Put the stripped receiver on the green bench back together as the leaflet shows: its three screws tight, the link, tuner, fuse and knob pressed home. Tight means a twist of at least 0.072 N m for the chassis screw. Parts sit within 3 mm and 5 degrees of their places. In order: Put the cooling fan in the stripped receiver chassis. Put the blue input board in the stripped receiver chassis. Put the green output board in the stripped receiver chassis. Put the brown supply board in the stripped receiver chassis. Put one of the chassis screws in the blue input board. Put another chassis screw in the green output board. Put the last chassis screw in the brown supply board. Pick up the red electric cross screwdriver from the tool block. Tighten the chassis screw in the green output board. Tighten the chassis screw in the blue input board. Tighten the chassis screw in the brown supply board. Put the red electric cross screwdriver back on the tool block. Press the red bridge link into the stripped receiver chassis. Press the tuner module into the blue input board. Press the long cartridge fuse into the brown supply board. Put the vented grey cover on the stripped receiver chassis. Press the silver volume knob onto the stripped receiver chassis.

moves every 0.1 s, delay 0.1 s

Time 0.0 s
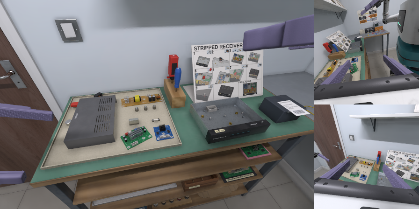C539 R542517308452537579587514547128e623550247 L440560295591537519518505402128e385598240 E511539

hold
B500500504
B499500515
B498500529
R499500500 B497500543
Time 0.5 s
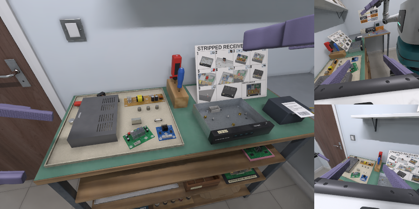C539 R542517308451537579587514547128e624550246 L440560295591537519518505402128e385598242 E511539

L499500499 B496500554
R499500500 B495500562
R499500500 B494500568
L499500500 B494499572
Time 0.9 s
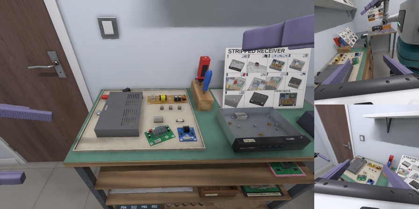C539 R542517308451537579587514547128e624550244 L440560295591537519519506402128e386598243 E511539

B495499572
B495500568
B496500561
B496500552
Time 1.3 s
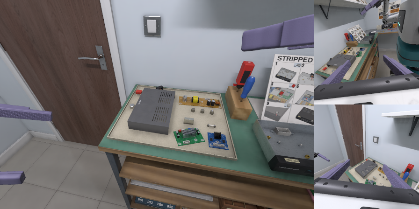C539 R542517308451537579587514547128e624550245 L440560295591537519519506402128e386598243 E511539

L501500500 B497500540
B498500527
R501500500 L501500501 B499500514
L502500501 B505500509
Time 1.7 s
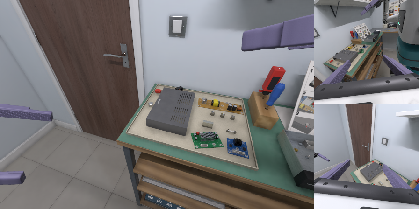C539 R542517308452537579587514547128e623550247 L440560295591537519519506402128e385598241 E511539

R501500499 B517500518
R500501502 B532501534
L499501502 B545502549
B553503558
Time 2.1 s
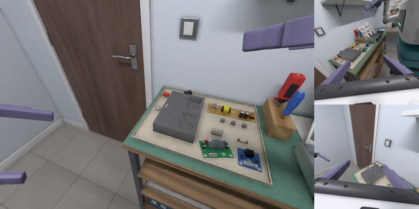C538 R542517308452536580587514547128e623550243 L440560295591537520519506402128e385598240 E511539

B556503562
B555503561
B549502556
B540502545
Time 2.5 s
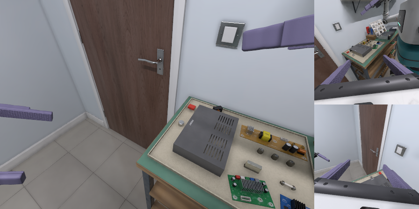C539 R542517308452537579587514547128e623550242 L440560295591537519519505402128e385598239 E511539

B527501530
B512501514
R501499497 L501499499 B501500498
B498500483
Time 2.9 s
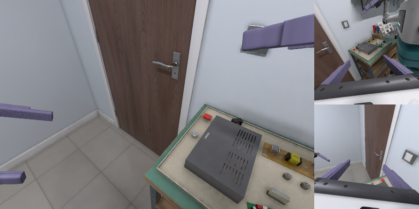C539 R542517308451537579587514547128e623550247 L440560295591537519518505402128e385598240 E511539

B499500469
R501501501 B500500457
R501500500 B501500447
L501500500 B501500439
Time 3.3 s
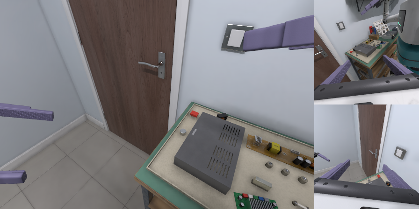C539 R543517308452537579587514547128e623550250 L440560295591537519518505402128e384598238 E511539

B501500432
B500500428
B500500427
R500500499 B500500428
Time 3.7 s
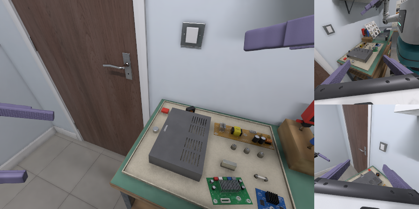C539 R543517308452537579587514547128e622550251 L440560295591537519518505402128e384598237 E511539

B500500432
B500500438
B500500447
B500500458
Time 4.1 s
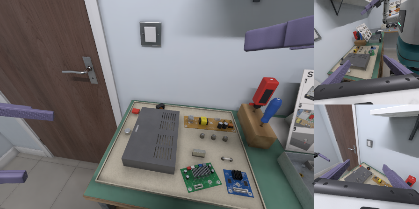C539 R543517308452536579587514547128e623550250 L440560295591537519518505402128e384598238 E511539

B500500470
R499500501 L499500499 B500500482
hold
hold
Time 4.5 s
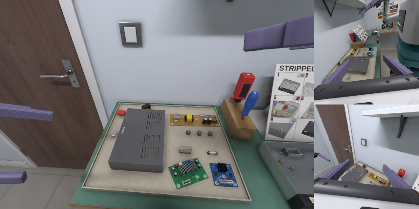C539 R543517308452537579587514547128e623550247 L440560295591537519518505402128e385598240 E511539

R499500500 L499500500
hold
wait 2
E488512
E467533
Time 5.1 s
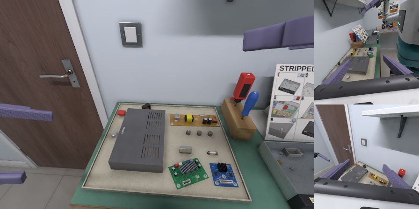C539 R542517308452537579587514547128e623550247 L440560295591537519518506402128e385598240 E511539

E449551
E448552
E465535
hold
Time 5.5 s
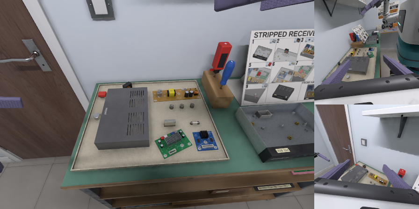C548 R528514316439537570578514561128e618546270 L430557286586537534535505406128e384594223 E501548

hold
hold
hold
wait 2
L501502506499499501460e495495494
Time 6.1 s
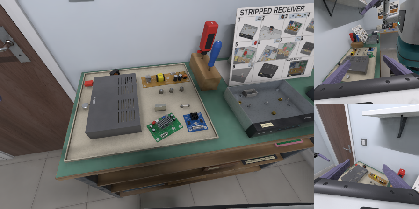C552 R523512319435537566574514566128e616545278 L426556282584537540540506409128e385593217 E498552

L503505513499498502460e490489490
L506509524498496504460e489488496
L508512534497494506500e487487506
L510516543496493507460e483483512
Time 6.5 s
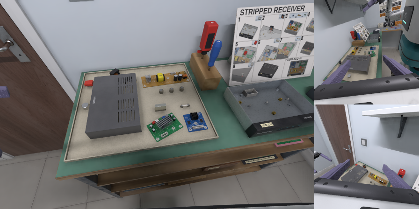C552 R523512319435537566574514566128e616545278 L428558289582540541543505410115e382589215 E498552

L512518549495492507460
L512518551495491508460
L512517550495491508474
L510516546495491507500e482469529
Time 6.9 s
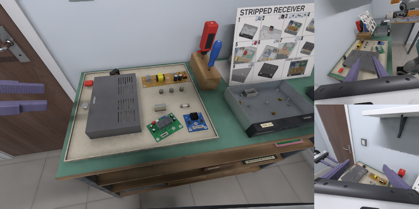C552 R523512319435537566574514566128e616545278 L433566309572553546552504414040e372579222 E498552

L509514542496492506500e488473531
L509513540496493505500e493477533
L508513539496492505500e503491539
L508513539496492505500e514508545
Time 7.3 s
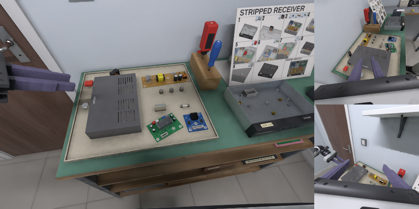C552 R523512319435537566574514566128e616545278 L438573327561563548560503420032e366565236 E498552

L510515543495492505500e522513551
L512516548493492506500e528510556
L513517550493492506500e532505555
L513517550493491506500e534500550
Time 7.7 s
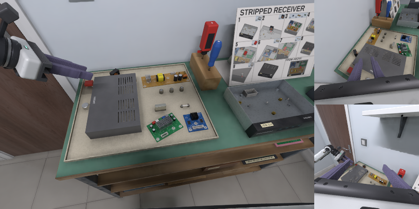C552 R523512319435537566574513566128e616545278 L442579346550572548569501427032e375569259 E498552

L513517549493491506500e537496547
L513517549493491506500
L512518545493492506500
L510520540494493505500
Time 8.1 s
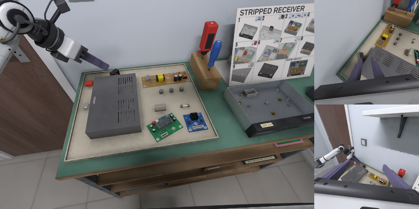C552 R523512319435537566574514566128e616545278 L448587368537581545577500436032e392567279 E498552

L508521530496494503500
L506520520498496502500
L503516510
L501511504500499501500
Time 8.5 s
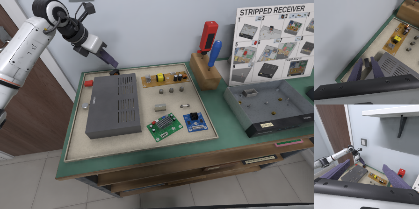C552 R523512319435537566574514566128e616545278 L452597381529587541582499443032e404564289 E498552

L500506501
L501502500
hold
hold
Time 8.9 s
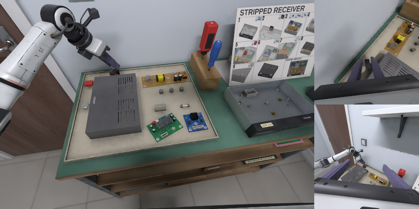C552 R523512319435537566574514566128e616545278 L452600382528587541582500443032e405565289 E498552

L500503500
L500506500
L500510500
L500513500
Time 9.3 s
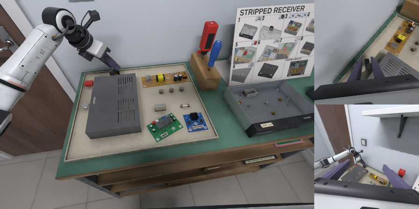C552 R523512319435537566574514566128e616545278 L452602382528587541582500443032e405566289 E498552

L500515500
L500514500
L500510500
L500505500
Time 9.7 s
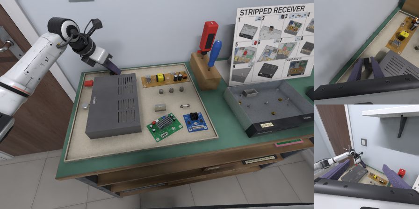C552 R523512319435537566574514566128e616545278 L452608382528587541582500443032e405568288 E498552

L500503500
hold
hold
L500500500500501500468
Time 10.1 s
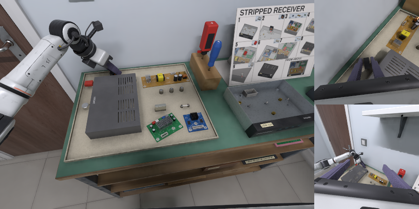C552 R523512319435537566574514566128e616545278 L452609382528587541582500443032e405569287 E498552

hold
hold
hold
hold
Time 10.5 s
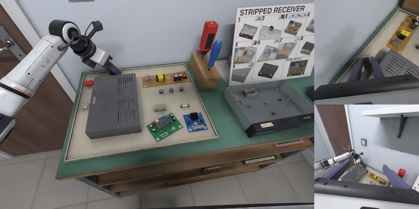C552 R523512319435537566574514566128e616545278 L452609382528587541582500443022e405569288 E498552

hold
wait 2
L500496500
L500491500
L500485500
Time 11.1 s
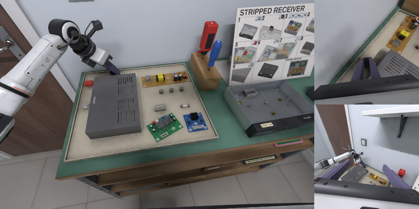C552 R523512319435537566574514566128e616545278 L452608382528587541582500443019e405568288 E498552

L500479500
L500473500
L502470499
L506471495
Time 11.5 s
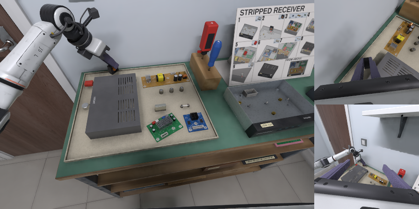C552 R523512319435537566574514566128e616545278 L452598382528587541582500443019e404565289 E498552

L511476491e503496503
L518483485
L526490479
L533495473
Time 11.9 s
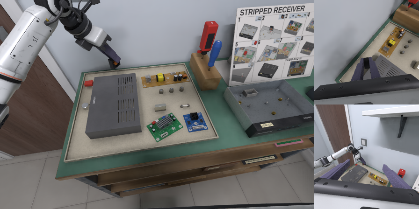C552 R523512319435537566574514566128e616545278 L458588377528587541582500443019e405562291 E498552

L538499470
L539500469
L539501468499499499500
L538501469
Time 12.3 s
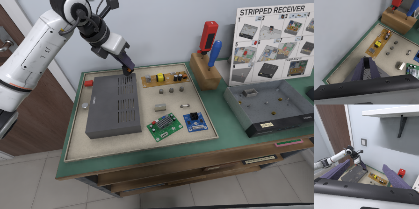C552 R523512319435537566574514566128e616545278 L474587363528587541582500443019e408565290 E498552

L536502470500500500500
L531506475
L525513480
L516520486e508515495
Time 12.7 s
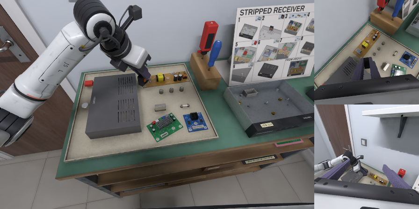C552 R523512319435537566574514566128e616545278 L489589351528587542583500444019e413569291 E498552

L508524493
L504525497
L501522499
L500516500
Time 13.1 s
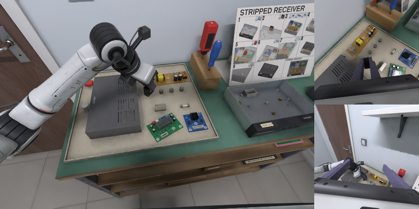C552 R523512319435537566574514566128e616545278 L493600348528587541583500444019e415575288 E498552

L500511500
hold
hold
hold
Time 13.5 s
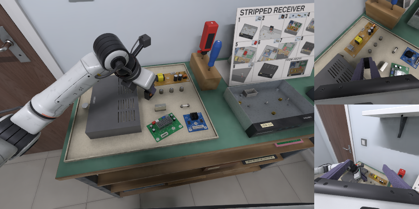C552 R523512319435537566574514566128e616545278 L493604348528587541583500444019e414577287 E498552

hold
L500502500
L500505500
L499508500
L499508500
L500507500
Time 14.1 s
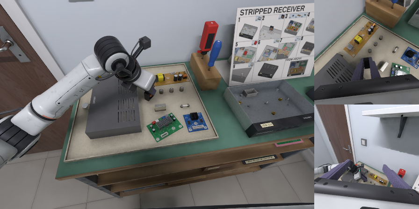C552 R523512319435537566574514566128e616545278 L493606348528587541583500444019e414578286 E498552

L500506500
L500505500
L500503500
hold
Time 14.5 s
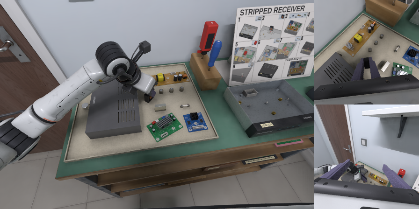C552 R523512319435537566574514566128e616545278 L492608348528587541583500444019e414579285 E498552

hold
L500501500500500500517
hold
hold
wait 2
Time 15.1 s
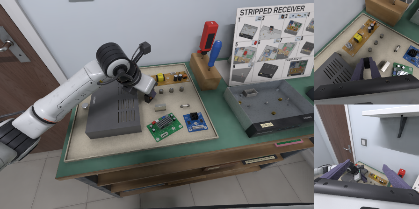C552 R523512319435537566574514566128e616545278 L493609348528587541583500444031e414579285 E498552

hold
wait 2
R498505502500499499460 L500496500
R495511504499499498460 L500492499
R491520507498498497460 L501486499
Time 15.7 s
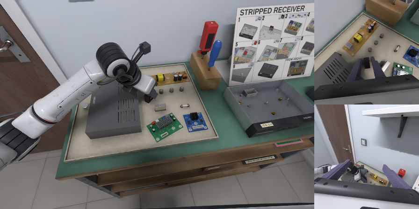C552 R523513319435537566574513566128e616545278 L492608348528587541583500444036e414579285 E498552

R488529509497497496500 L500481500500500500514
R484537512496496494460 L498476501
R482542515496496493468 L494474500500500499500
R481545516496496493500 L487476500502501498500
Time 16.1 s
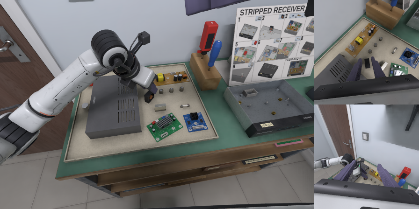C552 R518525323434544561572512569074e613550280 L492600348528587541583500444036e414575288 E498552

R482546515497496493500 L479480500504502497500
R481545515497495493500 L469485499505502497500
R481545515496495492500 L462490499506502496500e464506476
R481545515496496492500 L458493499507503495500
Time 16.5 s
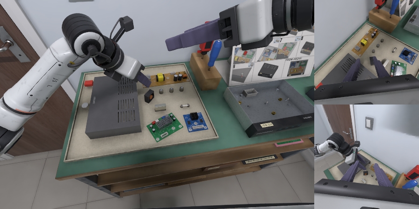C552 R509546330436555554568508573060e608558282 L483591348532583545581500442050e405573285 E498552

R482545515497496492500 L457494499507503495500
R482545515497496493500 L462495498506502496500
R482545515497496493500 L469496499505502496500
R482545515497496492500 L478497500504501497500
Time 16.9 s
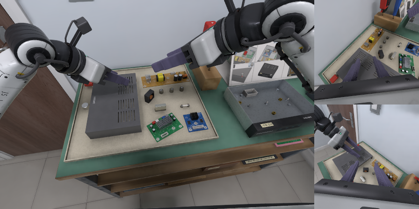C552 R501566337439565546563504577060e601564286 L465588347540575552579500439050e388575271 E498552

R483544515497496492500 L486498500
R485542514498496493500 L494499500501500500500
R488540511498497495500
R491534507499498496500
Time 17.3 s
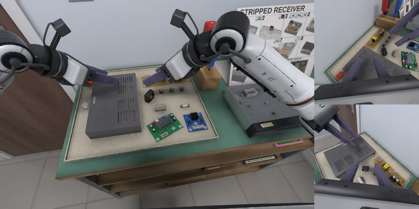C552 R494585344445574539558501581060e592568289 L458587347543572555578500438050e382574264 E498552

R495527505500499498500
R497518503500499499500
R500511501
R500504500
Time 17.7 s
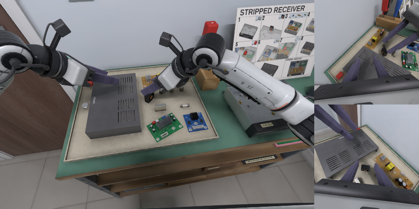C552 R491598346447577536556500583060e589572289 L458587347543572555578501438050e382574264 E498552

hold
hold
R500503500
R500506500
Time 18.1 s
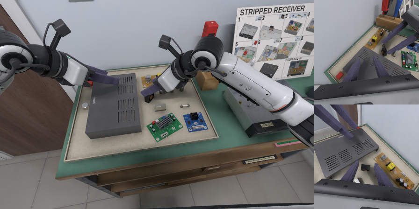C552 R491599346447576536556500583060e589572288 L458587347543572555578501438050e382574264 E498552

R500510500499501500500
R499513500
R499515500
R500514500
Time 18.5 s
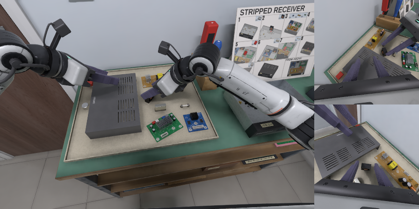C552 R490604346447577536557500582060e589574287 L458587347543572555578501438050e382574264 E498552

R500510499
R500506500
hold
hold
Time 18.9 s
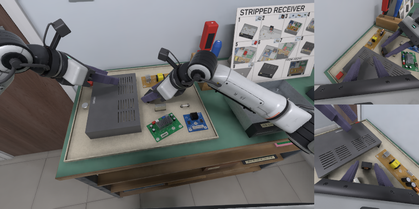C552 R490608346447577536557500582060e589576286 L458587347543572555578501438050e382574264 E498552

R500500500500500500460
R500500500500500500460
R500500500500500500460
R500500500500500500460
R500499500500500500490
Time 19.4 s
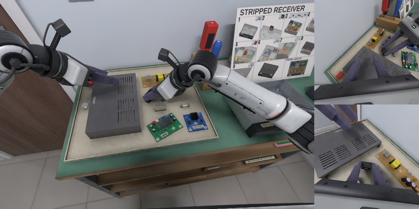C552 R490608346447577536557500582039e589576286 L458587347543572555578501438050e382574264 E498552

R500499500500500500490
R500500500500500500490
R500500500
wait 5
R500496500
R500492500
R500486500
R500480500
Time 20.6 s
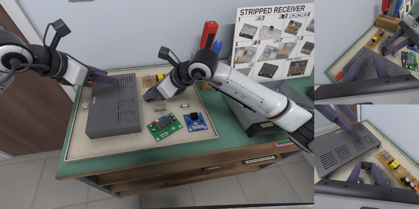C552 R490606346447577536557500582039e589575286 L458587347543572555578501438050e382574264 E498552

R500475499
R501472500
R505472500500501500500
R510475501500502500500
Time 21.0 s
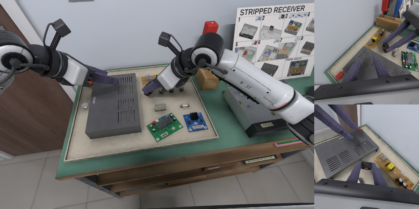C552 R491596346447577536557500582039e589571289 L458587347543572555578501438050e382574264 E498552

R521482502500504500500
R532488503500507500500
R543494503500509500500
R550498504500511500500
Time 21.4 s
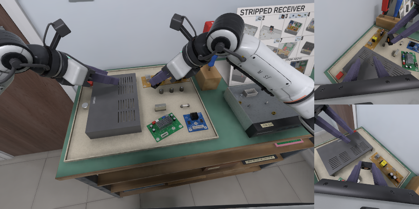C552 R500587347450577540562500578039e594567288 L458587347543572555578500438050e382574264 E498552

R553500504500512500500
R554500504500512500500
R554500504499511499500
R554500504499511499500
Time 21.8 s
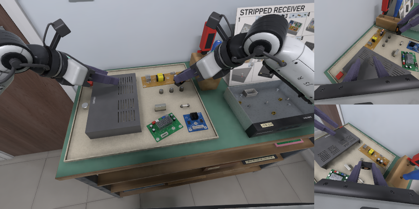C552 R523587348457576549575500566039e609565277 L458587347543572555578500438050e382574264 E498552

R553500504500512500500
R554501504500512500500
R554501504500512500500
R554500504500512500500
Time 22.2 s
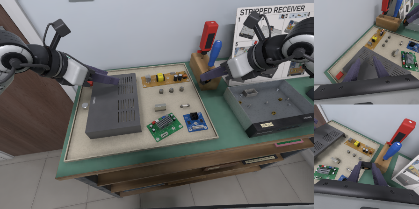C552 R547587349466577555585500552039e621561264 L458587347543572555578500438050e382574264 E498552

R554500503500512499500
R555500503500512499500
R555500504500512500500
R553501503500511500500
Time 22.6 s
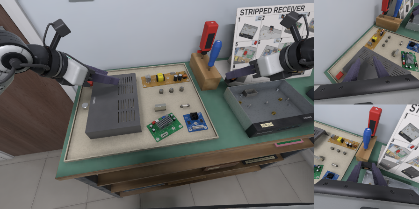C552 R571587351477577560593500535039e629553251 L458587347543572555578500438050e382574264 E498552

R548504503500510499500
R540508502500509499500
R529512501500507500500
R519513501500504500500
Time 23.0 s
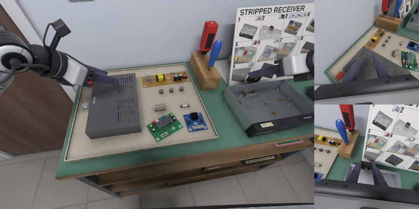C552 R592589352487577563598500521039e633546242 L458587347543572555578501438050e382574264 E498552

R509512501
R503510500
R500506500
hold
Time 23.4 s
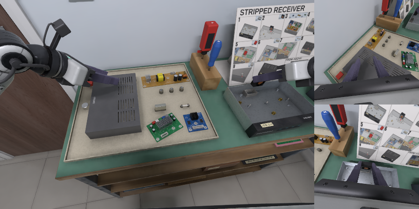C552 R597594352489577563598500517039e634545240 L458587347543572555578501438050e382574264 E498552

hold
hold
R500502500
R500505500
R500510499500501501500
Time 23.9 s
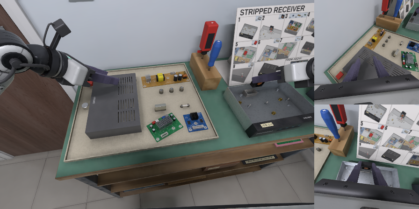C552 R597595352489577563598500517039e634545240 L458587347543572555578501438050e382574264 E498552

R500514499
R500515500
R500516500
R499514500
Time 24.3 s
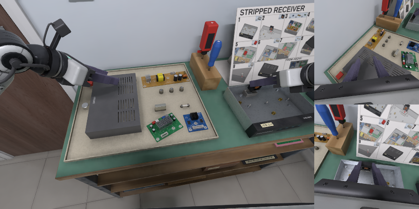C552 R597600352489577563599501516039e634546240 L458587347543572555578501438050e382574264 E498552

R500511500
R500510500
R500509500
R500506500
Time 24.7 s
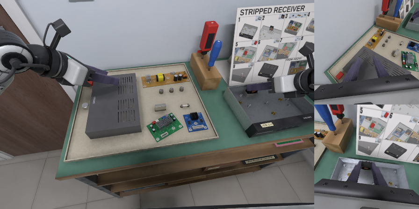C552 R597606352489577563599501516039e633547240 L458587347543572555578501438050e382574264 E498552

R500504500
hold
hold
hold
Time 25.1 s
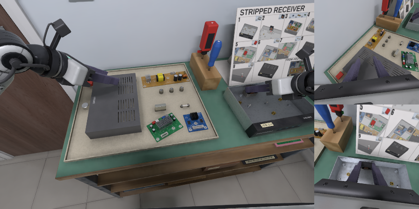C552 R597608352489577563599501516039e633548240 L458587347543572555578501438050e382574264 E498552

R500500500500500500514
R500500500500500500511
hold
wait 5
R500497500
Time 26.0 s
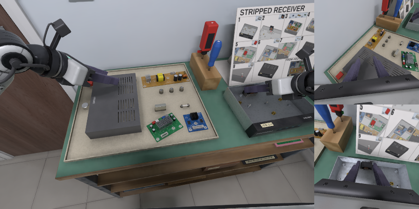C552 R597608352489577563599501516050e633548240 L458587347543572555578501438050e382574264 E498552

R500492500
R500484500
R499478499500500500494
R495475498
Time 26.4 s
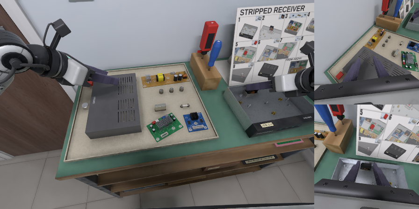C552 R597603352489577563599501516050e633547240 L458587347543572555578501438050e382574264 E498552

R490475496
R482480492499500500500
R473486487498500499500
R463494483497500499500
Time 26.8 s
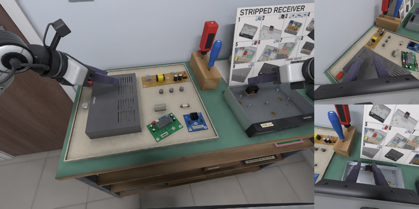C552 R591593349489577563599501516044e634545240 L458587347543572555578501438050e382574264 E498552

R456498481
R454500479498500500500
R454501478497500500500e489518524
R453501479497500500500e484522530
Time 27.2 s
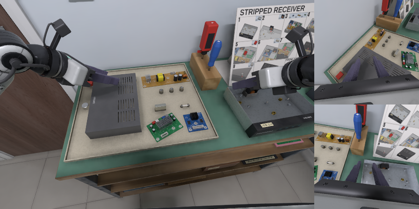C552 R572592340490579560599500516044e631552246 L458587347543572555578501438050e382574264 E498552

R453500479497500499500
R453501478497500499500
R454501479497500500500
R457503480497500500500
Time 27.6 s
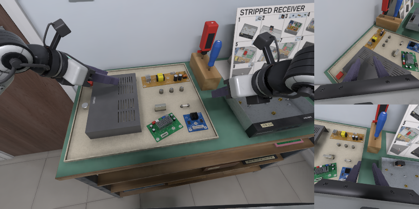C552 R551592331491582557599500516044e622562261 L458587347543572555578501438050e382574264 E498552

R461506482
R469512486498499500500
R478517490e486506510
R488521494499500500500e497499503
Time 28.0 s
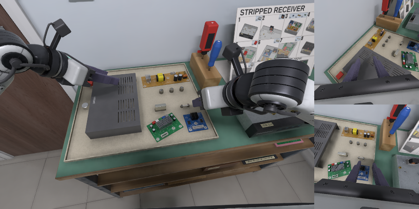C552 R535596324491584554599500516044e609570274 L458587347543572555578501438050e382574264 E498552

R495521497e504501496
R499517499
R500511500
R500505500
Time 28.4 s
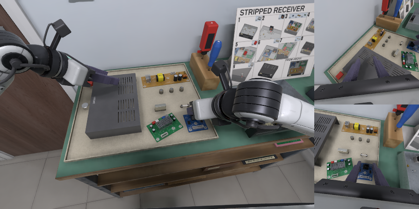C552 R533604323491584554599500516044e609571274 L458587347543572555578501438050e382574264 E498552

hold
hold
R500502500
R500505500
R500509500
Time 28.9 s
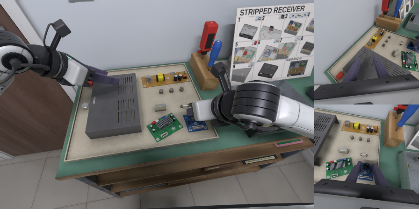C552 R533605323491584554599500516044e609572273 L458587347543572555578501438050e382574264 E498552

R500511500
R500511500
R500511500
R500508500
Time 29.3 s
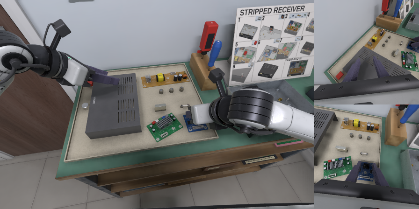C552 R533609323491584554599500516044e610573271 L458587347543572555578501438050e382574264 E498552

R500505500
hold
hold
R500500500500501500460
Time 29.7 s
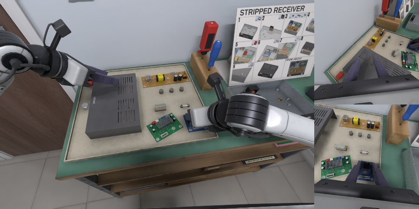C552 R533612323491584554599500516044e610574270 L458587347543572555578501438050e382574264 E498552

R500500500500501500460
R500500500500500500460
hold
R500500500500500500473
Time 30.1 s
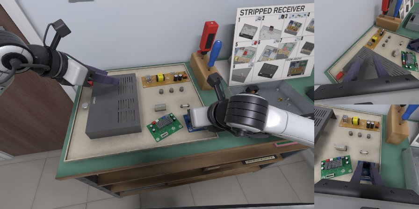C552 R533612323491584554599500515023e610574271 L458587347543572555578501438050e382574264 E498552

hold
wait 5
R500496500
R500492500
R500487500
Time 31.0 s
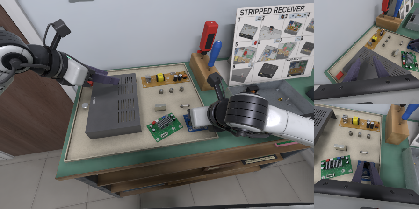C552 R533611323491584554599500515023e610574271 L458587347543572555578501438050e382574264 E498552

R500481500
R500475500
R500473500
R503473502
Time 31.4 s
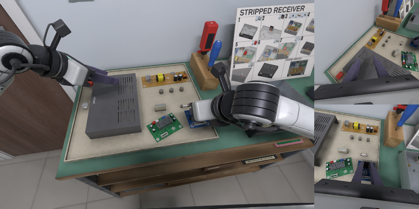C552 R533603323491584554599500515023e609572274 L458587347543572555578501438050e382574264 E498552

R508475504
R517481508
R525487513
R534493517
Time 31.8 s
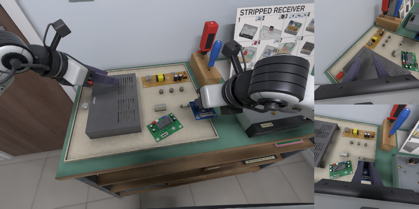C552 R537593325491584554599500515023e610566276 L458587347543572555578501438050e382574264 E498552

R541498520500499500500
R545499521
R546499522
R546500523
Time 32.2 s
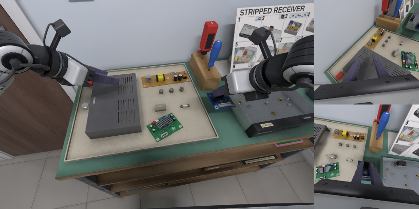C552 R554591333491584553599500516023e622559263 L458587347543572555578501438050e382574264 E498552

R545501522
R540504519
R534507517
R525511512
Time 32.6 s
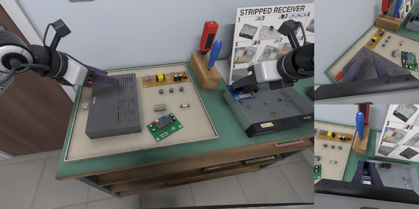C552 R573592342490584553599501517023e629553252 L458587347543572555578501438050e382574264 E498552

R516512507
R508511503500499499500
R503508501
R500505500500500500500
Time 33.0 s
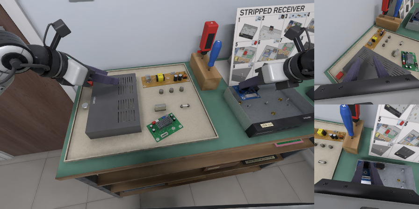C552 R581597346491584554599500517023e630552249 L458587347543572555578501438050e382574264 E498552

R499502500
hold
hold
R500502500
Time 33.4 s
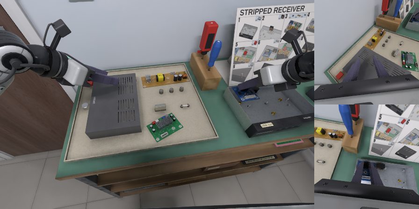C552 R581598346491584554599500517023e630552249 L458587347543572555578501438050e382574264 E498552

R500505500
R500511500
R500515500
R499516500
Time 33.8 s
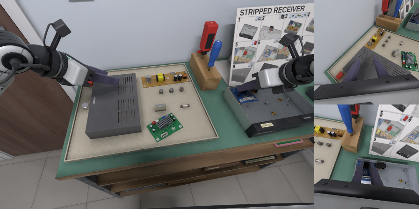C552 R581601346491584553599500517023e630553249 L458587347543572555578501438050e382574264 E498552

R500515500
R500513500
R500510500
R500508500
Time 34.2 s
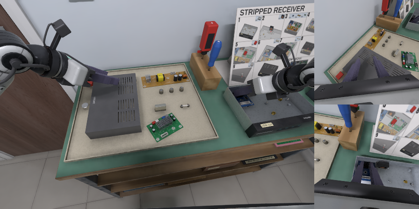C552 R581608346491584554599500517023e630554248 L458587347543572555578501438050e382574264 E498552

R500506500
R500503500
R500502500
hold
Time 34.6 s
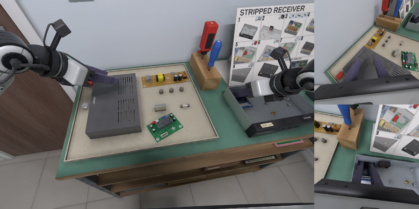C552 R581610346491584554599500517023e630555248 L458587347543572555578501438050e382574264 E498552

hold
R500501500500500500515
R500501500500500500511
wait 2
R500500500
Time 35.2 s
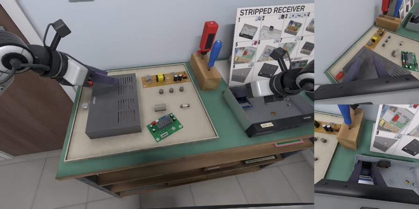C552 R581610346491584554599500517038e630555248 L458587347543572555578501438050e382574264 E498552

hold
hold
hold
R500496500
R500491500
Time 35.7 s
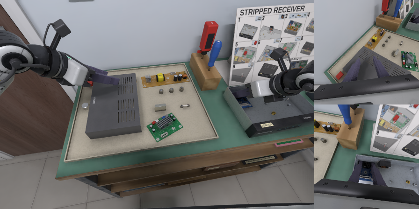C552 R581610346491584554599500517034e630555248 L458587347543572555578501438050e382574264 E498552

R500483500e501492502
R500477500500500500540
R498473499500499500540
R494472497500497500540
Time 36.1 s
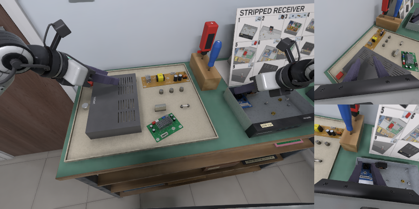C552 R581602346491584554599500517034e631553248 L458587347543572555578501438050e382574264 E498552

R486477495500494500540
R478484492501490501532
R468491488501487501500
R461496484501484501500
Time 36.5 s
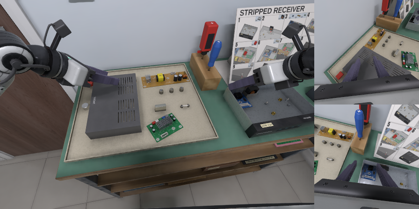C552 R574593343484583553596500528076e631551249 L458587347543572555578501438050e382574264 E498552

R455499482502483501500
R452500480502484501500
R450501479502487501500
R450500480502489501500
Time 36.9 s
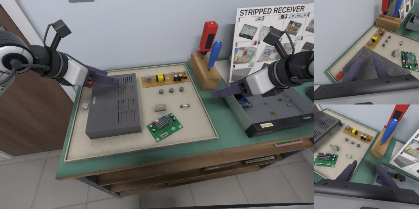C552 R553592335471581550586500551076e629554252 L458587347543572555578501438050e382574264 E498552

R450500480501491502500
R450500479501494502500
R450500479502498502500
R451500480502501502500e467519534
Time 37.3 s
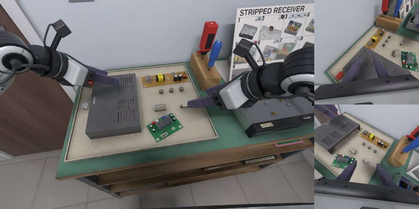C552 R531592326464579549580500560076e622562262 L458587347543572555578501438050e382574264 E498552

R453500481501504501500
R456502483501505501500
R463508486502505501500
R472514488501505501500
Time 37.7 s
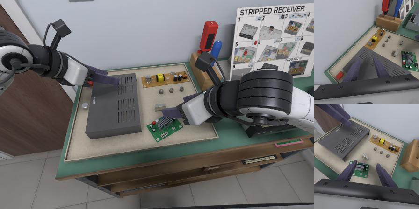C552 R511593318465577553584500555076e605571278 L458587347543572555578501438050e382574264 E498552

R483519492500504501500
R492520497
R497516499
R500511500
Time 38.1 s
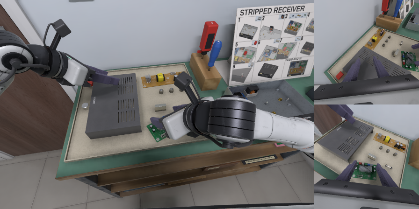C552 R504601316467577555586500551076e595578281 L458587347543572555578501438050e382574264 E498552

R501506500
hold
hold
hold
R499503500
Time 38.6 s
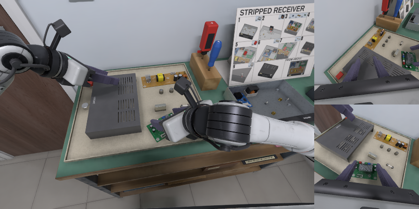C552 R504603316467577555586500551076e596579279 L458587347543572555578501438050e382574264 E498552

R499507500
R499511500501500500500
R500513500
R500510499
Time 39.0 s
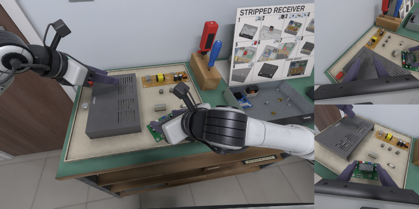C552 R504607316467577555586500551076e596581278 L458587347543572555578501438050e382574264 E498552

R500506500
R500504500
hold
hold
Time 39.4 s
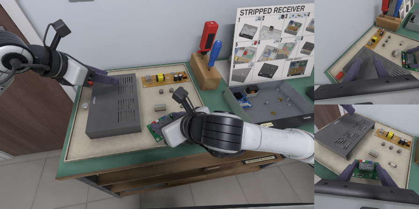C552 R504609316467576555586500551076e597582276 L458587347543572555578501438050e382574264 E498552

R500499500500500500460
R500499500500500500460
R500500500500500500460
R500500500500500500460
R500500500500500500490
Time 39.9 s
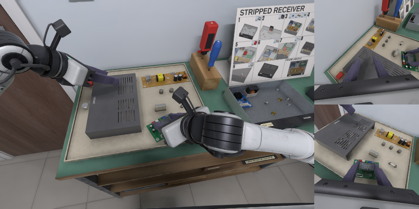C552 R504609316467576556586500551055e597582276 L458587347543572555578501438050e382574264 E498552

R500500500500500500490
R500500500500500500490
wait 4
R500497500
R500493500
R500486500
R500480500
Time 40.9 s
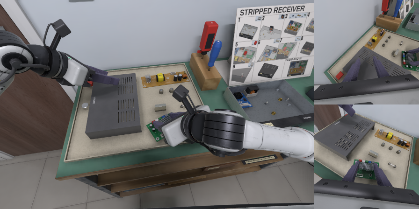C552 R504607316467577555586500551055e597581277 L458587347543572555578501438050e382574264 E498552

R500475500
R500472501
R503472502
R507475505500501500500
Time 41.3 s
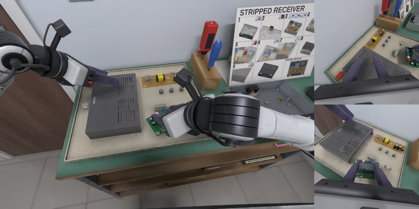C552 R504596316467576555586500551055e594578282 L458587347543572555578501438050e382574264 E498552

R515481512500502500500
R523487519500502500500
R531492525500503500500
R537497528500504500500
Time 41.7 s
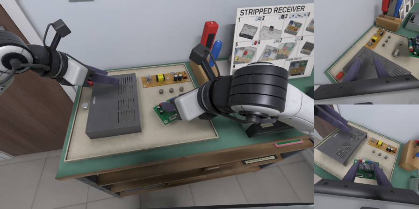C552 R512588322468577556587500549055e598573283 L458587347543572555578501438050e382574264 E498552

R541499530501504500500
R544500529501505500500
R545500527501505500500
R545500525500505500500
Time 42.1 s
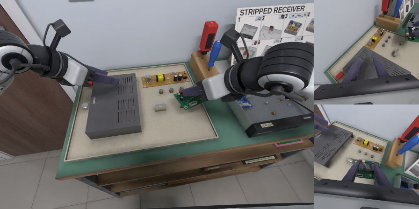C552 R531588335472577558590500543055e612568273 L458587347543572555578501438050e382574264 E498552

R546499524500505500500
R547500522501504499500e522482476
R548500519501504499500
R549499517500505500500
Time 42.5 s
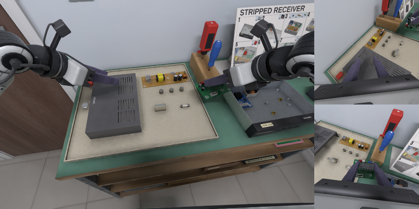C552 R551588344476576560593500537055e623561262 L458587347543572555578500438050e382574264 E498552

R550499515500505500500
R551499513500505500500
R551500509500505500500
R551500507501505499500
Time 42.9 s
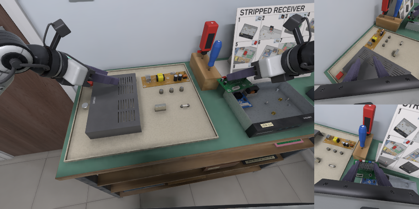C552 R574588351480577561595500530055e629553251 L458587347543572555578500438050e382574264 E498552

R552500505501505499500
R552500503500505500500
R552500500499505500500
R551500498500505499500
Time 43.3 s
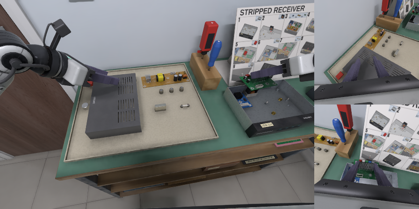C552 R597588352485576563597500523055e634544241 L458587347543572555578501438050e382574264 E498552

R546503496500504499500
R539507496500503500500
R528511497500503500500
R518513498
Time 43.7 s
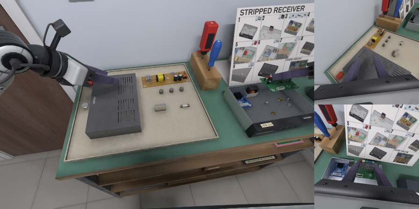C552 R616590350488576564598500518055e635536234 L458587347543572555578501438050e382574264 E498552

R509511499
R503508499
R500505499
hold
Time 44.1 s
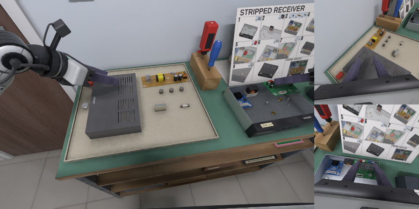C552 R619595350489577563599500517055e635535233 L458587347543572555578501438050e382574264 E498552

hold
R500502500
R500505500
R500510500501500500500
R500514500
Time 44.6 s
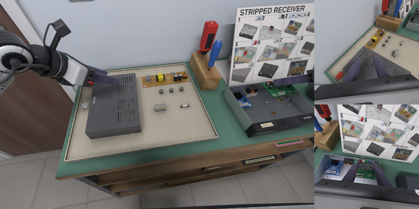C552 R619596350489577563599500517055e635535233 L458587347543572555578501438050e382574264 E498552

R500516500
R500516500
R500513500
R500509500
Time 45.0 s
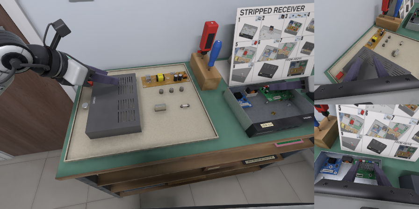C552 R619603350489576564599500517055e635536233 L458587347543572555578501438050e382574264 E498552

R499507499
R499505500
R500504500
hold
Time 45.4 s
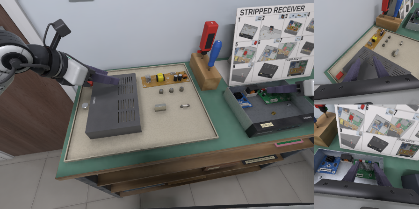C552 R619606350489576564599500517055e635538234 L458587347543572555578501438050e382574264 E498552

hold
R500501500500500500514
R500501500500500500511
hold
hold
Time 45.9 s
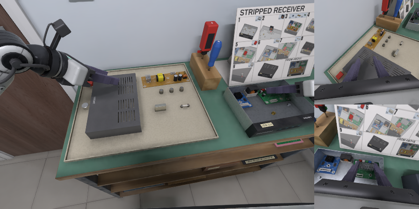C552 R619607350489576564599500517063e635538234 L458587347543572555578501438050e382574264 E498552

hold
hold
R500496500
R500491500500500500492
R500484500
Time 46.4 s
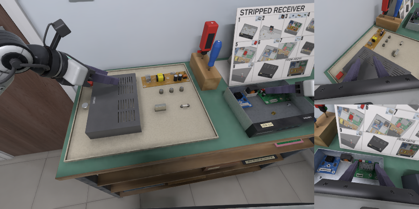C552 R619606350489576564599500517058e635538234 L458587347543572555578501438050e382574264 E498552

R498478500
R494475498
R487476497
R476482495
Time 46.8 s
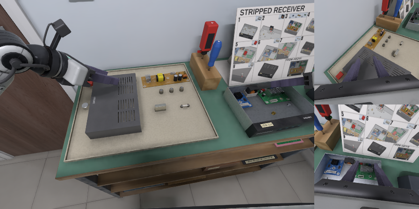C552 R617596349489576564599500517058e635535233 L458587347543572555578501438050e382574264 E498552

R466488494
R457494493
R451499494
R448501496
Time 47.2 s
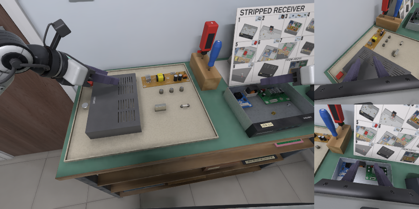C552 R601592347490576564599499517058e635535233 L458587347543572555578501438050e382574264 E498552

R448501498
R448500502e490536531
R448500504499499500500
R448500506
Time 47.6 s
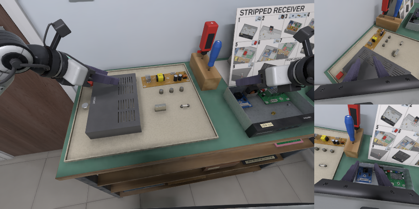C552 R578592347489576564599500517058e632549243 L458587347543572555578501438050e382574264 E498552

R449501509
R449500512
R449500513
R450500515
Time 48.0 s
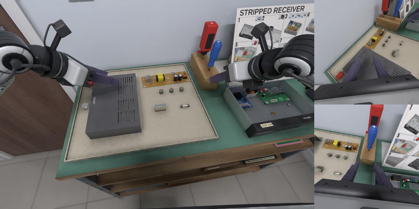C552 R555592352489577563598500517058e621564263 L458587347543572555578501438050e382574264 E498552

R451500517
R452500519
R452500521500499501500
R453500522
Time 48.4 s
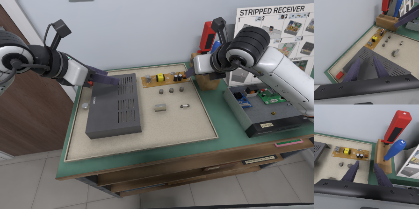C552 R533592360489577563598500518058e603570281 L458587347543572555578501438050e382574264 E498552

R454500523
R456500524
R458502524
R465507521
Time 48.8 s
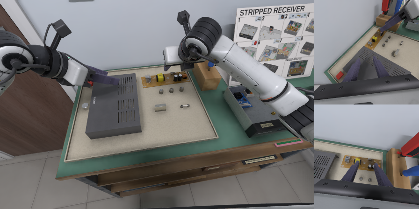C552 R514592370489577563598500518058e584570292 L458587347543572555578501438050e382574264 E498552

R473512517
R483517511
R492518506
R497516502
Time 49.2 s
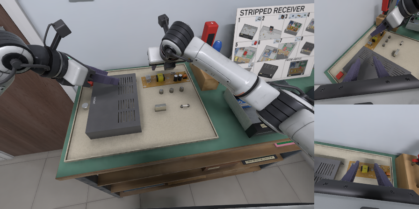C552 R503598377489577563598500518058e571569296 L458587347543572555578501438050e382574264 E498552

R499511501
R500506500
R501502500
hold
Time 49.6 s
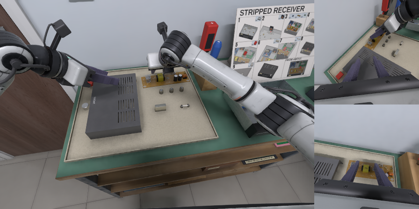C552 R503602377488577563598500518058e571571295 L458587347543572555578501438050e382574264 E498552

hold
R500503500
R500507500
R500511500
R500514500
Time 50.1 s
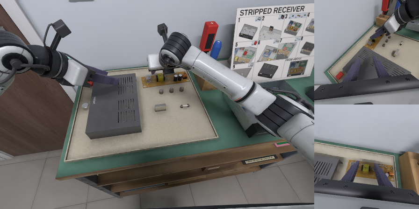C552 R503604377488577563598500518058e571572295 L458587347543572555578501438050e382574264 E498552

R500515500
R500514500
R500511500
R500507500
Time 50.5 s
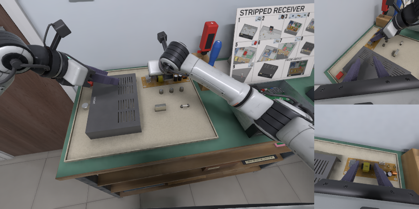C552 R503610377488577563598500518058e571574293 L458587347543572555578501438050e382574264 E498552

hold
hold
R500500500500500500460
R500500500500500500460
R500500500500500500460
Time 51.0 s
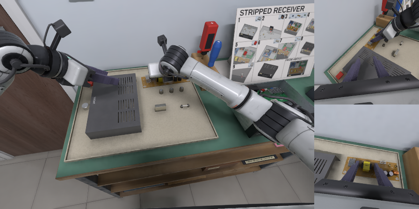C552 R503612377488577563598500518058e571575293 L458587347543572555578501438050e382574264 E498552

hold
R500500500500500500460
R500500500500500500490
R500500500500500500490
R500500500500500500490
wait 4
R500497500
R500492500
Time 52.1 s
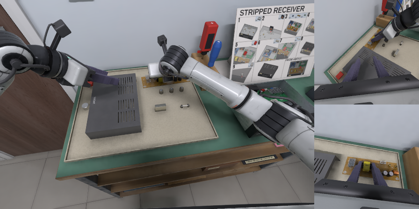C552 R503612377488577563598500518038e571575293 L458587347543572555578501438050e382574264 E498552

R500484501
R500479500
R499473499
R500470499
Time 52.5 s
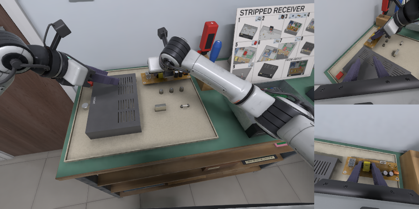C552 R503605377488577563598501518038e571573294 L458587347543572555578501438050e382574264 E498552

R502470496500499499500
R504470492500497499500
R509471485500496500500
R513473477500495500500
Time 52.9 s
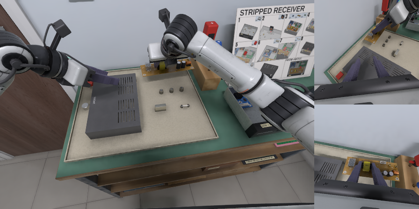C552 R504591374487577563598500521038e572567297 L458587347543572555578500438050e382574264 E498552

R517474469500492500500
R520475463500491500500
R521475460500491500500
R521476459500490500500
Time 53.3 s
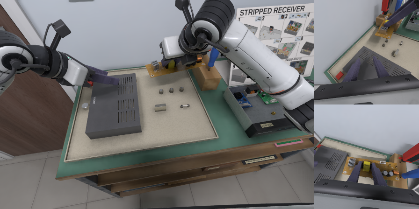C552 R511580360479576561595500532038e584565294 L458587347543572555578500438050e382574264 E498552

R522477459499490499500
R523477459499490499500
R524477460499491500500
R525478460499491500500
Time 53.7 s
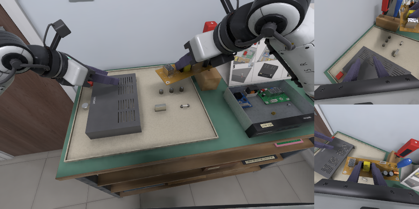C552 R521569342470576557589500546038e598563288 L458587347543572555578500438050e382574264 E498552

R527479461500491500500
R528479461500492499500e535484475
R529480461499492499500e538478469
R530481462499493500500
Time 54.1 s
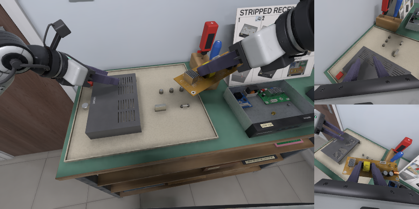C552 R533560324463576553582499557038e612557278 L458587347543572555578500438050e382574264 E498552

R532483463499494500500
R534487466499494500500e530492451
R531491473500496500500e525495450
R527495480500498500500e518497455
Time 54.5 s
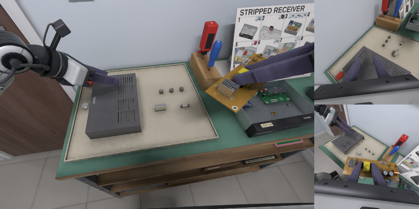C552 R547553309458576549576500565038e627551259 L458587347543572555578500438050e382574264 E498552

R525496483e510505466
R530499484e498526484
R538504485499501500500e491541490
R543512492499504500500e490540483 L500500500
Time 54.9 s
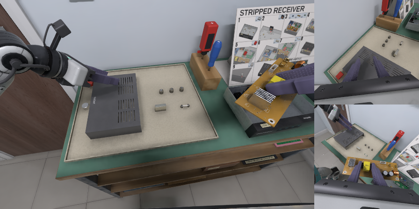C552 R559552301458576549576500566038e631556245 L458587347543572555578500438050e382574264 E498552

R545519500499508499500e493532472
R543525507499511499500e494526465
R540529515499513499500e495520463
R536533521500514499500e496511461
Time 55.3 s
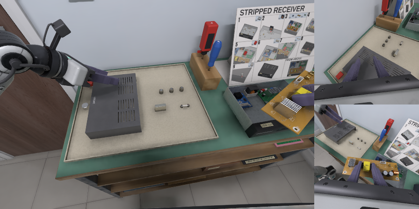C552 R578561301464576553583500556038e626572235 L458587347543572555578500438050e382574264 E498552

R533535526500515500500e495508467
R530535529500516500500e493510479
R527536531500516500500e493510488
R523537530500515499500
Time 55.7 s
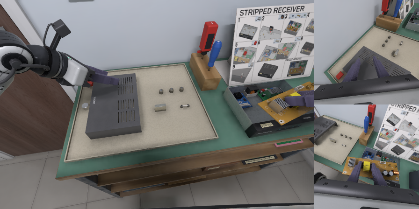C552 R591577313476577559593501537038e623577222 L458587347543572555578501438050e382574264 E498552

R520537527501513500500
R516534521501510500500
R511529514500507500500
R507522508500505500500
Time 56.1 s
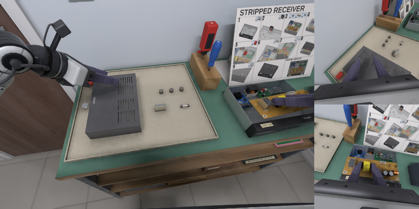C552 R599592323487577563598500521038e621580219 L458587347543572555578501438050e382574264 E498552

R503515503
R501508500
hold
hold
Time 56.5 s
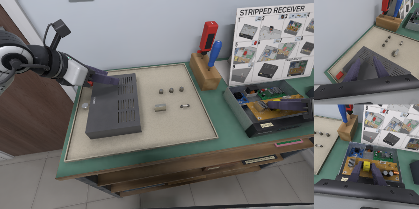C552 R600598324489577563598500518038e619583217 L458587347543572555578501438050e382574264 E498552

hold
R501502501
R501505501
R501510500
R500514500500501500500
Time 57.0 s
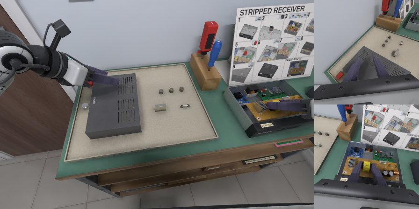C552 R600599325489577563598500518038e618583217 L458587347543572555578501438050e382574264 E498552

R500515500
R500515500
R500513500
R500510500
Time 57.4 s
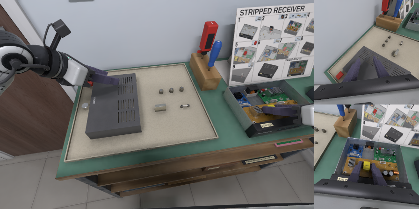C552 R600606325489577563599500517038e616586215 L458587347543572555578501438050e382574264 E498552

R500507499
R500505499
R500503500
R500502500
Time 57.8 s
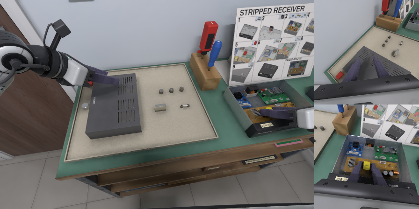C552 R601609325489577563599500517038e615587213 L458587347543572555578501438050e382574264 E498552

hold
hold
R500501500500500500514
R500501500500500500510
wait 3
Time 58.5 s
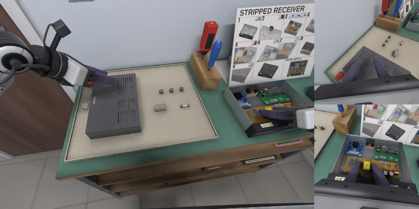C552 R601610325489577563599500517048e615587213 L458587347543572555578501438050e382574264 E498552

hold
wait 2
R500496500
R500491500
R500483500
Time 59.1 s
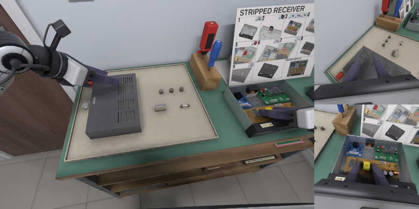C552 R601609325489577563599500517048e615587213 L458587347543572555578501438050e382574264 E498552

R499477500500500500482
R497473501499499500500
R492473503498497500500
R482478506497494499500
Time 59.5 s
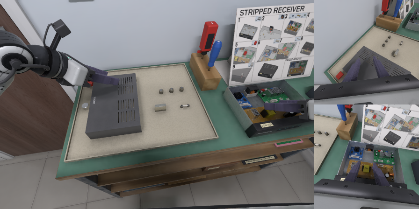C552 R600598325488577562598500518048e618583217 L458587347543572555578501438050e382574264 E498552

R472485508495492499500
R466492510494490498500
R462497511493488498500
R463500510493489498500e509472537
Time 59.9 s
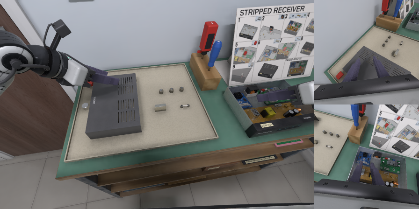C552 R587593329483583554595499530030e626572230 L458587347543572555578501438050e382574264 E498552

R466501509494490498500e495496540
R466501510494489499500e482516544
R461501511494488498500
R455501513493486496500
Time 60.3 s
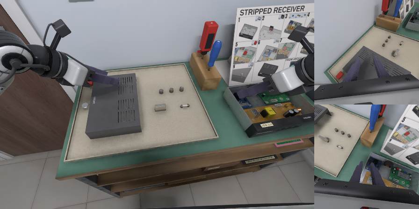C552 R572593333478588542589501545030e625568248 L458587347543572555578501438050e382574264 E498552

R451501514492485495500e466502558
R450500514493485494500e468490554
R451500514493485494500e470479549
R452500514493485494500e466477545
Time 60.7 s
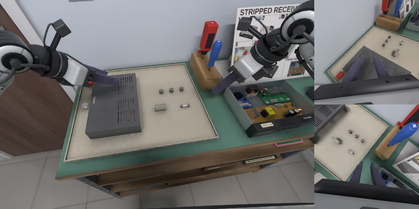C552 R550593340479594525577500564030e612568273 L458587347543572555578501438050e382574264 E498552

R452500514494485494500e463475541
R452501514494485493500e460471538
R453500515495485492500e453474534
R452500515495485492500e447475529
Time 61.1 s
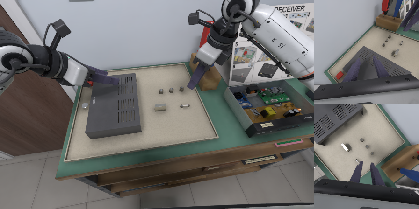C552 R529594346486598510560500580030e595556292 L458587347543572555578501438050e382574264 E498552

R454502515496485493500e445475524
R457503515497486493500
R463508512498489494500
R472515509499492496500
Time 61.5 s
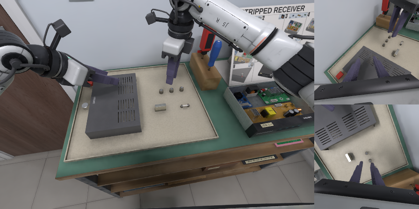C552 R510595353497600501541500591030e570546303 L458587347543572555578501438050e382574264 E498552

R483520507500494498500
R492523504500497499500
R496521501
R498515500
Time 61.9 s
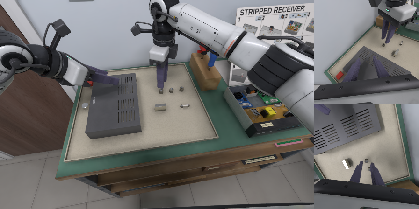C552 R504603355501600499534500594030e557546304 L458587347543572555578501438050e382574264 E498552

R500509500
hold
hold
hold
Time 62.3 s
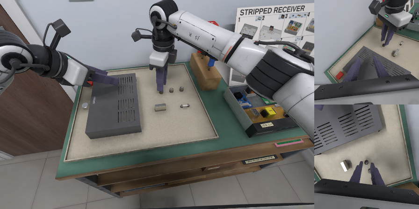C552 R504607355500600500535500594030e558548304 L458587347543572555578501438050e382574264 E498552

R499502500
R499505500
R500509500
R500510500
R500508500
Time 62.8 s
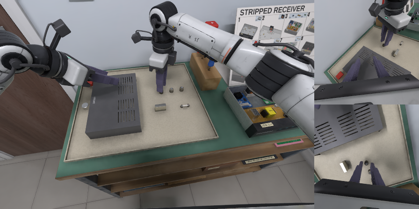C552 R503609355500600500535500594030e558549304 L458587347543572555578501438050e382574264 E498552

R499505500
hold
R500501500
R500500500500500501470
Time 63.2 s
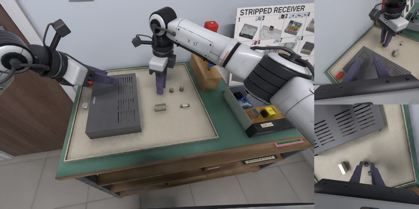C552 R503611355500600500535500594030e557550304 L458587347543572555578501438050e382574264 E498552

hold
hold
R500500500
hold
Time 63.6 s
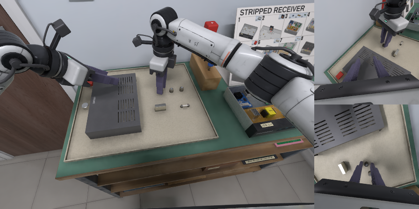C552 R503611355499600500535500594024e558550304 L458587347543572555578501438050e382574264 E498552

hold
hold
hold
R500497500
R500492500
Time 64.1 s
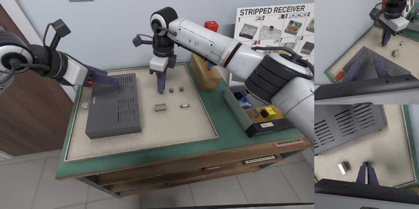C552 R503611355499600500535500594007e558550304 L458587347543572555578501438050e382574264 E498552

R500485500
R500479500
R501474500
R502471499
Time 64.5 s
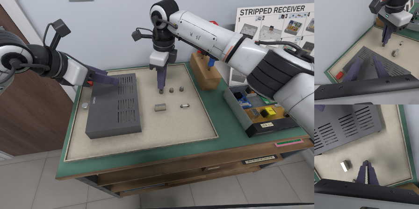C552 R503605355499600500535500594007e558547304 L458587347543572555578501438050e382574264 E498552

R508474498500503499500
R516479497500506499500
R526486495500510500500
R536492493499514500500e538495496
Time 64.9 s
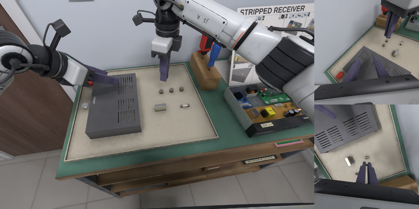C552 R507594355500600501539499592007e561542305 L458587347543572555578501438050e382574264 E498552

R544497492499516500500e546490493
R547499491499518500500e546494490
R548500490499519500500e544499487
R549501490499518500500e541502485
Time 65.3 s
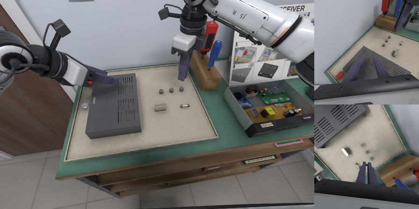C552 R525592351500600501560500580007e580540302 L458587347543572555578500438050e382574264 E498552

R549500491499518500500e538504483
R548500491499518500500
R548500491499518500500
R549500491500519499500
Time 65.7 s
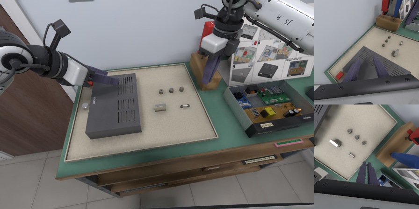C552 R547592346499600500580500560007e598541294 L458587347543572555578500438050e382574264 E498552

R549500491500519499500
R547501491500518500500
R544503491499516500500
R539507492499514500500
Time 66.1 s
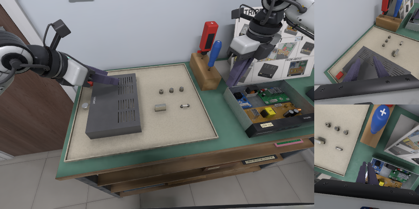C552 R568592342500600501594500535007e612542283 L458587347543572555578500438050e382574264 E498552

R529514495500511500500
R520520497500508499500
R510524498500504499500
R503524499
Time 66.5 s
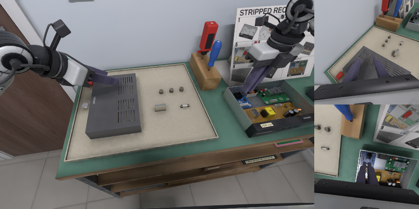C552 R581598339500600500598500518007e618544275 L458587347543572555578501438050e382574264 E498552

R501519500
R500512500
hold
R500501500
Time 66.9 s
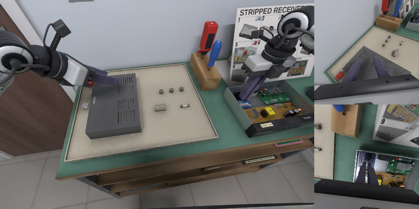C552 R582606339500600500598500517007e619546274 L458587347543572555578501438050e382574264 E498552

hold
hold
R500502501
R500505501
R500508501
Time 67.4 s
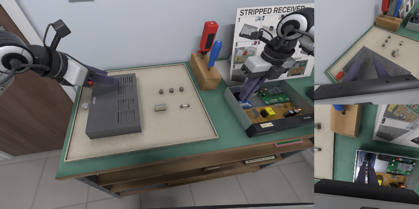C552 R582607339500600500598500517007e619547274 L458587347543572555578501438050e382574264 E498552

R501509500
R500508500
R500506500
R500504500
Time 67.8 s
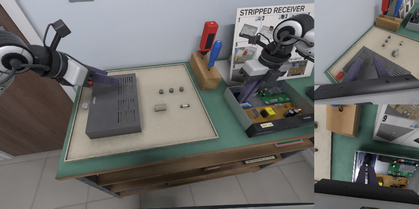C552 R582610339500600500598500517007e619548274 L458587347543572555578501438050e382574264 E498552

R500503500
hold
hold
hold
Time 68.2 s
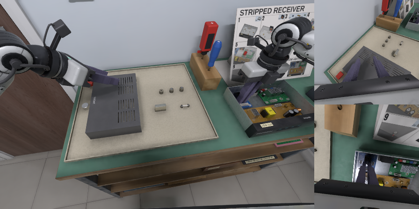C552 R582612339500600500598500518007e619548274 L458587347543572555578501438050e382574264 E498552

R501500501500501500515
R501500501500501500512
hold
hold
R500501500
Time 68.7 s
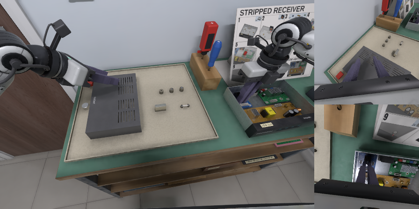C552 R582612339500600500599500517016e619548274 L458587347543572555578501438050e382574264 E498552

hold
hold
hold
R500496500
R500491500
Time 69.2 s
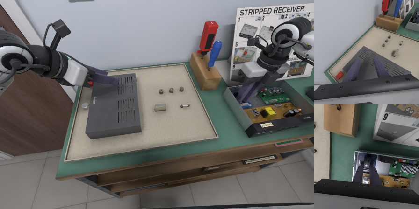C552 R582612339500600500599500517019e619548274 L458587347543572555578501438050e382574264 E498552

R500483500
R499477500500499500510
R497473501
R492472502500498500500
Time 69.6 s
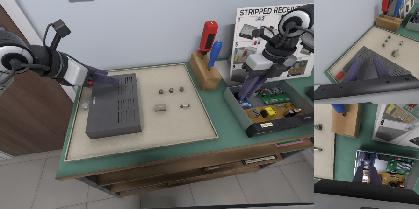C552 R582603339500600500598500517019e619546274 L458587347543572555578501438050e382574264 E498552

R483477504500496500500
R473484506500494500500
R462491509500492500500
R454497511500490500500
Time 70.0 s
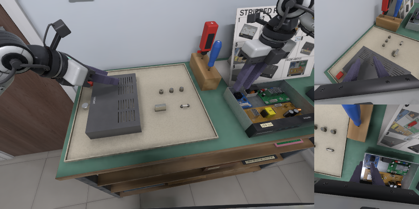C552 R573594342500600501597500524029e615543279 L458587347543572555578501438050e382574264 E498552

R450499513500489500500
R449500513500489500500
R449500512500489500500
R449500512500489500500
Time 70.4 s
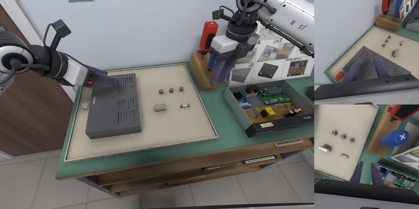C552 R551594347500600500592500540029e601543291 L458587347543572555578501438050e382574264 E498552

R449500513500489500500
R450501513501489500500
R452502512501489501500
R456505511501490501500
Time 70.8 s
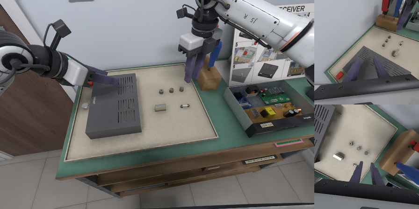C552 R529594353500600499583500555029e583542301 L458587347543572555578501438050e382574264 E498552

R466511508501493500500
R476518506501495500500
R487522504
R495522502500499501500
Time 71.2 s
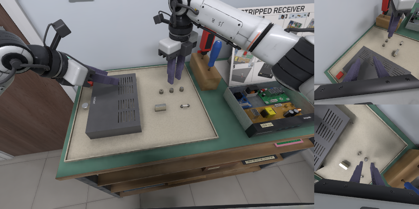C552 R515600357500600500577500563029e568542304 L458587347543572555578501438050e382574264 E498552

R499517500
R500511500
R500505500501500500500
hold
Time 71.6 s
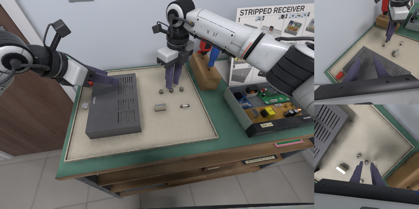C552 R515607357500600500577500564029e567546304 L458587347543572555578501438050e382574264 E498552

hold
hold
R500502500
R500505500
R500509500
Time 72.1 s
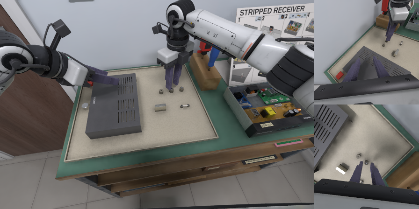C552 R514607357500600500577500564029e567546304 L458587347543572555578501438050e382574264 E498552

R500510500
R500508500
R500505501
hold
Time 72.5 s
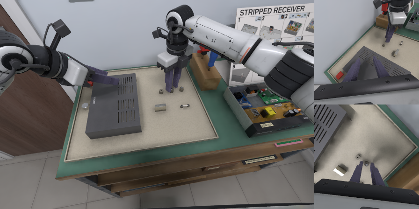C552 R514611357500600500577500564029e567548303 L458587347543572555578501438050e382574264 E498552

R500501500
R500500500500500500471
hold
hold
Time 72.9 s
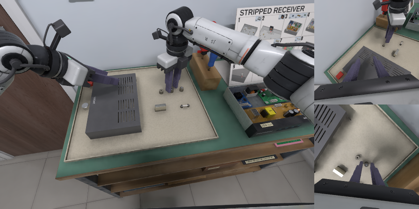C552 R515612357500600500577500564029e567548303 L458587347543572555578501438050e382574264 E498552

hold
hold
hold
hold
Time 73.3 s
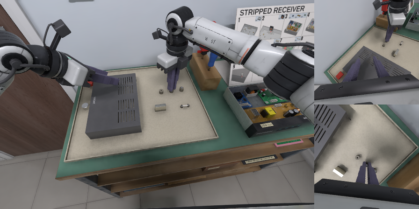C552 R514611357500600500577500564008e567548303 L458587347543572555578501438050e382574264 E498552

hold
R500497500
R500492500
R500485500
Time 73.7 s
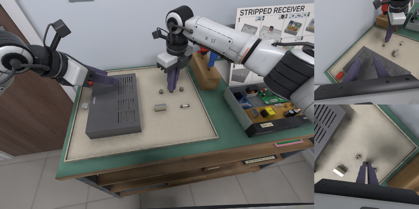C552 R514610357500600500577500564007e567548303 L458587347543572555578501438050e382574264 E498552

R500479500
R500474499
R502471499
R509474499499501500500
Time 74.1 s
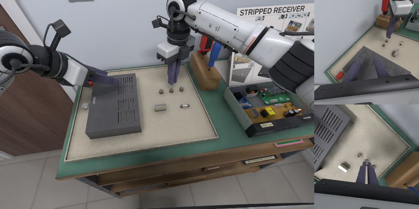C552 R515600357500600500577500564007e567544304 L458587347543572555578501438050e382574264 E498552

R517479498499502500500
R528486497500504500500
R540492496500505500500
R548497495499506500500
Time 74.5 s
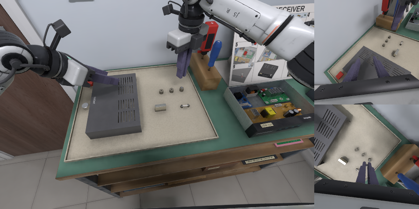C552 R524592356500600501580500560007e574540303 L458587347543572555578500438050e382574264 E498552

R551500494499507500500
R552500493499507499500
R553500493499507499500
R554500494500507500500
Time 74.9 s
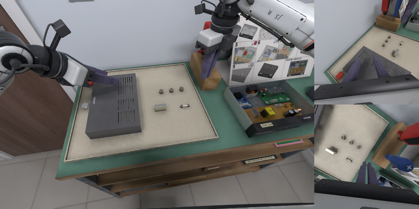C552 R547592353500600500585500552007e591540297 L458587347543572555578500438050e382574264 E498552

R554501494500507500500
R553500494499507500500
R552500494499508500500
R553500495500508499500
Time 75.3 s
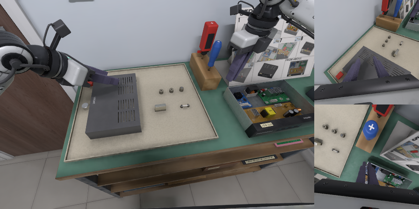C552 R571592350499600500591501542007e606541288 L458587347543572555578500438050e382574264 E498552

R553500494500507499500
R553500494500507500500
R553500494500507500500
R553500494500507499500
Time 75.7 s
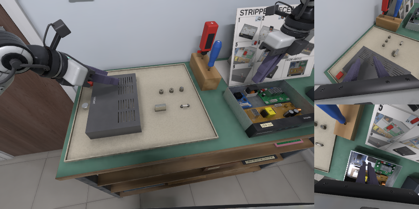C552 R594592347499600500595501531007e616540278 L458587347543572555578500438050e382574264 E498552

R553501494500507499500
R550502495500507499500
R545505495500506499500
R535512496500504499500
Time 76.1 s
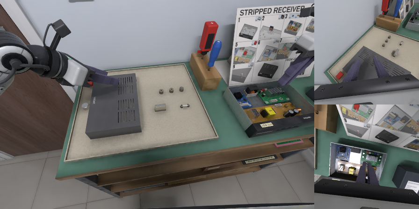C552 R617593344499600500598501521007e621540271 L458587347543572555578501438050e382574264 E498552

R524519498500503500500
R513523499500502500500
R505523499
R501517500
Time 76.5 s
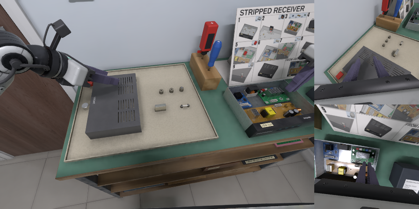C552 R626601343499600499599501517007e623542269 L458587347543572555578501438050e382574264 E498552

R500511500
R500506500
hold
hold
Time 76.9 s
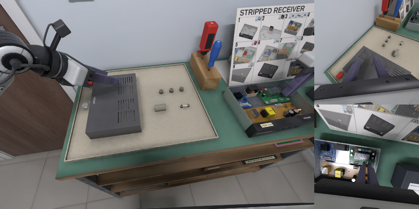C552 R626606343500600499598500517007e623543268 L458587347543572555578501438050e382574264 E498552

hold
R500502500
R500504500
R500507500501500500500
R499509500
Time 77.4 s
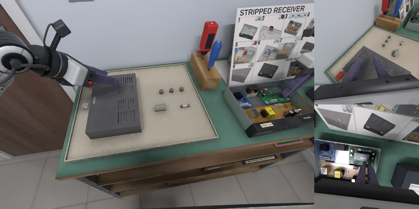C552 R626607343500600500598500517007e623544268 L458587347543572555578501438050e382574264 E498552

R500509500
R500508500
R500506501
R500504500
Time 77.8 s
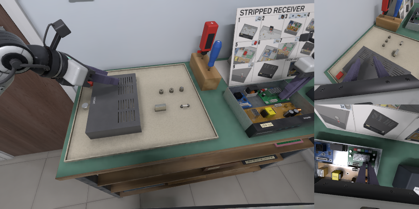C552 R626610343500600500598500517007e623545268 L458587347543572555578501438050e382574264 E498552

R500503500
R500502500
hold
hold
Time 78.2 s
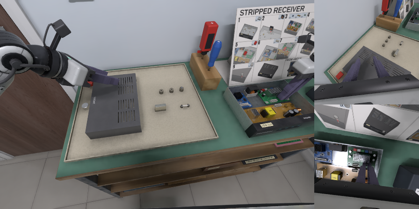C552 R626612343500600500598500517007e623545268 L458587347543572555578501438050e382574264 E498552

R500500500500500500515
R500500500500500500511
hold
hold
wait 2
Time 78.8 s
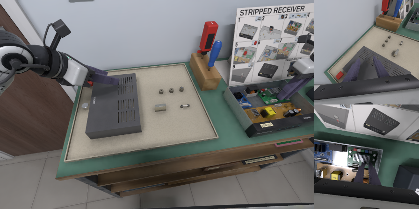C552 R626612343500600500598500517018e623545268 L458587347543572555578501438050e382574264 E498552

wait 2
R500497500
R500492500
R500484500
R500478500500500500511
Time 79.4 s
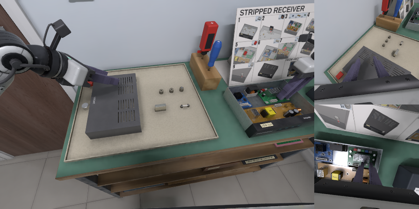C552 R626610343500600500598500517018e623545268 L458587347543572555578501438050e382574264 E498552

R498473501
R493472501500498500500
R484477502500495500500
R474483504500492500500
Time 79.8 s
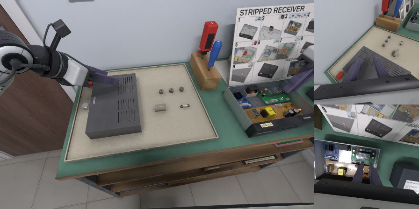C552 R625599343500600500598500519029e623542268 L458587347543572555578501438050e382574264 E498552

R463490506499489500500
R455496506499487500500
R451499507500486500500e490498514
R450500507500485500500
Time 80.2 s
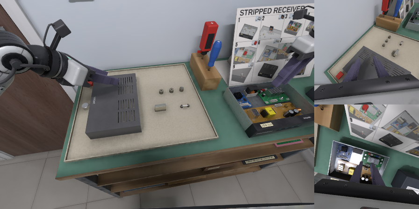C552 R609594346500600500594500534029e620541273 L458587347543572555578501438050e382574264 E498552

R449500507500485500500
R449501507500485501500
R449500507500485501500
R449500507500484500500
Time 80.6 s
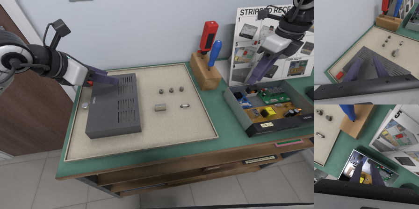C552 R587594349500600500584500554029e614541280 L458587347543572555578501438050e382574264 E498552

R449500507500484500500
R449500507500485501500
R450500508500485501500
R450500508500485500500
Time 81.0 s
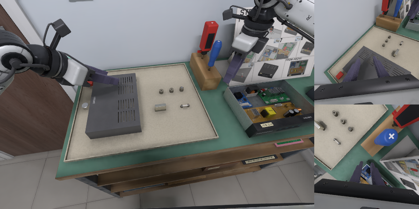C552 R564594352500600500568500573029e603541290 L458587347543572555578501438050e382574264 E498552

R449500507500485500500
R449500507500485500500
R453502507501486500500
R458506506501487501500
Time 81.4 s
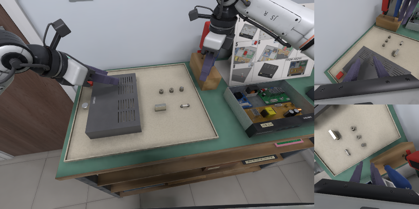C552 R542594356500600499550501587029e588540299 L458587347543572555578501438050e382574264 E498552

R467512505500490501500
R477518503500493500500
R487521502
R495521501
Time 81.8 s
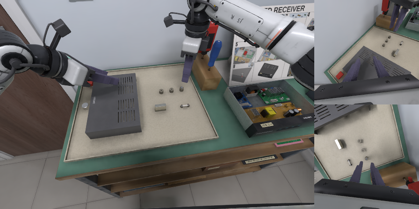C552 R527599358500600499535501594029e576541303 L458587347543572555578501438050e382574264 E498552

R499517500
R500511500
R501505500
hold
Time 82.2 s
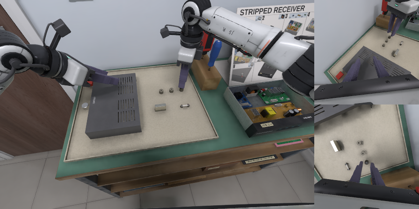C552 R525606358500600500535500594029e575545303 L458587347543572555578501438050e382574264 E498552

R500500500
R499500500500499500500
hold
hold
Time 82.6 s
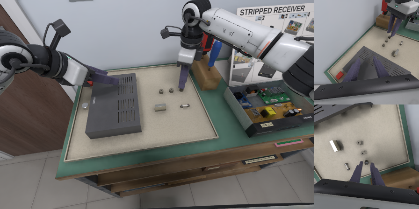C552 R526607358500600500534500594029e575545302 L458587347543572555578501438050e382574264 E498552

R500502500
R500505500
R501509500
R500510500
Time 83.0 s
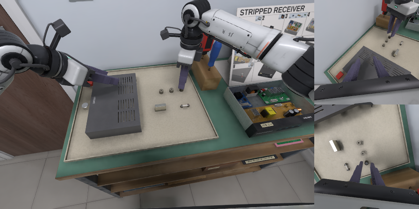C552 R525608358500600500534500594029e575546302 L458587347543572555578501438050e382574264 E498552

R500508500
R500505500
R500503500
hold
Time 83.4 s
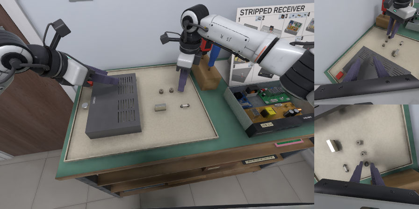C552 R526611358500600500534500594029e575547302 L458587347543572555578501438050e382574264 E498552

hold
R500500500500501500471
hold
hold
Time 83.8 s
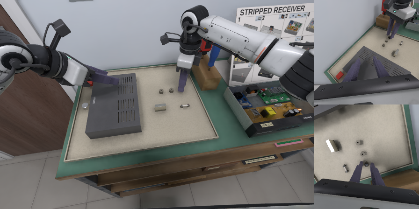C552 R526611358500600500535500594029e575547302 L458587347543572555578501438050e382574264 E498552

hold
hold
hold
hold
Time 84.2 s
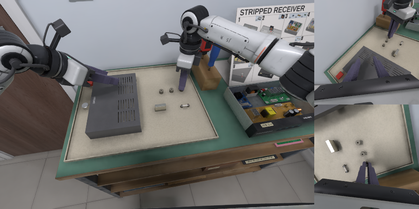C552 R526611358500600500535500594008e575547302 L458587347543572555578501438050e382574264 E498552

hold
R500496500
R500492500
R500486500
R500481500
R500476500
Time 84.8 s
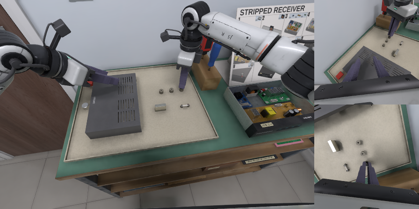C552 R526608358500600500535500594008e575546302 L458587347543572555578501438050e382574264 E498552

R501473499500499500500
R506475497500497500500
R512478496500496500500
R522484492500493500500
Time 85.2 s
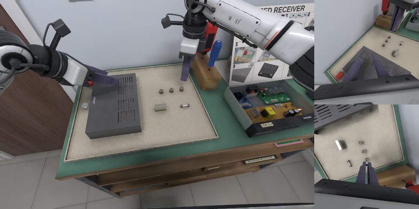C552 R527597358500600500533500594008e576541303 L458587347543572555578501438050e382574264 E498552

R532490488499489500500
R541496485499486500500
R545499483499484500500
R547500482499483500500
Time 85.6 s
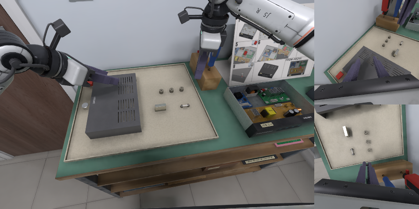C552 R540592353500600500518500598008e589539298 L458587347543572555578500438050e382574264 E498552

R548500482499483500500
R548500482499483500500
R548500482499483500500
R548500483500484499500
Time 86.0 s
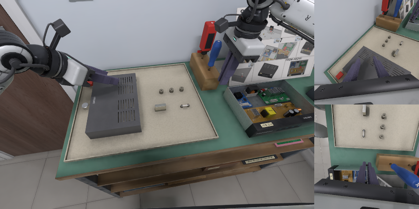C552 R561592345499600500491500600008e607540287 L458587347543572555578500438050e382574264 E498552

R547500483500484499500
R547500482499483500500
R548500482499483500500
R548500482499483499500
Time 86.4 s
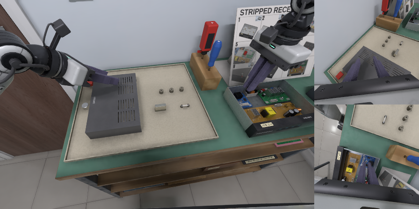C552 R582592337500600500466500594008e620540273 L458587347543572555578500438050e382574264 E498552

R546501483500483499500
R541504485500485500500
R535509487500488500500
R526516490499491499500
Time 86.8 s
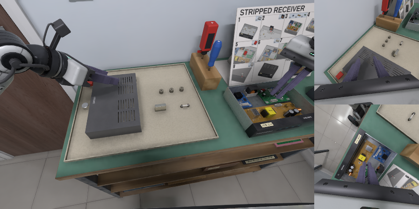C552 R602593329500600500444500583008e628539260 L458587347543572555578500438050e382574264 E498552

R517521494500494499500
R509523497500497500500
R503522499
R500517500
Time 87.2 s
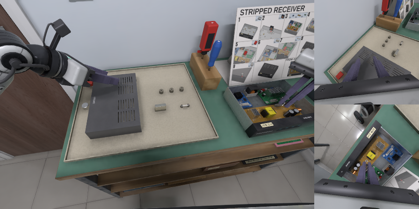C552 R610601326500600500436500577008e630540254 L458587347543572555578501438050e382574264 E498552

R499511500
R500505500
hold
hold
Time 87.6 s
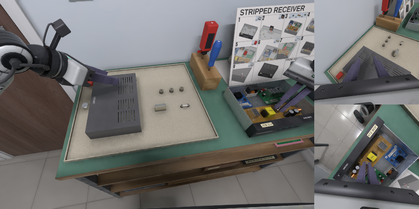C552 R610606326500600500436500577008e630541254 L458587347543572555578501438050e382574264 E498552

hold
R499502500
R499504500
R499506500499500500500
R499507500
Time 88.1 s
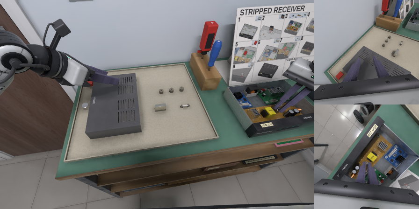C552 R610607326500600500436500577008e630542253 L458587347543572555578501438050e382574264 E498552

R500507500
R500506500
R500505501
R500505501
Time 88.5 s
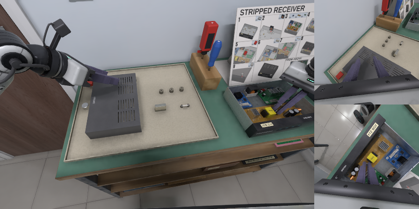C552 R610610326500600499436501577008e630542254 L458587347543572555578501438050e382574264 E498552

hold
R500502500
hold
hold
R500501500500500500514
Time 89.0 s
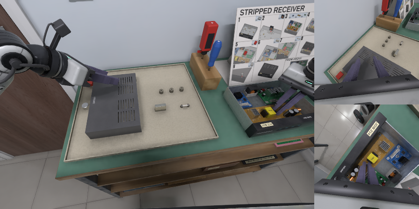C552 R610612326500600499436501577008e630543254 L458587347543572555578501438050e382574264 E498552

R500501500500500500508
hold
hold
hold
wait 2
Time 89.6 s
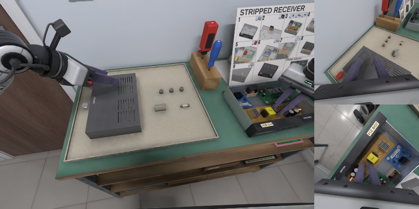C552 R610612326500600499436501577016e630543254 L458587347543572555578501438050e382574264 E498552

hold
R500496500
R500491500
R500484500
R499478501500500500540
R499472501500501500540
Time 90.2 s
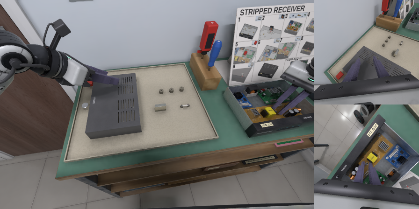C552 R610608326500600499436501577016e630542254 L458587347543572555578501438050e382574264 E498552

R497468502499503501540
R493466505498506502540
R489467508497510504540e493491518
R484467512497515506500
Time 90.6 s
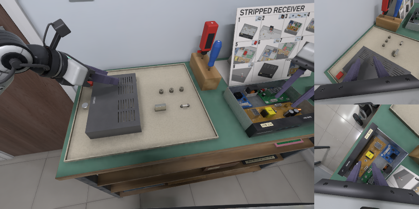C552 R608594327498600498440501580052e629540257 L458587347543572555578501438050e382574264 E498552

R480467515496519506500
R478470516496521507500
R477472518497522508500
R477474518498522509500
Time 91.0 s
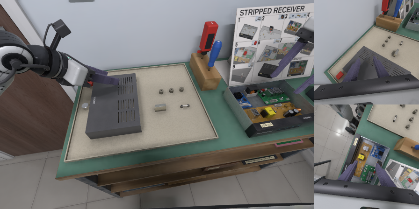C552 R600580333487599495464500593070e624536267 L458587347543572555578501438050e382574264 E498552

R477475518499522509500
R477478519499522509500
R477480520500522509500
R477482520501522509500
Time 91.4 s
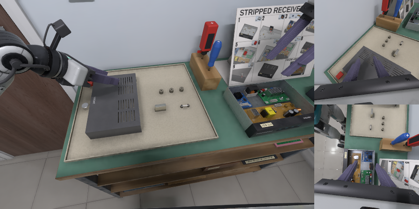C552 R590569341473596499497500600070e620534274 L458587347543572555578501438050e382574264 E498552

R477484520502522509500
R478486521503522509500
R478489521503522509500
R479491522504522508500
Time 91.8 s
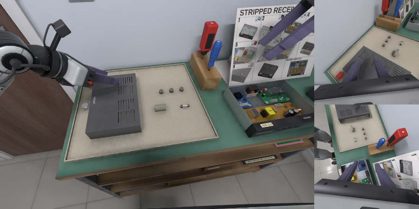C552 R580562351462592512531500595070e618533276 L458587347543572555578501438050e382574264 E498552

R480493522505522508500
R480495521505522508500
R481497522506522507500
R481500522507522507500
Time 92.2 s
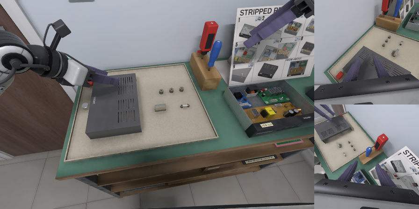C552 R571559360459585532561500579070e619535275 L458587347543572555578501438050e382574264 E498552

R481502522507522507500e504503497
R482504522507522506500
R482506522508522505500
R482509521508522504500
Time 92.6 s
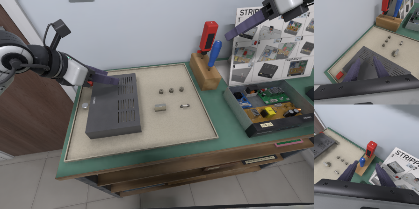C552 R563559370466577553584500554070e620536274 L458587347543572555578501438050e382574264 E498552

R484510520508522504500
R486509518508519503500
R488509515507516502500
R492506511505512502500
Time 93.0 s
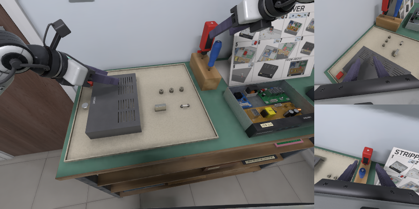C552 R556563379482569571597499525070e616539278 L458587347543572555578501438050e382574264 E498552

R495504507503507501500
R498502503502503501500
hold
R501500499500500500500
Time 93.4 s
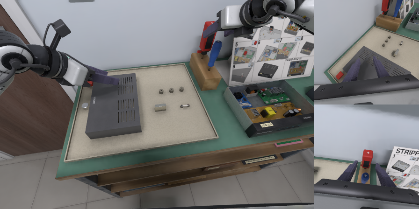C552 R553565383490564576599500513070e613541281 L458587347543572555578501438050e382574264 E498552

hold
R500500501
R499502503
R499505506499500499500
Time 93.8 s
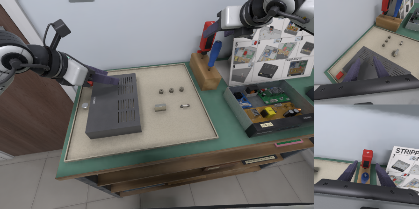C552 R553565383490564576599500513070e613541281 L458587347543572555578501438050e382574264 E498552

R499510511
R498513516
R497516518
R498516518
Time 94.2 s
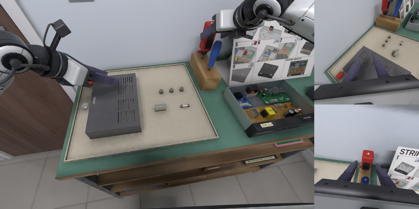C552 R553570388490565575599500513070e610542284 L458587347543572555578501438050e382574264 E498552

R497515517
R498513516500500500500
R498510512
R499507507
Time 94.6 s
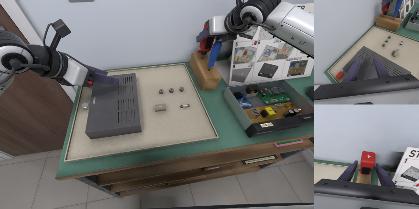C552 R552577396490565575599500513070e606545288 L458587347543572555578501438050e382574264 E498552

R500503503
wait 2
R500500500500500500460
R500500500500500500460
R500500500500500500460
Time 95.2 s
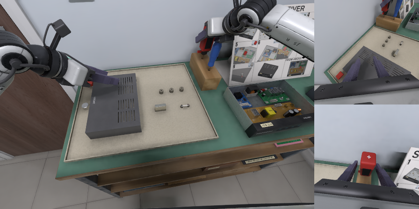C552 R551578397490565575599499513070e604546289 L458587347543572555578501438050e382574264 E498552

hold
R500500500500500500460
R500500500500500500490
R500500500500500500490
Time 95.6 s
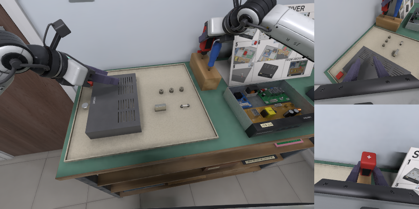C552 R551578397490565575599499513042e604546289 L458587347543572555578501438050e382574264 E498552

R500500500500500500490
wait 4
R500496500
R500489500
R500478500
R499471499
R499466499e498483503
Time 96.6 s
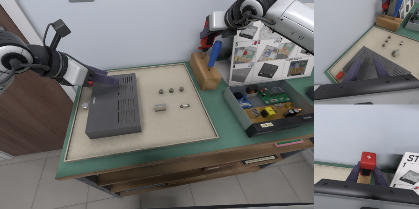C552 R552572397491565575599499513042e604544289 L458587347543572555578501438050e382574264 E498552

R500465500e498481503
R501466499
R504469498
R512474492501503500500
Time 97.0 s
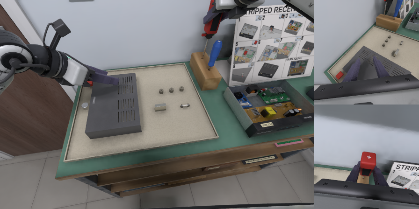C552 R552557397490565575599499513042e603537290 L458587347543572555578501438050e382574264 E498552

R523482485501507500500
R533490479500510500500
R542496474500511500500
R545499471500512500500
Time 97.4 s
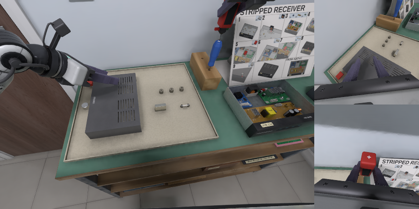C552 R563551389499565576600499502042e608534286 L458587347543572555578500438050e382574264 E498552

R547500470500513500500
R546500470500513500500
R546500470500513500500
R547500470499514500500
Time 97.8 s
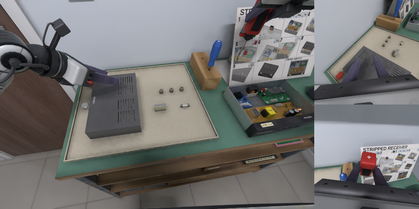C552 R583551376514564575599499483042e619534274 L458587347543572555578500438050e382574264 E498552

R547500469499514500500
R546499469500513500500
R546499469500513500500
R546500469500513500500
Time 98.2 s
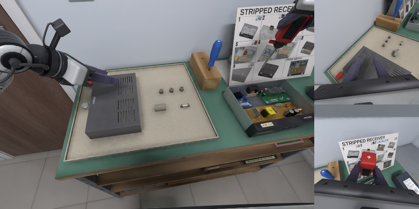C552 R604551362528564571593500463042e627535261 L458587347543572555578500438050e382574264 E498552

R545500470500513500500
R542502472500512500500
R536505476500510500500
R524512483500507500500
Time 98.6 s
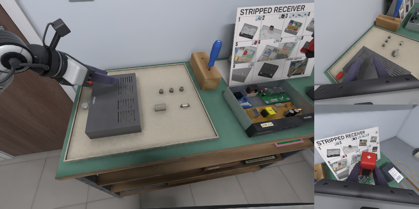C552 R623552349541564565585500447042e632535248 L458587347543572555578500438050e382574264 E498552

R513518491500504500500
R505522497
R501524498
R499524499
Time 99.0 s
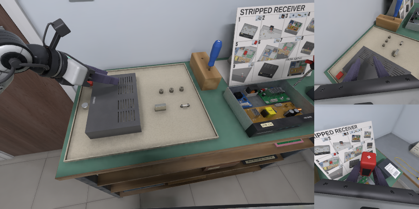C552 R628560346544564563582500442042e634535240 L458587347543572555578501438050e382574264 E498552

R499522500
R500516500
R500510499
R499504499
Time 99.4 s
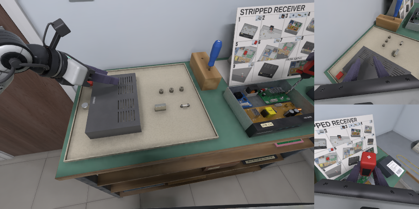C552 R628569345544564563582500442042e634536238 L458587347543572555578501438050e382574264 E498552

hold
hold
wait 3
R500498500
hold
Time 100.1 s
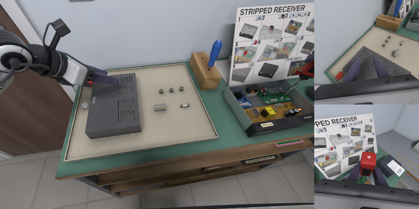C552 R628570345544565563582500442042e634536238 L458587347543572555578501438050e382574264 E498552

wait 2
R499500500
R499501500
R500503500499500500500
R500504500
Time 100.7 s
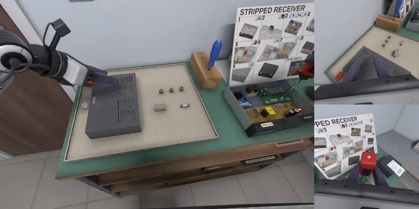C552 R628570346544564563582500442042e634536238 L458587347543572555578501438050e382574264 E498552

R500505499
R499505499
R500504500
R500504500
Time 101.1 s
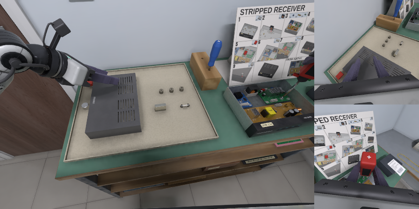C552 R628573345544565562582500442042e634537238 L458587347543572555578501438050e382574264 E498552

R500504499
R499504499
R500504500
hold
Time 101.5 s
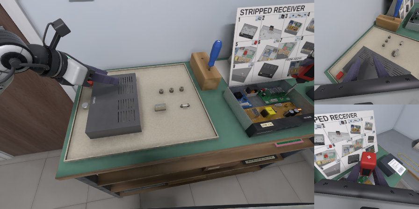C552 R628574346544565562582500442042e635537238 L458587347543572555578501438050e382574264 E498552

hold
hold
R500505500
hold
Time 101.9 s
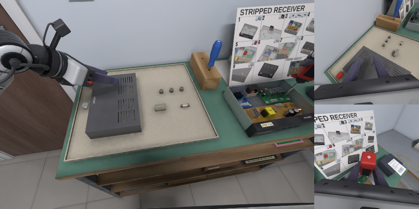C552 R628574346544565562582500442042e635537238 L458587347543572555578501438050e382574264 E498552

hold
hold
hold
hold
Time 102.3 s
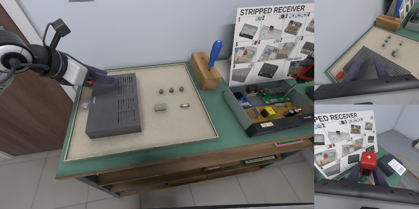C552 R628574346544565562582500442042e635537238 L458587347543572555578501438050e382574264 E498552

hold
hold
hold
hold
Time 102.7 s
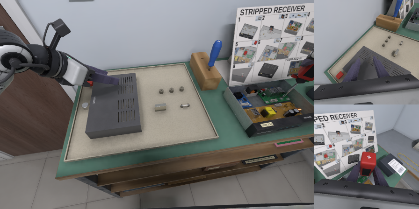C552 R628574346544565562582500442042e635537238 L458587347543572555578501438050e382574264 E498552

R500505500
hold
hold
hold
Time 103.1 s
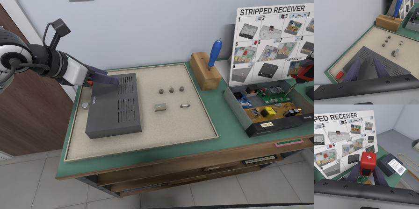C552 R628574346544565562582500442042e635537238 L458587347543572555578501438050e382574264 E498552

hold
hold
hold
hold
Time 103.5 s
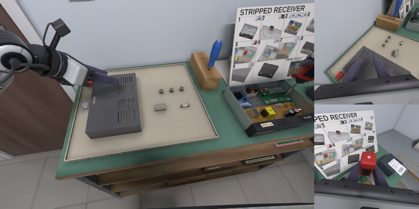C552 R628574346544565562582500442042e635537238 L458587347543572555578501438050e382574264 E498552

R500505500
hold
hold
hold
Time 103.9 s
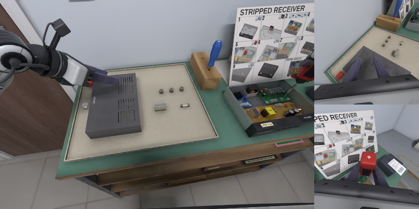C552 R628574346544565562582500442042e635537238 L458587347543572555578501438050e382574264 E498552

hold
R500506501
hold
hold
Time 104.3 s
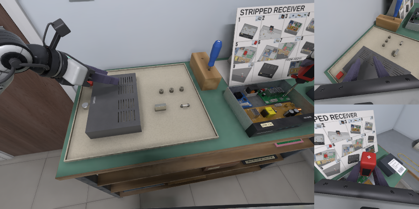C552 R628574346544565562582500442042e635537238 L458587347543572555578501438050e382574265 E498552

hold
hold
hold
hold
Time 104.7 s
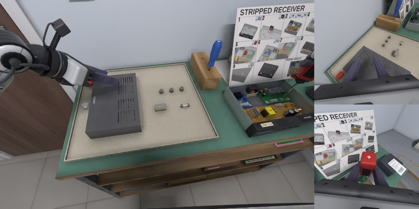C552 R628574346544565562582499442042e635537239 L458587347543572555578501438050e382574265 E498552

hold
hold
R500506500
hold
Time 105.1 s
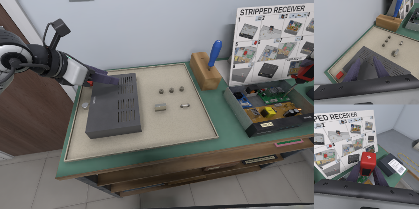C552 R628574346544565562582499442042e635537239 L458587347543572555578501438050e382574265 E498552

hold
hold
hold
hold
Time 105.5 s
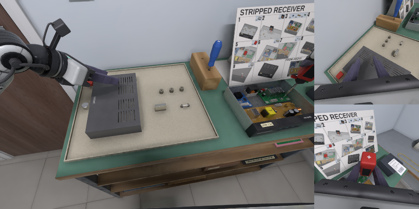C552 R628574346544565562582500442042e635537238 L458587347543572555578501438050e382574265 E498552

hold
hold
hold
hold
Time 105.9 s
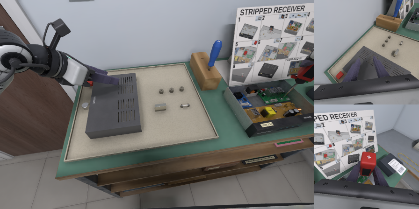C552 R628574346544565562582500442042e635537238 L458587347543572555578501438050e382574265 E498552

hold
hold
R500506500
hold
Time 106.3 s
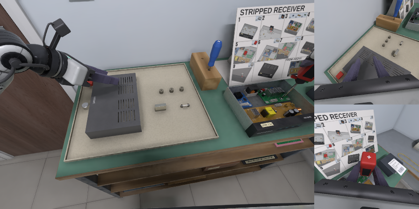C552 R628574346544565562582500442042e635537238 L458587347543572555578501438050e382574265 E498552

hold
hold
hold
hold
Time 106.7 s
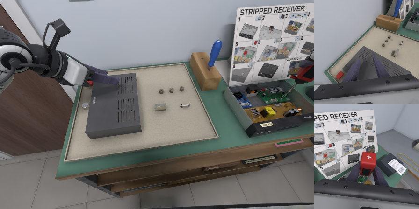C552 R628575346544564562582500443042e635537238 L458587347543572555578501438050e382574265 E498552

hold
hold
hold
hold
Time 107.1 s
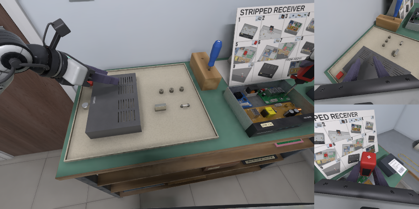C552 R628575346544565563582499443042e635537238 L458587347543572555578501438050e382574264 E498552

hold
hold
hold
hold
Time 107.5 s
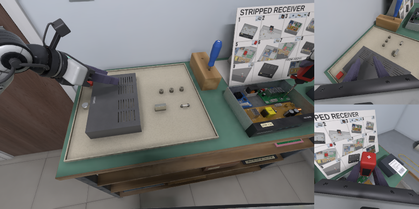C552 R627575346543565563583499444042e635537238 L458587347543572555578501438050e382574264 E498552

R501506500
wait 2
R501505500
R501504500
R501503500500500501500
R500501500500499501500
R500500500500498500500
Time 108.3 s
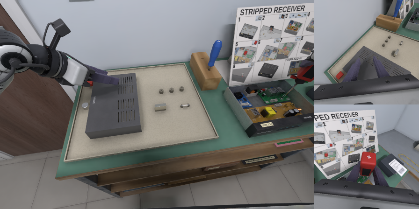C552 R628575346543565563583500444042e635537237 L458587347543572555578501438050e382574264 E498552

R499499500500496500500
R500498500500496500500
R500496500
R500494500500499500500
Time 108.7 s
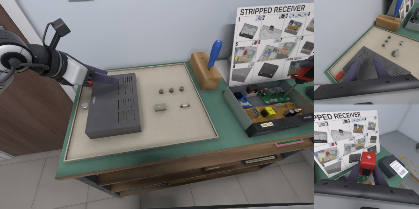C552 R627575346539565565586500448042e635536235 L458587347543572555578501438050e382574264 E498552

R500494500
R500496500500500500500
hold
hold
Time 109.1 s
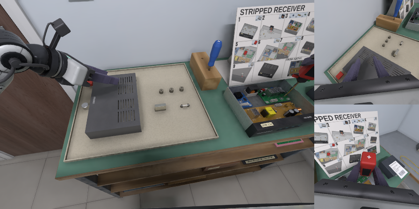C552 R627573346539565565586500449042e635536235 L458587347543572555578501438050e382574264 E498552

hold
R500494500
R499489499
R497482499
R492479499
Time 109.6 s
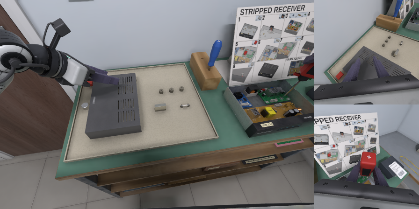C552 R627571346539565565586500449042e635536235 L458587347543572555578501438050e382574264 E498552

R481481498500501500500
R468487497500502500500e496500522
R458493496e495499529
R451498495500502500500e491500535 Le500499500
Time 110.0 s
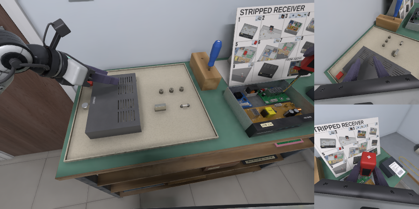C552 R619564345540565564585500448042e634536241 L458587347543572555578501438050e382574264 E498552

R449500495500503500500e488502542
R450500495500503500500e483501545
R453502495500502500500
R459504496500502500500
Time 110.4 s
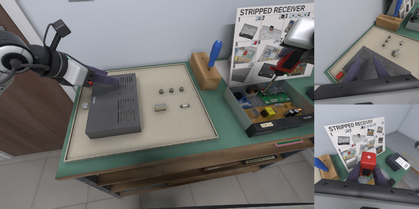C552 R597563343543565563583499444042e629536258 L458587347543572555578501438050e382574264 E498552

R472510497
R485515499500501500500
R494513499
R498509499
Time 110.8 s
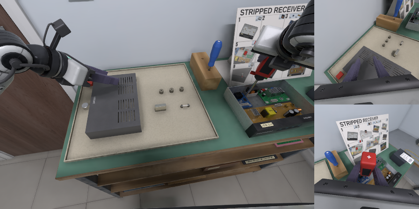C552 R585568342544565562582499442042e622538270 L458587347543572555578501438050e382574264 E498552

hold
R500501500
hold
hold
hold
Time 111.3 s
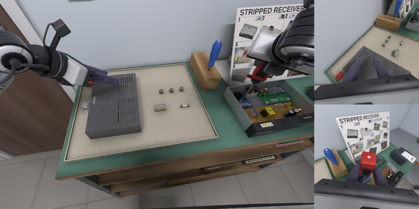C552 R584570342544565562582499442042e622539270 L458587347543572555578501438050e382574264 E498552

R500501499
R500503499
R500504499
R499505500
R499505500
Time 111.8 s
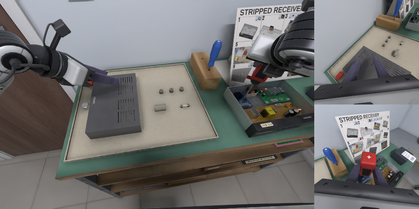C552 R584572342544565562582499442042e622540270 L458587347543572555578501438050e382574264 E498552

R500504500
R500504499
R500504499
R500503499
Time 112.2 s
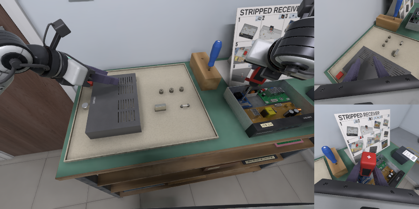C552 R584574342544565562582500442042e622541270 L458587347543572555578501438050e382574264 E498552

R500503500
R500504500
hold
hold
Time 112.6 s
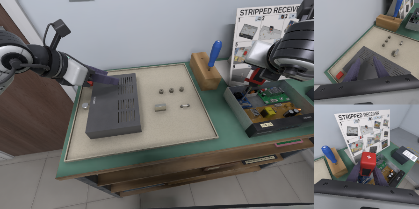C552 R584574342544565562582500442042e622541270 L458587347543572555578501438050e382574264 E498552

hold
hold
hold
R500504500
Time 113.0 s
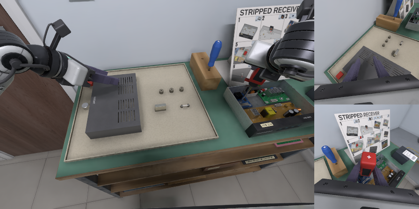C552 R584574342544565562582500442042e622541270 L458587347543572555578501438050e382574264 E498552

hold
hold
hold
R500504500
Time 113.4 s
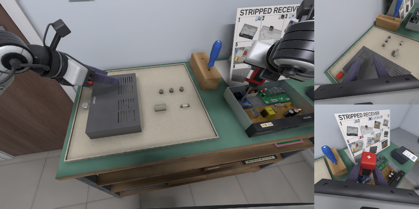C552 R584574342544564562582500442042e622541270 L458587347543572555578501438050e382574264 E498552

hold
hold
hold
R500504500
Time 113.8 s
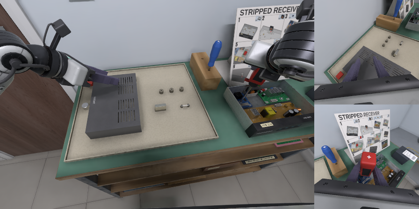C552 R584574342544564562582500442042e622541270 L458587347543572555578501438050e382574264 E498552

hold
hold
hold
R500504500
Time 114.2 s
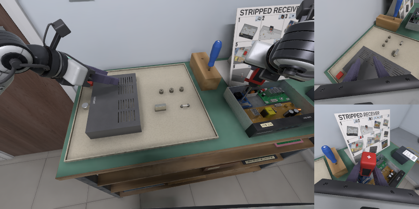C552 R584574342544564562582500442042e622541270 L458587347543572555578501438050e382574264 E498552

hold
R500505500
hold
hold
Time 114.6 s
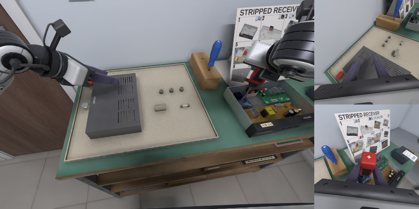C552 R584574342544564562582500442042e622541270 L458587347543572555578501438050e382574264 E498552

hold
hold
hold
hold
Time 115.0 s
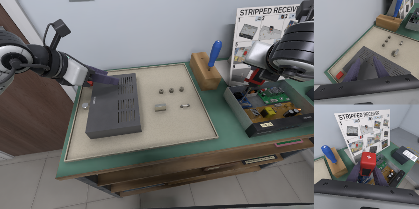C552 R584575342544564562582500442042e622541270 L458587347543572555578501438050e382574264 E498552

hold
hold
hold
R500505500
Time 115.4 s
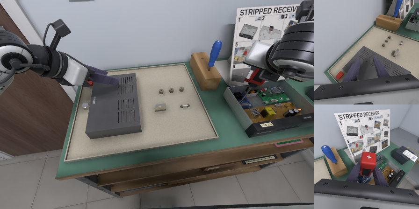C552 R584575342544564562582500442042e622541270 L458587347543572555578501438050e382574264 E498552

hold
hold
hold
hold
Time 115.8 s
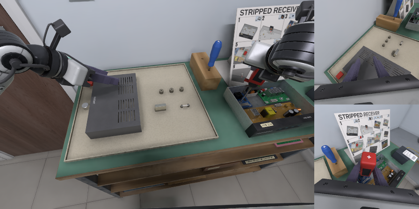C552 R584575342545564562582500442042e622541270 L458587347543572555578501438050e382574264 E498552

hold
hold
R500505500
hold
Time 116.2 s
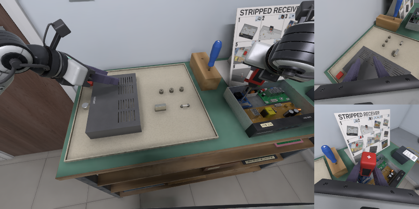C552 R584575342544564562582500442042e622541270 L458587347543572555578501438050e382574264 E498552

hold
hold
hold
hold
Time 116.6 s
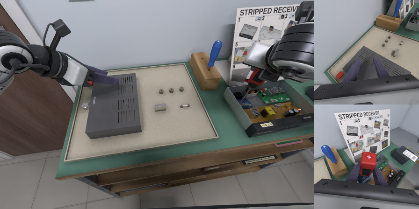C552 R584575342545564562582500442042e622541270 L458587347543572555578501438050e382574264 E498552

R500505500
hold
hold
hold
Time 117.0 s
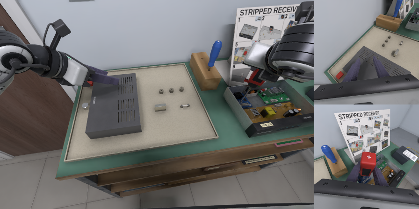C552 R584575342544564562582500442042e622541270 L458587347543572555578501438050e382574264 E498552

hold
hold
hold
R501505500500501501500
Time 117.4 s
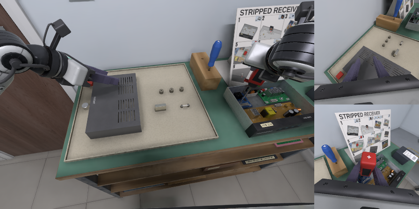C552 R584575342544564563582499443042e623541270 L458587347543572555578501438050e382574264 E498552

R501505499
hold
hold
hold
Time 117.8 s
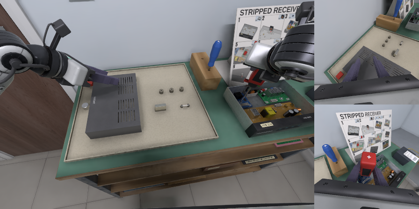C552 R584575342543564563583499444042e623541269 L458587347543572555578501438050e382574264 E498552

R501506500
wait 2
R501505500
R501504500499501501500
R501503500499500501500
R501501500499499501500
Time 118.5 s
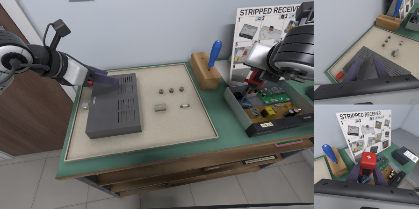C552 R584575342543564563583499444042e623541269 L458587347543572555578501438050e382574264 E498552

R500500500500497501500
R500499500500496501500
R499498500500497500500
R499496500500498500500
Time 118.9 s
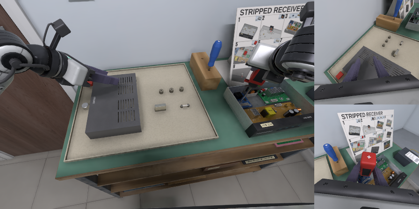C552 R584575342540565565585500448042e624541266 L458587347543572555578501438050e382574264 E498552

R499494500
R500494500
R500497500500500500500
hold
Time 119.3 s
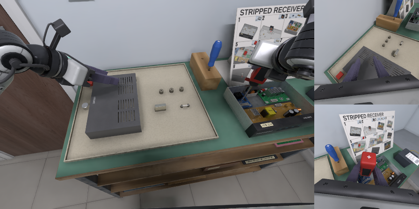C552 R584573342539565565586500449042e625540266 L458587347543572555578501438050e382574264 E498552

hold
R500494499
R501489499
R502483499
R506479497
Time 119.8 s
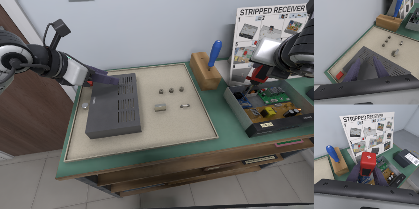C552 R584571342539565565586500449042e625540266 L458587347543572555578501438050e382574264 E498552

R516482492500501500500
R527487487500502500500
R538493483500503500500
R543497480500504500500
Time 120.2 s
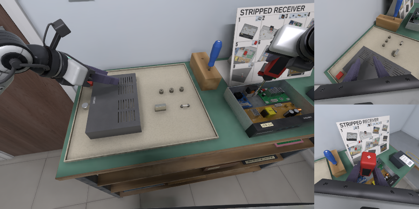C552 R591564338540565565585500448042e628537259 L458587347543572555578500438050e382574264 E498552

R541502480500504499500
R534505483500503499500
R523510489500502500500
R513513494
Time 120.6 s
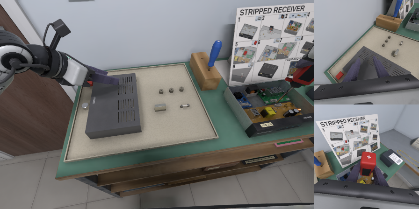C552 R608565330543565563582500443042e634535239 L458587347543572555578500438050e382574264 E498552

R505512497
R501509499
hold
hold
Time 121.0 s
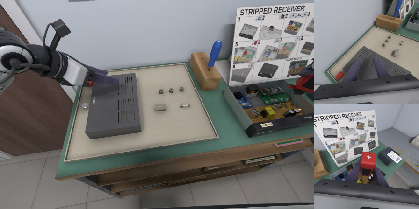C552 R612570328543565562582500443042e635535234 L458587347543572555578501438050e382574264 E498552

hold
R500500500
R500501500
R500503499
R500504499
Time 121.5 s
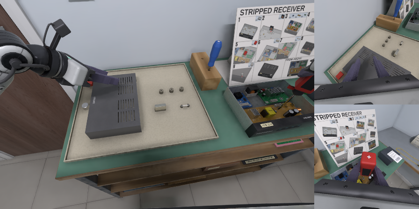C552 R612571329543565562582500443042e635535233 L458587347543572555578501438050e382574264 E498552

R500505500
R499505500
R500505499
R500504499
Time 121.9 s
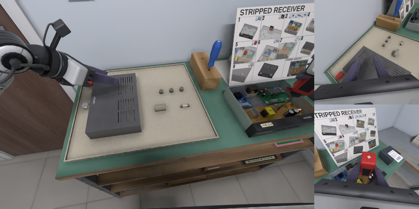C552 R612573329543565562582500443042e635535233 L458587347543572555578501438050e382574264 E498552

R500504500
R499504500
R499505500
hold
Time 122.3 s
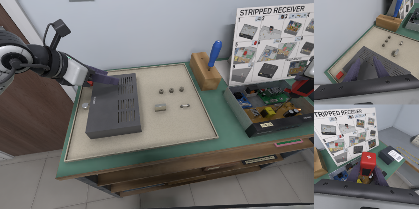C552 R612574329544565562582500443042e635535233 L458587347543572555578501438050e382574264 E498552

R500505500
hold
hold
hold
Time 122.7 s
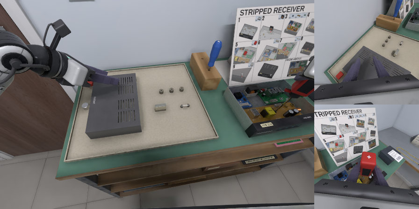C552 R612574329544564563582500443042e635535233 L458587347543572555578501438050e382574264 E498552

hold
hold
hold
hold
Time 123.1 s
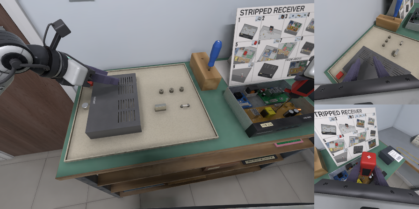C552 R612574329544565563582500443042e635535233 L458587347543572555578501438050e382574264 E498552

hold
hold
hold
hold
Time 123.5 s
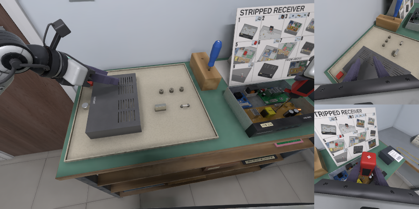C552 R612574329544565562582500443042e635535233 L458587347543572555578501438050e382574264 E498552

hold
hold
hold
hold
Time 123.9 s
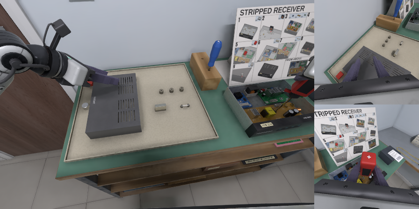C552 R612574329544565562582500443042e635535233 L458587347543572555578501438050e382574264 E498552

R500504500
hold
hold
hold
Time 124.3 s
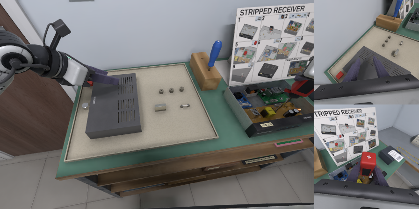C552 R612574329544565562582500443042e635535233 L458587347543572555578501438050e382574264 E498552

hold
R500504500
hold
hold
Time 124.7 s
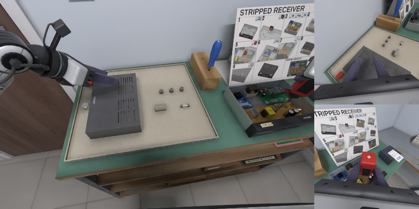C552 R612574329544565562582500443042e635535233 L458587347543572555578501438050e382574264 E498552

hold
hold
R500504500
hold
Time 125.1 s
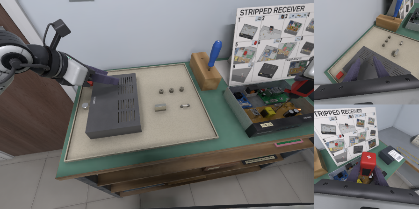C552 R612574329544565562582500443042e635535233 L458587347543572555578501438050e382574264 E498552

hold
hold
hold
hold
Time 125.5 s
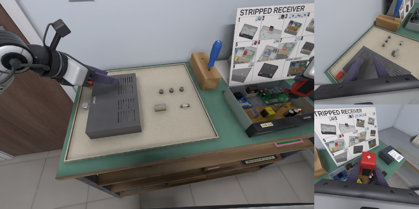C552 R612574329544565562582500443042e635535233 L458587347543572555578501438050e382574264 E498552

R500504500
hold
hold
hold
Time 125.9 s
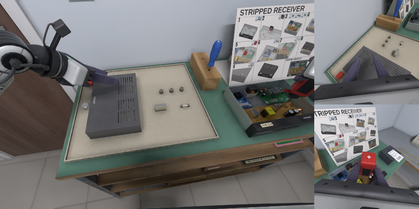C552 R612575329544565562582500443042e635535233 L458587347543572555578501438050e382574264 E498552

hold
hold
hold
R500504500
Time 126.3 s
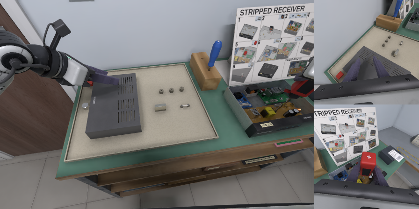C552 R612575329544565562582500443042e635535233 L458587347543572555578501438050e382574264 E498552

hold
hold
hold
hold
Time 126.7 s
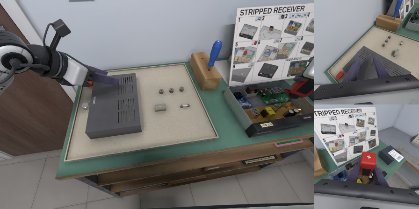C552 R612575329544565562582500443042e635535233 L458587347543572555578501438050e382574264 E498552

hold
hold
hold
hold
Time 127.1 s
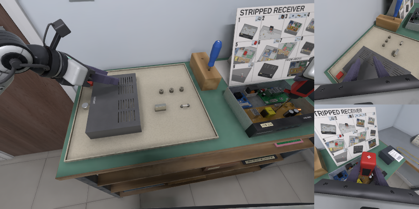C552 R612575329544565562582500443042e635535233 L458587347543572555578501438050e382574264 E498552

hold
hold
hold
R500503499
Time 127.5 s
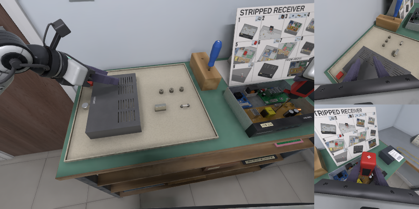C552 R612575329544565563582500443042e635535233 L458587347543572555578501438050e382574264 E498552

R500504499
hold
R500504500
hold
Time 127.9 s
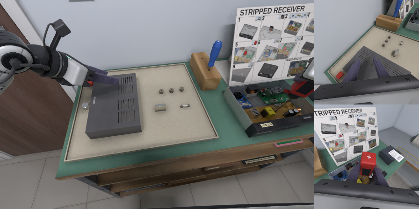C552 R612575329544564563582500443042e635535233 L458587347543572555578501438050e382574264 E498552

hold
R500504499500502501500
hold
hold
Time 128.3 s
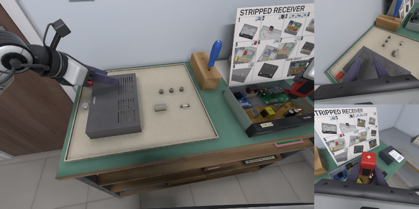C552 R612575329543564563583500444042e635535233 L458587347543572555578501438050e382574264 E498552

hold
hold
hold
hold
hold
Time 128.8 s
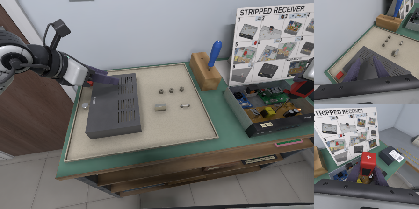C552 R612575329543564563583500444042e635535233 L458587347543572555578501438050e382574264 E498552

hold
R501503500
R501502500499501501500
R500501500499500501500
R500499500500499501500
R500498500500497501500
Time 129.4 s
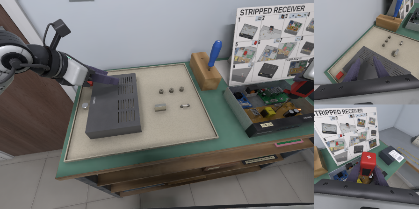C552 R612575329543564563583500444042e635535232 L458587347543572555578501438050e382574264 E498552

R499497500500496501500
R499496500500497500500
R499495500500498500500
R500494500
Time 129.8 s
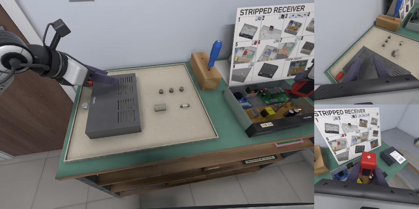C552 R611574329539565565585500448042e635534229 L458587347543572555578501438050e382574264 E498552

R500495500500499500500
hold
R500498500
hold
hold
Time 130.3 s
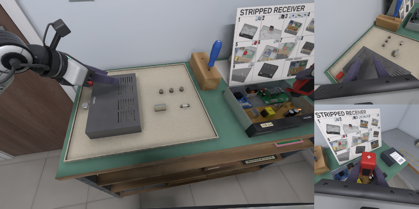C552 R611573329538565565586500449042e635534228 L458587347543572555578501438050e382574264 E498552

R500494499
R500488499
R500479500
R500472500
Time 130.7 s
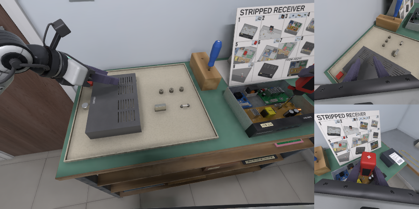C552 R612569328539565565586500449042e635534228 L458587347543572555578501438050e382574264 E498552

R499468500
R498468501
R494472507500498499500
R486478515501496499500
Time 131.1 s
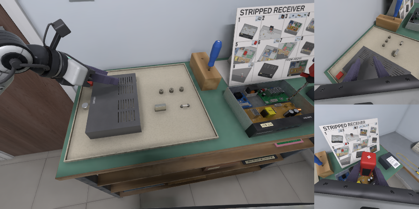C552 R611556329538565565586500449042e635534232 L458587347543572555578501438050e382574264 E498552

R477486527501493500500e494500533
R469493536500490500500e491499537
R464498540500489500500e489499539
R462499541501489500500
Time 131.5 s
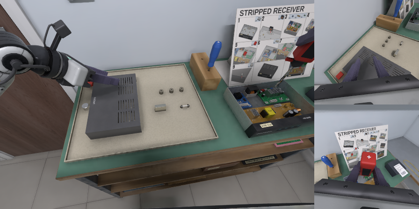C552 R600551342530566569592500460042e633534246 L458588347543572555578501438050e382574264 E498552

R462499541501488500500
R462499541501488500500
R462499541501488500500
R462499541501488500500
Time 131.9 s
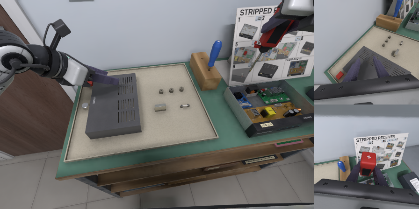C552 R584551361518565573597500477042e626534264 L458587347543572555578501438050e382574264 E498552

R462499541501488500500
R462499540501488500500e477499528
R462499540501488500500e476496526
R463499540501488500500
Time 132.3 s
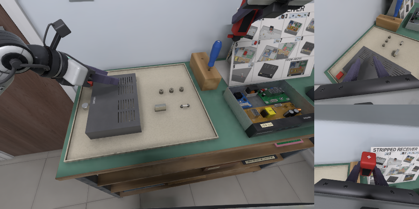C552 R567551379504566575600500495042e616535278 L458587347543572555578501438050e382574264 E498552

R465501537501489501500
R470503532501490501500
R480509522502493500500
R489514513502496500500
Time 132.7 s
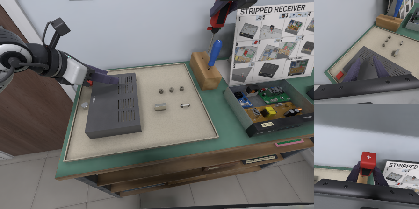C552 R553552394492566575599500511042e605534289 L458587347543572555578501438050e382574264 E498552

R495514505
R499509501
R500504499
hold
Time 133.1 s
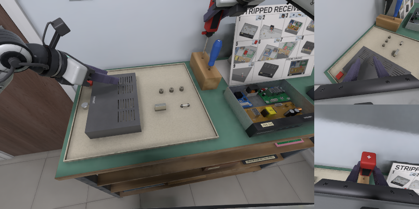C552 R551558397490565576599500513042e603536290 L458587347543572555578501438050e382574264 E498552

hold
R501500500
R501502500
R501505499
R501507499
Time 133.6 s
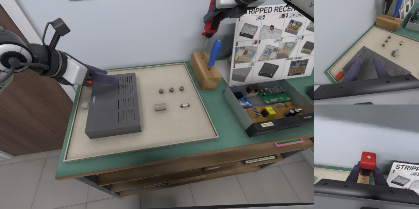C552 R551559397490565576599500513042e603537290 L458587347543572555578501438050e382574264 E498552

R501510500
R500513500
R500518499
R500521499
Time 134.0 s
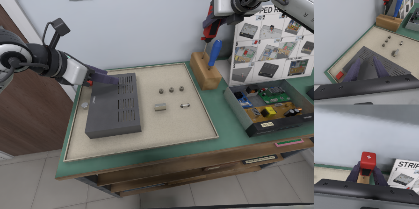C552 R552564397490565576599500513042e604539289 L458587347543572555578501438050e382574264 E498552

R500523499
R500521500
R500517500499500500500
R500511499
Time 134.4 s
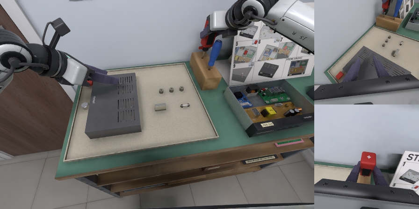C552 R552574397490565576599500513042e605544288 L458587347543572555578501438050e382574264 E498552

R500506499
hold
R500500499
hold
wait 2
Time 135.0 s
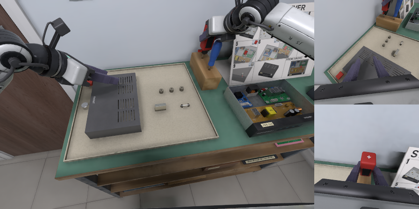C552 R552577397490565575599500513042e605545288 L458587347543572555578501438050e382574264 E498552

hold
R500500499
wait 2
R501499498
hold
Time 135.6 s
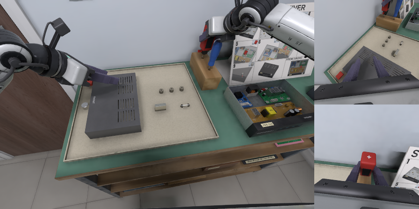C552 R552577397490565575599500513042e605545288 L458587347543572555578501438050e382574264 E498552

R500500499500500500528
R500500499
hold
hold
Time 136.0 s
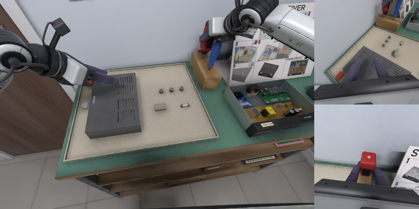C552 R552577397490564576599500513042e605546288 L458587347543572555578501438050e382574264 E498552

hold
hold
hold
hold
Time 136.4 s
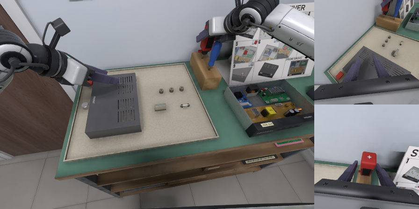C552 R552577396490565576599500513070e605546288 L458587347543572555578501438050e382574264 E498552

hold
hold
hold
R500500501
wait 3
R501498497
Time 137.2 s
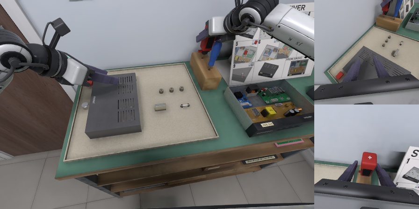C552 R552577397490565575599500513070e605545288 L458587347543572555578501438050e382574264 E498552

R501495494
R502490490
R502487485
R503483480
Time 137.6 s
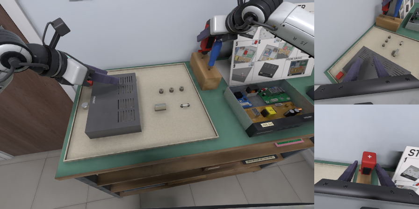C552 R552575394490565576599500513070e607545287 L458587347543572555578501438050e382574264 E498552

R503480477
R504479476
R503480476499500500500
R503482479e510488491
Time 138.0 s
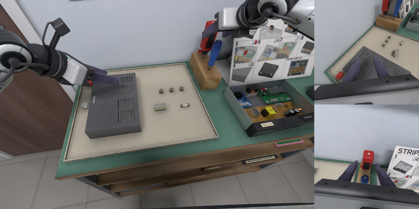C552 R554566384490565576599500513070e612542282 L458587347543572555578501438050e382574264 E498552

R502486483
R502491489
R501494493
hold
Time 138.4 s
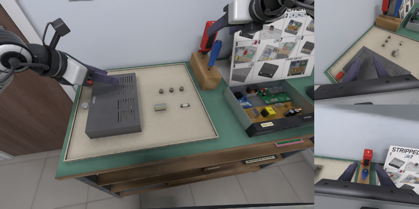C552 R554560377490565575599500513070e616538279 L458587347543572555578501438050e382574264 E498552

hold
hold
hold
B500500504
B500500513
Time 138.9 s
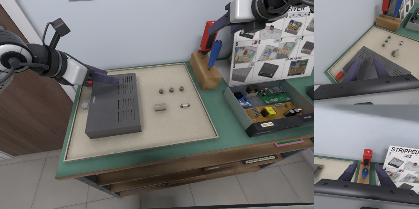C552 R555559376490565575599500513070e616538279 L458587347543572555578501438050e382574264 E498552

B500500526
R498500500 L499500500 B500500540
L498500500 B500500552
B500500560
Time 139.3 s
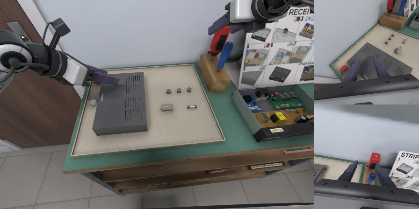C552 R554559376490565575599501513070e616538279 L458587347543572555578501438050e382574264 E498552

R499499500 B500500567
L500500499 B500500571
B500500572
R500500500 B500500570
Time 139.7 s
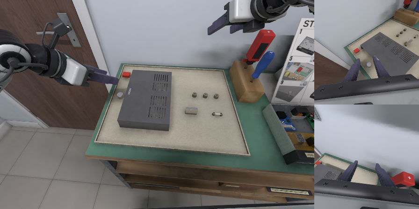C552 R554559376490565575599500513070e615538279 L458587347543572555578501438050e382574264 E498552

L500500500 B500500566
B500500559
B500500550
R501500500 L501500500 B500500538
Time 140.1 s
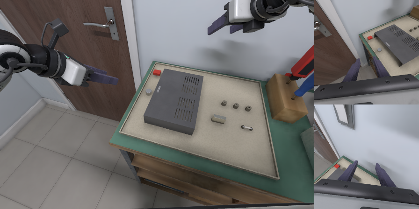C552 R554559376490565575599500513070e615538279 L458587347543572555578500438050e382574264 E498552

B500500525
R502500500 L502500501 B500500511
R502500499 L502500501
hold
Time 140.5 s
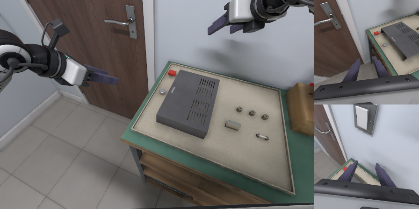C552 R554559376490565575599500513070e616538279 L458587347543572555578500438050e382574264 E498552

hold
hold
hold
hold
R497502501499498500476 L496500500500499500500
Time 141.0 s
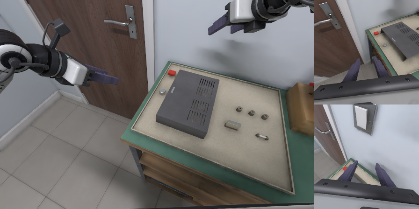C552 R555559376490565575599500513070e616538279 L458587347543572555578501438050e382574264 E498552

R493505502499495500500 L490500500500498500500
R488510502498492499500 L482500500500496500500
R483513503496489499500 L475500500500494500500
R479517504495485499500 L467501499500492500500
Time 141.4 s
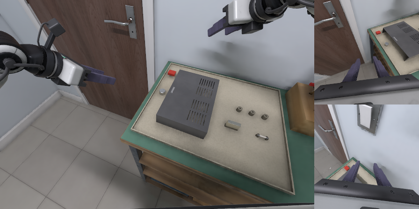C552 R552562377485567573598500520046e615539279 L454587347541572556580501441050e380573262 E498552

R476519505495483498500 L462501500500492500500
R476520505495483498500 L465500500500492500500
R475520504494483498500 L470500500500493500500
R476520504495482497500 L479501500500495500500
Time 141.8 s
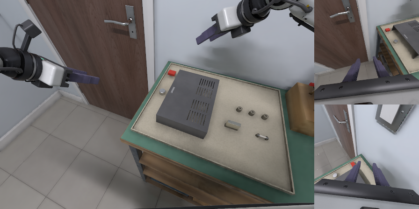C552 R542570379471573562590500543046e611541284 L439587348534572561587501451050e373570253 E498552

R477519504496482496500 L487501500499497500500
R477519504496483496500 L494500500
R477520504496483496500
R477520504496482496500
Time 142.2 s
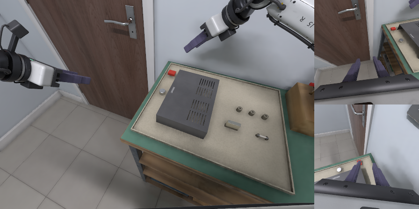C552 R531578381460579547576500565046e602543291 L432587347531572562589500455050e371568250 E498552

R478520504496482496500
R479520504497484495500
R481521504498485495500
R485523503498488496500
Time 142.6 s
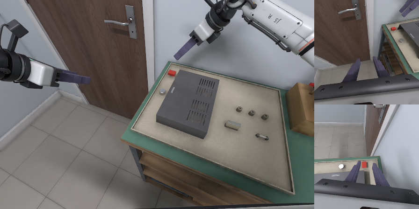C552 R521588383455584530556501583046e589544298 L432587348531572562589500455050e371568250 E498552

R489526502499491497500
R494527502500495498500
R497525501500498499500
R500519500
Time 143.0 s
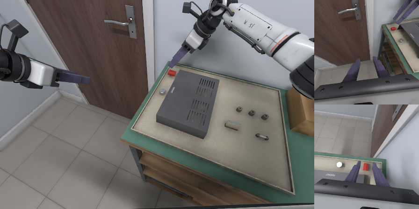C552 R516599384455587521543500590046e578546301 L432587348531572562589500455050e371568250 E498552

R500511500
R500505500
hold
hold
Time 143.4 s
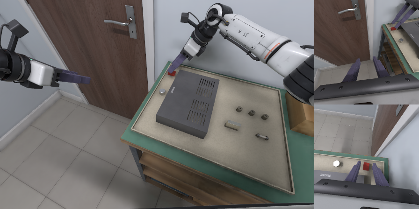C552 R516604384455587521543500590046e578549301 L432587348531572562589500455050e371568250 E498552

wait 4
R501500500
hold
hold
hold
R500502501
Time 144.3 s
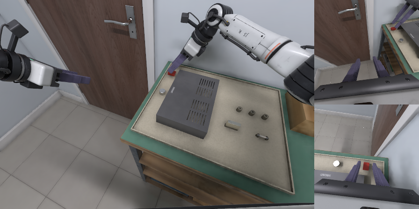C552 R516604384455587521543500590046e578549301 L432587348531572562589500455050e371568250 E498552

R499505501
R499508500
R499511500
R500512500
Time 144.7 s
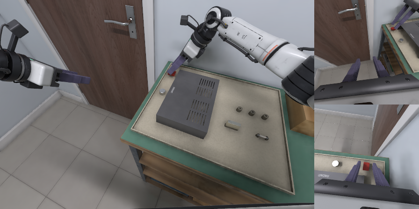C552 R516607384455587521543500590046e577550301 L432587348531572562589500455050e371568250 E498552

R500511500
R501508500
R500505500
hold
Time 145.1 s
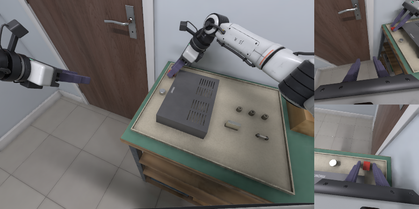C552 R516611384455587521543500590046e577552301 L432587348531572562589500455050e371568250 E498552

hold
R500500500500500501460
R500500500500500501460
R500500500500500500460
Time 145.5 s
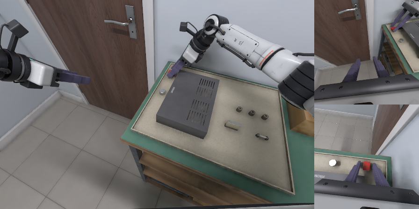C552 R516612384454586521543501590046e577552301 L432587348531572562589500455050e371568250 E498552

R500500500
R500500500500500500467
hold
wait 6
R500497500
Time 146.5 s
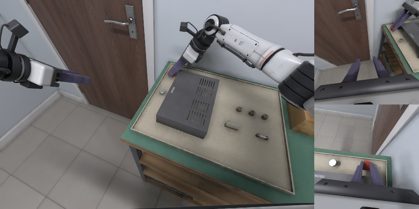C552 R516611384454586521543501590025e577553301 L432587348531572562589500455050e371568250 E498552

R500493500
R500486500
R500481500
R500476500
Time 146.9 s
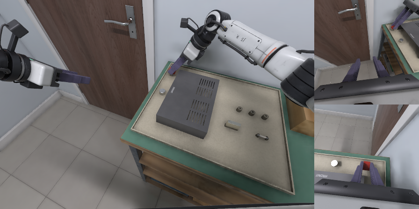C552 R516607384454586521543500590025e577551301 L432587348531572562589500455050e371568250 E498552

R499473500
R498472497
R496474493500502500500
R493479486500504500500
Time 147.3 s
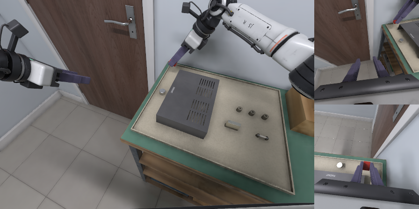C552 R515596383455586521543500590025e578546301 L432587348531572562589500455050e371568250 E498552

R489484479500506500500
R483489470500508500500
R480493464499509500500
R481496465499509500500
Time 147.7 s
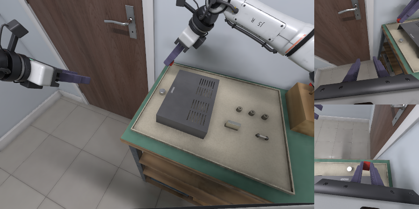C552 R509589372458586527553499585025e586544299 L432587348531572562589500455050e371568250 E498552

R483497470499508500500
R488499478499506500500
R493499486500503501500
R497499494500501501500
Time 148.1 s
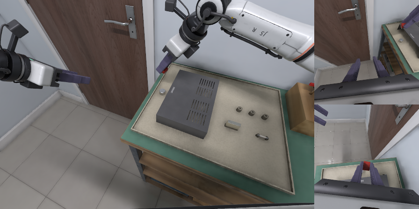C552 R503588361461587531562500579025e590543298 L432587348531572562589500455050e371568250 E498552

L500500500
R499500500
hold
hold
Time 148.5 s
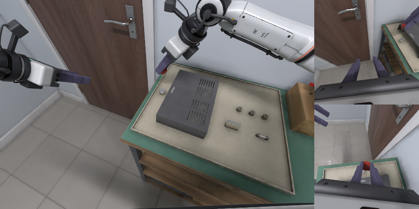C552 R502588360460586531562500578025e590543297 L432587348531572562589500455050e371568250 E498552

hold
B500500498
B500500493
B500500485
B500500477
R501500500 L501500500 B500500469
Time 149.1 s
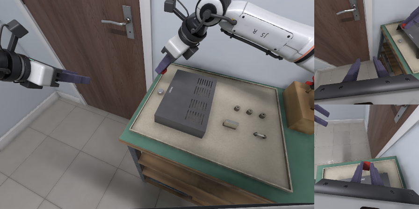C552 R502588360460586531562500578025e590543297 L432587348531572562589500455050e371568250 E498552

B500500462
R501500500 B500500456
R501500500 L501500501 B500500449
B500500443
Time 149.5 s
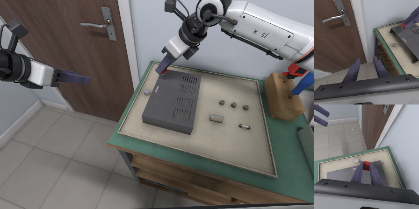C552 R502588360460586531562500578025e590543297 L432587348531572562589500455050e371568250 E498552

B500500438
R500500500500501500500 B500500433
B500500428
R501500500 B500500425
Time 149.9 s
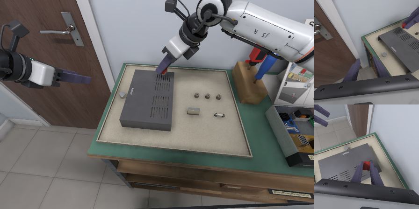C552 R503588360460586531563500578025e591543297 L433587348531572562589500455050e371568250 E498552

L501500500 B500500423
B500500421
B500500419
B500500418
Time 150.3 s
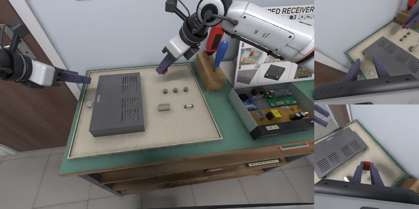C552 R503588360460586532563500578025e591543297 L433587348531572562589500455050e371568251 E498552

B500500419
B500500420
B500500421
B500500424
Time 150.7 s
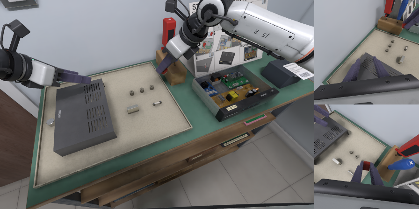C552 R503588360460586532563500578025e591543297 L433587348531573562589500455050e371568251 E498552

B500500428
B500500432
B500500436
B500500441
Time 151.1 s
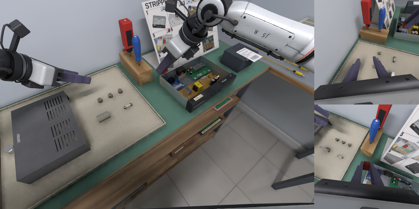C552 R503588360460586532563500578025e591543297 L433587348531573562589500455050e371568251 E498552

B500500446
R499500499 L499499499 B500500453
B500500460
R499500500500500499500 B500500467
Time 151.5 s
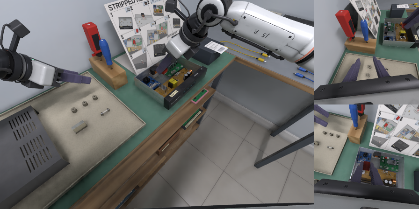C552 R503588360460586532563500578025e591543297 L433587348531573562589500455050e371568250 E498552

B500500474
L499500500 B500500482
R499500500 B500500490
L499500500
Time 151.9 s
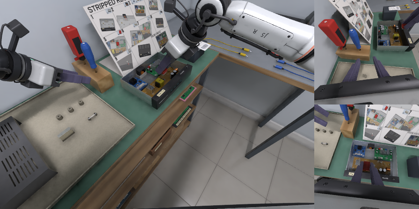C552 R502588360461586532563500578025e590543297 L432587348531572562589500455050e371568250 E498552

hold
hold
hold
R500501506
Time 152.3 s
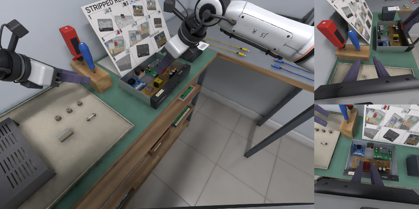C552 R502588360461587532563500578025e590543298 L432587348531572562589500455050e371568250 E498552

R500501513
R499502523
R498503532500499500500
R499506538
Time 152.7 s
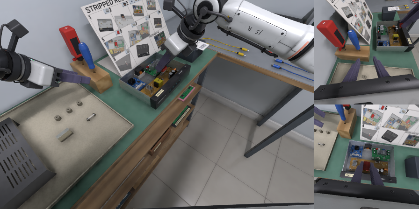C552 R502588366461587531563500578025e587543299 L432587348531572562589500455050e371568250 E498552

R499509540
R499514534501500500500
R500520524
R500523513
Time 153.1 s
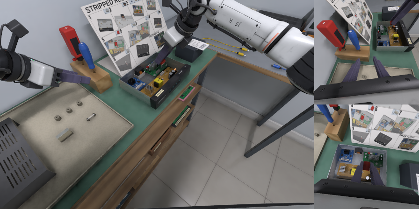C552 R502593381460587530562501579025e575544303 L432587348531572562589500455050e371568250 E498552

R500522505
R500516502
R500511500
R500505500
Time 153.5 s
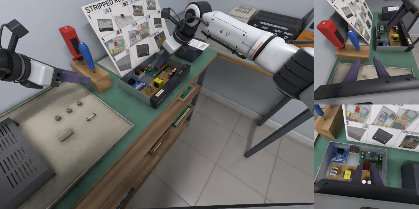C552 R502602385461587531562500579025e571547303 L432587348531572562589500455050e371568250 E498552

hold
hold
R501501500
R501502500
R500504500501500500500
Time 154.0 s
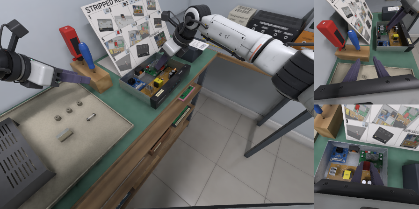C552 R502603385461587531562500579025e571548303 L432587348531572562589500455050e371568250 E498552

R500505499
R500505499
R500505500
R500505500
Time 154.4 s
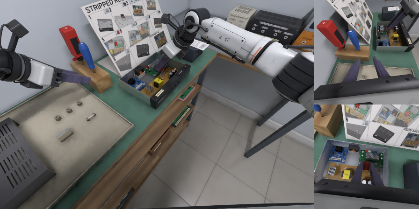C552 R502605385461586531562499579025e572549302 L432587348531572562589500455050e371568250 E498552

R500505500
R500505500
R500505500500500499500
R500505500
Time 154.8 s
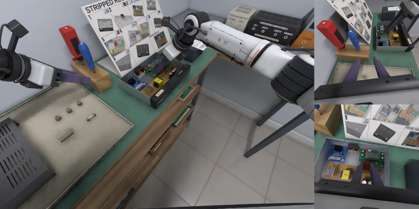C552 R502607385461586531562499579025e572550302 L432587348531572562589500455050e371568250 E498552

R500505500
R500505500
R500507500
R500507500
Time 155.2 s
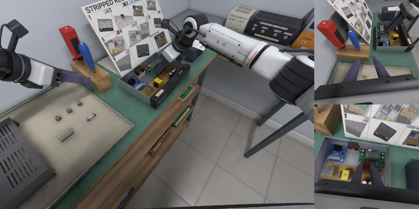C552 R502608385461587532562499579025e571551302 L432587348531572562589500455050e371568250 E498552

R501508500
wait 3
R500507500
R500506500
R500504500
R500501500
R500500500
R500499500
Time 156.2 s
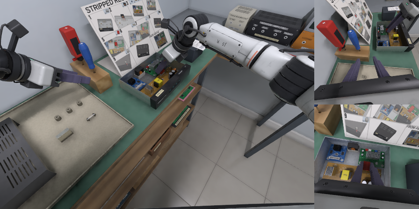C552 R502608385461587531562499579025e571551302 L432587348531572562589500455050e371568250 E498552

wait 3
R500500500
R500501500500500500515
R500501500500500500511
hold
hold
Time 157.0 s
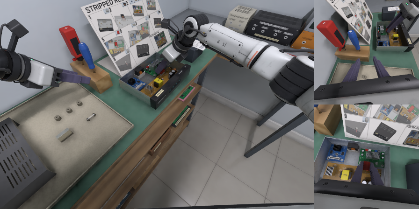C552 R502608385461586531562500579025e572551302 L432587348531572562589500455050e371568250 E498552

hold
hold
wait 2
R501496500
R501490500
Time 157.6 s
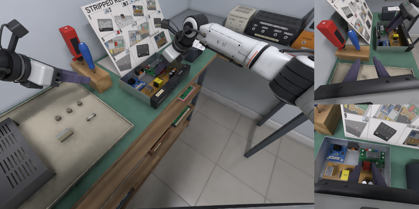C552 R502609385461587531562499579036e572551302 L432587348531572562589500455050e371568250 E498552

R500481500
R500475500
R500472500
R500474500
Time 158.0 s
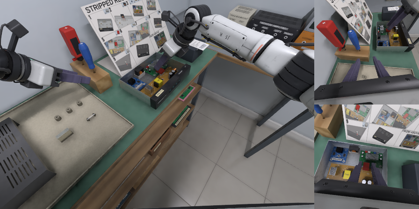C552 R502601385461587532562499579036e572547303 L432587348531572562589500455050e371568250 E498552

R500480500
R499487500
R499494500
hold
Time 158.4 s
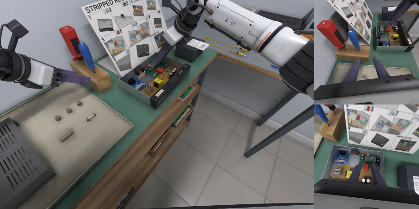C552 R502592385461587532562499579036e572543303 L432587348531572562589500455050e371568250 E498552

hold
hold
B500500505
B500500519
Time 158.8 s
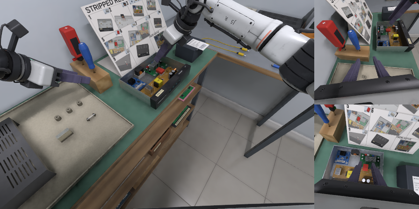C552 R502592385461587531562499579036e572543303 L432587348531572562589500455050e371568250 E498552

L499500500 B500500535
R498500500 B500500543
L499500499 B500500538
B500500522
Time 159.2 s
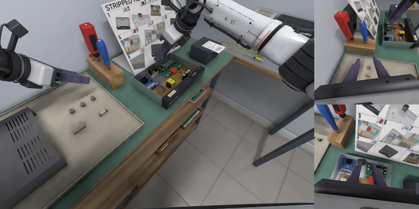C552 R502592385461587531562499579036e573543302 L432587348531572562589500455050e371568252 E498552

R502500500 L501500500
R503500500 L502500501
hold
hold
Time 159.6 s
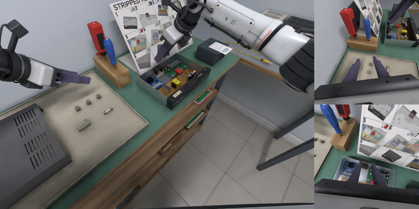C552 R502592385461587531562499579036e572543303 L432587348531572562589500455050e371568250 E498552

hold
hold
R499500499500500500526
R496500496 L499498501
R492500491501501501500 L498495502
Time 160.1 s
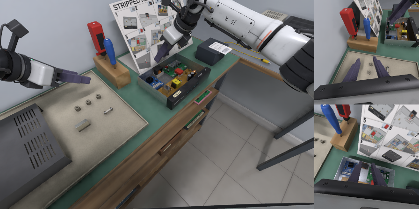C552 R502592384461587531562499579036e572543303 L432587348531572562589500455050e371568250 E498552

R484500483502501502500 L497491504
R477500476502501503500 L495488505
R470500470502502504500 L493484507
R465500465502502504500 L492482508
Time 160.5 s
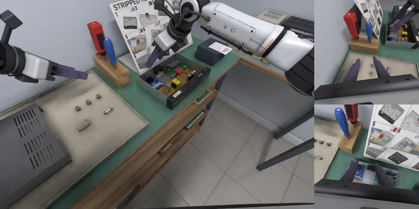C552 R493592376459584535563499577062e576544302 L430582350531572562589500455050e371567252 E498552

R464500463503502504500 L493483507
R464500463503502504500 L494486506
R464500463503502504500 L496490504
R463500463503502504500 L498494503
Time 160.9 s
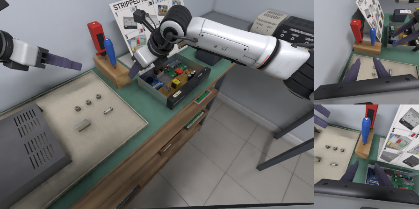C552 R477592360455580541566499575062e576547302 L428575353531572562589500455050e372564256 E498552

R463500462503502504500 L499497502
R464500463503502505500
R465500463503502505500
R464500463503502504500
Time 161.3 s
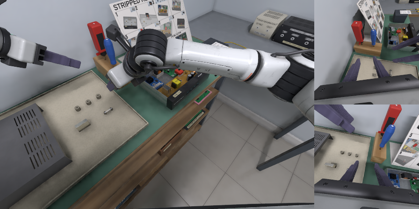C552 R461592344452574546569500573062e569549303 L427574353531572562589500455050e372564257 E498552

R464499463503502504500
R464500463503502504500
R465501464503502503500
R466501465504501503500
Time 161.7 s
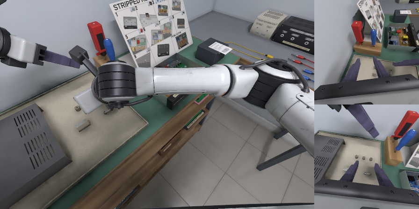C552 R445592328449569551571500570062e555553303 L427574353531572562589500455050e372564257 E498552

R472507470503501503500
R478512477502501503500
R486516486501501502500
R493518493
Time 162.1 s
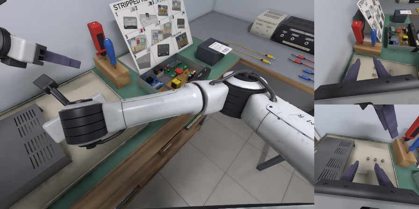C552 R433595316447565555572500569062e541558300 L427574353531572562589500455050e372564257 E498552

R497515498
R499511499
hold
R501502500
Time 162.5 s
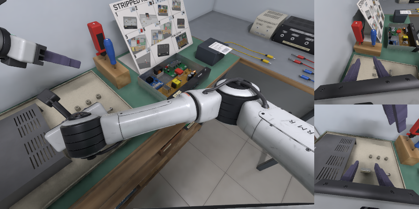C552 R432601315447565555573500569062e539561298 L427574353531572562589500455050e372564257 E498552

hold
hold
R500503500
R500506500501500500500
R500510500
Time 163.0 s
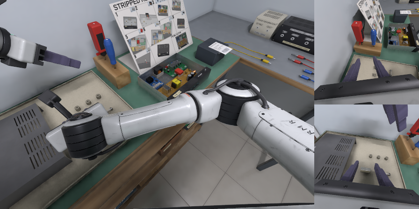C552 R432602315447565555573500569062e540562298 L427574353531572562589500455050e372564257 E498552

R500512500e501503499
R500513500e501503499
R500512500
R500509500
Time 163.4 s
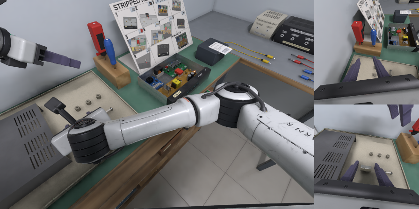C552 R432607315447564556573500569062e540564298 L427574353531572562589500455050e372564257 E498552

R500506500
R500503500
hold
hold
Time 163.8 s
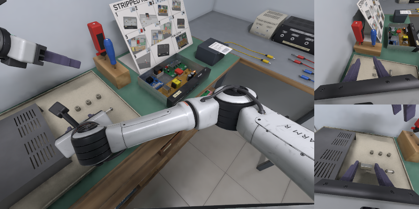C552 R432610315447564556573500569062e540565297 L427574353531572562589500455050e372564257 E498552

R500500500500500500460
R500500500500500500460
R500500500500500500460
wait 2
R500500500500500500460
R500500500500500500490
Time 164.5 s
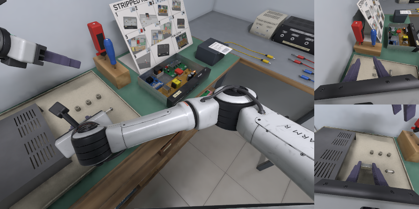C552 R432610315447564556573500569041e540565297 L427574353531572562589500455050e372564257 E498552

R500500500500500500490
R500500500500500500490
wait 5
R500496500
R500492500
R500486500
R500481500
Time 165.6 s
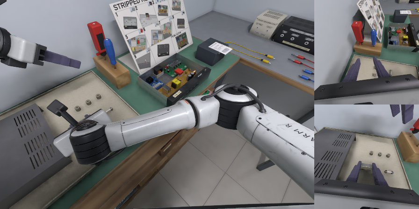C552 R432607315447564556573500569041e540564297 L427574353531572562589500455050e372564257 E498552

R500476500
R501472500
R503472502
R507476506
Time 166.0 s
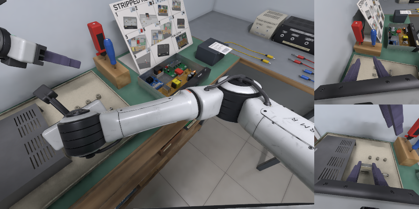C552 R432596315447564556573500569041e540560299 L427574353531572562589500455050e372564257 E498552

R516482513
R524488519
R532494525e537494507
R538498529e545493506
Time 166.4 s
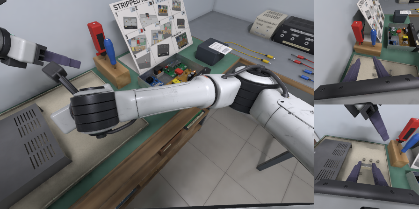C552 R441589321447564556573500569041e546556302 L427574353531572562589500455050e372564257 E498552

R540499531
R540500531500499500500
R541500531
R541500532
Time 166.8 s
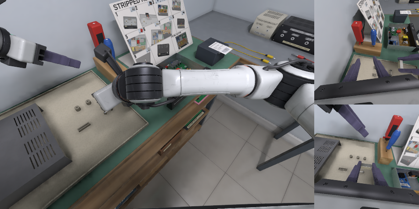C552 R459589334447564555572500570041e567554302 L427574353531572562589500455050e372564257 E498552

R540500532
R541500531
R541500531500500500500e537492488
R540500531500499500500e532490488
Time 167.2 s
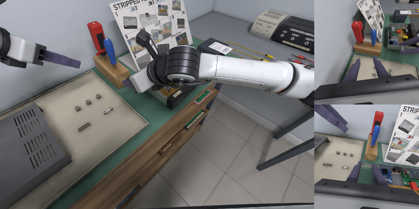C552 R477589348447564555572500570041e585552298 L427574353531572562589500455050e372564257 E498552

R538503530e527493488
R535506527e521498489
R527512521e515501491
R519518514
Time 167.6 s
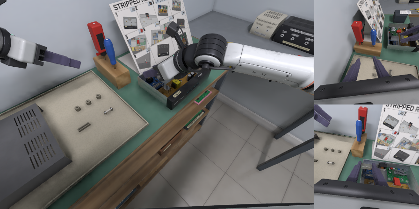C552 R493590360446564555571500570041e597549293 L427574353531572562589500455050e372564257 E498552

R510521507
R504521503
R501517501
R500511500
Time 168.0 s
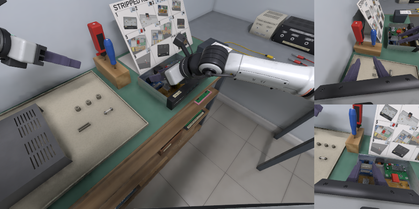C552 R497600363446564555571500570041e600553290 L427575353531572562589500455050e372564257 E498552

hold
R500501500
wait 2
R500501500
R499502500500500499500
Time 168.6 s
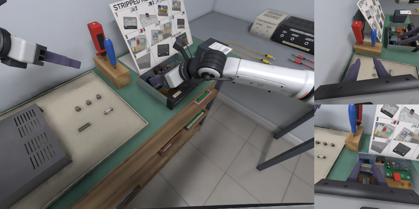C552 R497602363446564555571500570041e599554290 L427575353531572562589500455050e372564257 E498552

R499504499
R500505499501500499500
R501506500
R501506500
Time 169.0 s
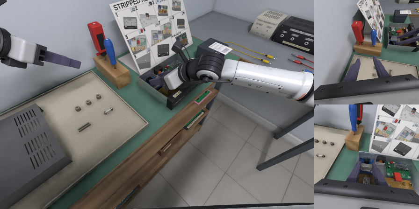C552 R497603363447564555571498570041e599555290 L427575353531572562589500455050e372564257 E498552

R500506500
R500505500
R500505500
R500506500
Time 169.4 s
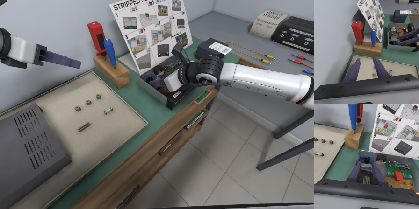C552 R497606363447564555571498570041e599557290 L427574353531572562589500455050e372564257 E498552

R500508500
R500509500
R500510500
R500510500
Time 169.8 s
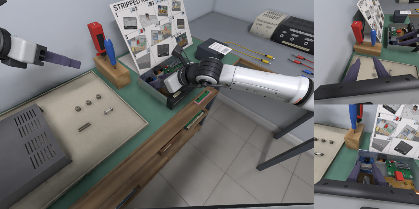C552 R497606363447564556571498570041e599557290 L427574353531572562589500455050e372564257 E498552

hold
hold
R500507500
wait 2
R500505500
R500503500
R500501500
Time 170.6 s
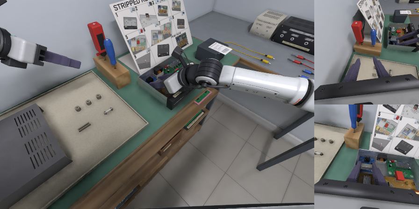C552 R497607363447564556571498570041e599558290 L427574353531572562589500455050e372564257 E498552

R500499500 L500500500
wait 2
R500500500
R500501500500500500515
R500501500500500500508
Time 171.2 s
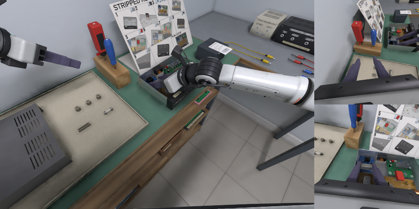C552 R497607363447565555571498570041e599557290 L427574353531572562589500455050e372564257 E498552

hold
hold
hold
hold
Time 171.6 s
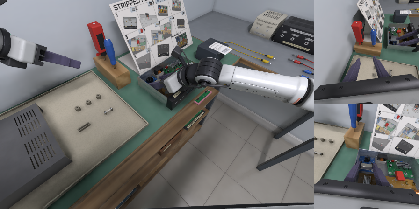C552 R497607363447564555571498570049e599558290 L427574353531572562589500455050e372564257 E498552

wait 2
R500497500 L504503496500502500476
R500492500 L510507492500504500500
R500484500e501489503 L518511486501507500500
R501479500 L525516480501509499500
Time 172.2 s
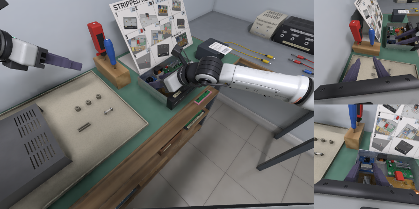C552 R497606363447565555571498570049e599557290 L429576351533572561588500453050e372564256 E498552

R505475500500501500500 L531521474501512499500
R510474500500503500500 L535523471501514499500
R519479499499506500500 L534525472501514499500
R530485498499508499500 L530527475501512499500
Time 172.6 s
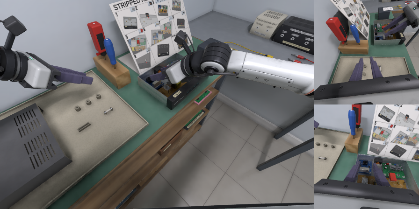C552 R499595363448564556573498569049e601551290 L442584341543571556579500438026e370567249 E498552

R540491498499511499500 L522530482500508499500
R548495498499514499500e526493480 L514531488500505499500
R552499497498514500500e526494477 L507529494500503500500
R553498496499514500500e525495475 L502525498
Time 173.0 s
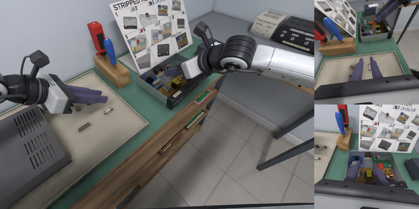C552 R516590362459566563583499556049e610548283 L452597332551570550570500428026e371572243 E498552

R553499496499515499500e522494476 L500518500
R553499497498515499500 L500512500
R552499496498515500500 L500506500
R553499496498515500500
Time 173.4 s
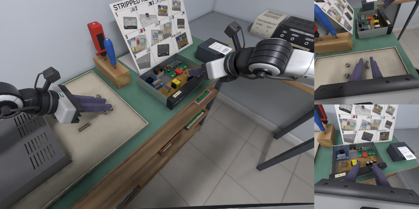C552 R540590360474567569593499536049e621546272 L453606332552570550569500428026e371574241 E498552

R553498496498515499500
R553498496499514499500 L499500500
R553499495499515500500
R553498495498515500500
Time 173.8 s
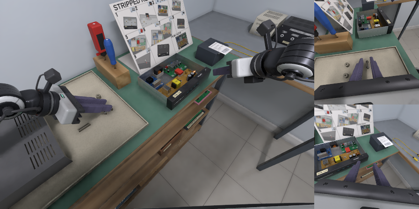C552 R564589357490569572599500514049e628544260 L453606332552570549569500428026e371574241 E498552

R553498495498515500500
R553498495499515500500
R553498495499515500500
R552499495498514500500
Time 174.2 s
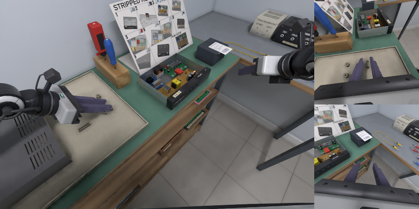C552 R587588355506570571600500491049e632541250 L453606332552570549569500428026e371574241 E498552

R545499495498513500500
R537498496499511500500
R527499497500508500500
R517500498500505499500
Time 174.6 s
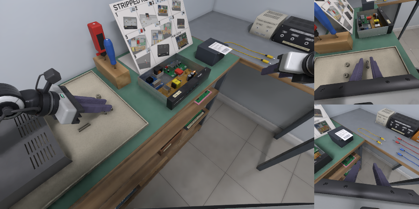C552 R607587352519572567596501472049e634539243 L453606332552570549569500428026e371574241 E498552

R508500499
hold
hold
R500500500
hold
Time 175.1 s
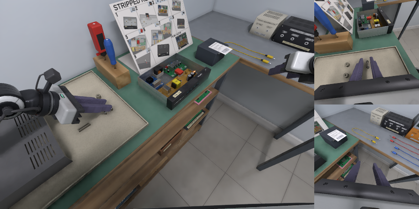C552 R612587352523572566595500468049e634539242 L453606332552570549569500428026e371574241 E498552

L500503500
L501506500
L501510500500501499500
L500512501
L500510501
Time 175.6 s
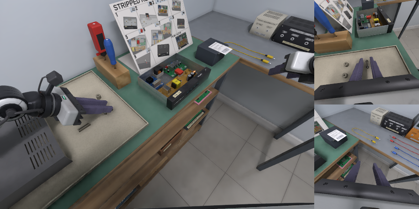C552 R612587352523572566595500468049e634539242 L453609332552570549569500427026e372575240 E498552

L500506500
L500503500
hold
hold
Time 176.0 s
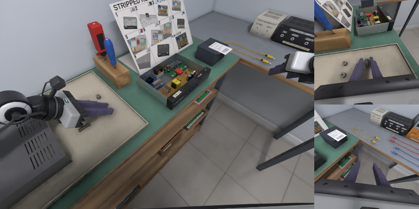C552 R612587352523572566595500468049e634539242 L453612332553569549568500427026e372576240 E498552

L500500500500500500474
hold
hold
hold
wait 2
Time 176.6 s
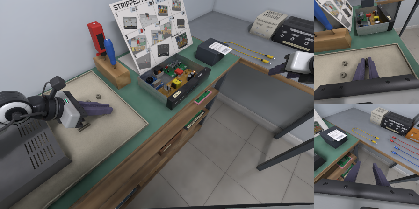C552 R612587352523572566595500468049e634539242 L453612332553569549568500427006e372576240 E498552

hold
hold
L500496500
L500492500
L500486500
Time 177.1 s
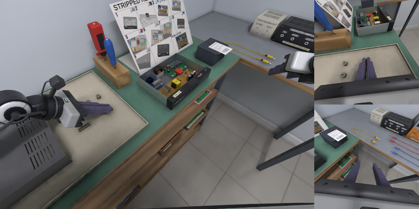C552 R612587352523572566595500468049e634539242 L453611332553569549568500427005e372576240 E498552

L500481500
L500476500
L501473500
L504473502
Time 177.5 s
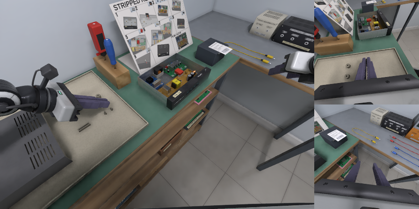C552 R612587352523572566595500468049e634539242 L453602332553569549568500427005e371573242 E498552

L508476506
L517482511
L525488517
L533494523
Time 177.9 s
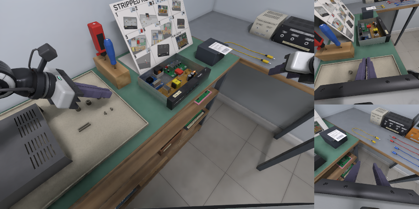C552 R612587352523572566595500468049e634539242 L458592335553570549568500427005e374573250 E498552

L538498526
L541499528501499500500
L542499528
L542500529
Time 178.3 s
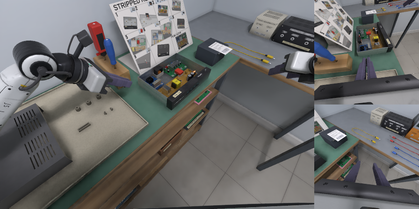C552 R612587352523572566595500468049e634539242 L476591347552570549569500427005e388579267 E498552

L542500529
L542500528
L542500528
L542500529500499500500
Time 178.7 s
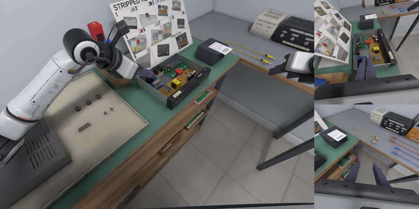C552 R612587352523572566595500468049e634539242 L495591359552570549569500427005e406579282 E498552

L541500529
L541500529501499499500
L541500529
L542500529
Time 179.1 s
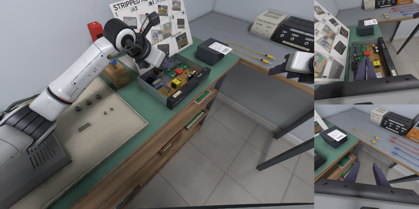C552 R612587352523572566595500468049e634539242 L513591371552570549569499428005e424574291 E498552

L541500528501499500500
L538503526
L533507524
L524514519501499499500
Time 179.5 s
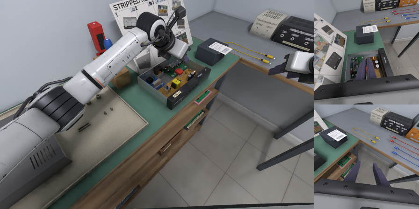C552 R612587352523572566595500468049e634539242 L531592383551570549569500428005e444565297 E498552

L516520513
L508523507
L502523503
L499518501
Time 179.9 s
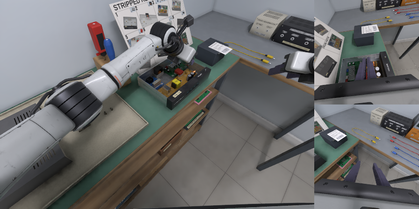C552 R612587352523572566595500468049e634539242 L538600387551570550570500428005e455561296 E498552

L500511500
L500506500
hold
hold
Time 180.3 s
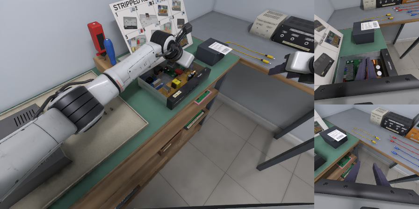C552 R612587352523572566595500468049e634539242 L538605387551569550570500429005e456563295 E498552

hold
L500501500
L499502500
L499504500
L499505500
L500506499
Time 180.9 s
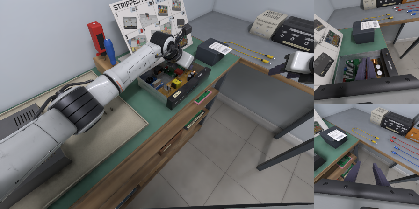C552 R612587352523572566595500468049e634539242 L537606387551569550570500429005e456564295 E498552

L500506500
L500506500
L500506500
L500505500
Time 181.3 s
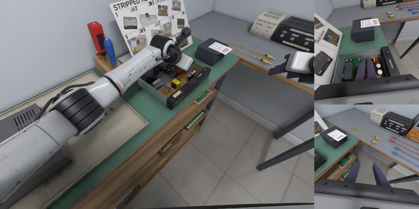C552 R612587352523572566595500468049e634539242 L537608387552569550570500428005e456564295 E498552

L500507500
L500508500
L499508500499500501500
hold
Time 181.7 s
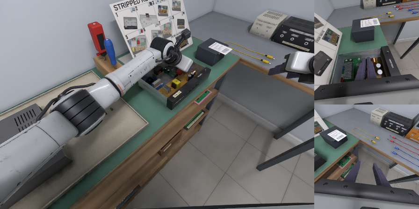C552 R612587352523572566595500468049e634539242 L538609388552569551570500429005e456565295 E498552

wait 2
L499504500
L499502500
L499501500
L499499500
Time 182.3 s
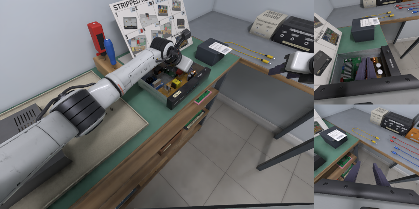C552 R612587352523572566595500468049e634539242 L538609387552569550570500429005e456565294 E498552

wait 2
L500500500
L499501500500500500515
L499501500500500500507
hold
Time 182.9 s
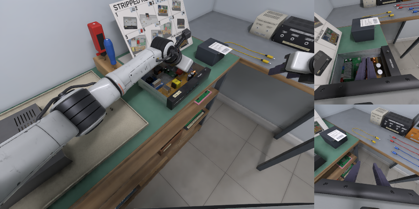C552 R612587352523572566595500468049e634539242 L538609387551570550570500429005e456564294 E498552

hold
L501500499
hold
hold
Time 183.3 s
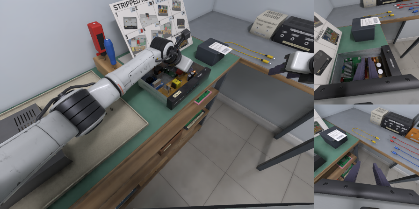C552 R612587352523572566595500468049e634539242 L537610387551570550570500429012e456565294 E498552

hold
L500497500
L500493500
L500487500e500498501
L500481500e500497502
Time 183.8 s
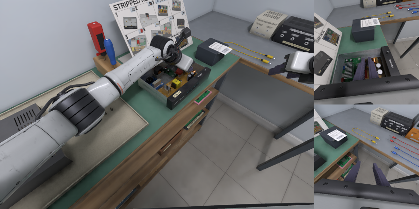C552 R612587352523572566595500468049e634539242 L537608387551570550570500429012e456564295 E498552

L501477500
L500474501
L500475500
L500479500
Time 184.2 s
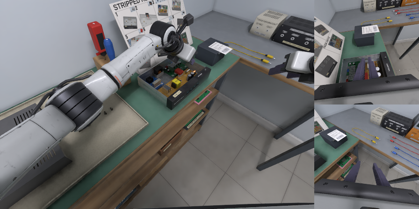C552 R612587352523572566595500468049e634539242 L537597387551570550570500429012e456561296 E498552

L500486500
L500492500
L500496500
hold
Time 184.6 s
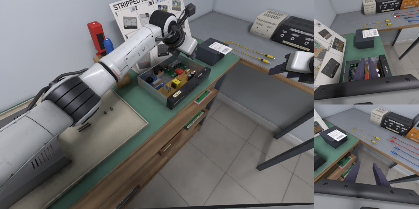C552 R612587352523572566595500468049e634539242 L537591387551570550570500429012e455558297 E498552

L500500500
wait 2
B499500495
B497500487
B495500477
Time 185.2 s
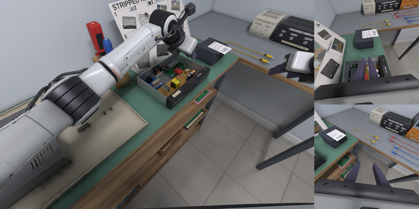C552 R612587352523572566595500468049e634539243 L538591387551570550570500429012e455558297 E498552

R501500499 L501500499 B494500468
R501500499 B492500459
R501500499 L501500500 B490501451
B489501444
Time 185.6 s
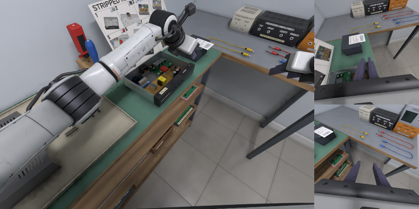C552 R612587351523572566595500468049e633539245 L538591387551570550570500429012e454558296 E498552

L501499499 B488501438
R500500500 L501500500 B487501433
B485501428
B485501424
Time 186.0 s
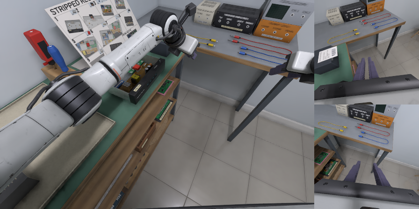C552 R612587351523572566595500468049e633539246 L538591387551570550570500429012e453558296 E498552

R501500499 B484501422
L500500500 B484501421
B484501421
B485501421
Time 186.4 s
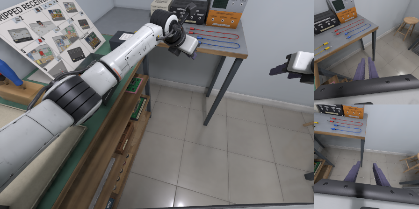C552 R612587351522572566595500468049e633539246 L538591387551570550570500429012e453558296 E498552

B485501423
B485501427
B486501432
B488501437
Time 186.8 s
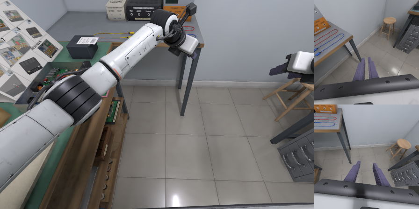C552 R612587351522572566595500468049e633539246 L538591387551570550570500429012e453558297 E498552

R499500501 B489501442
B490500449
L499500500 B491500458
B493500466
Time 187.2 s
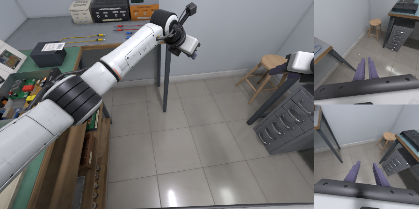C552 R612587351522572566595500468049e633539244 L538591387551570550570500429012e454558297 E498552

R499500501 B495500475
R499500501 L499500500 B497500484
R498500501 L498500500
B493500505
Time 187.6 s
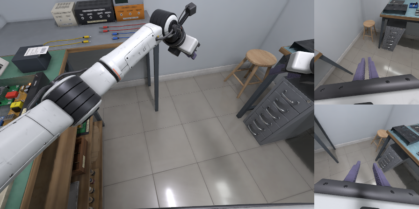C552 R612587352522572566595500468049e634539242 L538591387551570550570500429012e455558297 E498552

R499500501 B480500519
B465499533
R499497498500500500500 L499497498 B453498543
B445498550
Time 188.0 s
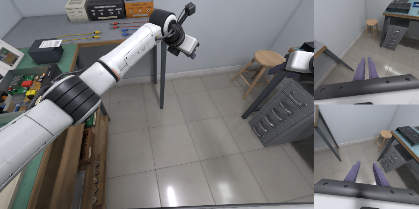C552 R612587352522572566595500468049e634539242 L537591387551570550570500429012e456558300 E498552

R500500500 L499500500 B442497554
B444497553
B450498548
B459498539
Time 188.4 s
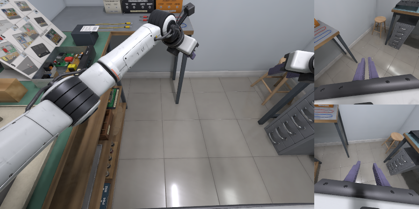C552 R611587352522572566595500468049e634539243 L537591387551569550570500429012e456558301 E498552

B472499527
L502501501 B487500513
R501502501 B498500506
B502500509
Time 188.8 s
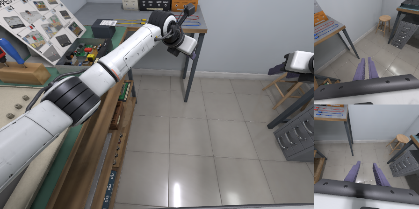C552 R611587352523572566595500468049e634539243 L537591387552569550570500429012e455558297 E498552

R501500500 B501500519
R499499500 B500500529
B499500538
B499500546
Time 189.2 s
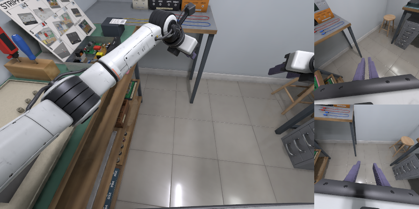C552 R611587352522572566595500468049e634539240 L537591387551570550570500429012e456558298 E498552

L499500500 B499500554
R499499500 B500500560
B500500566
R499500501 L499501500 B500500571
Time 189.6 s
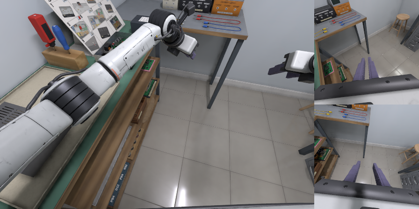C552 R611587352522572566595500468049e634539239 L537591387551570550570500429012e457558298 E498552

L499500500 B500500575
B500500577
B500500579
B500500580
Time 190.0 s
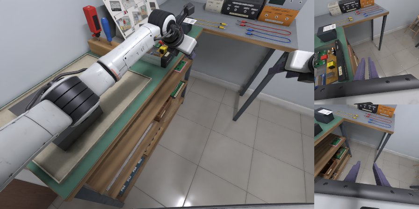C552 R611587352522572566595500468049e634539239 L537591387551570550570500429012e457558298 E498552

B500500579
B500500577
L500500500 B500500575
B500500571
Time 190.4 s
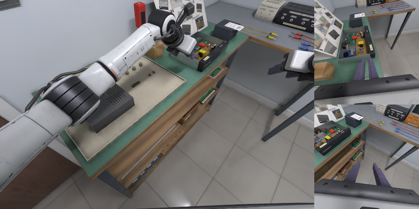C552 R611587352522572566595500468049e634539239 L537591387551570550570500429012e457558298 E498552

B500500566
B500500560
L501500500 B500500554
B500500546
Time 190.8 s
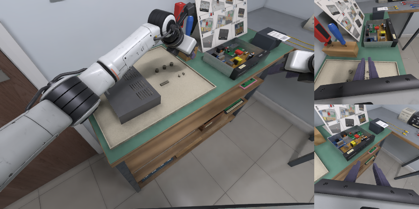C552 R611587352522572566595500468049e634539240 L537591387552570550570500428012e456558298 E498552

R501500499 B500500538
L501500499 B500500529
B500500521
L501500500 B500500511
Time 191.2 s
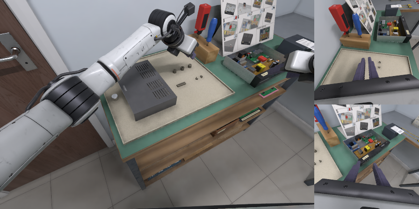C552 R611587352522572566595500468049e634539241 L537591387552569550570500428012e455558297 E498552

R501500499 L501500500
hold
hold
hold
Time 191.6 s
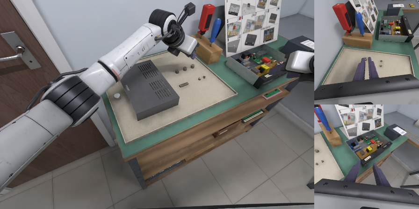C552 R612587352522572566595500468049e634539242 L537591387551570550570500429012e455558297 E498552

hold
L497500501
L488501502499501500500
L474503504497502500500e481498505
L462503505496503500500e469495506
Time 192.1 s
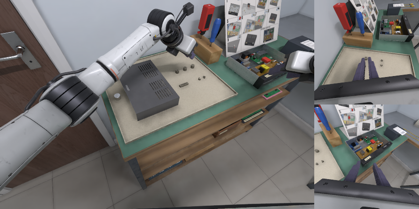C552 R612587352522572566595500468049e634539242 L535591388551570550570500428012e453558297 E498552

L452501505495504500500e463493505
L444499502494504499500e457492504
L441496498494505498500e453490502
L440494495494505497500e453489499
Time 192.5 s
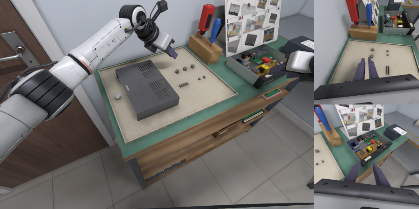C552 R612587352522572566595500468049e634539242 L515592390554573542566494425012e437556300 E498552

L444490493495505496500e456489496
L451489490495505495500e461489494
L460489490496504495500e468491493
L471491492498503497500e477493494
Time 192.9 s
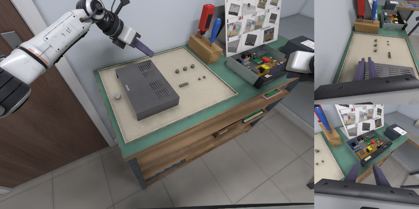C552 R612587352522572566595500468049e634539242 L490588387561572532560485421012e417551298 E498552

L484495495499502498500e487496496
L494498498
hold
hold
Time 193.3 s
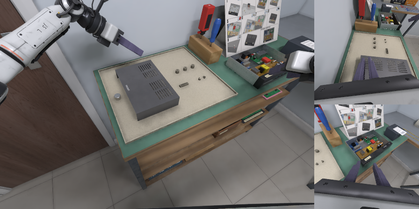C552 R612587352522572566595500468049e634539242 L482585385565571529557481420012e410550296 E498552

hold
R499500500
R497502501500501501500
R491504503499502504500
R484507505498503507500
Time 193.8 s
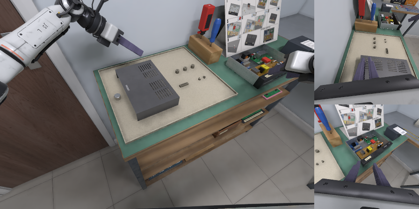C552 R611587352522572566595500467049e634539243 L482586385564571529557481420012e410550296 E498552

R477509508498504509500
R470511509497505511500e493505523
R463512509495506513500e492502526
R457512509494508515500e488503531
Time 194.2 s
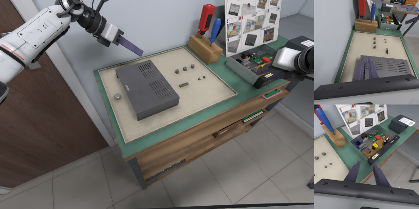C552 R601592355516577562592512462049e631541250 L482586385564571529557481420012e410550296 E498552

R451512508493509515500e485502534
R445511507492510514500e479499540
R441508505491511514500e476497540
R439507501490511513500e472493540
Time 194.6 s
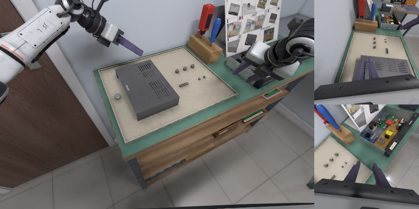C552 R580596359505585552581527448049e624542266 L482585385564571529557481420012e410550297 E498552

R439504497489512510500e467492540
R439501494489513508500e462488540
R440499491490514506500e460484537
R444496488490514503500e457482533 Le499500500
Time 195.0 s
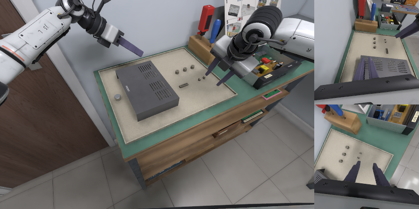C552 R553599359499593537564529429049e610538284 L482586385564571529557481420012e410550296 E498552

R448493486491514500500e453479529
R453492484493515498500e452478524
R458491482495516497500e454477518
R463491481496516495500e454477513
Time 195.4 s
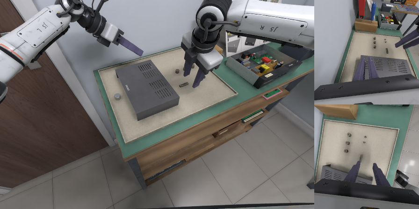C552 R529596353505597524546519413049e590529297 L482586385564571529557481420012e410549296 E498552

R468490482498515494500e455478509
R472489484499514494500e458480505
R477490485500513494500e461482502
R481491486502512494500e466483499 L500500500
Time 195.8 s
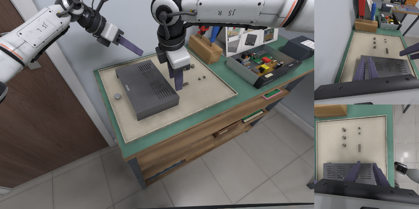C552 R515591345519597518526513404049e570519302 L482585385564571529557481420012e410549296 E498552

R484491487503510494500e470487498
R488492489502509495500e475489497
R491495492502507497500e481491497
R493496495502505498500e487494497
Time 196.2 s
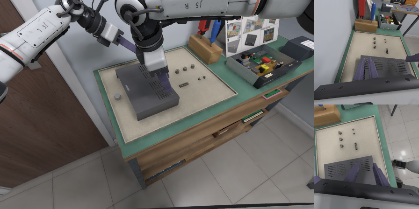C552 R507588340530594517511514402049e556513302 L482586385564571529557481420012e410549297 E498552

R496498497501503498500e492497498
R499499499
hold
hold
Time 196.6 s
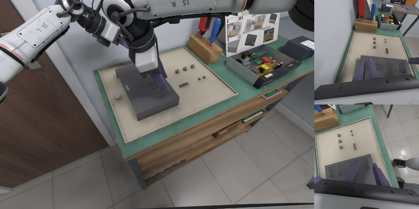C552 R505587338534593517506516401049e552511301 L482586385564571529557481420012e410549296 E498552

R500500500
R500500500500500500540 L500500500500500500540
R500503500500500500540 L500503500500500500540
R500507500500500500540 L500507500500500500540
R500513500500499500531 L500514500500500500540
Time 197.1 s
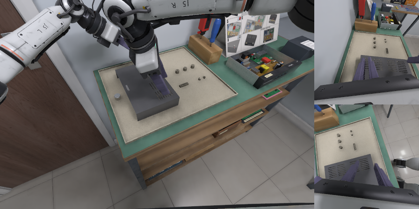C552 R506588338534593517506516401070e552512301 L482587385564571529557481420012e410550296 E498552

R499518500 L500519500500500500540
R500516500 L500517500500500500540
R500511500 L500512500500500500540
R500506500 L500506500500500500540
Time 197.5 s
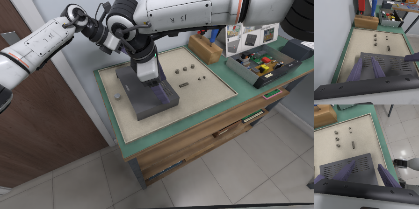C552 R506594338534593517507516401089e552515302 L482594385564571529557481420046e411553296 E498552

L500502500500500500538
hold
hold
hold
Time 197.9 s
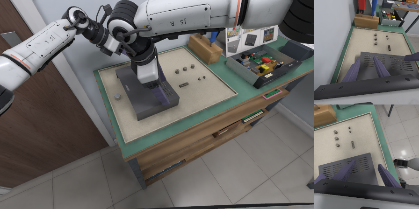C552 R505595338533593517507516401090e552516302 L482595385564571529557481420056e411554296 E498552

hold
hold
R500501500 L500501500
R500503500 L501503500
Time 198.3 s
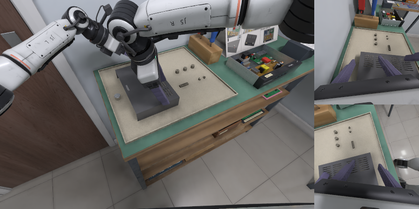C552 R505595338533593517507516401090e552516302 L482595385564571529557481420090e411554296 E498552

R500507500500501500500 L501506500
R500509500 L501509500
R500511500 L500511500
R499512501 L500512500
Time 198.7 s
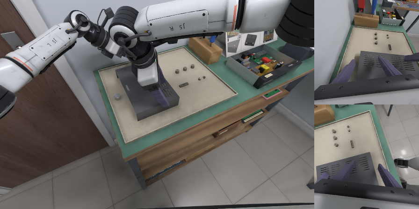C552 R505598338534593517506516401090e552517302 L482598385564571529557481420090e411555296 E498552

R499510502 L501510499
R498506504 L502506497
R497503505 L502503495
R497501506 L503501493
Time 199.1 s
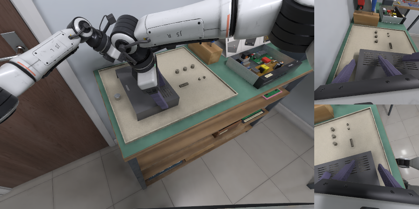C552 R505602339534593517506516401090e550519303 L483601384564571529557481420090e411557295 E498552

R497500507 L503500493
R497500507 L503500493
R496499508501500501500 L505500491
R496499509 L507500491
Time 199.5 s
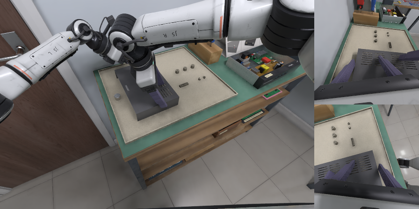C552 R504602341534593515506514401093e548521303 L483602382564571531558482420093e408558294 E498552

L508500491
R496498508503501502506
L508500492497501499506
hold
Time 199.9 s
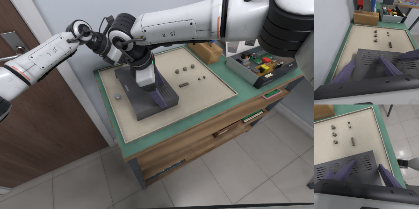C552 R504603341535593514507512401093e547521303 L482601382563571531558484420094e407558293 E498552

R497498508 L508500491
hold
L508501491497502498500
hold
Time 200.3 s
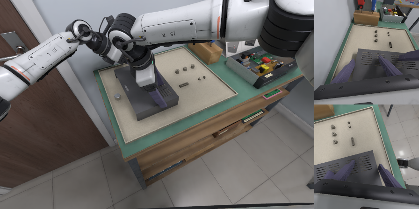C552 R504603341534593514507512401093e547521303 L482601382563571532559484421093e407558293 E498552

L509500492
hold
hold
hold
R497495509 L509497491
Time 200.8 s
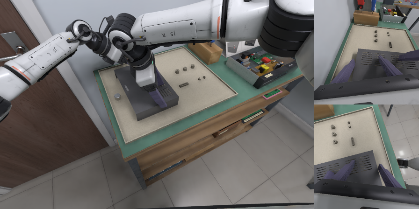C552 R504603341534593514507512401093e547521303 L482601382563571531558483421093e407558293 E498552

R497492509 L509494491
R497485508 L508489491
R497480508 L508484491
R497476508 L509479491
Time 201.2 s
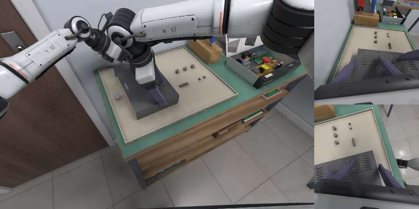C552 R504599341534593514507512401093e548520303 L482598382563571532558483421093e407557293 E498552

R497473508 L509476491
R497472508 L509475491
R498473509504501502500 L509476491
R500476509504499502500 L508479491497499498500
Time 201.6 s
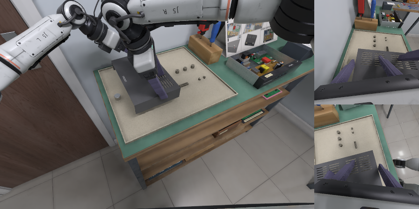C552 R504589341534593514508512401093e548515302 L482588382563571532559483421093e406552294 E498552

R502479510504497502500 L508482490497497498500
R505485512504494502500 L508487489498494498500
R509490514504490502500 L508492488498491498500
R510493514503488503500 L508496488497489498500
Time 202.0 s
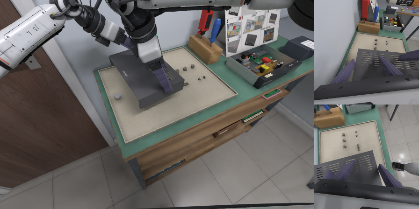C552 R507583343533593518517513402093e552511301 L482581381560571538566484427093e403549294 E498552

R510495514503488503500 L508497487497488498500
R510495515503487503500 L508498486497488498500
R509495515503487503500 L509498486497488497500
R507495515503487503500 L509498486498487497500
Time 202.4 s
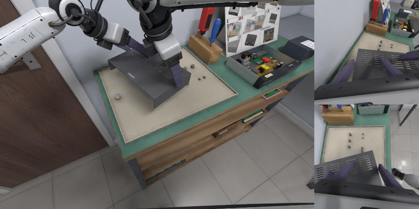C552 R514582346528593524536513408093e562510300 L481581379551571549580483442093e398548291 E498552

R506496514503486503500 L510498486498487498500
R505495514503486503500 L510497486498488498500
R505495514502486503500 L511497485498488498500
R504495514502486503500 L511497485498487497500
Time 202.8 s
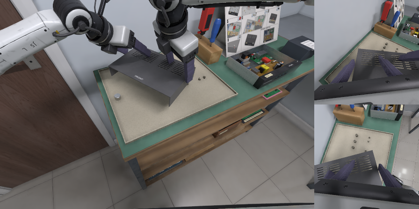C552 R519581351522593530555513418092e571509299 L480580376539571559590484460093e396547290 E498552

R503496513502486503500 L512497485499487497500
R502496512502486503500 L512497485499488497500
R500496512502486503500 L512497485499488497500
R499495511502486504500 L513497485499487497500
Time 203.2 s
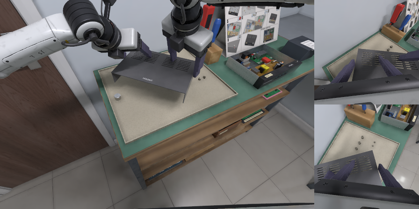C552 R524581355516593534572513432092e579510297 L480580371525571566597483481092e398547291 E498552

R499495511501486504500 L513496486500487498500
R498495510501487503500 L514496487500489498500
R496496508501489503500 L513496488500491497500
R494497505501493504500 L512497490500494497500
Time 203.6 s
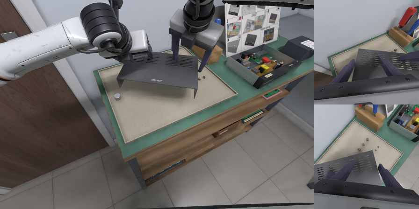C552 R527580359508593536584513447092e585512296 L481580367511571570599483501093e404546294 E498552

R493497503501495504500 L512497493500497497500
hold
hold
R490497500
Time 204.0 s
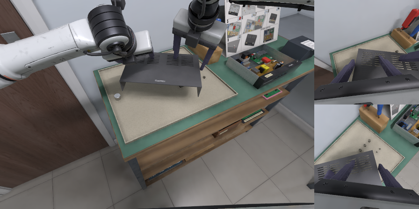C552 R528580361506593536587513452092e587513295 L482580365508571570598483507093e406546295 E498552

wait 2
B500500496
B500500489
B500500481
B500500473
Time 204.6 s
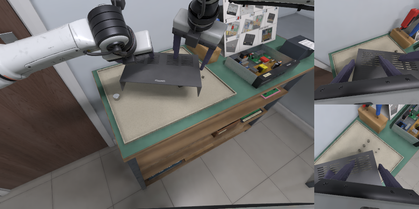C552 R528580361506593536587513452092e587513295 L482580365508571570598483507093e406546295 E498552

R491497499 B500500466
L512497498 B500500459
R492497499 B500500453
B500500447
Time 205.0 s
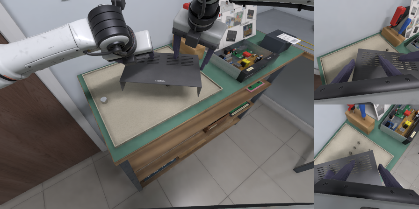C552 R528580361506593536587513452092e587513295 L482580366508571570598483507093e407546295 E498552

B500500441
B500500436
L511497497 B500500431
B500500427
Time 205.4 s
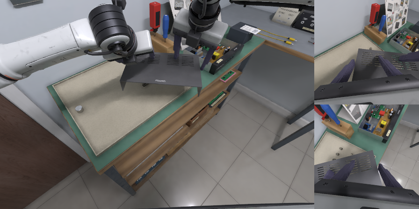C552 R528580361506593537587514452092e588513295 L482580366508571570598483507093e407546295 E498552

R491497499 B500500424
B500500422
B500500420
B500500418
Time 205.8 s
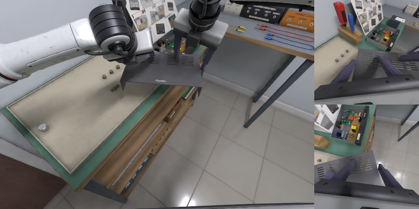C552 R529580361505593537587514452092e588513295 L482580365507571570598483507093e407546295 E498552

R491497499 B500500418
B500500419
B500500420
B500500422
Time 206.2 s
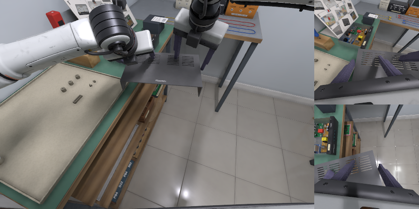C552 R529580361505593537587514452092e588513295 L482579365507571570598483507092e407546295 E498552

B500500425
B500500428
B500500432
B500500436
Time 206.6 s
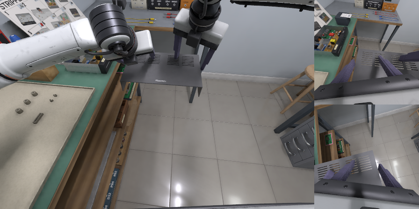C552 R529580361505593537587514452092e588513295 L482579365507571570598483507092e407546296 E498552

R490497500 B500500441
B500500447
R489497499 B500500454
B500500461
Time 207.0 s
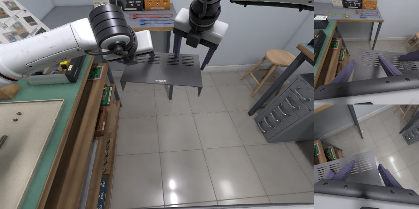C552 R529580361505593537587514452092e588513295 L482579365507571570598483507093e407546296 E498552

B500500468
L509498497 B500500475
B500500482
R489497500 L509497498 B500500489
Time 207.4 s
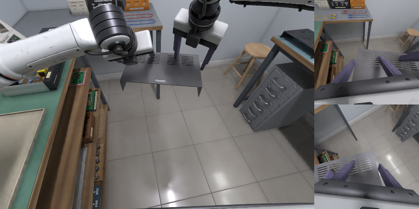C552 R528580361505593537587514452092e587513295 L482580365507571570598483507092e407546295 E498552

R489497500 L509497498
hold
hold
hold
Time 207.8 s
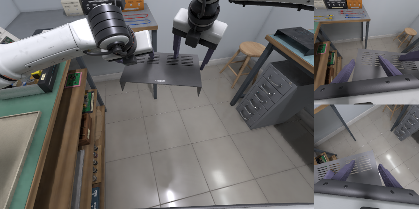C552 R528580361506593537587513452092e587513295 L482580365507571570598483507093e406546295 E498552

hold
R500500500500500500500 L500500500500500500500
B501500500
R499499500500500501514 L501499500500500500514 B502500500
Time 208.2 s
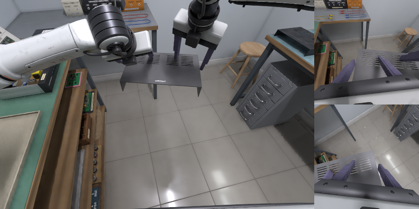C552 R528581361506593536587513453090e587513295 L481580365507571570598483507090e406546295 E498552

R499499500500500500500 B504500500
R500500500 B505500500
R500500500500500500492 B506500501
B507500501
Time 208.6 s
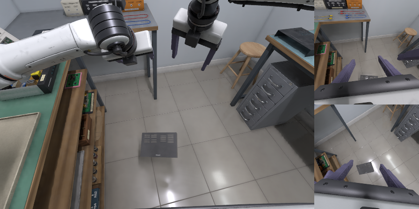C552 R528580361506593537587513453104e587513295 L482580365507571570598483507100e407546295 E498552

L500499500500500500486 B508500500
B509500500
L500500500 B510500500
B510500501
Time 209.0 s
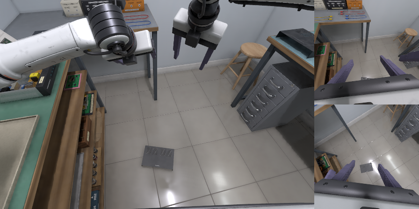C552 R528580361505593537587514453090e587513295 L482579365507571570598483507094e407546295 E498552

B510500501
B510500500
B510500500
B510500500
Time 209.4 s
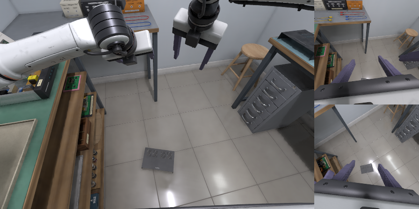C552 R528580361505593537587514453090e587513295 L482579365507571570598483507090e407546295 E498552

B509500501
B509500501
B508500500
B507500500
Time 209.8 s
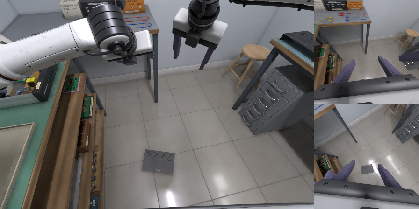C552 R528580361505593537587514453090e587513295 L482579365507571570598483507090e407546295 E498552

B506500500
B505500500
B504500500
hold
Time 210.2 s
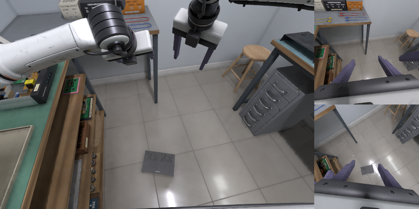C552 R528580361505593537587514453090e587513295 L482580365507571570598483507090e407546295 E498552

B501500500
B505500501
B511500501
B512500500
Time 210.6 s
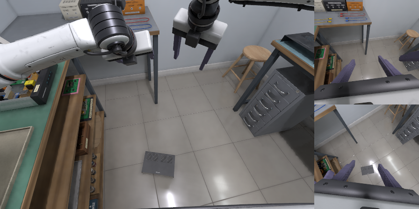C552 R528580361505593537587514453090e587513295 L482579366507571570598483507090e407546295 E498552

hold
B502500500
B501500501
B502500501
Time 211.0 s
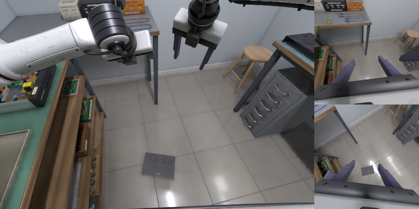C552 R528580361505593537587514453090e587513296 L482579366507571570598483507090e407546296 E498552

B503500500
B505500500
B506500500
B507500500
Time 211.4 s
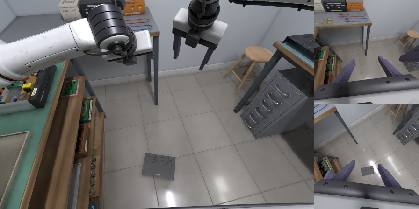C552 R528580361505593537587514453090e587513295 L482579366507571570598483507090e406546295 E498552

B507500500
B508500500
B508500501
B509500501
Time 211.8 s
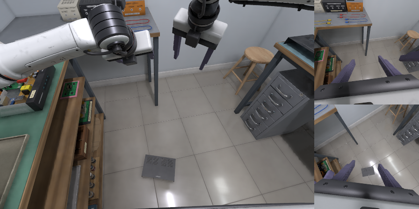C552 R528580361505593537587514453090e587513295 L482579365507571570598483507090e407546295 E498552

B510500500
B510500500
B510500501
B510500501
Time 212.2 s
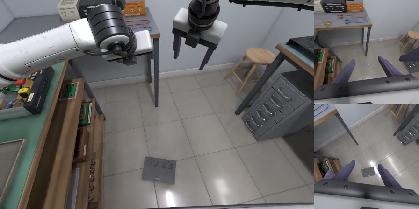C552 R528580361505593537587514453090e587513295 L482580365507571570598483507090e407546295 E498552

B510500500
B511500500
B511500500
B510500501
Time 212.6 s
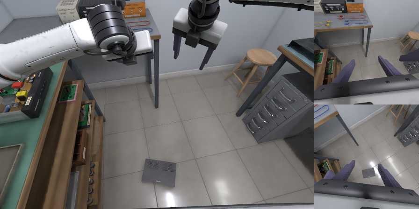C552 R528580361505593537587514453090e587513295 L482579365507571570598483507090e406546295 E498552

B509500501
B509500500
B509500500
B509500501
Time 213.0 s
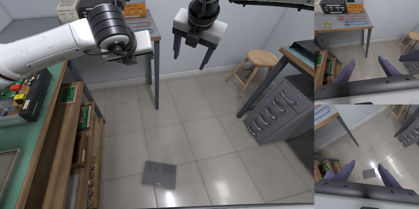C552 R528580361505593537587514453090e587513295 L482579365507571570598483507090e407546295 E498552

B508500501
B507500500
B506500500
B505500500
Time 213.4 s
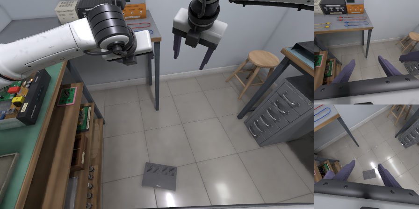C552 R528580361505593537587514453090e587513295 L482579365507571570598483507090e407546295 E498552

B504500500
B503500500
B503500500
hold
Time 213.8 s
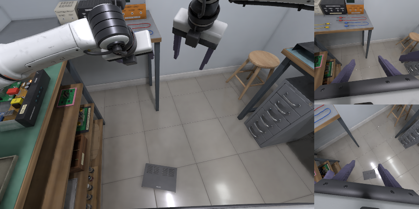C552 R528580361505593537587514453090e587513295 L482579365507571570598483507090e407546295 E498552

hold
hold
hold
B501500500
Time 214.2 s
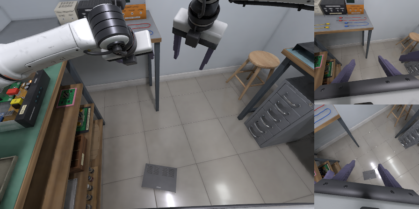C552 R528580361505593537587514453090e587513295 L482579365507571570598483507090e407546296 E498552

hold
B502500500
B503500500
hold
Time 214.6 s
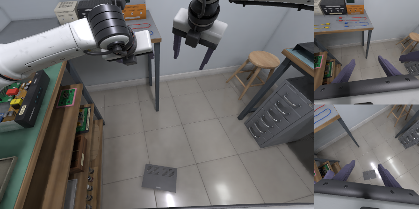C552 R528580361505593537587514453090e587513295 L482579365507571570598483507090e407546295 E498552

B502500501
B503500501
B504500500
B504500500
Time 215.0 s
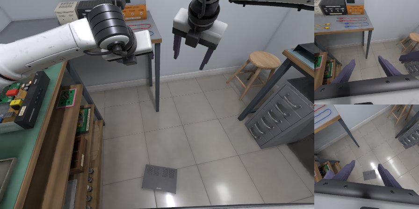C552 R528580361505593537587514453090e587513295 L482579365507571570598483507090e407546295 E498552

B504500500
B504500500
B504500500
B504500500
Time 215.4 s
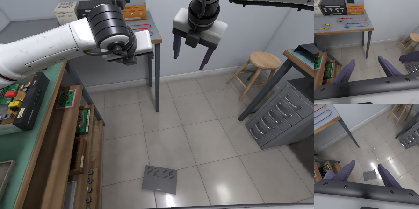C552 R528580361505593537587514453090e587513295 L482579365507571570598483507090e407546295 E498552

B505500500
B505500500
B505500501
B505500501
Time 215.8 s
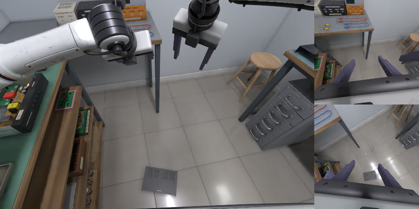C552 R528580361505593537587514453090e587513295 L482580365507571570598483507090e407546295 E498552

B505500500
B505500500
B506500500
B506500500
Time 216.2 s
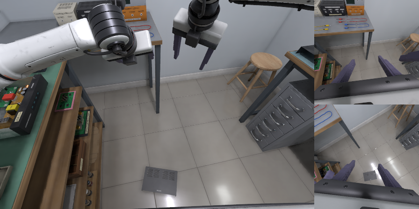C552 R528580361505593537587514453090e587513295 L482579365507571570598483507090e406546295 E498552

B505500500
B505500500
B505500500
B505500501
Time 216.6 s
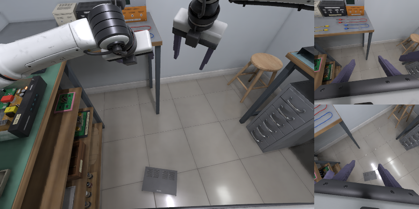C552 R528580361505593537587514453090e587513295 L482579365507571570598483507090e407546295 E498552

B505500501
B505500500
B505500500
B505500500
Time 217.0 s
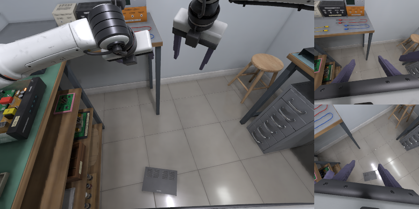C552 R528580361505593537587514453090e587513295 L482579365507571570598483507090e407546295 E498552

B505500500
B504500500
B504500500
B504500500
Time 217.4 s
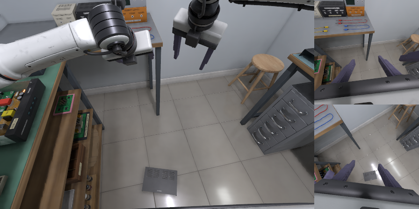C552 R528580361505593537587514453090e587513295 L482580365507571570598483507090e407546295 E498552

B503500500
B503500501
B503500501
B503500500
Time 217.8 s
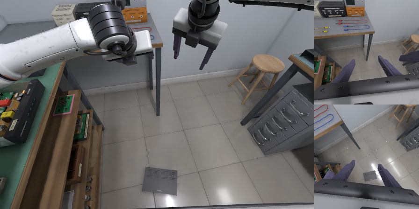C552 R528580361505593537587514453090e587513295 L482579365507571570598483507090e407546295 E498552

hold
B502500500
hold
hold
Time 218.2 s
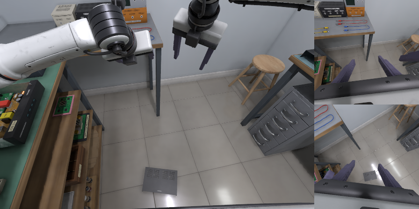C552 R528580361505593537587514453090e587513295 L482579366507571570598483507090e407546296 E498552

B501500500
hold
hold
B501500500
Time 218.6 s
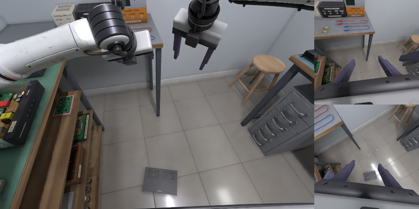C552 R528580361505593537587514453090e587513295 L482580365507571570598483507090e407546295 E498552

B503500500
B505500500
B506500500
B507500500
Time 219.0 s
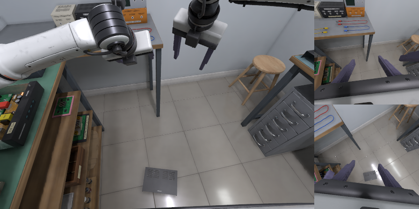C552 R528580361505593537587514453090e587513295 L482579365507571570598483507090e407546295 E498552

B508500501
B509500501
B510500500
B510500500
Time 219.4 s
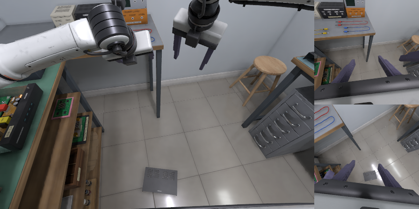C552 R528580361505593537587514453090e587513295 L482579365507571570598483507090e407546295 E498552

B510500501
B509500501
B509500500
B509500500
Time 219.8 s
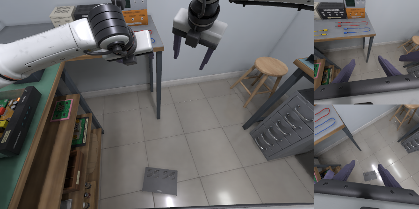C552 R528580361505593537587513453090e587513295 L482580365507571570598483507090e407546295 E498552

B508500500
B506500500
B504500500
B503500501
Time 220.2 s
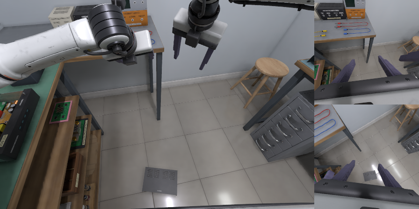C552 R528580361505593537587513453090e587513295 L482580365507571570598483507090e407546295 E498552

hold
B501500500
B502500500
B503500500
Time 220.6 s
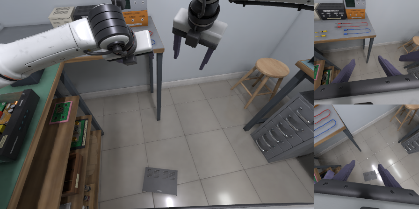C552 R528580361505593537587514453090e587513295 L482579365507571570598483507090e407546295 E498552

B505500500
B506500500
B508500500
B509500500
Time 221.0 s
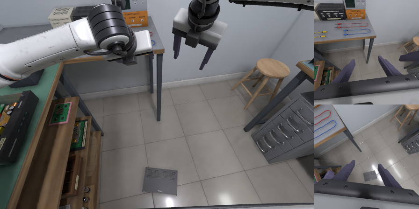C552 R528580361505593537587514453090e587513295 L482579365507571570598483507090e407546295 E498552

B509500501
B509500501
B510500500
B510500500
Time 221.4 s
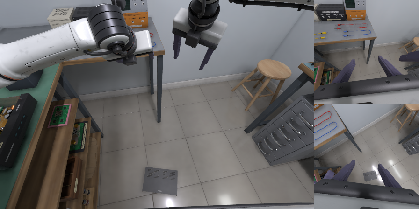C552 R528580361505593537587514453090e587513295 L482579365507571570598483507090e407546295 E498552

B510500501
B509500501
R500500500 B508500500
B507500500
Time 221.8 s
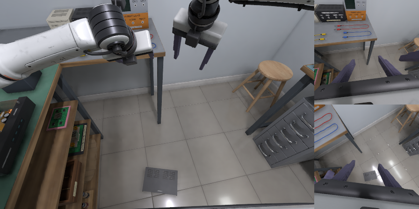C552 R528580361505593537587513453090e587513295 L482580365507571570598483507090e407546295 E498552

B506500500
B505500500
hold
hold
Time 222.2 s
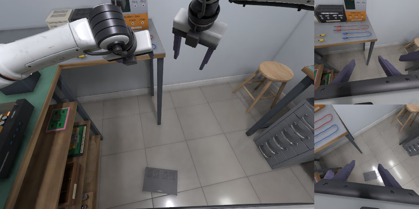C552 R528580361505593537587513453090e587513295 L482580365507571570598483507090e407546295 E498552

B501500500
B502500500
B504500501
B505500501
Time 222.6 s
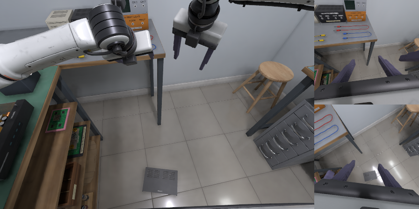C552 R528580361505593537587514453090e587513295 L482579365507571570598483507090e407546295 E498552

B507500500
B508500500
B509500500
B509500500
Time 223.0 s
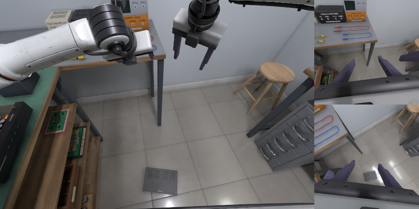C552 R528580361505593537587514453090e587513295 L482579365507571570598483507090e407546295 E498552

B510500501
B510500501
B510500500
B509500500
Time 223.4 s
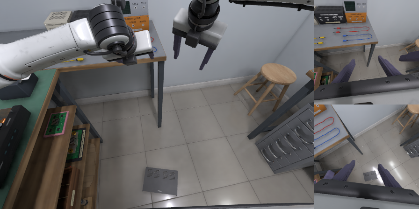C552 R528580361505593537587513453090e587513295 L482580365507571570598483507090e407546295 E498552

B509500501
B508500501
B507500500
B505500500
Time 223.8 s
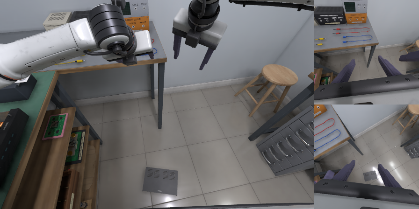C552 R528580361505593537587513453090e587513295 L482580365507571570598483507090e407546295 E498552

B504500500
hold
B501500501
B500500506
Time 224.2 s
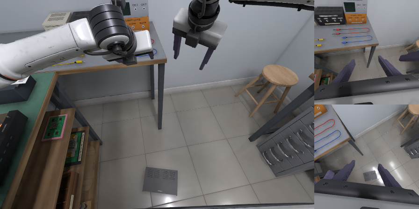C552 R528580361505593537587513453090e587513295 L482580365507571570598483507090e407546295 E498552

B500500513
B500500522
R499500500 L499500500 B500500530
B500500538
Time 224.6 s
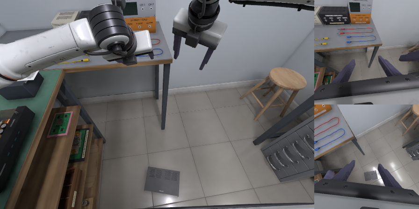C552 R528580361505593537587514453090e588513294 L482579365507571570598483507090e407546297 E498552

R499500500 L499500500 B500500545
L499500500 B500500552
R499500500 B500500558
L499500500 B500500563
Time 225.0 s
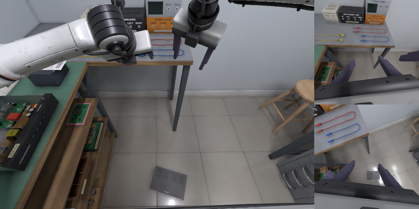C552 R528580361505593536587513453090e589513293 L481579365507571570598483507090e408546297 E498552

B500500568
B500500573
R499500500 B500500576
L499500499 B500500579
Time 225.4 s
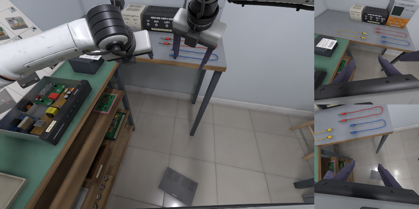C552 R528580361506593536587513453090e589513293 L481579365507571570598483507090e408546298 E498552

L499500499500499500500 B500500580
B500500581
B500500581
B500500580
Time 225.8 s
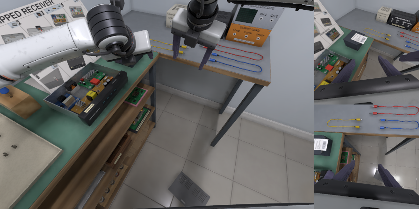C552 R527580361506593536587513453090e589513293 L481579365507571570598483508090e409546298 E498552

B500500578
B500500575
B500500571
L501500500 B500500567
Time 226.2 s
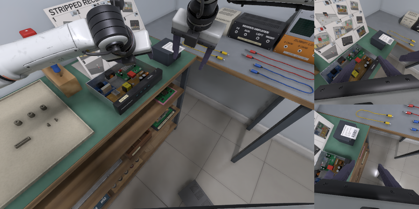C552 R527580361506593536587513453090e589513293 L481579365507571570598483508090e408546298 E498552

B500500562
R501500500 B500500557
B500500550
B500500543
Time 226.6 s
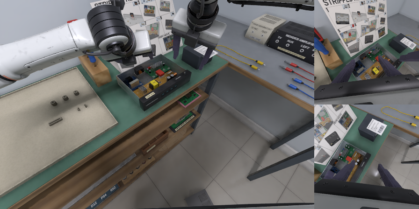C552 R528580361506593536587513453090e588513294 L481580365507571570598483508090e408546297 E498552

L501500500 B500500536
R501500500 B500500528
B500500520
L501500501 B500500512
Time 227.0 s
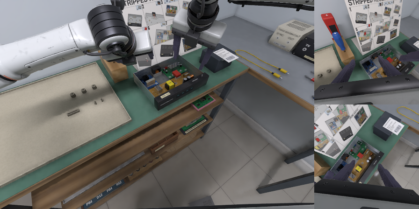C552 R528580361506593536587513453090e588513295 L481580365507571570598483508090e407546296 E498552

R501500500 L502500501500501500500
hold
hold
hold
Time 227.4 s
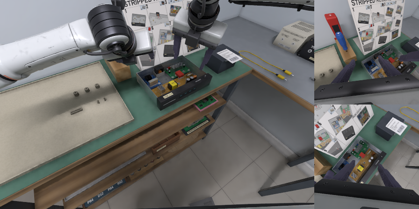C552 R528580361506593537587513453090e587513295 L482580366508571570598483507090e406546295 E498552

hold
E489504
E465511
E432520
E399530
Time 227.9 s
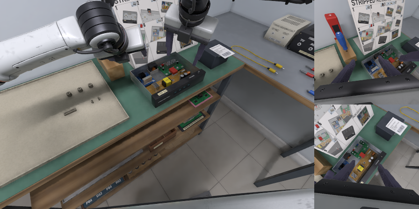C553 R517580363502593537591514460090e582513303 L471579364502571570597483515090e401546288 E493553

E376537
E364540
E367539
E384534
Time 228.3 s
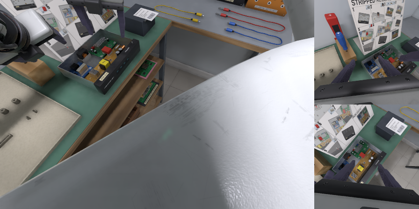C562 R448577358483593533598514512090e534510338 L407576335466571562576483562090e386543234 E463562

E414525
E450515
hold
hold
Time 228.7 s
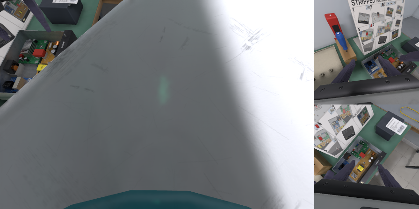C568 R407575334473593525588514546090e494508346 L377575298446571546549483585090e393541196 E442569

hold
hold
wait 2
R507502500499501499500 L502501493499500499500
R516504501497503498500 L504503483497501499500
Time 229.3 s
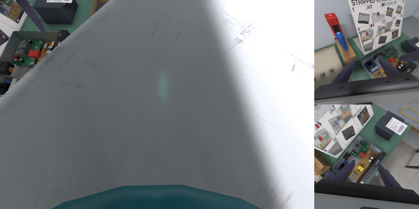C569 R405575332472593525587514547090e493508346 L376575296446571545548483586090e394541195 E441569

R529507501495506496500 L508505469495502498500
R540511501493508494500 L510507459494502497500
R547513501492509493500 L512509452493501497500
R550514501492509492500 L513510449492501496500
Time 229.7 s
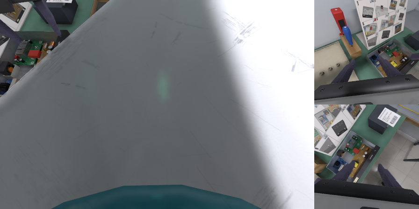C569 R417579333479596520591512539090e500509351 L379577284448575541550487586090e393541185 E441569

R551514501491509492500 L513509447491502496500
R551513501491510492500 L512509447491502496500
R548512501492509492500e531505510 L512509450492502496500
R543511501492508493500 L511508454492502496500
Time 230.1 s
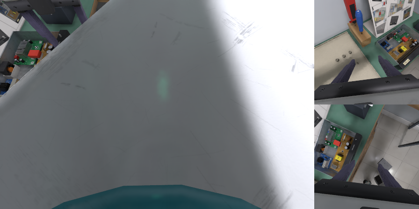C569 R439584333491599509597506524090e514513357 L384580261453582533552495585090e394541168 E441569

R532508500494506494500 L508507465494501497500
R521506500496504496500 L506504478496500498500
R510503500 L503502489
hold
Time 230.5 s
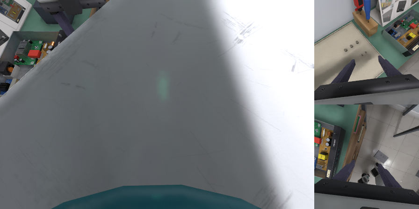C569 R454588333499600500599501515090e524516360 L388583245457586527553500585090e397540156 E441569

R500500500500500499500 L500501499499500499500
hold
hold
B500500499
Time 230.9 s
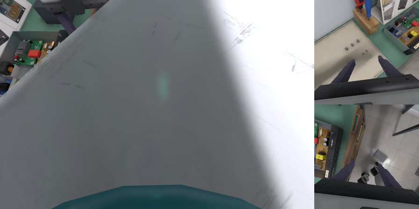C569 R455588333500600500599500514090e525516360 L388583244458587526553500585090e397540155 E441569

B500500494
B500500486
B500500475
R501500501 L500500501 B500500464
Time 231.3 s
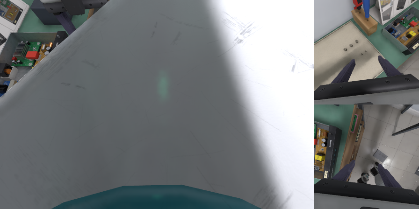C569 R455588333501600500599499514090e525516360 L388583244458587526553500585090e397540156 E441569

B500500455
L500500501 B500500447
B500500439
B500500433
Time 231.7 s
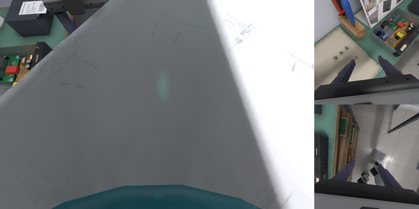C569 R455588333500600500599500514090e525516360 L388583245458587526553500585090e397540156 E441569

R501500501500501500500 B500500428
B500500425
L501499501 B500500423
B500500422
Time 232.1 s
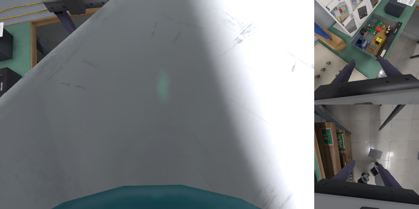C569 R455588333500600500599500513090e525516360 L388583245458587526553500585090e397540156 E441569

L500500500 B500500423
B500500425
B500500429
B500500434
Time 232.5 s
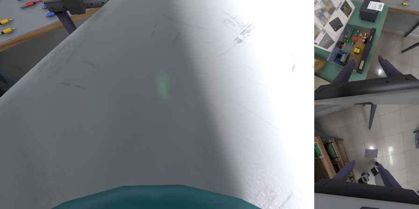C569 R455588333500600500599500513090e525516360 L388583245458587526553500585090e397540156 E441569

B500500441
B500500448
R499500499 B500500457
B500500466
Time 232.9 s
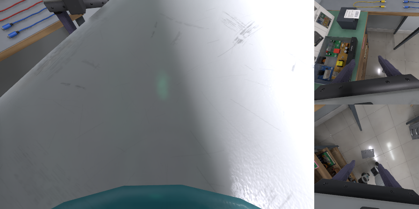C569 R455588333500600500599500513090e525516360 L388583245458587526553500585090e397540156 E441569

L500500499 B500500476
B500500486
R499500499500499500500 L500500499
L499500499 B500500498
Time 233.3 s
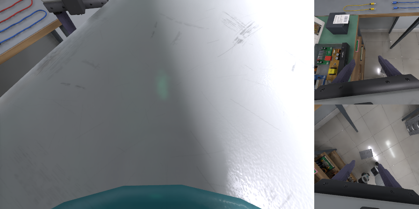C569 R455588333500600500599500513090e525516360 L388583244458587526553500585090e397540156 E441569

B501500497
L500500500 B502500494
B502500491
B502500489
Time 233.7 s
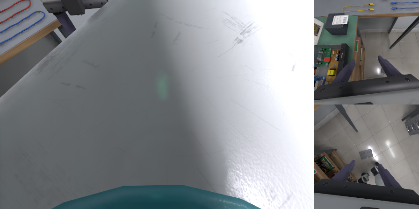C569 R455588333500600500599500514090e525516360 L388583244458587526553500585090e397540156 E441569

B502500487
B503500486
B503500485
B503500484
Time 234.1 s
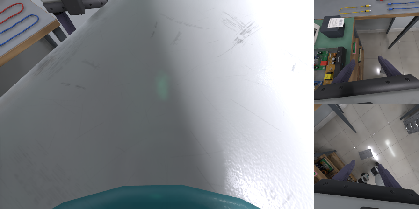C569 R455588333500600500599500514090e525516360 L388583244458587526553500585090e397540156 E441569

B503500483
B503500483
B503500484
B504500485
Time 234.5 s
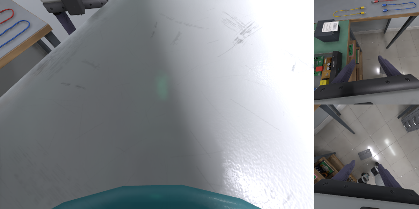C569 R455588333500600500599500514090e525516360 L388583244458587526553500585090e397540156 E441569

B503500485
B503500486
B502500488
B502500490
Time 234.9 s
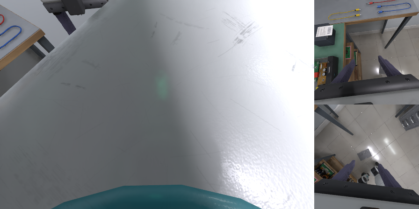C569 R455588333500600500599500514090e525516360 L388583244458587526553500585090e397540156 E441569

B502500492
B501500494
B501500496
hold
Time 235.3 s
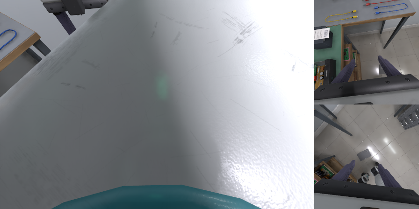C569 R455588333500600500599500514090e525516360 L388583244458587526553500585090e397540155 E441569

B500500499
B500500497
B501500494
B502500491
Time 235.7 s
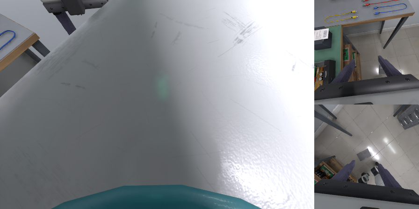C569 R455588333500600500599500514090e525516360 L388583244458587526553500585090e397540156 E441569

B502500489
B503500488
B503500486
B503500485
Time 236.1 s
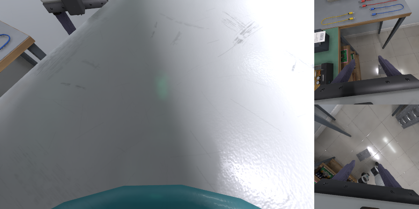C569 R455588333500600500599500514090e525516360 L388583244458587526553500585090e397540156 E441569

B503500484
B503500484
B503500483
B503500484
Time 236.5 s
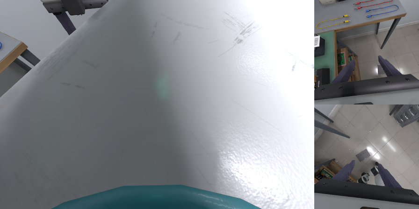C569 R455588333500600500599500514090e525516360 L388583244458587526553500585090e397540156 E441569

B504500484
B503500485
B503500487
B502499488
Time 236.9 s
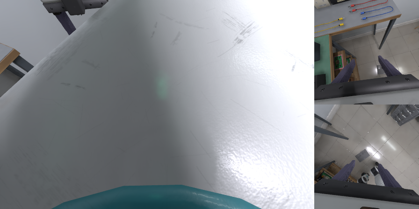C569 R455588333500600500599500514090e525516360 L388583244458587526553500585090e397540156 E441569

B502499490
B502500492
B501501495
B500500497
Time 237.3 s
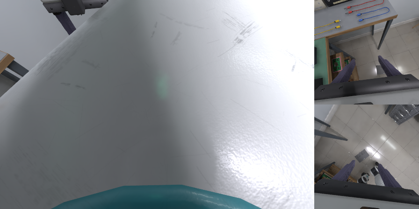C569 R455588333500600500599500514090e524516360 L388583244458587526553500585090e397540155 E441569

hold
B501500498
B501500495
B502500492
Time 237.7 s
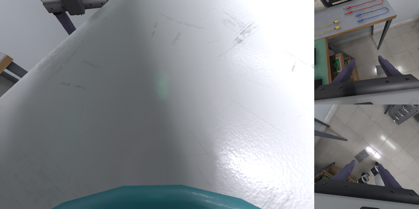C569 R455588333500600500599500514090e524516360 L388583244458587526553500585090e397540155 E441569

B502500489
B503500487
B503500486
B503500485
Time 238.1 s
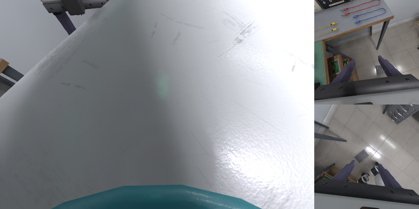C569 R455588333500600500599500514090e525516360 L388583244458587526553500585090e397540156 E441569

B503500484
B503500484
B503500484
B503500485
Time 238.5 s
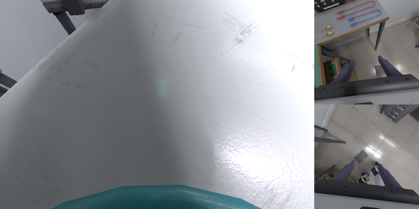C569 R455588333500600500599500514090e525516360 L388583244458587526553500585090e397540156 E441569

B503500487
B502500489
B501500492
B501500495
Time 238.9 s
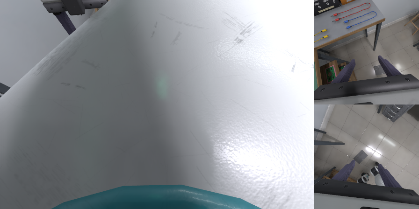C569 R455588333500600500599500514090e525516360 L388583244458587526553500585090e397540156 E441569

B501500497
hold
hold
hold
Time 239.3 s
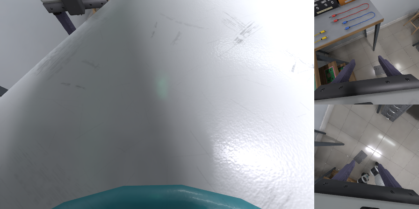C569 R455588333500600500599500514090e525516360 L388583244458587526553500585090e397540156 E441569

E509500
E531500
E563500
E596500
E622500
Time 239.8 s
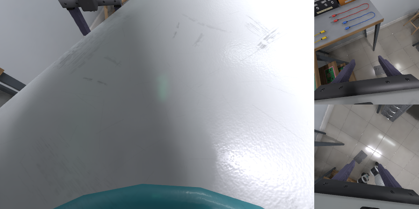C569 R466588337500600500600500503090e538516356 L390583257461587531563500578090e389540167 E448569

E635500
E636500
E623500
E598500
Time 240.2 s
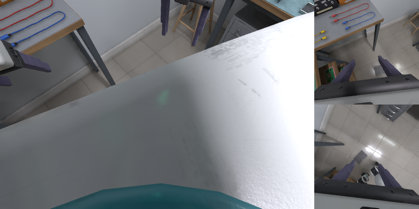C569 R524588338500600500586500450090e596516316 L417583310483587547594500533090e369540235 E479569

E563500
hold
hold
hold
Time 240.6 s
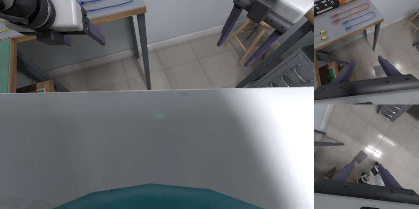C569 R557588323500600500564500423090e617516278 L447583333500587550600500500090e376540278 E499569

hold
hold
hold
R499505501 L501505502
R498512502501499501500 L503511505
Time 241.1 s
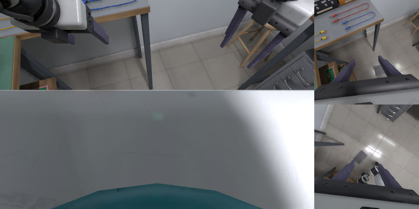C569 R558589322500600500563500423090e618516276 L448583334501587550600500498090e377540280 E500569

R497522504502498501500 L505520509499500500500
R496532505503497501500 L507528514
R495540506504497501500 L509537517499500500500
R494546507505497502500 L511542519499500500500
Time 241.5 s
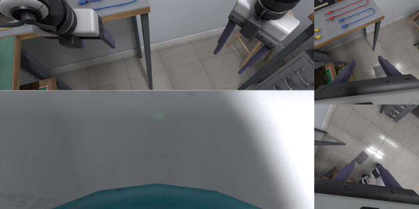C569 R557600324499600503566503425090e617520278 L451594339501587549600500498090e379544282 E500569

R493549508506496502500 L511544520499500500500
R493549508506496502500e494518508 L511544521
R493548508505496502500e494518508 L511545521499500499500e515517508
R493548508505496503500e493521508 L511545521e508508505
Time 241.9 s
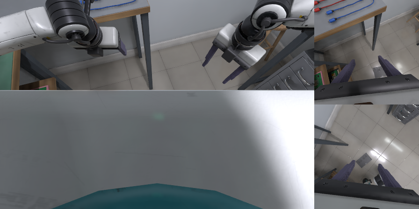C569 R554621327496599510570510429090e616528281 L456613347500588547600500499090e386552286 E500569

R493549508505496502500 L511544521499500500500e518518507
R493549508506496502500 L511544521e522523507
R492549508506496502500 L509545519
R492548508506496502500 L507543517500500499500
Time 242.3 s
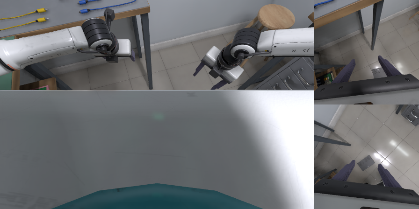C569 R551644331492598517574517435090e612538284 L461634356500590545600500499090e395561289 E500569

R493549508505496502500 L501544512
R493549509505496503500e485528505 L495544507501501500500
R493548509506496503500e483528504 L488544501503501500500
R493548508506496502500e482531501 L482543495503500499500
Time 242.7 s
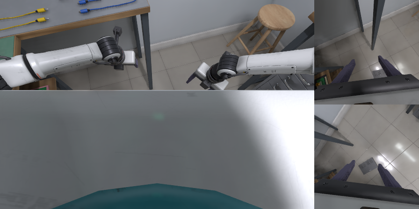C569 R547665335487596524577525441090e606551287 L460653361501589545600500498090e402568289 E500569

R493548508505496502500e480534499 L478543492503500499500
R493547508505497502500e478534497 L477544492504500500500
R494541507505497501500e479530496 L477544491504500500500
R496534506505498501500e481525496 L479542491503500500500
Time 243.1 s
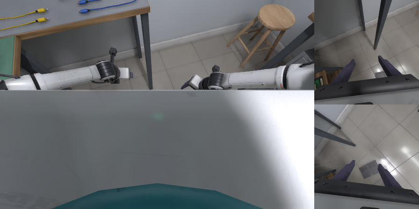C569 R544687337483594529580531448090e596565287 L451673358501587549600500498090e400576283 E500569

R497524505503499501500e486518496 L481537492503500500500
R498514504502499501500e490512497 L486530493e505510493
R499506503 L494522494502500499500e508495511
L494514498501500500500e510481526
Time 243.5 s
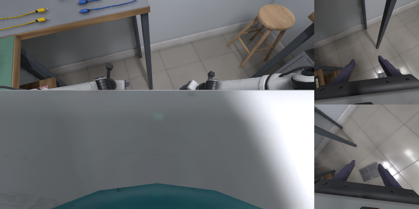C569 R543696339481593533580534451090e590573286 L443688354501585552600499498090e402582278 E500569

L492505501e507483521
R501500500 Le502492508
L499500499
hold
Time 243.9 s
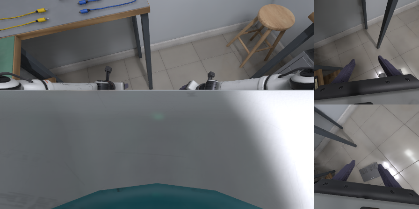C569 R543696339481592533580534451090e589574286 L441691354501585553600500498090e404577285 E500569

hold
hold
L502501498499499499500
L504503495498499499500
L506505493497500498500
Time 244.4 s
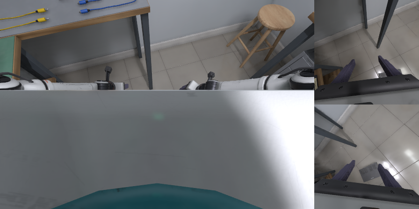C569 R543696339481592533580534451090e589574286 L442691354502586552600499499090e404577285 E500569

L508506491496500497500
L510507489494500496500
L513508487493500494500
L515508485493499493500e501503499
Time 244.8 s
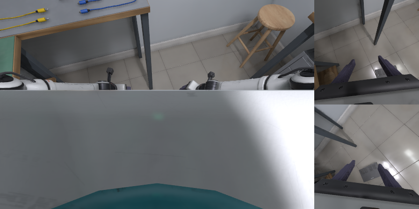C569 R543696339481592533580534451090e589574286 L446694349506589545600494499090e406577286 E500569

L518507484493499493500e501504498
L521506483493499492500e503503499
L524505484493499490500e504502500
L526504485493498489500e504502501
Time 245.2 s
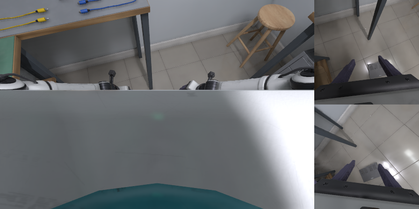C569 R543696340481592533580534451090e589574286 L454697342516592536598482502090e406578285 E500569

L528502487493498488500e504502501
L530499489494497487500e504502500
L531496491495496486500e504502500
L531494494496495486500e505503500
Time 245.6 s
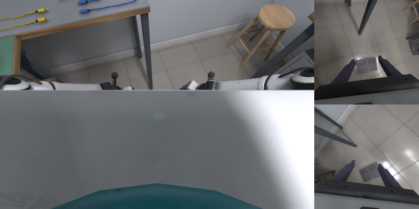C569 R543696339481592533580534451090e589574286 L467697336532591528593464509090e408579285 E500569

L530493498497494486500e505503500
L528491503498493486500e505503500
L525490507499492487500e505503500
L522489510501490488500e505503500
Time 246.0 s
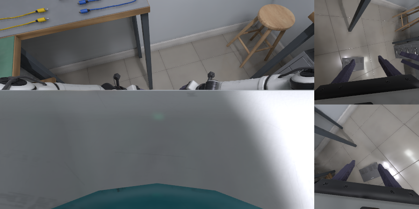C569 R543696339481592533580534451090e589574286 L480694336548583528582446519090e411580285 E500569

L518490513501488489500e505503499
L513490517501487490500
L507492520502486492500e505503499
L502494519502485494500e506502501
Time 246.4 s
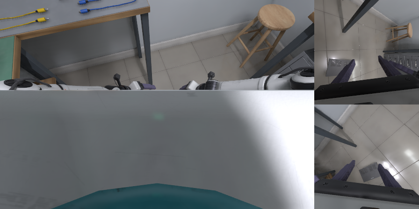C569 R543696339481592533580534451090e589574286 L487689343554574539568434532090e413582285 E500569

L496497519502485496500e506503500
L491501517501485498500e506503499
L488503515500484500500e505503499
L485506512499484501500e505503499
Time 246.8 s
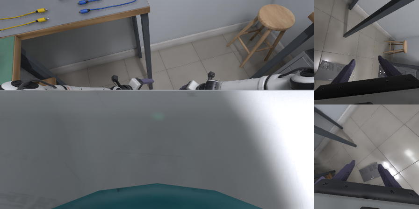C569 R543696339481592533580534451090e589574286 L485689351548571552555430545090e415583285 E500569

L482509508497485502500e506503500
L480511505496485504500e505502500
L479512501496486505500e505502500
L480513496495487505500e505502499
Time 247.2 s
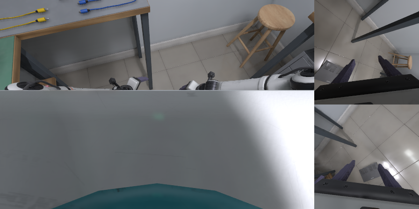C569 R543696339481592533580534451090e589574286 L477693354531575558546434560090e418584285 E500569

L481513494494488505500e505502499
L482514491493490505500e505502500
L483514488492491504500e504501500
L485513486492492504500e504501500
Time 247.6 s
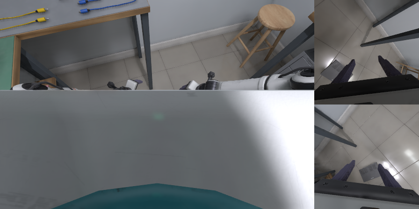C569 R543696339481592533580534451090e589574286 L468699351516582555539444573090e420585284 E500569

L488512485492493504500e504502500
L490510485493494504500
L491508487494495503500
L493507488494496502500
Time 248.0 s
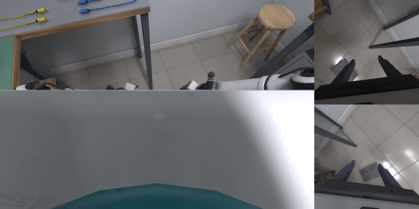C569 R543696339481592533580534451090e589574286 L463704345506588547534454582090e421586284 E500569

L495506490495496502500
L496505492496497502500
L497503494497499501500
L499501497
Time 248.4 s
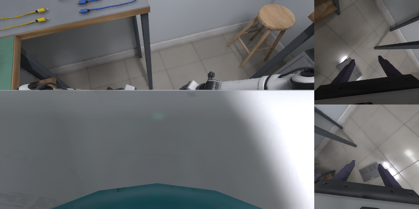C569 R543696339481592533580534451090e589574286 L461706340501591540531461587090e422586284 E500569

hold
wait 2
R499500500
R498500499
R496501497499500501500
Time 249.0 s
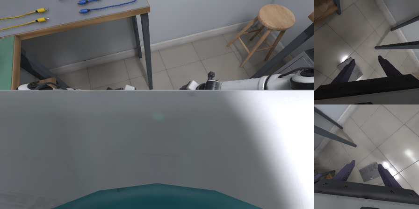C569 R543696339481592533580534451090e589574286 L460706340501592540531462587090e422586284 E500569

R493502495498499503500
R490502494497499504500e498502500
R487501493497500505500e499503498
R484501492497500506500e498503499
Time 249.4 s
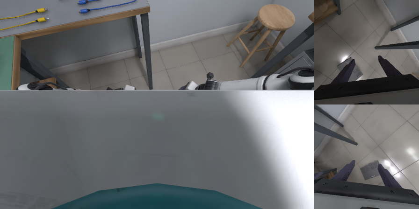C569 R540696338477593530580536451090e589574286 L461706340501592540531462587090e422586284 E500569

R482501493497500507500e497503499
R480500494498500508500e496503499
R479498496499501509500e496503499
R478497498499501510500e496504499
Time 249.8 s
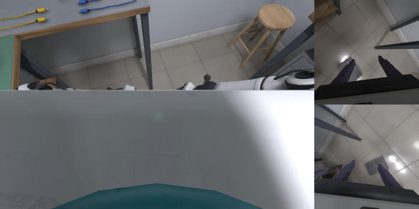C569 R532697335468591527575542449090e587576286 L460706340501592540531462587090e422586284 E500569

R478496501500502510500e496504499
R480495505502504509500e496504499
R482494508503505509500e496504498
R485494511504506508500e495505498
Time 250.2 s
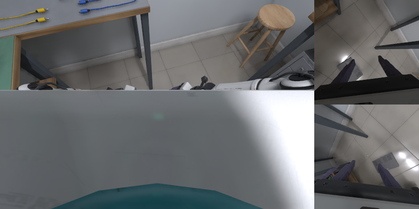C569 R523695335456585529567553447090e585577285 L461706340501592540531462587090e422586284 E500569

R489495515505507506500e495505498
R493496516505508505500e495505498
R499498517505510503500e495505498
R505500518505511501500e495505498
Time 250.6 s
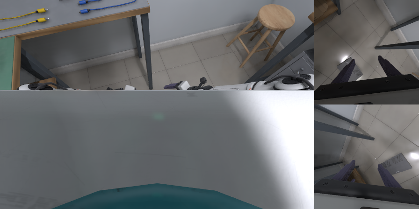C569 R517693341451578540555563445090e583580284 L461706340502592540531462587090e422586284 E500569

R509502517505511499500e495505498
R513504515504511497500e495504499
R517506512503511496500e495504498
R520508508501510495500e495504498
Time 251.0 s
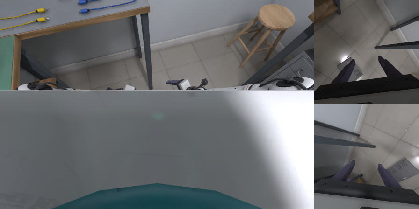C569 R521693349460575552546566441090e581582284 L461706340501592540531462587090e422586284 E500569

R520510505500510494500e495504498
R520510502499509493500e495504499
R520511498498508493500e495503499
R519511496497508493500e495503499
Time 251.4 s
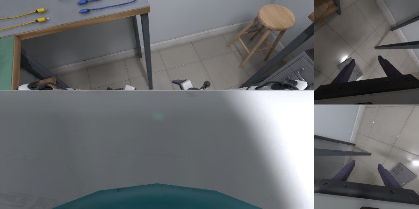C569 R530697351475578557543562434090e579583283 L461706340502592540531462587090e422586284 E500569

R517511494497507493500e496503499
R515509494497505494500e497502499
R513508494497504495500e497501499
R509506494497503497500e498501499
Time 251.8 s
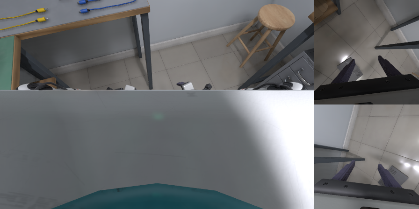C569 R538702349488582556541555428090e577585282 L461706340501592540531462587090e422586284 E500569

R506505495497503497500e498501499
R505503497e499500500
hold
R501500500
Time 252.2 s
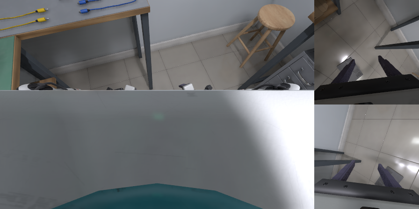C569 R541704347494585553541550424090e576585282 L461706340502592540531462587090e422586284 E500569

hold
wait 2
R500501500 L500501500
R500504500e500504500 L500504500e500506498
R500508500e501508500 L500508499e499510498
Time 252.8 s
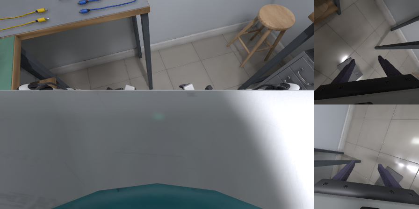C569 R541705347494585553541550424090e576585282 L460706340501592540531462587090e422586284 E500569

R500511500e501511501 L499512500e499512500
R500514500e501514501 L500514501e500515500
R500518500e500518500 L500518500e501518500
R500522500e498521499 L500522500e503521499
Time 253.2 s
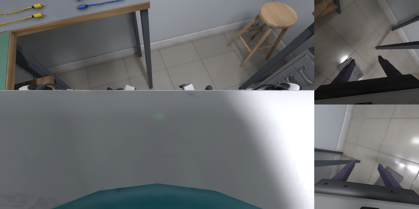C569 R541705347494585553540550424090e576584282 L460707340501592540531462587090e422585284 E500569

R500525500e496524498 L501524500e505523498
R499523500e497523498 L501523500e503522499
R499521500e499521499 L500521500e502521500
R500520500e500520500 L499520500e500520500
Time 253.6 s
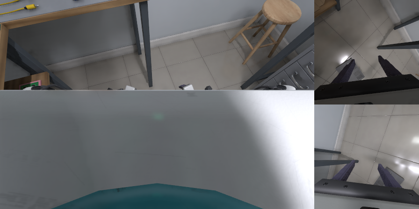C569 R541706347494585553541551424090e575585281 L460708340501592540531462587090e424586283 E500569

R500520500e501520500 L499520500e500520500
R500520500e501520501 L500520500e500520500
R501520500e500520501 L500520500e500521500
R500519500e501519501 L500519500e500520500
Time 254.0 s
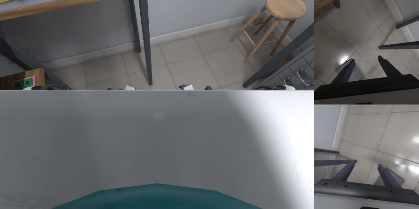C569 R541706346494585553541550424090e575585281 L460708340501592540531462587090e424586283 E500569

R500520500e500520500 L499520500e501520500
R500520500e500520500 L500520500e501520500
R500519500e501519500 L501519500e500520500
R500518500e501519501 L500518500e499520500
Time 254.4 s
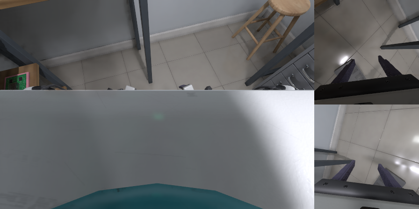C569 R541706346494585553541550424090e575586281 L460708340501592540531462587090e424586283 E500569

R500519501e501519500 L499519500e499519500
R500521500e499521500 L500521499e501521500
R500521500e500520500 L500520500e501521500
R500519500e501519500 L500519500e500520500
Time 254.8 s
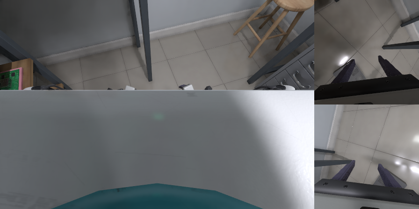C569 R541706346494585553541550424090e575585281 L460708340501592540531462587090e424586283 E500569

R500518500e502519500 L500518500e500519500
R500518500e501519500 L500519500e500519500
R500520500e499520500 L500520500e502520500
R500520500e499519500 L500520500e501520500
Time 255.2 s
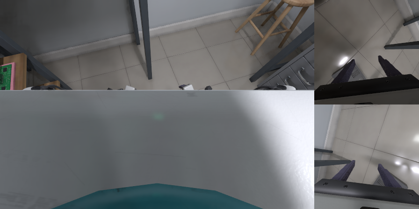C569 R541706347494585553541550424090e575585281 L460708340501592540531462587090e423586283 E500569

R500519500e501519501 L500518500e499519501
R500519500e502519501 L500519500e499520501
R500521500e500521500 L500521500e501521500
R500521500e500521500 L500521500e501521499
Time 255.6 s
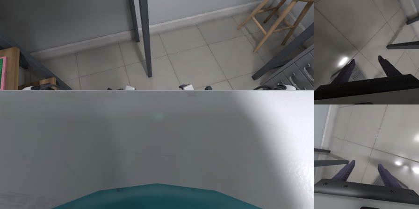C569 R541706346494585553541551424090e575585281 L460708340501592540531462587090e423586283 E500569

R500519500e501520500 L500519500e500520500
R500519500e501519500 L500519500e500520500
R500520500e500519500 L500519500e500520500
R500520500e500520500 L500520500e501520500
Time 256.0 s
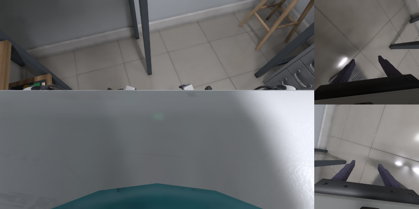C569 R541706347494585553541550424090e575585281 L460708340501592540531462587090e424586283 E500569

R500519500e501519500 L500519500e500519500
R500519500e501519501 L500519500e500519500
R500518500e502518501 L499518500e499519501
R500515500e505516502 L500515500e496517502
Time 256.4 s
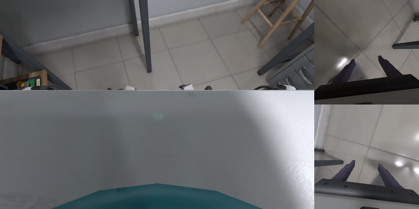C569 R541706347494585553541551424090e575585281 L460708340501592540531462587090e423586283 E500569

R500511500e506513503 L500511500e495514502
R500508500e503508502 L500507500e498509501
Re500504500 L500503500e501504500
Le501502500
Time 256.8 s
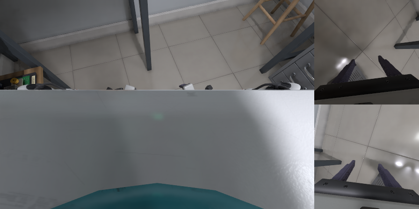C569 R541704347494585553541551424090e577585282 L460706340501592540531462587090e422586284 E500569

L500501500
hold
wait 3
Le504496505
hold
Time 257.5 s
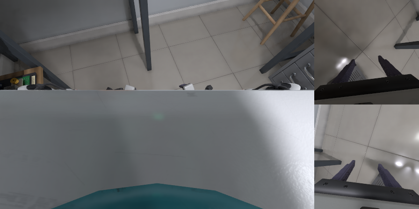C569 R541704347494585553541551424090e577585282 L460706340501592540531462587090e422586284 E500569

R499501499500500500536 L501501499500500500535e505496506
R498503496 L502504495499499500500e504500502
R496506491500501501500 L503506491499498500500e503505496
R494510485499503501500 L505511483499498500500
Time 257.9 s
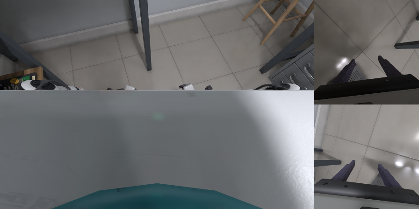C569 R541705346494585553541550424090e576586282 L461707339501592540531462587090e424585286 E500569

R493514480499504501500 L507514479499497499500
R492516477500503502500 L508516476498496499500
R492516477500503502500 L509516475498497499500
R492515478500504502500 L509516476498497499500
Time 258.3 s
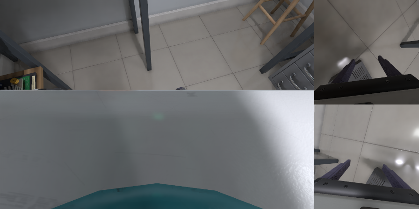C569 R538710338494585552536551422126e574590277 L463713330500593538526464589090e426589281 E500569

R492515481500503501500 L507516479498497499500
R495514487500502501500 L505514485499498499500
R497512493 L503513491
R499512497 L502512496
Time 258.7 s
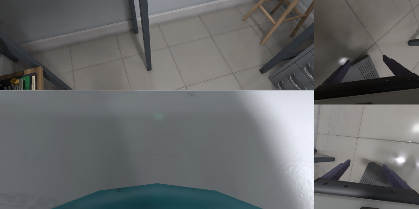C569 R535717330495585553531551420126e570596271 L466719321500594535522466591125e430594276 E500569

R500511500 L500512499
R500510500 L500511500
R500509500 L500509500
R500506499 L500506500
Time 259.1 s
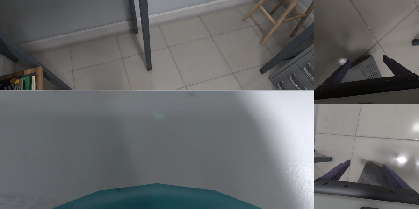C569 R534722329495585553531551420126e563599268 L467725320500594535522466591125e437597272 E500569

R500503500 L500504500
R500502500
hold
hold
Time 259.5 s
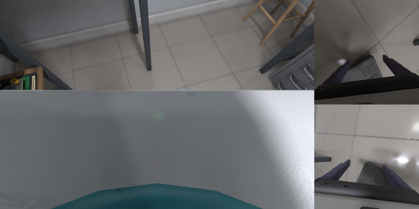C569 R534724329495585553531551420126e559600266 L467727321500594535522465591125e440598270 E500569

hold
L500500500e501497505
Le503496507
hold
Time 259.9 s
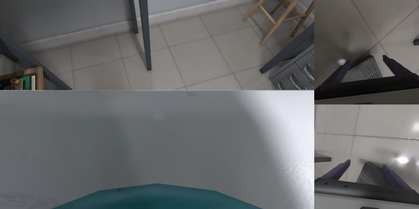C569 R534724329495585553531551420126e559600266 L467726321500593536522465591125e441598271 E500569

Le504497504
hold
Le504497504
Re498498504
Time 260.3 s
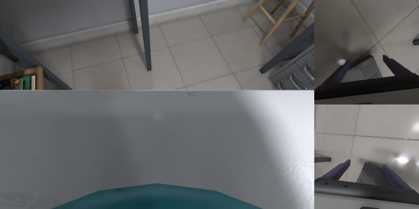C569 R534724329495585553531551420126e559600266 L467727321500594535522465591125e442596273 E500569

hold
hold
R499500500
R498500500 L501500500
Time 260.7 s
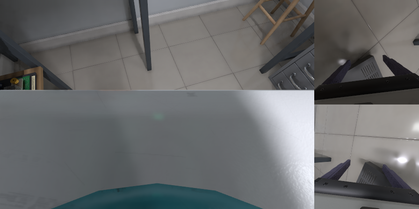C569 R534724329495585553531551420126e558599267 L467727321500594535522465591125e443596274 E500569

R497500500 L503500500
R497500499 L505500500
R496500499e497498504 L505500500500499500500
R495500500e495498504 L505500500
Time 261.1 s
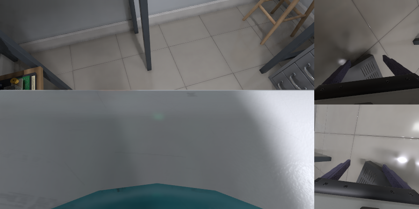C569 R533724329495585552531551420126e558599267 L468726321500594535522465591125e444596273 E500569

R495499500e495499502 L506500500
R494500499e495499500 L507499501
R492500499e495499501 L508499501
Re496499501
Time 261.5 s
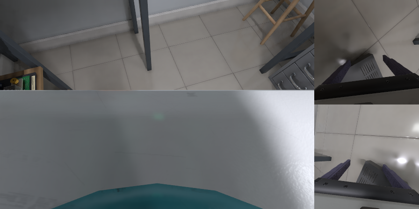C569 R532723329496585553532551420126e556599268 L469726321499594535522466591126e446596272 E500569

R491499498 L508499500
R491497498 L509498500
R491495499 L510495501
R490494499e510497505 L510493502
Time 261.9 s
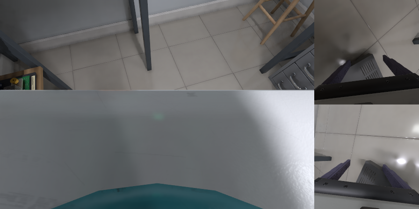C569 R532723329497585553533551421126e556598269 L469726321498593535523466591126e446596272 E500569

R488492499e510496505 L510491503e489496508
R487491500 L511490503e488496507
R486491500 L512490503e490496507
R487492498 L514491503e493496506
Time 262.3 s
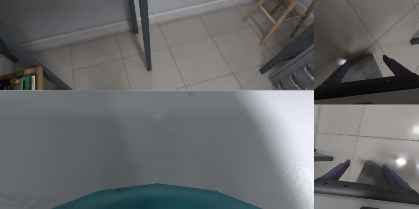C569 R532720330498584553533551421126e560596272 L469723322497593535523466591126e442594276 E500569

R486494498 L514493502
R485496498 L514495501
hold
hold
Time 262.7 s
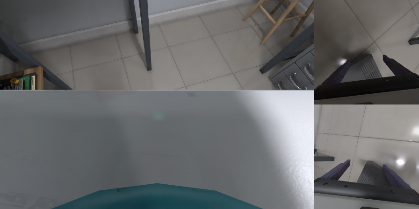C569 R532717331498584554534551421127e563595274 L469721323497593536524466591127e439593278 E500569

hold
R485498497499501505500 L514497501
R485497498500501506500 L514496502501498495500
R485495499502501507500 L513494503503498495500
R485494499503502507500 L514492504505498495500
R484493500503502507500 L513491506505498495500
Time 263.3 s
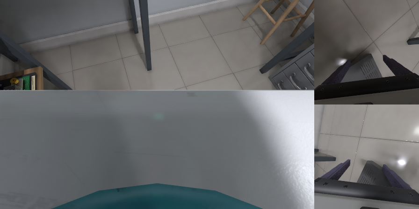C569 R532716332497583556534554422127e564595274 L469720324498593538524464590127e438593278 E500569

R484493500503501507500 L514491506504499495500
R484495499502501507500 L515492504504498495500
R484497497 L515495502
R484498496499501506500 L515497500
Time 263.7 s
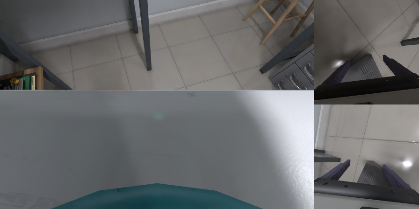C569 R532714334495579561532559426127e566595273 L469717327498590544524458587127e435592279 E500569

hold
hold
R484498496 L515497499
R484494496e499496499 L515493499e502496499
R484488496e499490498 L515488500e502490499
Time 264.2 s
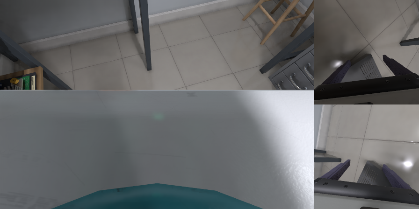C569 R532714334495579562532560426127e566595273 L469716327498589545524457587127e435592279 E500569

R484486495e498487499 L515485500e503487499
R484489495e498490499 L515488499e502490500
Re499496499
hold
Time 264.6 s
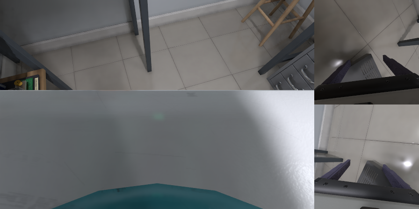C569 R532714334495579562532560426127e566595273 L469716327498589545524457587127e435592279 E500569

hold
hold
hold
B500500508
B500500525
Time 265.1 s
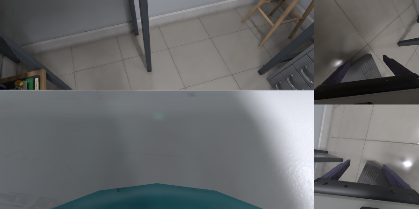C569 R532714334495579562532560426127e566595272 L469717327498589545524457587127e435592279 E500569

R483499496 B500500542
R482499496 L514498499 B500500550
B500500547
B500500535
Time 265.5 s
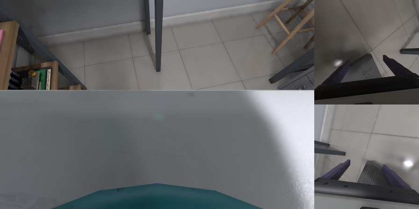C569 R532714334495579562532560426127e566595272 L469717327498589545524457587127e435592279 E500569

B500500517
R485499495 L516498499
hold
hold
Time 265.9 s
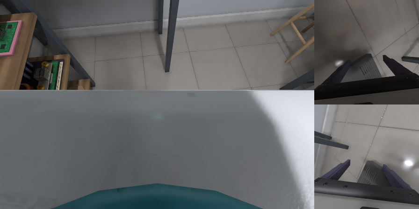C569 R532714334495579561532560426127e566595272 L469716327498589545524457587127e435592279 E500569

hold
E501498
E508484
E522459
E534436
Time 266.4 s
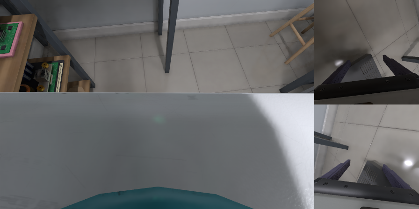C568 R533714333496579562531560426127e566596271 L470717327498589545525457587127e435593279 E500568

E538429
E529446
hold
L515498497
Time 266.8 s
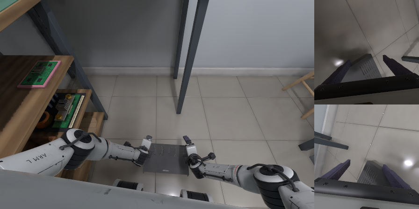C552 R546719323505579562520560422127e571600257 L483721326504589545537457582127e442597283 E509552

hold
hold
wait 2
R483496501500501506500 L514496500500499495500
R482494503501503506500 L514493504500500495500
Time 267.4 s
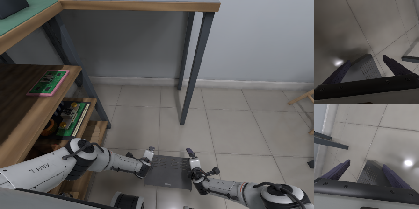C550 R549719322506579561518560422127e571601255 L485722325505589544539457581127e443598284 E510550

R481491505501504506500 L513490509500502494500
R481489505501505506500 L513488512500503494500
R481489505501504506500 L514489511500502495500
R482493504500503506500 L514492506500501495500
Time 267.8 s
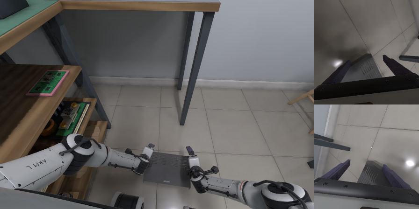C550 R548716324509577563515561422127e572600256 L485719330508589546543456579127e441596287 E510550

R483496502500502506500 L515495501
hold
hold
hold
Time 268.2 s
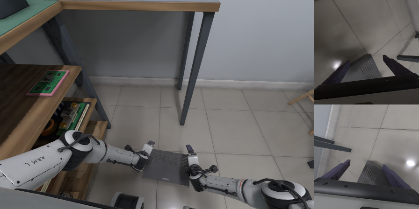C550 R547715325511577563514562422127e572600257 L485717333509588546545455577127e440595289 E510550

R484497500 L515497496
R484494500e499496501 L515495496e501496500
R483491500e498492501 L515491496e502492500
R483487500e498488500 L514486496e501488499
R483483499e499485499 L515483496e501485499
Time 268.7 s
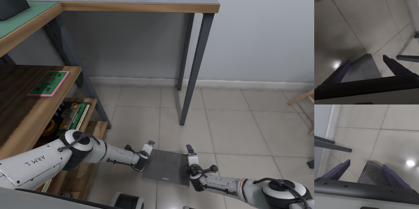C550 R547714325511577563514562422127e572599257 L485717333509588547545455577127e440594289 E510550

R484479499e500481500 L515479496e501482499
R484477499e501479501 L515476496e499479501
R483473500e504477502 L515473496e497477503
R483475500e504478501 L515475496e498478502
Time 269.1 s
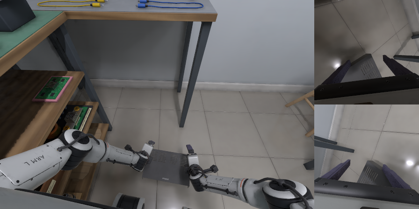C550 R547714325511577563514562422127e573599257 L485716333509588547545455577127e440594289 E510550

R484478500e501480500 L515477496e500480500
R483479500e499481499 L515479496e501481499
R483479500e499481499 L515479496e501481499
R484480499e498481499 L515480496e502481499
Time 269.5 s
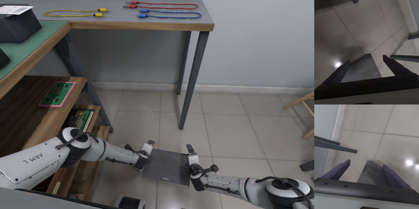C550 R547713325511577563514562422127e574598258 L485715333509588547545455577127e439593290 E510550

R484479499e499481499 L515478496e501480499
R483478499e500480500 L515477496e500480500
R483478500e499481500 L514478496e500481500
R483479500e498481500 L515479496e501481499
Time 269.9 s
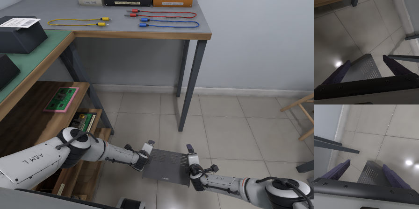C550 R547713325511577563514562422127e574598258 L485715333509588546545455577127e439593290 E510550

R484480499e498481499 L515480496e502481498
R484478500e499480500 L515478496e501480500
R483478500e499480500 L514478495e500480500
R483479500e498481499 L515479496e501481499
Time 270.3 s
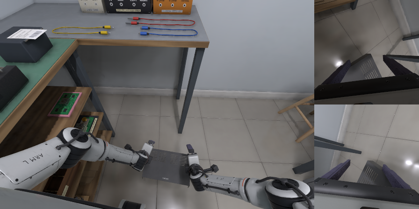C550 R547713325511577563513562422127e574598258 L485716333509588546545455577127e439593290 E510550

R483480499e498482499 L515480496e502482498
R484478499e500480500 L515478496e500480500
R483479499e499480500 L515478496e500480500
R483480500e498481499 L515479496e501481499
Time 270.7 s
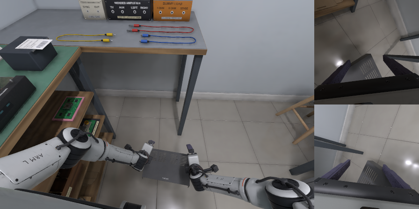C550 R547713325511577563514561422127e574598258 L485716333509588546545455577127e439593290 E510550

R483479500e499481499 L515479495e501481499
R484479500e499481499 L515479495e501481499
R484479500e498481500 L515479496e501481499
R483480499e498481500 L515479496e501481499
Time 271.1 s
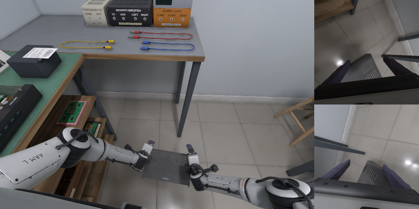C550 R547713325511577563514562422127e574599257 L485716333509588547545455577127e439593290 E510550

R483480499e498481500 L515479496e501481499
R483479499e499481499 L515478496e501481500
R483478500e499481499 L515478496e501480499
R483478500e499480499 L515478496e501480499
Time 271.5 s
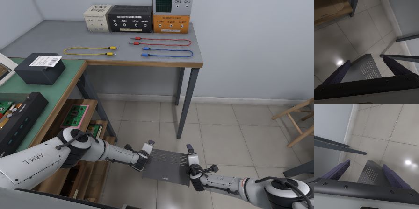C550 R547713325511577563514562422127e574599257 L485716333509588546545455577127e439593290 E510550

R483479499e499480500 L515479496e501480499
R484479499e499481500 L515479496e501481500
R483481500e497482499 L515480496e502482498
R483484500e493483498 L515483496e505484496
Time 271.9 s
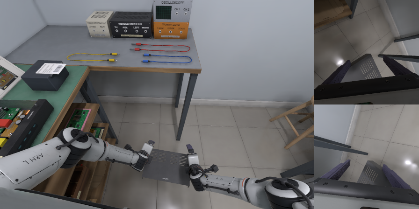C550 R547713325511577563514562422127e574599257 L485716333509588546545455577127e439593290 E510550

R483488499e493487498 L515488496e505488495
R483493499e497493499 L515492496e503493497
hold
L515498495
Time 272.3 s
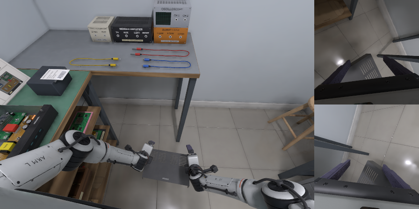C550 R547715325511577563514562422127e572600257 L485717333509588547545455577127e441595289 E510550

hold
hold
R484494501 L515494497
R485489503 L515489500
R486483507 L516483504
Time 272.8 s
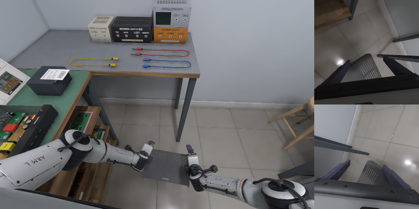C550 R547714325511577563514562422127e572599257 L485717333509588547545455577127e440594289 E510550

R486477510 L516477507
R487469515 L516470510
R487464517 L516464513
R488460519501501506500e520477515 L517460515e490473520
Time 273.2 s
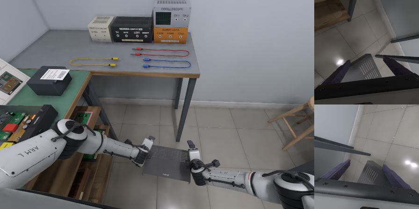C550 R548705329511577563513561422127e580594261 L485708337509588546545455577127e436588295 E510550

R489458520e518475515 L518458517e491472520
R489458520e517475513 L517458517e491472517
R489458520e516476511 L517458516e491473515
R489457520501500506500e515476510 L516457516500499494500e492473513
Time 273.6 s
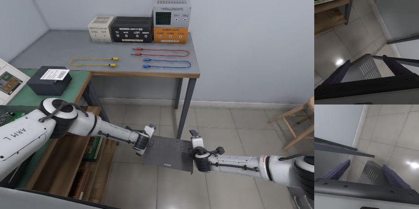C550 R550688337511577563513562422127e588583267 L487691346509588546545455577127e432576304 E510550

R489457519e514476509 L516457516
R488456517e513476508 L515456514
R489455514e513475507 L515456511
R488454511e513475505 L515455508
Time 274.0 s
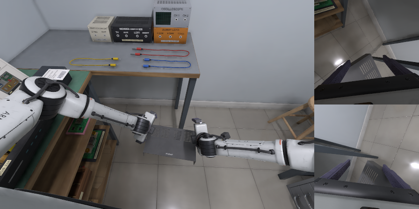C550 R551671345511577563513562422127e594572271 L489673353510588547545454577127e428563309 E510550

R488454508e513476503 L514454505
R487453506e512476502 L513453503
R487452505e512475501 L512452501
R487452504e512475500 L512452500
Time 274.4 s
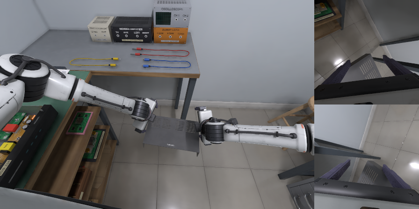C550 R552652348511577563513562422127e600561273 L489655357510588547545454577127e424551312 E510550

R488453503e510476500 L512453500
R488452503e509476499 L512453501
R488452503e507476499 L511452501
R488452503 L511452501
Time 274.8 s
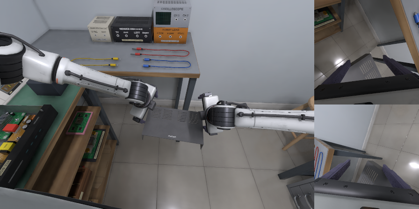C550 R552633349511577563513562422127e604549273 L490636358510588547545454577127e420538313 E510550

R488452504 L511452501
R488452504 L511452500
R488452503 L511453500
R488452503 L512453501
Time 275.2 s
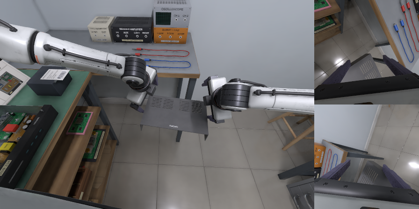C550 R552614350511577563513562422127e607539272 L490616359510588546545455577127e416528311 E510550

R489452503e503477496 L512452501e495477494
R488452503e502476496 L511452500e497477494
R488452502e501478496 L511452500e497480494
R488453503 L511454500e498482494
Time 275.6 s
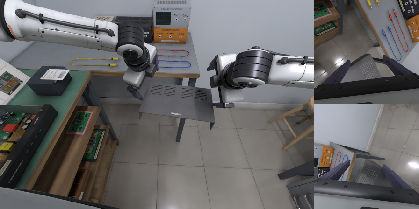C550 R553595351511577563513561422127e608529271 L490597360509588546545455577127e414518309 E510550

R488456503 L511456500
R488462502 L511462500
R488468502 L511469500
R488477502 L511477500
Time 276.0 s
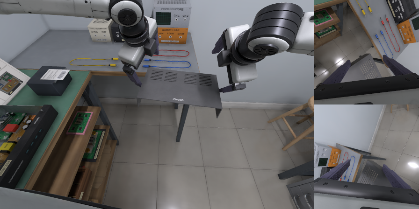C550 R553577352511577563513561422127e608521269 L490580360509588546545455577127e413511306 E510550

R488484501 L511484499
R488490501
L510495498
hold
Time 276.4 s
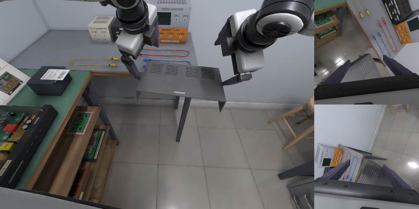C550 R553571353511577563513561422127e608518268 L490574361509588546545455577127e413509306 E510550

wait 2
B500500504
B500500511
B500500519
B500500527
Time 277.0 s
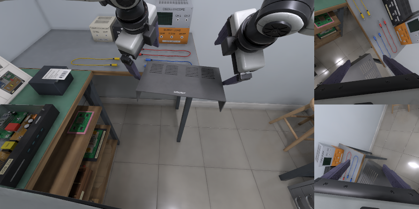C550 R553571353511577563513561422127e608518269 L490574361510588546545455577127e413509305 E510550

R487497500 B500500535
B500500542
L509496498 B500500549
R487496501 B500500555
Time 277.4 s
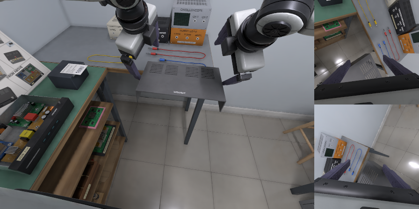C550 R553571353511577563513561422127e608518269 L490574361510588546545455577127e413509305 E510550

R487496501 L509497498 B500500561
B500500566
B500500570
R487496500502500506500 B500500573
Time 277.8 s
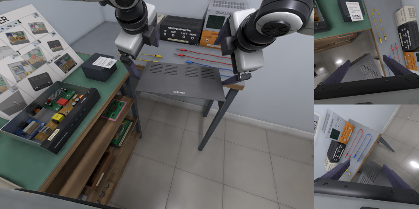C550 R552571353511577563513561422127e608518269 L490574361510588546545455577127e412509305 E510550

L510496498500497495500 B500500577
B500500579
B500500581
L510497498 B500500581
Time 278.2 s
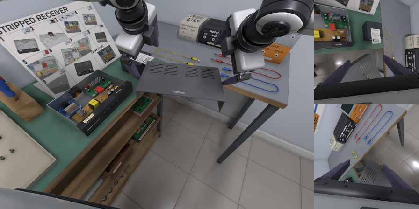C550 R552571353511577563514561422127e608518269 L490574361509588547545454577127e412509305 E510550

B500500581
B500500580
B500500579
B500500577
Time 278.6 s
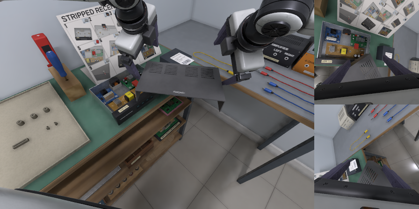C550 R552571353511577563514561422127e608518269 L490574361509588547545454577127e412509305 E510550

B500500573
B500500569
B500500564
B500500559
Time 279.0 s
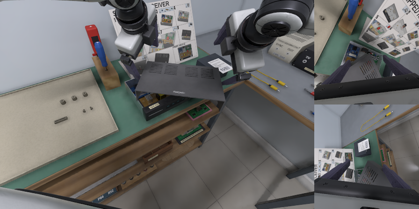C550 R552571353511577563514561422127e608518269 L490574361509588547545454577127e412509305 E510550

B500500553
L511497498 B500500547
R489497500 B500500540
B500500533
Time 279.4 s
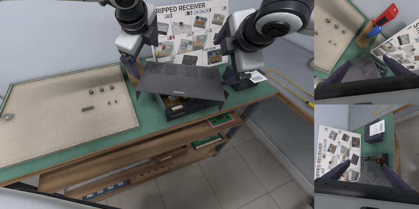C550 R552571353511577563514561422127e608518269 L490574361509588547545454577127e413509305 E510550

L512497497 B500500526
B500500518
R489496500 L512497498 B500500509
L512497498499498494500
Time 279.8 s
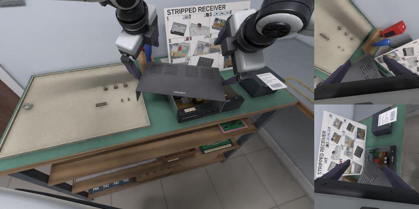C550 R553571353511577563514562422127e608519268 L490574361509588547545454577127e413509305 E510550

hold
hold
L510496498
R488497500501501506500
R488497500
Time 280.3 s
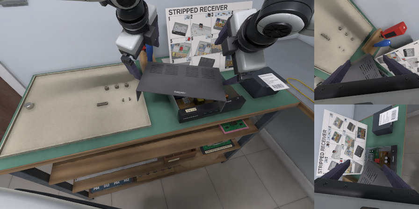C550 R553571353511577563514562423127e608519268 L490574361509588546545455577127e413509305 E510550

hold
hold
R490497504501499506500 L512497499500497495500
R493497508501497506500 L514498500500495494500
R497498515501494506500 L518500500500492494500
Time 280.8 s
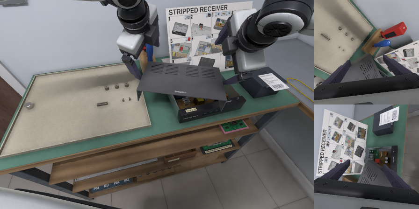C550 R554571354510577563515562423127e608519268 L491574361509588547544455578127e414509306 E510550

R501499521501492505500 L521500501500489494500
R504499526501490505500 L525501502501487494500
R506499529501488505500 L527502503501485494500
R506499530501487505500 L528502503501484494500
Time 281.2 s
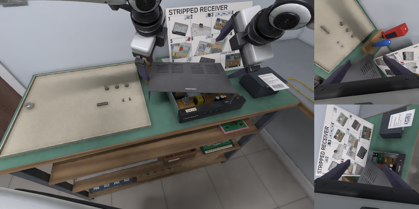C550 R559572363502577564526561425127e611522267 L496576362503588548532454583127e421509308 E510550

R505500530501487505500 L529502502501485494500
R503501528501487505500 L528503502501485494500
R502501525501489505500 L526503503501486494500
R499503519501492505500 L523504502502489494500
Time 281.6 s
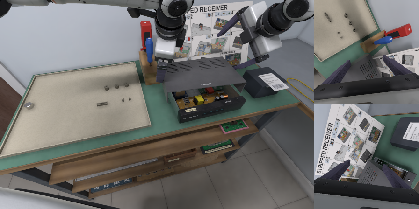C550 R567574376489577563541561432127e611526268 L505578363495587548514453587127e435509310 E510550

R495505512500494505500e496506504 L518506502502492495500
R492505506500496504500 L513506502
R490505502 L510505502501496495500
R490504499 L508503501
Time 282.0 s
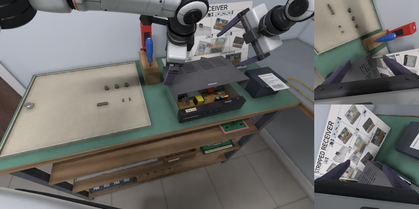C550 R569577382484576563546562436127e609529270 L509582363492587548507452588127e442512310 E510550

R489502498 L508501501
hold
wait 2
R489498498499500505500 L507497502502498496500
R488499498499500506500 L507498502
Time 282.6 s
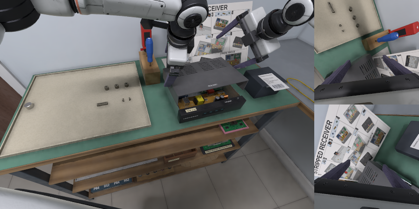C550 R569578382484576563546562437127e609530270 L509583363492587548506453588127e443513311 E510550

R488502498 L507500502502498496500
R488504498 L507502501e502497499
R488504498499500505500 L508503501502498496500e502498499
R489503497 L508501502
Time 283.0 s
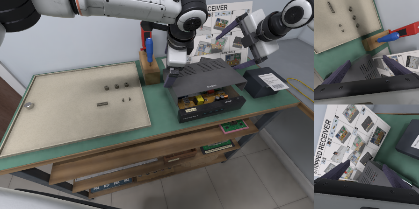C550 R569580382483576563546563437127e609531270 L509585363491587548506452588127e443512310 E510550

R491501498 L509499502
R492499499 L511497502
R492498499 L511497502
R492498498 L510497503
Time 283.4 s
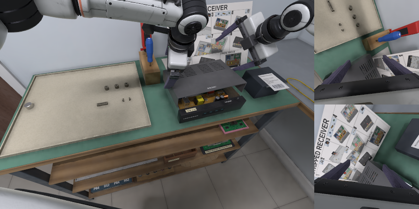C550 R570581382483576563546563437127e609532270 L509586363491587549506452587127e445513311 E510550

R491500498499501506500 L509498503501499497500
R491503498499501507500 L510499502
R491506497499500507500 L510500501502498498500
R491506496499500507500 L509501501503498498500
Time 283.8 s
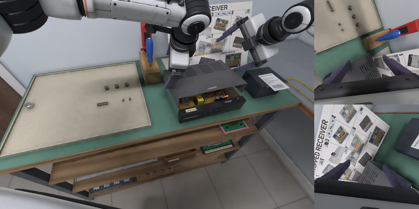C550 R571582383482575564545564437127e610533270 L510586364490587548507452588127e446513311 E510550

R490505496501500506500 L508503500504498497500
R490506495502500506500 L508506499505498496500
R490509494 L508508499504498496500
R489510495500500505500 L508510499503498496500
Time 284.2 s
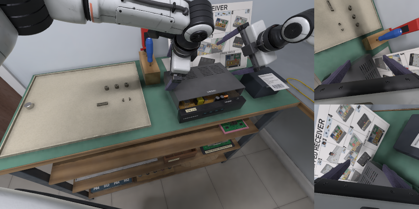C550 R571586382480573566543567439127e612536267 L511589363487585551508449586127e448514310 E510550

R489511497 L508511500
R489512497 L508511500502499496500
R489509497 L508508501
R489506496 L508505500
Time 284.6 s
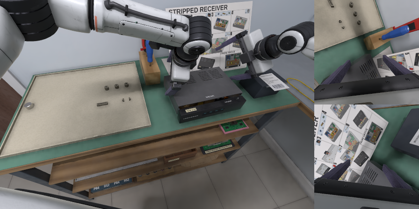C550 R571592381480572567543568440127e613538266 L511594362487584552508448585127e449517311 E510550

R490503495 L508502500
R490501495 L508501499
hold
R489499497 L508498500
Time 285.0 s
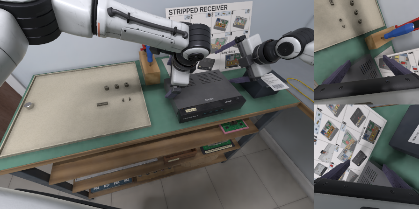C550 R571594380480572567543568440126e614539266 L511597361487584553508448585126e449518311 E510550

hold
R489499497
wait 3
R490500497 L507499501
R491500497 L506499501
R493501498e499497502 L504500500
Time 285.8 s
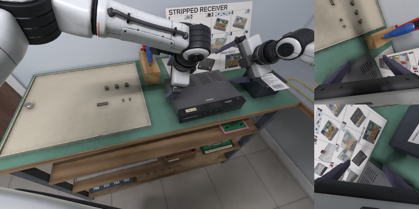C550 R571594380479571567543568441126e614540266 L511597361487584553508448585126e449518311 E510550

R496501499e499498501 L501500500e496498500
R499501500 L499500499
R501499500 L497498499
R503496501499501502500 L495495499
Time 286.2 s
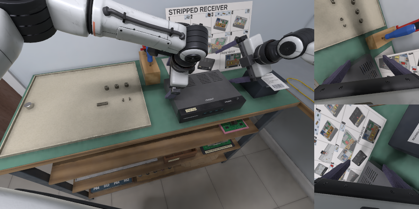C550 R572594380477572566542568440126e614539266 L510597361489584553506447585125e448517311 E510550

R503491501 L495491499
R502489501 L498490499
R501491500 L500492500
R501494500 L500494500
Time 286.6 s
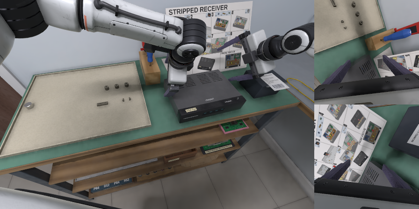C550 R572591380477572566540569439126e614538266 L509593360489584553505447584125e445515311 E510550

hold
hold
hold
R503496498 L494500500499500501460
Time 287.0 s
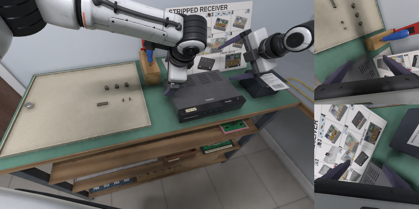C550 R573590380477572566540569439126e614537266 L509592360489584553505447585125e445515311 E510550

R505491494 L487500498498500502460
R509485489 L476500497498500503460
R513480484 L466501496497500504500
R517474479 L457501494495500505500e468492497
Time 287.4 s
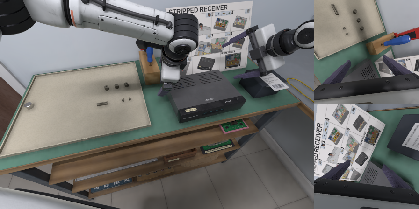C550 R576585377477572566540569439126e616536263 L501592359487585551507449586115e441514311 E510550

R519469475 L451501493494500506460e466491495
R520467474 L448500493494500506460
R520468475 L448501493495500506500
R517472478 L447501493495500507500
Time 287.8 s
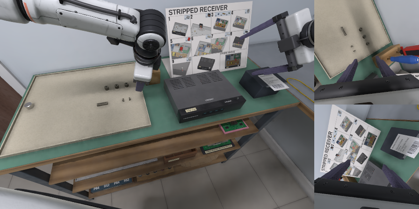C550 R584571366477571566540569439126e623532252 L479592357480587545512457589060e426511310 E510550

R514478482 L447501493494500507500e467497489
R510484488 L448500493494500507500e468496487
R507490492 L447500493495500507500e469498486
L447500493495500507500
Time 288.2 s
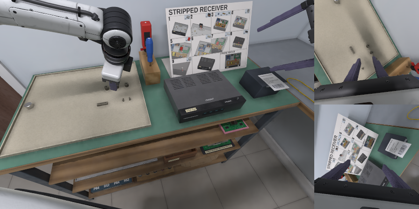C550 R590562359477572566540569439126e627530244 L456593354471588538516466592046e410510305 E510550

R501499499 L448500493495501507500
L448500494495501507500
L447501493495500507500
L447500493495500508500e472512483
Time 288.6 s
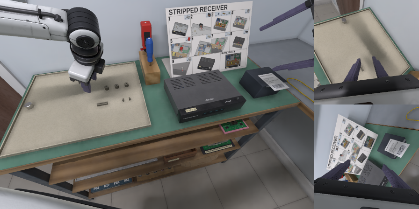C550 R590562358477572566540569439126e627529243 L433593351463587532521474594046e395512298 E510550

L448500493495500508500
L448500494495500507500
L447499494495500507500e476514479
L447499493495500507500e477518479
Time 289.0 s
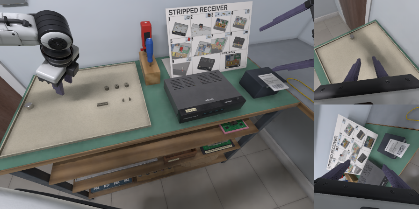C550 R590562358477572566540569439126e627529243 L409593349454585526523484596046e383517289 E510550

L447500493496500508500e480514479
L448500493496500508500
L449500493496500507500
L452502494496500507500
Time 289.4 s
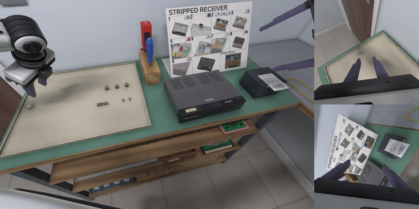C550 R590562358477572566540569439126e627529243 L386593346445581520525493597046e373523280 E510550

L457505495497500507500
L468512496498501505500e492513488
L478519497498501503500e496514495
L488521499499500502500e499510500
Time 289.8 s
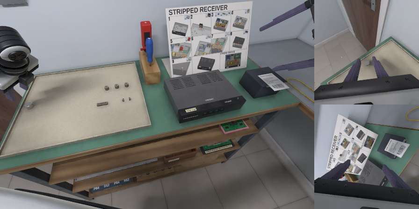C550 R590562358477572566540569439126e627529243 L369597344439578517526500597046e368529272 E510550

L496521500
L500517500
L500511500
hold
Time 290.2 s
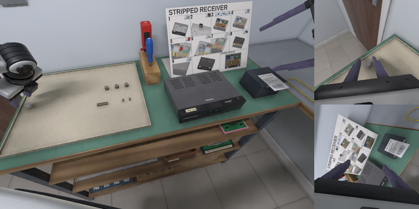C550 R590562358477572566540569439126e627529243 L367605344438577516526501597046e368532273 E510550

hold
hold
L500502500
L500505500
L500509501
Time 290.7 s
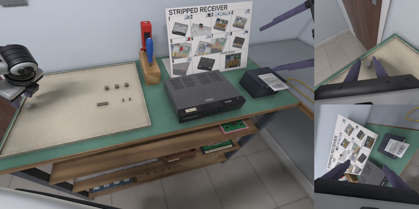C550 R590562358477572566540569439126e627529243 L367606344438577516526500597046e368532273 E510550

L500511501e501505503
L500511501e500506501
L500510500
L501507500
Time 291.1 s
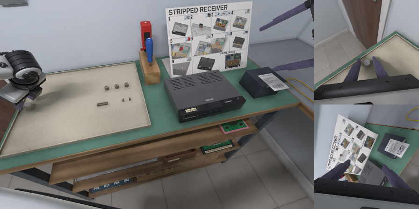C550 R590562358477572566540569439126e627529243 L367610344438577516526501597046e369534274 E510550

L500505500
hold
L500501500
L501500500500501500460
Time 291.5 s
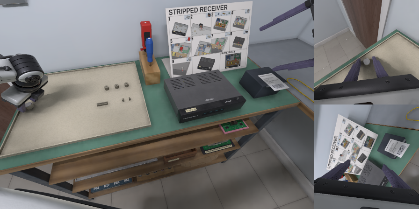C550 R590562358477572566540569439126e627529243 L367613344438577516526500597046e369534275 E510550

L500500500500501500460
L500500500500500500460
hold
L500500500500500500467
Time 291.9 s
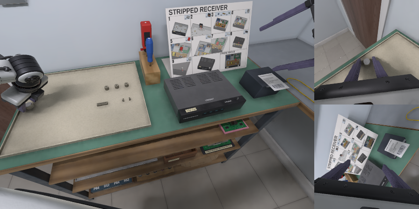C550 R590562358477572566540569439126e627529243 L367613344438577517527500596033e369534275 E510550

hold
hold
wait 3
L500496500
L500492500
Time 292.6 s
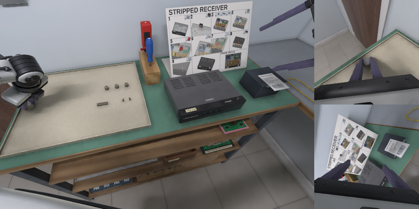C550 R590562358477572566540569439126e627529243 L367613344438577517527501596025e369534275 E510550

L500486500
L500481500
L500476500
L501472500
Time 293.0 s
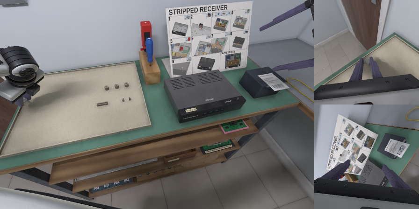C550 R590562358477572566540569439126e627529243 L367606344438577517527500596025e368534273 E510550

L504472500500501500500
L509475501500504500500
L519481504500508501500
L530487506500512501500
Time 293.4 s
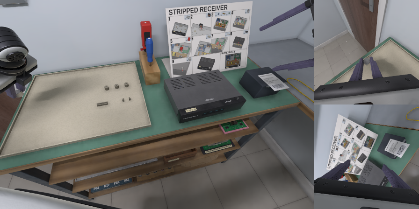C550 R590562358477572566540569439126e627529243 L370594344439577520531500595025e367532271 E510550

L541493507500516500500
L548498508500519500500e506492510
Re500497499 L552500509500521500500
L554500509499522499500
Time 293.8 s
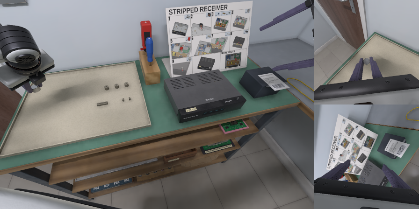C550 R590561358477572566540568439126e627529244 L389591348446576535555500584025e369529274 E510550

L554501508499522499500
L554501508500522499500
L554500508500522499500
R500500500 L554500508500522500500
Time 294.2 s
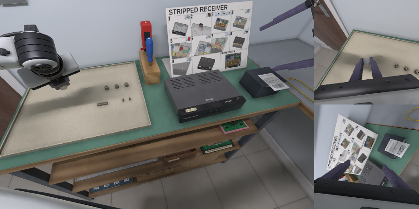C550 R590562358477572566540569439126e627528243 L413591351460577551579501561025e374527281 E510550

L555500508500522500500
L555500507500522499500e516493517
L555500507500522499500e516491516
L555500506500522499500
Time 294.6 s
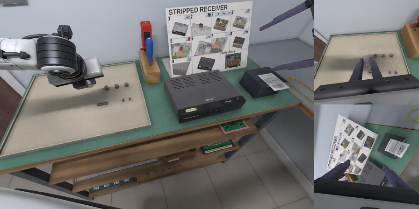C550 R590562358477572566540569439126e627528243 L437591354479577561595501532025e381525289 E510550

L555500506500522499500
L555500506500522500500
L555499505500522500500
L555500505500522499500
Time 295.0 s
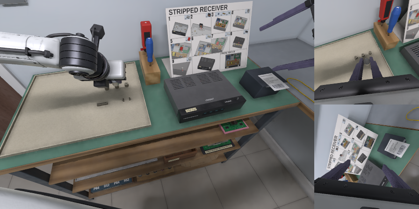C550 R590562358477572566540568439126e627528243 L462592356500577564600501498025e389523297 E510550

L555500505500522499500e519496513
L555500504500522499500
L555499504500522499500
L555500504500522499500
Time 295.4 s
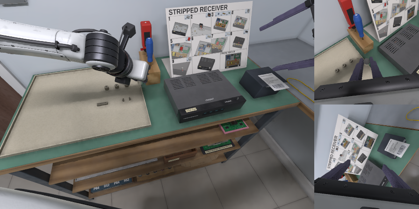C550 R590562358477572566540568439126e627528243 L487591358521577560594501466025e399521303 E510550

L555500503500522499500
L554499503500522499500
L553500503500522500500e529500511
L552500503501521500500e531500510
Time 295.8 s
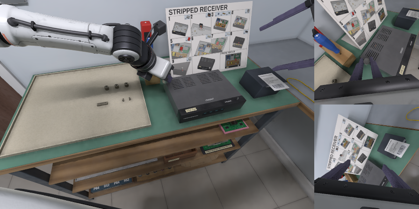C550 R590562358477572566540568439126e627528243 L511592359540577549577500436025e411522309 E510550

L547499503501519499500e527503508
L539499502500516499500
L527499502500511499500
L516500501500506499500
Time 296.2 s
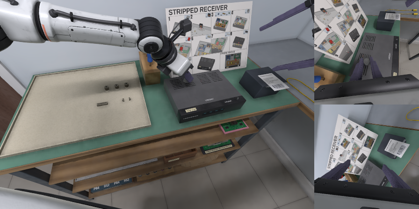C550 R590562358477572566540568439126e627528243 L530591359552577537557500418025e424523312 E510550

L508500500500503499500
L502500500500501500500
hold
hold
B500500499
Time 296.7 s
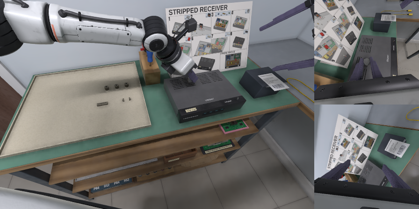C550 R590562358477572566540569439126e627528243 L533591359554577535554500416025e427525313 E510550

B500500490
B500500475
L502500500 B500500458
R502500499 B500500445
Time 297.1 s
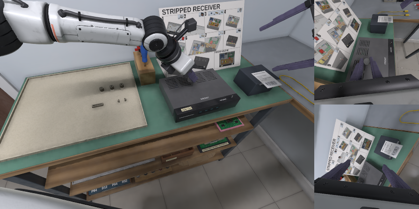C550 R590562358477572566540568439126e627528245 L533591359554577535554500416025e425525312 E510550

R502500499 L501500499 B500500438
B500500438
B500500444
B500500454
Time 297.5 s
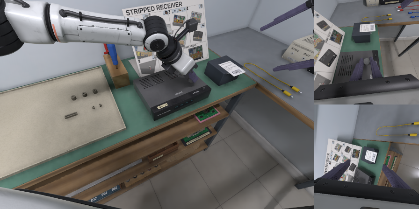C550 R591562358477572566540569439126e626529246 L534591359554577535554500416025e425524312 E510550

B500500469
B500500486
R498500501 L498500501
hold
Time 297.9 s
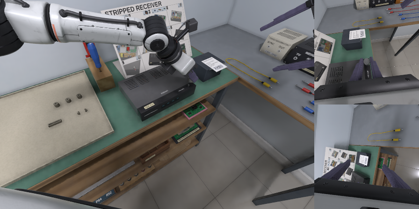C550 R590562358477572566540569439126e627529243 L534591359554577535554500416025e427524313 E510550

R499500501
hold
hold
hold
L499507500
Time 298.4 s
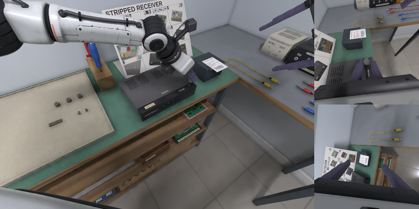C550 R590562358477572566540569439126e627528243 L533591359554577535554500416025e427525313 E510550

L499513500
L499510500
hold
L500500499
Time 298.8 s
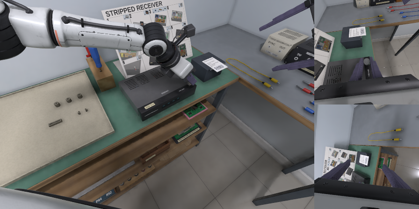C550 R590562358477572566540569439126e627528243 L533595359554577535554500416025e427526313 E510550

hold
hold
L500501500
L500502500500501500500
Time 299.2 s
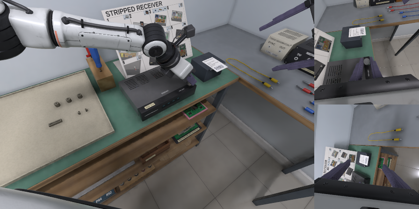C550 R590562358477572566540569439126e627528243 L533595359554577535554500416025e427526313 E510550

L500504500
L501505501
L501506500
L500506500
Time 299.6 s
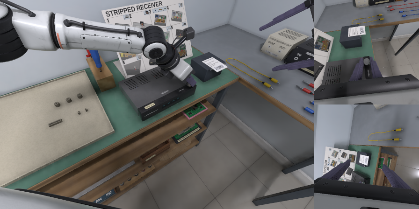C550 R590562358477572566540569439126e627528243 L533597359554577534553500415025e427527314 E510550

L500505500
L500506500
L500506499
L500505500
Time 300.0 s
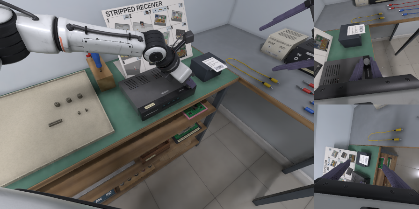C550 R590562358477572566540569439126e627528243 L533600359554577534553500415025e427529314 E510550

L500505500
L500506499
hold
hold
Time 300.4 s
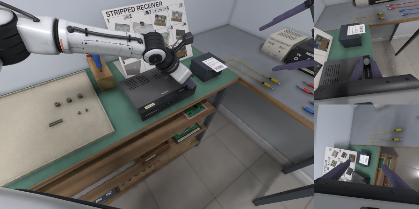C550 R590562358477572566540569439126e627528244 L533600360555576535553500415025e427529314 E510550

hold
L500504499
L500502499
L500501499
L500499499
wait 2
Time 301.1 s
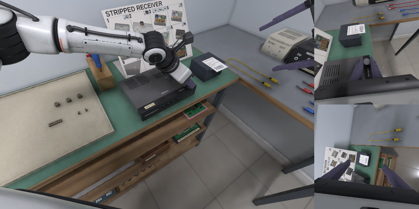C550 R590562358477572566540569439126e627528243 L533600359554577535553500415025e427529314 E510550

L500500499
L500501499500500500515
L500501499500500500511
hold
hold
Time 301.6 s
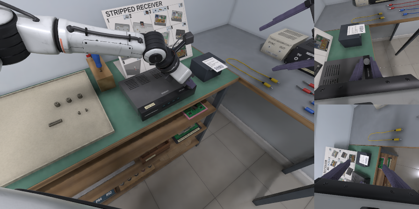C550 R590562358477572566540569439126e627528243 L533600359554576535553500415025e427529314 E510550

hold
hold
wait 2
L500495501500500500534
L499490500
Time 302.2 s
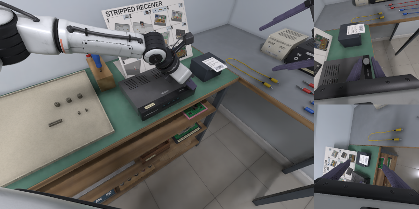C550 R590562358477572566540569439126e627528243 L533600359554577534553500415036e427529314 E510550

L496484496
L493478490
L488472483e484481494
L482470476e478478491
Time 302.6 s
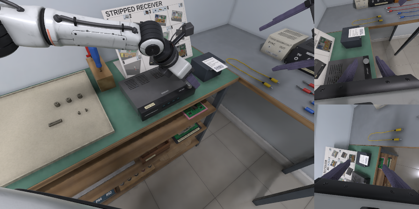C550 R590562358477572566540569439126e627528243 L531591356554576535553500415070e424526313 E510550

L477470470e471480488
L474471467e469480485
L476475468
L480479472
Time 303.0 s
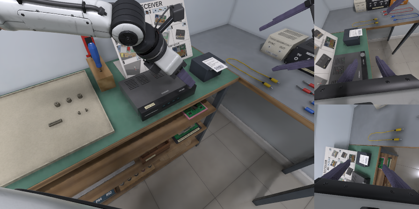C550 R590562358477572566540569439126e627528243 L520578343554576535554501416070e412516308 E510550

L486485481
L491490488
L496496494
hold
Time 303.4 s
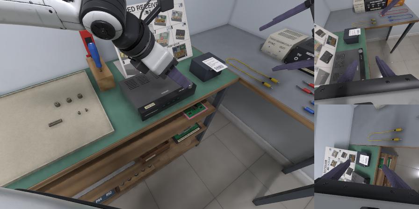C550 R590562358477572566540569439126e627528243 L515572335554576535553500415070e404513303 E510550

hold
hold
hold
hold
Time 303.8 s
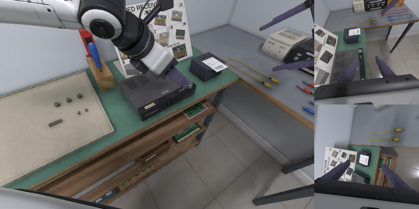C550 R590562358477572566540569439126e627528243 L515572335554577534553500415070e404512303 E510550

hold
hold
hold
hold
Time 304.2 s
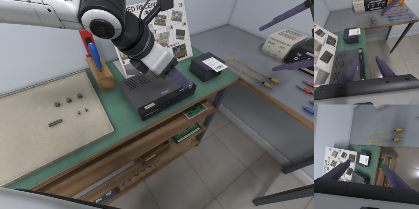C550 R590562358477572566540569439126e627528243 L515572335554577534553500415070e404512303 E510550

done
